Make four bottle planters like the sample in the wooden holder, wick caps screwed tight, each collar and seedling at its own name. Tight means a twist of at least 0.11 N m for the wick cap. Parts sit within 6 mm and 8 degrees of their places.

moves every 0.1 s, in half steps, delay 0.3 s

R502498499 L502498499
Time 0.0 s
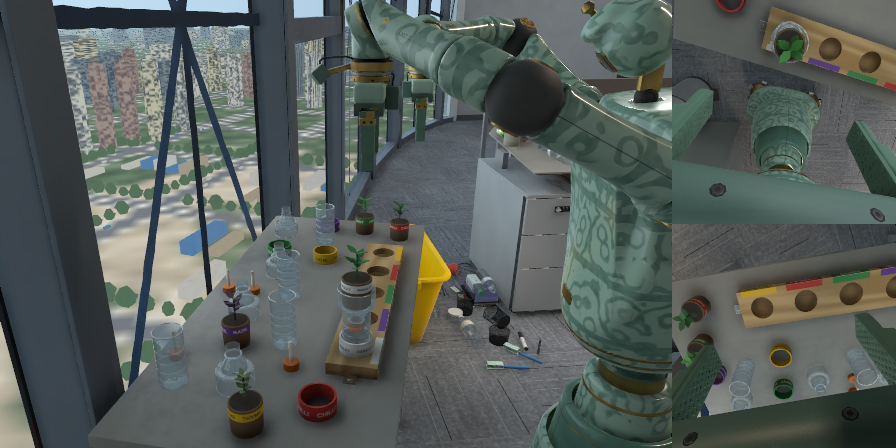C522 R549570565499600499486499401110e613517600 L514560471499600500513500599110e558526418

hold
B502501500
B504501501
B507501502
B509502502
L500500500 B511503502
R500500500 B512503503
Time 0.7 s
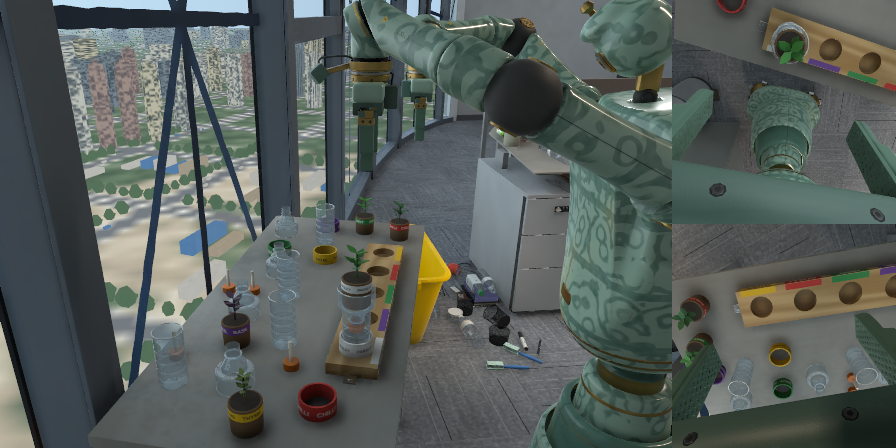C522 R548569564499600499486499401110e612517600 L513560471499600500512500599110e557526417

B514504503
B516504503
B518505504
B519505505
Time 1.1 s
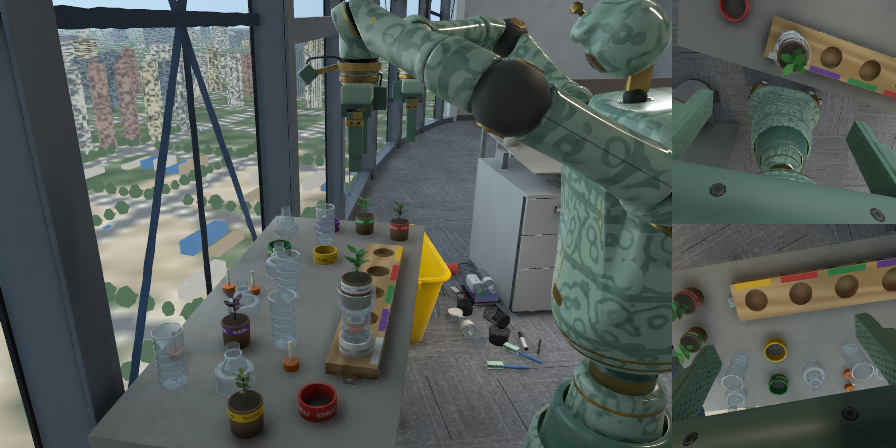C522 R542570563499600499487499401110e605517599 L507560469499600500512501599110e552526416

B520505505
B522505505
B523506505
B524506505
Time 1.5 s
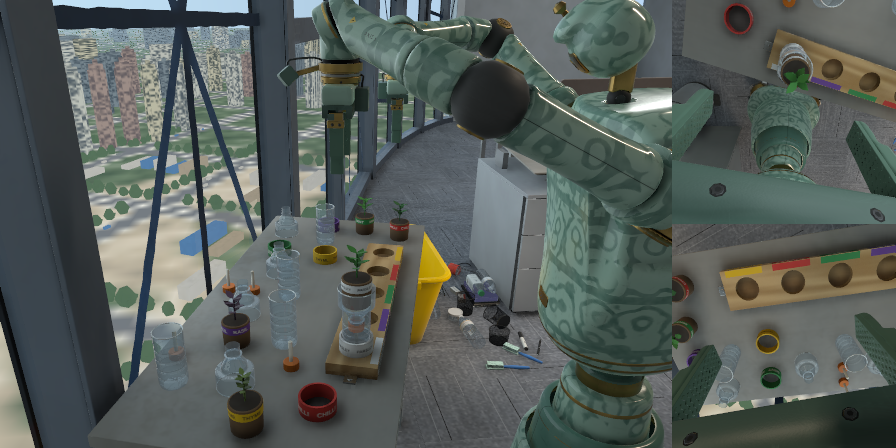C522 R534570561500600499488499401110e598517598 L500560467499600500510500599110e547526414

B525507505
B526507505
B526507506
B526506506
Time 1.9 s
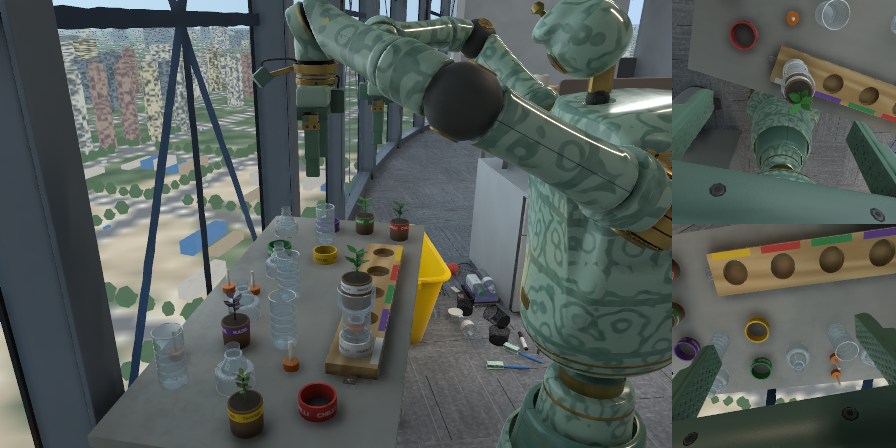C522 R523570558500600499490499401110e587517596 L491560463499600500509500600110e538526411

B527507506
B527507506
B526507506
B525506506
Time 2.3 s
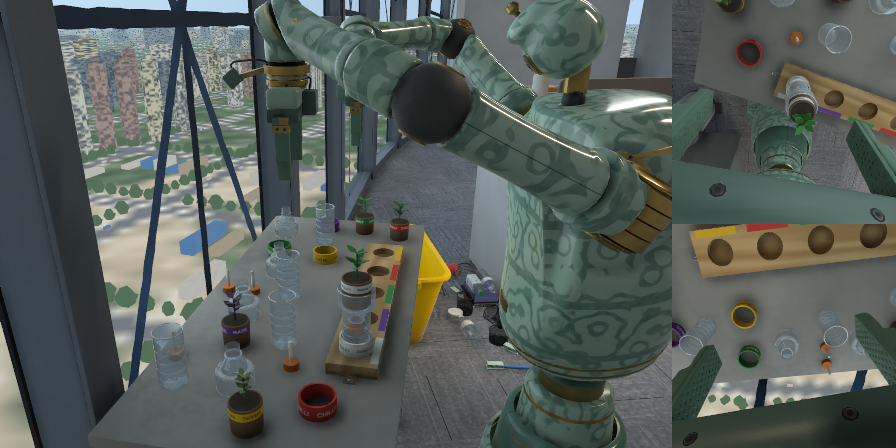C522 R509570554500600499491499400110e570517593 L479560459499600500507501600110e525526407

B525506505
B525506505
B524506505
B523506505
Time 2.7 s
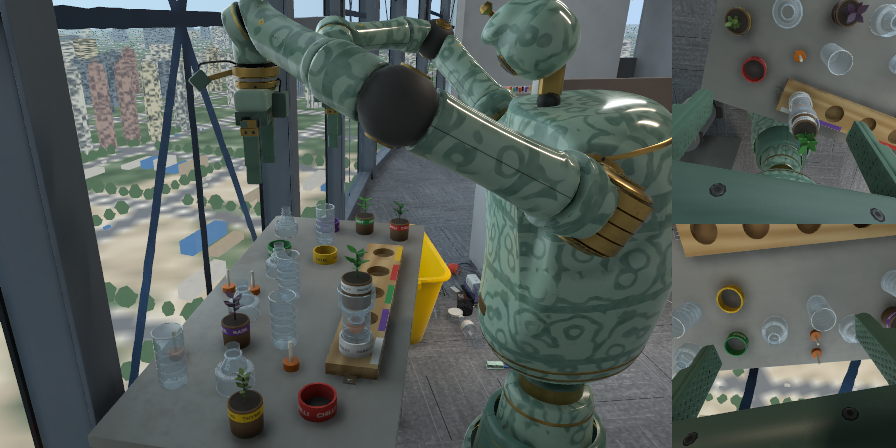C522 R498570550500600499493499400110e560517590 L469560455499600500506500600110e518526405

B521506505
B520505505
B519505504
B517504503
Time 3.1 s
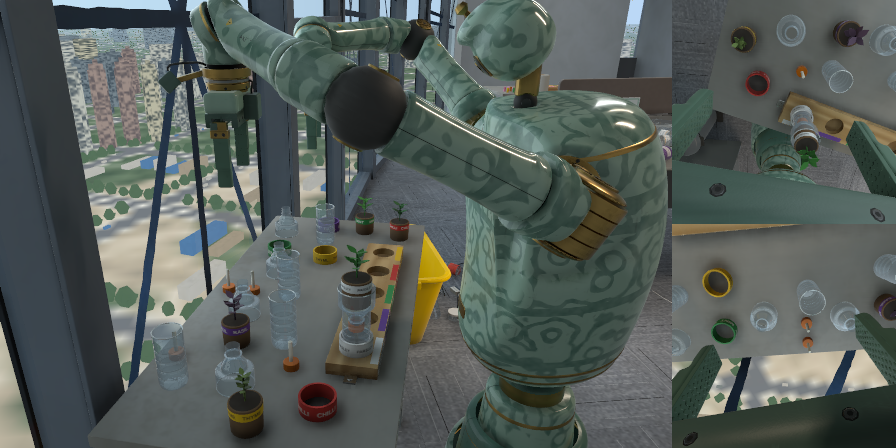C522 R485570547500600499495499400110e546517587 L458560450500600500504500600110e507526400

B515504503
B513503503
B512503503
B510503502
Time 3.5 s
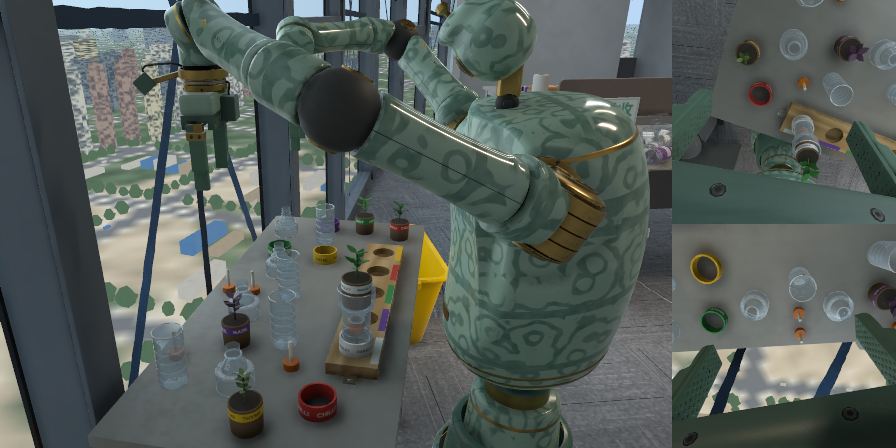C522 R477570544500600499496499400110e537517585 L451560447500600500503500600110e500526398

B508502502
B505501501
B503501501
hold
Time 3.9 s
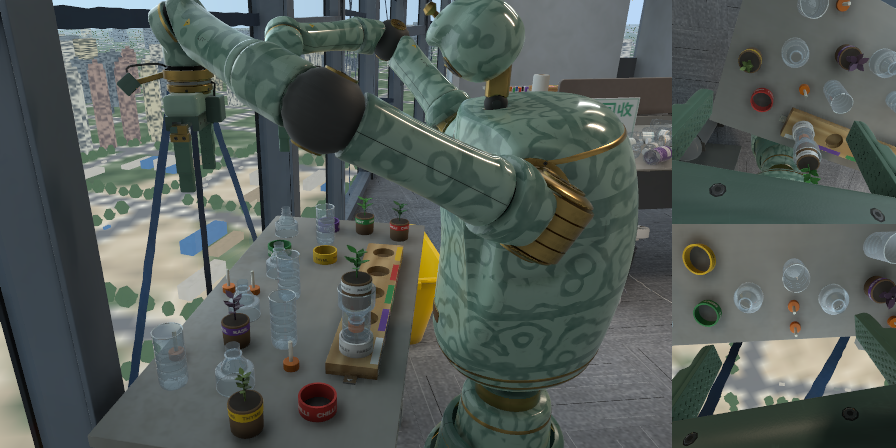C522 R473570542500600499496499400110e533517584 L447560446500600500502500600110e497526397

hold
hold
hold
E503500
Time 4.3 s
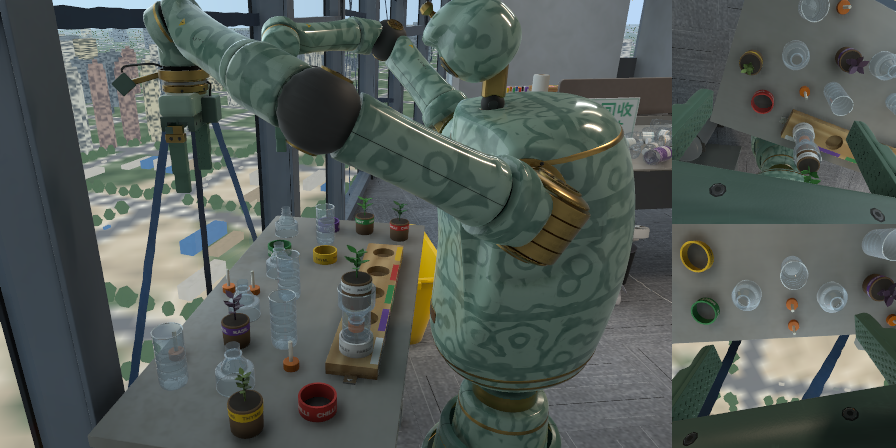C522 R471570542500600499497499400110e531517583 L446560445499600500502500600110e496526396

E517502
E536505
E546506
E537505
hold
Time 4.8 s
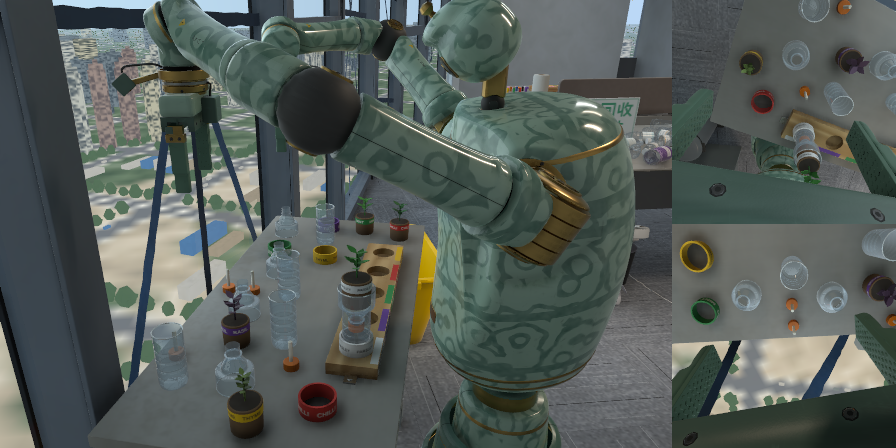C522 R472570542500600499497499400110e531517583 L446560445499600500502501600110e496526396

hold
hold
hold
hold
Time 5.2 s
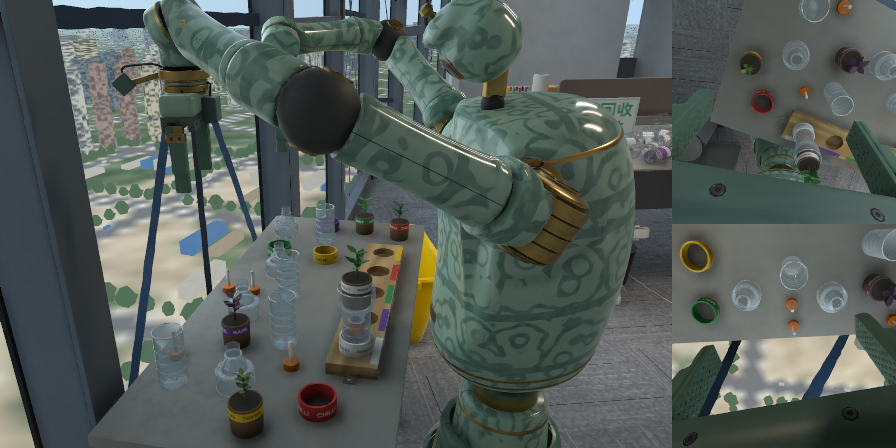C522 R472570542500600499497499400110e531517583 L446560445499600500502501600110e496526396

hold
R492516500500504500500e488514504 L512520498
R482536501500508500460e476532509 L526546495500500500474
R468562501500512500460e462552511 L540576493
R458580501500516500460e456554505 L550596491
R454590503500518500480 L556604490
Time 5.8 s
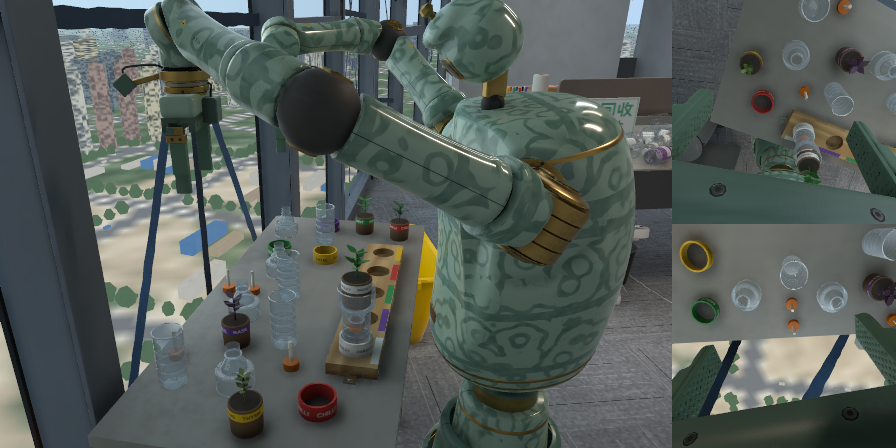C522 R470572542500600499495499400108e529520584 L448563445499600499502501600110e496528392

R454592501500518500500 L558604490
R454592501500518502500 L558604490
R452592503500518502500 L556606490
R452592503500518502500 L556606490
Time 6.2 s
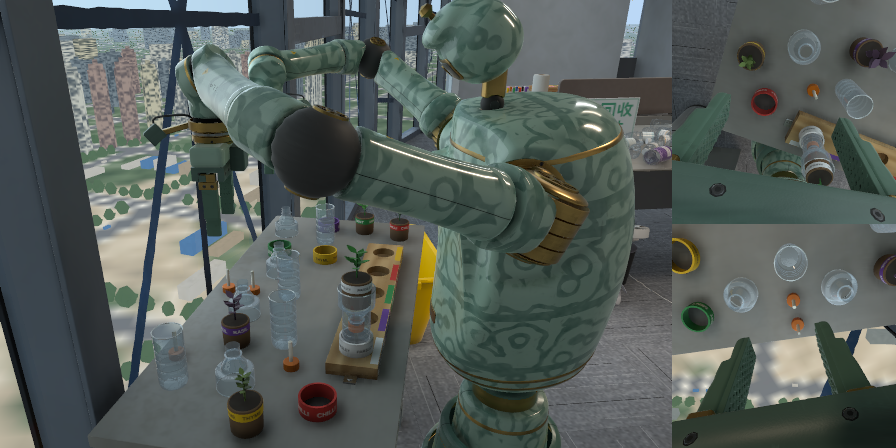C522 R462589542501600500483500401050e519531584 L458583443499600499502501600084e495539380

R454592501500518502500 L556604490e503566468
R454592501500520502500 L556604490
R452592503500520502500 L556606490
R452592503500518502500 L556606490
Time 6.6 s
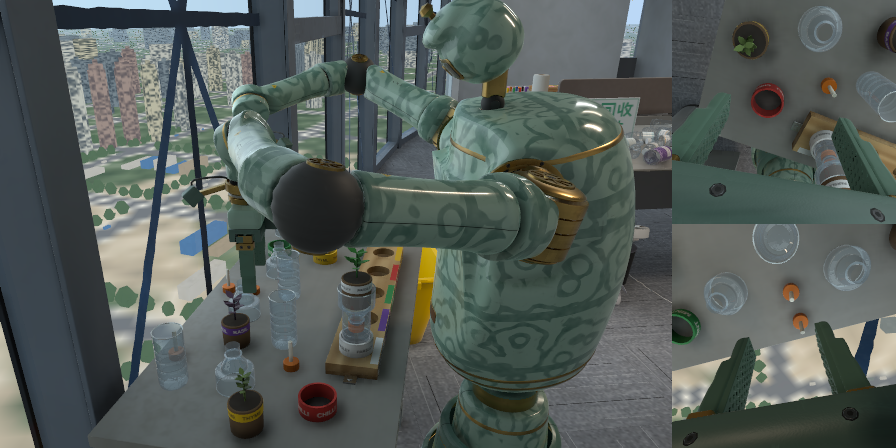C522 R453606543500600500472500404050e513538581 L468603441499600499502501600084e496548374

R452592501500518502500 L554604492502500500500
R452590501500518502500 L552604493
R456584501500516502500 L550600493
R466562501500512502500 L540576493
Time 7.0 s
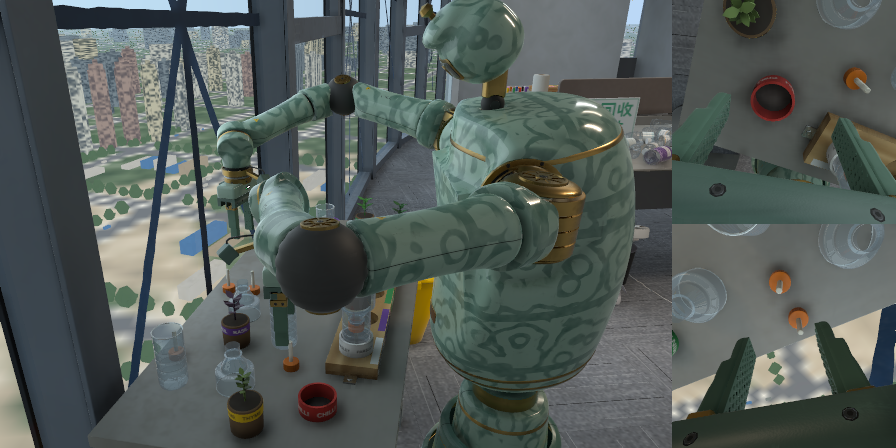C522 R443626544501600500459500409050e504550575 L479626439499600499502501600084e497562369

R478538501500508502500 L528550495
R490516500 L514524498
R496506500
hold
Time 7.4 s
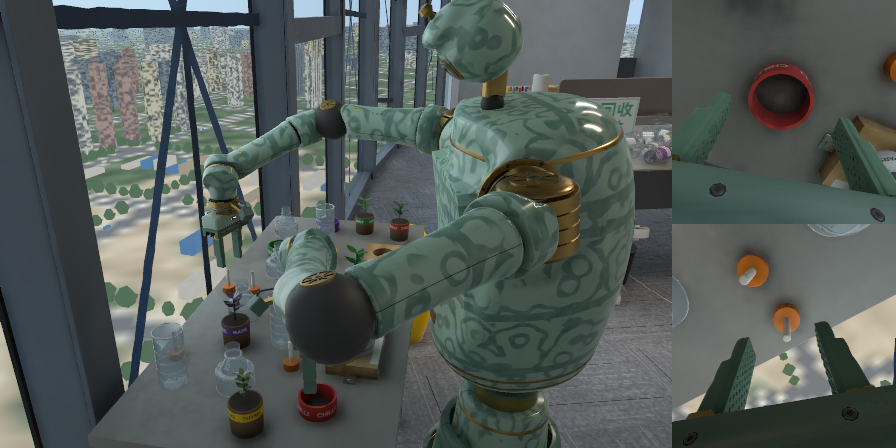C522 R434643544501600500449500414050e498562567 L489646438499600500503500600084e499575368

hold
hold
hold
R502496500
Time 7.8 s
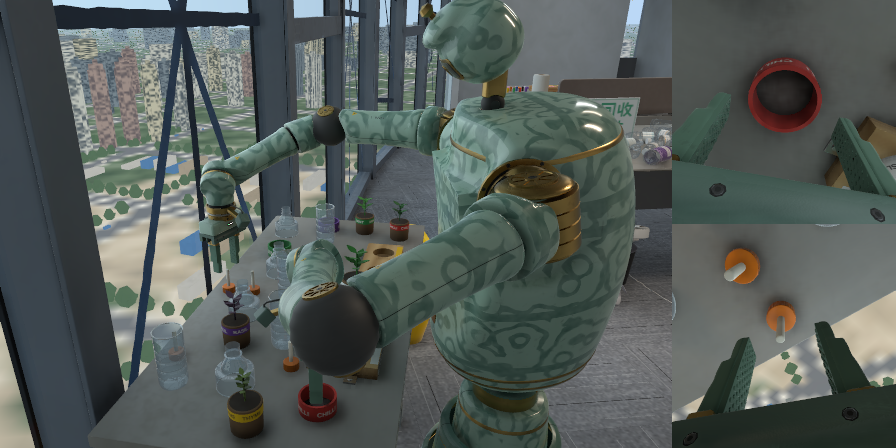C522 R433645544500600500448500415050e497564565 L491649437499600500503500600084e500577367

hold
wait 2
R500518504 L500514500500498498500
R502540508502502498500 L500530502
R502562506 L500546502
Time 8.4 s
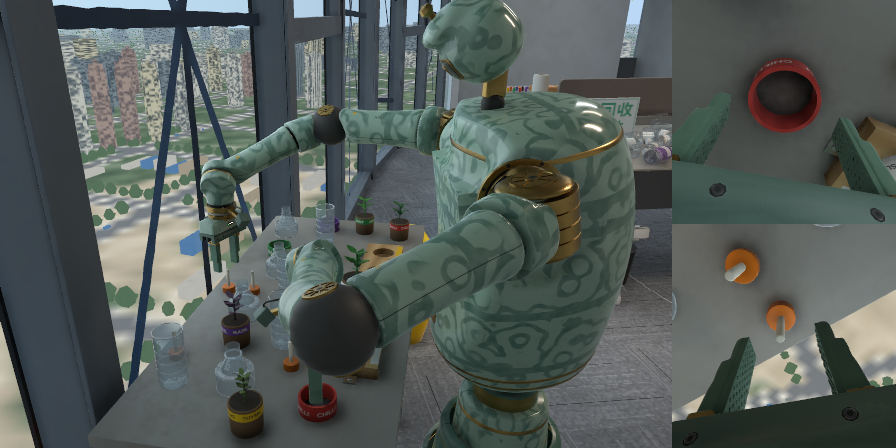C522 R433645544500600500448500415050e497564565 L491649437499600500503500600084e500577367

R500570502500500500500 L500550500
R500556500 L500542498
R500534500500500502475 L500526500502500500479
R502516500 L502512500
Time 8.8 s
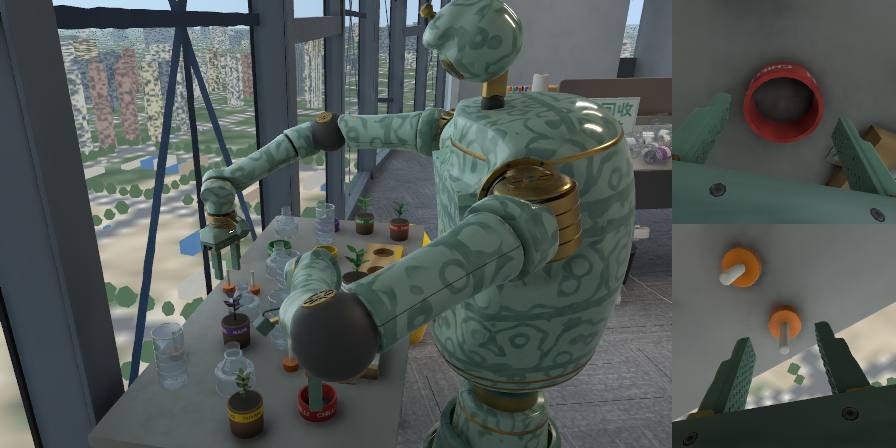C522 R433652545501600501447501415050e496569563 L490655438500600500502500600084e500580368

R502506500 L502506500
R502504500 L502504500500500500496
hold
hold
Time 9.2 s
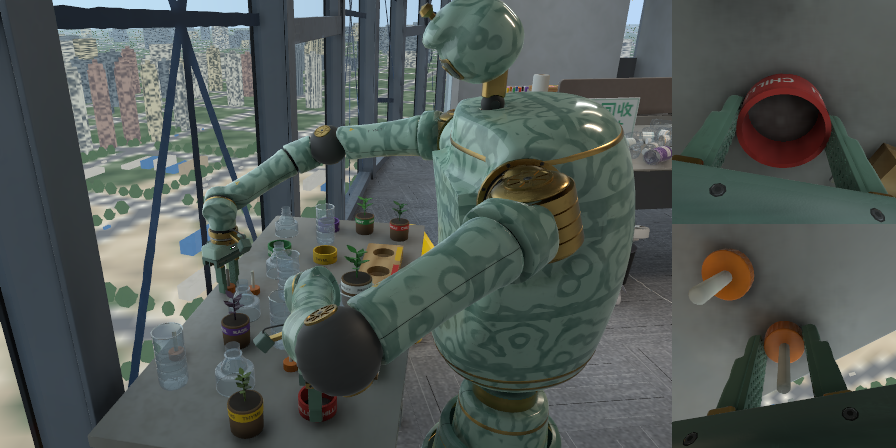C522 R433661545500600500447500415031e496575561 L490661438500600501502499600065e501584369

R502502500500500500492 L502500500
R502488500 L502478500
R502470506 L500446504500502500500
R501442524500508500500 L496408516
R501426544500514500500 L493384526498502500500
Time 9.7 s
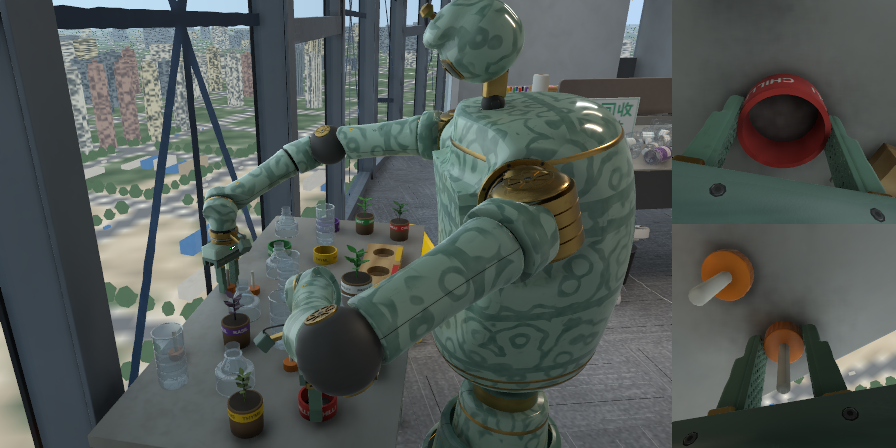C522 R433661545500600501447501415031e496575561 L490661438500600500502500600064e501584369

R502424562500520498500 L491374536498504498500
R504430570500522498500 L489376542500506498500e475422533
R504436570500524500500 L487380550500506500500e475424545
R504440564500522500500 L486384560500506500500
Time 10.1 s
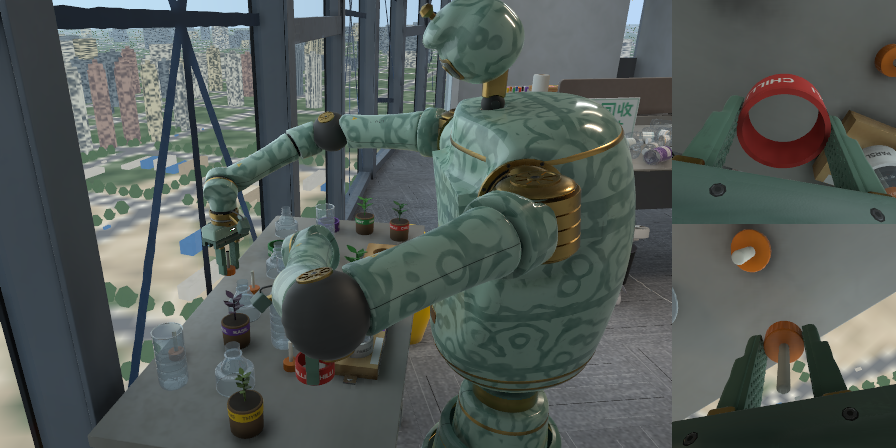C522 R433649552500600501441500419031e498568566 L489641441500600500503500600064e497574370

R501456548500516500500 L488390572500506500500
R499472530500510500500 L490394580500508500500
R500488514 L496398582500510500500
L504402586500510500500
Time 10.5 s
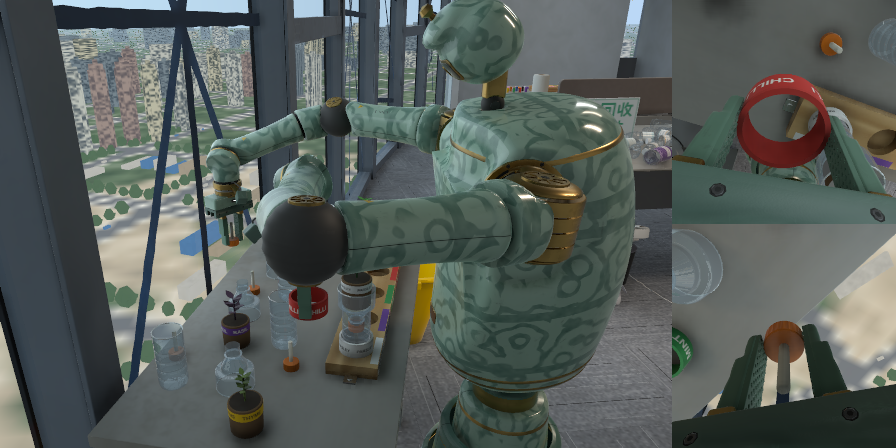C522 R433635566500600500428500430031e502560574 L486613455500600500508500600064e491553382

R502498500 L525430595500510500500e497456594
L545460607502512500500
L567486606502514500500
L581500598502514500500
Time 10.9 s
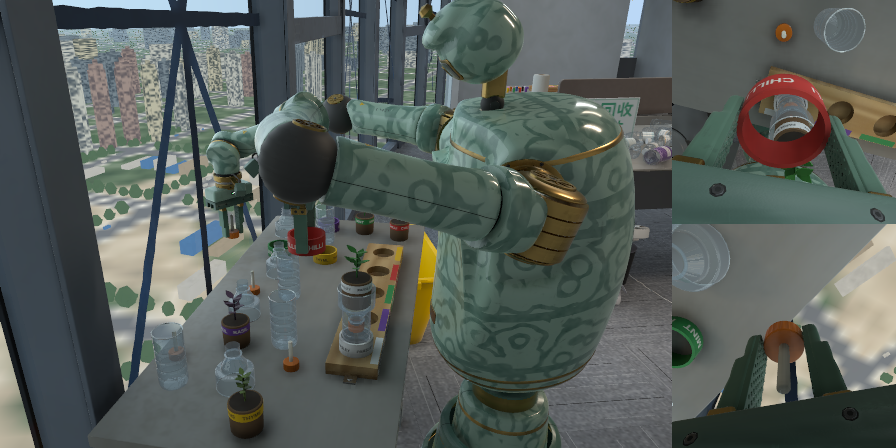C522 R433634568500600500427500432031e502559575 L486595471500600500514500599064e490541396

L588526581502512500500
L584552566502510500500
L559588542502508500500e496556560
L533608523e487576534
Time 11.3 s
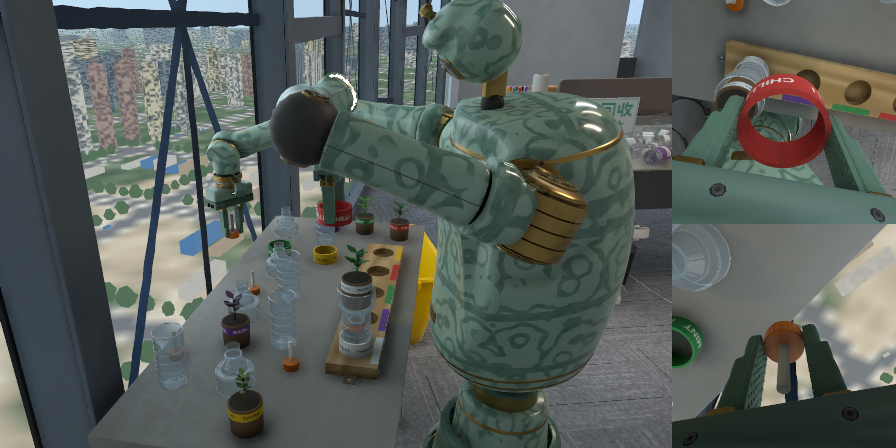C522 R434634568500600500427500432031e503559575 L503594494500600500524500597064e491536422

L514596508e489570520
L508564502
L506532500
L502512500500500500500
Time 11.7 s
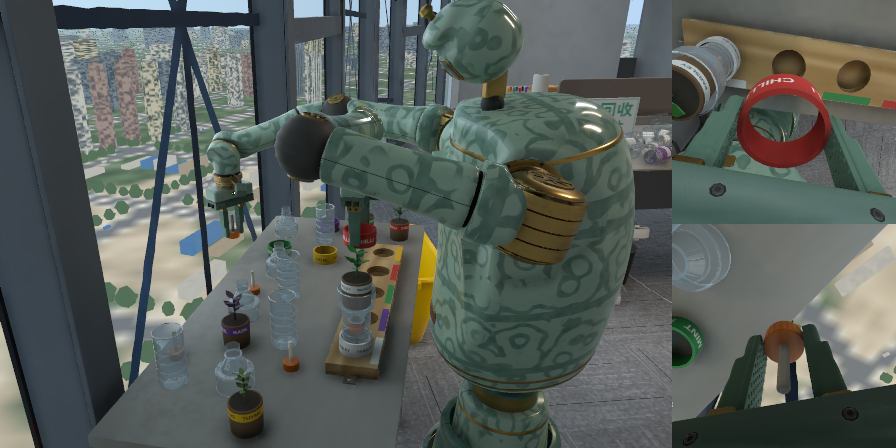C522 R433634568500600500427500432031e503559575 L511613501501600500528500596064e490548432

hold
hold
hold
B500495497
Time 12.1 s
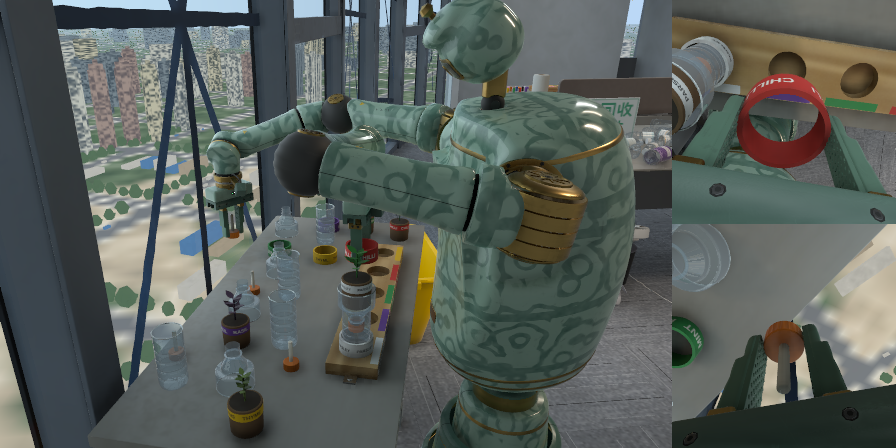C522 R433634568500600500427500432031e503559575 L512617501500600500528500596064e490551432

B499486492
B498475487
B498466482
B498458478
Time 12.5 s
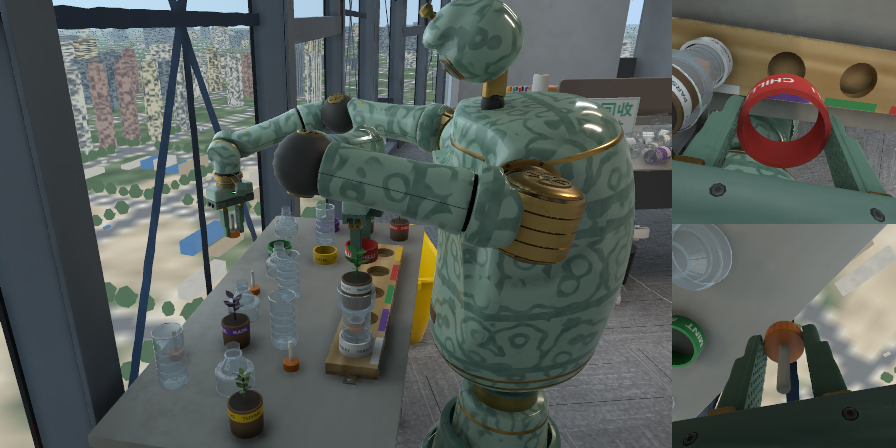C522 R434634570500600500427501432031e503559576 L512617502501600500528499596064e490551433

B497453476
B496451475
B496451474
B496454475
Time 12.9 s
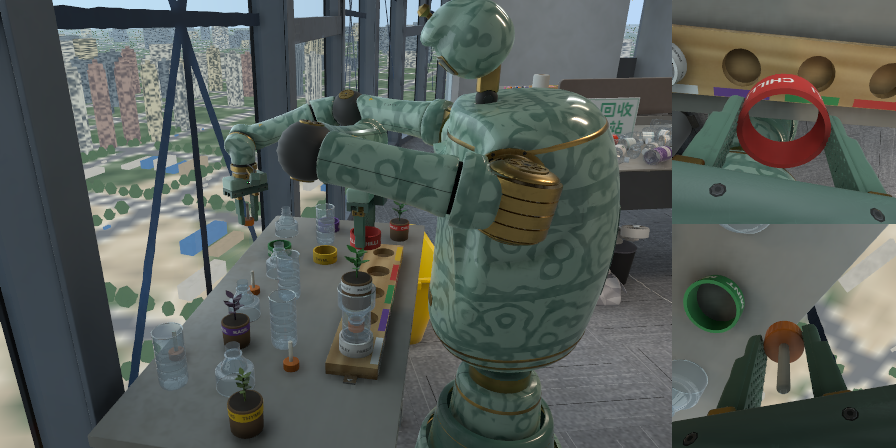C522 R441634593500600500423500436031e509559593 L515617521501600500534500594064e489551451

B497459477
B498465481
B499474486
B499484492
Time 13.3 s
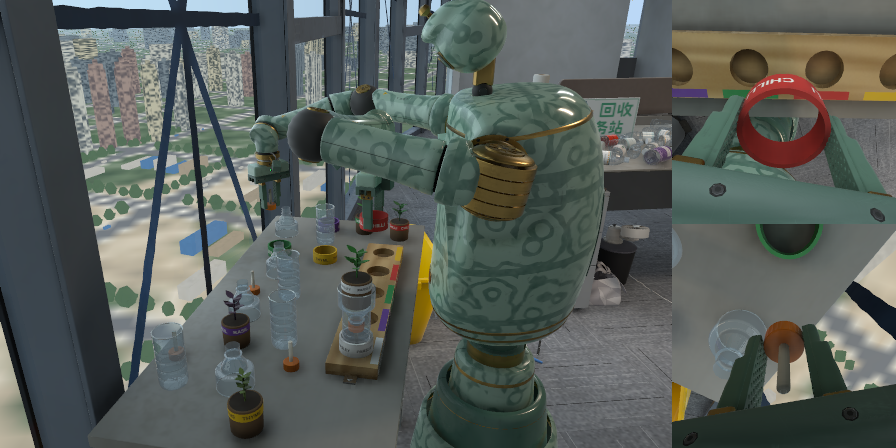C522 R453634624500600500419500442031e521559618 L522618546500600500540500591064e491551478

hold
R499496494502500500500
hold
hold
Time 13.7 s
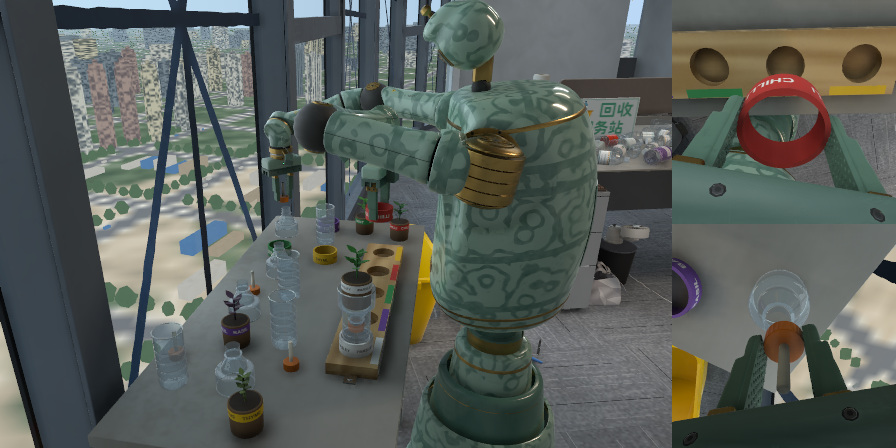C522 R460634638500600500416500445031e529559632 L525618558500600500544500590064e492551494

hold
R502498502
hold
hold
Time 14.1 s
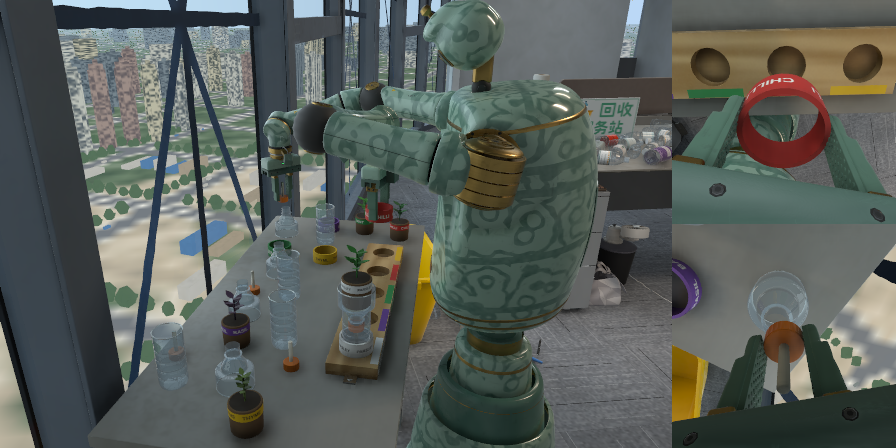C522 R459634637501600500417501445031e529559632 L525618558501600500544500590064e492551494

hold
L502520500
L502544500
L502572500
L502592502
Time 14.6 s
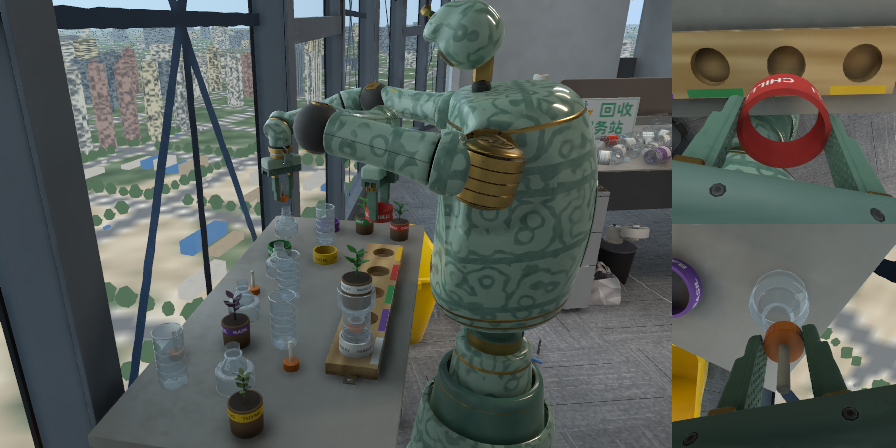C522 R460634637500600500417501445031e529559632 L525617558501600500544500590064e492551494

L504602501e502576508
L504596501e505574505
L502574500e507556505
L502548500e504536501
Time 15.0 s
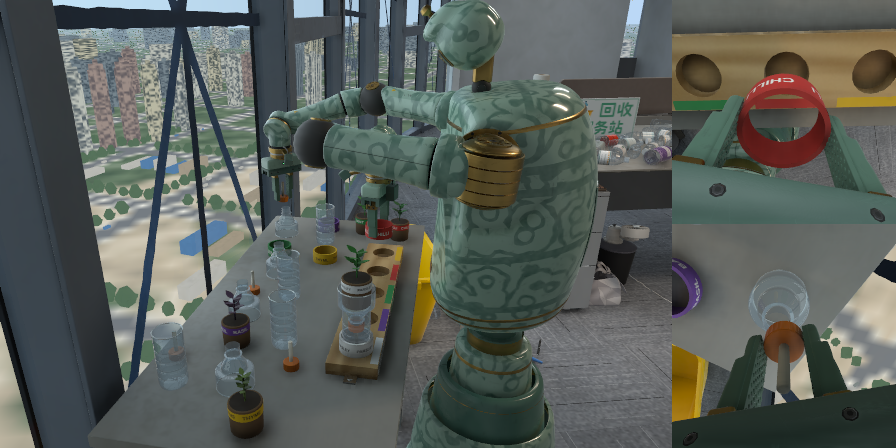C522 R459634637500600500417501445031e529559632 L525634558501600500544500590064e492564496

L502524500
hold
hold
L502498498
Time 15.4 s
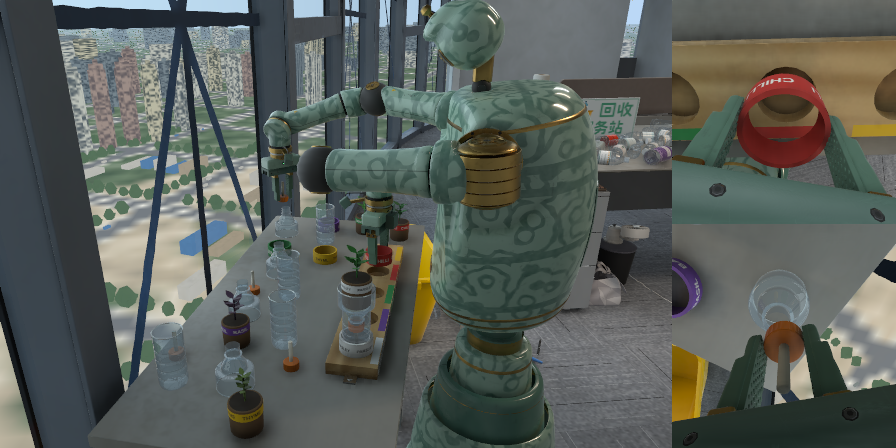C522 R460634637500600500417501445031e529559632 L526649558500600500544500590064e493573496

L502500498
L500508500
L499516504
L501520504
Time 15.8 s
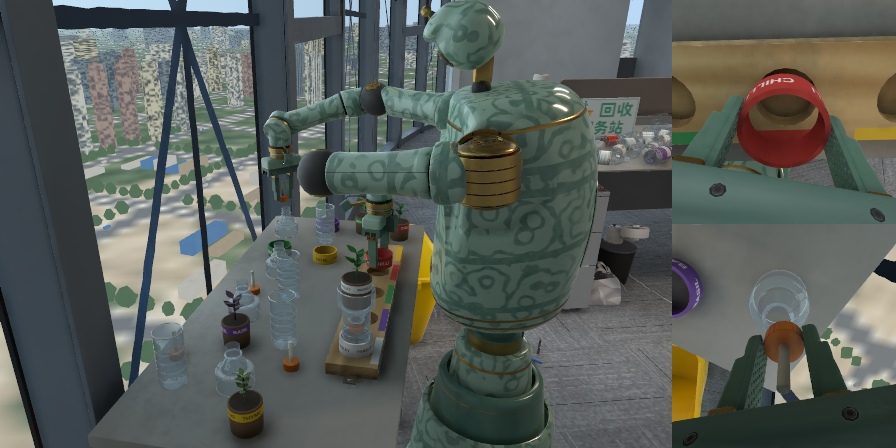C522 R460634637500600500417501445031e529559632 L526649558500600500544500590064e493573496

L502518500
L502512500
L500506500500500500518
L500504500
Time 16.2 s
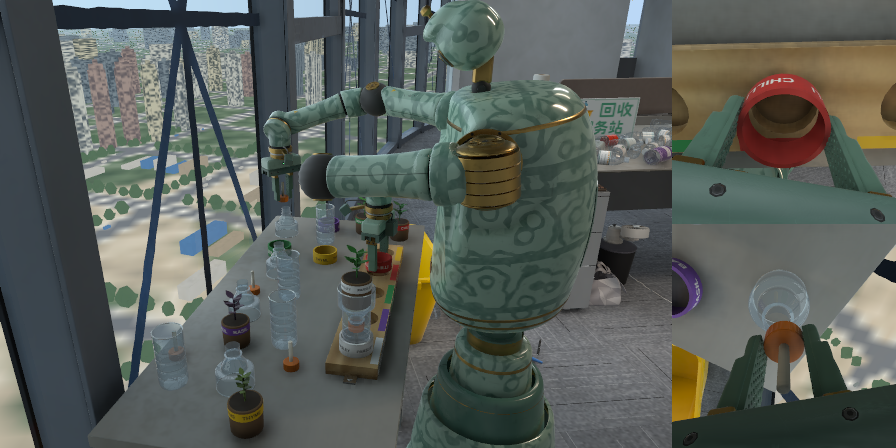C522 R460634637500600500417501445031e529559632 L526653558500600500544500590064e494576497

hold
hold
L502500500
hold
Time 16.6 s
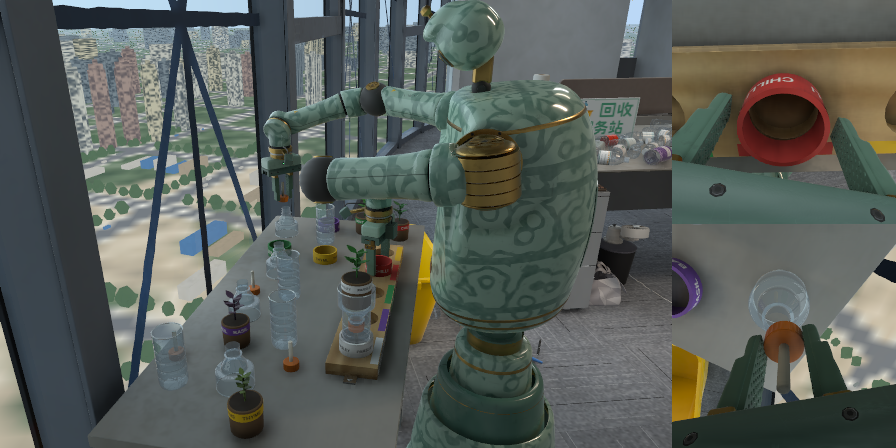C522 R460634637500600500417501445031e529559632 L525654558500600500544500590082e494576497

L500496500
L500474498
L495450497
L476428491500500502500
L451418479500500502492
L424428468
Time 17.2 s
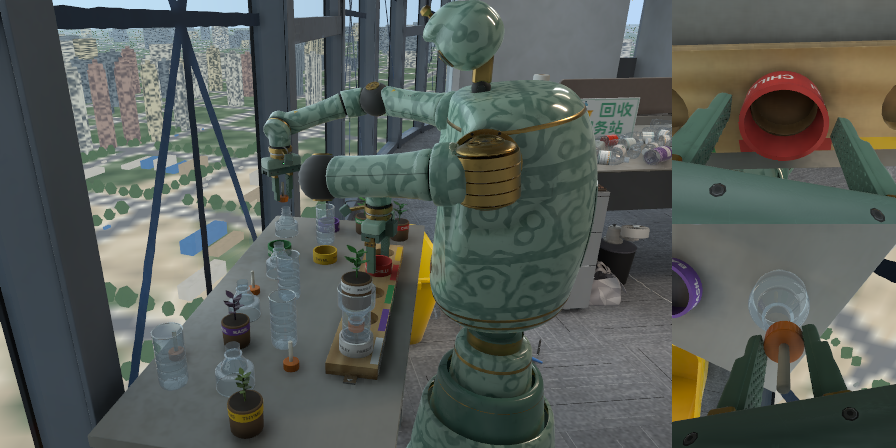C522 R459634637501600500417501445031e529559632 L525651558500600500544500590082e494575497

L404444460
L396454458e475482425
L396456458
L396464458
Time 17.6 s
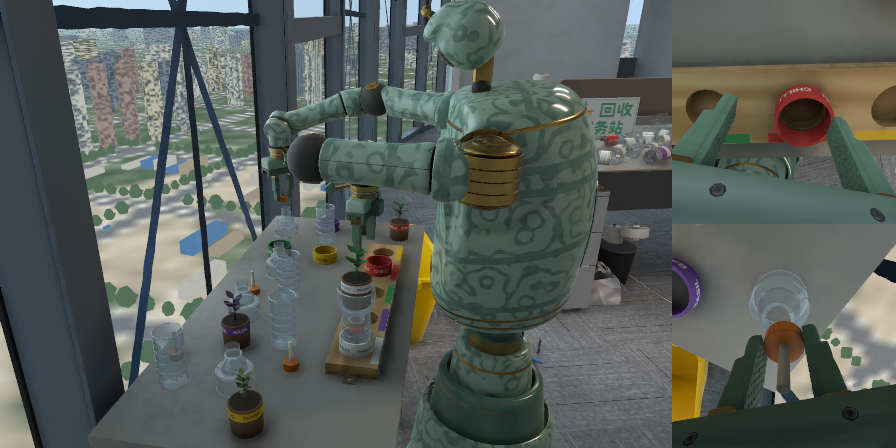C522 R460634637500600500417501445031e529559632 L513636554499600500544500590074e489564489

L393472456
L391486457
L396498458500500502500
L422512467
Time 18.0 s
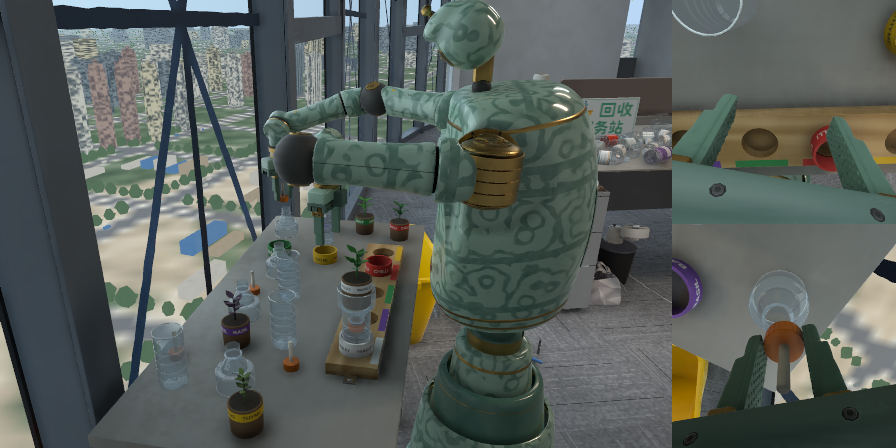C522 R460634637500600500417501445031e529559632 L491627545500600500544500590074e485560474

L451518479
L478512490
L493504497
hold
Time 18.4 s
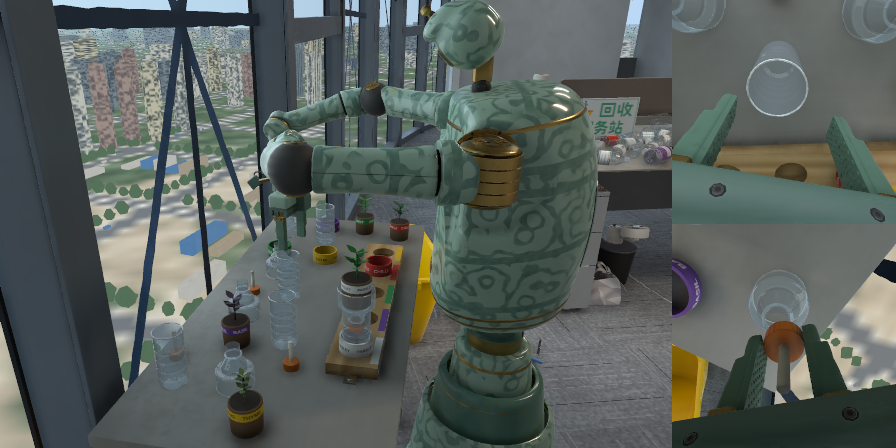C522 R459634637501600500417501445031e529559632 L472627537500600500544500590074e483562465

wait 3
L502498502
L504496501
hold
hold
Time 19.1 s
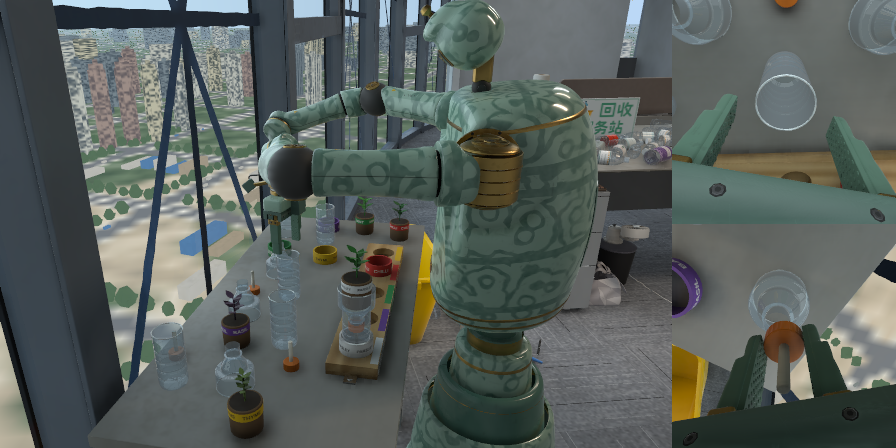C522 R459634637500600500417501445031e529559632 L470629536499600500544500590074e483563465

hold
R504506501 L498514500
R509516502 L496530501500500498500
R509522502 L498550500
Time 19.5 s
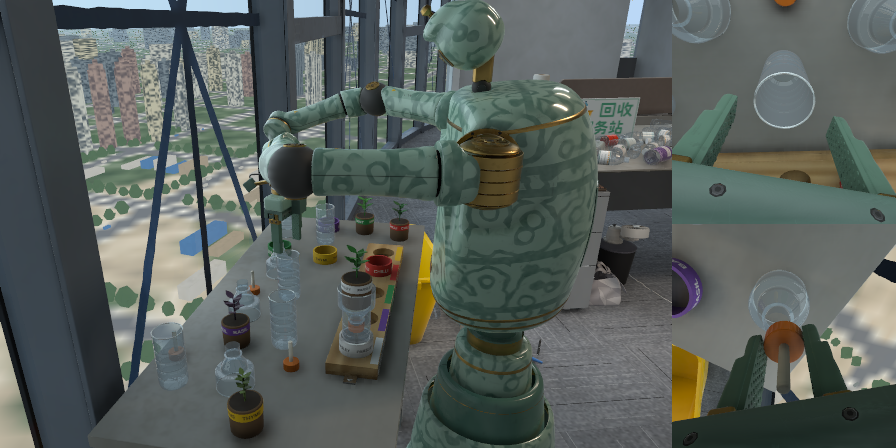C522 R460634637500600500417501445031e529559632 L471628536499600500544500590074e483563465

R506524501 L500562500
R506522499 L502552500
R502520500 L502532500500500502473
R502518500 L502514500
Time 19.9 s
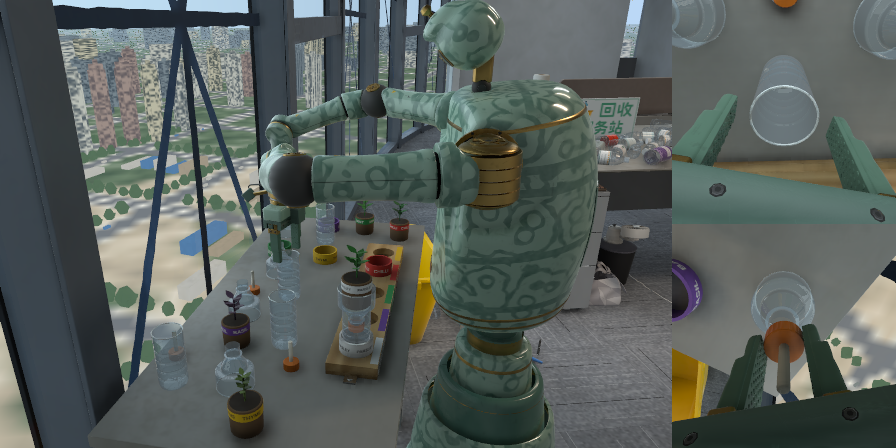C522 R461638638501600500416501445031e529561633 L470638536501600500544500590074e484569466

R502514498 L502506500
R500508500
R500510500500504500500 L500504500
R500510500500528500500
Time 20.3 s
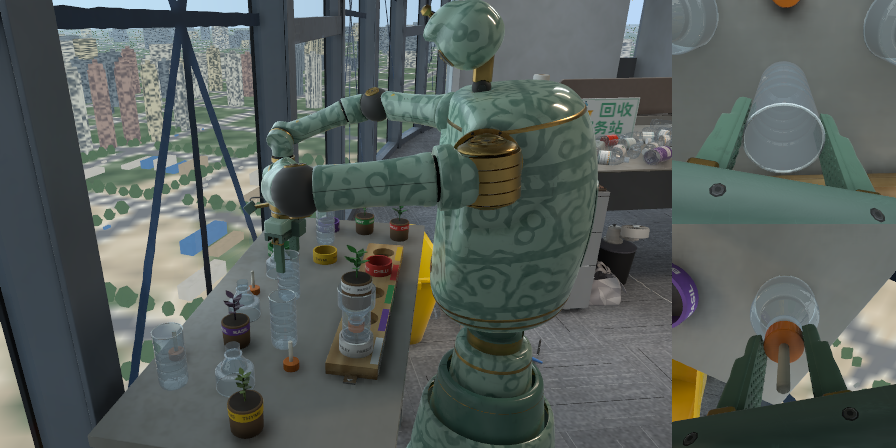C522 R461641638500600500416500445031e529563633 L470642536499600500544500590051e484572466

R502510500500558500500 L500502500500500498497
R502510500500584500500 L500490500
R502510500500602500500 L505474503
R502510500502610500500 L520452510500508500500
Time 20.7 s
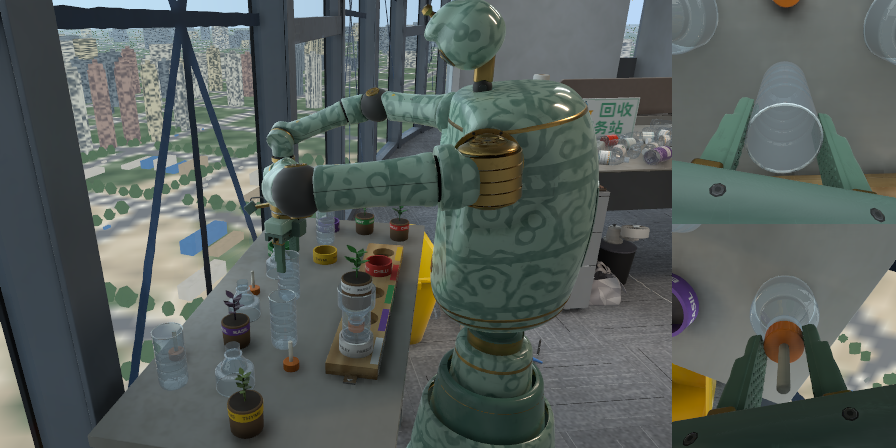C522 R461641638500600500410500457031e529563632 L470642536499600500544500590049e484572467

R504510499502610500500 L540442516500516500500
R504510497500610500500 L560448523500524500500
R504510497500612500500 L573460528500530500500
R504510497500612500500 L577466529500532500500
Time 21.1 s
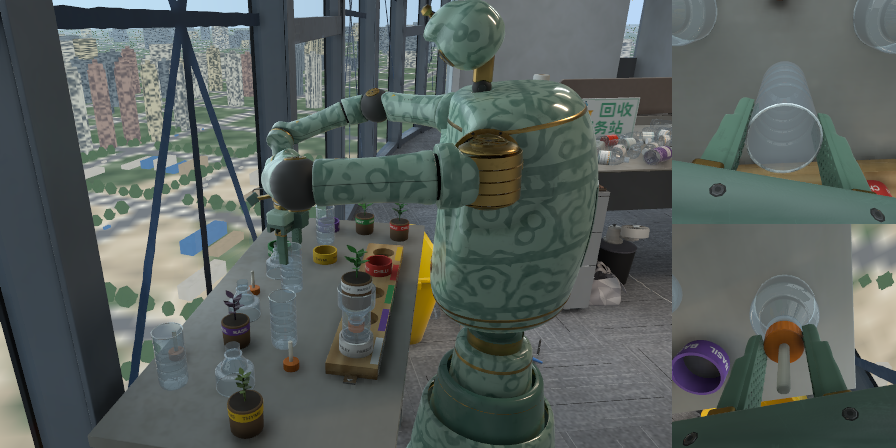C522 R461641638500600501404500527031e529563633 L473636537500600500547500588049e484569467

R504512497500612500500 L577466529500532500500
R502512498502610500500 L577468529500532500500e507486535
R502510498502610500500 L580470531500532498500
R502510498500610500500 L580474531500532498500
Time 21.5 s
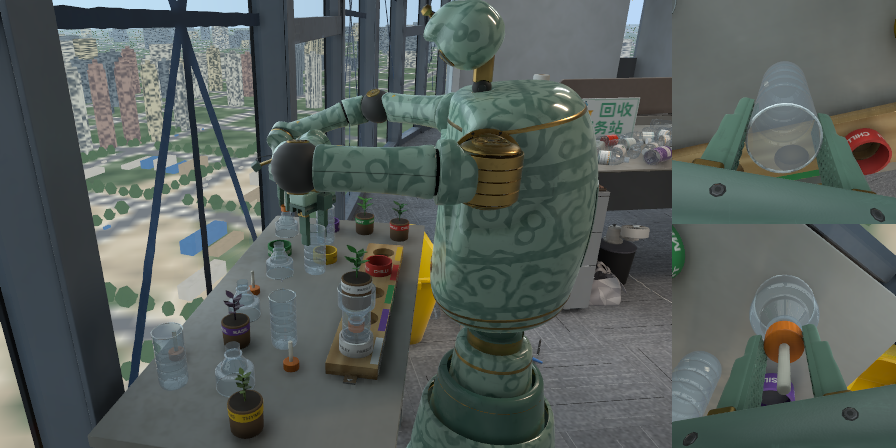C522 R461642638500600500461500592031e530564633 L490626544499600500567500575049e484561472

R502510498500608500500 L580480533500534500500
R502510498500596500500 L582490532500534500500
R502506498500578500500 L580498531500532500500
R502488500502546498500 L575506530500530498500
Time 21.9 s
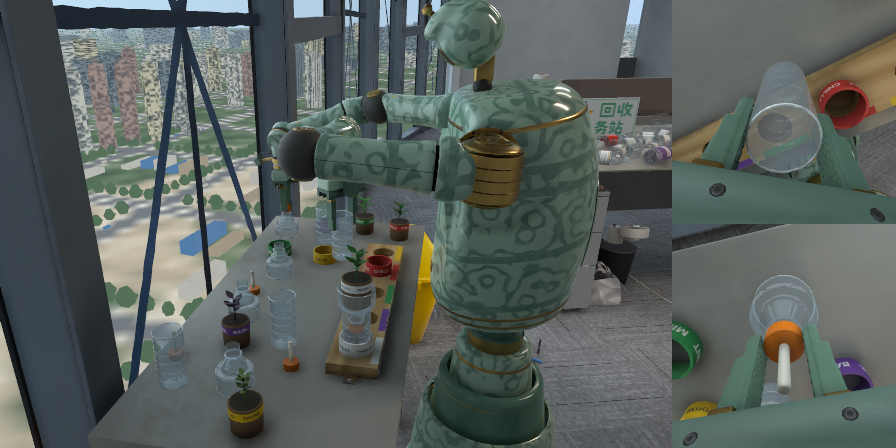C522 R461642637500600500537500593031e530565633 L507621551500600500583500556049e486558481

R504462497502514498500 L566514525500528498500e517522545
R510424490500482500500e515448515 L544520518502518500500
R521402482498462500500e529432521 L524520507502508500500
R529392474500446500500 L510512500
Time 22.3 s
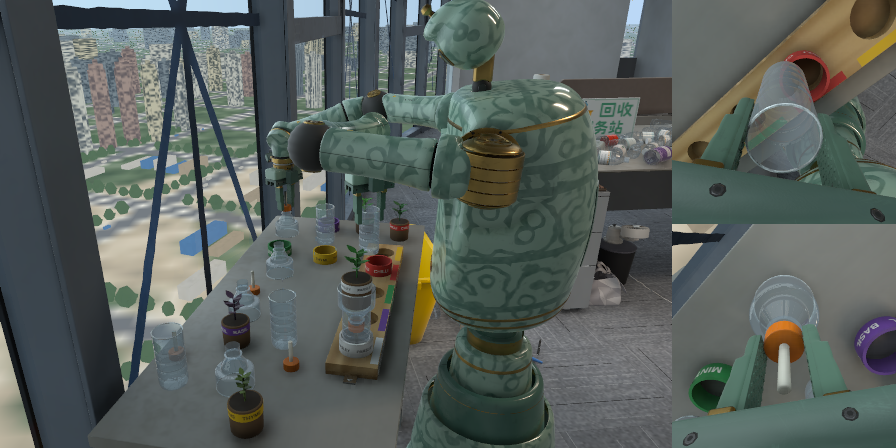C522 R461639637501600500567499574031e530563634 L522622557500600499593500537049e490560492

R536396466500436498500
R538400464500432498500
R536406466500434498500 L500500500
R529428474500446498500
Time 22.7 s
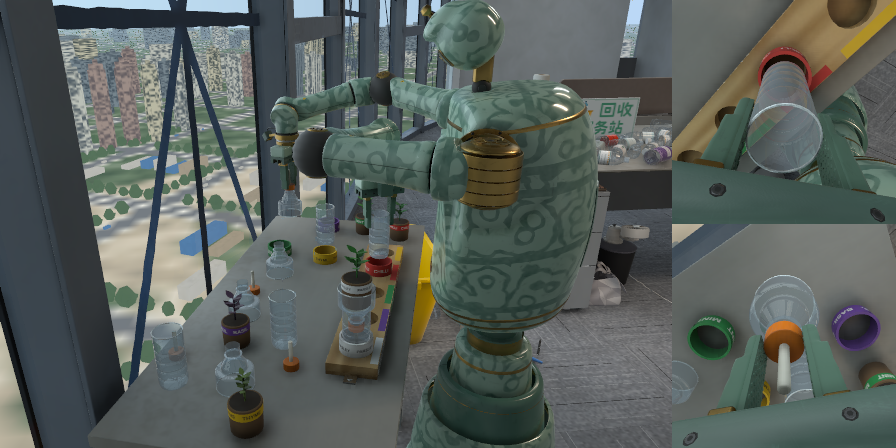C522 R466621633500600501543500590031e535552637 L526625558500600500594500533049e491563494

R521452482498462498500 L500500500500502500500
R511478492498480500500
R504492497500492500500
hold
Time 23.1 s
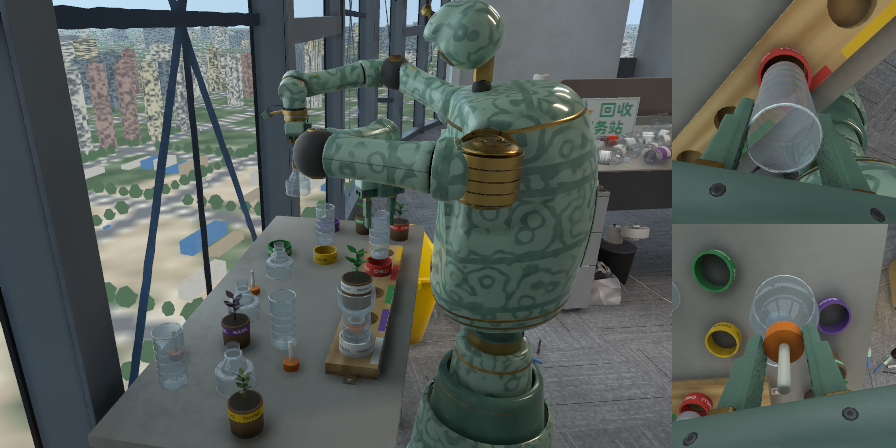C522 R472604627500600500502500600031e542542640 L526625558500600500594500533049e491563494

hold
hold
hold
hold
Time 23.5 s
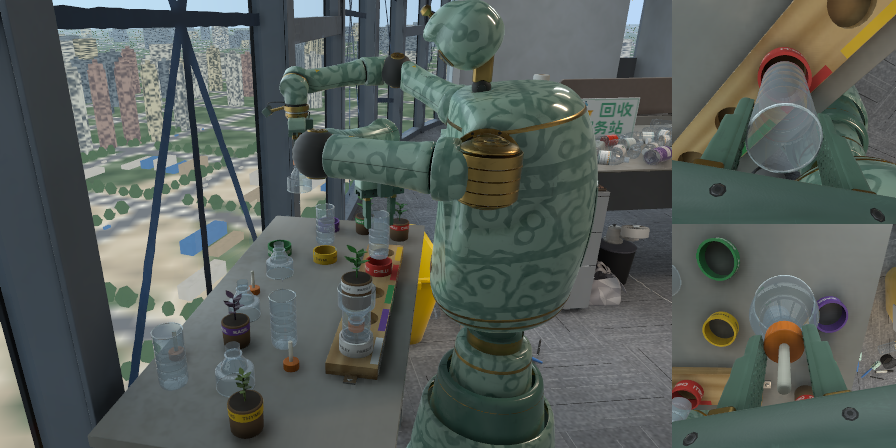C522 R473602626500600500496500600031e543540640 L525625558500600500595500532049e491563494

L500500498
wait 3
L504508499
L506520499
L506538499
L502550502
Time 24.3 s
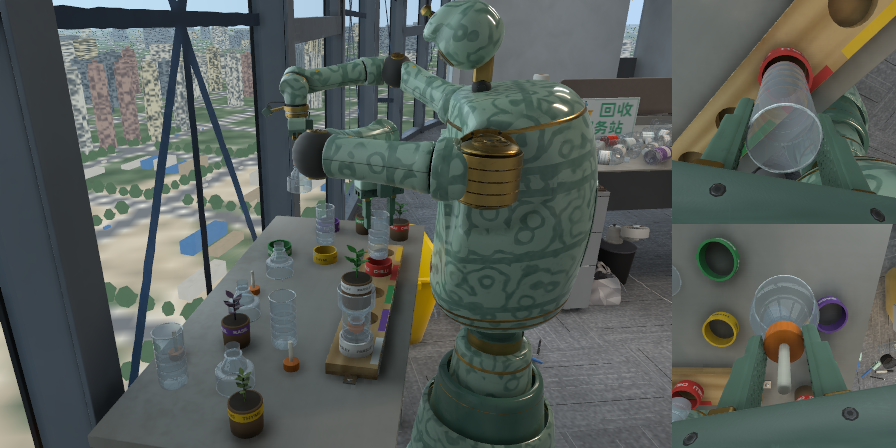C522 R473602626500600500496500600031e543540640 L525625558500600500595500532049e491563494

L500552500
L502544500
L502530500
L502516500500500500525
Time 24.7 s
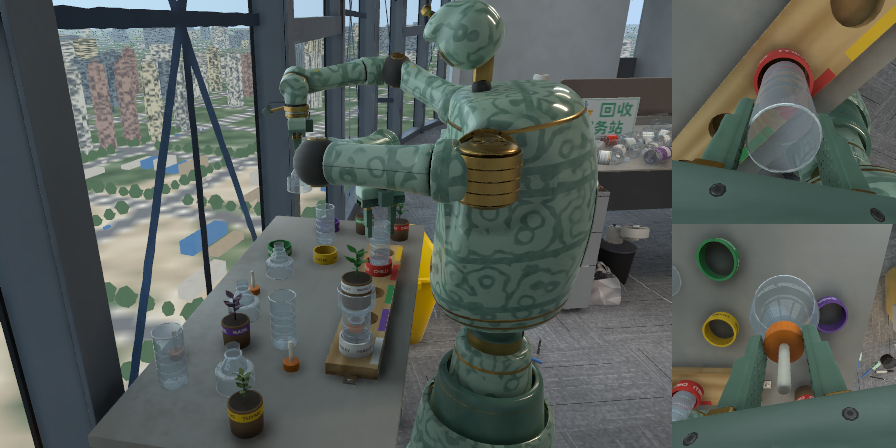C522 R473602626500600500496500600031e543540640 L526634558500600500595500532049e492570495

L500508500
L500504500
L502502500
hold
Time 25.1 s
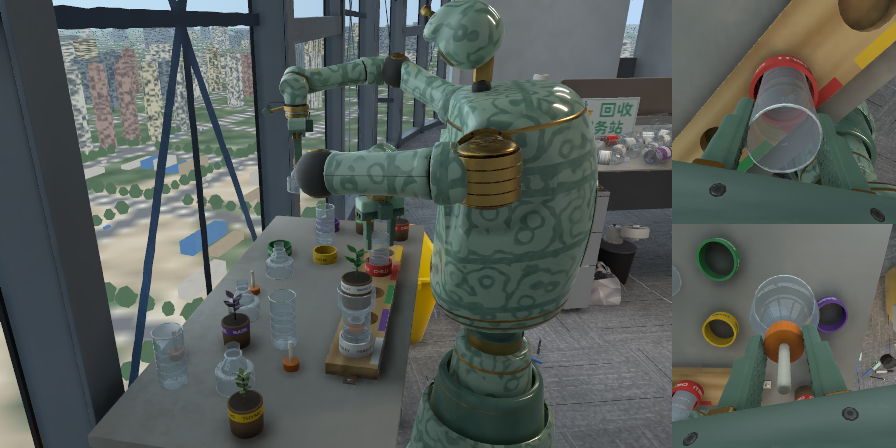C522 R473602626500600500496500600031e543540640 L526640558500600500595500532049e492573495

hold
R500498498498500500500 L500494500
R496492489492500502500 L500472498
R491482477484500503500 L498446498502498500500
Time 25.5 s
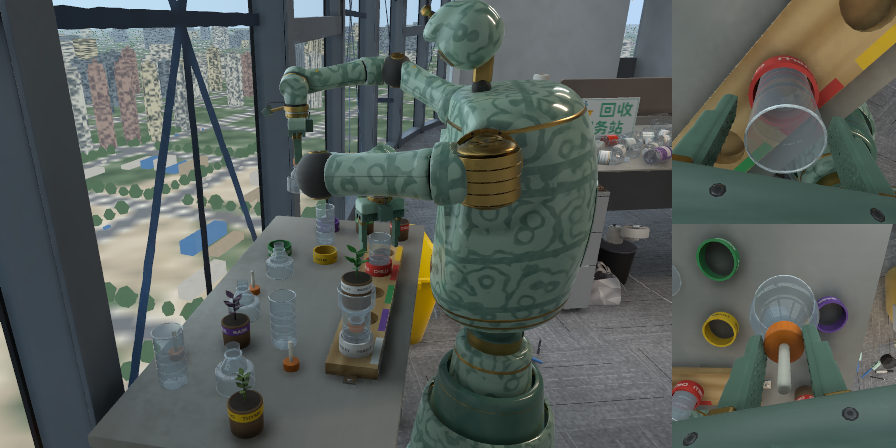C522 R473602626500600500496500600031e543540640 L526640558500600500595500532074e492573495

R483468458473500506500 L487416496508498498500e485452478
R475456446463500507500 L471398496516494497516e476450454
R471450438457500509500 L443400491527490494500e467472417
R471450436455500509500 L418412488539486490500
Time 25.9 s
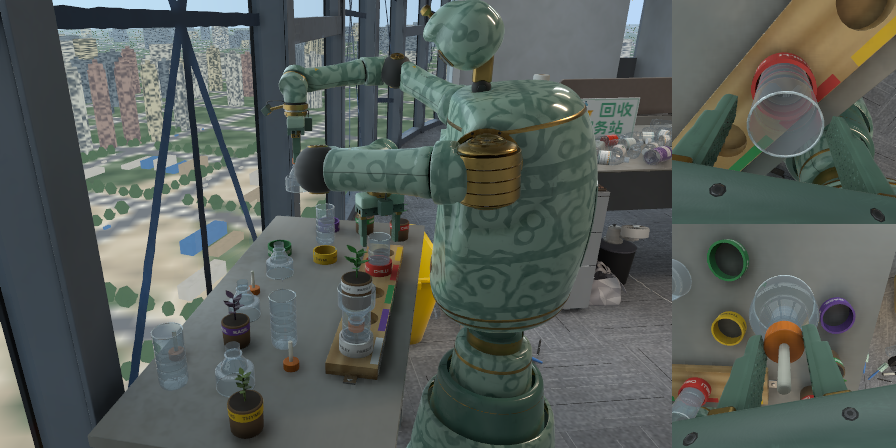C522 R471600623499600492496508600031e543541640 L526633558500600501594499533074e491567493

R471448436455500509500 L405420484546484487500
R471446436455500509500 L403422485548484486500
R471446438457502509500 L403420485548484484500
R472446440457502509500 L403418485547484482500
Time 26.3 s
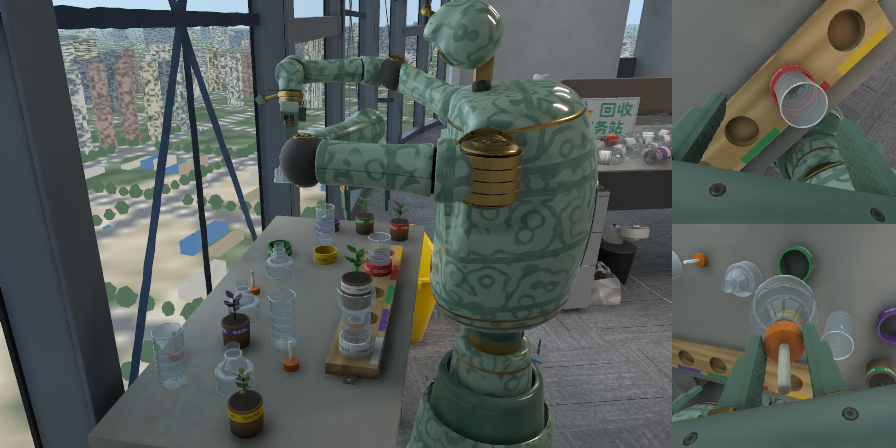C522 R466591612493594466495534594031e541542640 L515615557504598519592489538090e485563479

R472444440455500509500 L401416483547484482500
R472444440455500509500 L401416483547486482500e514546436
R472444442455500509500 L401416483547488480500
R472444442455500509500 L402416481547488478500
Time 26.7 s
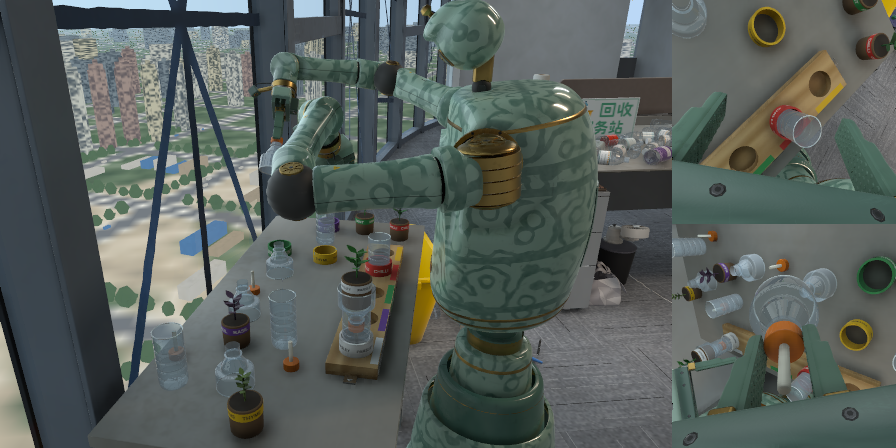C522 R460580599488578439492561579031e538546638 L495598554511585552585465540090e484570455

R472444442455500509500 L402414481548488476500
R472442444455500509500 L400412479548490476500
R472440444455500509500 L400412479548492476500
R473442446455502509500 L400412477546494474500
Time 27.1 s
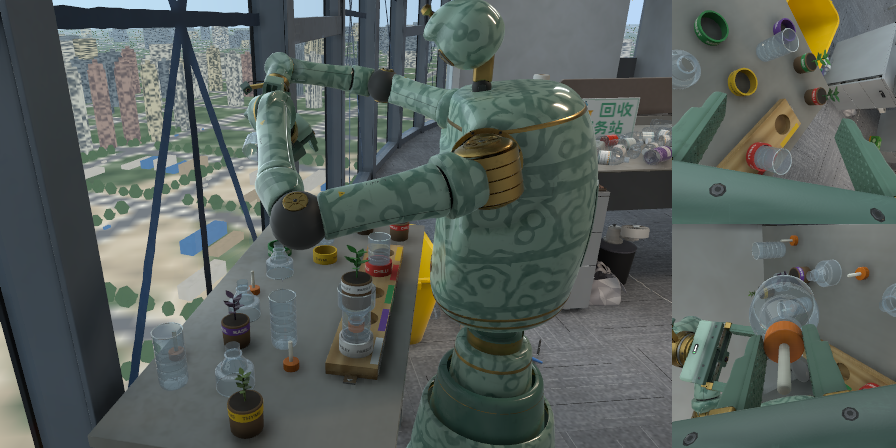C522 R453566585483550415487584552031e532552635 L473578549516558580573438529090e487579444

R475444448457502509500 L402414477546494474500
R478448453460500506500 L408418478544494477500
R483460467471500506500 L427436482535496481500
R489474478480500504500 L451456487524498487500
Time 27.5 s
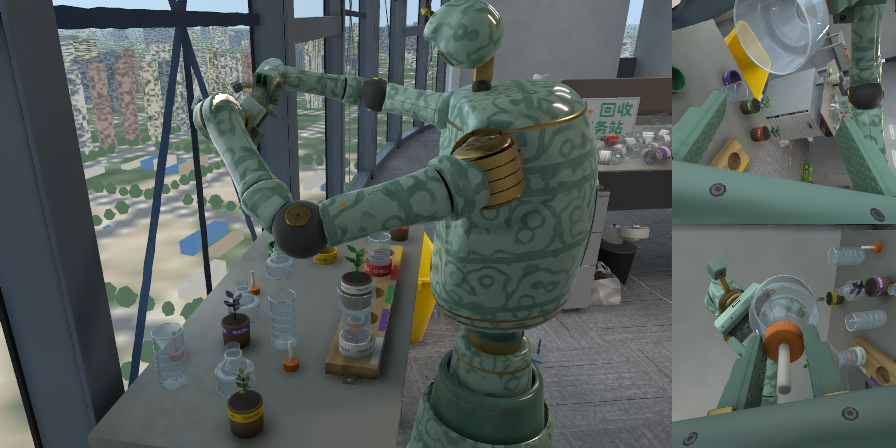C522 R447554574481520404481595523031e527558631 L452559545520525595559420509090e486581448

R498486490 L476478495513498493500e496500523
hold
hold
L500500500
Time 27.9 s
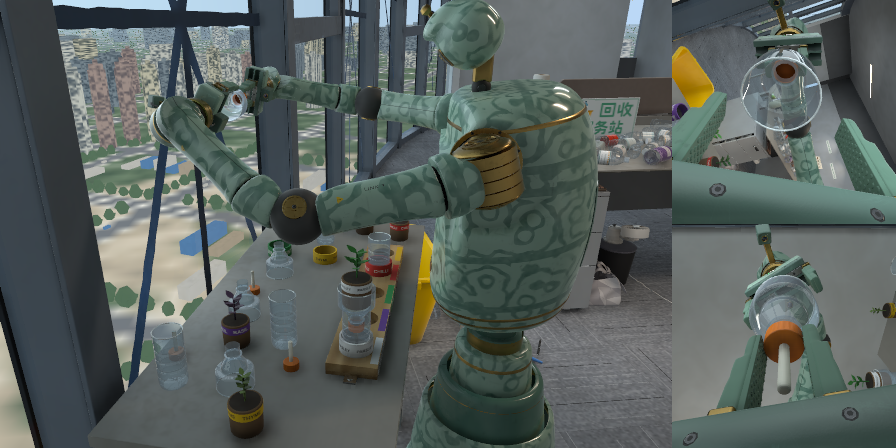C522 R443548568481501402478597506031e525561628 L439548542520502598549413492090e485578454

hold
hold
hold
R502500500
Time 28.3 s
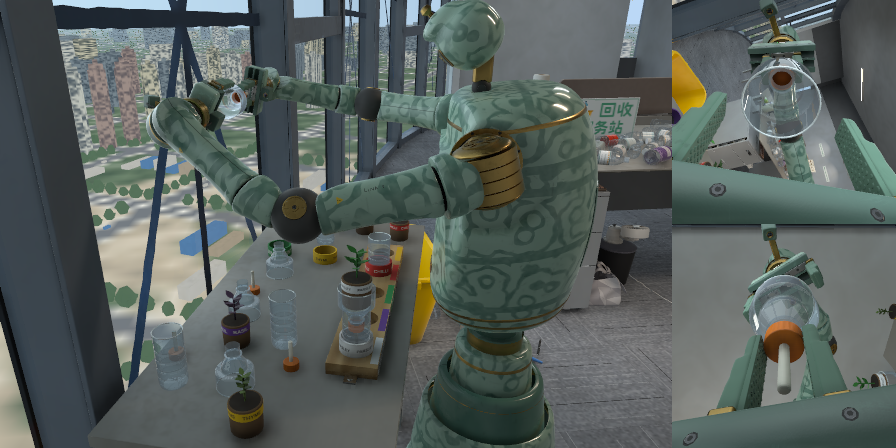C522 R443547567481500402478597505031e525562628 L438547541519500598549413490090e485579455

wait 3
L506502509
L510504520
L513502542
L513500556
L510498549
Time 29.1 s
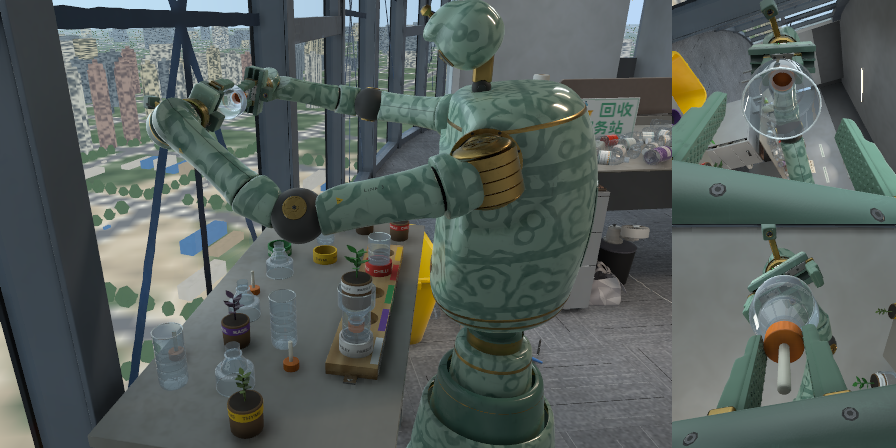C522 R443547567481500402478597505031e525562628 L439548543519500598549413490090e485580456

L506498531500500500473
L505498513
L503498505
hold
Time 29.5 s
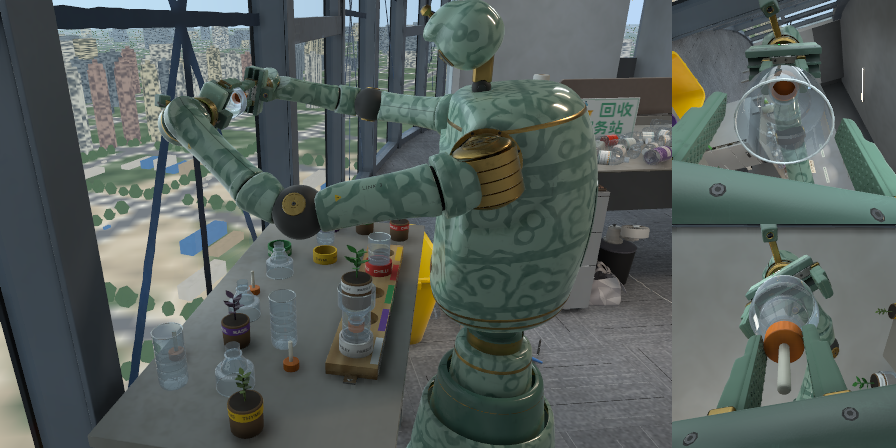C522 R443547568481500402478597505031e525562628 L441548552520500598548413491090e485579462

hold
hold
R501500494497500495500e502494502 L502498502503500505500
R503500495493500467500e503490504 L502498502509500533500
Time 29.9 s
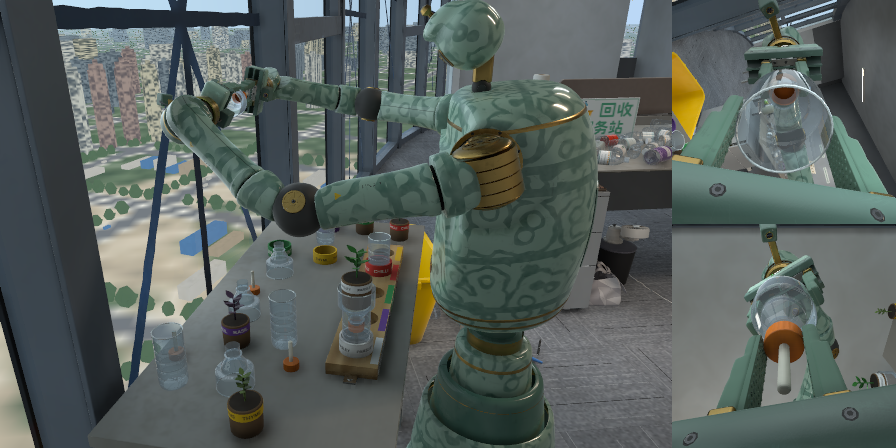C522 R443547568480501402478597505031e525562628 L441548554519500598548413491065e485579463

R503498495487500433500 L503498504513500567500
R501498496481500408500 L503498504519500592500
R501498494481500394500 L502500502521498606500
R503498493480500390500 L502500502522498612500
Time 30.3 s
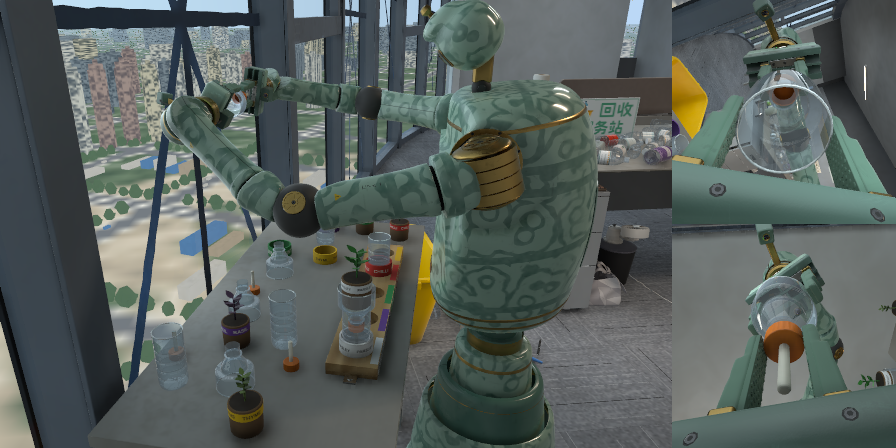C522 R443547568480500402487599503031e525561628 L441548554519500598556418489065e485580463

R503498493479500388500 L502498502523498614500
R503498495479500388500 L502498502522498612500
R501498496480500388500e502474498 L500500502522498612500e506506517
R501500496479500388500 L500500502523498614500
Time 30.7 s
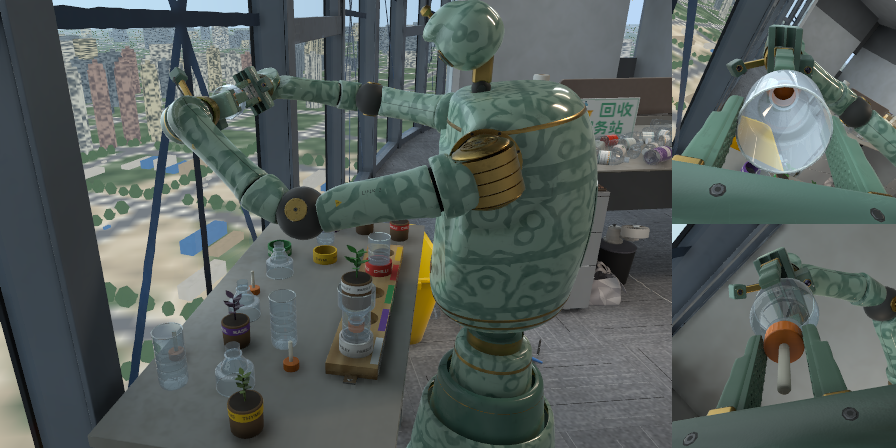C522 R443547568480500402563577487031e526557629 L441548554519500598597487481065e486583469

R503498495479500386500 L500498502523498614500
R503500495479500386500 L502500502522498612500
R503500495478500390500 L500498502522498610500
R503500495480500398500 L500498500520498602500
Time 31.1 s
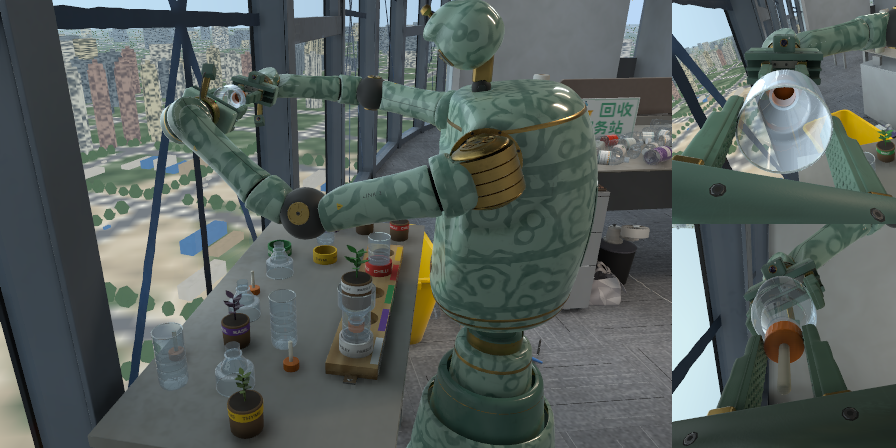C522 R443547568480501402597516480031e526553629 L441548554519500598582556484065e487584472

R503498495485498413500e498474490 L500498500518498588500
R503498495491498447500 L502498500511498553500
R501498496496498478500 L502498500504498522500
L502498502501500506500
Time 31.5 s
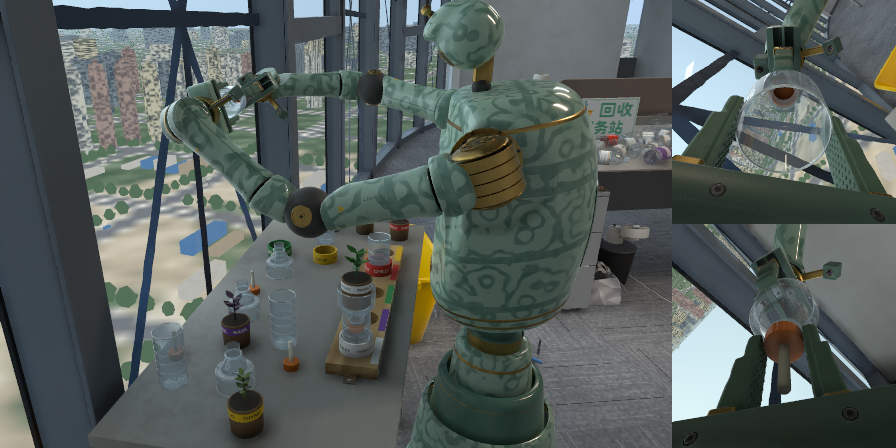C522 R443547568479501402579441483031e527550628 L441548554520500598519598496065e488585476

hold
hold
R504498497500500498520
R504498499
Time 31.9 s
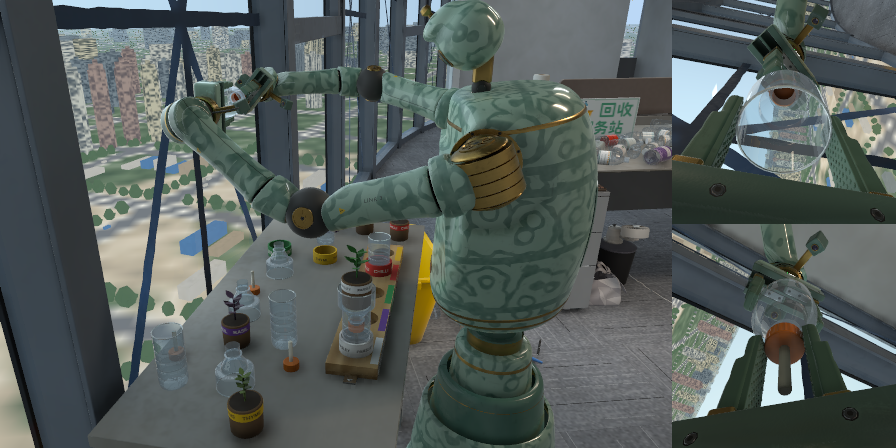C522 R443547567481501402564424487031e526548627 L441548554519500598496600501065e489586477

hold
hold
hold
L501498496
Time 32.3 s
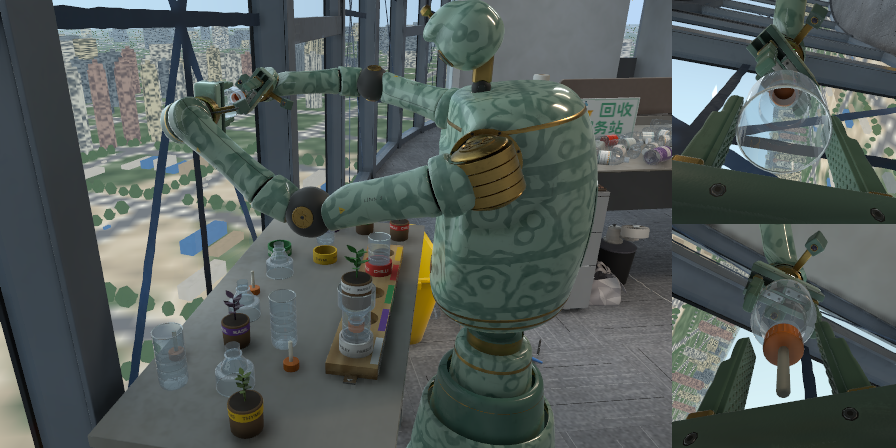C522 R443547567481501402563424487051e526547627 L441548554519500598495600501065e489586477

R504498509 L500498488
R506498521 L497500474
R508498541 L493500456
R513502553502500500500 L493496446
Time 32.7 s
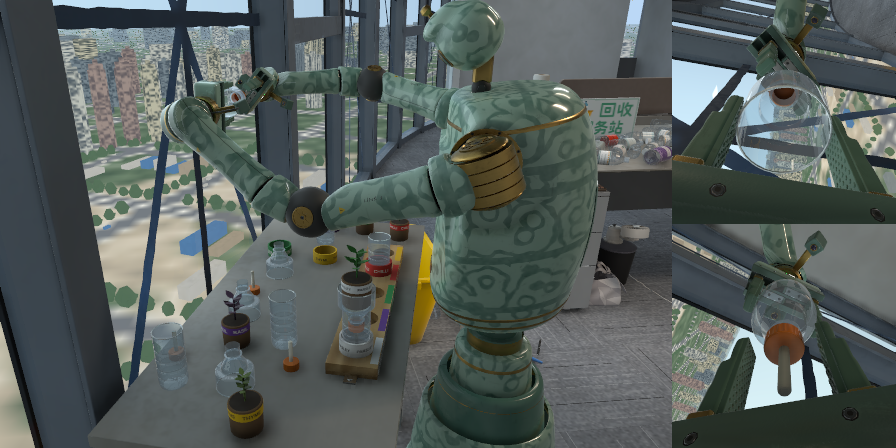C522 R444547568481501402563424487051e526547628 L441548553519500598495600501065e489586477

R518522551511500504500 L511484465492500502500
R527546545524498509534 L536474495480500504500
R541574553540496516500 L571482516467502507500
R552596565551494522500 L594502522455502509500
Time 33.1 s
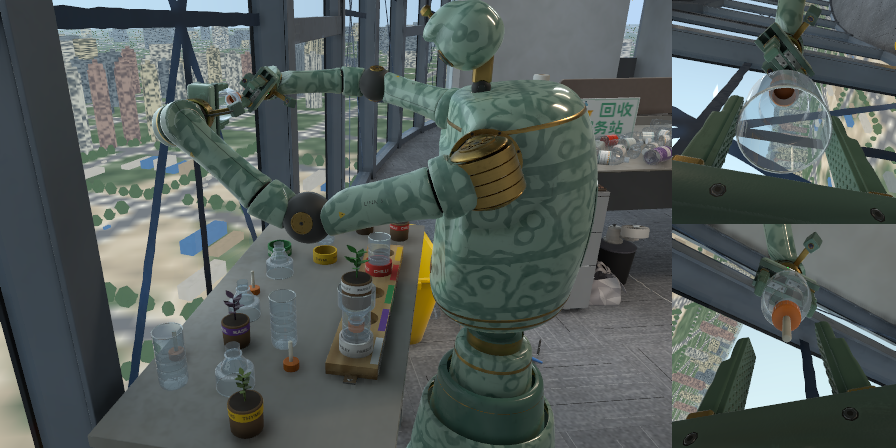C522 R446549578480504402564425484051e529548631 L440547545519502598495600499065e488586471

R557608572556490523500 L604534522449500510500
R558610574558486523500 L606556520447500511500
R556608576559484521500 L602572518447502511500
R556608576559482519500 L599574517449502510500
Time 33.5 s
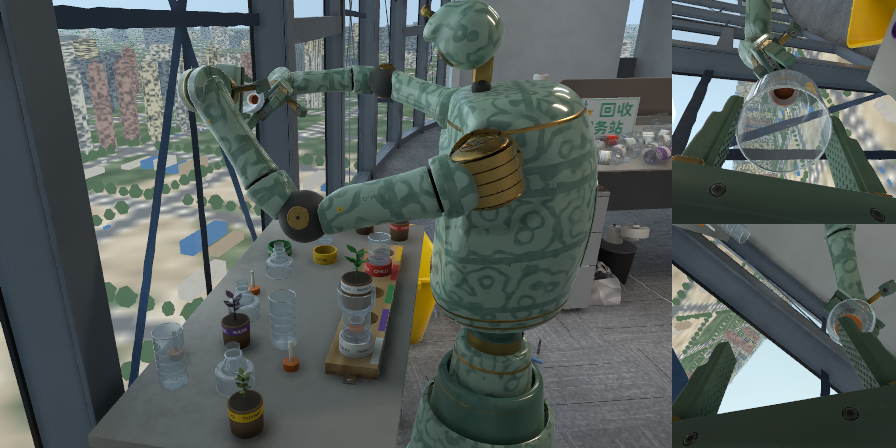C522 R454565589481529406573440467085e535547636 L455546548518526595490596475065e486584468

R557606578558478517500 L599574517449502508500
R559604578556476515500 L599574515449502508500
R557604580555474511500 L598572513449502508500
R557604580557472509500e533516522 L598572513451502510500
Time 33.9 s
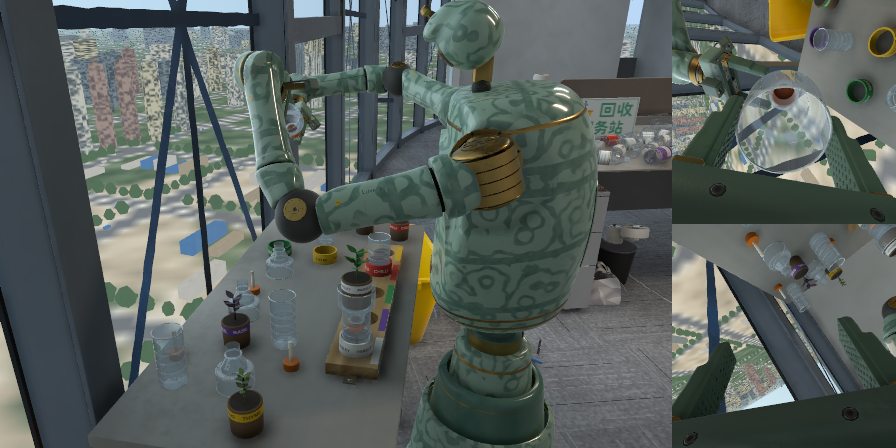C522 R466588605484562423584468457085e545547643 L475561552514560579483580442065e486582463

R557604582556470507500e533526520 L598570513451502510500
R555602583554468505500e532528518 L598568513449502508500
R553604579551468502500e523532514 L598566511449500508500
R551606573549470498500e518532511 L596566509451500510500
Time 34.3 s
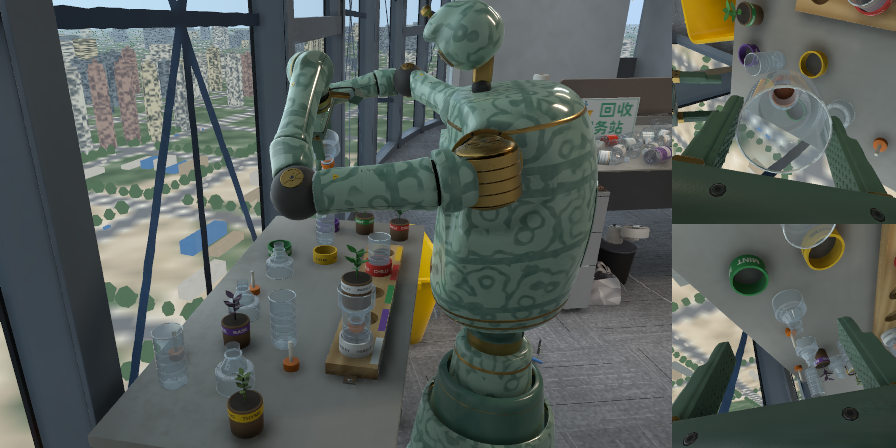C522 R478610621490587451594492466085e553548648 L496576555510585552479553418065e484573466

R546608566544474497500e512538508 L591568508453500509500
R538604558536476497500 L581566508456502507500
R527584542526484497500 L556558505472502504500
R517558523516490499500 L529544502486500503500e513516532
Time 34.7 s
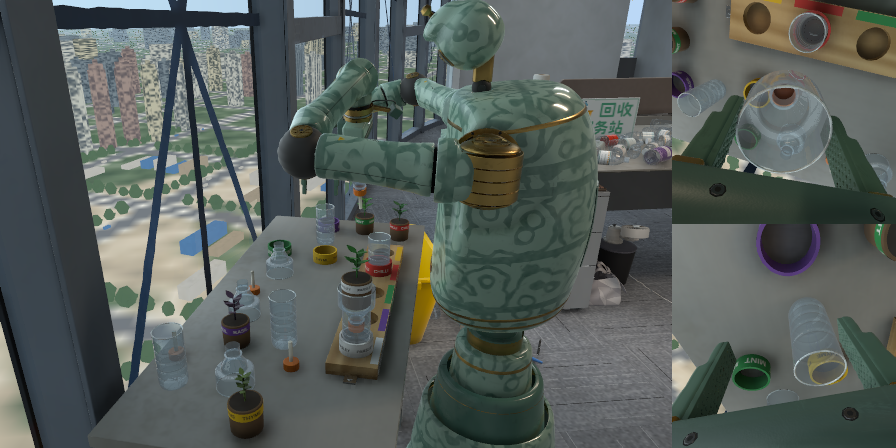C522 R489633638497599484599501487085e559555651 L516591557503598518476518405065e486559480

R507528507 L510524498
R502508502
hold
L502498500
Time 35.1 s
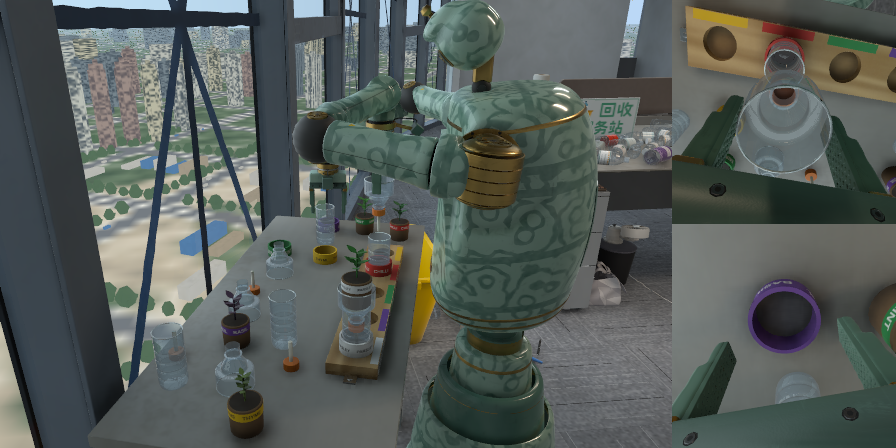C522 R494649645500600500600500498085e558561651 L526602558499600500476500403065e492556494

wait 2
R500498498
hold
R500498498502500500500
hold
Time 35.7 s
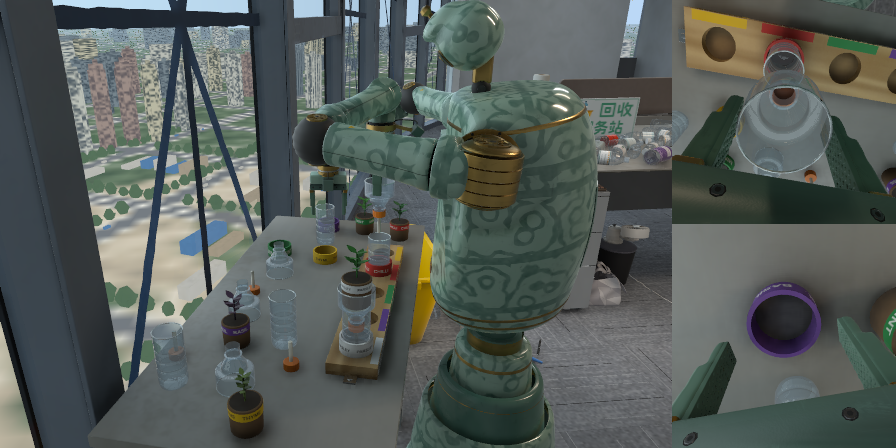C522 R494649645499600500600501498085e558561651 L526602558500600500476500403065e492557495

hold
hold
R500512502498500500500 L502532500500500498500
R501528504498500498500 L504564499499500496500
R501546504 L504584499
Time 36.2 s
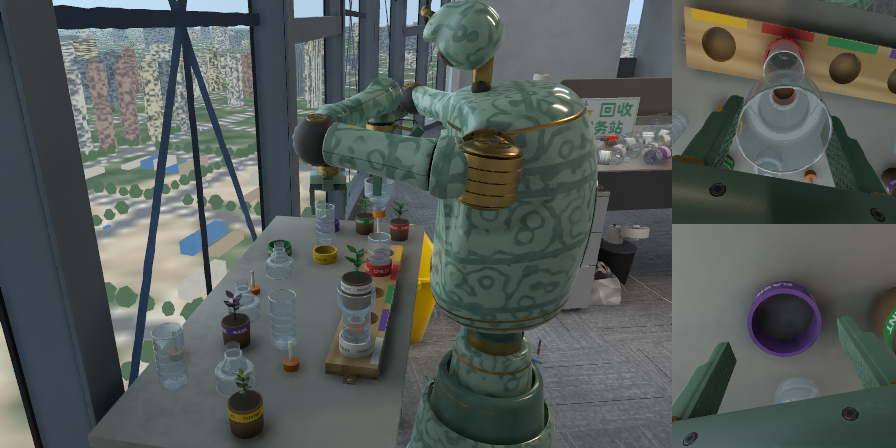C522 R494649645500600501600500498085e558561651 L526602558500600500476500403065e492557495

R500550500 L502584500
R502538500 L504578499
R502522500500500502478 L504564499e507558495
R502510500 L502542500
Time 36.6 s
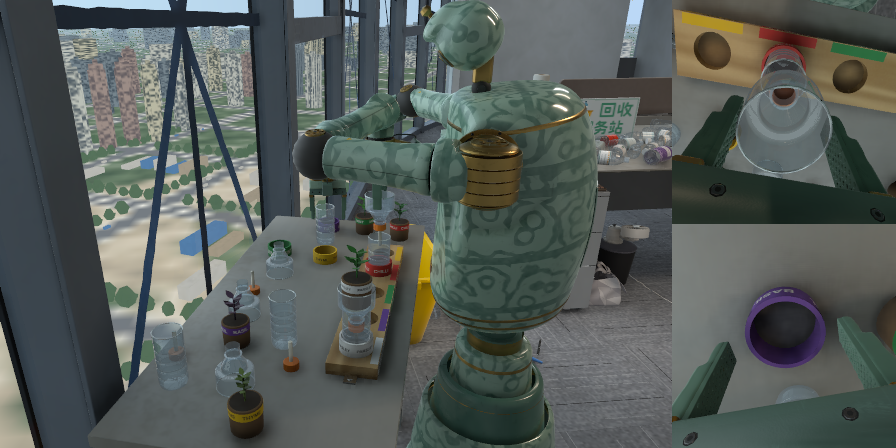C522 R494655646500600500600500498085e556564651 L526613558501600500476500403065e491565494

R500506498 L502524500502500500525
L500512500
L500506500500500500500
R502504500500500500497
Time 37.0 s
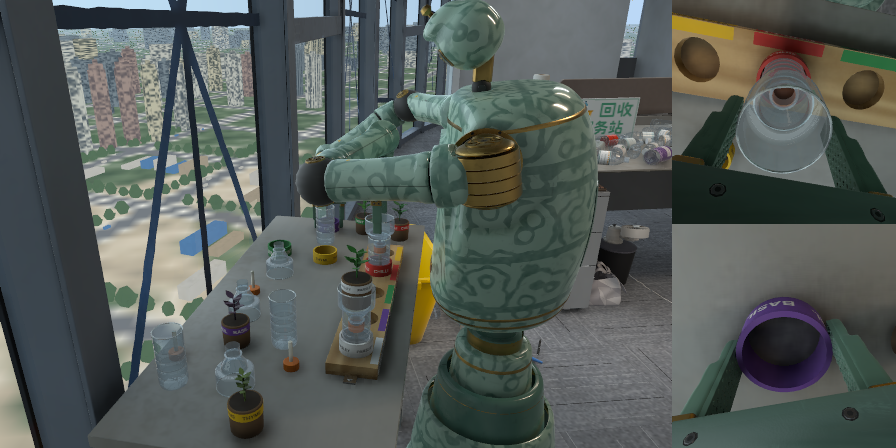C522 R494661646500600500600500498066e555566650 L526627558501600500476500403065e493577494

R502498500 L500500500
R502478500
R500448500 L500496500
R499412494500498500500 L502476498
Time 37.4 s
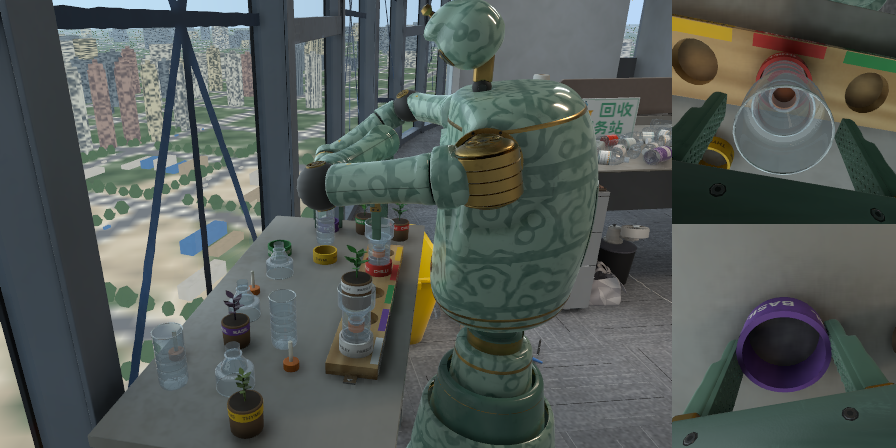C522 R494661646500600500600500498065e554566650 L526629558501600500475500403090e493579493

R498388488 L499454496
R498378478500494500500 L484434481500494500500
R495382466500492498500e515448501 L464430462500490500484
R491406436500484498500 L441452440500484500500
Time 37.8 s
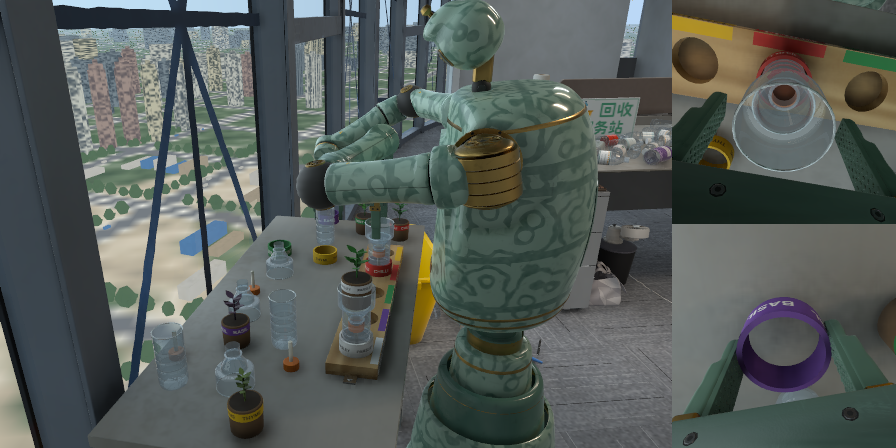C522 R494648645500600500600500499065e559560652 L526626558501600500476500403090e492575493

R486438409500476498500 L426482425498478500500e470488410
R483470387500472498500 L416500417498476500500
R484488379500470500500 L416506415498476500500
R487498374500468500500 L416508415500474500500
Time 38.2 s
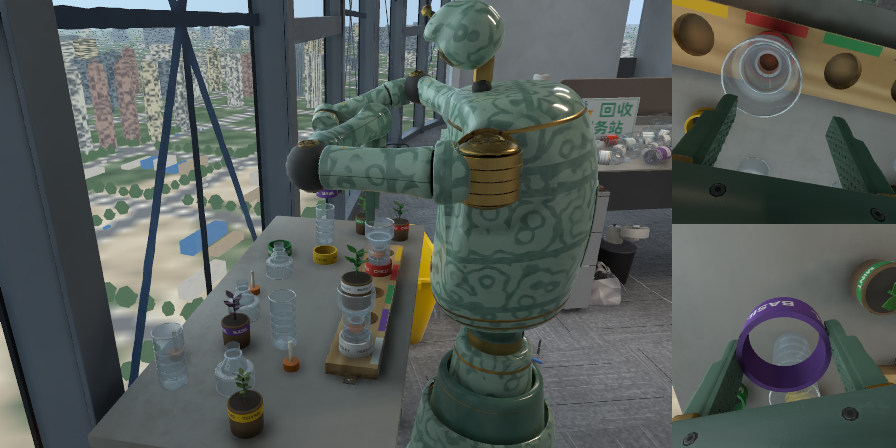C522 R492627635500600500600500507065e559551651 L517615549501600501485501401074e486567480

R491500375500468500500 L418510417500474500500
R495506374500468500500 L418512417498476500500
R498512376498468500500e429494451 L416512419498476500500e509516413
R502520377498468500500 L416510419498476502500e514516418
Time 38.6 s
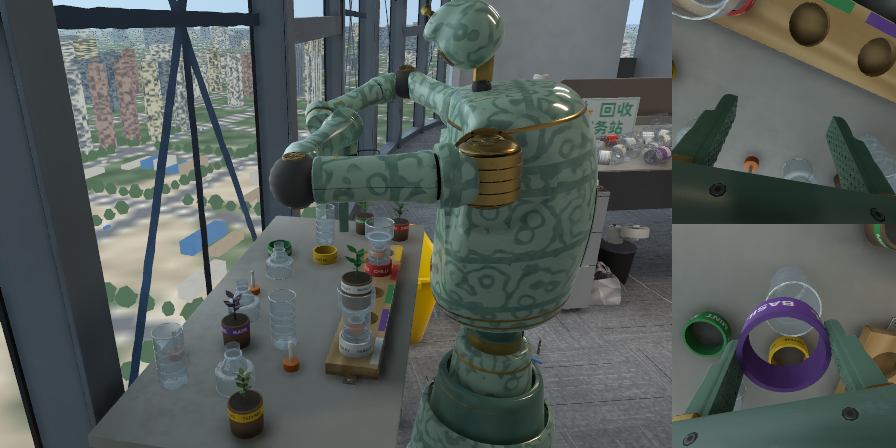C522 R489624613500600500596500526065e550549646 L501615534501600501500501400074e483568463

R506524376498470500500 L416512417498476502500e517514423
R512526377498470500500 L416510417498476502500
R516528378498468500500 L418510417500476500500
R523528381498468500500 L418510418500476500500
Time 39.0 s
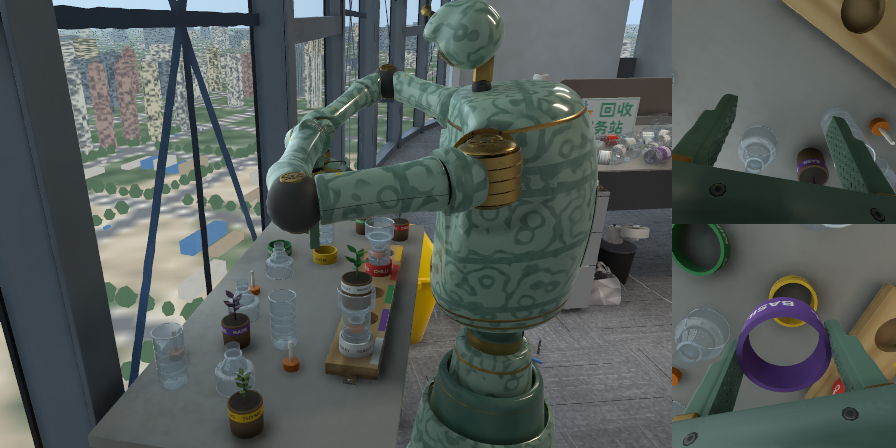C522 R488627588500600501588500548065e535548637 L484618517501600501518500402074e485571444

R529526380498468500500 L416512419498476500500
R534526383498468500500 L416512419498476502500
R538526384500468500500 L416510419498476502500
R542526385500470500500 L416510417500474502500
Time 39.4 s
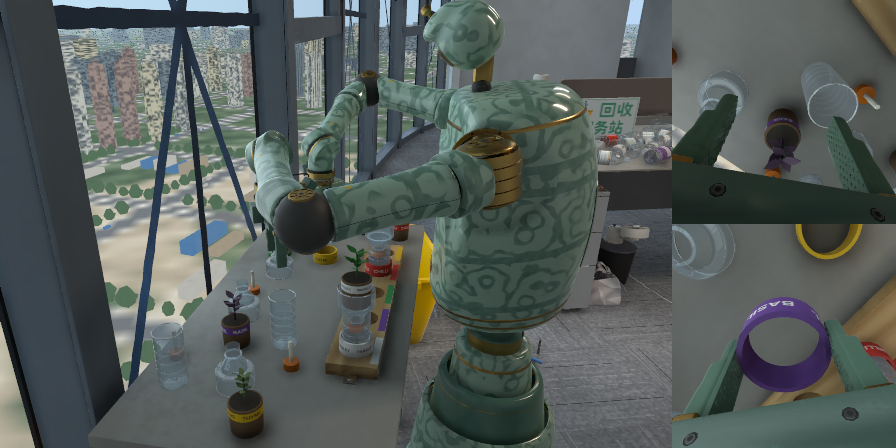C522 R491632562500600500575500566065e521551622 L466620499501600501535500406074e489572430

R545526387498470500500 L416510417500474502500
R547526389498470500500 L416510419498476502500
R549524390498470500500 L417510421498476502500
R552524392498470500500e489520392 L419512422500476502500
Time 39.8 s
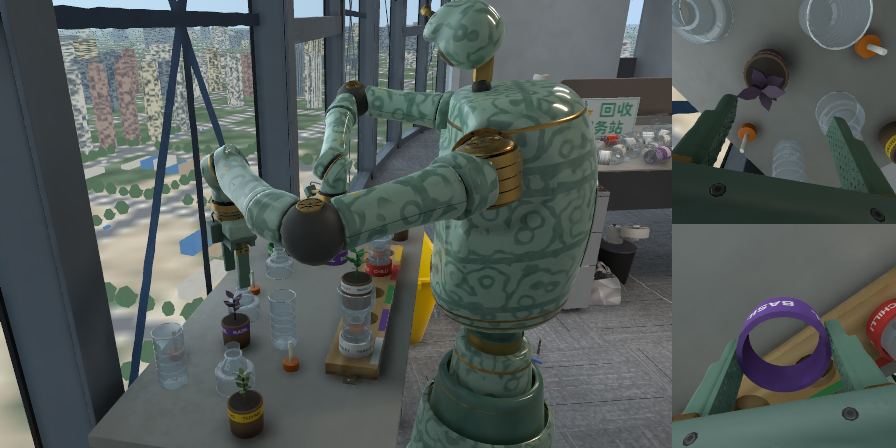C522 R499638538500600501558499582065e511556603 L449623482501600501551500414074e492574424

R551526400498472500500 L424514428500478502500
R540526423500478500500 L442518446498484502500
R525522452500486500500 L463518471498490502500
R512512477 L484512489
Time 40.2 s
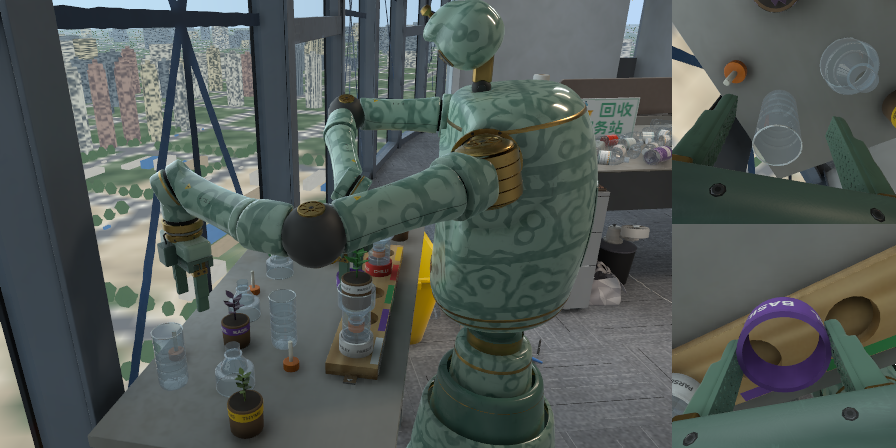C522 R509644514500600500539500592065e507561581 L431625464501600501566500425074e492575424

hold
R500498500498500500500
hold
hold
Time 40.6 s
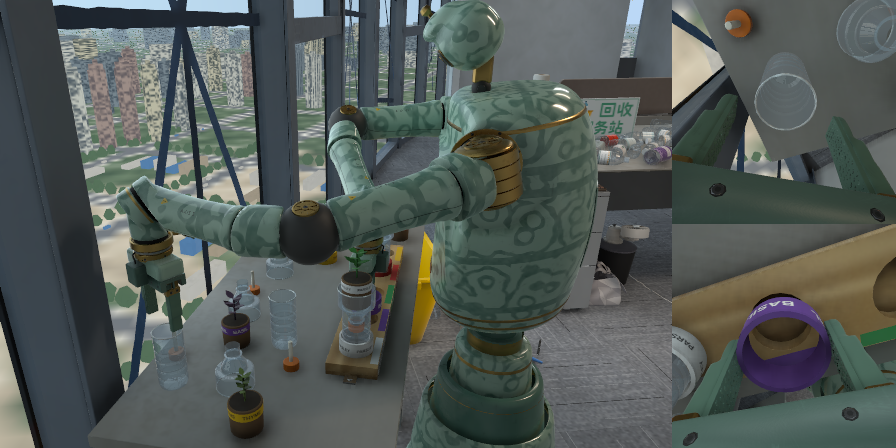C522 R515648502500600501528499596065e507564568 L423629456501600501572500430074e490576429

hold
R500500502 L500498502
hold
hold
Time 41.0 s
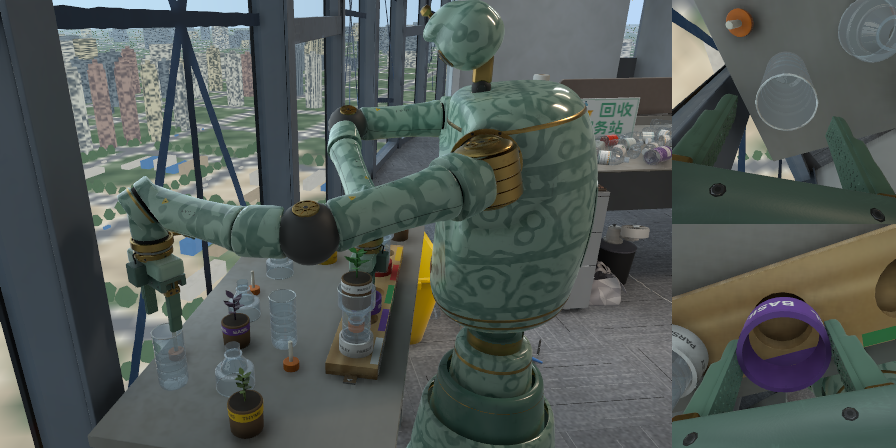C522 R515648502500600500528500596065e507565568 L423629456500600500572500430074e490576429

R502500502 L500498502
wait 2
R498508500 L503492505
R498518498 L505484513
R500524498 L508484531
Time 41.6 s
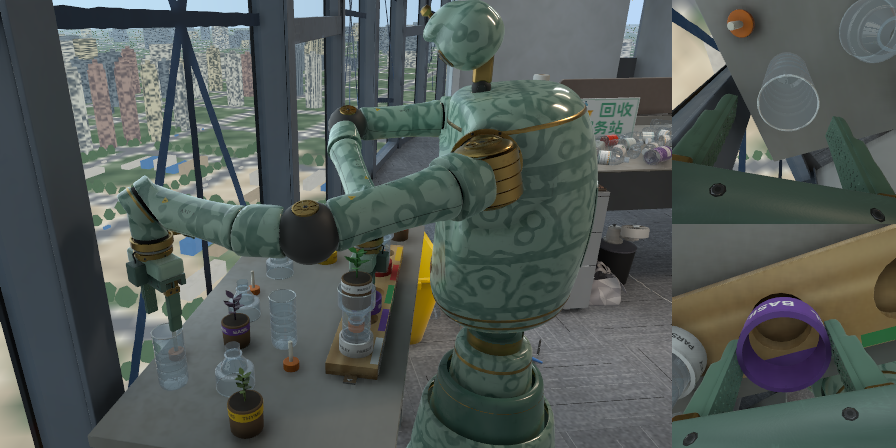C522 R515648503500600500528500596065e507565568 L422629456500600500572500430074e490576429

R500522500 L513488546
R500514500 L515496552
R502506500500500500517 L514504548
R502504500 L509508535
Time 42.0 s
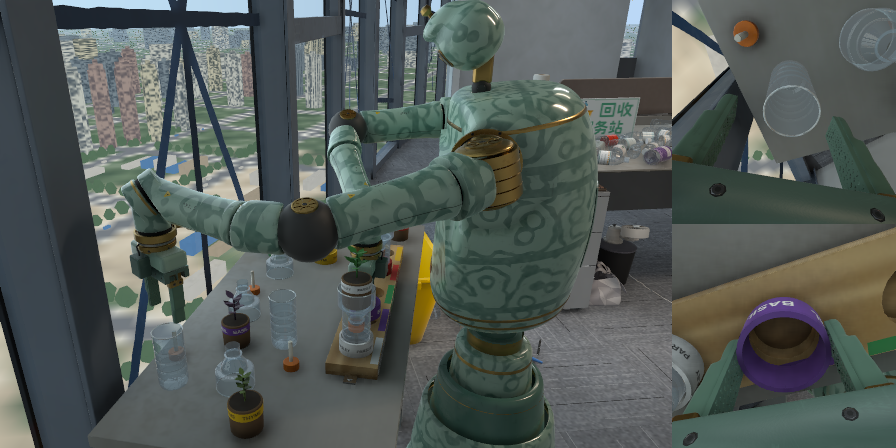C522 R514653502500600500528500596065e507568568 L424626462500600500572500430074e490575430

L506508521
R500502500
hold
hold
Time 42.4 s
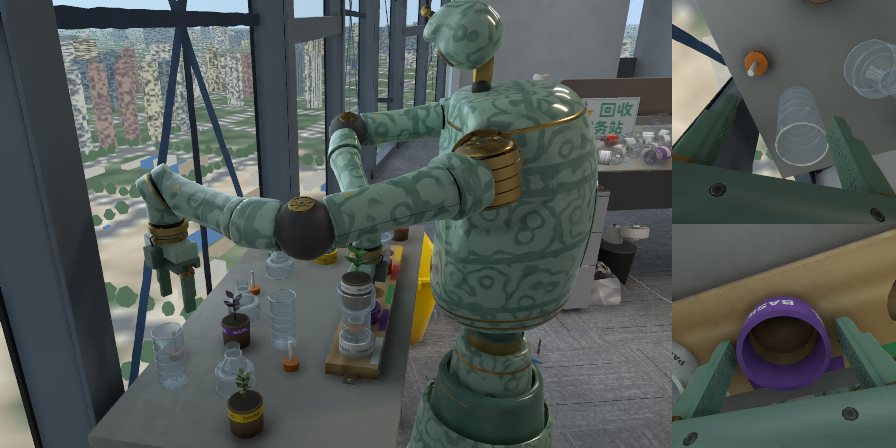C522 R514654502500600500528500596082e507568567 L426628470500600500572500430074e489576433

R500494500 L500500500
R500472502
R497448505500498500500
R472438524500484500500 L502498500
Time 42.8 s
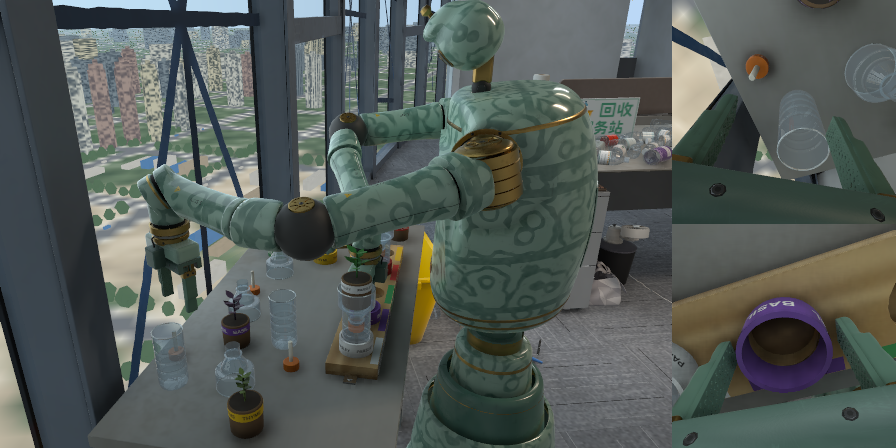C522 R514654502500600500528500596082e507569567 L426628470500600500572500430074e489576433

R445442550500466500468
R420464569500452500500
R408488580500444500500
R403504585500442500500
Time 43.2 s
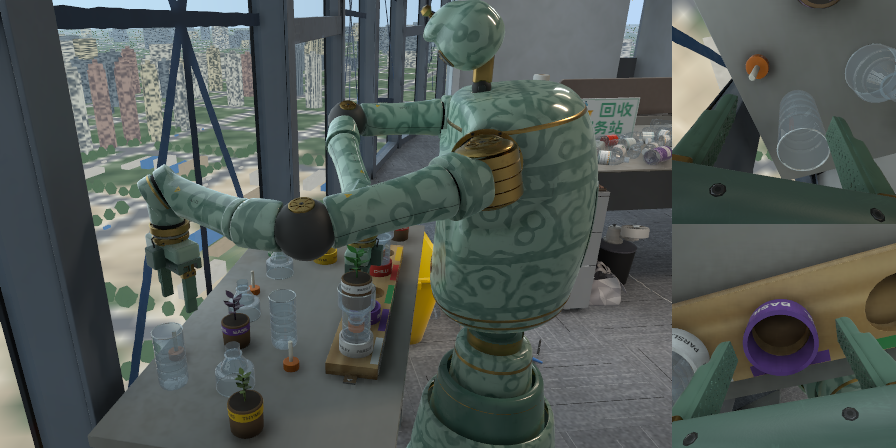C522 R510644506500600500520500598082e507562570 L426628470500600500572500430074e489576433

R401508585500440500500
R400508583500440500500
R402508583500440500500
R402510583500440502500
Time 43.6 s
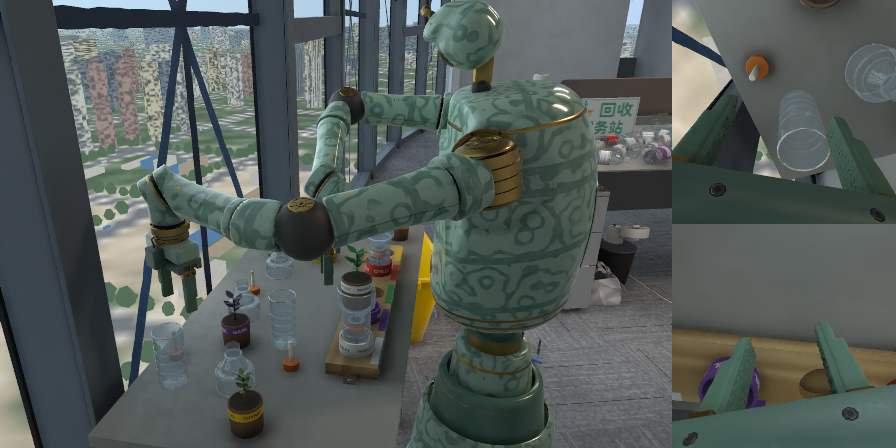C522 R488642525500600500475500597050e507556587 L426628470500600500572500430074e489576433

R403510585500440502500
R402510583500440502500
R408510580500444500500
R429506561500456502500
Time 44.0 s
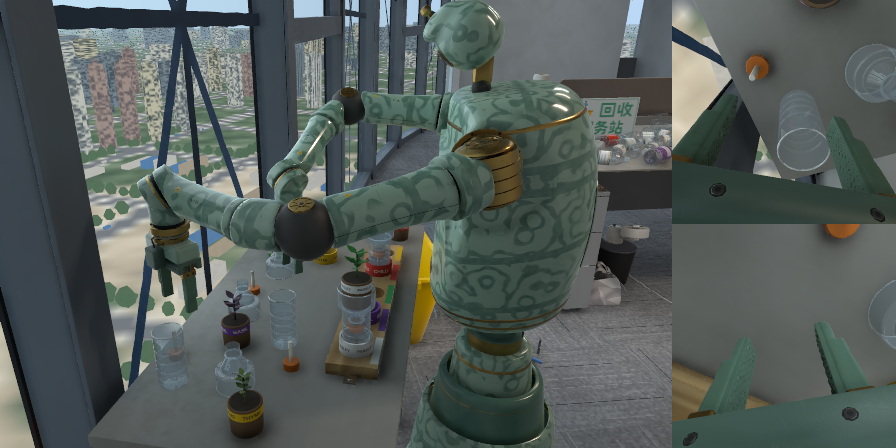C522 R468644542500600500437501578050e508558594 L426628470500600500572500430074e489576433

R453504540500468502500
R479500516
R495500503
hold
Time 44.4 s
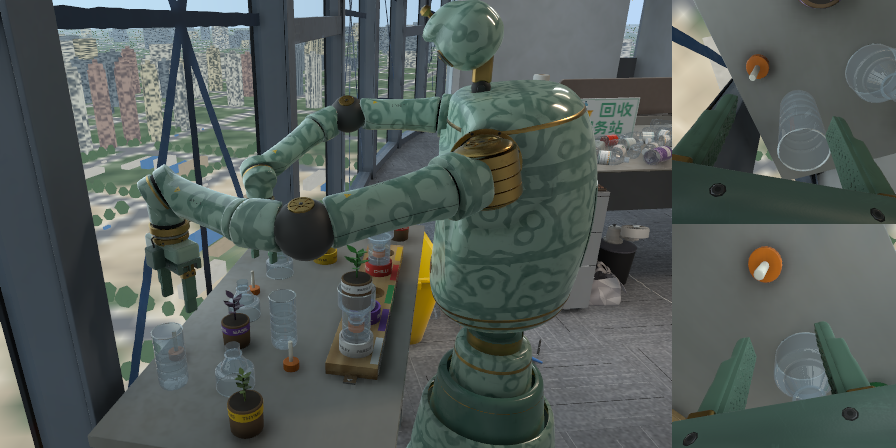C522 R452645556500600500416500554050e508563593 L426628470500600500572500430074e489576433

hold
hold
hold
hold
hold
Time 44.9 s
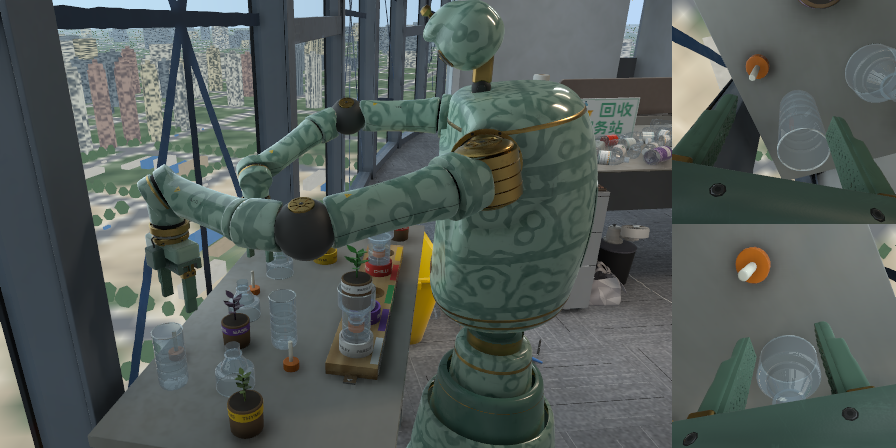C522 R451646557500600500415500552050e508563592 L426628470500600500572500430074e489576433

hold
B500504500
B500514499
B500527499
R501498494 B500535498
B500534499
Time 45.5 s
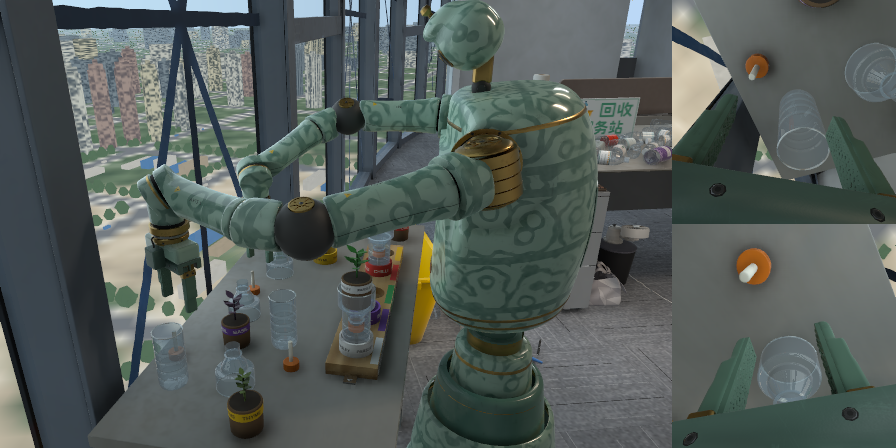C522 R451646556500600500415500552050e508563592 L426628469500600500572500430074e489576432

B500523499
hold
hold
hold
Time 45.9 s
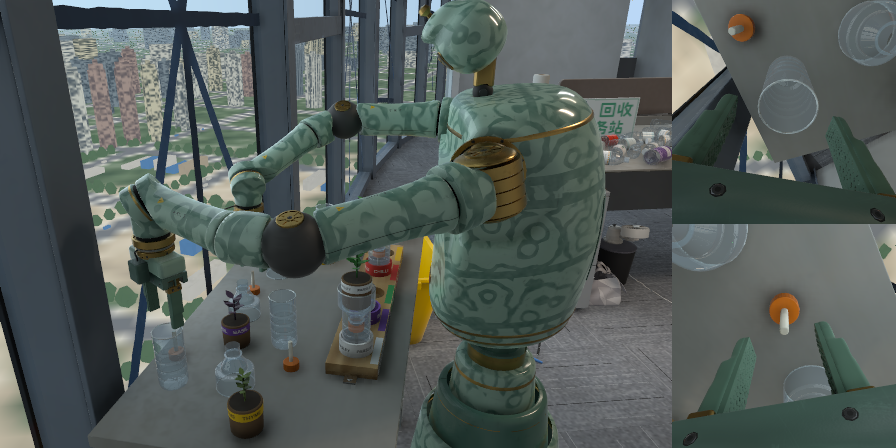C522 R449646542500600500415500552050e506563580 L423628456500600501571500430074e486576421

hold
hold
hold
hold
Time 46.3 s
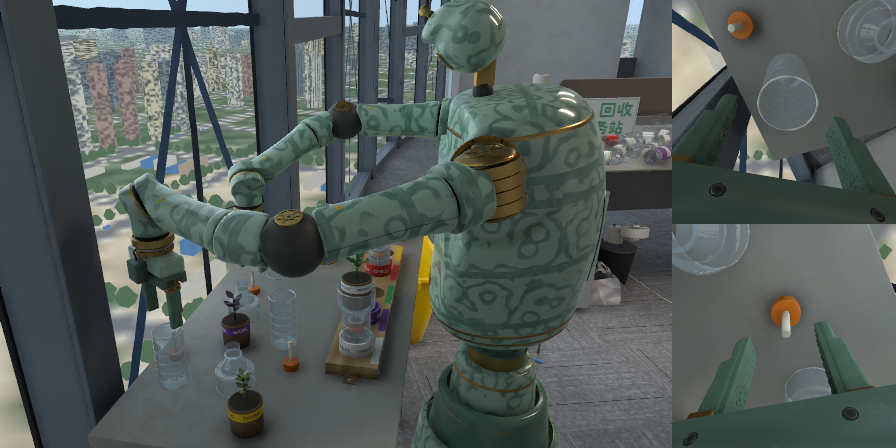C522 R449646543500600500415500553050e505563578 L423628456500600500571500430074e485576419

hold
hold
R498518500 L504512499
R496540503 L506530499
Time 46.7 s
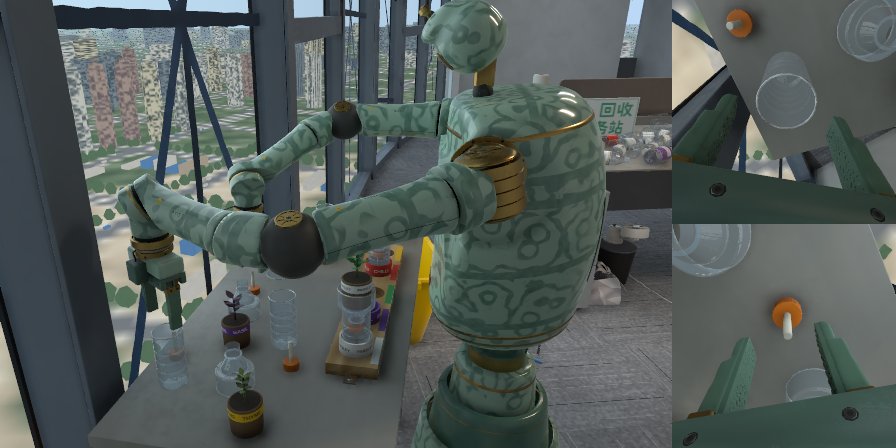C522 R449646542500600500415500553050e505563578 L423628456500600500571500430074e485576418

R498560502 L504552499
R500566500 L500564500
R500554500 L502554500
R500534500500500500475 L502534500500500500474
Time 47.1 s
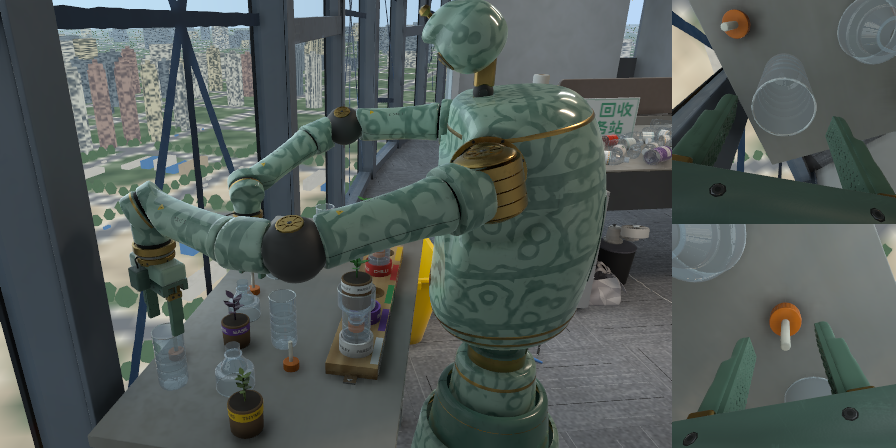C522 R448653542500600500415500553050e505569576 L423634456500600500571500430074e486579418

R500516500 L502514500
R502506500 L502506500
R502504500 L500504500
L500504500500500500495
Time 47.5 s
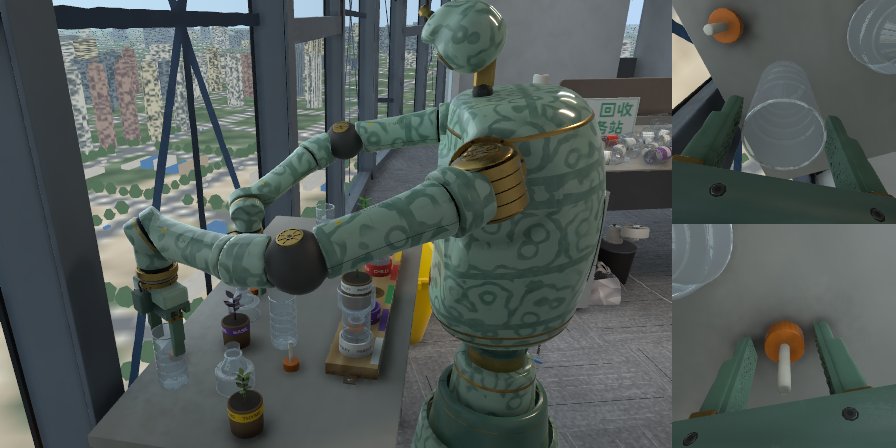C522 R448661542500600500415500553031e505575573 L423642456500600500571500430053e486583420

hold
R500500500500500500490 L500500500
R502486502 L502478502
R503466504 L509450504500496500500
R507438515 L528416515500488500496
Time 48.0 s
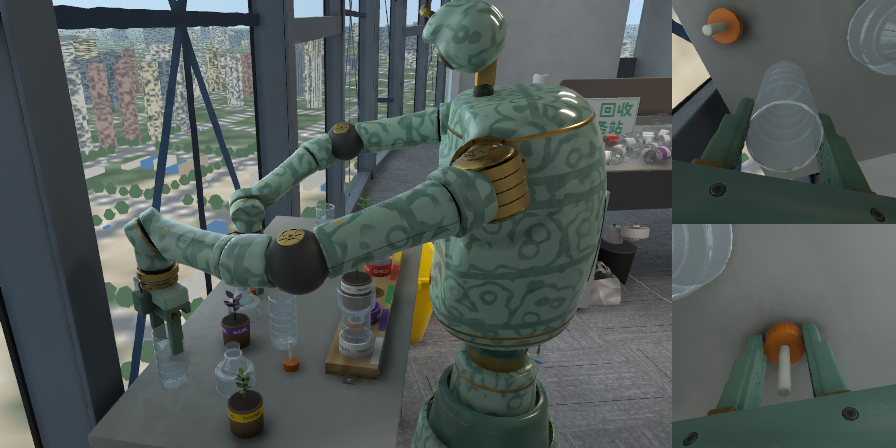C522 R448661542500600500415500553031e506575573 L423642456500600500571500430049e486583420

R516418527 L550398522500482500508
R522410538 L563394530500476500500
R526414546 L572398534500472498500
R530424555 L579408539499468496500
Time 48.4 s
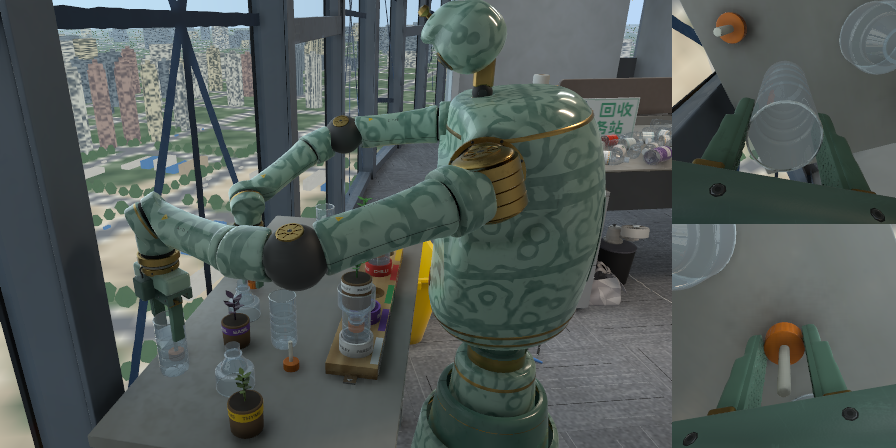C522 R449653544500600500415500553031e506566580 L427630458500600500575500434048e487576415

R536436564 L587420543499466496500
R539462572 L600446549500460498500
R540488574 L611470553500456498500
R532504557 L616490556502454498500
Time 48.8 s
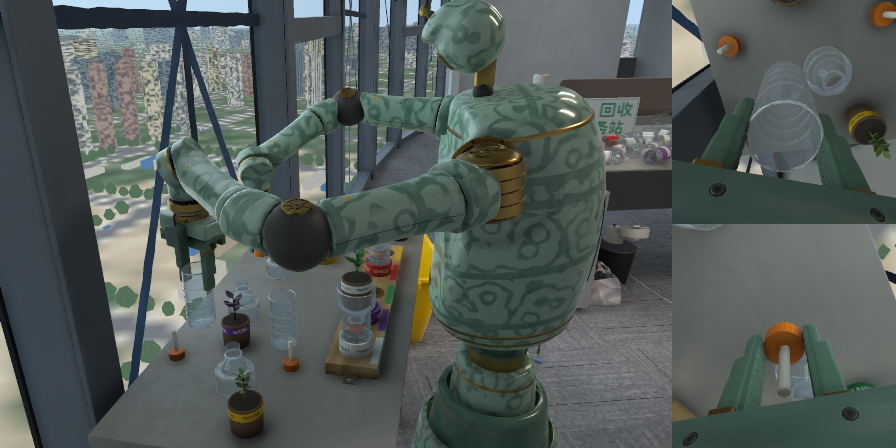C522 R453638553500600500415500553031e509556590 L439612464499600500586501448049e488567410

R520506537 L616498558501452496500
R510504516 L616500556501452496500
L616502556500454498500
L616506558500454498500
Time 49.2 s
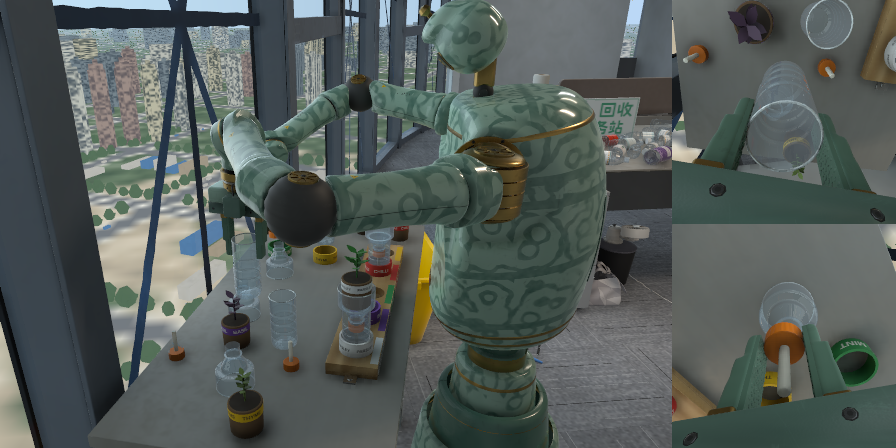C522 R461634567500600500415500553031e517551605 L464605476499600500598501481049e489557409

L614514556500454498500
L609532553502456498500
L605550552502458498500
L600562549502460498500
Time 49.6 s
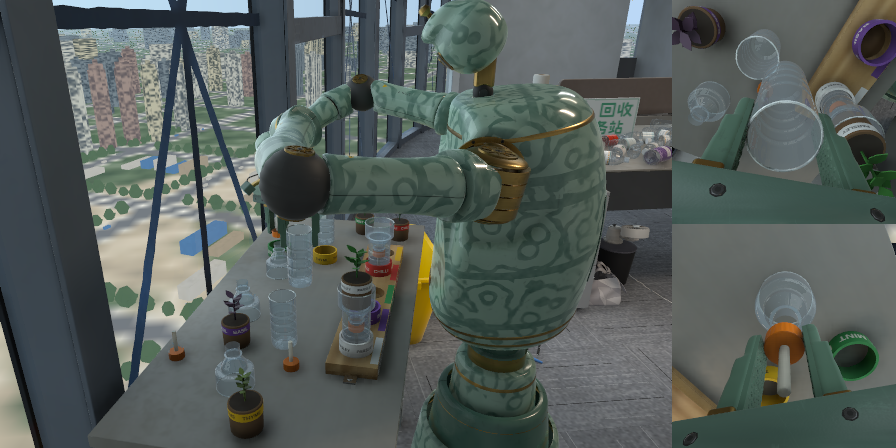C522 R462634569500600500415500553031e517551605 L484606487499600500600501510049e487551414

L589564545502464498500
L563558530502474498500
L536546515502486498500
L516526507
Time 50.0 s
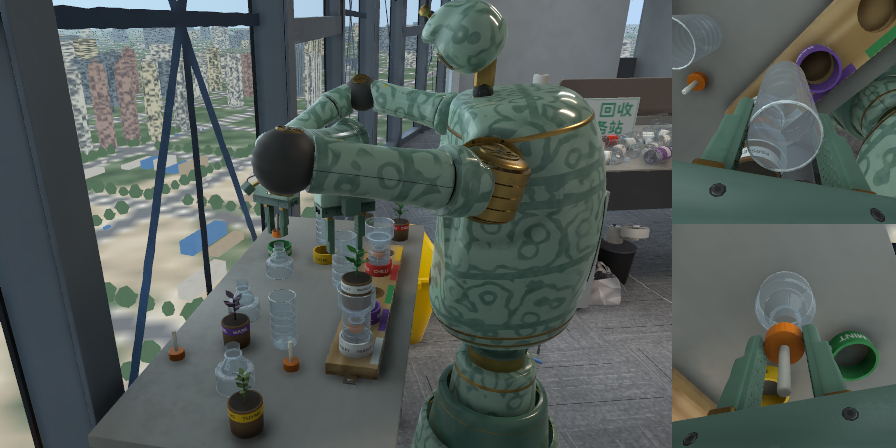C522 R462634569500600500415500553031e517551605 L506615497499600499592501540049e482549430

L505510503500498500500
hold
hold
R502510502 L500508502
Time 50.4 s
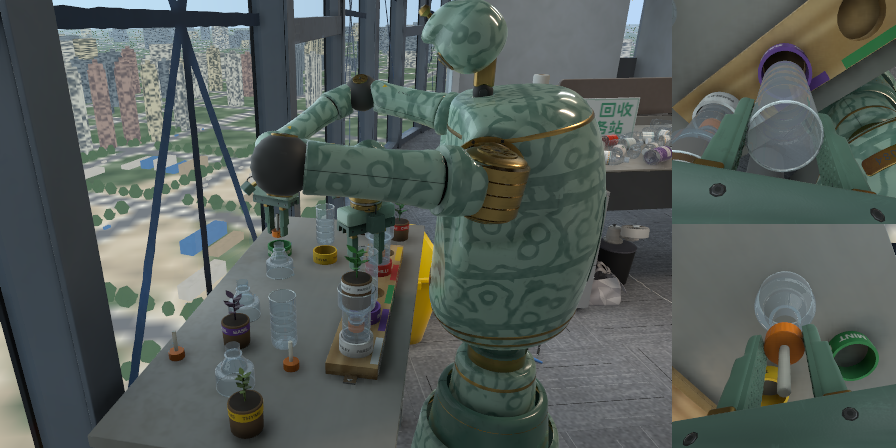C522 R462634569500600500415500553031e517551605 L514625502500600500586500551049e481553440

R502520502 L498520502
R500528502 L500538502
R500528500 L500550500e496548503
R500526500 L502552500
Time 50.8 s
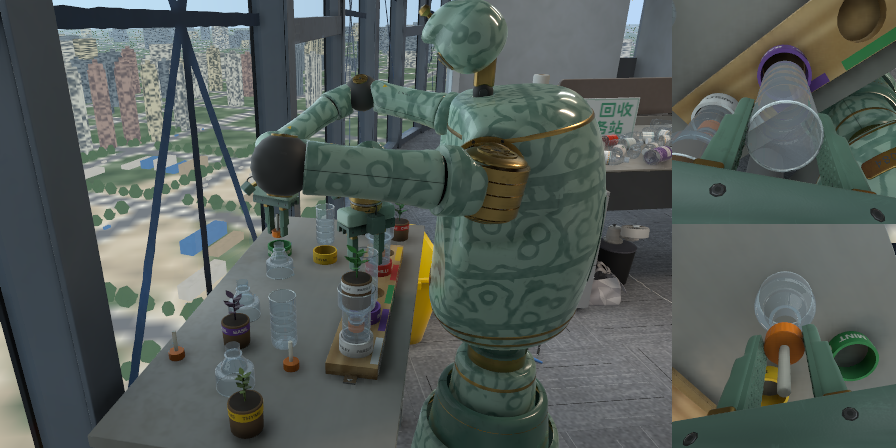C522 R462635569500600500415500553031e517552605 L514626502500600500586500551049e480555440

R500520500 L500544500
R502514500 L502528500
R502510500500504502500 L502514500500500500525
R502510500500528500500 L500508500
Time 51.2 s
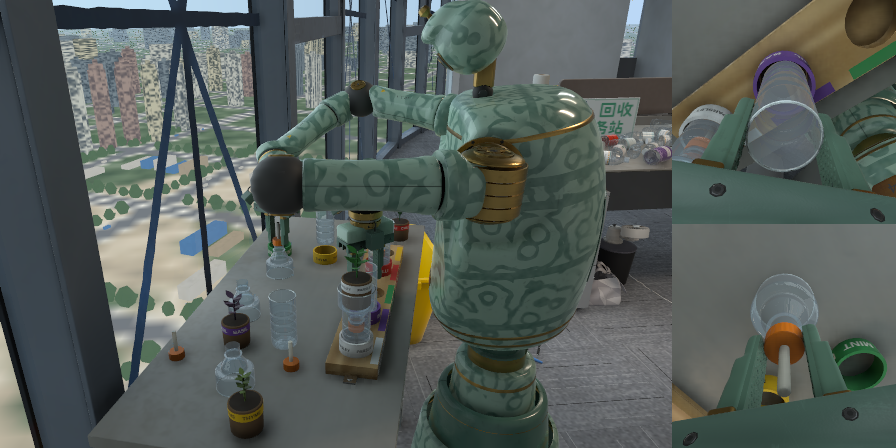C522 R462641569500600500415500553031e516555605 L514636502500600500586500551049e480564441

R502510500500558500500
R502510500500584500500 L500502500
R502510500500600500500
R502510500502610500500e497504496
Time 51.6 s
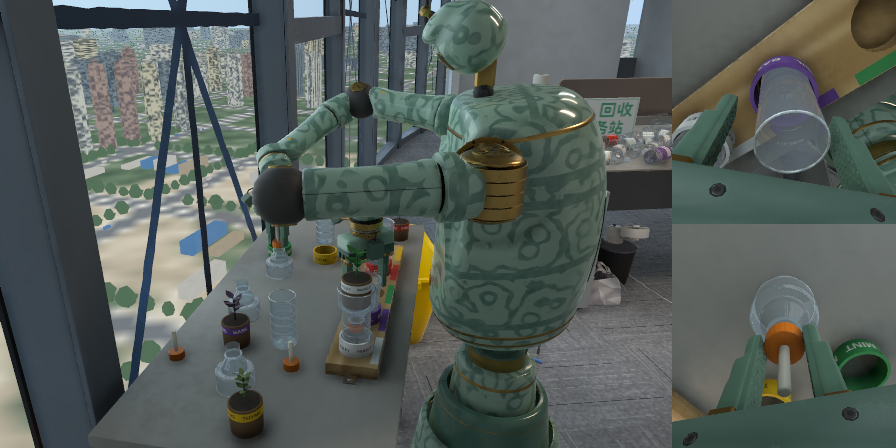C522 R462642569500600500419500559031e516556605 L514640502500600500586500551074e480566441

R502510500502612500500 L500496500
R502510500502610500500 L500484500
R502510500502610500500 L498464500
R502510500500612498500 L496438501502500500500
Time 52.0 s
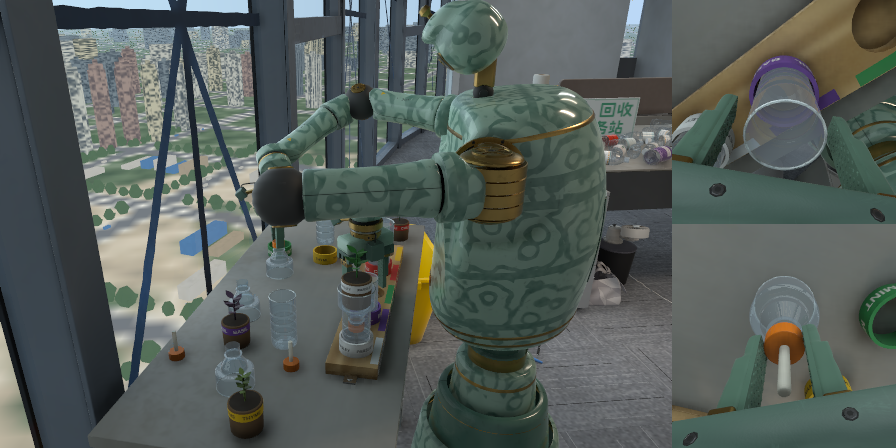C522 R462642569500600500474500597031e516556605 L514640502500600500586500551074e480566441

R502510500500612498500 L490418502506500499500
R502510500502610500500 L471414508516498497500e509460447
R502510500502610498500 L450418514527494494516
R502510500502612498500 L432428518537492490500
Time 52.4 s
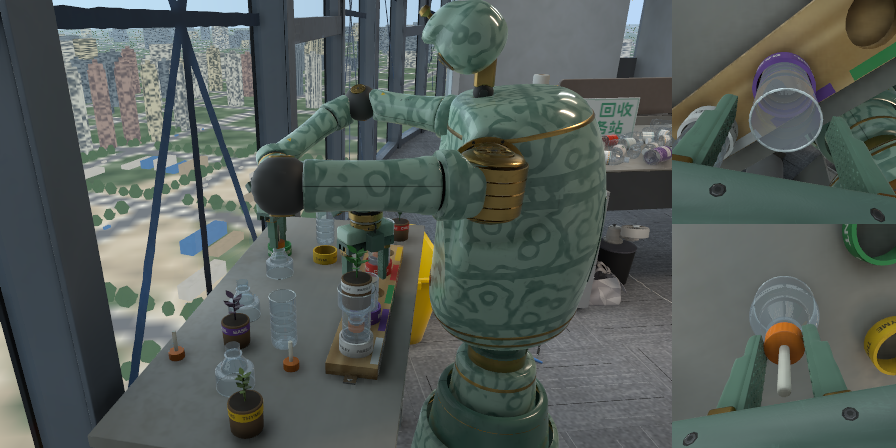C522 R462642569500600500551500586031e517557605 L514633502500600500586500551074e480560440

R502510502502610498500 L427432521541492490500
R502510502502596498500 L423432522541492490500
R502506502500576498500 L421430522541494490500
R500486500500544498500 L423432522543494489500
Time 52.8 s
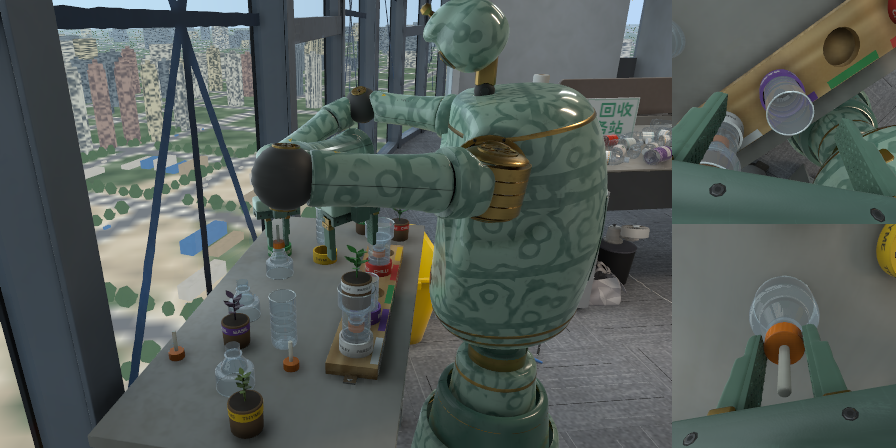C522 R462642569500600500599500514031e517559606 L503614505505598522584484552090e484556421

R500458498498514498500 L423430522543492489500
R492424491486484503500 L424428520542492487500
R489408484473462510500 L426428519542494487500
R483410479464450514500 L424428520542494487500
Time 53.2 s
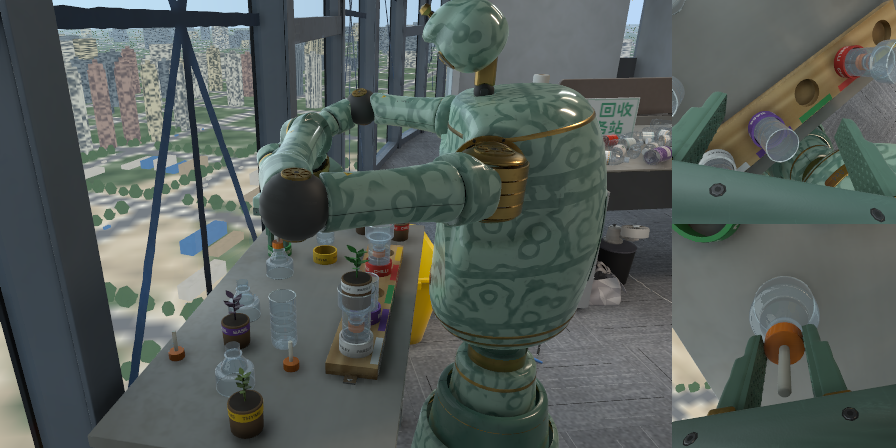C522 R462641569501600499596499471031e518560607 L489601509510588546580465549090e487560412

R481418477461446518500 L422428520542494487500
R479422476460446523500 L422426518542494485500
R479424476461448527500 L424426518542494485500
R479422476464450532500 L426426517540496486500
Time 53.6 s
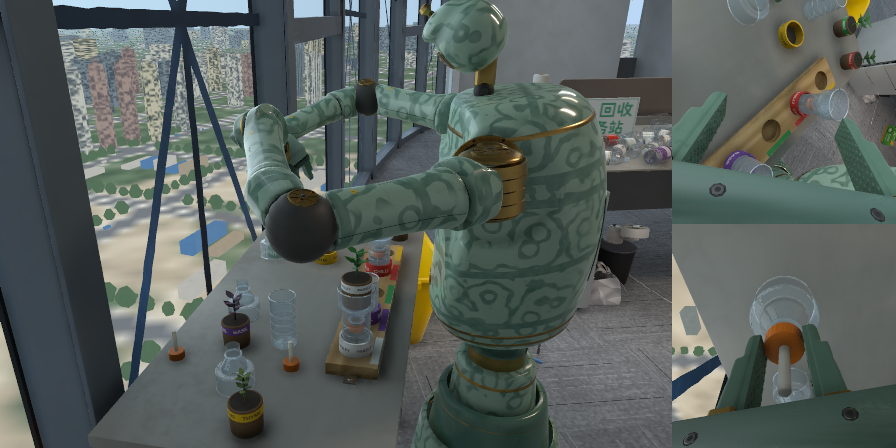C522 R459622566496598479600503498031e523554613 L472584514515566573573442537090e489567408

R481422477465450536500 L426426517540496486500
R481420477465452538500 L426424515542496485500e483538555
R481420477463456540500 L423424514542496485500e480546572
R481420477464458544500 L427430513540498486500e482540581
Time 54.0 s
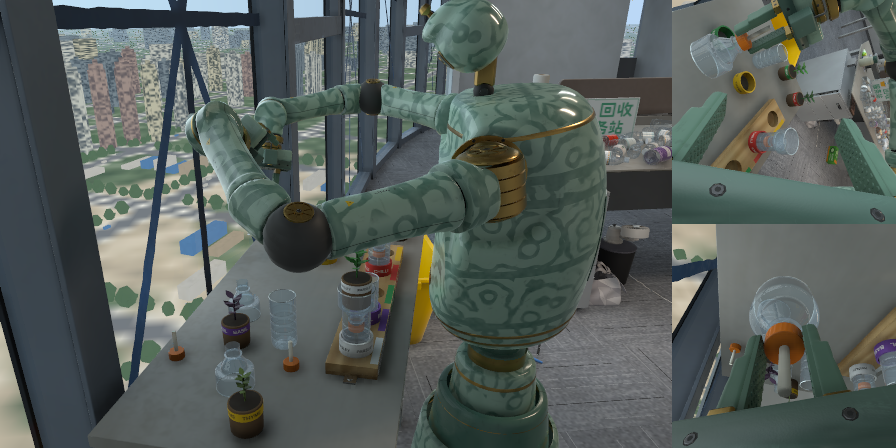C522 R454606561490587451591527531031e526556617 L456568517519541589565427520090e486571415

R479420480465462548500 L435436511536498486500e486524580
R481418479468464552500 L453452510527498490500e491512565
R483418477468468554500 L473470506517498494500e495508546
R481418477469472555500 L488486502507498496500e497506525
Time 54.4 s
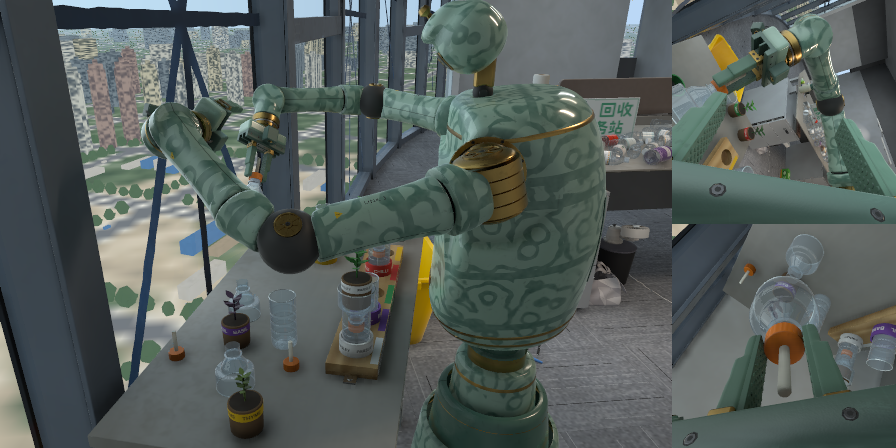C522 R450589556486568428565561545031e526559618 L440553520520511597557418497090e483578430

R481416479467476558500 L496496501e498502509
R482416481467480560500
R482416483468484562500
R482418483470488561500
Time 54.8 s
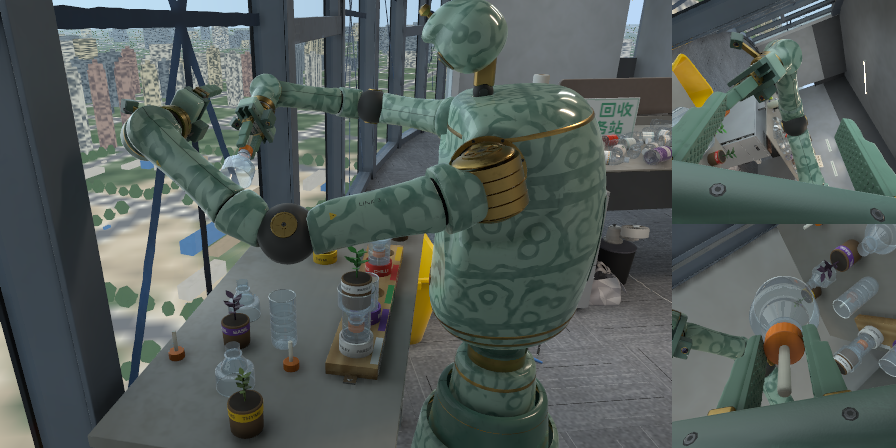C522 R446572552482543411525589538031e525563616 L435547521520500598553416489090e482579436

R482422483471492559500
R487438486477496546500
R492458491484498532500
R497478496
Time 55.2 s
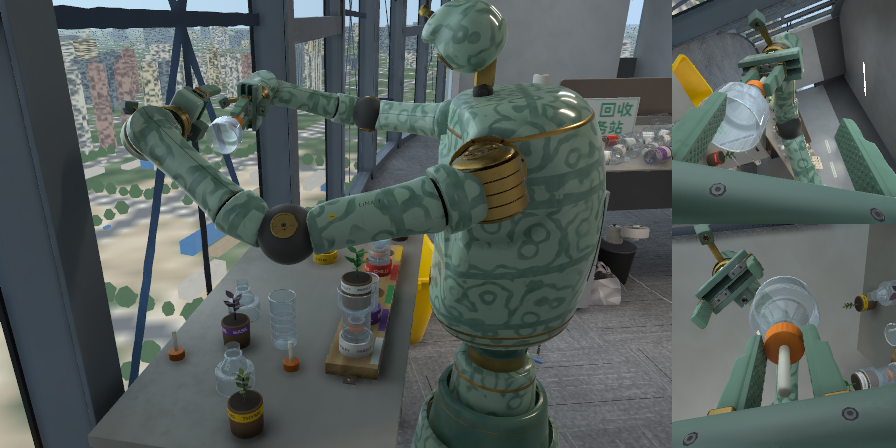C522 R442555549480514403480596518031e521568612 L435547521519500598553416489090e482579436

R500492498497500505500
hold
hold
hold
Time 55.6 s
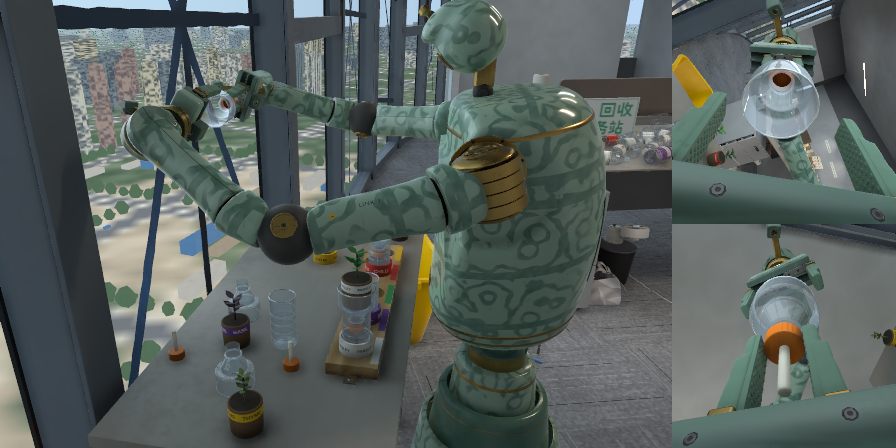C522 R440547547480501402462592509031e520569610 L435547521519500598553416489090e482579436

hold
R502500500
L502498500
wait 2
L506502507
L510504520500502500500e502512518
L513504544e501514536
L514500560
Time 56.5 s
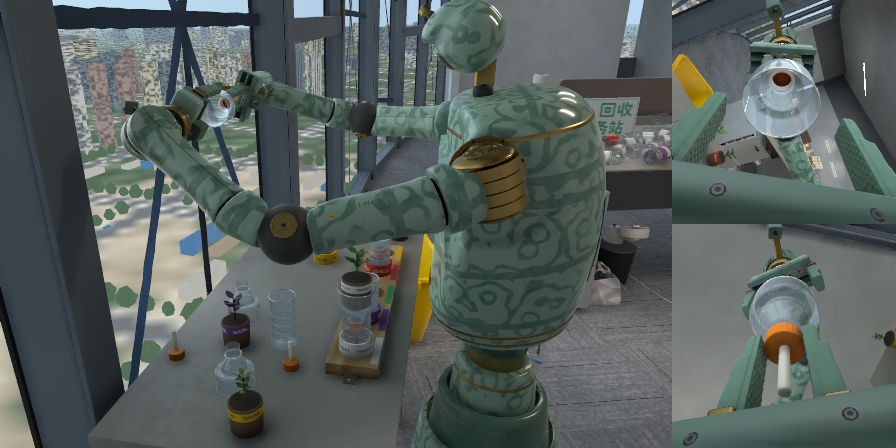C522 R440547547480500402462592508031e520569610 L435547521519500598553416489090e482579436

L513498552
L509498533500500500474
L505498515
L504498507
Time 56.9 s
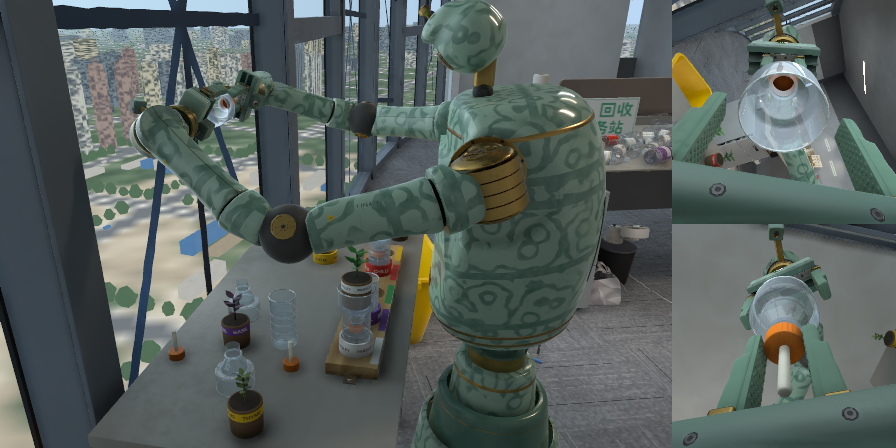C522 R440547547480500402462592508031e520569610 L437548529520500598553416489090e482581442

hold
L503498504500500500495
hold
R501500496499500496500 L502498502501500506500
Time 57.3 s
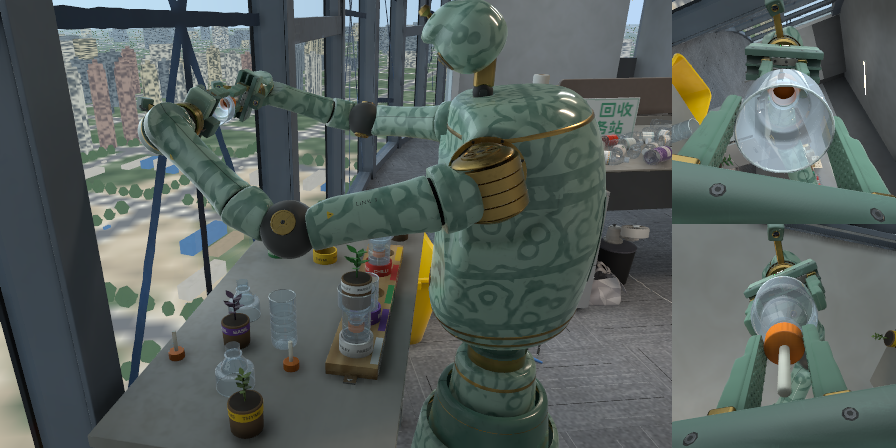C522 R440547548480500402462592508031e520569610 L438548534520500598553416489066e482581445

R501500496493500467500 L502498502509500535500
R503500495488500433500 L502498502516500568500
R503498495483500408500 L502498502519500592496
R503498495480500394500 L502498502522498606509
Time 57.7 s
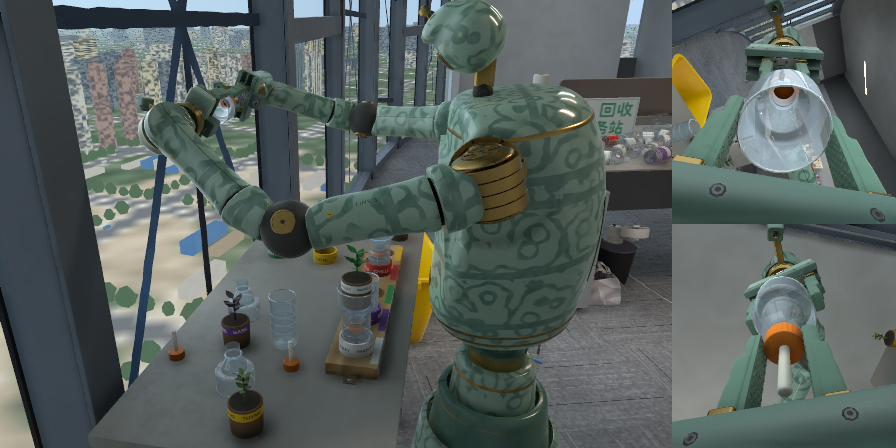C522 R440547548480500402465593507031e520569610 L438548534520500598556418489064e482581446

R501500496479498390500e500476502 L502500502523498612490
R501500496479498388500 L502500502523498612500
R503498495479500388500 L502500502523500612509
R503498495479500388500 L502500502523500614500
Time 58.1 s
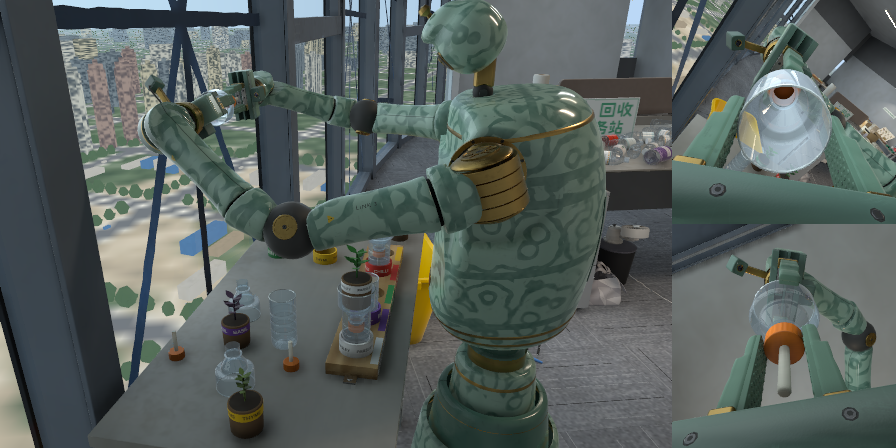C522 R440547548480500402531595494031e520566611 L438548534520500598594473480064e483584450

R503498495482500412500 L502500502518500588500
R502498498491500457500 L500498500509500543500
hold
R502498498500498500500
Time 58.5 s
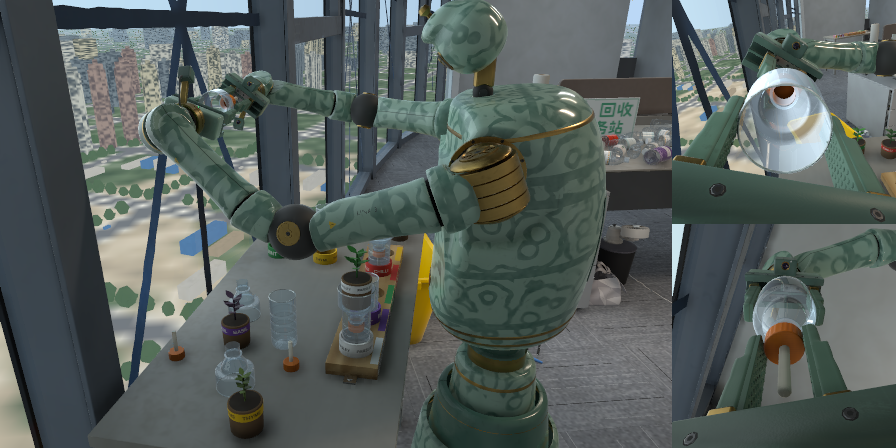C522 R440547547480500402584551483031e521563612 L438548534520500598588543482063e484586454

L502500500
hold
R502498500500500498500 L502498500500500502500
R502498500494500473500 L502498500506500527500
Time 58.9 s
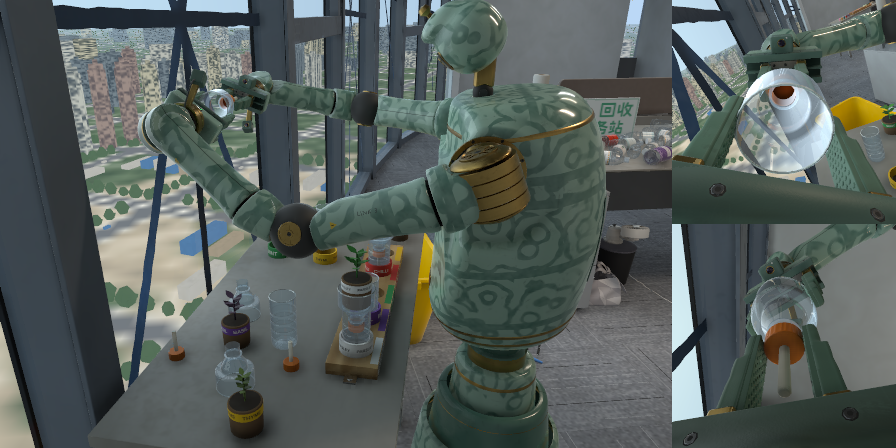C522 R440547547480500402592533481031e521562612 L438548534520500598579560484065e484586456

R502498500487500439500 L502498500513500561500
R502500500484500411500 L500500500518498588500
R502498500481500398500 L500500500521498604500
R502498500481500400500 L502498500521498602500
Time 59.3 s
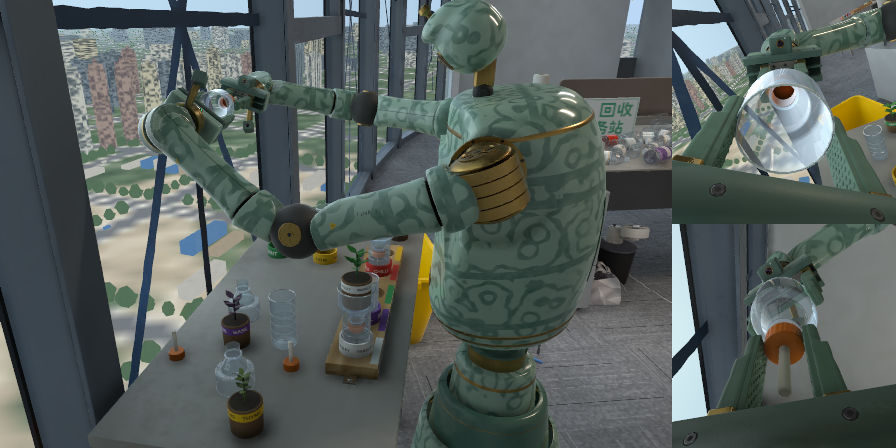C522 R440547547480500402595526481031e521562612 L438548534520500598574566485065e484586456

R502498500481500410500 L502498500519500590500
R500498500488500441500 L502498500512500559500
R500498500495500475500 L502498500505500525500
hold
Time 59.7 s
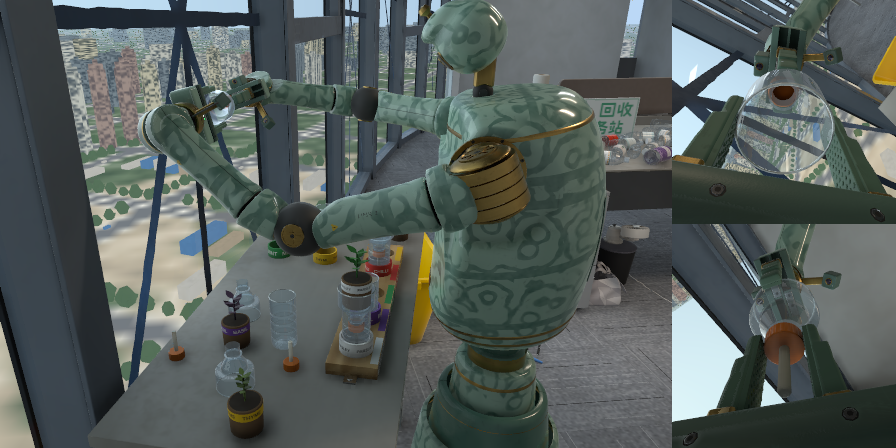C522 R440547547480501402589458482031e521559612 L438548534520499598515599497065e485587460

hold
R502498502500500498519
hold
hold
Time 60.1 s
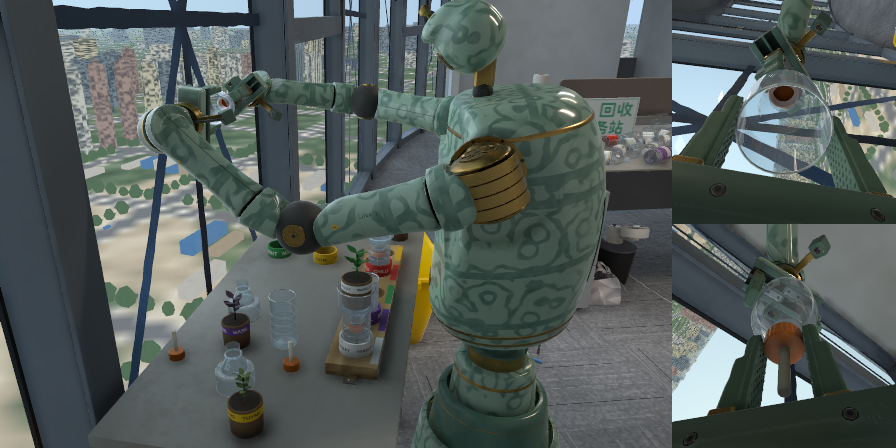C522 R440547547480500402575436485031e521557612 L438548534521499598490599503065e486587462

R502500500
hold
R502500502 L500500498
R504498509 L500500488
R506498521 L497498474
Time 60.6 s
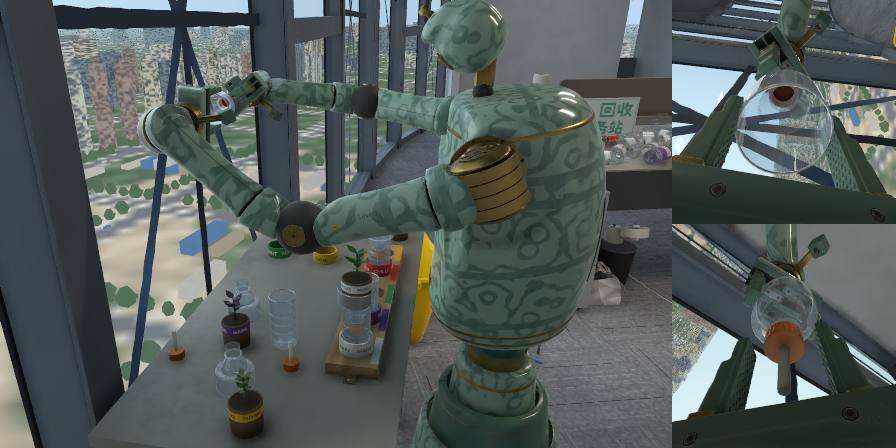C522 R440547547480500402575435485050e522557612 L438548534521500598489599503065e486587462

R510498541 L493498457
R513502552502500502500 L495500446498500500500
R512526547511500504500 L514512458487500499500
R513554534524500507534 L540528477475500497500
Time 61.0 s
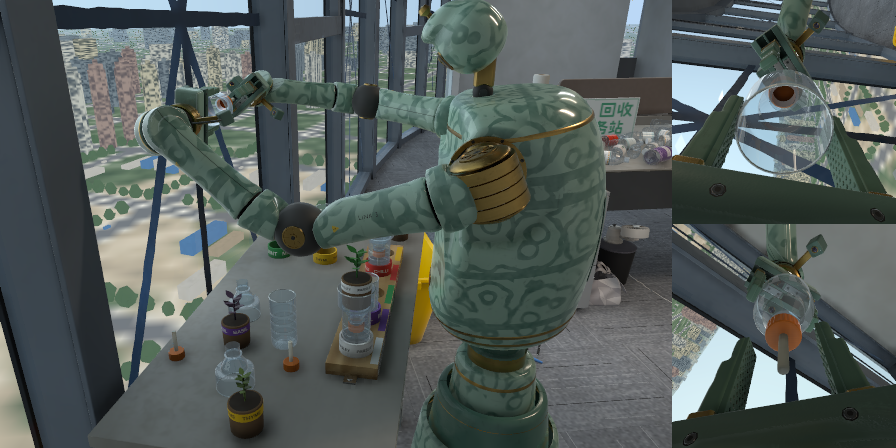C522 R441547550480500402575435485050e522557613 L437548531520499598490599503065e485587460

R517588531541498512500 L571546485460498496500
R519612541554494513500 L592558483448498494500
R522626547560492514500 L604564479440496494500
R522626549560490514500 L603568477440496494500
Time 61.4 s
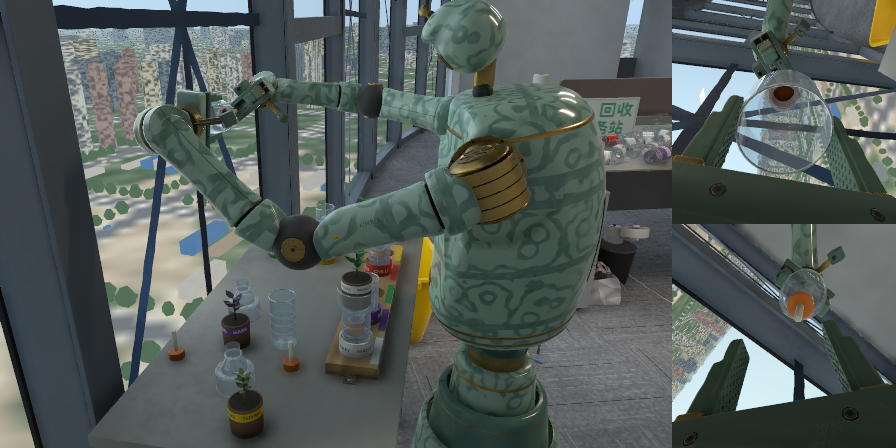C522 R443555560480511403577441477077e526558617 L442552523520511597491599490065e485590453

R523626550562486514500 L603568475440494494500
R521626553562484512500 L603566473440492494500e495464438
R521624553561482510500 L602564471440490496500e491452447
R523622552559480508500e500490498 L602562471440488498500e488438462
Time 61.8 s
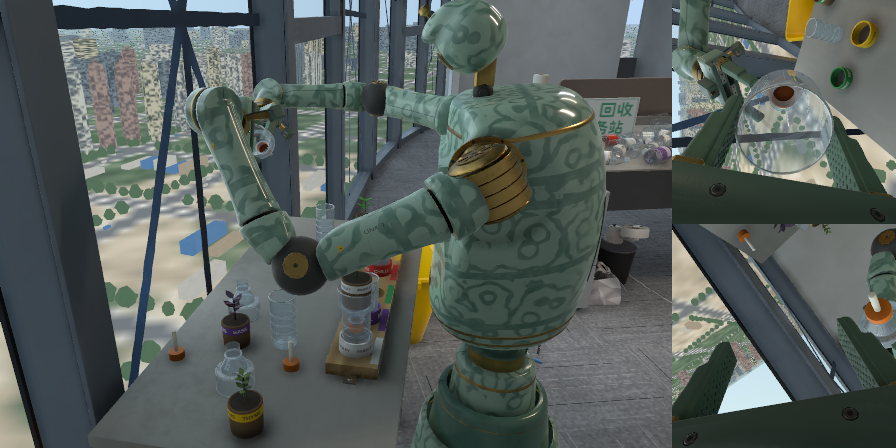C522 R447581569482548414584462461084e529557620 L462565519517549586496587451065e486593438

R521622555558478506500 L600562469440486498500
R522618557558476504500 L599560467441486500500
R524620556557476500500 L599558465441484502500
R522618557557474498500 L599556465442484504500
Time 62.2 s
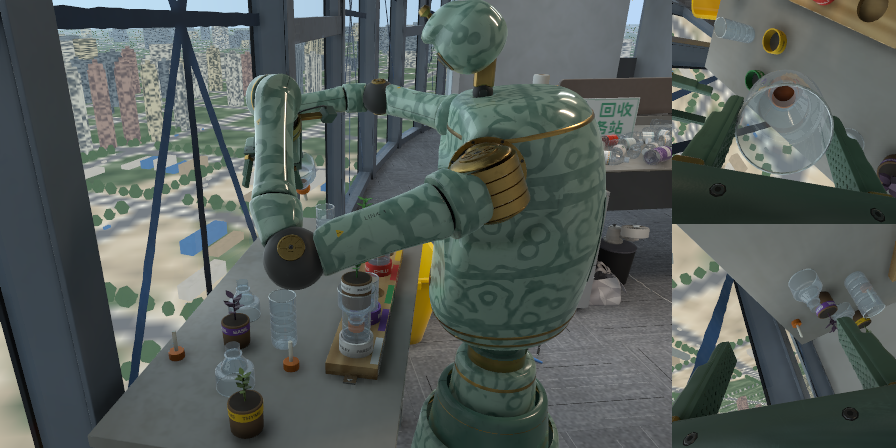C522 R452608581488579440591485462084e530556621 L483579513511580559504559419065e485585427

R521616555556474497500 L597558468442482506500e485412554
R521608553552476495500 L590560469448484507500
R516584540538482496500 L561554477464488505500
R509556523524490497500 L532544485480494502500
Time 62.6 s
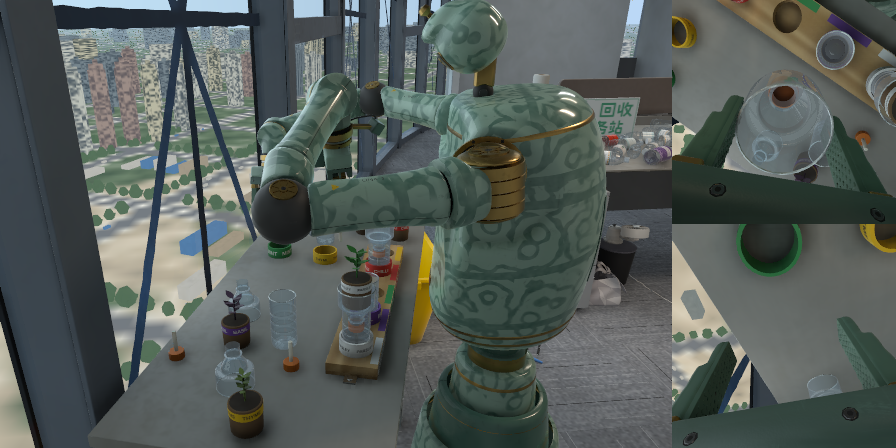C522 R457636594497598480598499479084e526558617 L506593505503598518515517403065e481563431

R504528507 L513524493
R500508500504498501500 L506508499
hold
R502498500500500500500
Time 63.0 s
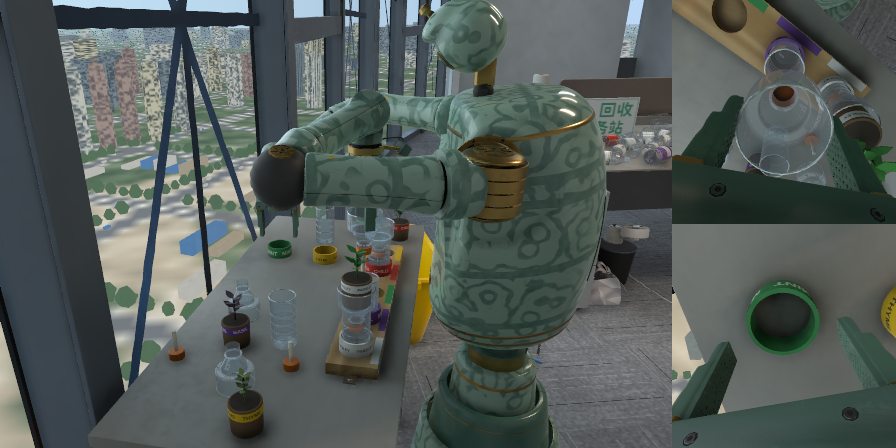C522 R459649600500600500599500488084e522561613 L514602502500600500521500402065e480558438

hold
R502502500 L500504500
R502512500 L500530502
R500526502 L501560504
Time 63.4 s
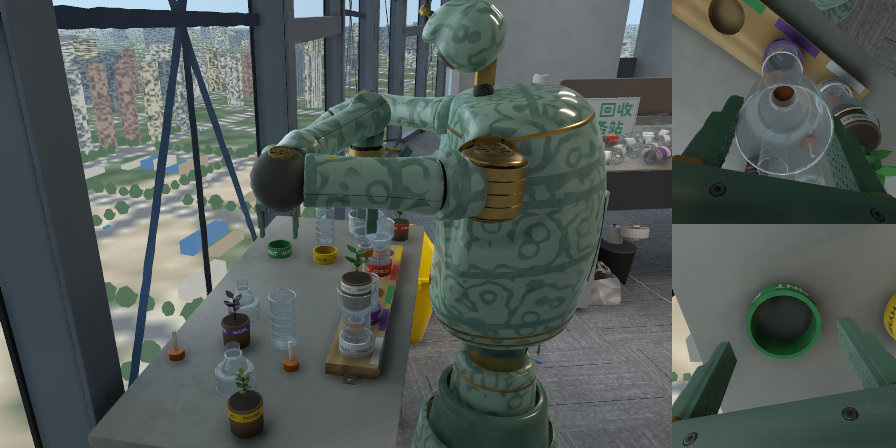C522 R459650600500600500599500489084e522561613 L514602502500600500521500402065e480558439

R500542502498500498500 L501580504e503578504
R500548500 L500586502e506584499
R500536500 L502578500e509576494
R500520500500500502479 L502564500e511560494
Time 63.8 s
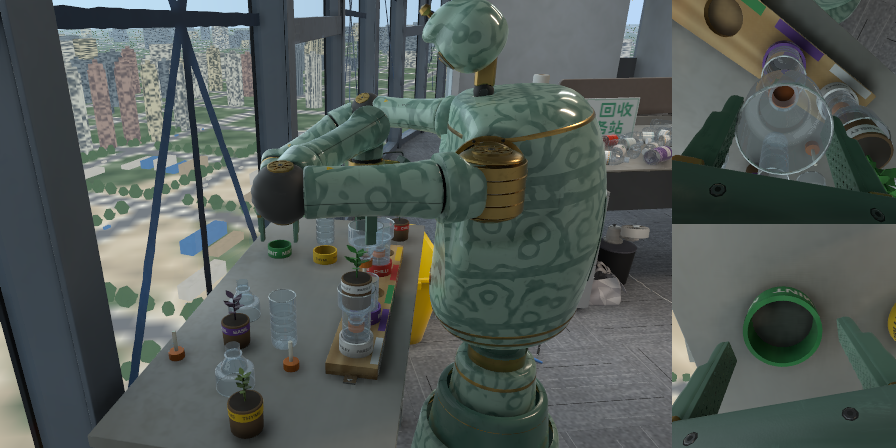C522 R459653600500600500599500488084e522563612 L514611503500600500521500402065e480564439

R500508500 L502542500e511542494
R502506498 L502524500500500502525
L500510500
R502500500 L500506500500500500500
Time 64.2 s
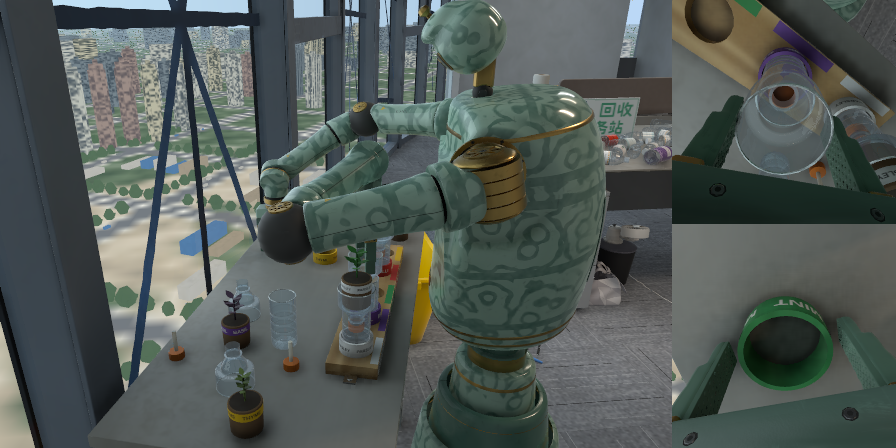C522 R459660600500600499599500488084e520569611 L514626503500600500521500402065e482580438

hold
R502496500
R503474495500498500497
R508452488500490500500 L502496500
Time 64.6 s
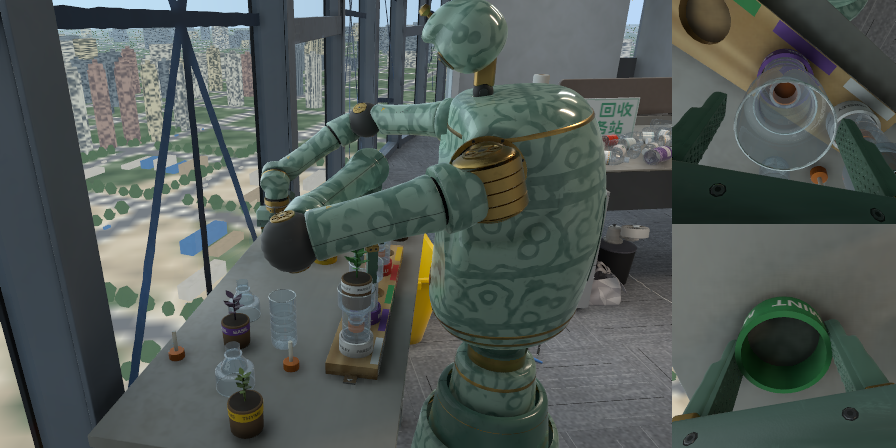C522 R459661600500600499599500488065e521569611 L514629503500600500521500402090e483583438

R527436462500468500500 L502484500
R546434433500444500500 L500466498
R558438413500430500500 L491442498500498500500
R563446407500424498500 L477428499500494500484
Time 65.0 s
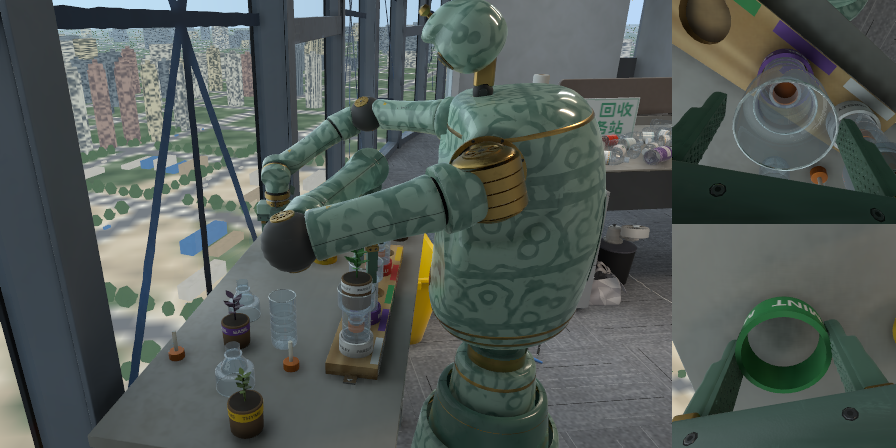C522 R460655598500600499600500494065e521566612 L514629503500600500521500402090e483583438

R564448405500422498500e502446491 L447446499500488500500e496458478
R562450406500422498500 L420474496500482500500e503488467
R562450404500422498500 L406496489500480500500e506508460
R564448403500422498500 L405508483500478500500e508514460
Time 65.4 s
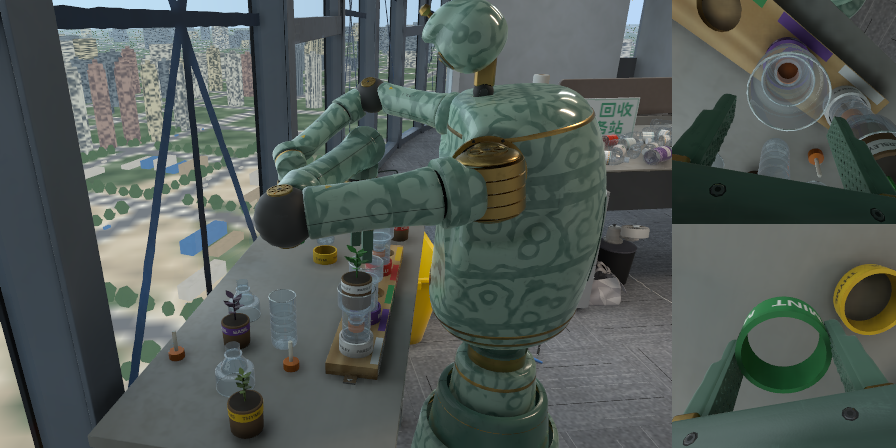C522 R472642580500600500590500543065e525554615 L511616503500600500523500403074e481573437

R564448405500422500500 L410518470500476500500e512518457
R562448406500422500500 L417524456498474502500e516522450
R562450404500422498500 L430526439498474502500
R564450403500422498500 L442526426500476502500
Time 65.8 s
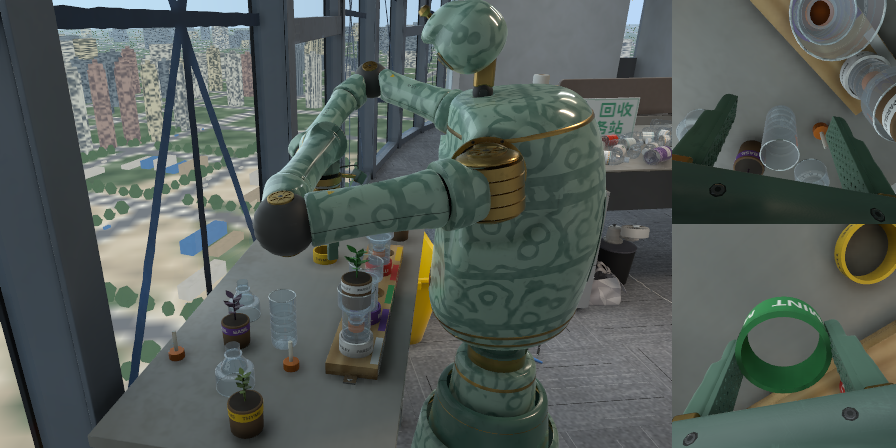C522 R485632561500600500554500584065e524543611 L491616500501600500538500407074e482572430

R564450403500422498500 L456524417500476502500
R562450404500422498500 L468522413500478502500
R562456404500422498500 L478524413498480500500
R561468408498426498500 L486526421498482500500
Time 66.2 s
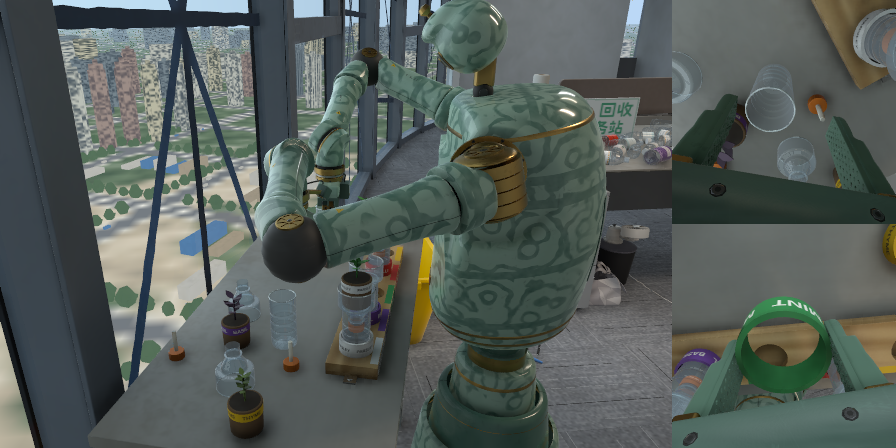C522 R497621541500600501500499600065e521534602 L477621487500600500554500416074e486577417

R548488427498440498500 L492522442498488500500
R533504452498460498500 L495514464500494500500
R518508476500480498500 L497506486500498500500
L499502496
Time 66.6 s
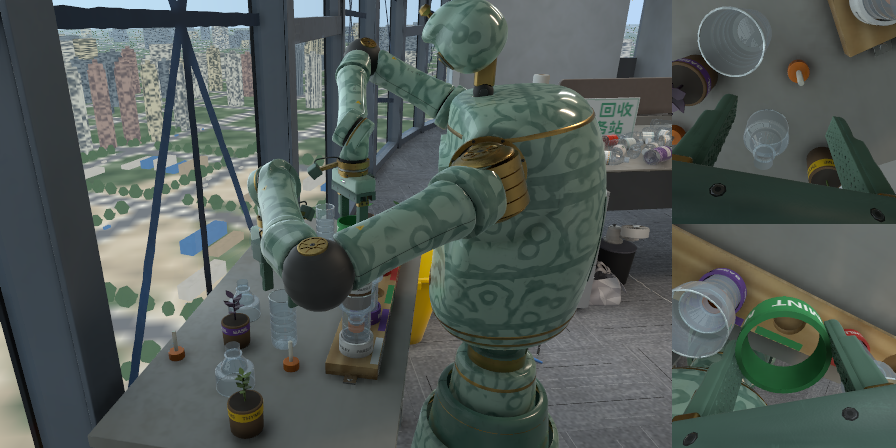C522 R511614520499600501445499584065e516528585 L473627468500600500566500425074e496579400

hold
hold
hold
hold
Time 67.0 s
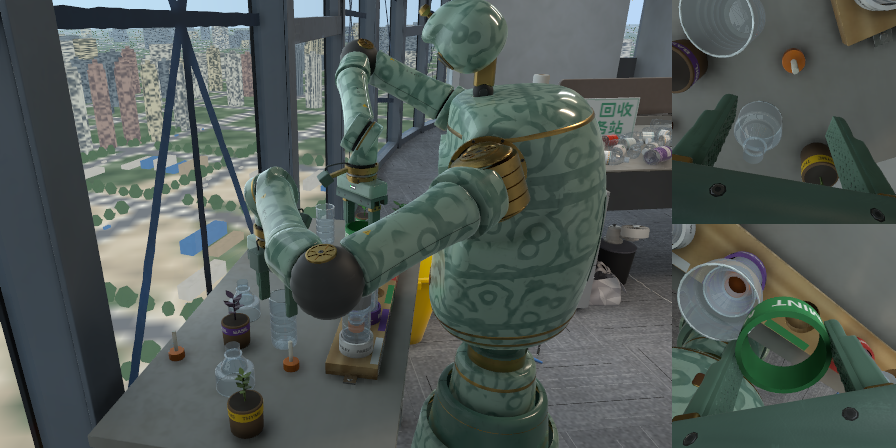C522 R513615517500600501438499578065e514528581 L472628466500600500567500425074e497579398

B499500495
B498499481
B496498462
B494497449
B494497447
B495498455
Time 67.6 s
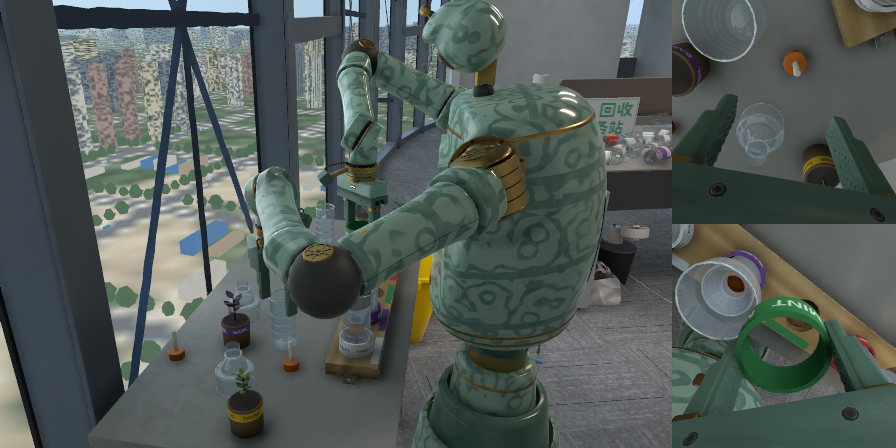C522 R514615519500600501441499581065e520528586 L472628470500600500564500423074e493579403

B497499473
L499500498
hold
hold
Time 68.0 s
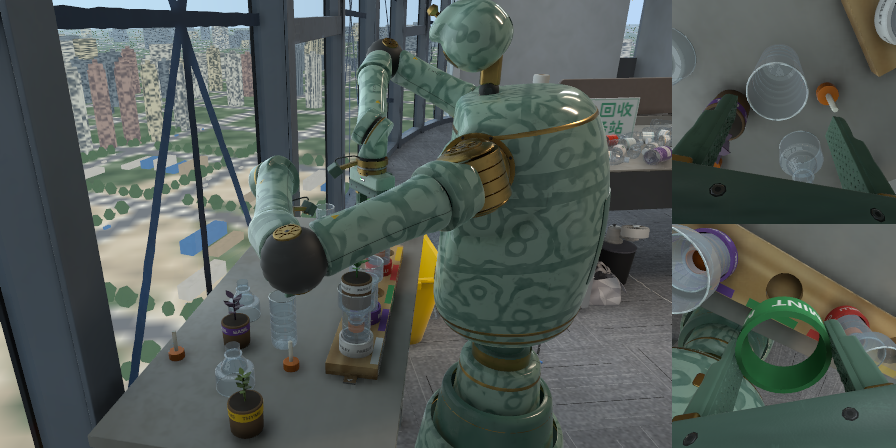C522 R520615531500600501453500588065e533528594 L471628488500600500552500415074e484579417

hold
hold
R502522499
R502548499
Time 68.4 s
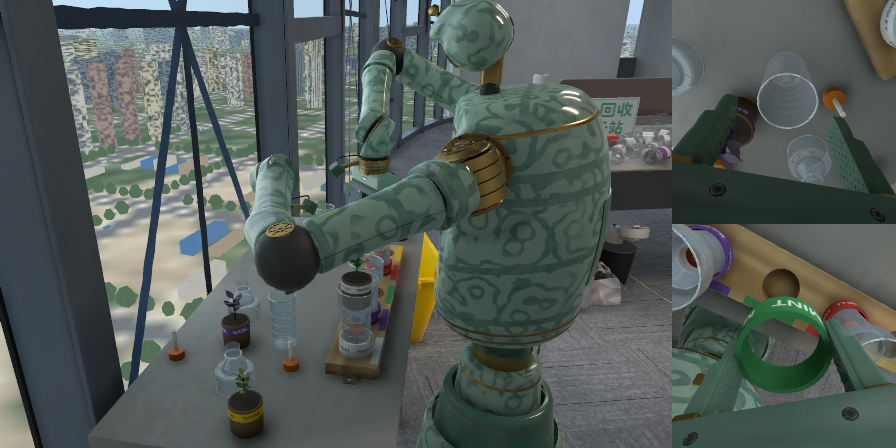C522 R520615531500600501453500588065e533528594 L471628488500600500552500415074e484579417

R502580499
R502600499498500501500
R502608499
R502602499
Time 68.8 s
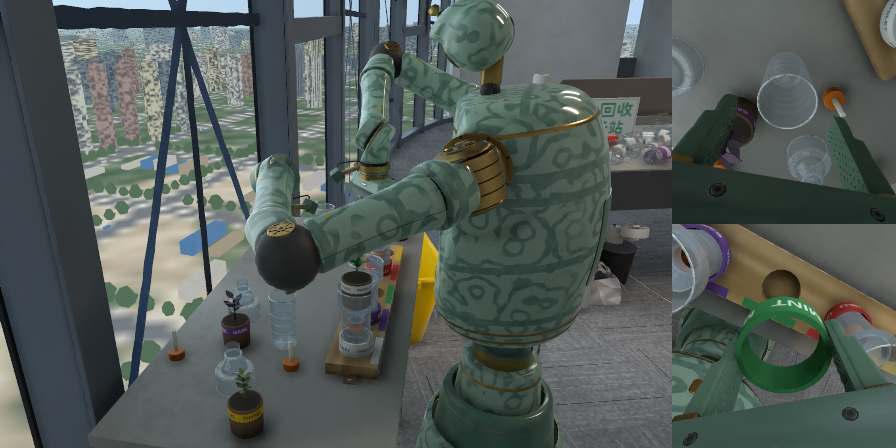C522 R520621531500600501453499588065e530534592 L471628488500600500552500415074e484579417

R502580499
R502554499
R502526499
hold
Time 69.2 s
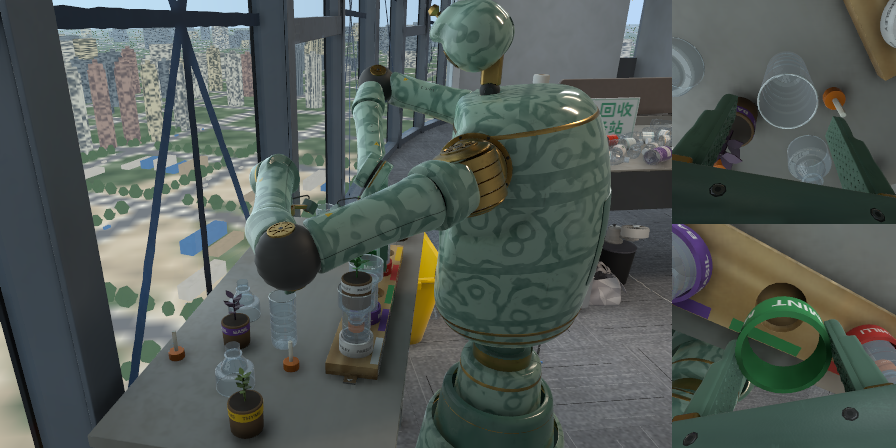C522 R520641531501600500453500588065e525545590 L471628488500600500552500415074e484579417

R500498500498500501500
R500498500
hold
R502500499
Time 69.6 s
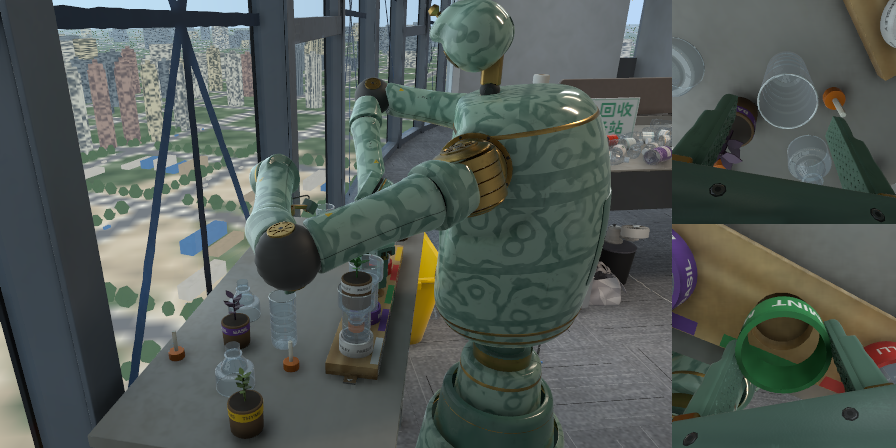C522 R520649531500600500453500588065e524551589 L471628488500600500552500415074e484579417

R501510497
R500520496
R499524498
R500520500
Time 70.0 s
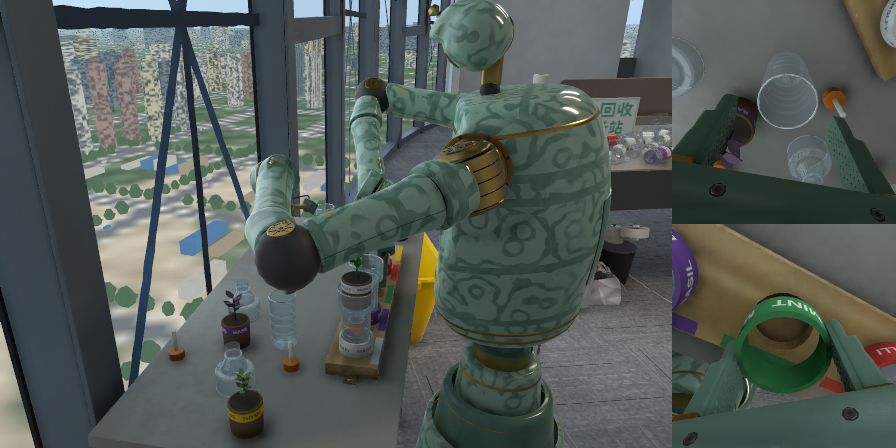C522 R520649531500600500453500588065e523551589 L471628488500600500552500415074e484579417

R500514500
R502508499500500500518
R500504500
R500502500
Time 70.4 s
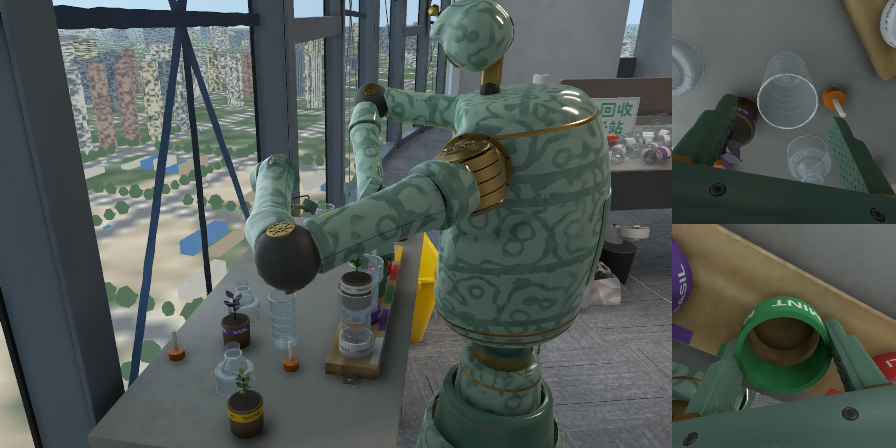C522 R520654530500600500453500588065e523555588 L471628488500600500552500415074e484579417

R500502500
hold
hold
R502494499
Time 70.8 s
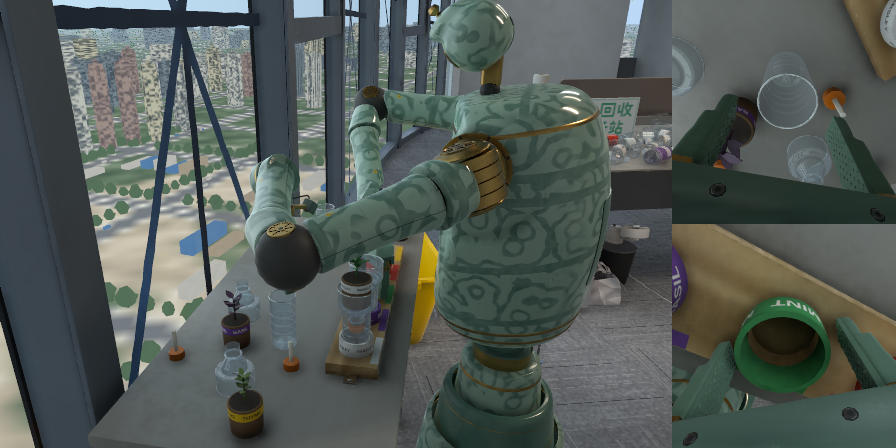C522 R520655530500600500453500588083e523556588 L471628488500600500552500415074e484579417

R502474499
R501450502
R496420510e517436517
R488406524
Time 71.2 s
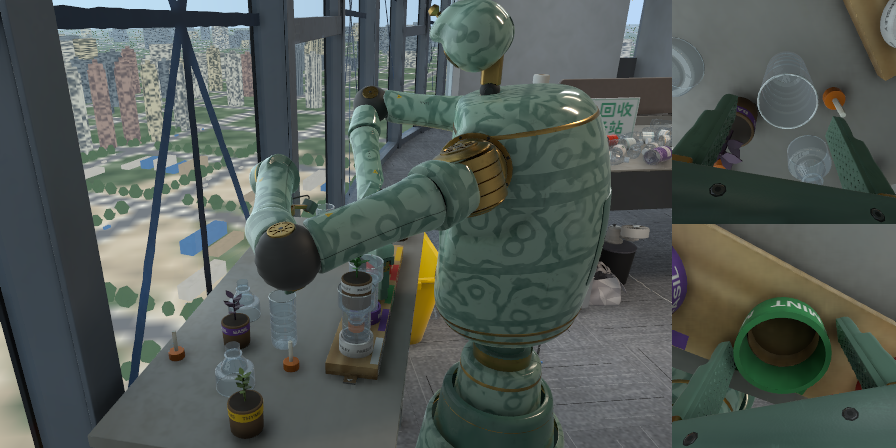C522 R520654530500600500453500588083e523554588 L471628488500600500552500415074e484579417

R473432556
R458470588
R450492606
R447498610502500499500
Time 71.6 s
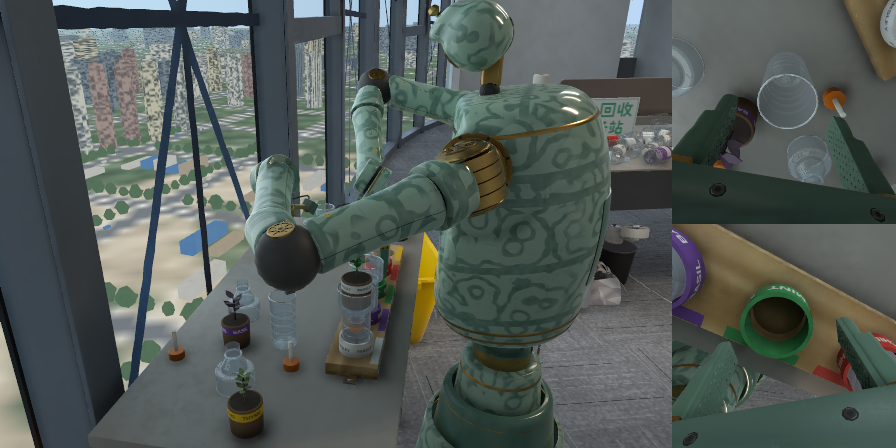C522 R518638534500600499453500588083e528541595 L471628488500600500552500415074e484579417

R448500607
R448504607
R450514606
R451530604e525536542
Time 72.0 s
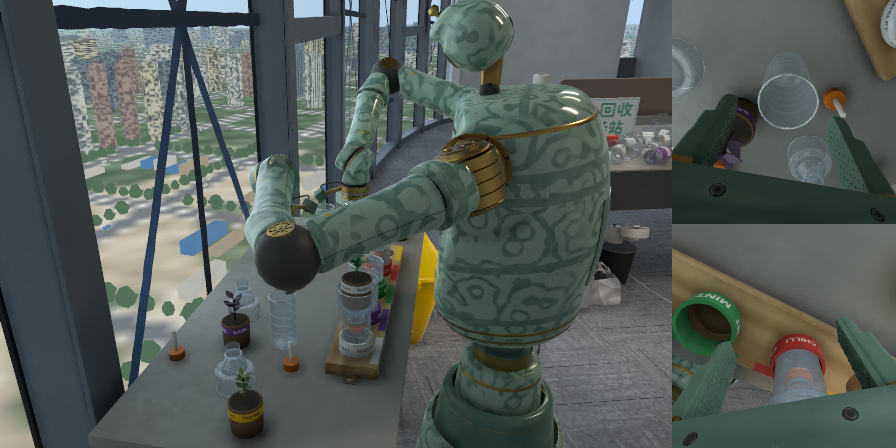C522 R509636553500600499453501588083e535540607 L471628488500600500552500415074e484580417

R454544594e516554534
R457554586e511564528
R469550562e507556519
R481538538
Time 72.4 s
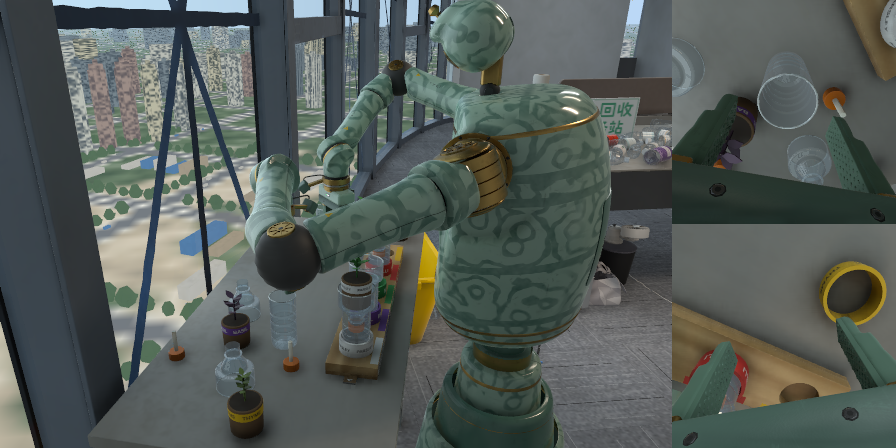C522 R499639575501600499453501588083e542544617 L471628488500600500552500415074e484579417

R492520516
hold
R501500497501500502500
R501500497
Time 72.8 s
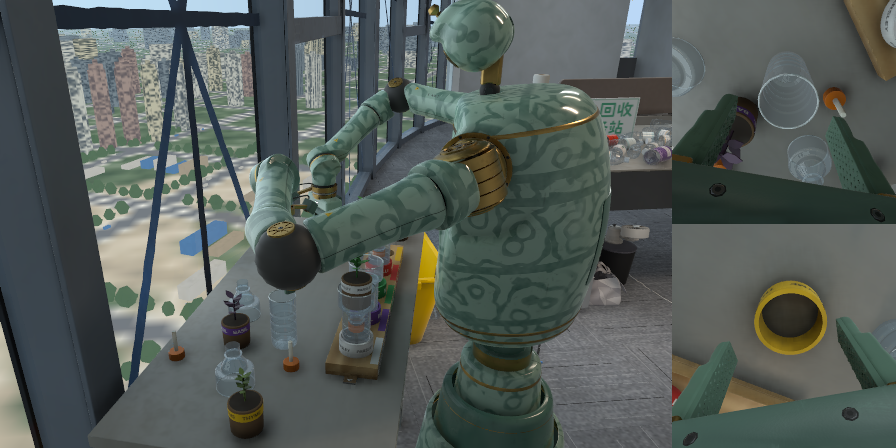C522 R492649590501600500453500588083e544556621 L471628488500600500552500415074e484579417

hold
R500502500 L502500499
R500512500 L503506497
R503526501 L505518496
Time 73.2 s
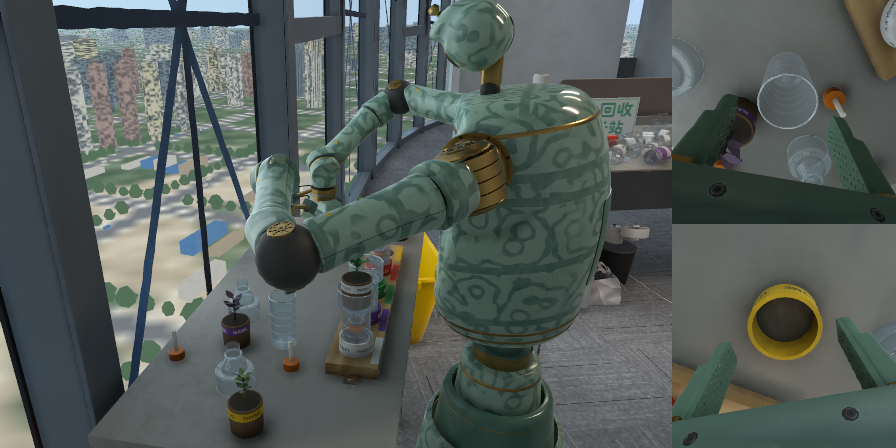C522 R492650590500600500453500588083e544556621 L471628488500600500552500415074e484579417

R502540499 L503546497
R502546499 L502568499
R500538500 L502562499
R500522500501500502480 L502540499501500502473
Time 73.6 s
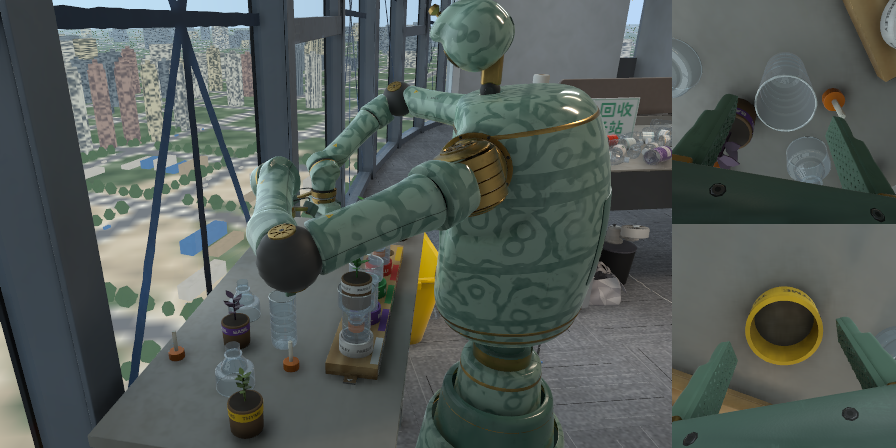C522 R491653590500600500453500588083e543558620 L472630488500600500552500415074e484580416

R500510500 L502518499
R502504499500500500500 L500506500500500500500
L500504500
R502506499500500500496
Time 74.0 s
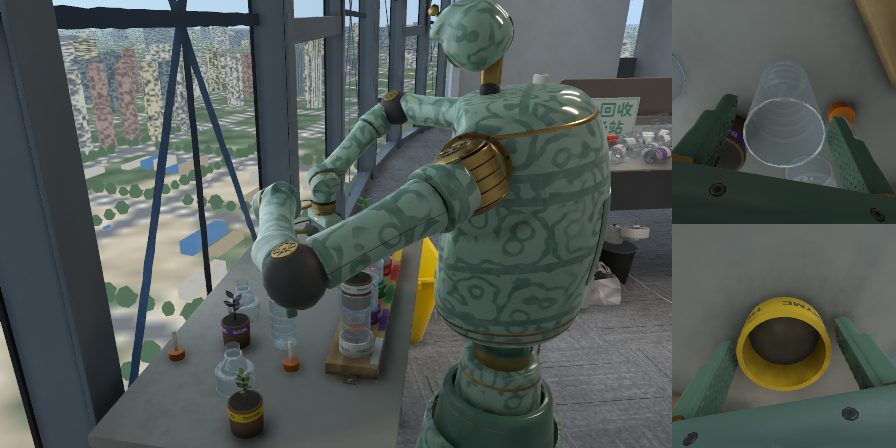C522 R491660590500600501453499588066e542563619 L472642488500600500552500415054e486587416

hold
R502502499 L500500500500500500497
R502488499 L501482502500498500500
R508468499 L504458511500494500500
R528444500 L511444543500482500500
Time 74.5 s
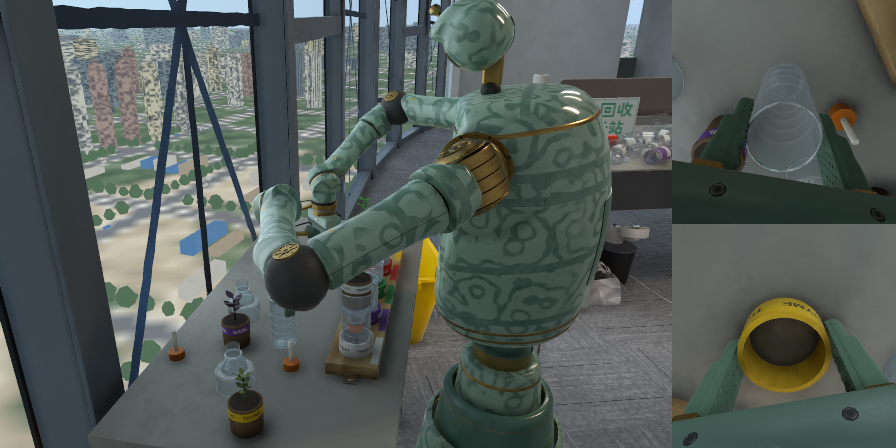C522 R491660590500600500453499588065e542563619 L472642488500600500552500415049e486587416

R553434498e545462536 L521446578500470500500
R576448497e556470542 L529456598500462500500
R591466496e563480544 L537464602500456500500
R600484492e565500543 L548466597500452500500
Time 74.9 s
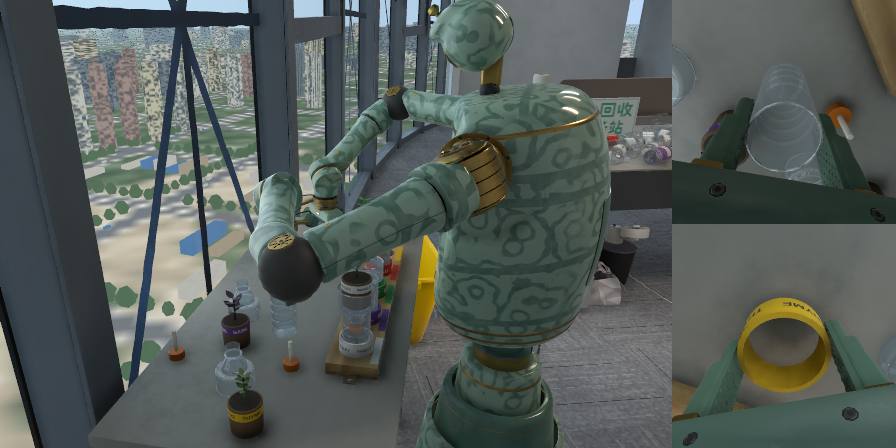C522 R494654589499600501453499588065e544559621 L473636491500600500557500418049e483584419

R602494491e566510540 L561466592500452500500
R598502493e570528539 L577466579501450497500
R590502494 L588466564501450497500
R567508495 L599476547500450500500
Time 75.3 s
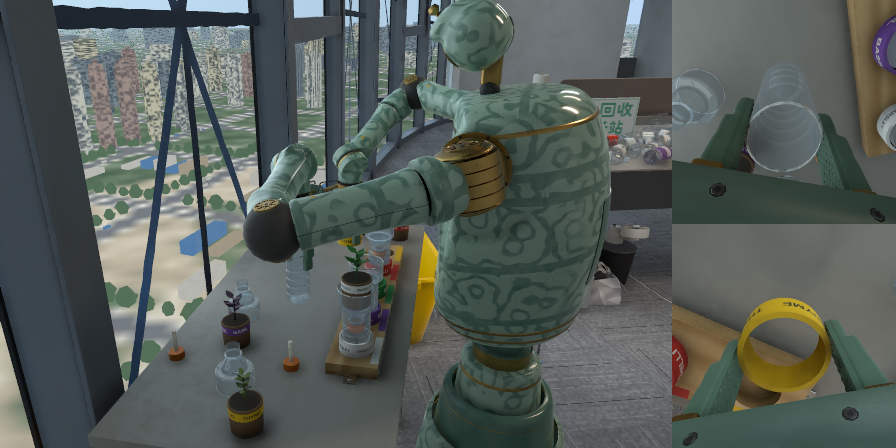C522 R514647588499600500453499588065e560555633 L482626514500600499582500442049e475575445

R542512496 L607486535500450500500
R519508499 L609498523502454499500e508474568
R506502500 L605508514501458497500e514486566
L577518508501470497500e511502548
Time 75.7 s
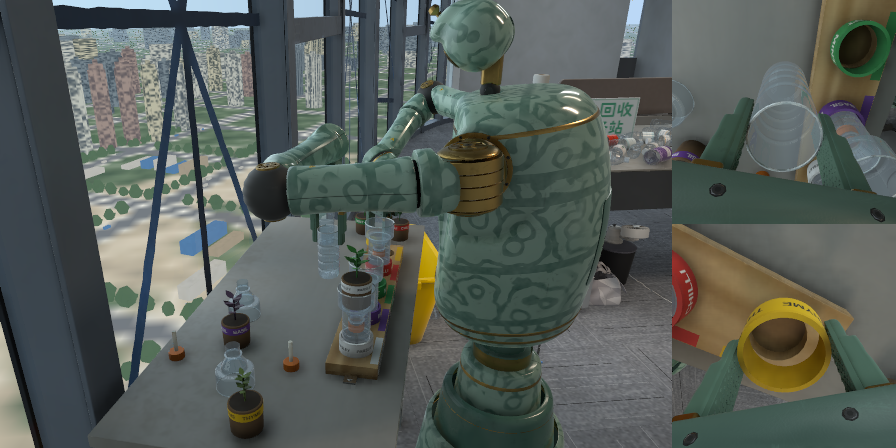C522 R530648587499600500453499588065e570559637 L501621527499600499597500475049e474565462

L545526504499484498500
L518520501
hold
L502500499502500499500
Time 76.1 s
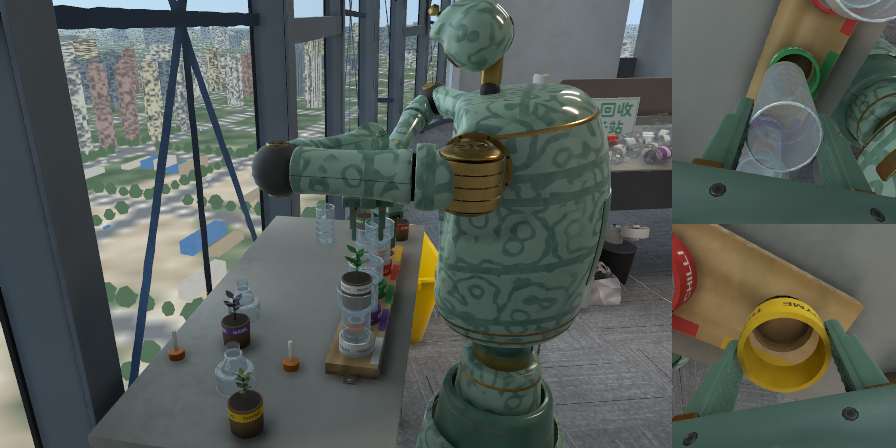C522 R532649587500600500453500588065e570559637 L518622530499600500600501500049e476564471

hold
hold
hold
hold
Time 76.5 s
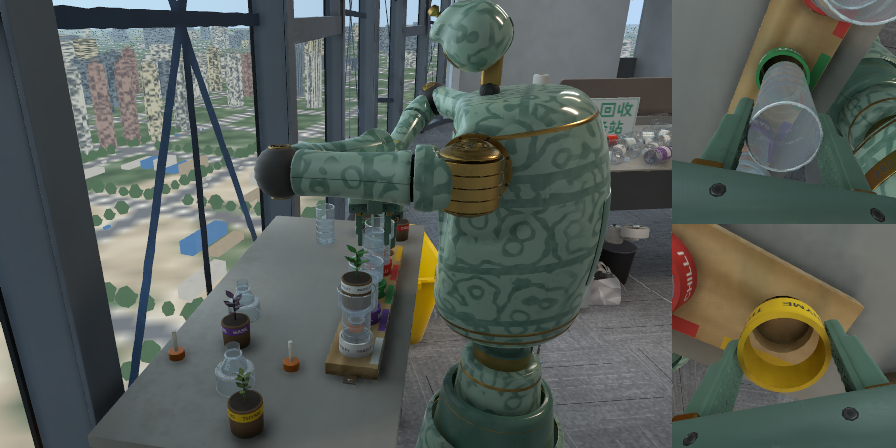C522 R532649587500600500453500588065e571560637 L520625530500600500600500502049e476565473

R501508497 L499508496
R501518497 L498520494
R501522497 L499538496
R502520499 L500550500
R500514500 L500550500
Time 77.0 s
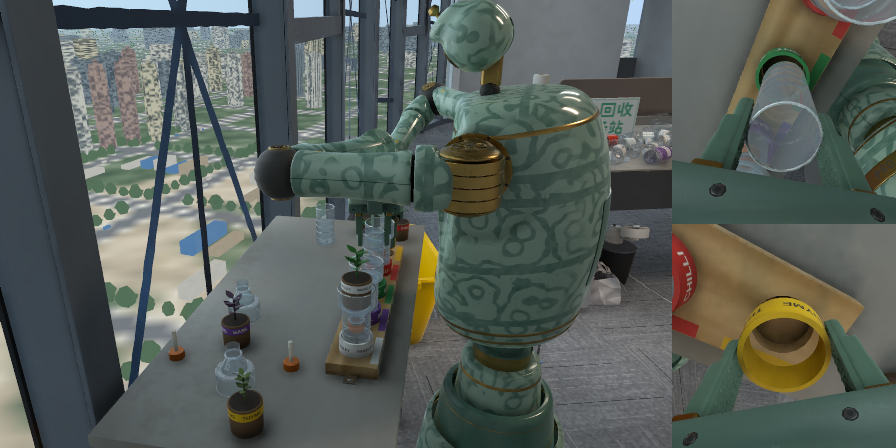C522 R532650587500600500453500588065e570561637 L520626530500600500600500502049e476567472

R502508499500500500517 L502542499
L502528499
R500502500 L500516500500498500525
R500502500 L500508500
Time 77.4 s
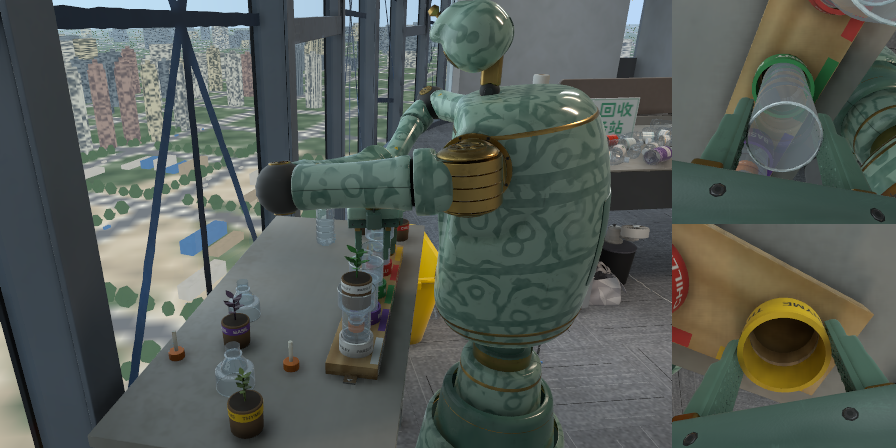C522 R532654587500600500453500588066e569563637 L520636530500600500600500502049e477575471

L500504500
hold
R502496499
R500484500
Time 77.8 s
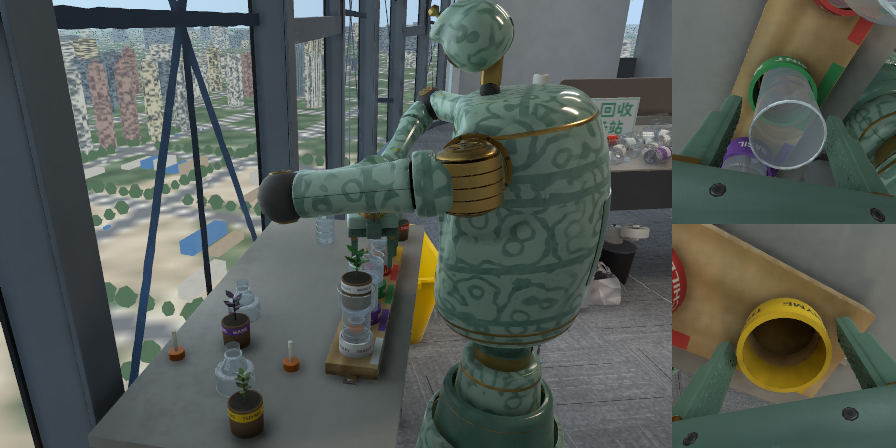C522 R532654587500600500453500588082e569563637 L520640530500600500600500503074e477577471

R498466501 L502496499
R493440505 L501474497e497488499
R486422512500500500492 L497450497
R466426529 L479428491
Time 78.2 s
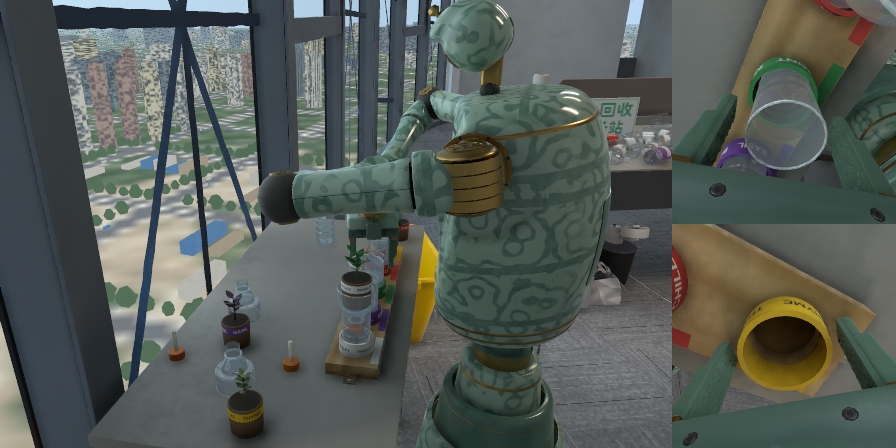C522 R532652587500600500453500588082e570561637 L520640530500600500600500503074e477577471

R446440543e508460499 L458422480500502500476
R435448552 L428446466
R431450554 L405482452500500500500
R429458554 L396508440e494520399
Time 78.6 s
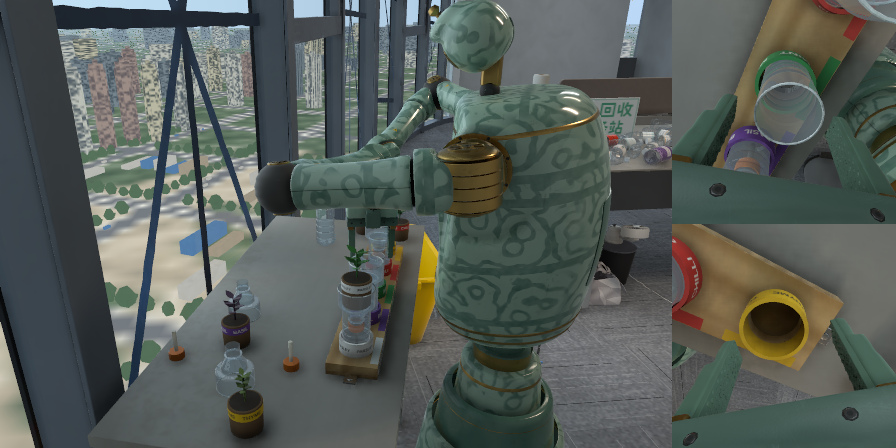C522 R528639590500600500453500588074e573555638 L518631529500600500600500503074e476570470

R426464558 L400518435e501528396
R425478560 L413530427e509532399
R425490560 L424540418
R430502556 L437546409499500503500
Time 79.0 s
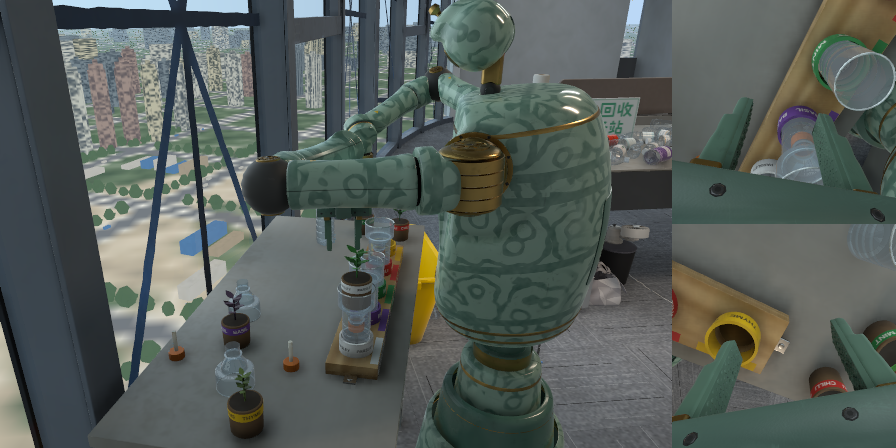C522 R514629601500600500453500588074e572549636 L500624520501600500600499502050e474567452

R437506551 L449544400
R455512538 L464542394
R474514521 L474542392
R489510509 L484540392
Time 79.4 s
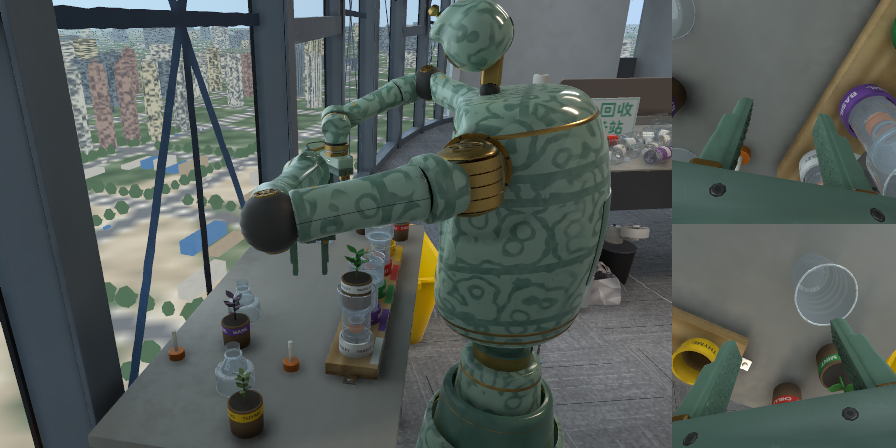C522 R498626614500600500453500588074e564549633 L484632503501600500600499502050e477574430

R497504503500500500500 L490536394
L494528416
L497518445
L500508474
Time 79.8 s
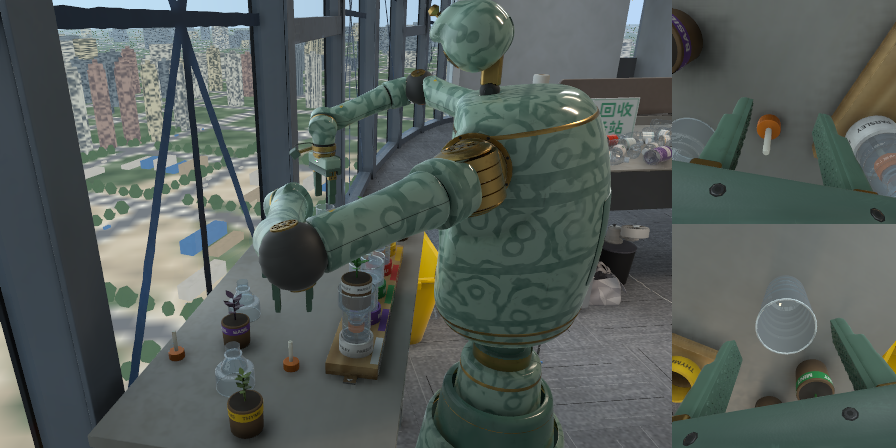C522 R491628619500600500453500588074e559551631 L477641481500600500600500502050e487577409

L501502491
hold
hold
R502514499 L502526499
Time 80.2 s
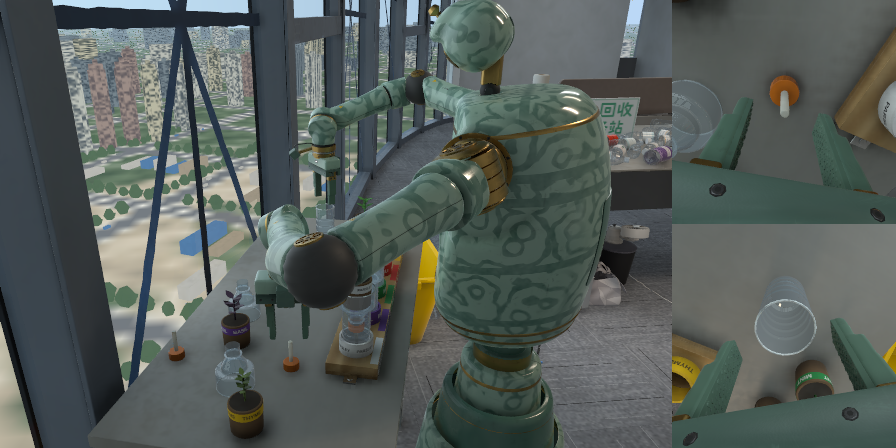C522 R491629619500600500453500588074e559551631 L476646467500600500600500502050e496576399

R503530501 L502554499
R501550502 L502568499
R500560500 L502562499
R500550500 L502544499
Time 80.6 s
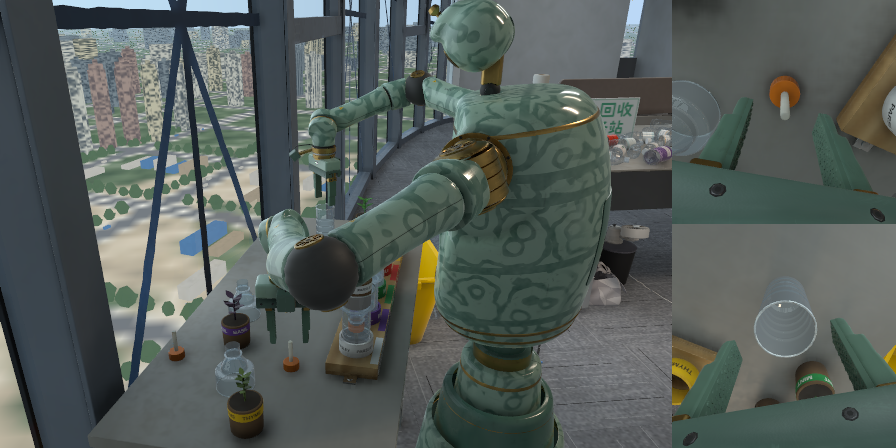C522 R492632619500600500453500588074e559553631 L477651467500600500600500502050e495578399

R502530499501500502473 L500526500501500502474
R502514499 L502512499
R502506499 L502506499
R500502500
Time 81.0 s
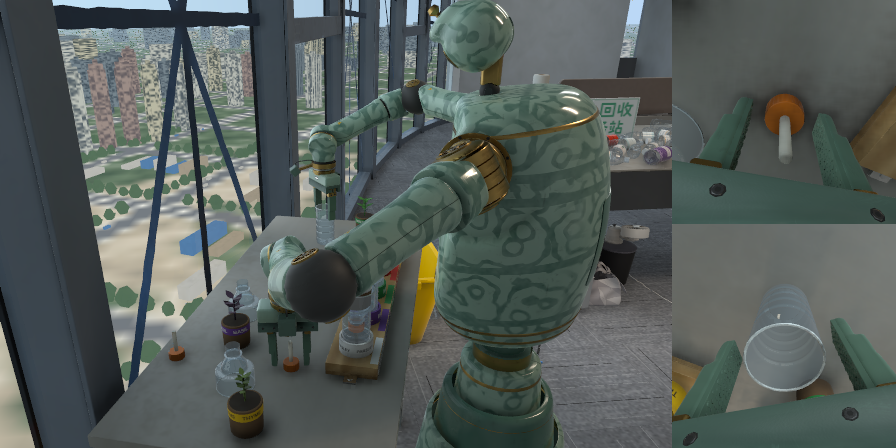C522 R491641619500600500453500588074e557557631 L477661467500600500600500502048e495582401

hold
L502504499500500500491
R500496500 L502500499
R502482499 L502480506
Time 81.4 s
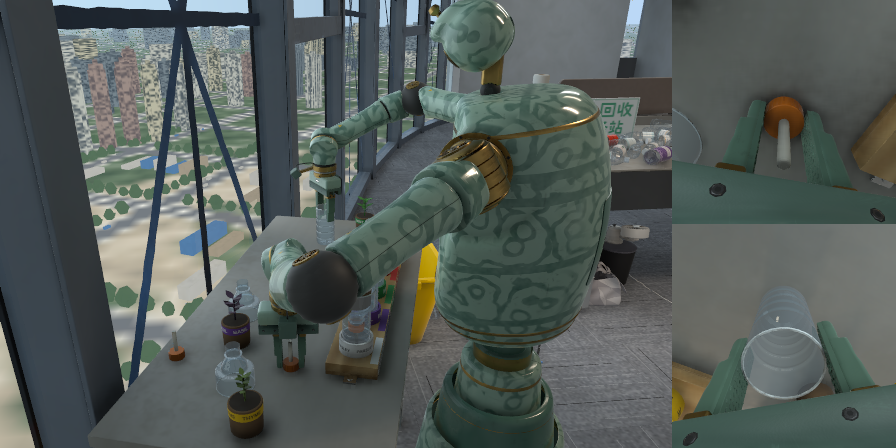C522 R492643619500600500453500588052e557558631 L477662467499600500600501502031e495583401

R507462495 L502456516499498498500
R527444481500500500497 L508440551499494498500
R548434463e540450514 L511440586500490500500
R564440450e547452515 L504444606500488500500
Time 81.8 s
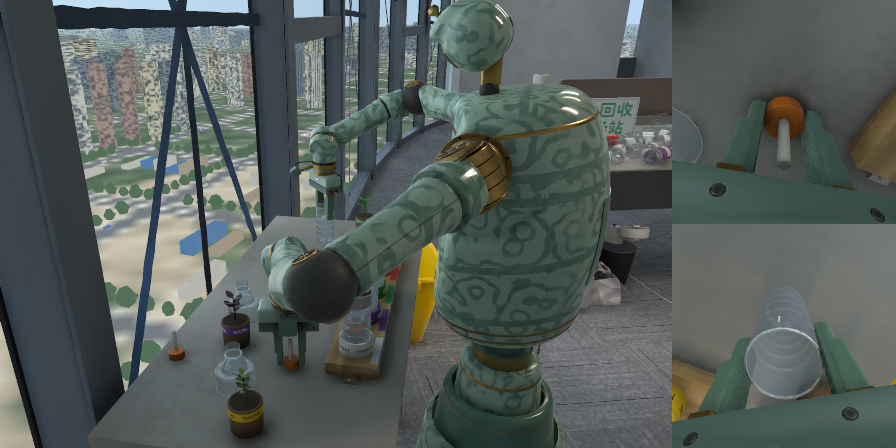C522 R492640619500600500453500588050e557558631 L477659468500600500600500502031e495582401

R574448442e550466517 L495446612500488500500
R579456438 L479448608500486500500
R580458437 L459446603500486500500
R582470435 L434448589502486499500
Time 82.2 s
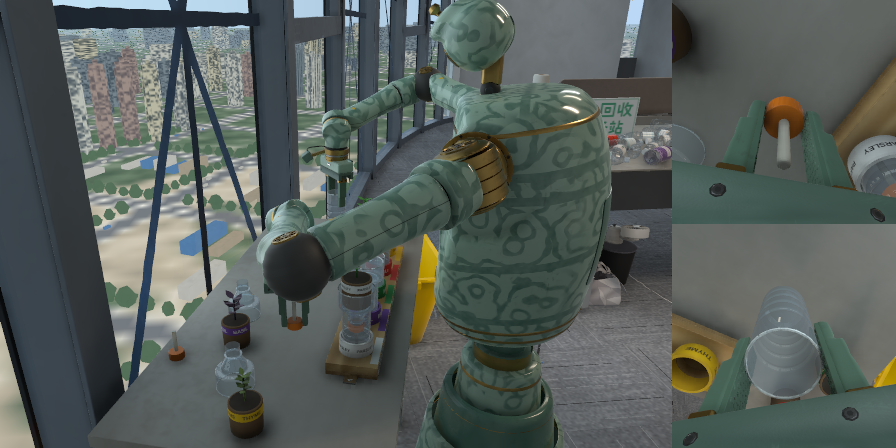C522 R504627609499600500453499588049e568548635 L477646489500600500599500511031e484581417

R585484433 L418454574503486501500
R582498435 L401468559501486502500
R573508440 L396484548501488502500
R552520458 L417502534501492502500
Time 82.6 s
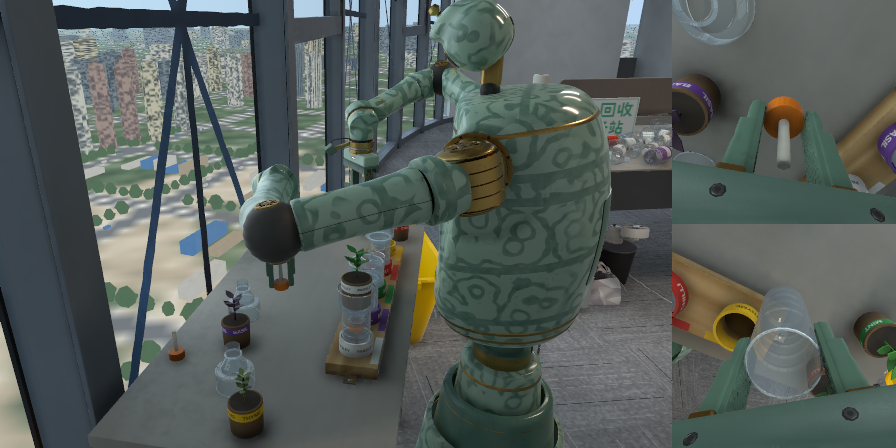C522 R518621598499600500453499588049e575545637 L467636506501600500598499520031e477577432

R528526478 L443512519501494502500
R511518491 L470510506
hold
hold
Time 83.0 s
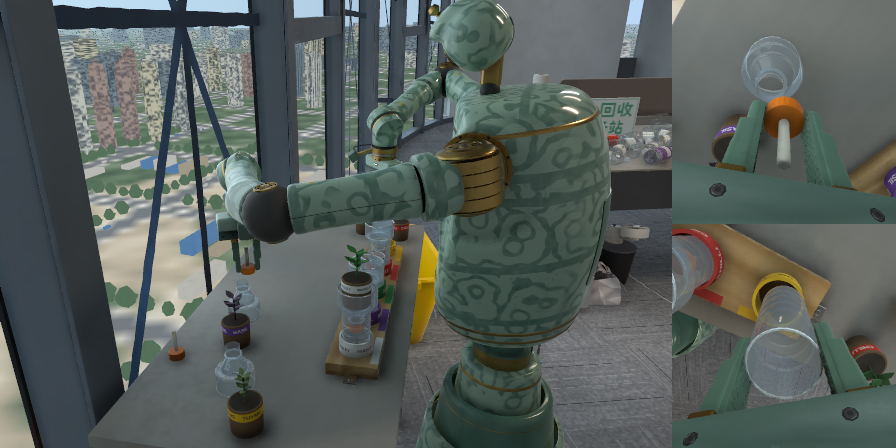C522 R531623588500600500453500588049e578547638 L449634516501600499596499527031e475575447

hold
hold
hold
L500500500
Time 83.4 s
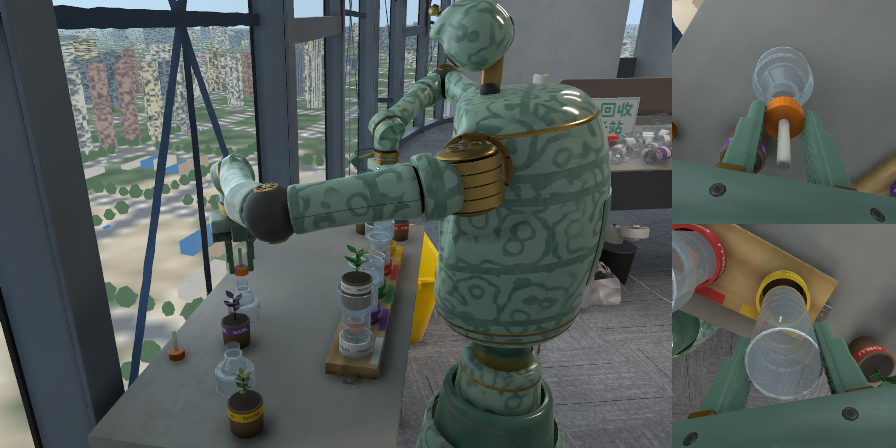C522 R532625587500600500453500588049e578548638 L447635516500600500596500528031e475576449

hold
L500500500
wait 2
R499508496e490498496 L502508499
R498522494e483500496 L501518497
R497540497e484514498 L499526498
R500552500 L499526498
R502552499 L502522499
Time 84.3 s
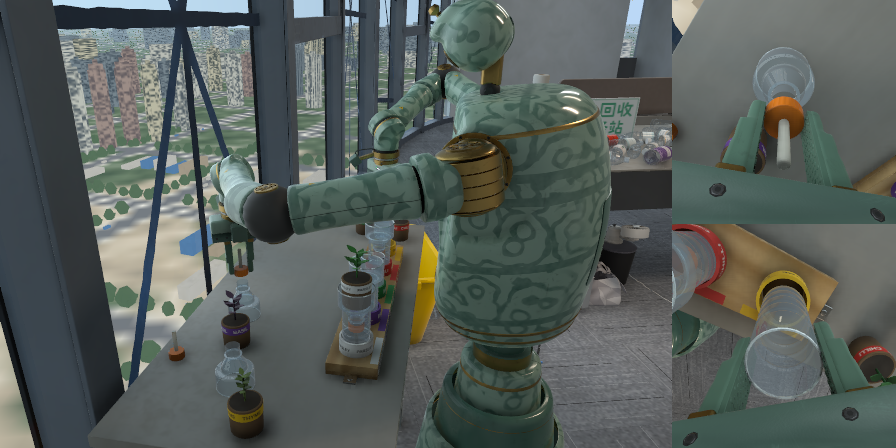C522 R532626587500600500453500588049e576548638 L447636516500600500596500528031e475577449

R502544499 L502520499
R500528500 L500514500
R500516500501500502525 L500508500500504500500
R500510500 L500508500500528500500
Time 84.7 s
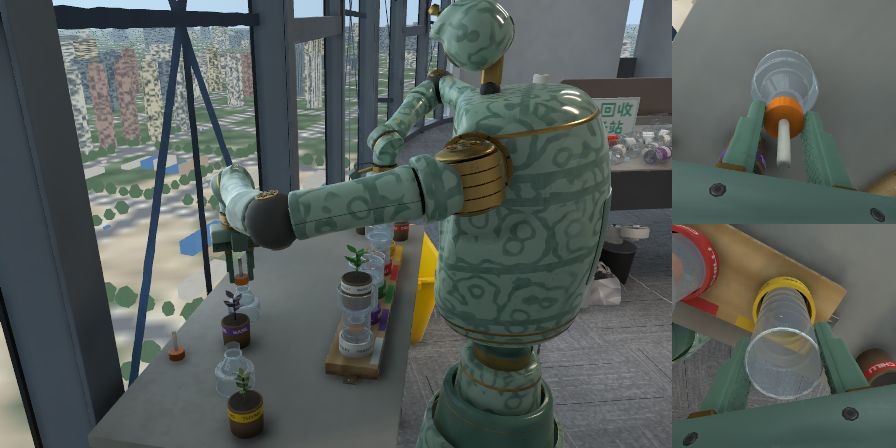C522 R532636587500600500453500588049e574552638 L446641516500600500596500528031e475579449

R499506498500500500500 L500508500500558500500
L500508500500584500500
L502508499500600500500
L502508499500610500500
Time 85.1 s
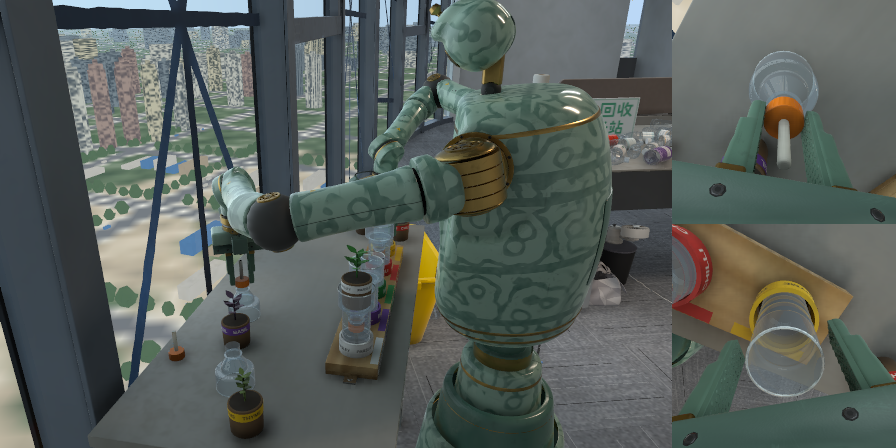C522 R532640587500600500453500588074e572554637 L447642516500600500598500521031e476580450

R500496500 L502508499502612499500
R500482500 L502508499502612499500
R500464500 L501508497500610500500
R497438499 L501508497501610502500
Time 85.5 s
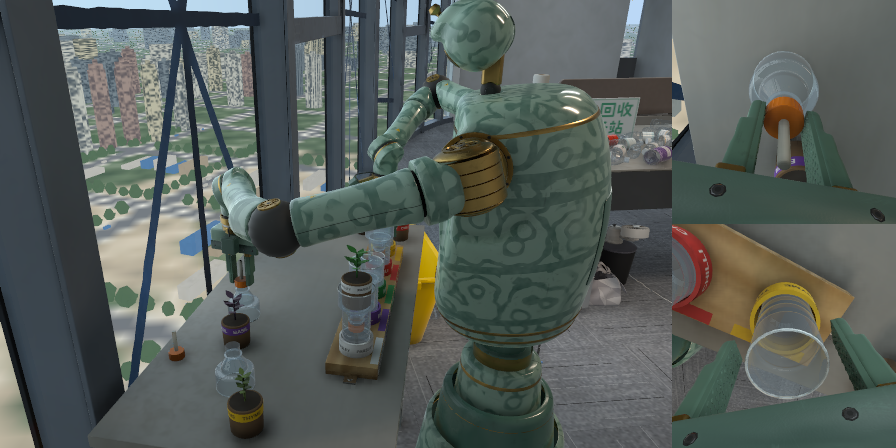C522 R532640586500600500453500588074e572555637 L447642516500600500584500446031e477584450

R493418499496500501500 L501508497501612502500
R475408493489500504500 L501508497500612500500
R458412487479500506516 L501508497500610500500
R440420479470500510500 L501508497502610499500
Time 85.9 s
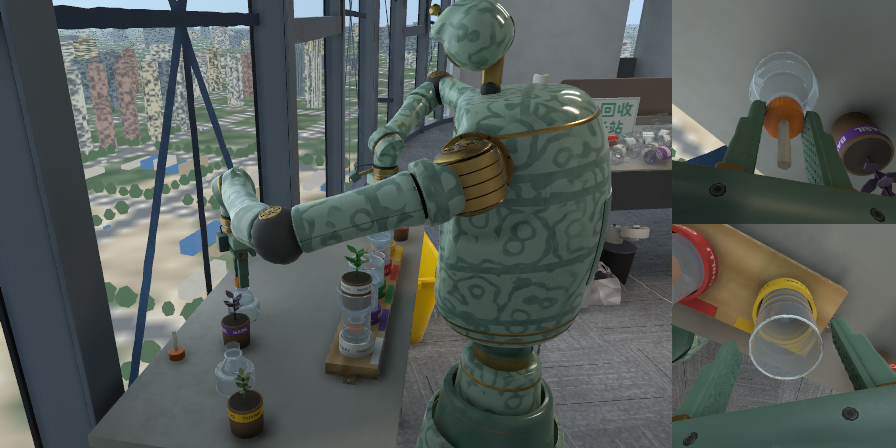C522 R531631586499600500453500588074e576549638 L447642516500600500521500402031e477587450

R428426475462500513500e506496500 L501508497502608499500
R420430474459500516500 L501508497500596500500
R416432473459500516500 L499504498500578500500
R418432473459500516500 L499482496502544499500
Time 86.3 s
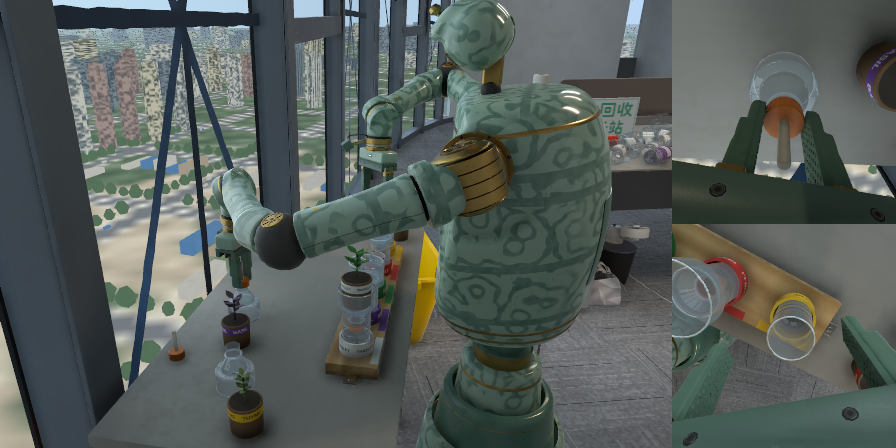C522 R524615584494599486453509588090e580546638 L447642516500600499454500411031e478589450

R418430473457500517500 L497454497504510499500
R420428474457500517500 L487426499512476493500
R420430474457502517500 L475416503523450487500
R420430474459502516500 L469422504527436481500
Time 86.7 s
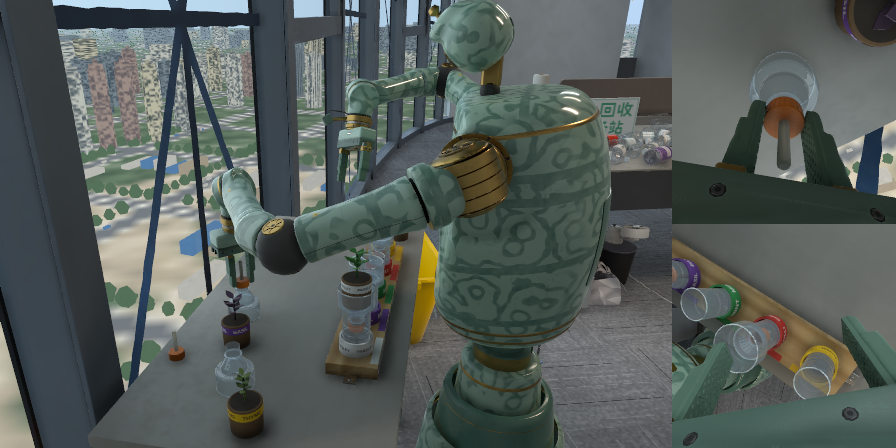C522 R507600578484590459451529582090e578547638 L447641516500600500415500448031e478590450

R420430474459500516500 L468432502527432476500
R421428476457500517500e455520486 L469436504526432472500
R422426478457502517500 L469434504524434469500
R420426478457502517500 L474436506523436465500
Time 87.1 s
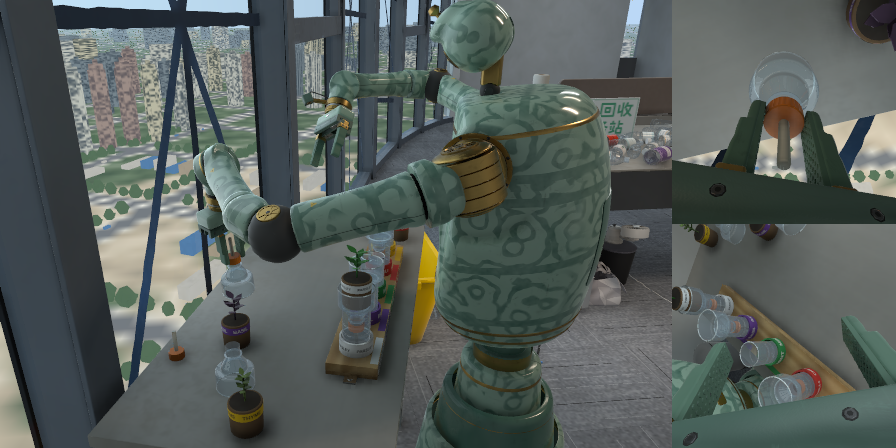C522 R490585573474571435447546571090e571551637 L442626516506599514434515426031e476583447

R422426478459500516500 L477434507521438461500
R422426478457500517500 L480434508521438457500
R423426479457502517500 L481434512520440453500
R428430482461502516500 L486434514517444450500
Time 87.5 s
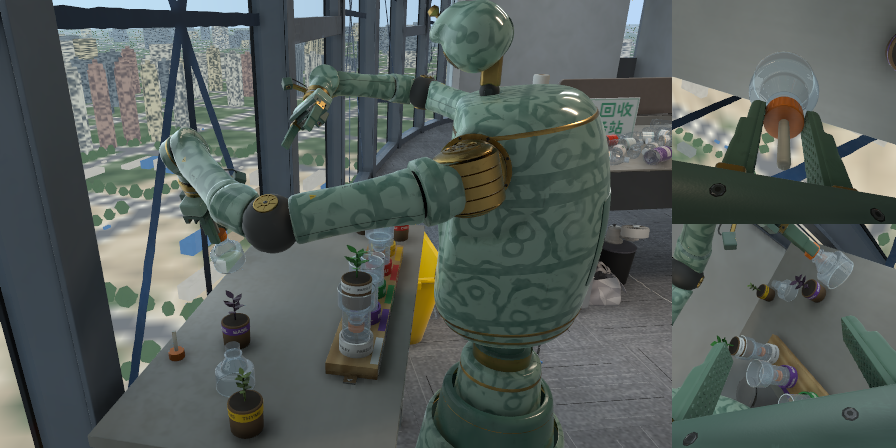C522 R471568568467542415439559553090e557557631 L435611517516590539488541410031e475576443

R435436483465502514500 L491432515515448446500
R452454487472500511500 L495432515514450443500
R468472491481500507500 L499432518513452441500
R485486495 L502430521512456439500e501500513
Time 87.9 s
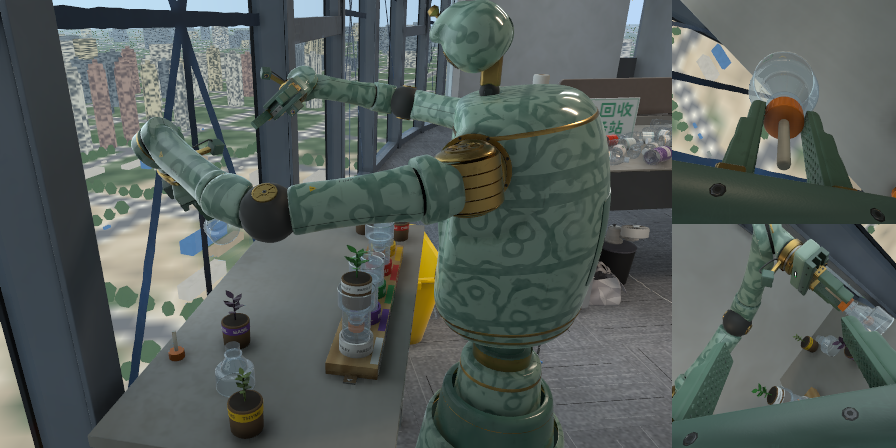C522 R457554565464516408433564537090e548561625 L432599519523578557535548420031e474573443

L505430522511458435500e502516521
L510432524512462433500e500524522
L512432525511466431500e500522517
L513430527509470427500e502520521
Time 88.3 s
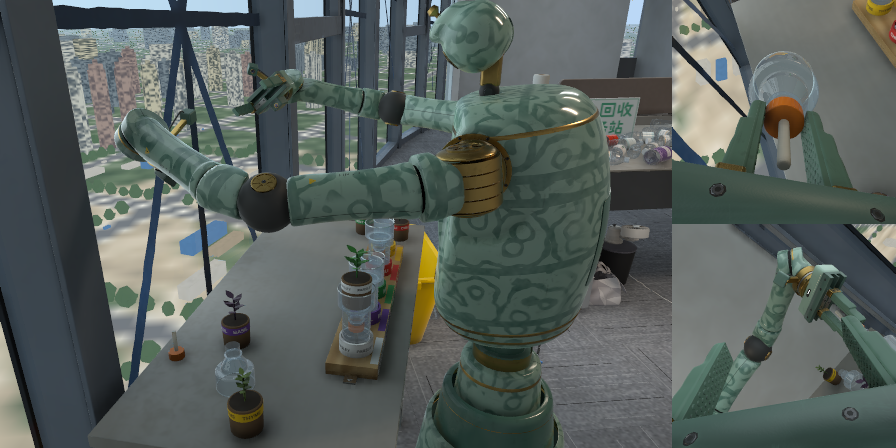C522 R450547563463500407429565528090e541563618 L431584523530561574577530444031e474570445

L518430527507474426500e503520523
L520430529507480426500e503522525
L523430530509482425500e501524519
L523432530508486423500e506526519
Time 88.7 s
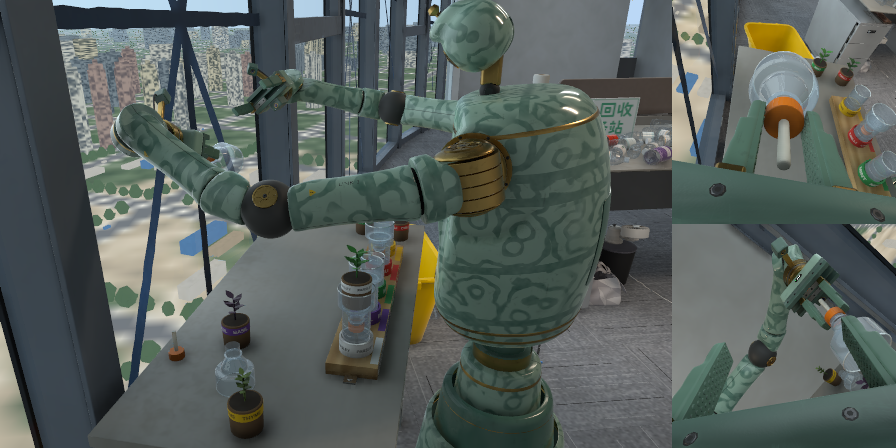C522 R450547563463500407429565528090e541563618 L433568529535535587594482470031e475575450

L524432527508492428500e505520517
L519446520505496444500e505516517
L512464514504498462500e505516517
L507482508503500480500
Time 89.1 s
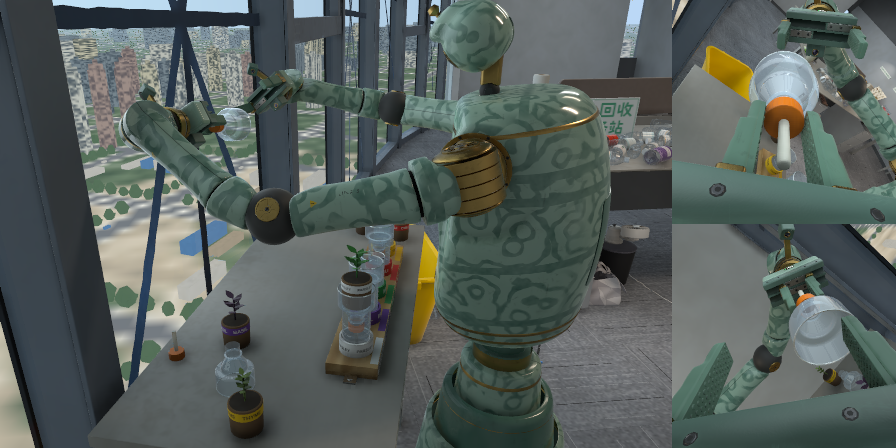C522 R450547563463500407429565528090e541563618 L438554536537511592574437478031e475580454

hold
L502498499
hold
hold
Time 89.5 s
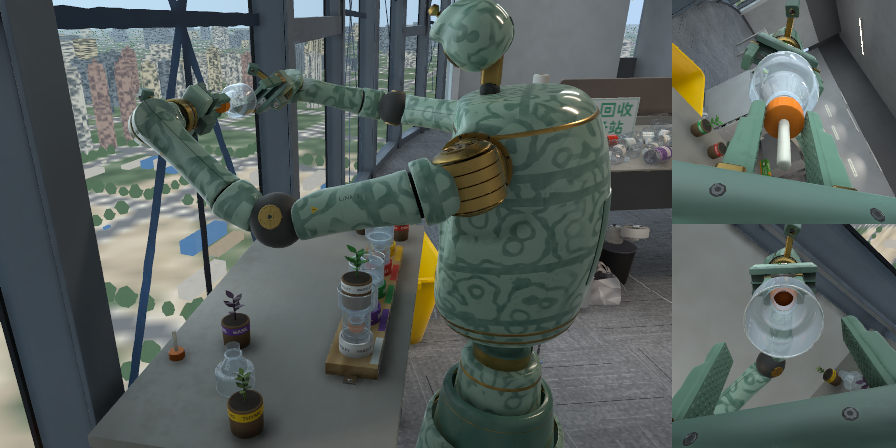C522 R450547563463500407429565528090e541563618 L440547539537500593557421477031e476582457

R496496491
R490492480
R484494459498500501500
R479498444
R482500451
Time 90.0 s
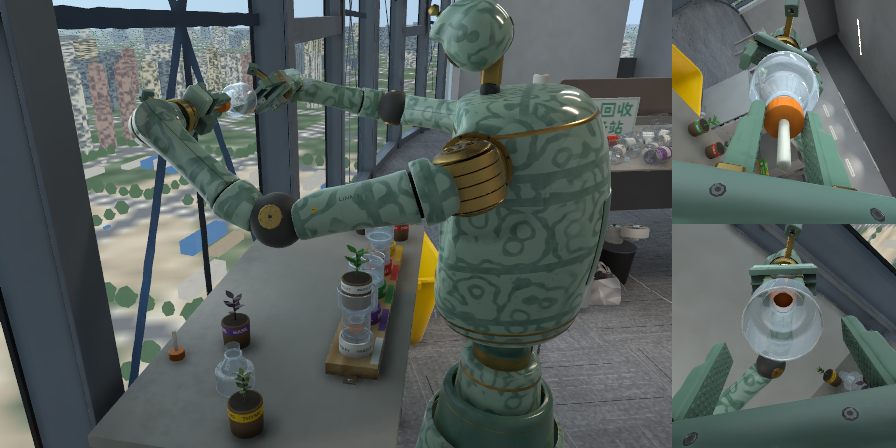C522 R449547561463500407429565528090e539562617 L440547539537500593557421477031e476581457

R490498470500502500473
R495498487
R500498494
R500498494
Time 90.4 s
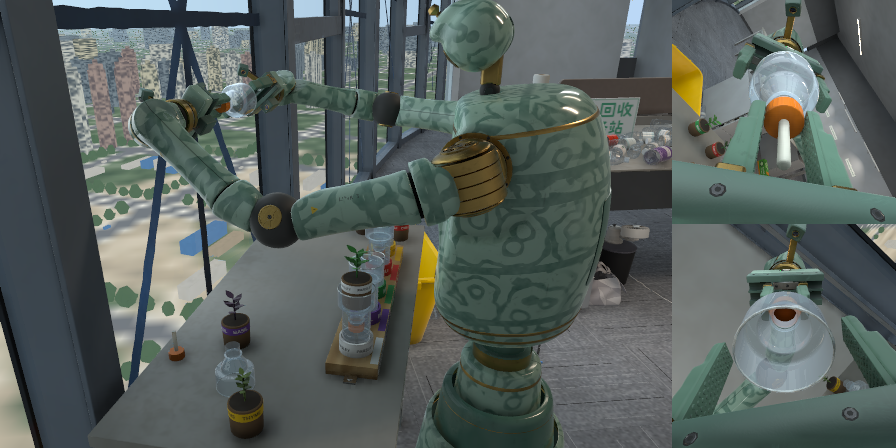C522 R445547553463500407429565528085e536563613 L440547538537500593557421477031e476581457

hold
hold
R500498496498498494500 L503500503502500506500
R500498496487498468500 L503500503513500532500
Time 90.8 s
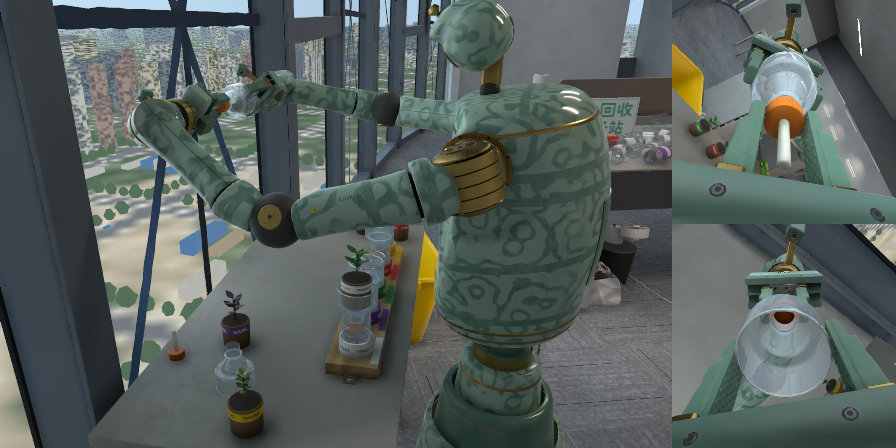C522 R444547552462500407430565529065e535563612 L440547538537500593557421477031e476581456

R502500495475500437500 L503500503525500563500
R503500497467500412500 L504500505535500587500
R503498497461500399500e503474503 L504498505540500600500
R502498495459500394500 L503498503543498606500
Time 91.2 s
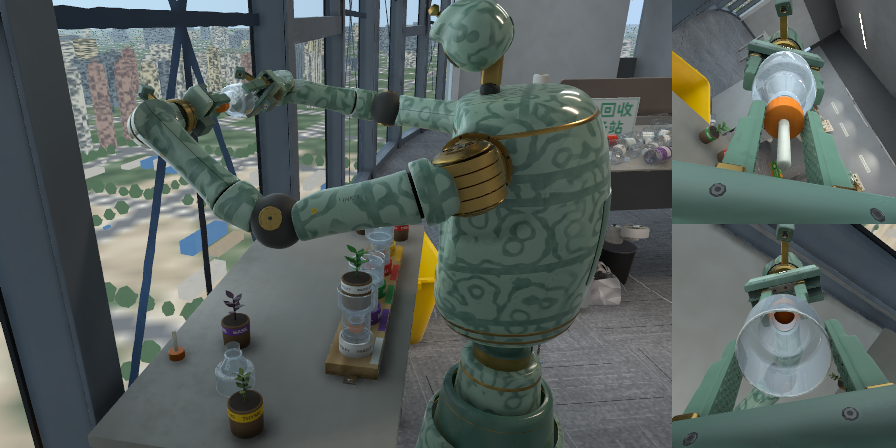C522 R444547552462500407446581522065e535562612 L440547538537500593573438471031e476582458

R502500495459500394500 L503500503543498606500
R502500495459500394500 L501500504543498606500
R503498497459500394500 L501498504541498608500
R503498497457498392500 L501500504541498608500
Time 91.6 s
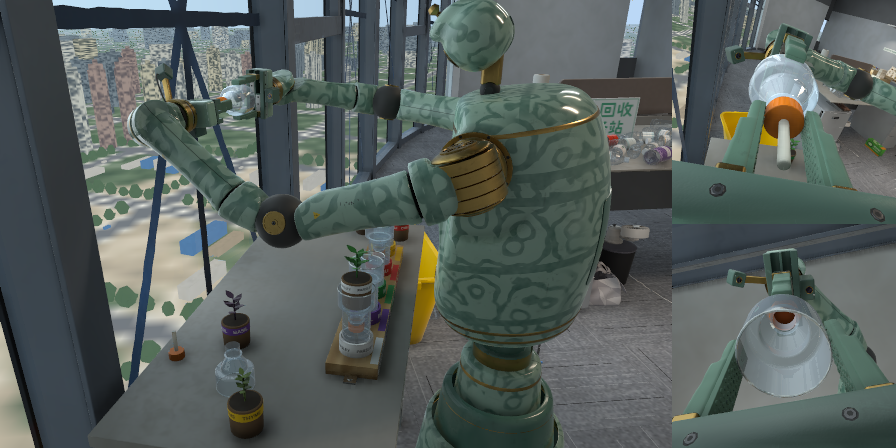C522 R444547551462500407506600498065e536558613 L440547538537499593593502463031e477584462

R503500497458498392500 L501500504543498606500
R502500495459500394500e499472496 L501500502543498606500
R502498495460500395500 L501500502540498605500
R503500497463498403500 L501500504537498597500
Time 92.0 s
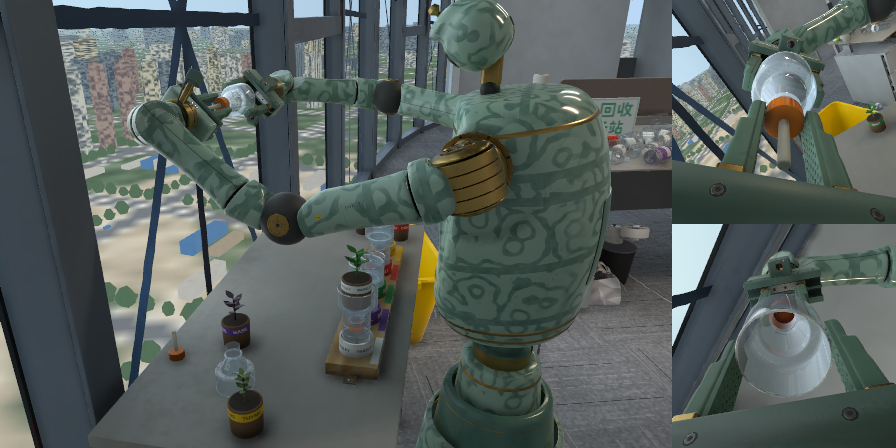C522 R444547551463500407577555469065e536553612 L440547538537500593555581478031e479585469

R503498497469498418500 L501500504533500582500
R503500497482498449500 L501500502520500550500
R505500496494498479500 L503498501508500520500
hold
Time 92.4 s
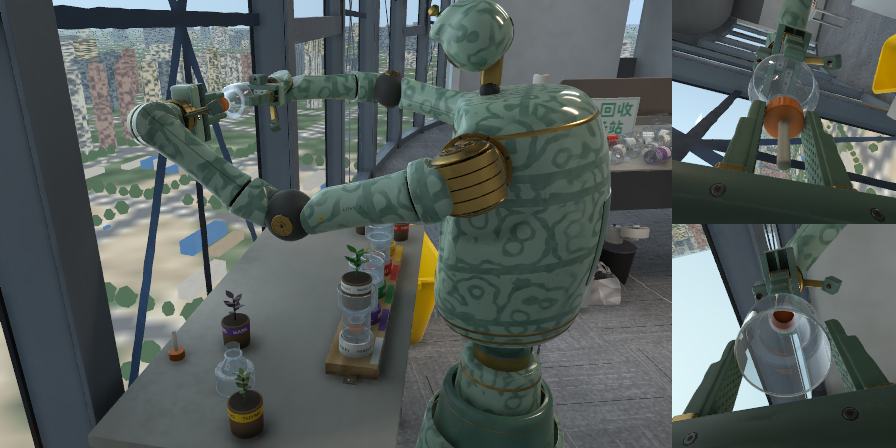C522 R444547551462500407592492463065e537549612 L440547539537500593497600501031e480585473

L503498501501500504500
hold
L501498502501500502519
L500498500
L501498497
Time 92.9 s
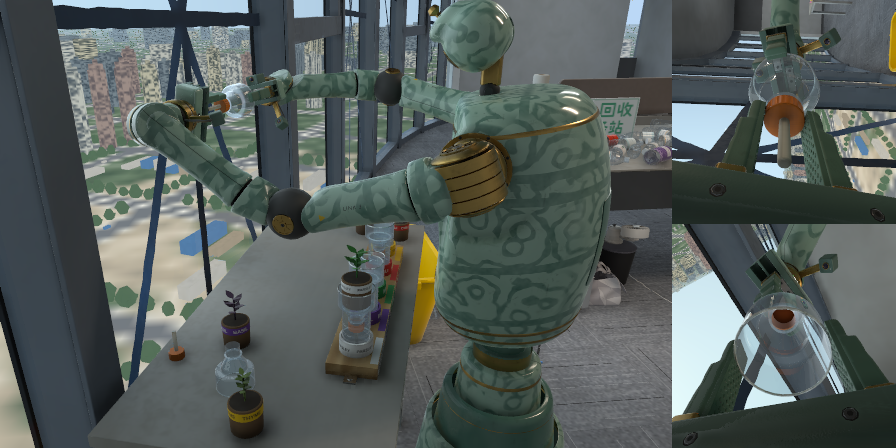C522 R444547551463501407590477464065e537548612 L440547539538500593483598507031e480585474

hold
hold
hold
R501498502 L501498497
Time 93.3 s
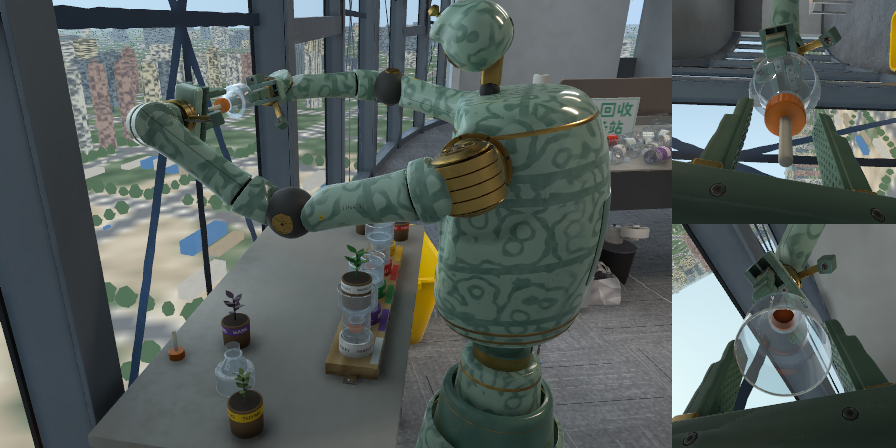C522 R445547551463501407590476464065e537548611 L440547539538500593482598508050e480585474

R504498511 L498498490
R511498522 L494498479
R518498540 L487500462
R525500550 L482502449498500501500
R536512537512500504500 L483520453488498496500
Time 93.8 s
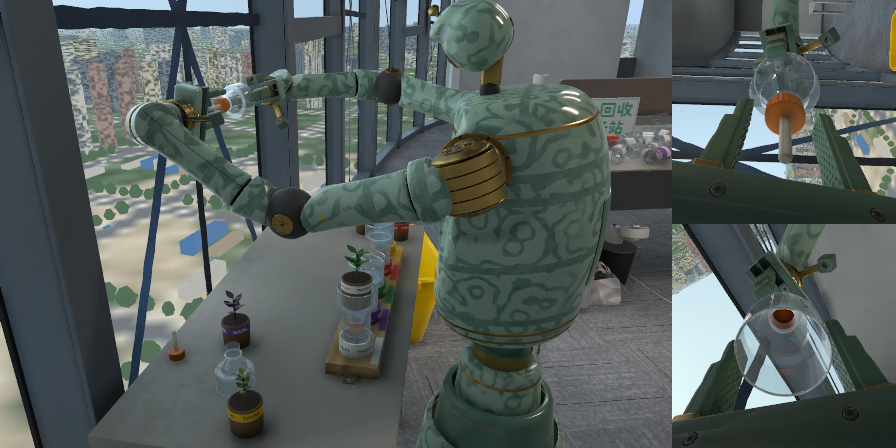C522 R445547552463501407590476464065e537548612 L440547538538500593482598508050e480585473

R552526516525498509500 L490544463473498492500
R573540505543496515500e560456543 L491574461456496487500
R591552502555492519500 L487596451443494482500
R600558501561488518500 L485606446438490480500
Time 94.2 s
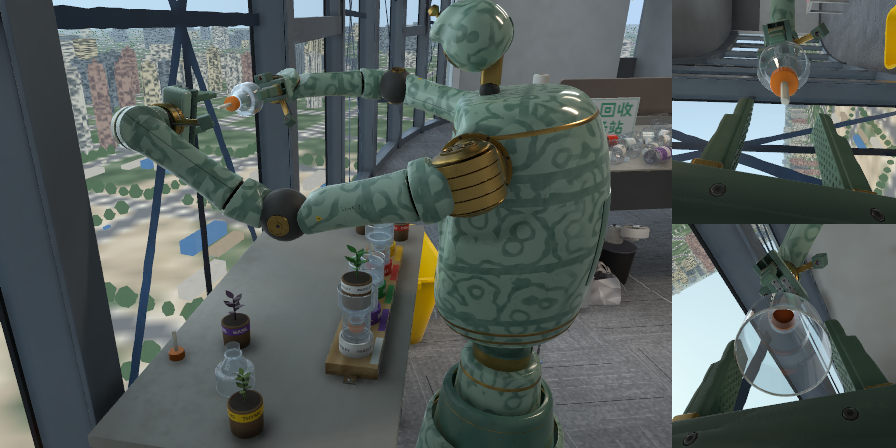C522 R450548560463503407590478463065e542547618 L436549529537502593483598504050e478583467

R601560498563486518500 L484606444439486482500
R597558495562482516500 L483606442439482483500
R595558490562478514500 L482606440438480486500e501504465
R589558481561474512500 L482606440439476488500e502508473
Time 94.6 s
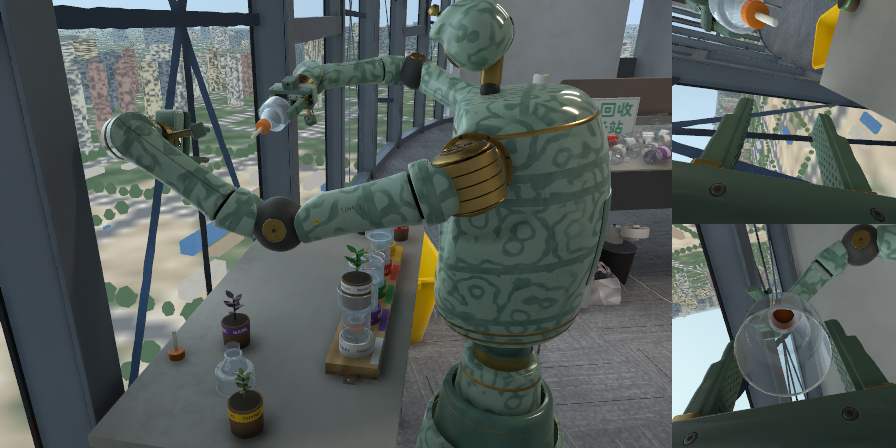C522 R467558561465531412593502464065e556538626 L433568520535532588496594467050e477584456

R585556475560470510500 L481604441440472490500
R582556467559468508500 L480602439441468492500
R579556460558466505500e492450460 L479602437443466493500
R574554453557464503500e476456451 L481602437445464498500
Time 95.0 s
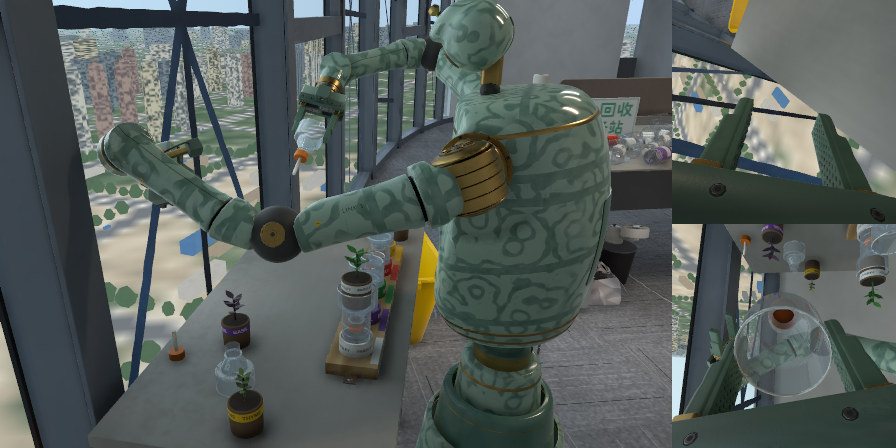C522 R488572558472566431596527487065e569523625 L429593506527568569515567428050e477586447

R567552447554464500500 L480600439445464503500
R565550442552462496500 L479598437446462505500
R564550435551460492500 L479596437449460508500
R559554433548460491500 L480598439452460511500
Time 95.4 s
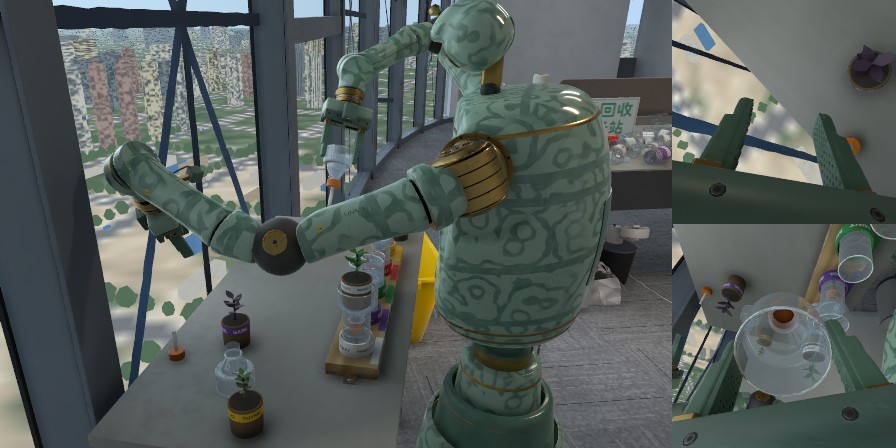C522 R502582550482587454594529518065e567515618 L425612494518587545535537414050e478589444

R554556437543464489500 L483598447460464512500
R539552456529474491500 L490580465473476509500
R521542477515486494500 L497556486487490505500
R508524493 L499528498
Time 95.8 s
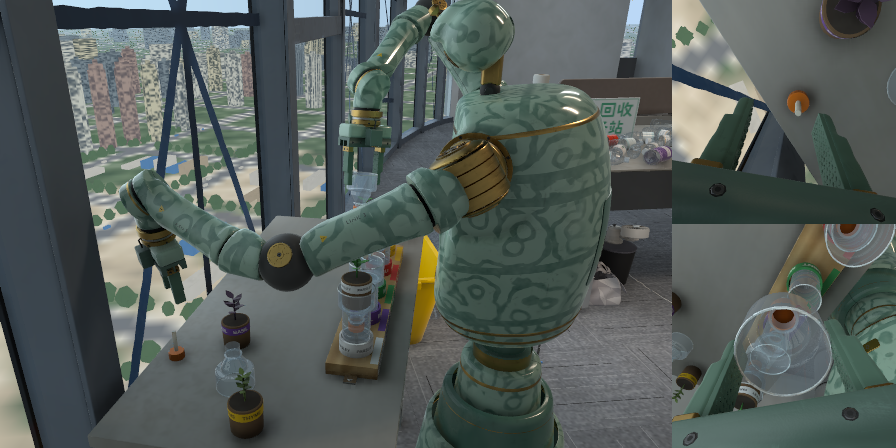C522 R517595535496599490583509555065e553502588 L420636479504600509561505421050e482596442

hold
hold
R502498499500500500500
hold
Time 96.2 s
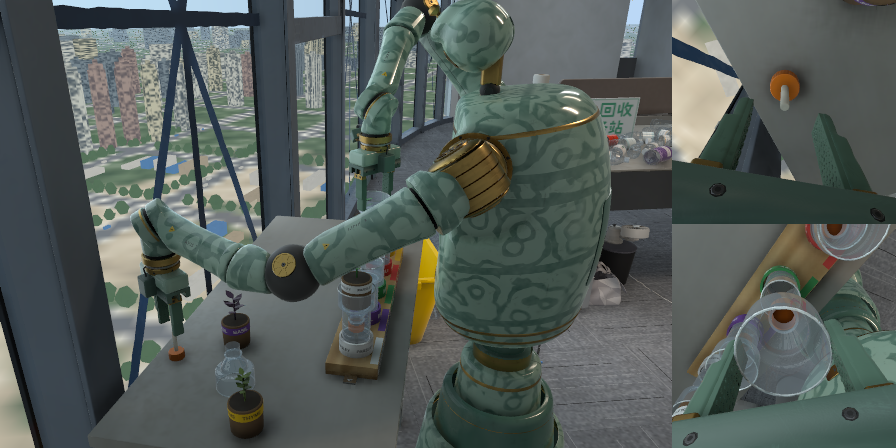C522 R520602531500600500577500563065e549503580 L419646476500600500567500425050e483599443

hold
L501498502
hold
hold
hold
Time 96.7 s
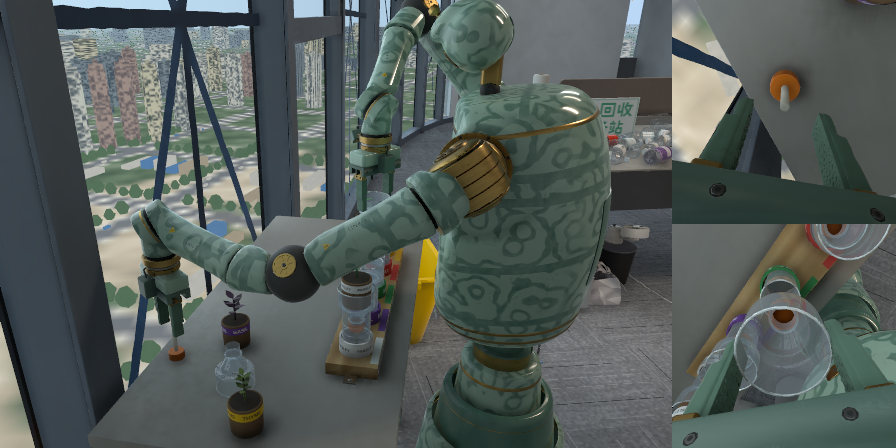C522 R521602531500600500577500563065e549503580 L419646476500600500567500425050e483599443

R500520494 L503526501
R497544488 L505552502
R498564490 L505566502
R499570496 L503562501
R502570499 L501544502
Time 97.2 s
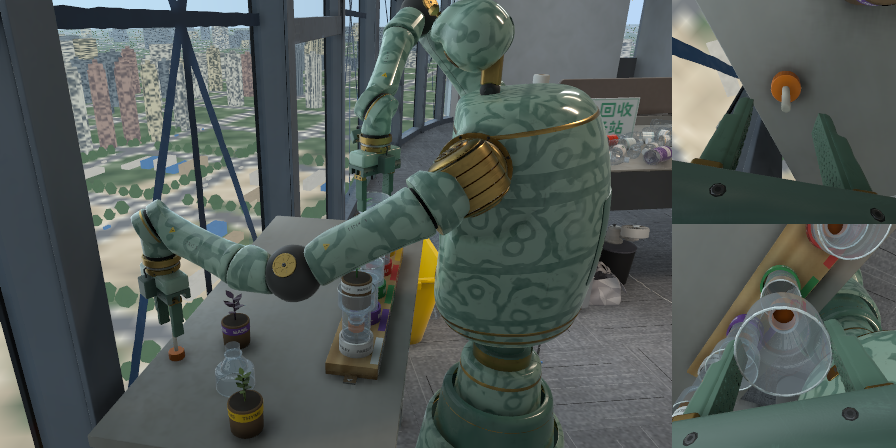C522 R520604530500600500577500563065e548504579 L419648476500600500567500425050e483599443

R503564501 L500526500501500502475
R503554501 L502512499
R502542499 L502506499
R500528500 L502506499
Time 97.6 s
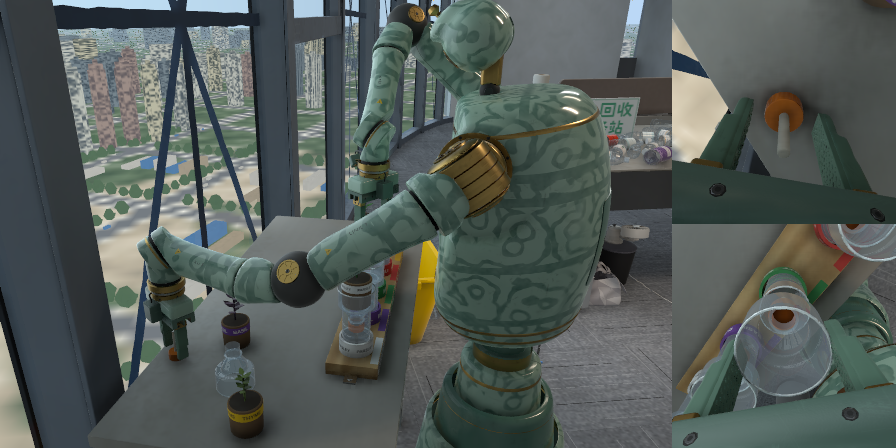C522 R520618529500600501577500563065e540510573 L419660477500600500567500425050e485603445

R500516500500500500525
R499506498
R500504500 L502504499499498498490
R500502500 L501492497
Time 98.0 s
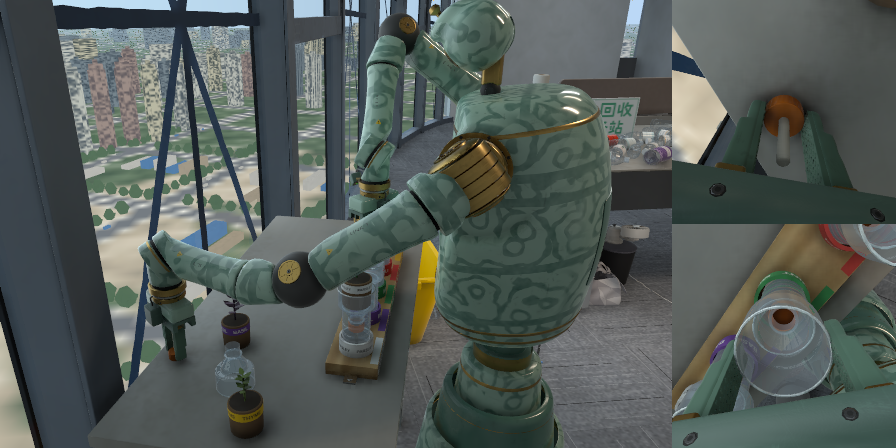C522 R520628529500600501577500563067e535514568 L419661477500600500566501425031e485603445

L502476495500496500500
L505454481500480500500
R502494499 L508444467500460500500
R502474499 L510452455500446500500
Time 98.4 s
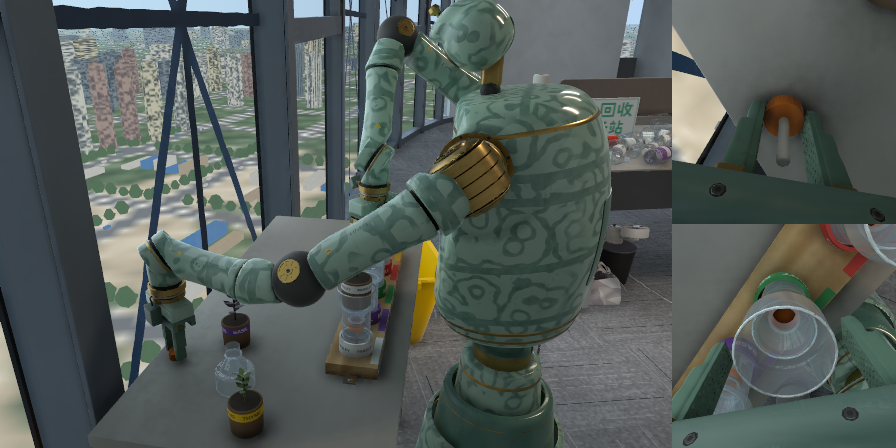C522 R520629529500600500577500563090e535515567 L419660477500600500567500426031e485603445

R500452504 L508462449500440500500
R493434526 L509470447499440498500
R487432553500500500488 L510470449499440498500
R479454582 L510470449500438500500
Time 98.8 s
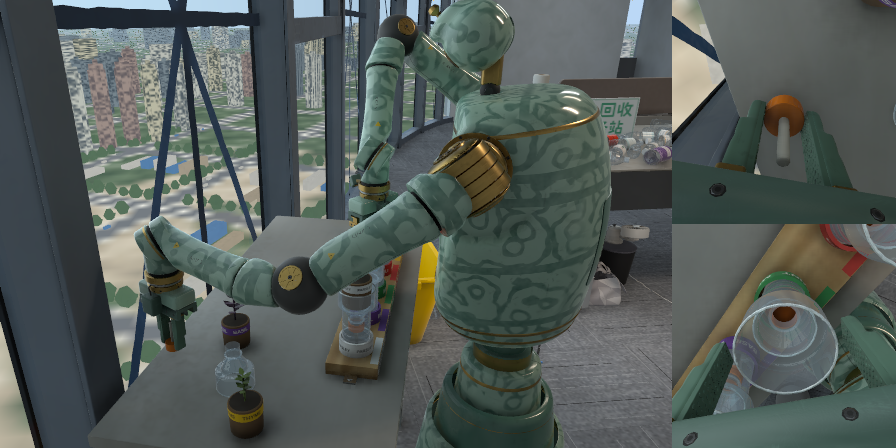C522 R520627529500600501577500563090e536514568 L420651471499600500583501445031e486603438

R475484603 L511472448500438500500
R470498613e527516593 L511474448501438497500
R470502613500500500500e528536607 L510472449501440497500e509490464
R469504616e530552613 L510470449500438500500
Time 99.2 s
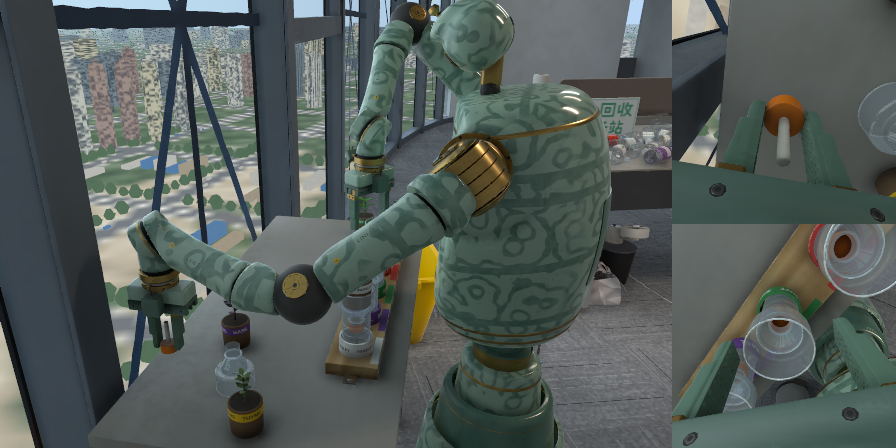C522 R517615539500600500577500563078e544508582 L422645460499600500599501486031e488601429

R469510616e533562608 L510472449500438500500
R470516613e533570597 L508472451500442500500
R469524611e532574584 L508476456502448499500
R468526612e532578573 L506482467499462498500
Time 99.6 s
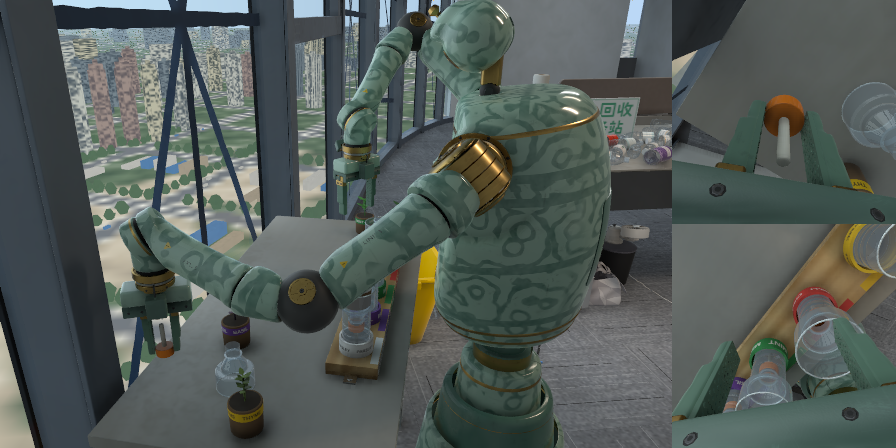C522 R510615566500600499577500563078e552518610 L424639448499600500593501536031e490598418

R468528614e532576563 L504488479499476498500
R470528613e529572551 L503494490500488500500
R470528613e525570542
R469526611e516558528
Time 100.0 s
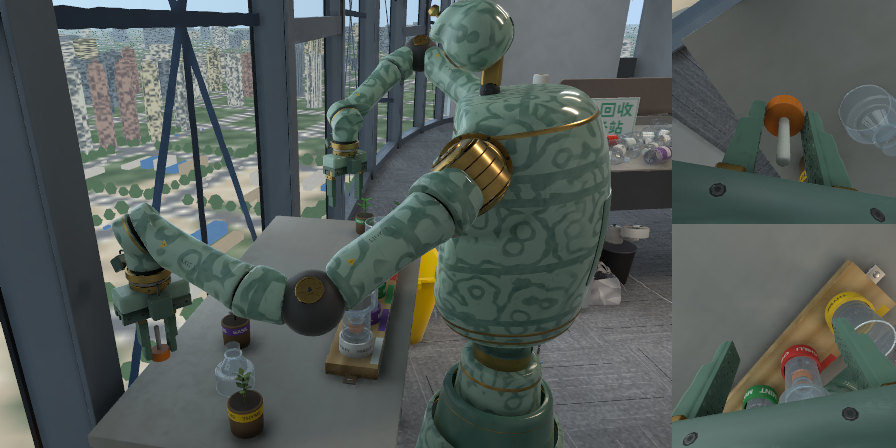C522 R505619586500600499577500564078e557530623 L425635440500600500578500563031e492595413

R472526606
R477520583
R485512554
R492506527
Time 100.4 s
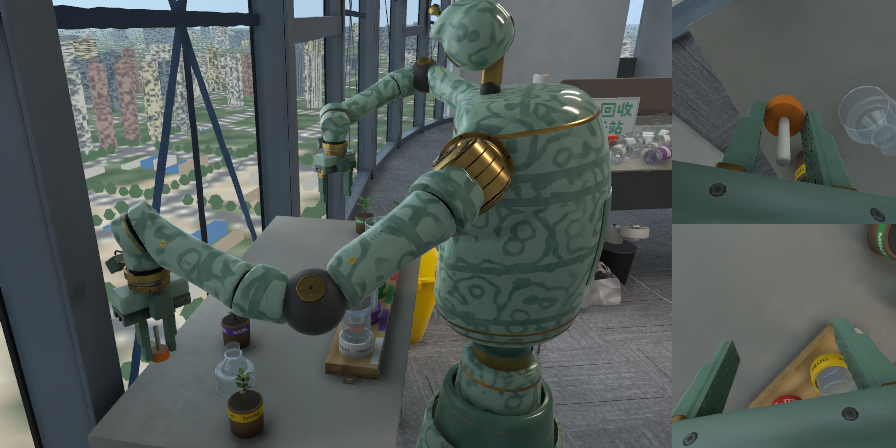C522 R499624610500600500577500563078e563544631 L426634438500600500574500567031e492595412

hold
hold
R501498497500500500500
hold
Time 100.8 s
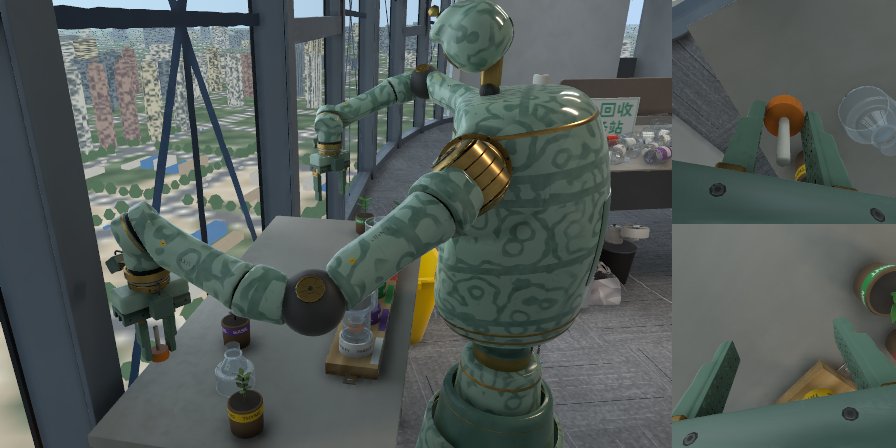C522 R495628623500600500577500563078e562547632 L426634438500600500575500567031e492595412

B496495500
B489486500
B482475500
B476468500
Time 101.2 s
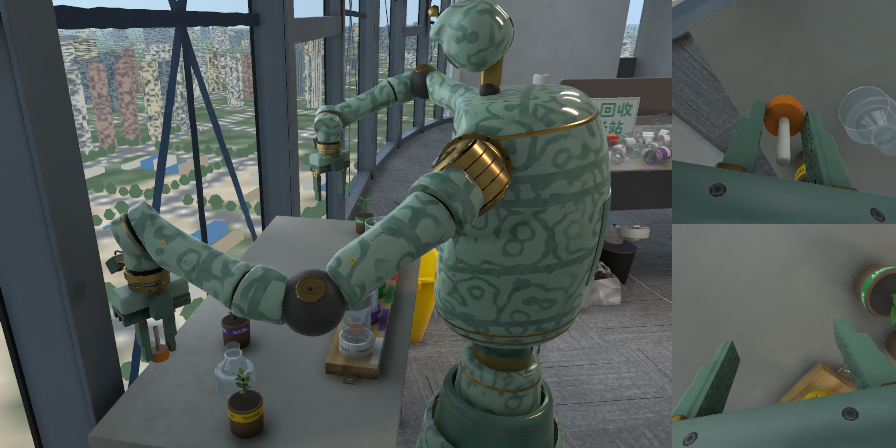C522 R495628623500600500577500563078e562547632 L426634439500600500575500567031e492595412

B473464500
B473463501
B475466501
B479473500
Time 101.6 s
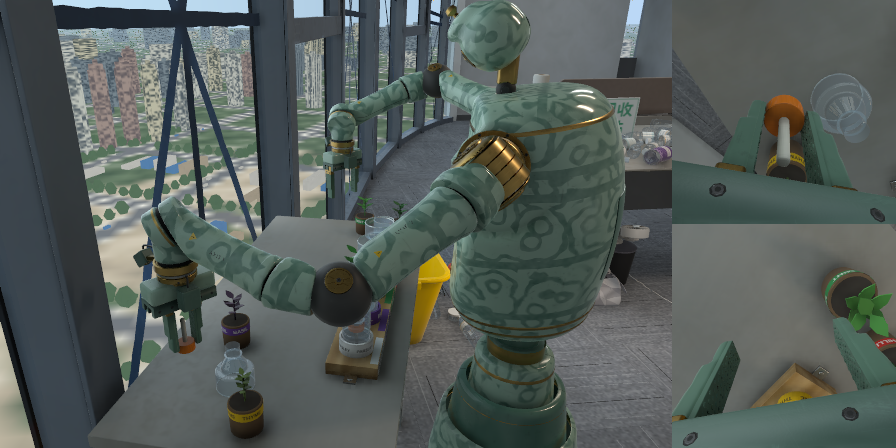C522 R507628630500600500577500563078e572547638 L437634446500600500575500567031e501595418

B486482500
hold
R495500498
hold
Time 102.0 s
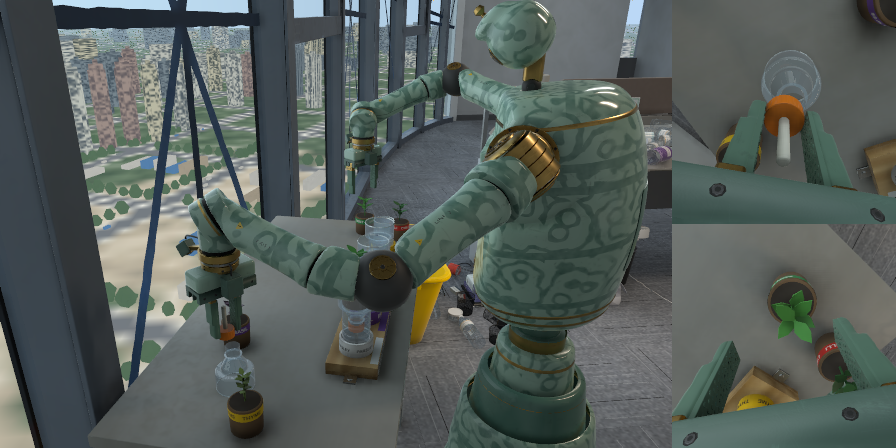C522 R521628638500600500577500563078e587547647 L452634454500600500575500567031e516595427

hold
hold
hold
hold
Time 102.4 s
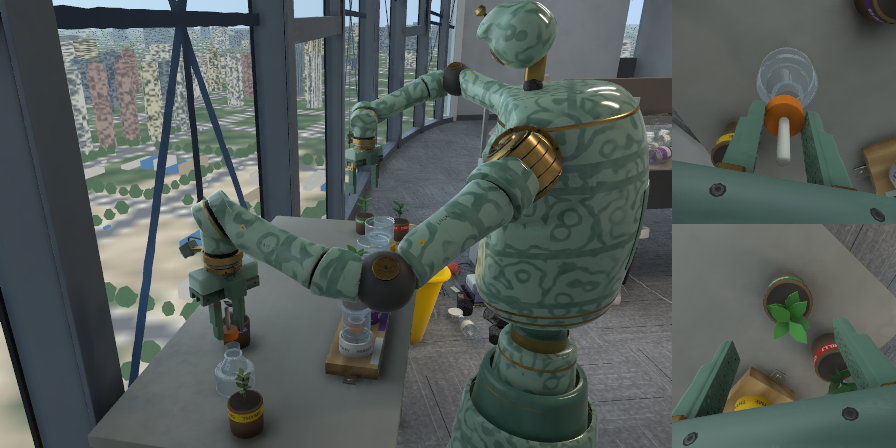C522 R521628638500600500577500564078e588547648 L452635454500600500574500567031e519595428

hold
hold
R503508503 L503510501
R504524505 L505522502
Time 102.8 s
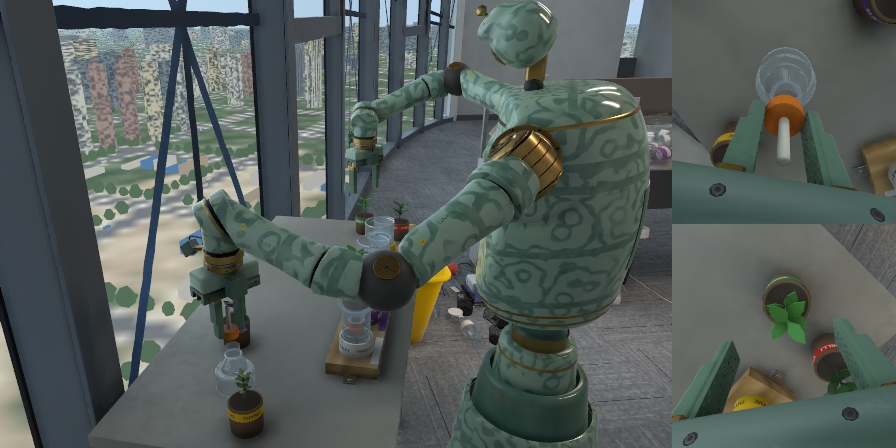C522 R521628639500600500577500564078e588547648 L452634454500600500574500567031e519595428

R504562505 L503528503
R501592502 L503528501
R500600500 L500528500
R502584499 L499524498
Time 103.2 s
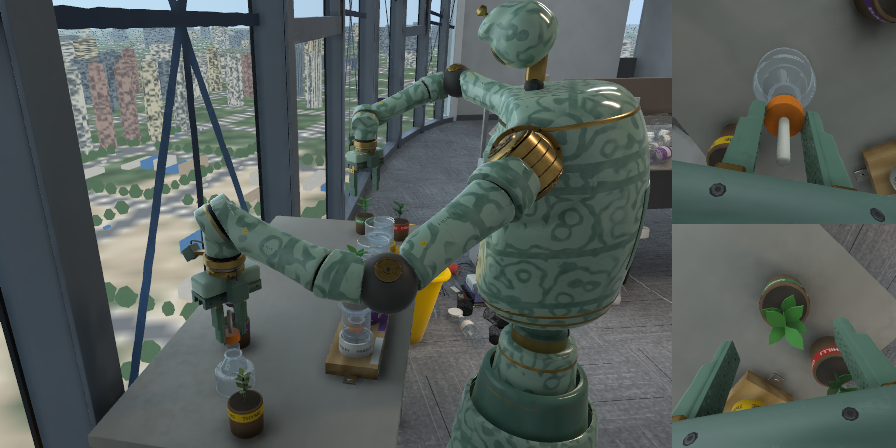C522 R522631639500600500577500564078e588549648 L453637455500600500574500567031e519596428

R502558499 L502516499
R502532499501500502475 L502514499500504500500
R499516498 L502514499499528498500
R500506500500500500500 L502514499499558498500
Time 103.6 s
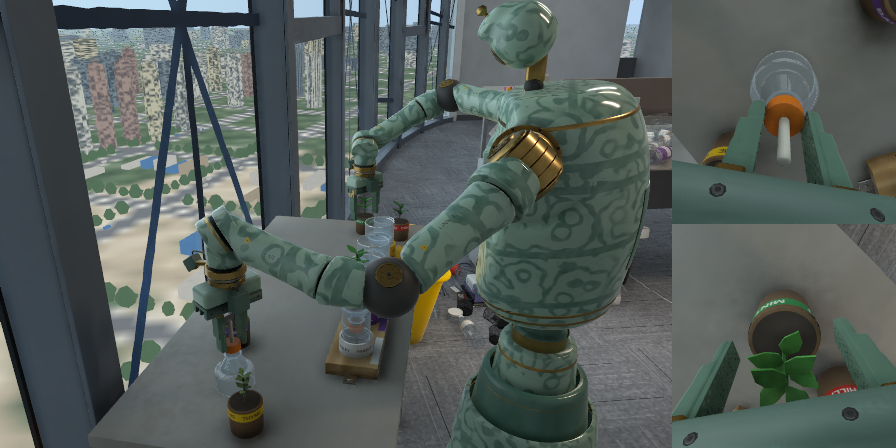C522 R522650640501600500577500563078e584559648 L453642455499600500574500567031e520598429

R498504501 L502514499499584498500
L504514500497602499500
R498504501500500500495 L504514500497610499500e506518509
R498502501 L504514500497612499500
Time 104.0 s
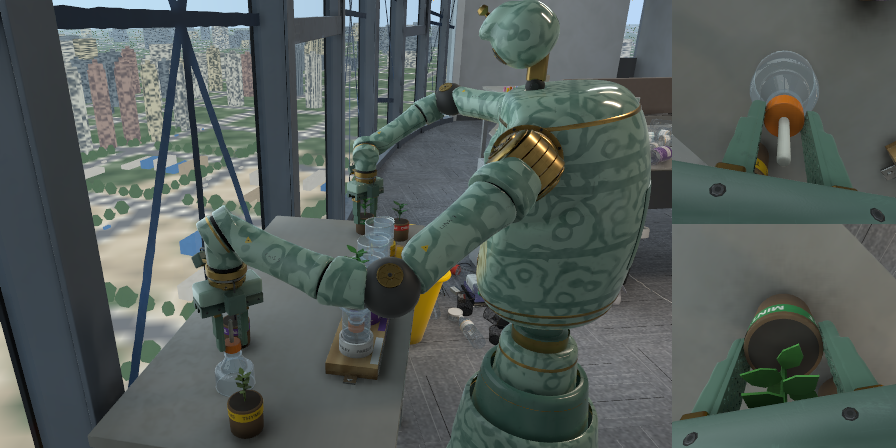C522 R522653639500600500577500564056e584562647 L453642455499600500593500536031e520599430

R499486498 L504514500499610498500
R498464494 L504514500499610498500
R498436475 L506514498499612498500
R498418453 L506514498499612498500
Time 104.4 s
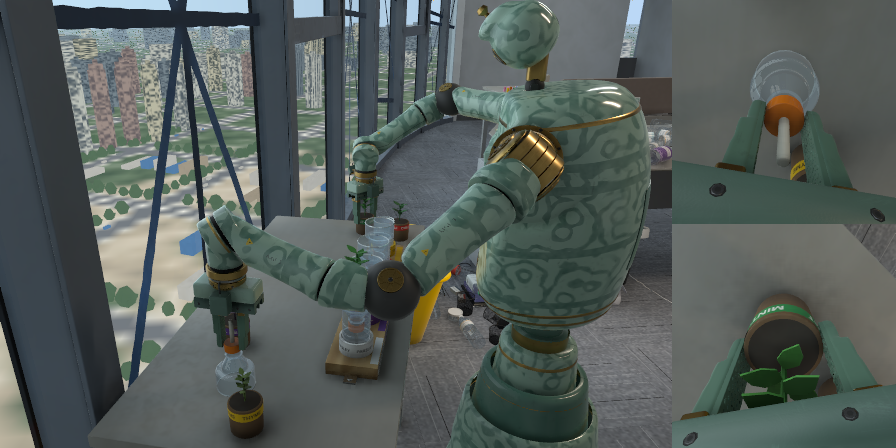C522 R522653640500600500577500564056e584562647 L453642455499600500595501468031e520601431

R499418434 L506514498498612501500e506516509
R498424421 L505514496498612501500e506516509
R500428414 L505514496497612499500e505514507
R500428414e483452479 L504514494497608499500e502512506
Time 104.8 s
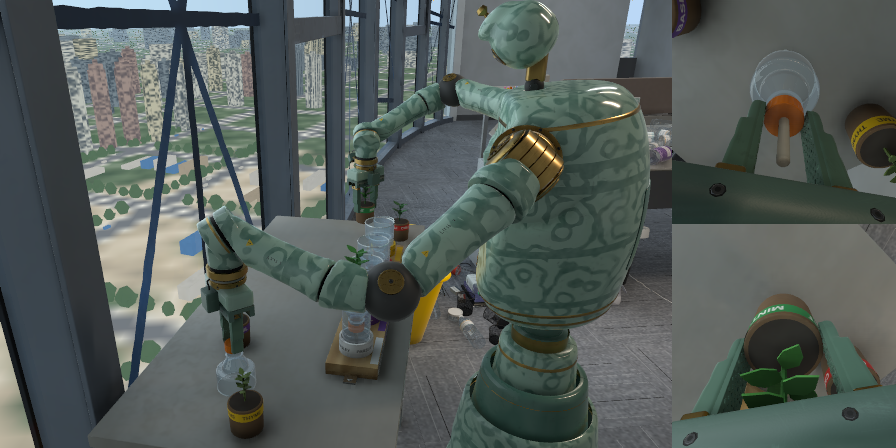C522 R522640633499600500577500563056e585555648 L453642455500600501544501410031e520601431

R498430415 L504514494497596499500
R498430415 L504510494497576499500
R498434410 L505486496497544499500
R500440408 L509458501497510499500
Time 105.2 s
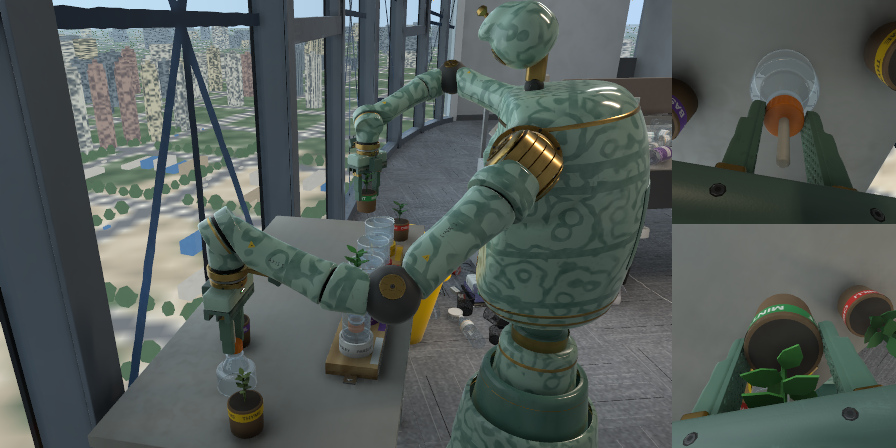C522 R522625616500600500577500564056e583546645 L453642455499600501469501405031e521604432

R501448405 L529428519500470500500
R502456402 L553414537502438499500
R500464399 L568422546502420499500
R500470397 L568434550501410497500
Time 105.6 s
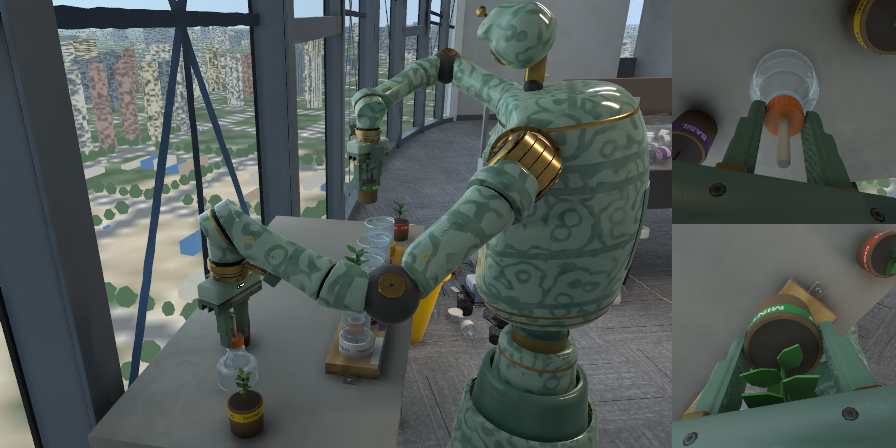C522 R521612597500600500577500564056e578537639 L455637455500600500448500414031e521602431

R499482395 L556442553503408497500
R498492393 L542440556503406497500
R500498392e454492428 L526440559503406497500
R500500392e456494423 L507440562501406497500
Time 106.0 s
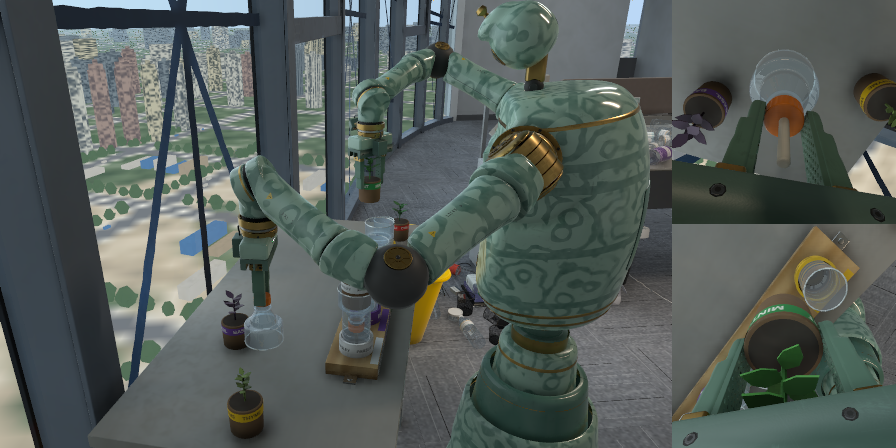C522 R521605575500600500577500564056e570533628 L467621465499600499504499400031e521589420

R500500392e456502418 L489444565502408499500
R500502392 L476452568502408499500
R500508397 L461466569502408499500
R498516410 L455478565500412500500
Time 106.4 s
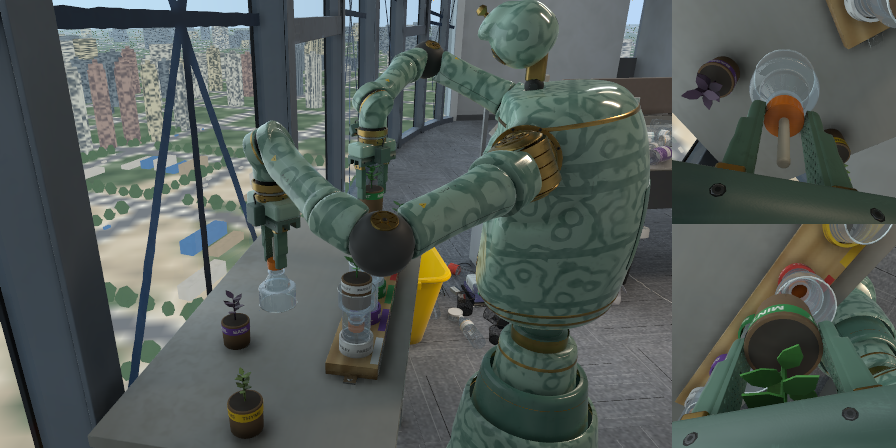C522 R521604553500600500577500564056e560531613 L471609477500600500565500424031e516577422

R500524440 L461486552501432502500
R501526471 L471492535501454502500e481494540
R501518491 L486496519501478502500
hold
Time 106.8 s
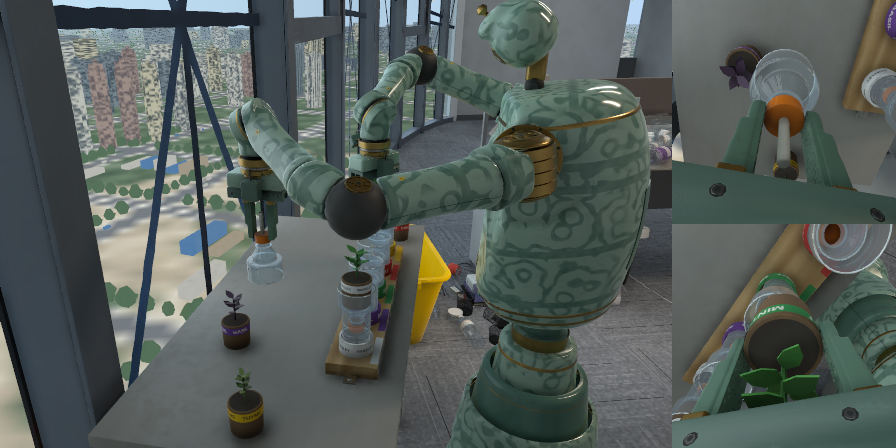C522 R520607531501600500577499564056e552534594 L462602492500600500598500483031e506567437

L502498499500500500500
hold
hold
hold
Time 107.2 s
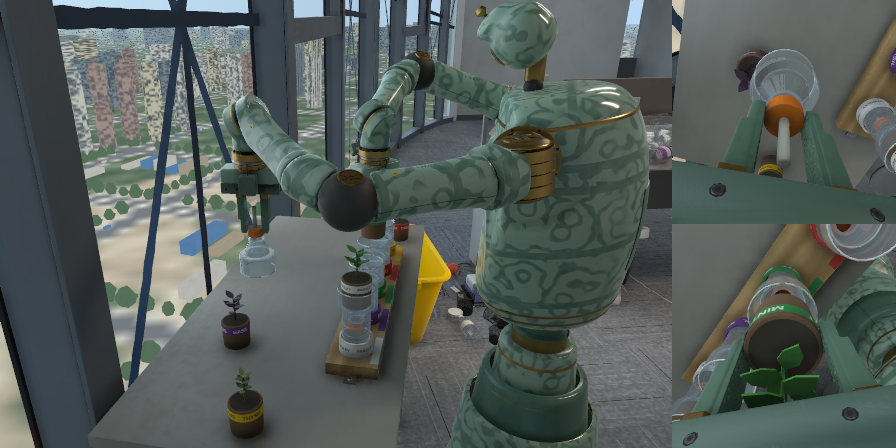C522 R520610530500600500577500564056e551536593 L460602494500600500600500492031e505568440

hold
hold
R501498502
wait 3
R503506497 L502490510506498498500
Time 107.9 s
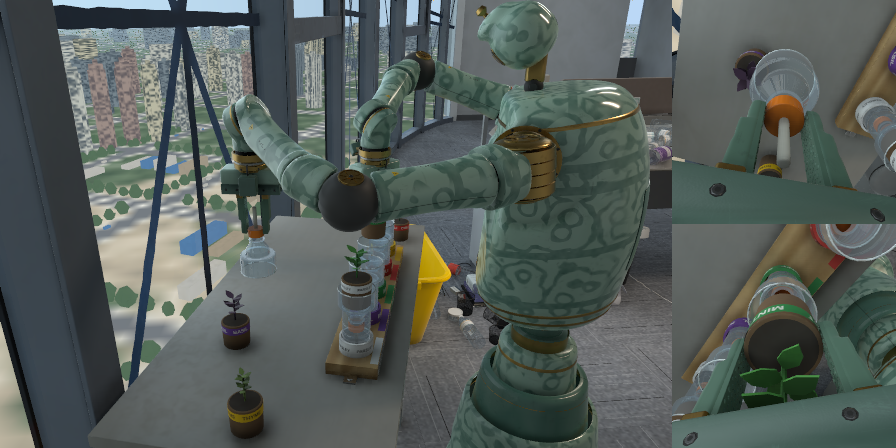C522 R520610530500600500577500564056e551536593 L460602494500600500600500492031e505568440

R502514495 L502478521513494495500
R502528495 L503462535522492491500
R501538497 L504450548532488487500
R502540499 L505442556536486483500
R502536499 L504440559537486481500
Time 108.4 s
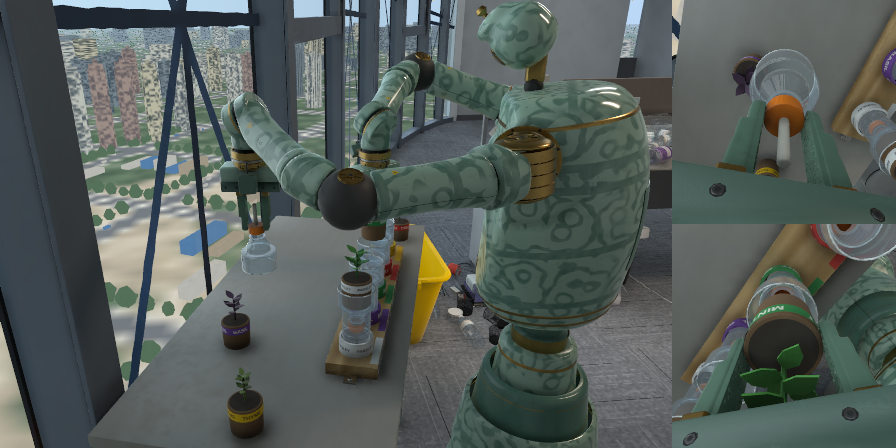C522 R520612530500600500577500564056e550538593 L460599497503600506600498495031e504566441

R502522499 L503438557537488481500
R502512499500500500520 L503438557537488481500
R500506500 L505436556537488479500
L505436556536488477500
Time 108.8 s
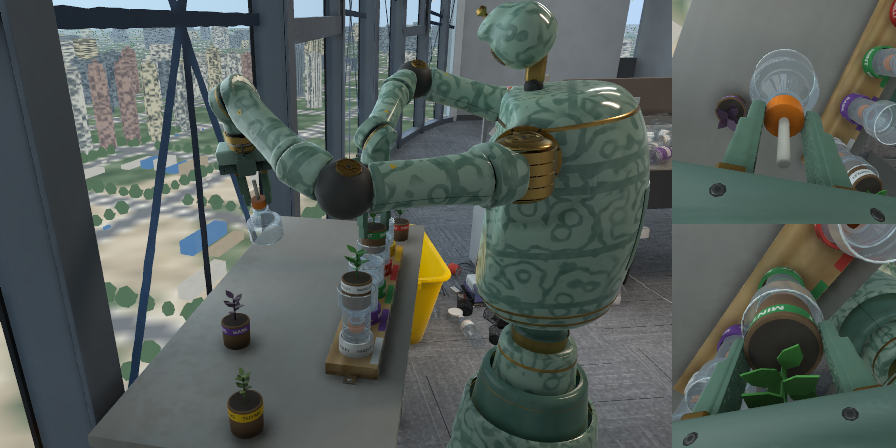C522 R520619530500600500577500564056e549542592 L461589507512595529599487502031e503564444

L505436556534488478500
R503500501 L503436557534490478500
L504434554536490477500
R502496499 L504434554535490475500
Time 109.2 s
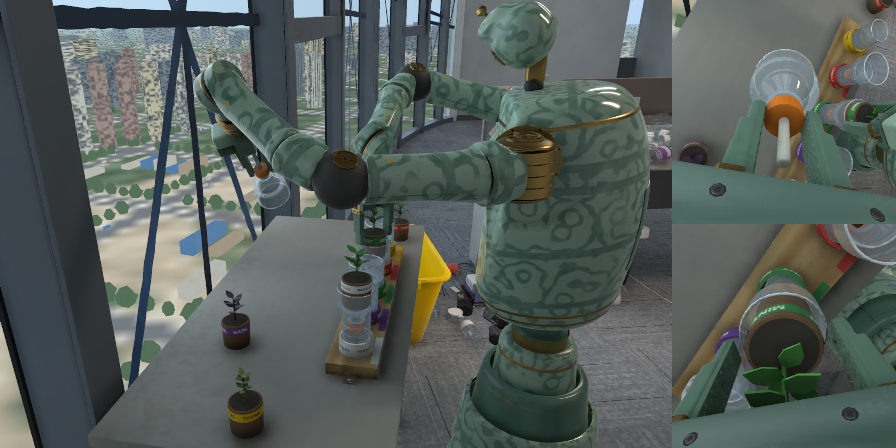C522 R520621530500600500577500564076e548543592 L461576519522582554596471505031e502562449

R500472500 L502434553535490475500e494512535
R500444500 L502432553535492475500e494520545
R501410502 L503432551535494473500e495522552
R501386504498498501500 L503432551535494473500e496522553
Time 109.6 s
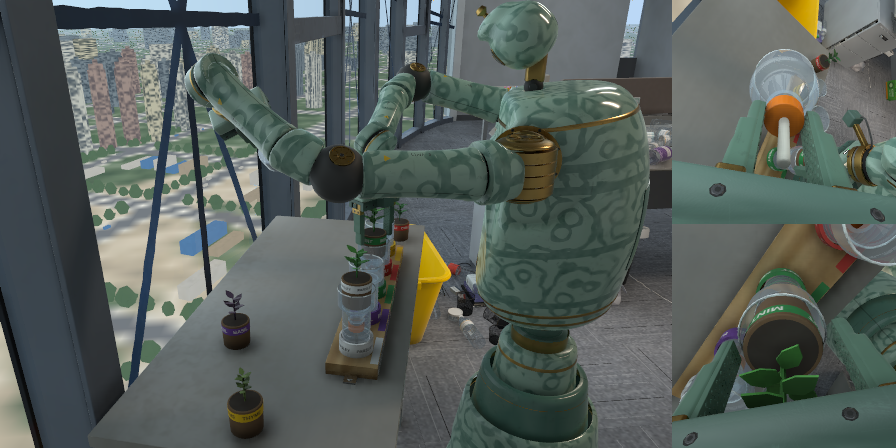C522 R521621530500600500577500564076e548543592 L462563530529561573589454503031e501561455

R497380520489492504500 L501434551533494474500e500520554
R492390540478484511514 L500432549533496474500e503514555
R487408565466474518500 L500436549533496474500e503514555
R483422580456468524500 L500442543529498475500e506510547
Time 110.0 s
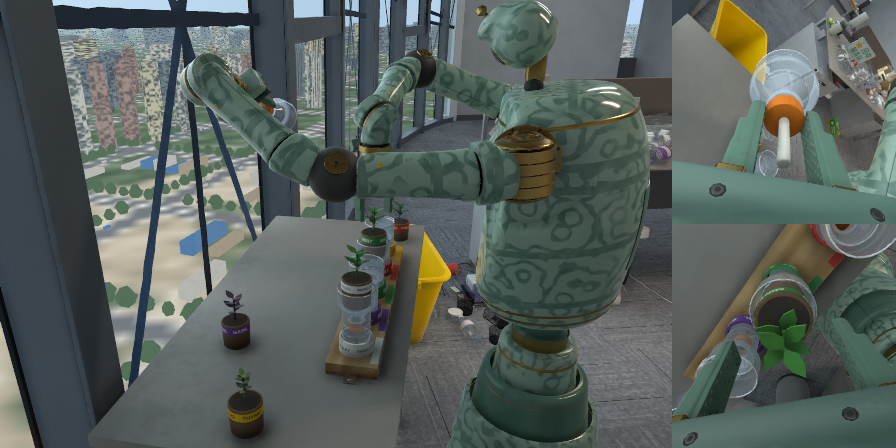C522 R520601530500600498576502565076e554530596 L462547543535531588577437492031e500566468

R478430584453466528500 L501458530521498483500
R474432579454466531500 L501472519513500490500
R466430572456468535500 L500486506507500495500
R458428567457470537500
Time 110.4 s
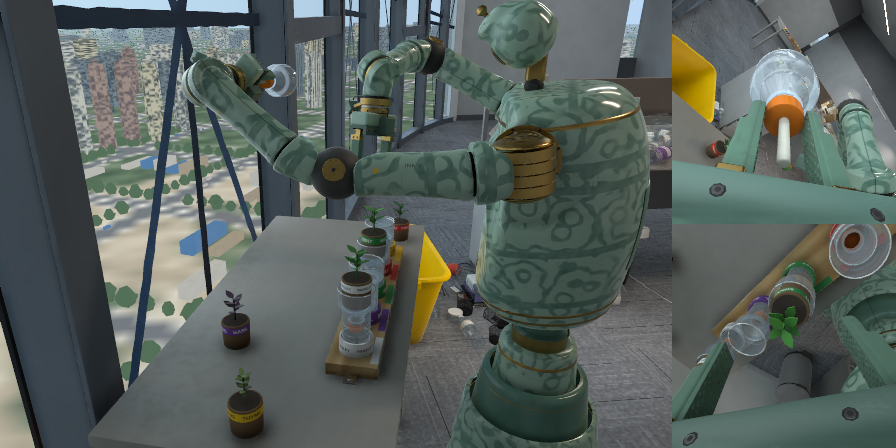C522 R517582544488595471561530574090e566532623 L462534552537505593565427478031e501567478

R449426561458472541500 L502498499
R442426555459476542500
R434426550460478546500
R425424545459480549500
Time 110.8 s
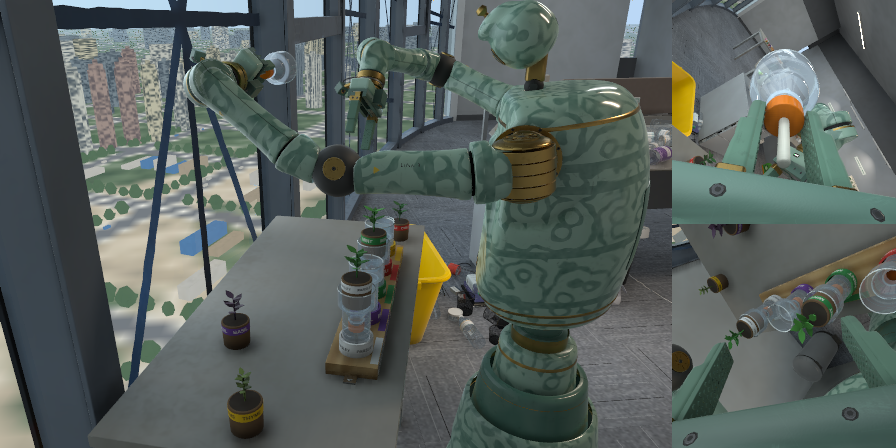C522 R509567560476576439531565569090e576544640 L462532554537500593563426476031e501567479

R416422538460482551500
R412422533460486551500
R408422528461490552500
R408426524464494549500
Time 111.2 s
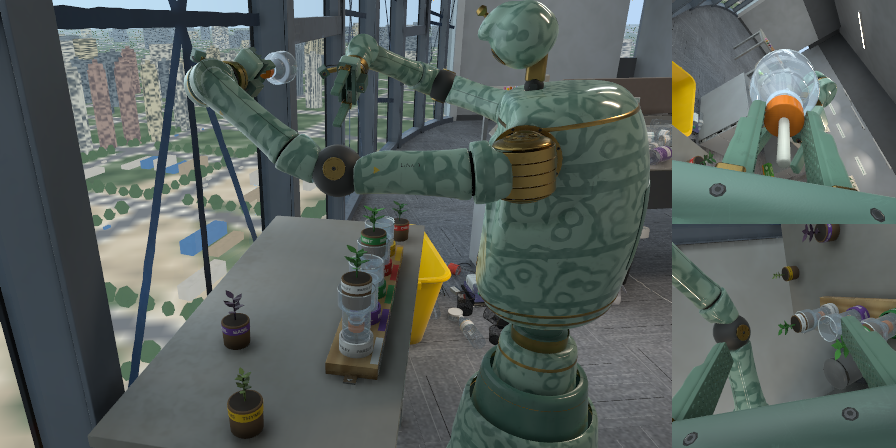C522 R497553570467549419499585552090e576553642 L462532554537501593563426476031e501567479

R427442516471496540500
R452460509480498525500
R477478501488500513500
R492490497
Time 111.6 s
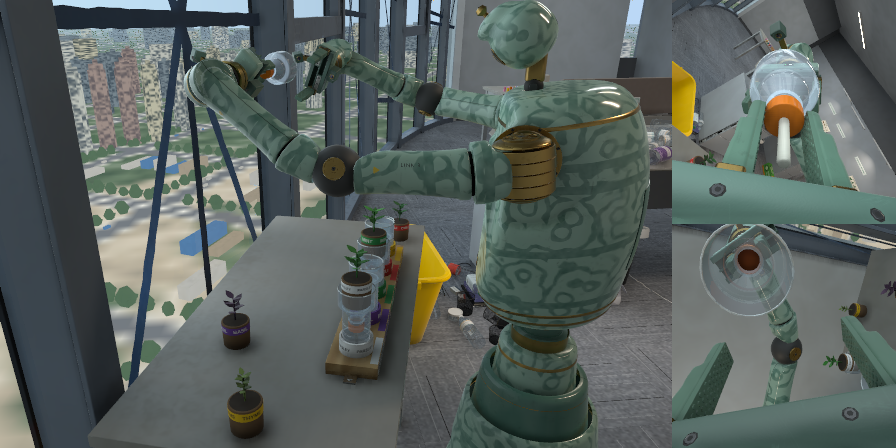C522 R479537577463513408463589527090e565560633 L462532554537501593563426476031e501567479

hold
hold
hold
hold
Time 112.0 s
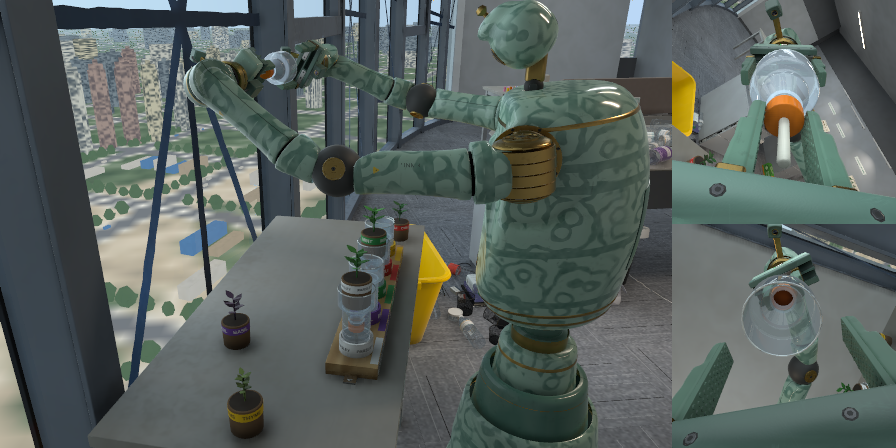C522 R472532579463499407452586518090e560559626 L462532554537501593563426476031e501567479

L504500499
hold
R501498497
hold
hold
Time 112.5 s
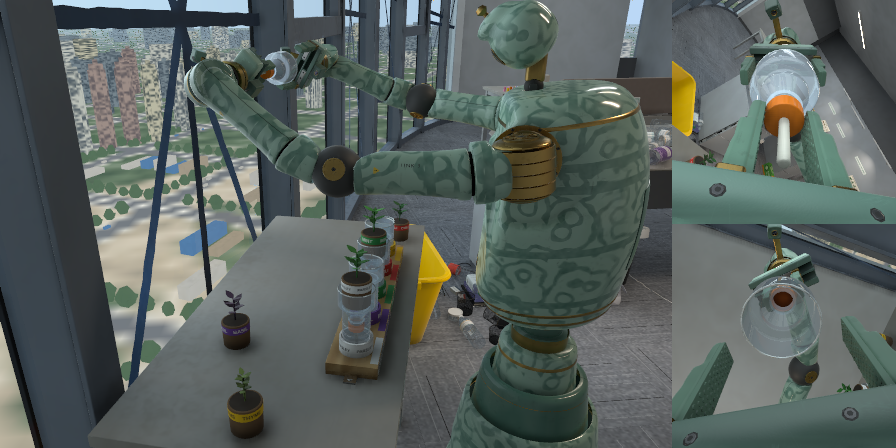C522 R472532578463499407452586518090e560559626 L462532554537501593563426476031e501567479

L502498499
R500498496
R493496488
R484494472
R478496451
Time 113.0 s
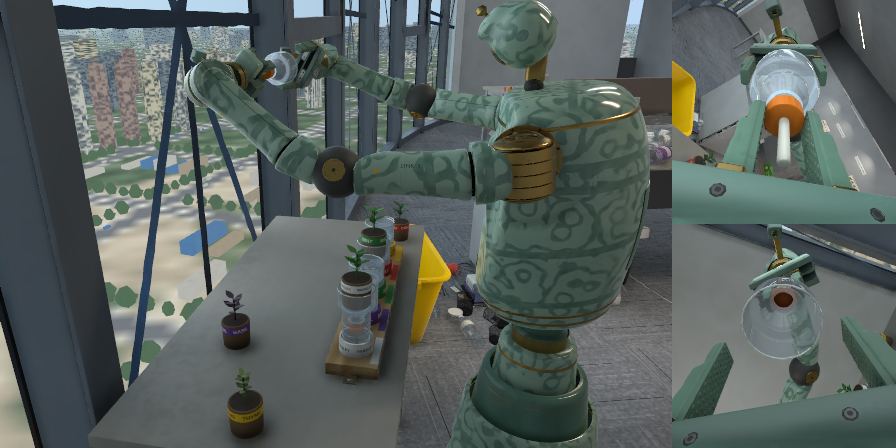C522 R472532578463499407452586518090e560559626 L462532554537501593563426476031e501567479

R481498447502500499500
R487498462
R494498481500500500474 L502498499
R499498492
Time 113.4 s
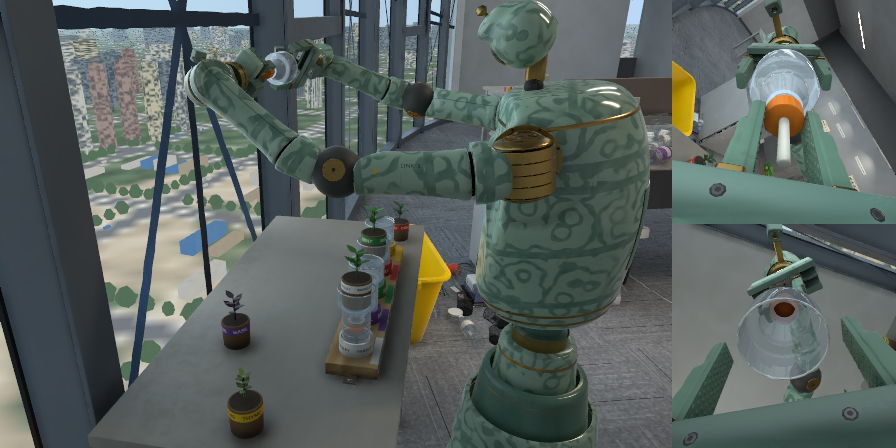C522 R468532570463500407453586519090e556558620 L462532554537501593563426476031e501567479

R500498496
hold
R501498497500500500494
hold
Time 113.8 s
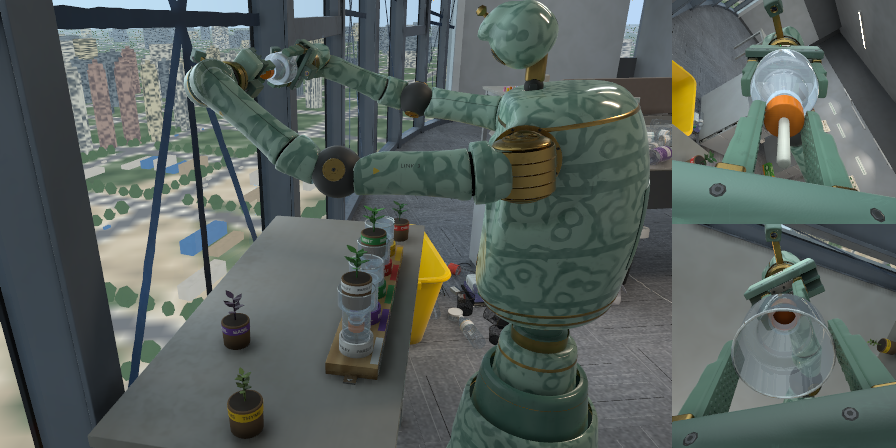C522 R467531567463500407453586519069e555557618 L462532554537501593563426476031e501567478

R501500497493500483500 L503498501509500516500
R501500497481500454500 L503498501519500548500
R501500497471500423500 L503498501531500578500
R502498499464500405496 L503498501538500595500
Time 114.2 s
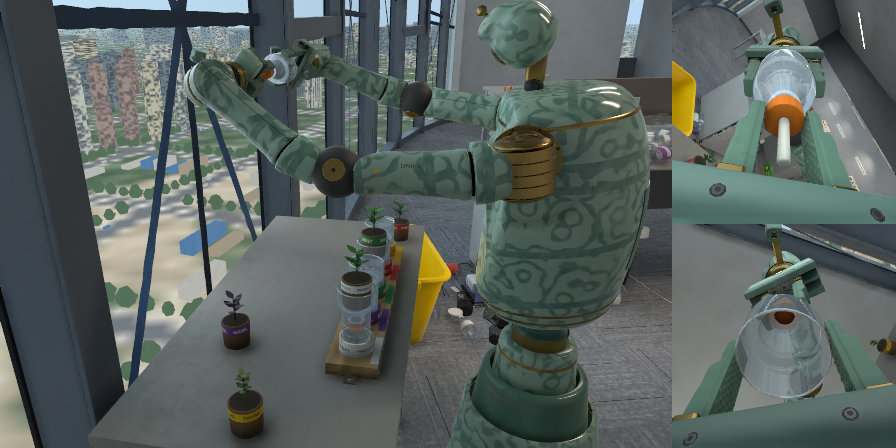C522 R467531567463500407454587518065e555557618 L462532554537501593564427475031e501567478

R502498499461500397509 L503498501541500602500
R501500497458500396500 L503498501542502606500
R501500497458500394490 L503498501542502606500
R502500499459500393509 L503498501542500606500
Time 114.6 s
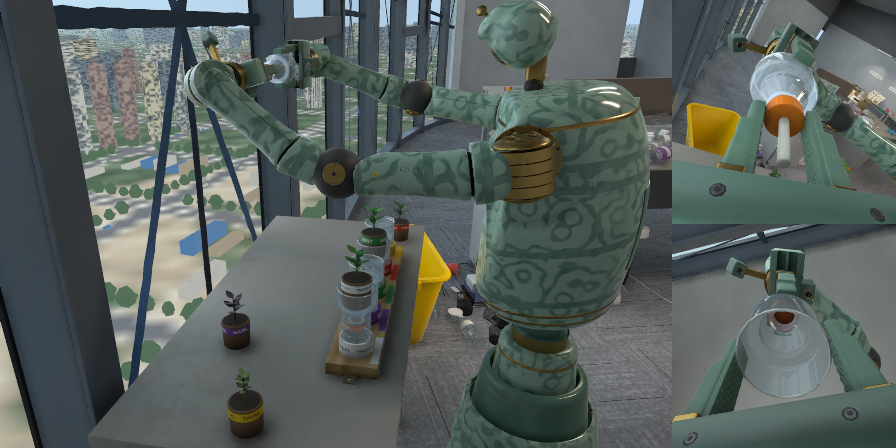C522 R467531567463500407508600497064e555556618 L462532554536501593591479465031e501568481

R502498499460498395500 L503498501542500606500
R502498499460498395500 L503498501542500604500
R501498497459498393500 L502498499541500607500
R504498499459498393500 L502500499541500607500
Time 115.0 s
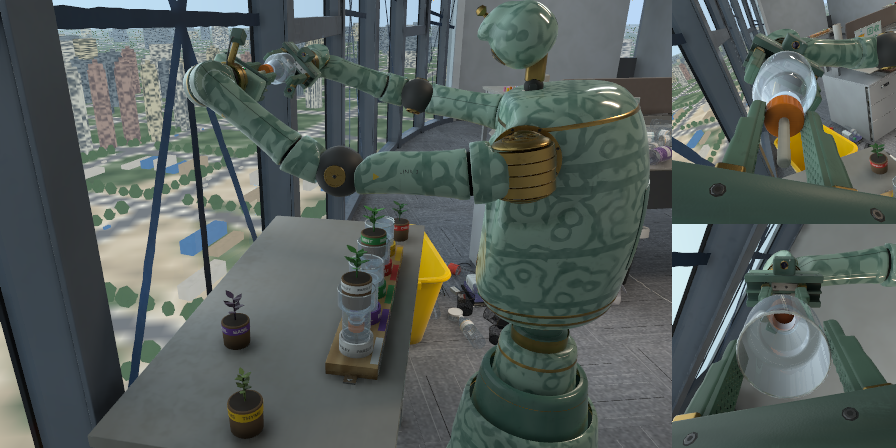C522 R467531567463500407579553469064e556554619 L462532554537500593570566472031e502569486

R504498499462500401500 L502500499538500601500
R504498499466500410500 L503500501534500590500
R502498499476498434500 L502500499524500566500
R502498499487498467497 L502500499512500534500
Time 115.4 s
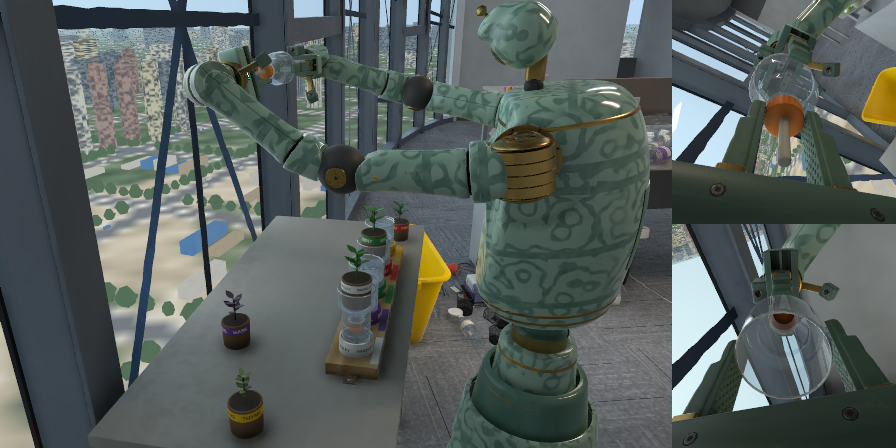C522 R467531567463499407590476465065e556553619 L462532554537500593504600498031e503569489

R503498497
hold
hold
hold
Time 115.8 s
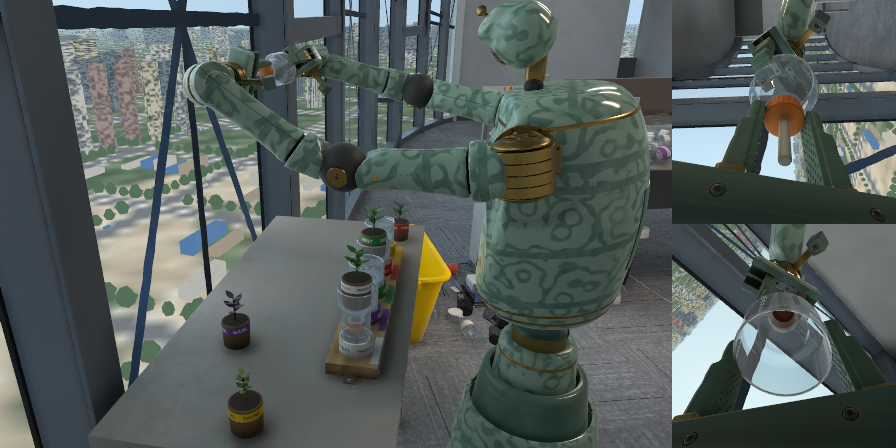C522 R467531567463499407579446470064e556552619 L462532554537501593475596509031e504568490

hold
L499498498500498500519
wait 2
R502500499
L502498499
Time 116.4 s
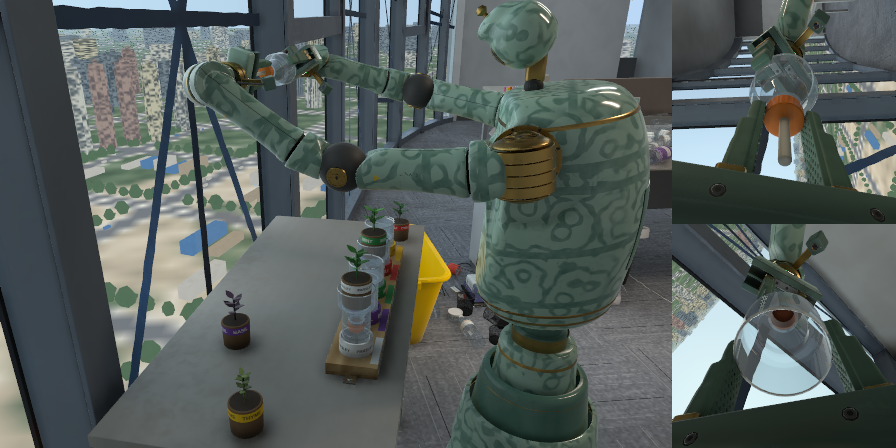C522 R467531567463499407579446470064e557552620 L462532554537501593475596509036e504568490

R503500501 L501498497
R506498510 L498498490
R512498523 L494498479
R518498540 L488498460
R522500549502500499500 L484500448497500499500
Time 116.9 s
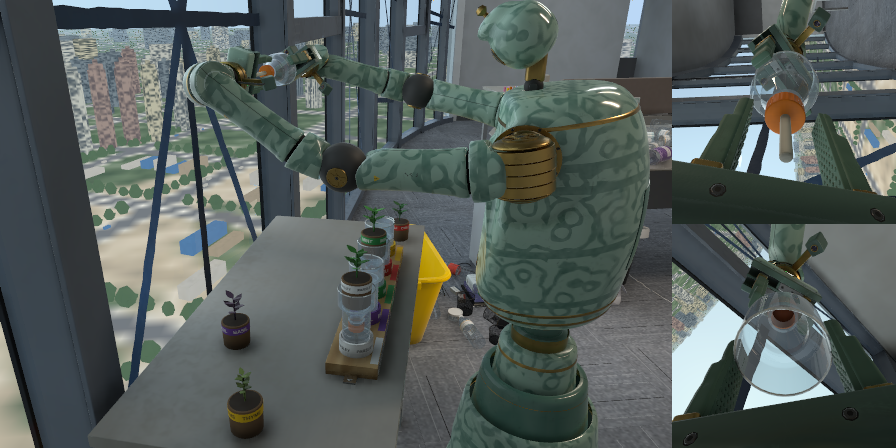C522 R467531567464499407579446470064e556552620 L462532554537501593475596509050e504569490

R525508535509500501500 L495512455487500490500
R525520514516500502500 L508526467476500477500
R536538505527498502500 L522544468461496462500
R549554504540496503500 L527556461448492450528
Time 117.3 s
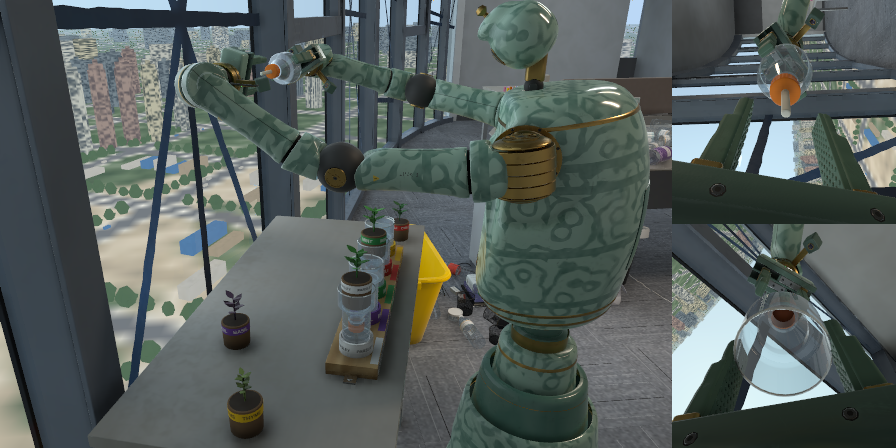C522 R470532574464499407579446470064e559552624 L460532547537501593475597509050e502567486

R558562505546496503500 L530564456441488444500
R558564505547494505500 L529564454441484444500
R559564507546492503500e542468530 L524566454442480446500
R557564507548490502500 L521566455444476447500
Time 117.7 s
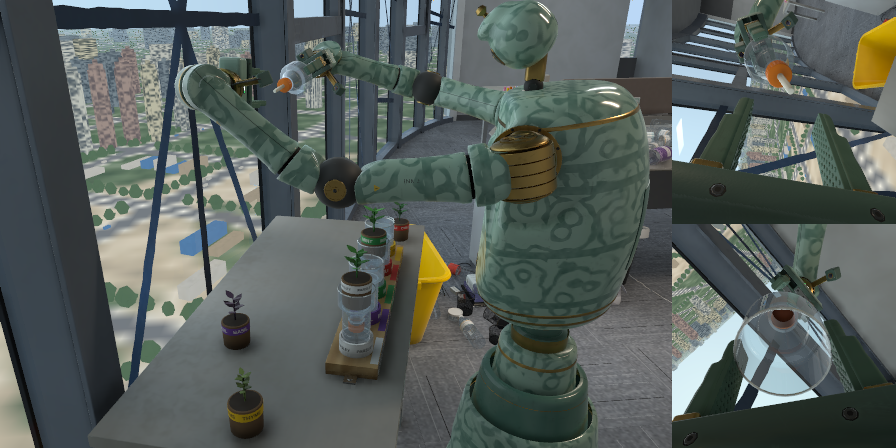C522 R477539577464516408580454461064e566551632 L462541539535516592500598482058e501574478

R559562509548490502500 L518568454445470449500
R559562508548488500500 L514572455443466450500
R560560510547486498500 L510574455445462453500
R558562511547484498500 L506574455445458455500
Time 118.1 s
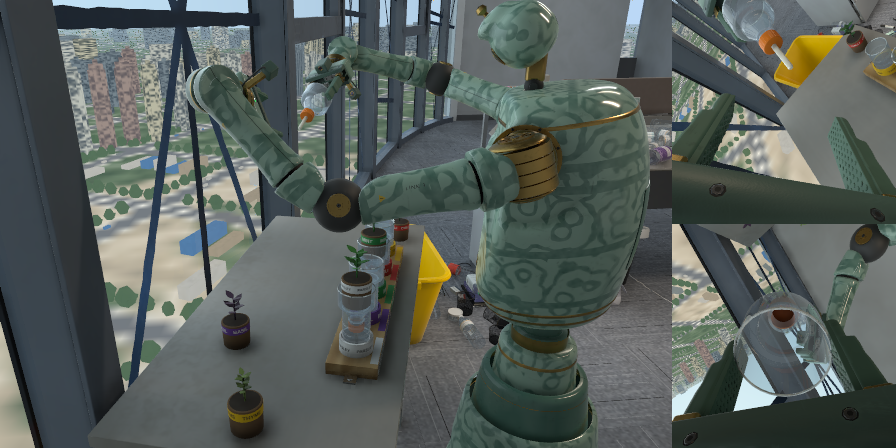C522 R490555578468549419583474451064e577544640 L467556528533543584546570446078e502579459

R558560511544484497500 L501574454447454459500
R560560510544484497500 L496572457448452461500e511492459
R561558512545482495500 L491572456451448464500e509494468
R559558513545482493500 L487574458451444468500
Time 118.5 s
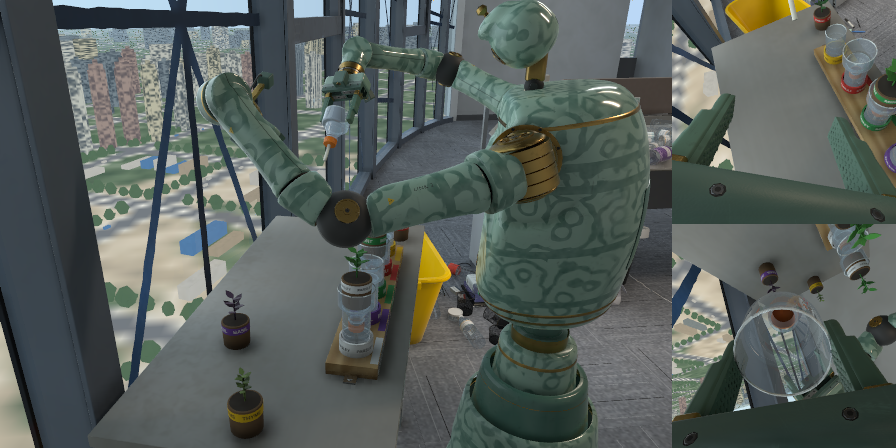C522 R501566580474571434587488453064e582539642 L469570520528562574576532444078e504578448

R558556511544480491500 L483572457452440472500
R561558512544480491500 L478572457453438474500
R562556514541480490500 L472570457454436477500
R559554513540480488500 L471570460456434481500
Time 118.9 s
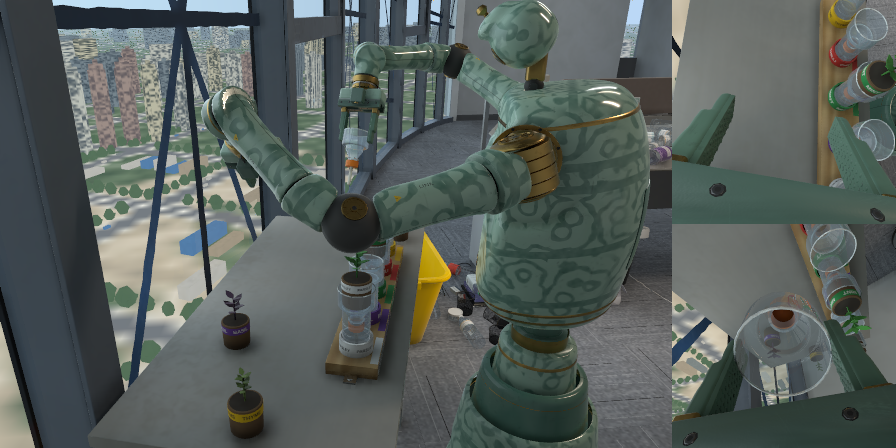C522 R513579582484589457592499462064e585534642 L467586511522579557596492473078e506577440

R552558511537480490500 L467570460458432487500
R545560510530484490500 L464570458460430490500
R528548506519490493500 L460568460462428496500
R514532503509496496500 L458568461463428500500
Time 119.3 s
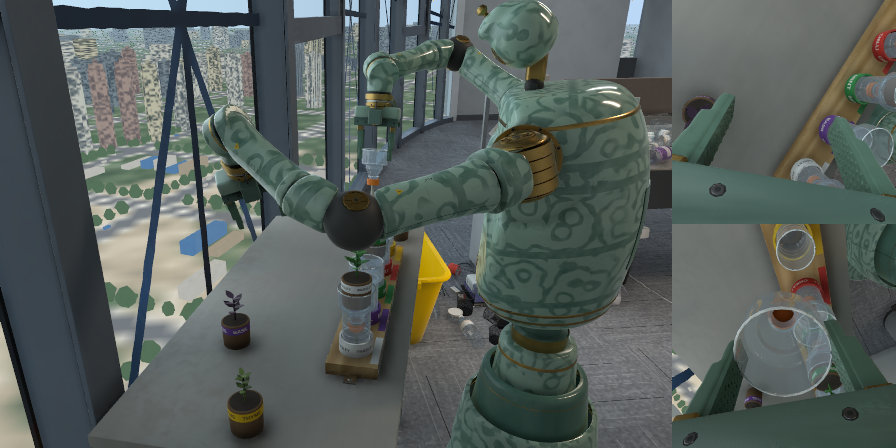C522 R526591585495599484597502476064e585528639 L462601502515592537594475525078e507574438

R506516500 L459574463467428503500
L462578465470434506500
L476570477481456506500
R500498500 L489554489491480504500
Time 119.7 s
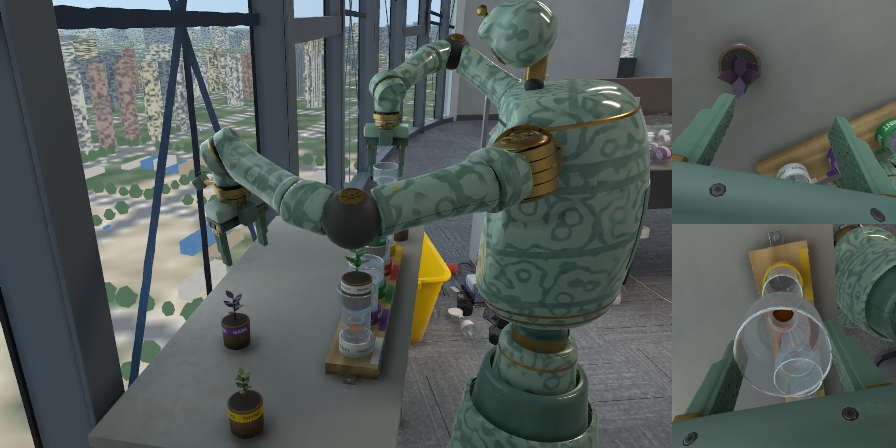C522 R532602586500600500599500484064e581528636 L452618492505599512561488578078e506575441

L499528496
hold
hold
L501498502500500500500
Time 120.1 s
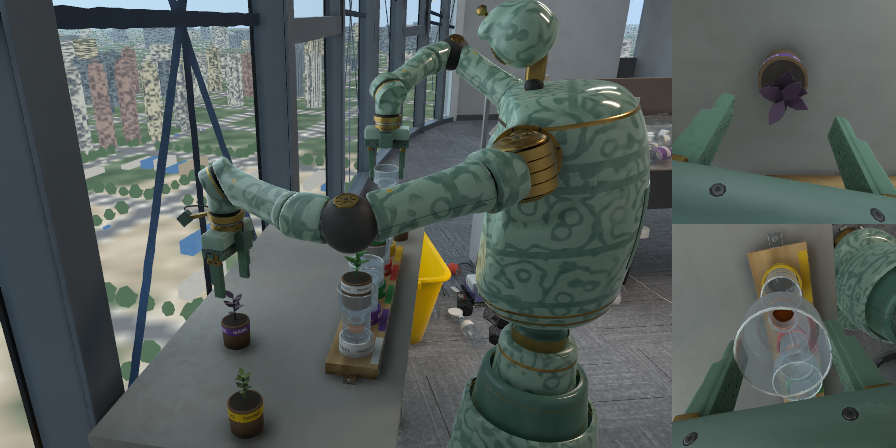C522 R532602586500600500599500484064e581528636 L447630488500600500538500592078e505578444

hold
hold
hold
hold
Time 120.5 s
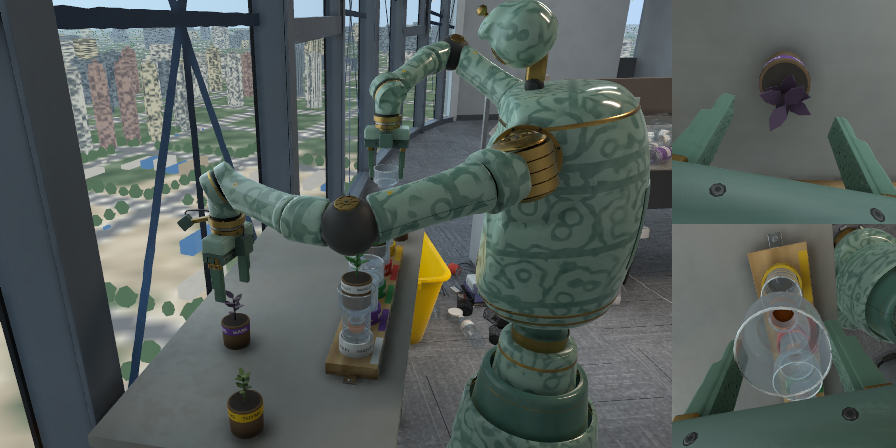C522 R532602586500600500599500484064e581528636 L448632488500600500538500593078e506579444

R498520501 L500516500
R496546500e483516496 L500536500
R496574500 L500562500
R499590498 L500576500
R502588499 L500574500
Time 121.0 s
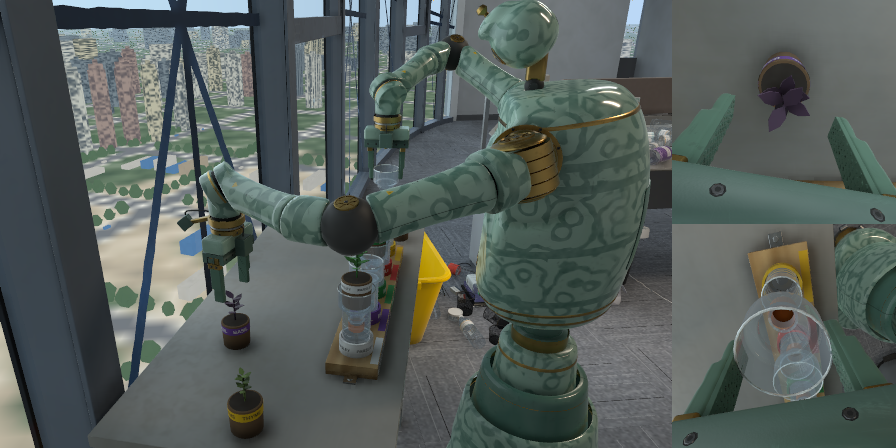C522 R532604586500600500599500484064e580529636 L447633488500600500538500593078e506579444

R502574499 L501560502
R502550499 L500540500
R502530499500498500526 L501524497501500502475
R502514499 L502510499
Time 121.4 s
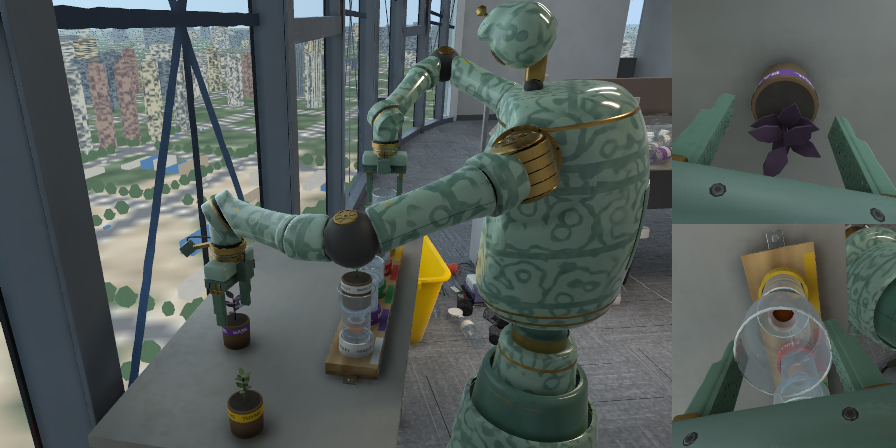C522 R531623586501600500599499484064e574539636 L447649488500600500538500592078e507588447

R500506500 L502506499
hold
hold
L500502500499500498495
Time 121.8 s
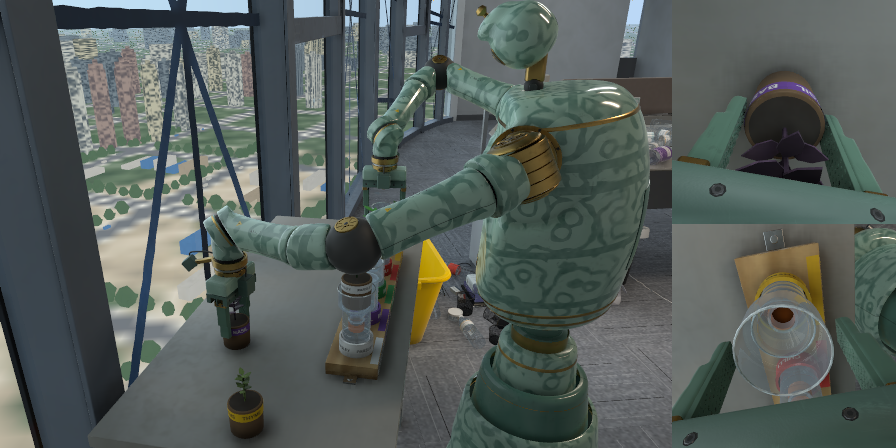C522 R531629586501600500599499485090e573542636 L447653488500600500538500592056e507589447

R502496499 L502498499
R502484499 L504476500500500500500
R502468499 L512448502500502500500
R503444503 L538418509500508500500
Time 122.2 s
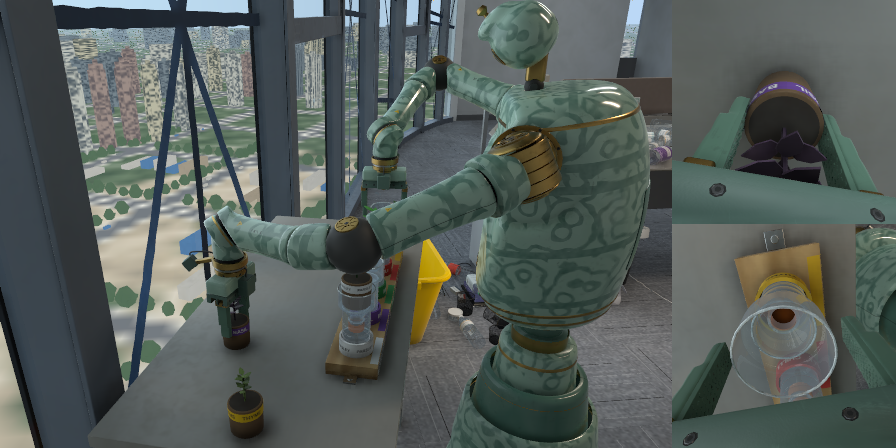C522 R531629586501600500599499485090e572542636 L447653488500600500538500592055e507589448

R507430512500498500488 L568404514500514500500
R516440539500494500500 L588402516500520500500
R526466565500488500500 L597408517499522498500
R532492580500486500500e568494542 L601412520499522496500
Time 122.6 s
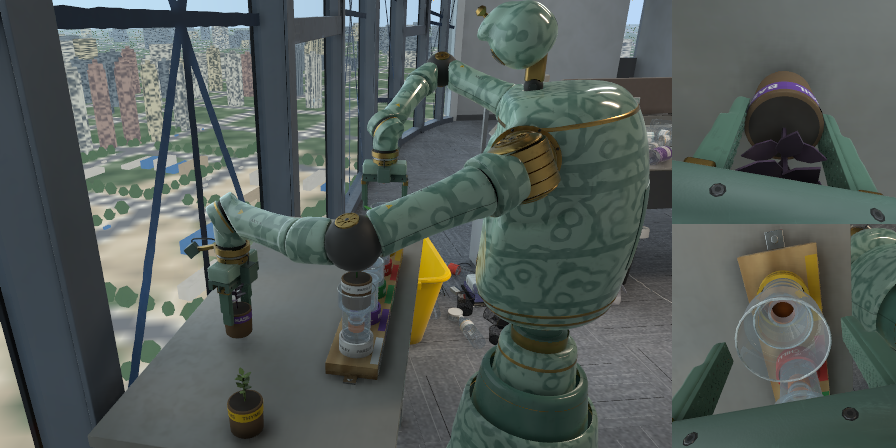C522 R531623587501600500599499485090e575538636 L450644489500600500540500592055e507585443

R533508584500484500500e567500538 L601412520499522496500
R532522580500484500500e564524541 L600410518501522497500
R531530578502484499500e563542544 L601414520501522497500
R531534578502486499500e561552540 L608430521499524498500
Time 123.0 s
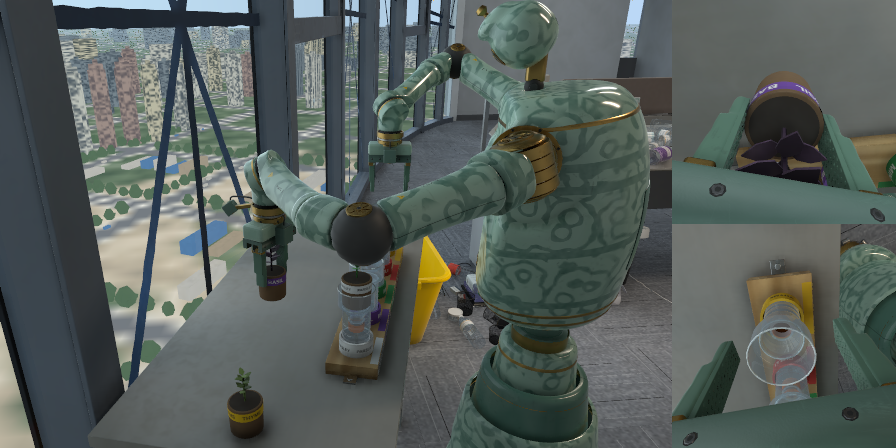C522 R537615600500600500600500493078e590535645 L472623493499600500555501584055e510574431

R529534577502486499500e562554536 L615448523499526498500
R527542567500488500500e552554527 L623474522499526496500
R521548552501492502500e536546516 L618498521499526496500
R511542528503496501500e519534510 L586522515499520498500
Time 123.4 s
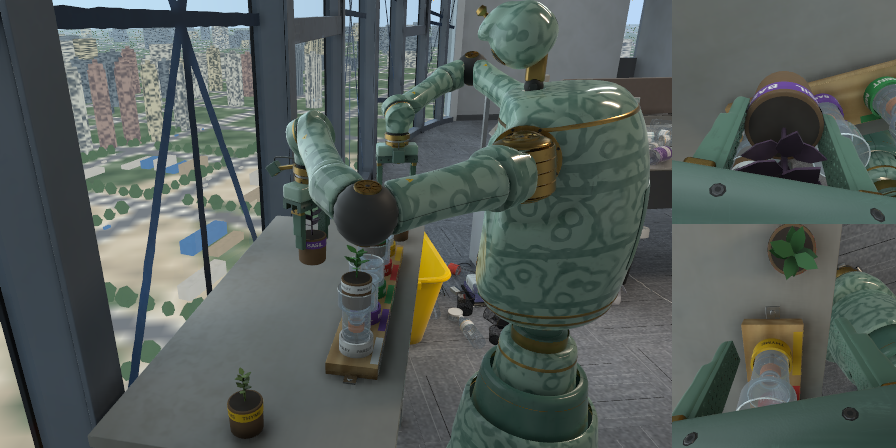C522 R543620615500600500600500503078e600542652 L490608497499600501566500575055e511567428

R504528511502498499500e504524505 L547532509
R501514502 L519524503501504497500
hold
hold
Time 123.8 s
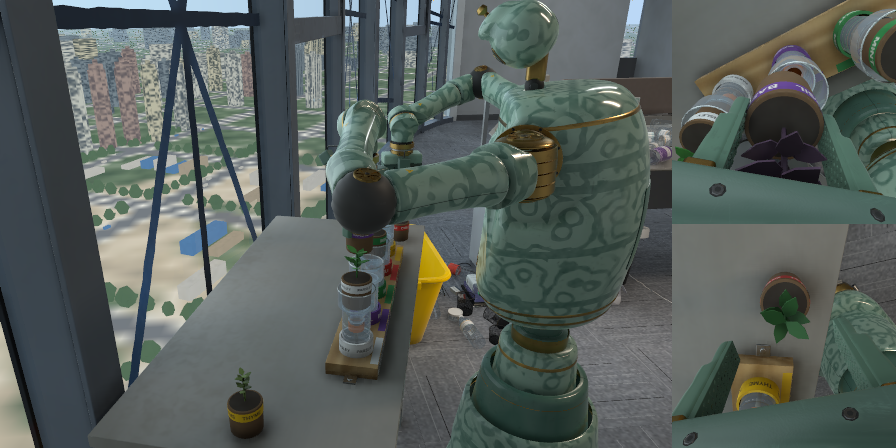C522 R547630626500600500600500510078e609552656 L512607501499600500578501562055e510565430

hold
hold
hold
L500500500
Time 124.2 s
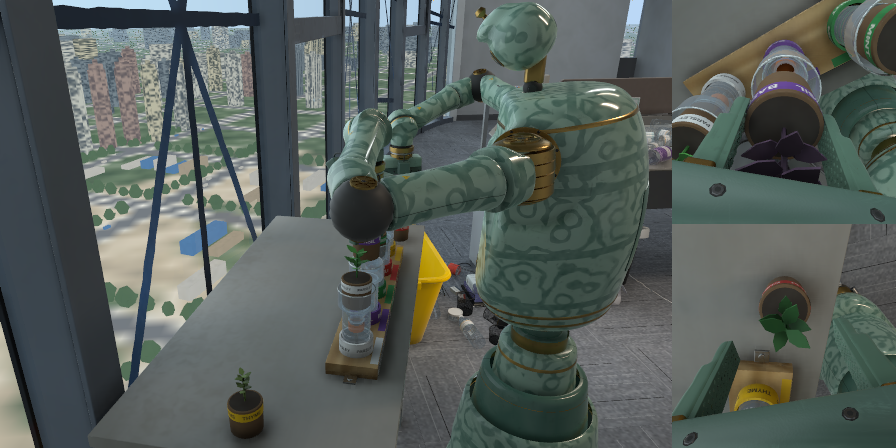C522 R547631626501600500599499510078e608553656 L515610502500600500579500561055e509567430

R500500500 L500500500
hold
hold
hold
R502516499501500502500 L503510501
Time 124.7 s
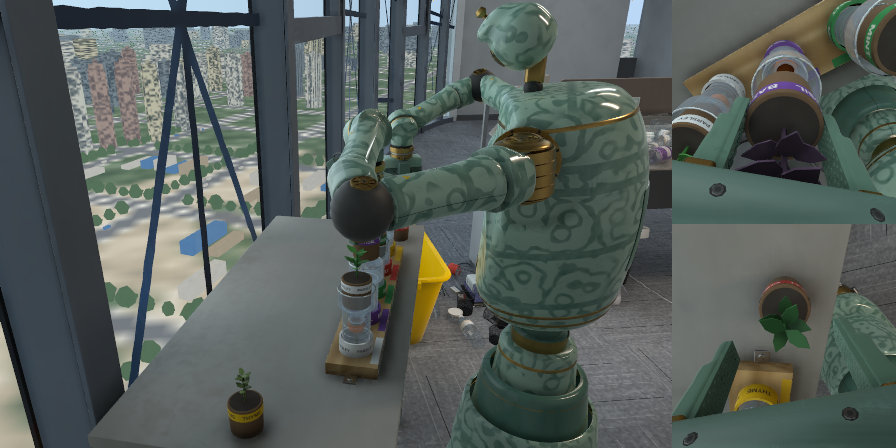C522 R547632626501600500599499510078e608553656 L514610502500600500579500561055e509567430

R504536500 L504522505
R504560500 L501532504
R502574499498500501500 L501536502
R500574500 L500536500
R500562500 L502530499
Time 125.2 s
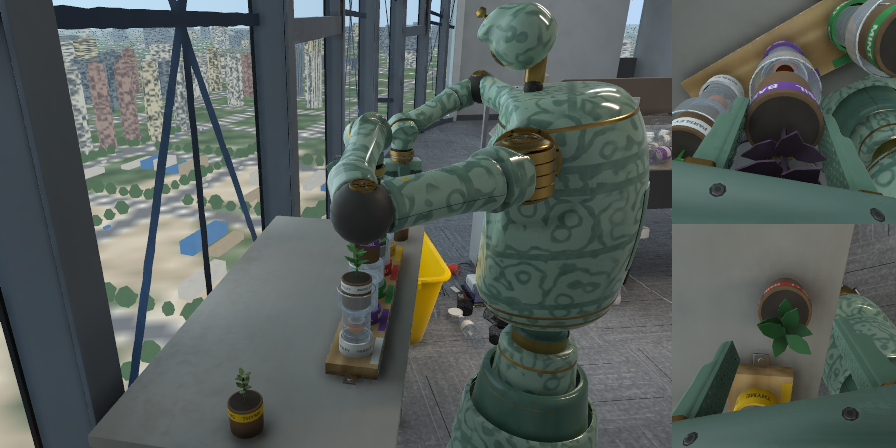C522 R547635626500600500599500510078e608555656 L515612502500600500579500561055e509569431

R502542499 L502520499
R502522499501500502475 L502510499500500500521
R502510499 L502506499
hold
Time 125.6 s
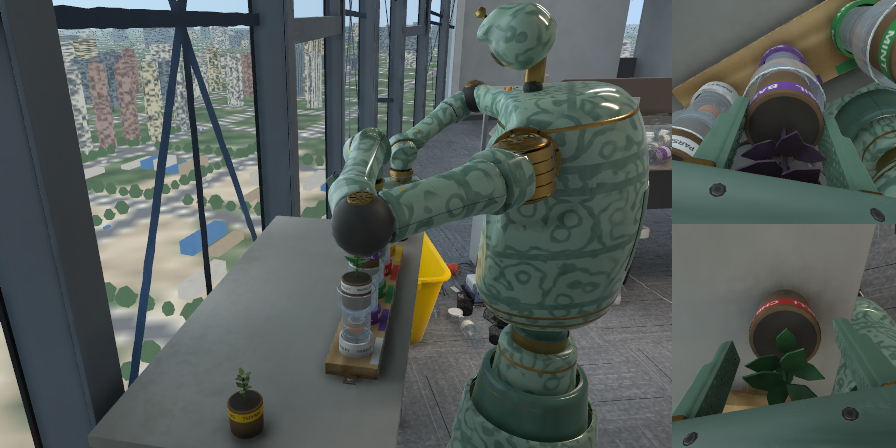C522 R547651627500600500599500510078e604563656 L515620503500600500579500561055e510574430

R500504500500500500494 L500502500
hold
hold
R500500500 L500494500
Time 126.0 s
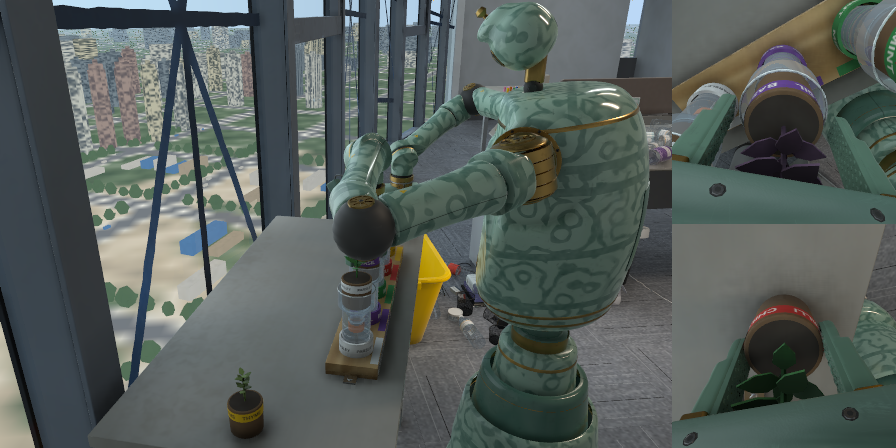C522 R547653627499600500599501510056e604563656 L515622503500600500579500561076e510575430

R500486500 L500472500
R499464498e506480500 L500446500
R497432488500498500500e506462500 L502412499
R496410478500494500500 L498390494
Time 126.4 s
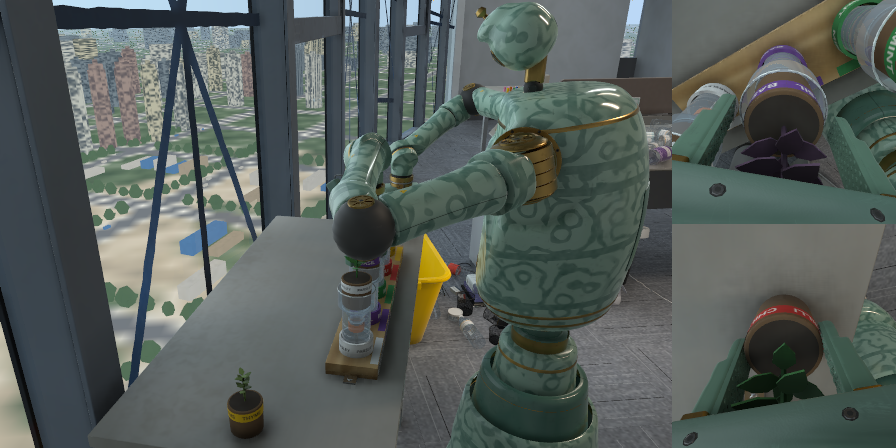C522 R547653627500600500599500510056e604563656 L515621503500600500579500561076e510575430

R493404466500492500500 L482398471
R488402460499492498500 L462420444
R486404454499490498500 L446456418
R485404452500490500500 L433484402
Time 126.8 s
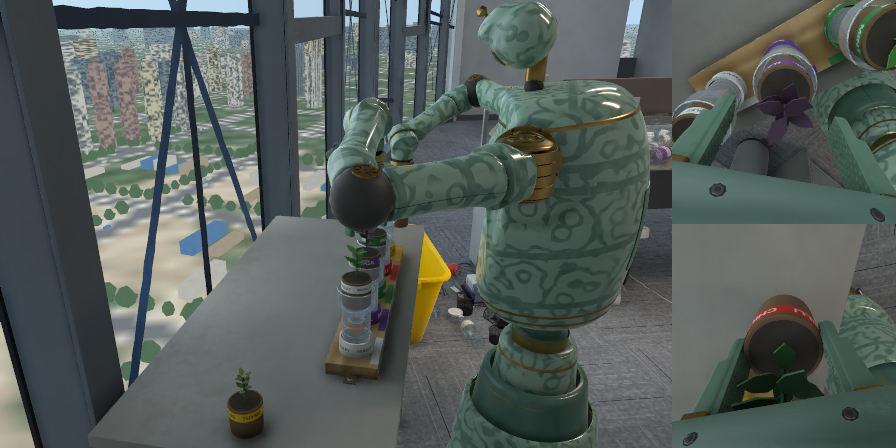C522 R546636623499600500599501513056e605555656 L513600501500600500579500561076e510560429

R486406454500490500500 L426498396498500501500
R485408452500490500500e475450480 L425500394
R482426438499486498500e459452473 L427502393
R477448421499482498500e440458464 L427508393
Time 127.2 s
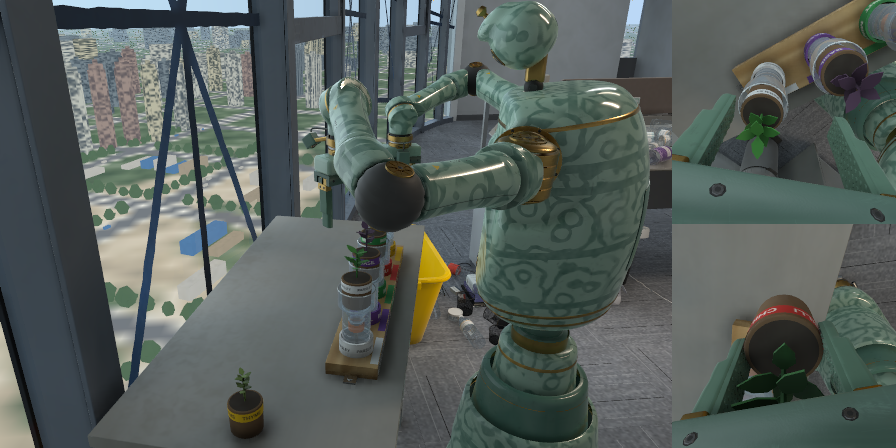C522 R543618614499600500598501519056e603548654 L502594484500600501579499561076e518558418

R472474408500480500500 L429528399
R469490402500478500500 L434550406
R471500400498478501500 L438568411
R469502400498478501500 L440576414
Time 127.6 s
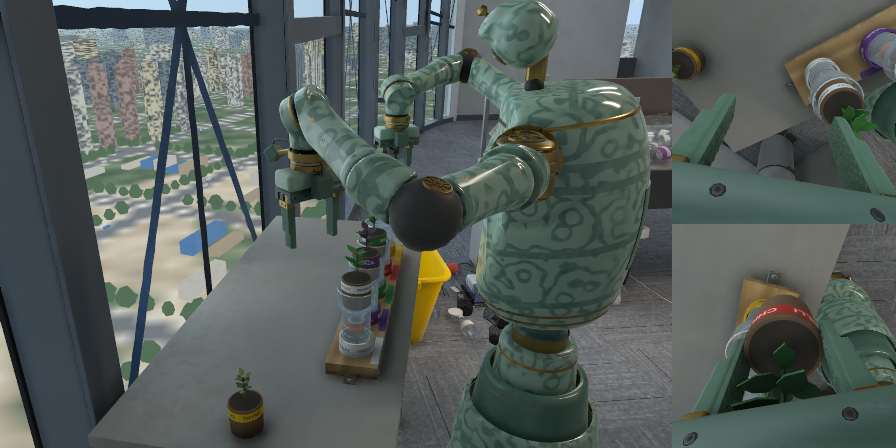C522 R538604597500600500595500532056e590537646 L485596460501600501579499561076e530562406

R468500399498478501500 L440580414
R469502400498478501500 L441582416
R471508406498478501500 L445584421
R475516415498482501500 L451584431
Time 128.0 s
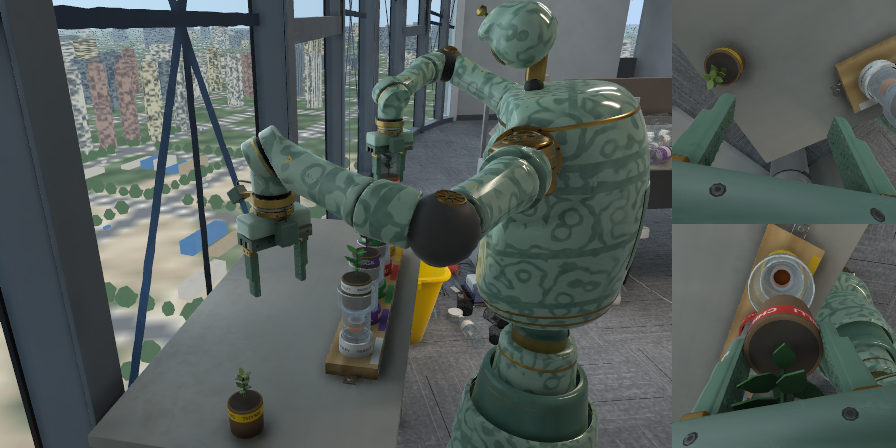C522 R532604579500600500589500545056e577536637 L474609444501600501579499561076e533564404

R482524445499488503500 L467572455
R491526473499494503500 L485556478
R498518494 L496530495
L500510500
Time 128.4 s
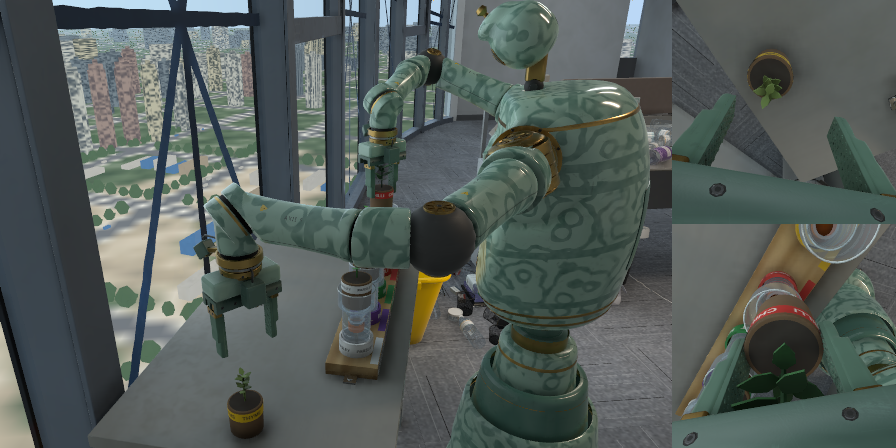C522 R526607559500600500582500558056e561537621 L463628427501600500579499561076e531569405

hold
hold
R502510499 L501516497
R504520500 L500536496
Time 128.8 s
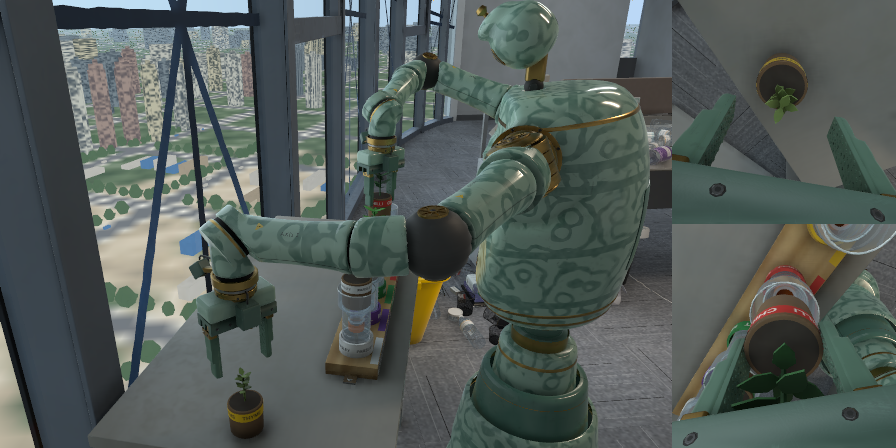C522 R526610558499600499581501559056e560539620 L462632427500600500579500561076e531570405

R504532499 L499560498
R502538499 L500576500
R500538500 L500576500501500502500
R500530500 L502564499
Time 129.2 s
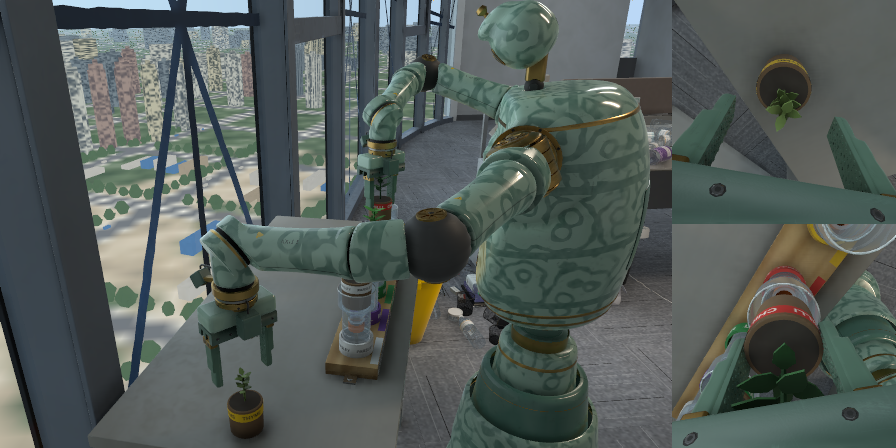C522 R526613558499600500581501558056e560540620 L462637426500600500579500561076e531571405

R502518499 L502540499
R502508499500500500520 L503522501500500500476
R503504501 L500510500
R501504502 L500506500
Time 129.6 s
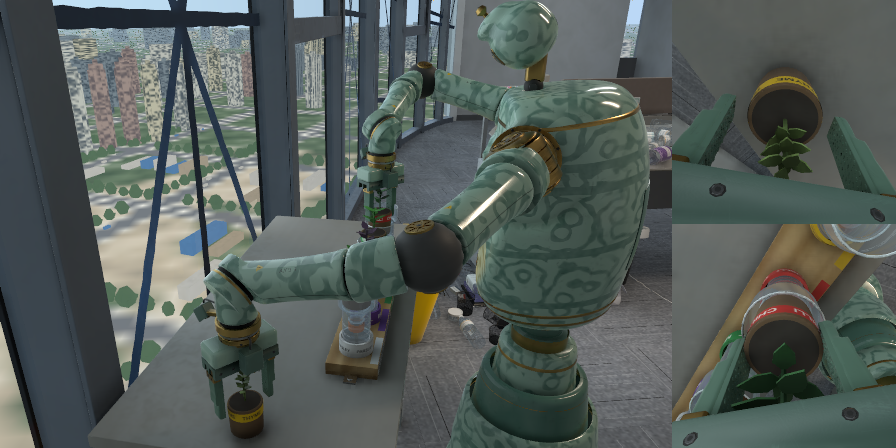C522 R526620558499600500581501559056e558545620 L462652426500600500579500561076e529576408

R500502500
hold
L500504500500500500495
R500498500 L500500500
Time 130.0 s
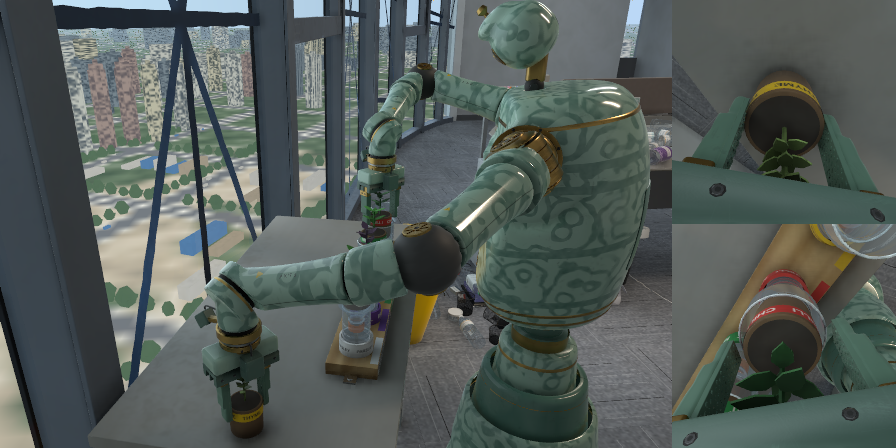C522 R526621558500600500581501559076e558546620 L462654426500600500579500561056e529577408

R500484500 L501478502
R500466500 L503452512
R503438501 L510430546
R503416501 L516426582
R501404504 L518432605
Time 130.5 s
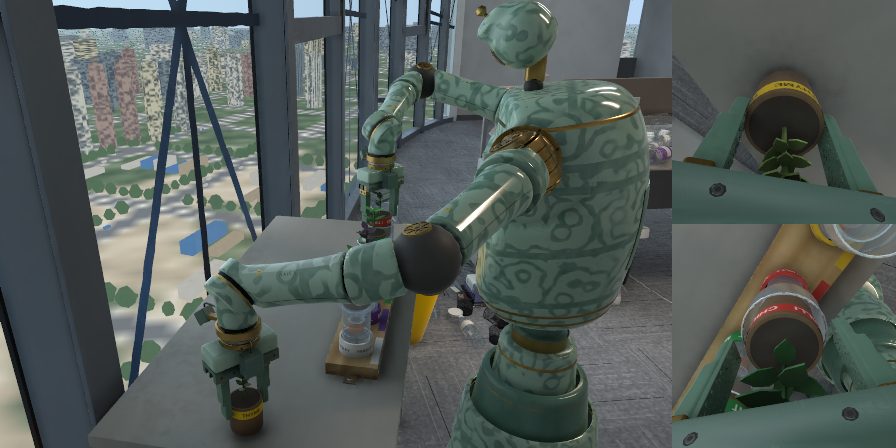C522 R526619558500600500581500558076e558545620 L462651427500600500579500561056e529576408

R504406511 L520440615
R515428537 L522444618
R526452565500500500534e555466545 L523444618
R534474585e566482562 L524446620
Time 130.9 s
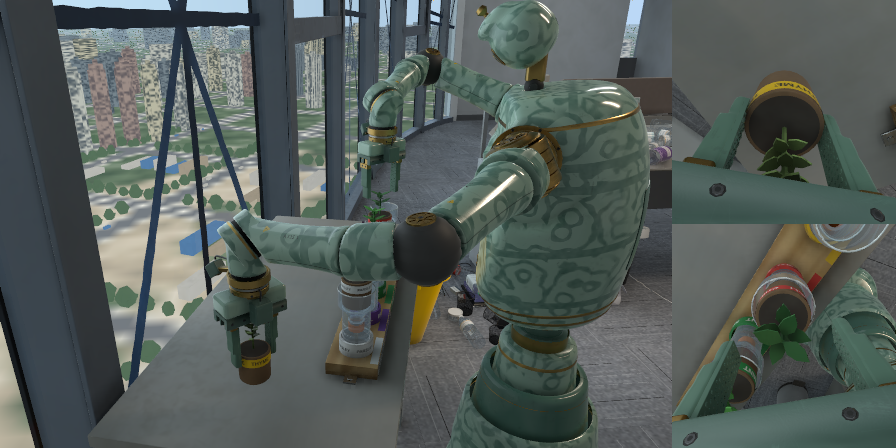C522 R526602559499600499581501559076e562536621 L465637444499600500579501561056e529573408

R536486591 L525446617
R537492593502500499500 L528446614
R537492593 L531444615
R537492593 L535446613
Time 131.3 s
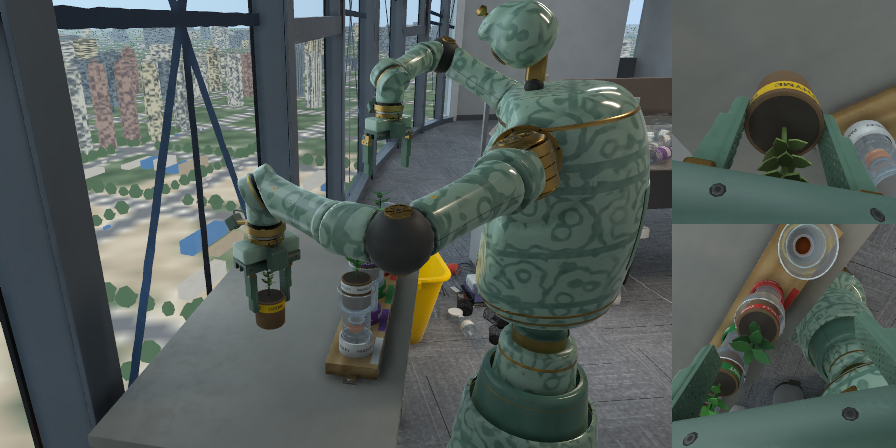C522 R532593573499600499581501559110e573529629 L469626469500600500579500561056e521573415

R538494595 L536446613
R538492595 L540444611
R537492593 L543444608
R539492592 L547444606
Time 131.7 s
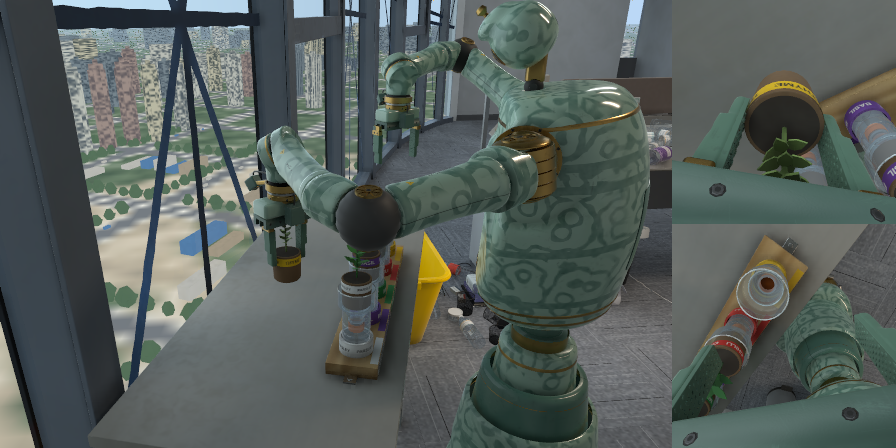C522 R540591594499600499581501559110e593531645 L477613495500600500579501561056e509568431

R537492593 L549444607
R538492595e574516518 L551444607
R535492594 L554446603
R535492587 L558446602
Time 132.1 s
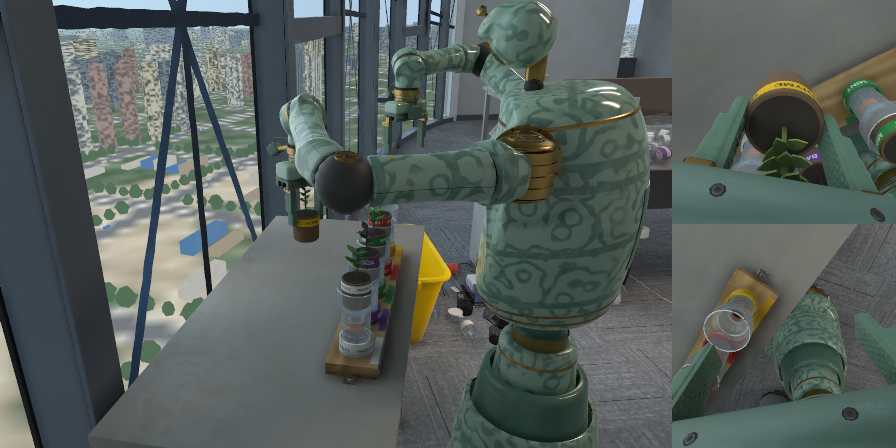C522 R547589611499600499581501559110e606534651 L485603515499600500579501561056e504562444

R532492580503500497500 L562446600e503454600
R524494559 L564450601
R515496537 L566458601
R507498519 L571472601502500499500
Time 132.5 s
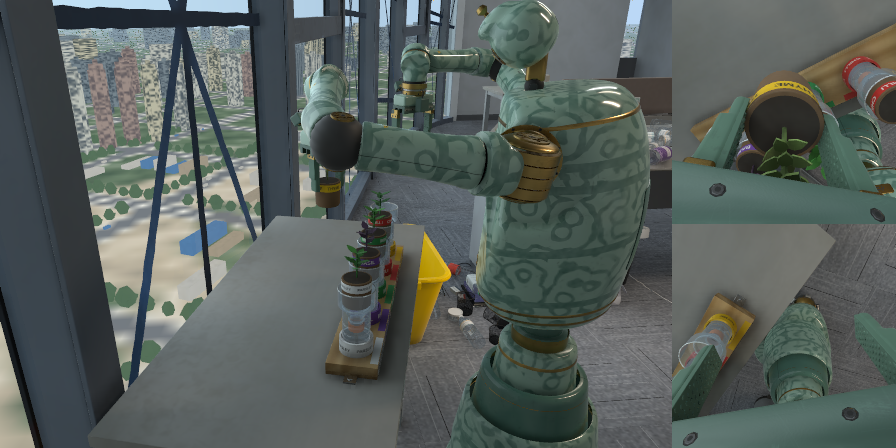C522 R555588630499600499581501559110e621539654 L496591537499600500579501561056e501550463

L575488601
L578498602e536492602
L577504601e542502600
L571532590e539522592
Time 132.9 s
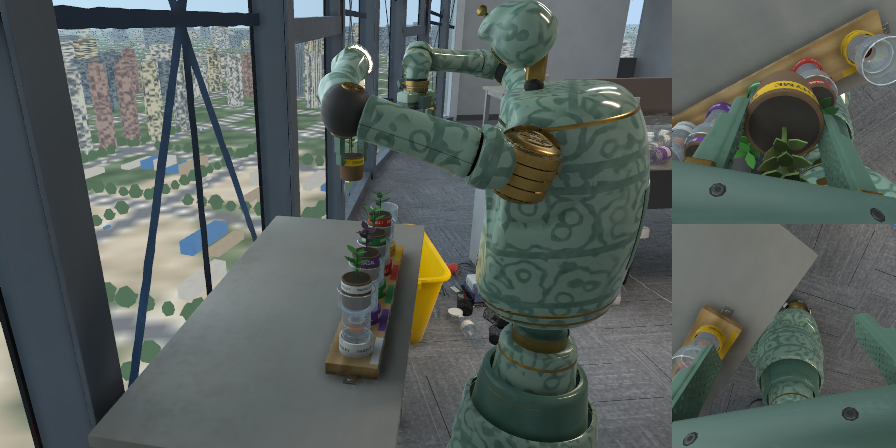C522 R557587637500600500581500559110e627541655 L513584562499600499579501561056e507540490

L560564575502500499500
L544594556
L531606539
L517590521
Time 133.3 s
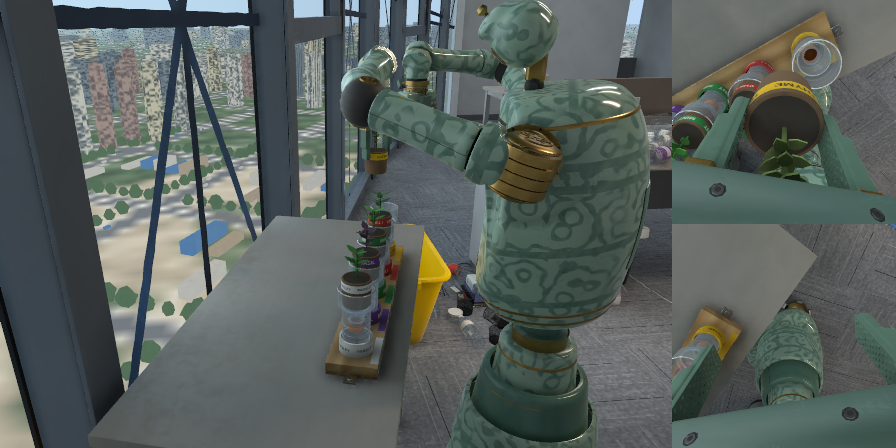C522 R558587637501600500581499559110e626541655 L528590581499600499579501561056e515544510

L508562510
L503532501
hold
hold
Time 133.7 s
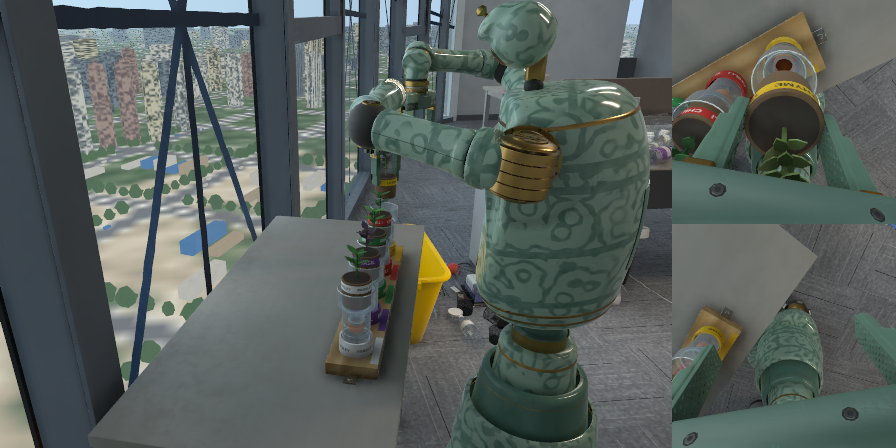C522 R557587637501600500581499559110e626541655 L532607586499600500579501561056e517554515

hold
L497510499
L496522500
L496532500
L500538500
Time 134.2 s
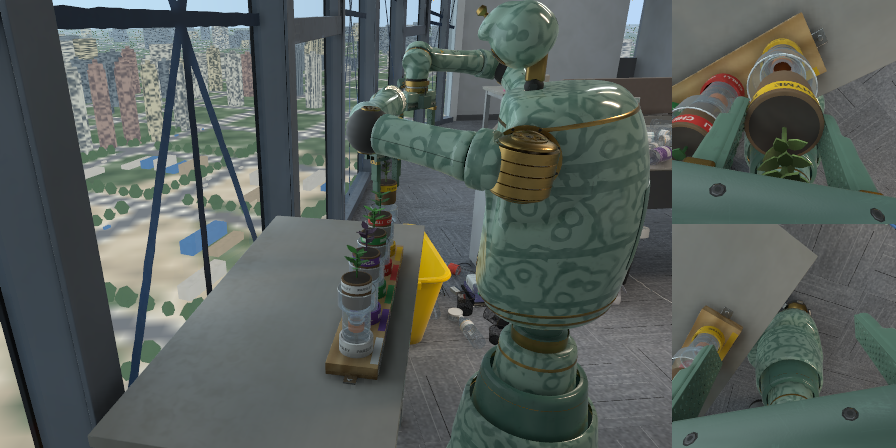C522 R557587637500600500581499559110e626541655 L532610586500600500579500561056e517557515

L500536500
L502530499
L502520499
L499510498500500500520
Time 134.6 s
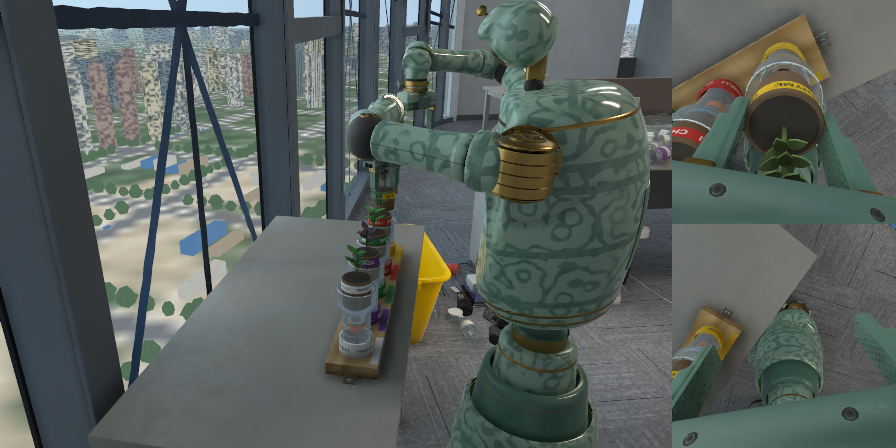C522 R557587637501600500581499559110e626541655 L531616587500600500579500561056e516561515

L500504500
L500504500
L502502499
hold
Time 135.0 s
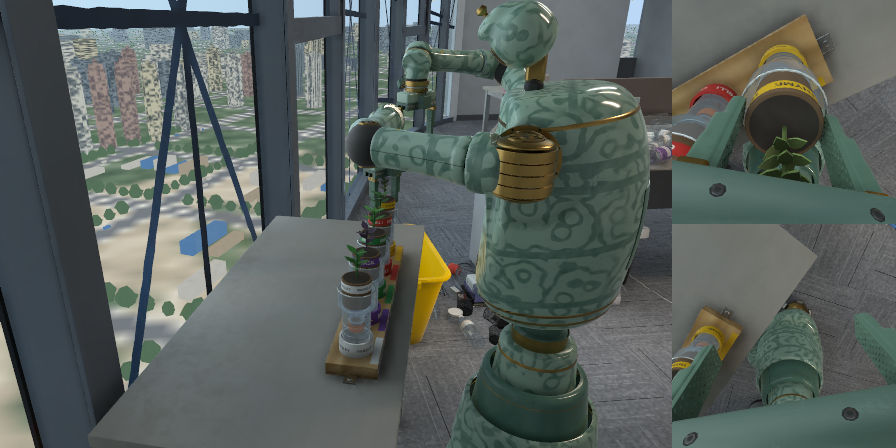C522 R557587637500600500581499559110e626541655 L531621587500600500579500561075e516564515

hold
L500496500
L500474500
L502448499
L501416497e502452499
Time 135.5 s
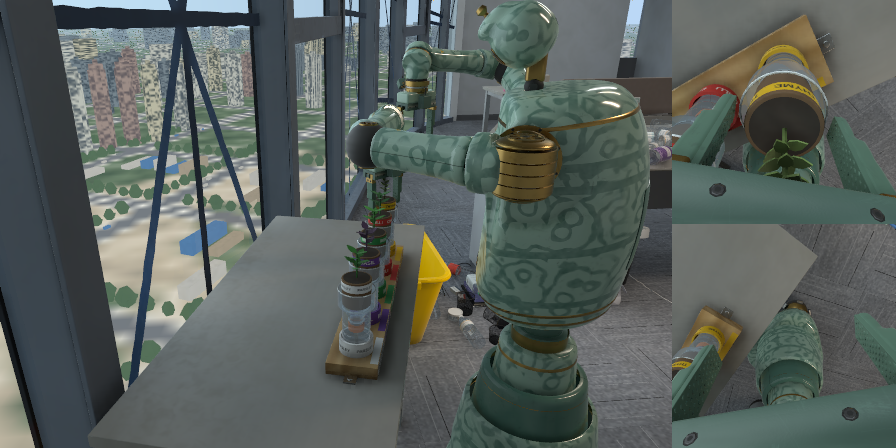C522 R557587637501600500581499559110e626541655 L531622587500600500579500561076e516564515

L498394494
L491394478
L481410454500500500534
L469442422
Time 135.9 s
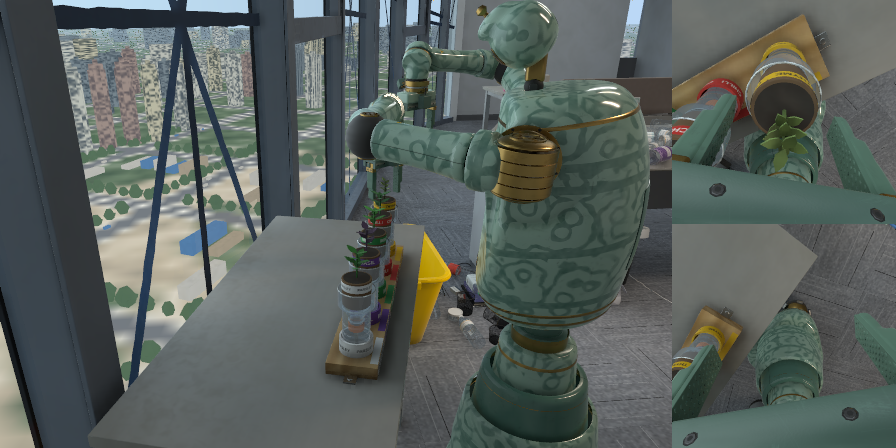C522 R557587637501600500581499559110e626541655 L531612587500600500579500561076e516558515

L459474398
L456490386e451496393
L456494386e459502392
L456494386e468500388
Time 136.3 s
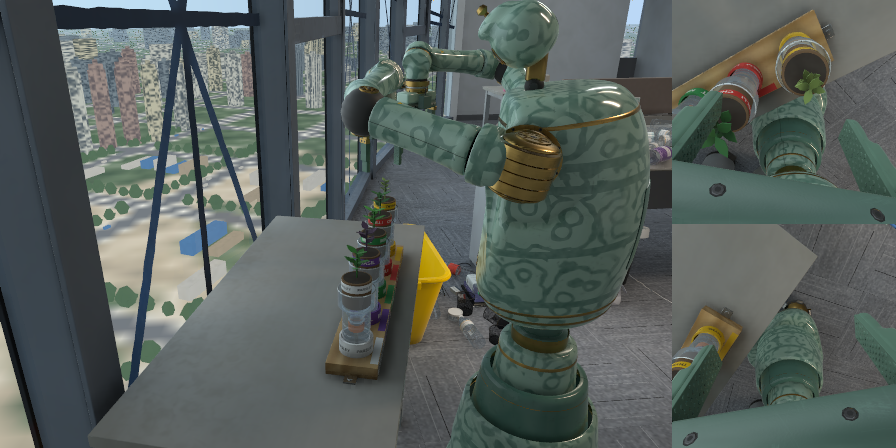C522 R557587637500600500581500559110e626541655 L528593578499600501579500561109e513546506

L456494386e477504389
L456492386
L456494386
L456494386
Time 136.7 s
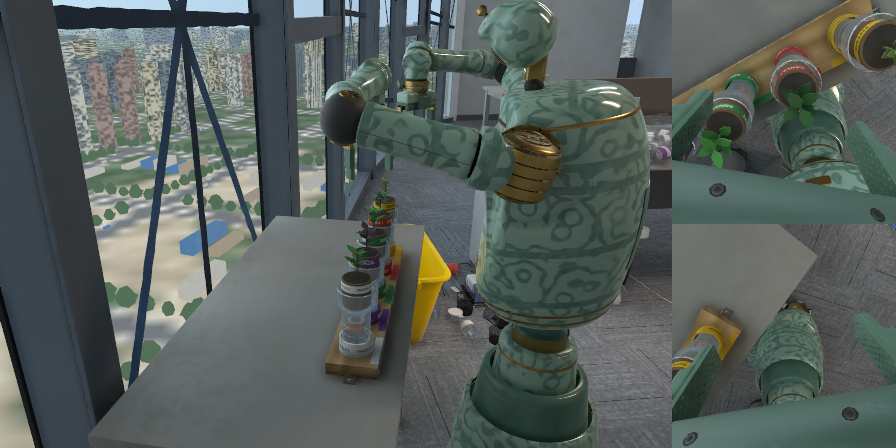C522 R557587637500600500581500559110e626541655 L518591555500600501579500561110e504545483

L455494387
L456494386e519514391
L456494386e526516397
L457494388e531516406
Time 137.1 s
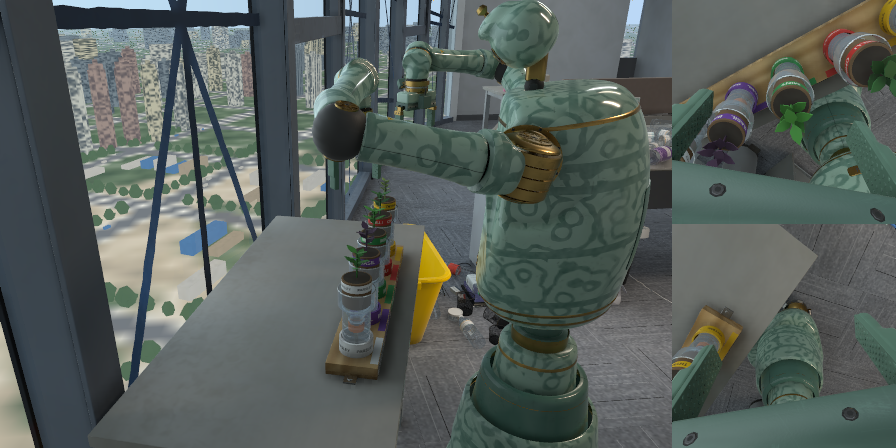C522 R557587637500600500581500559110e626541655 L508589529500600501579499561110e503546453

L458494394e535518410
L468496416
L479498442
L491500471
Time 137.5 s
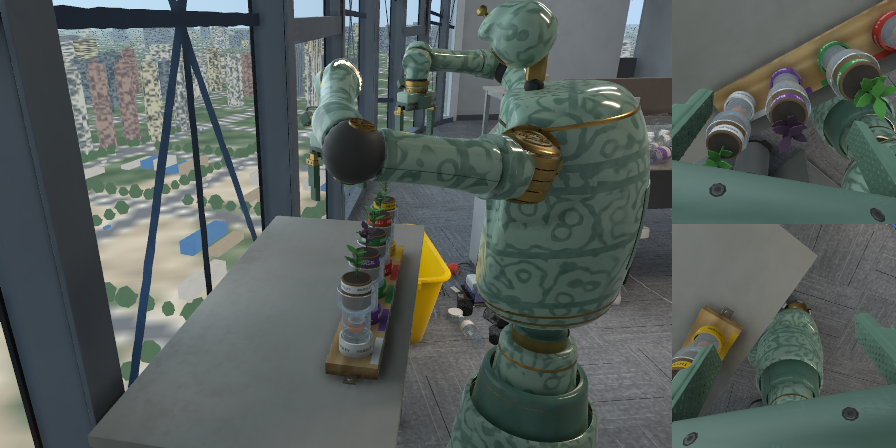C522 R557587637500600500581500559110e626541655 L500588508500600501579499561110e507549437

L496500491498500501500
R500500500
hold
hold
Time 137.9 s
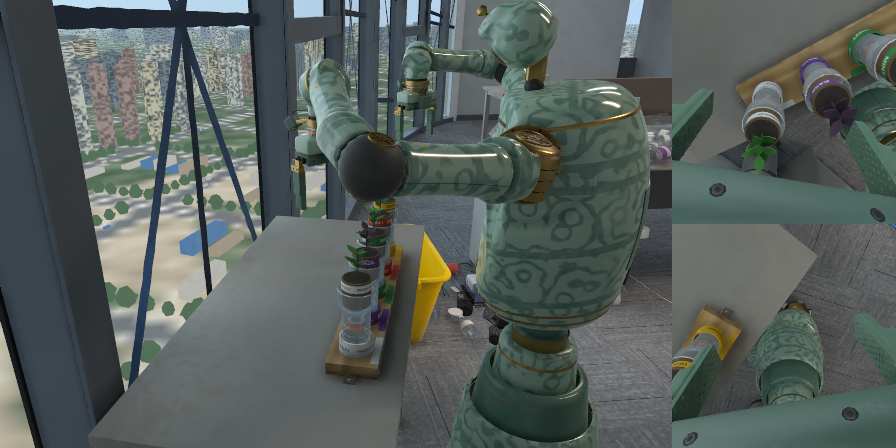C522 R557587637500600500581499559110e626541655 L495587495501600501579499561110e512551427

hold
hold
hold
hold
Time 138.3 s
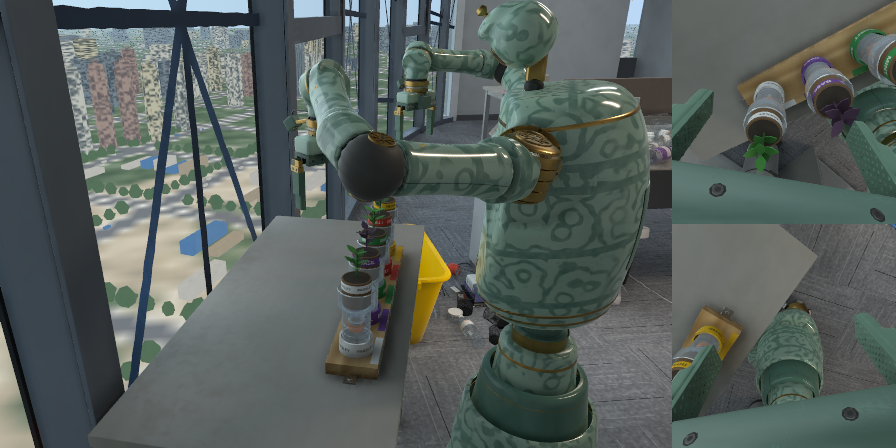C522 R557587637501600500581499559110e626541655 L495587495500600500579500561110e512551427

hold
hold
hold
hold
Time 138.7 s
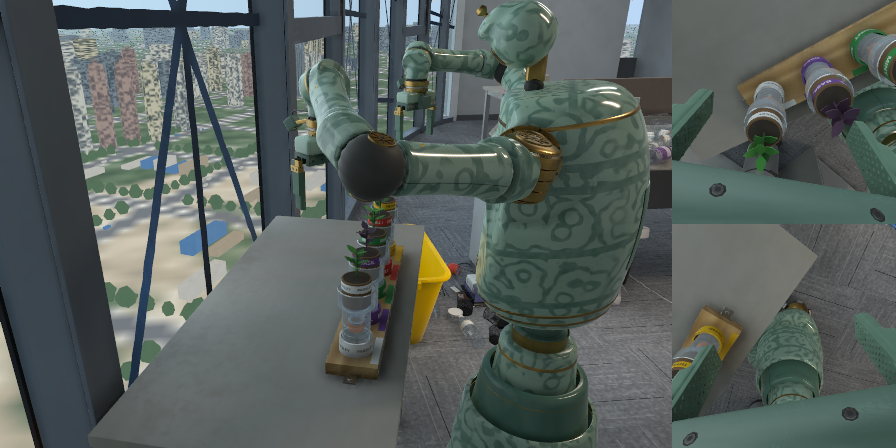C522 R557587637501600500581499559110e626541655 L495587495500600500579500561110e512551427

done
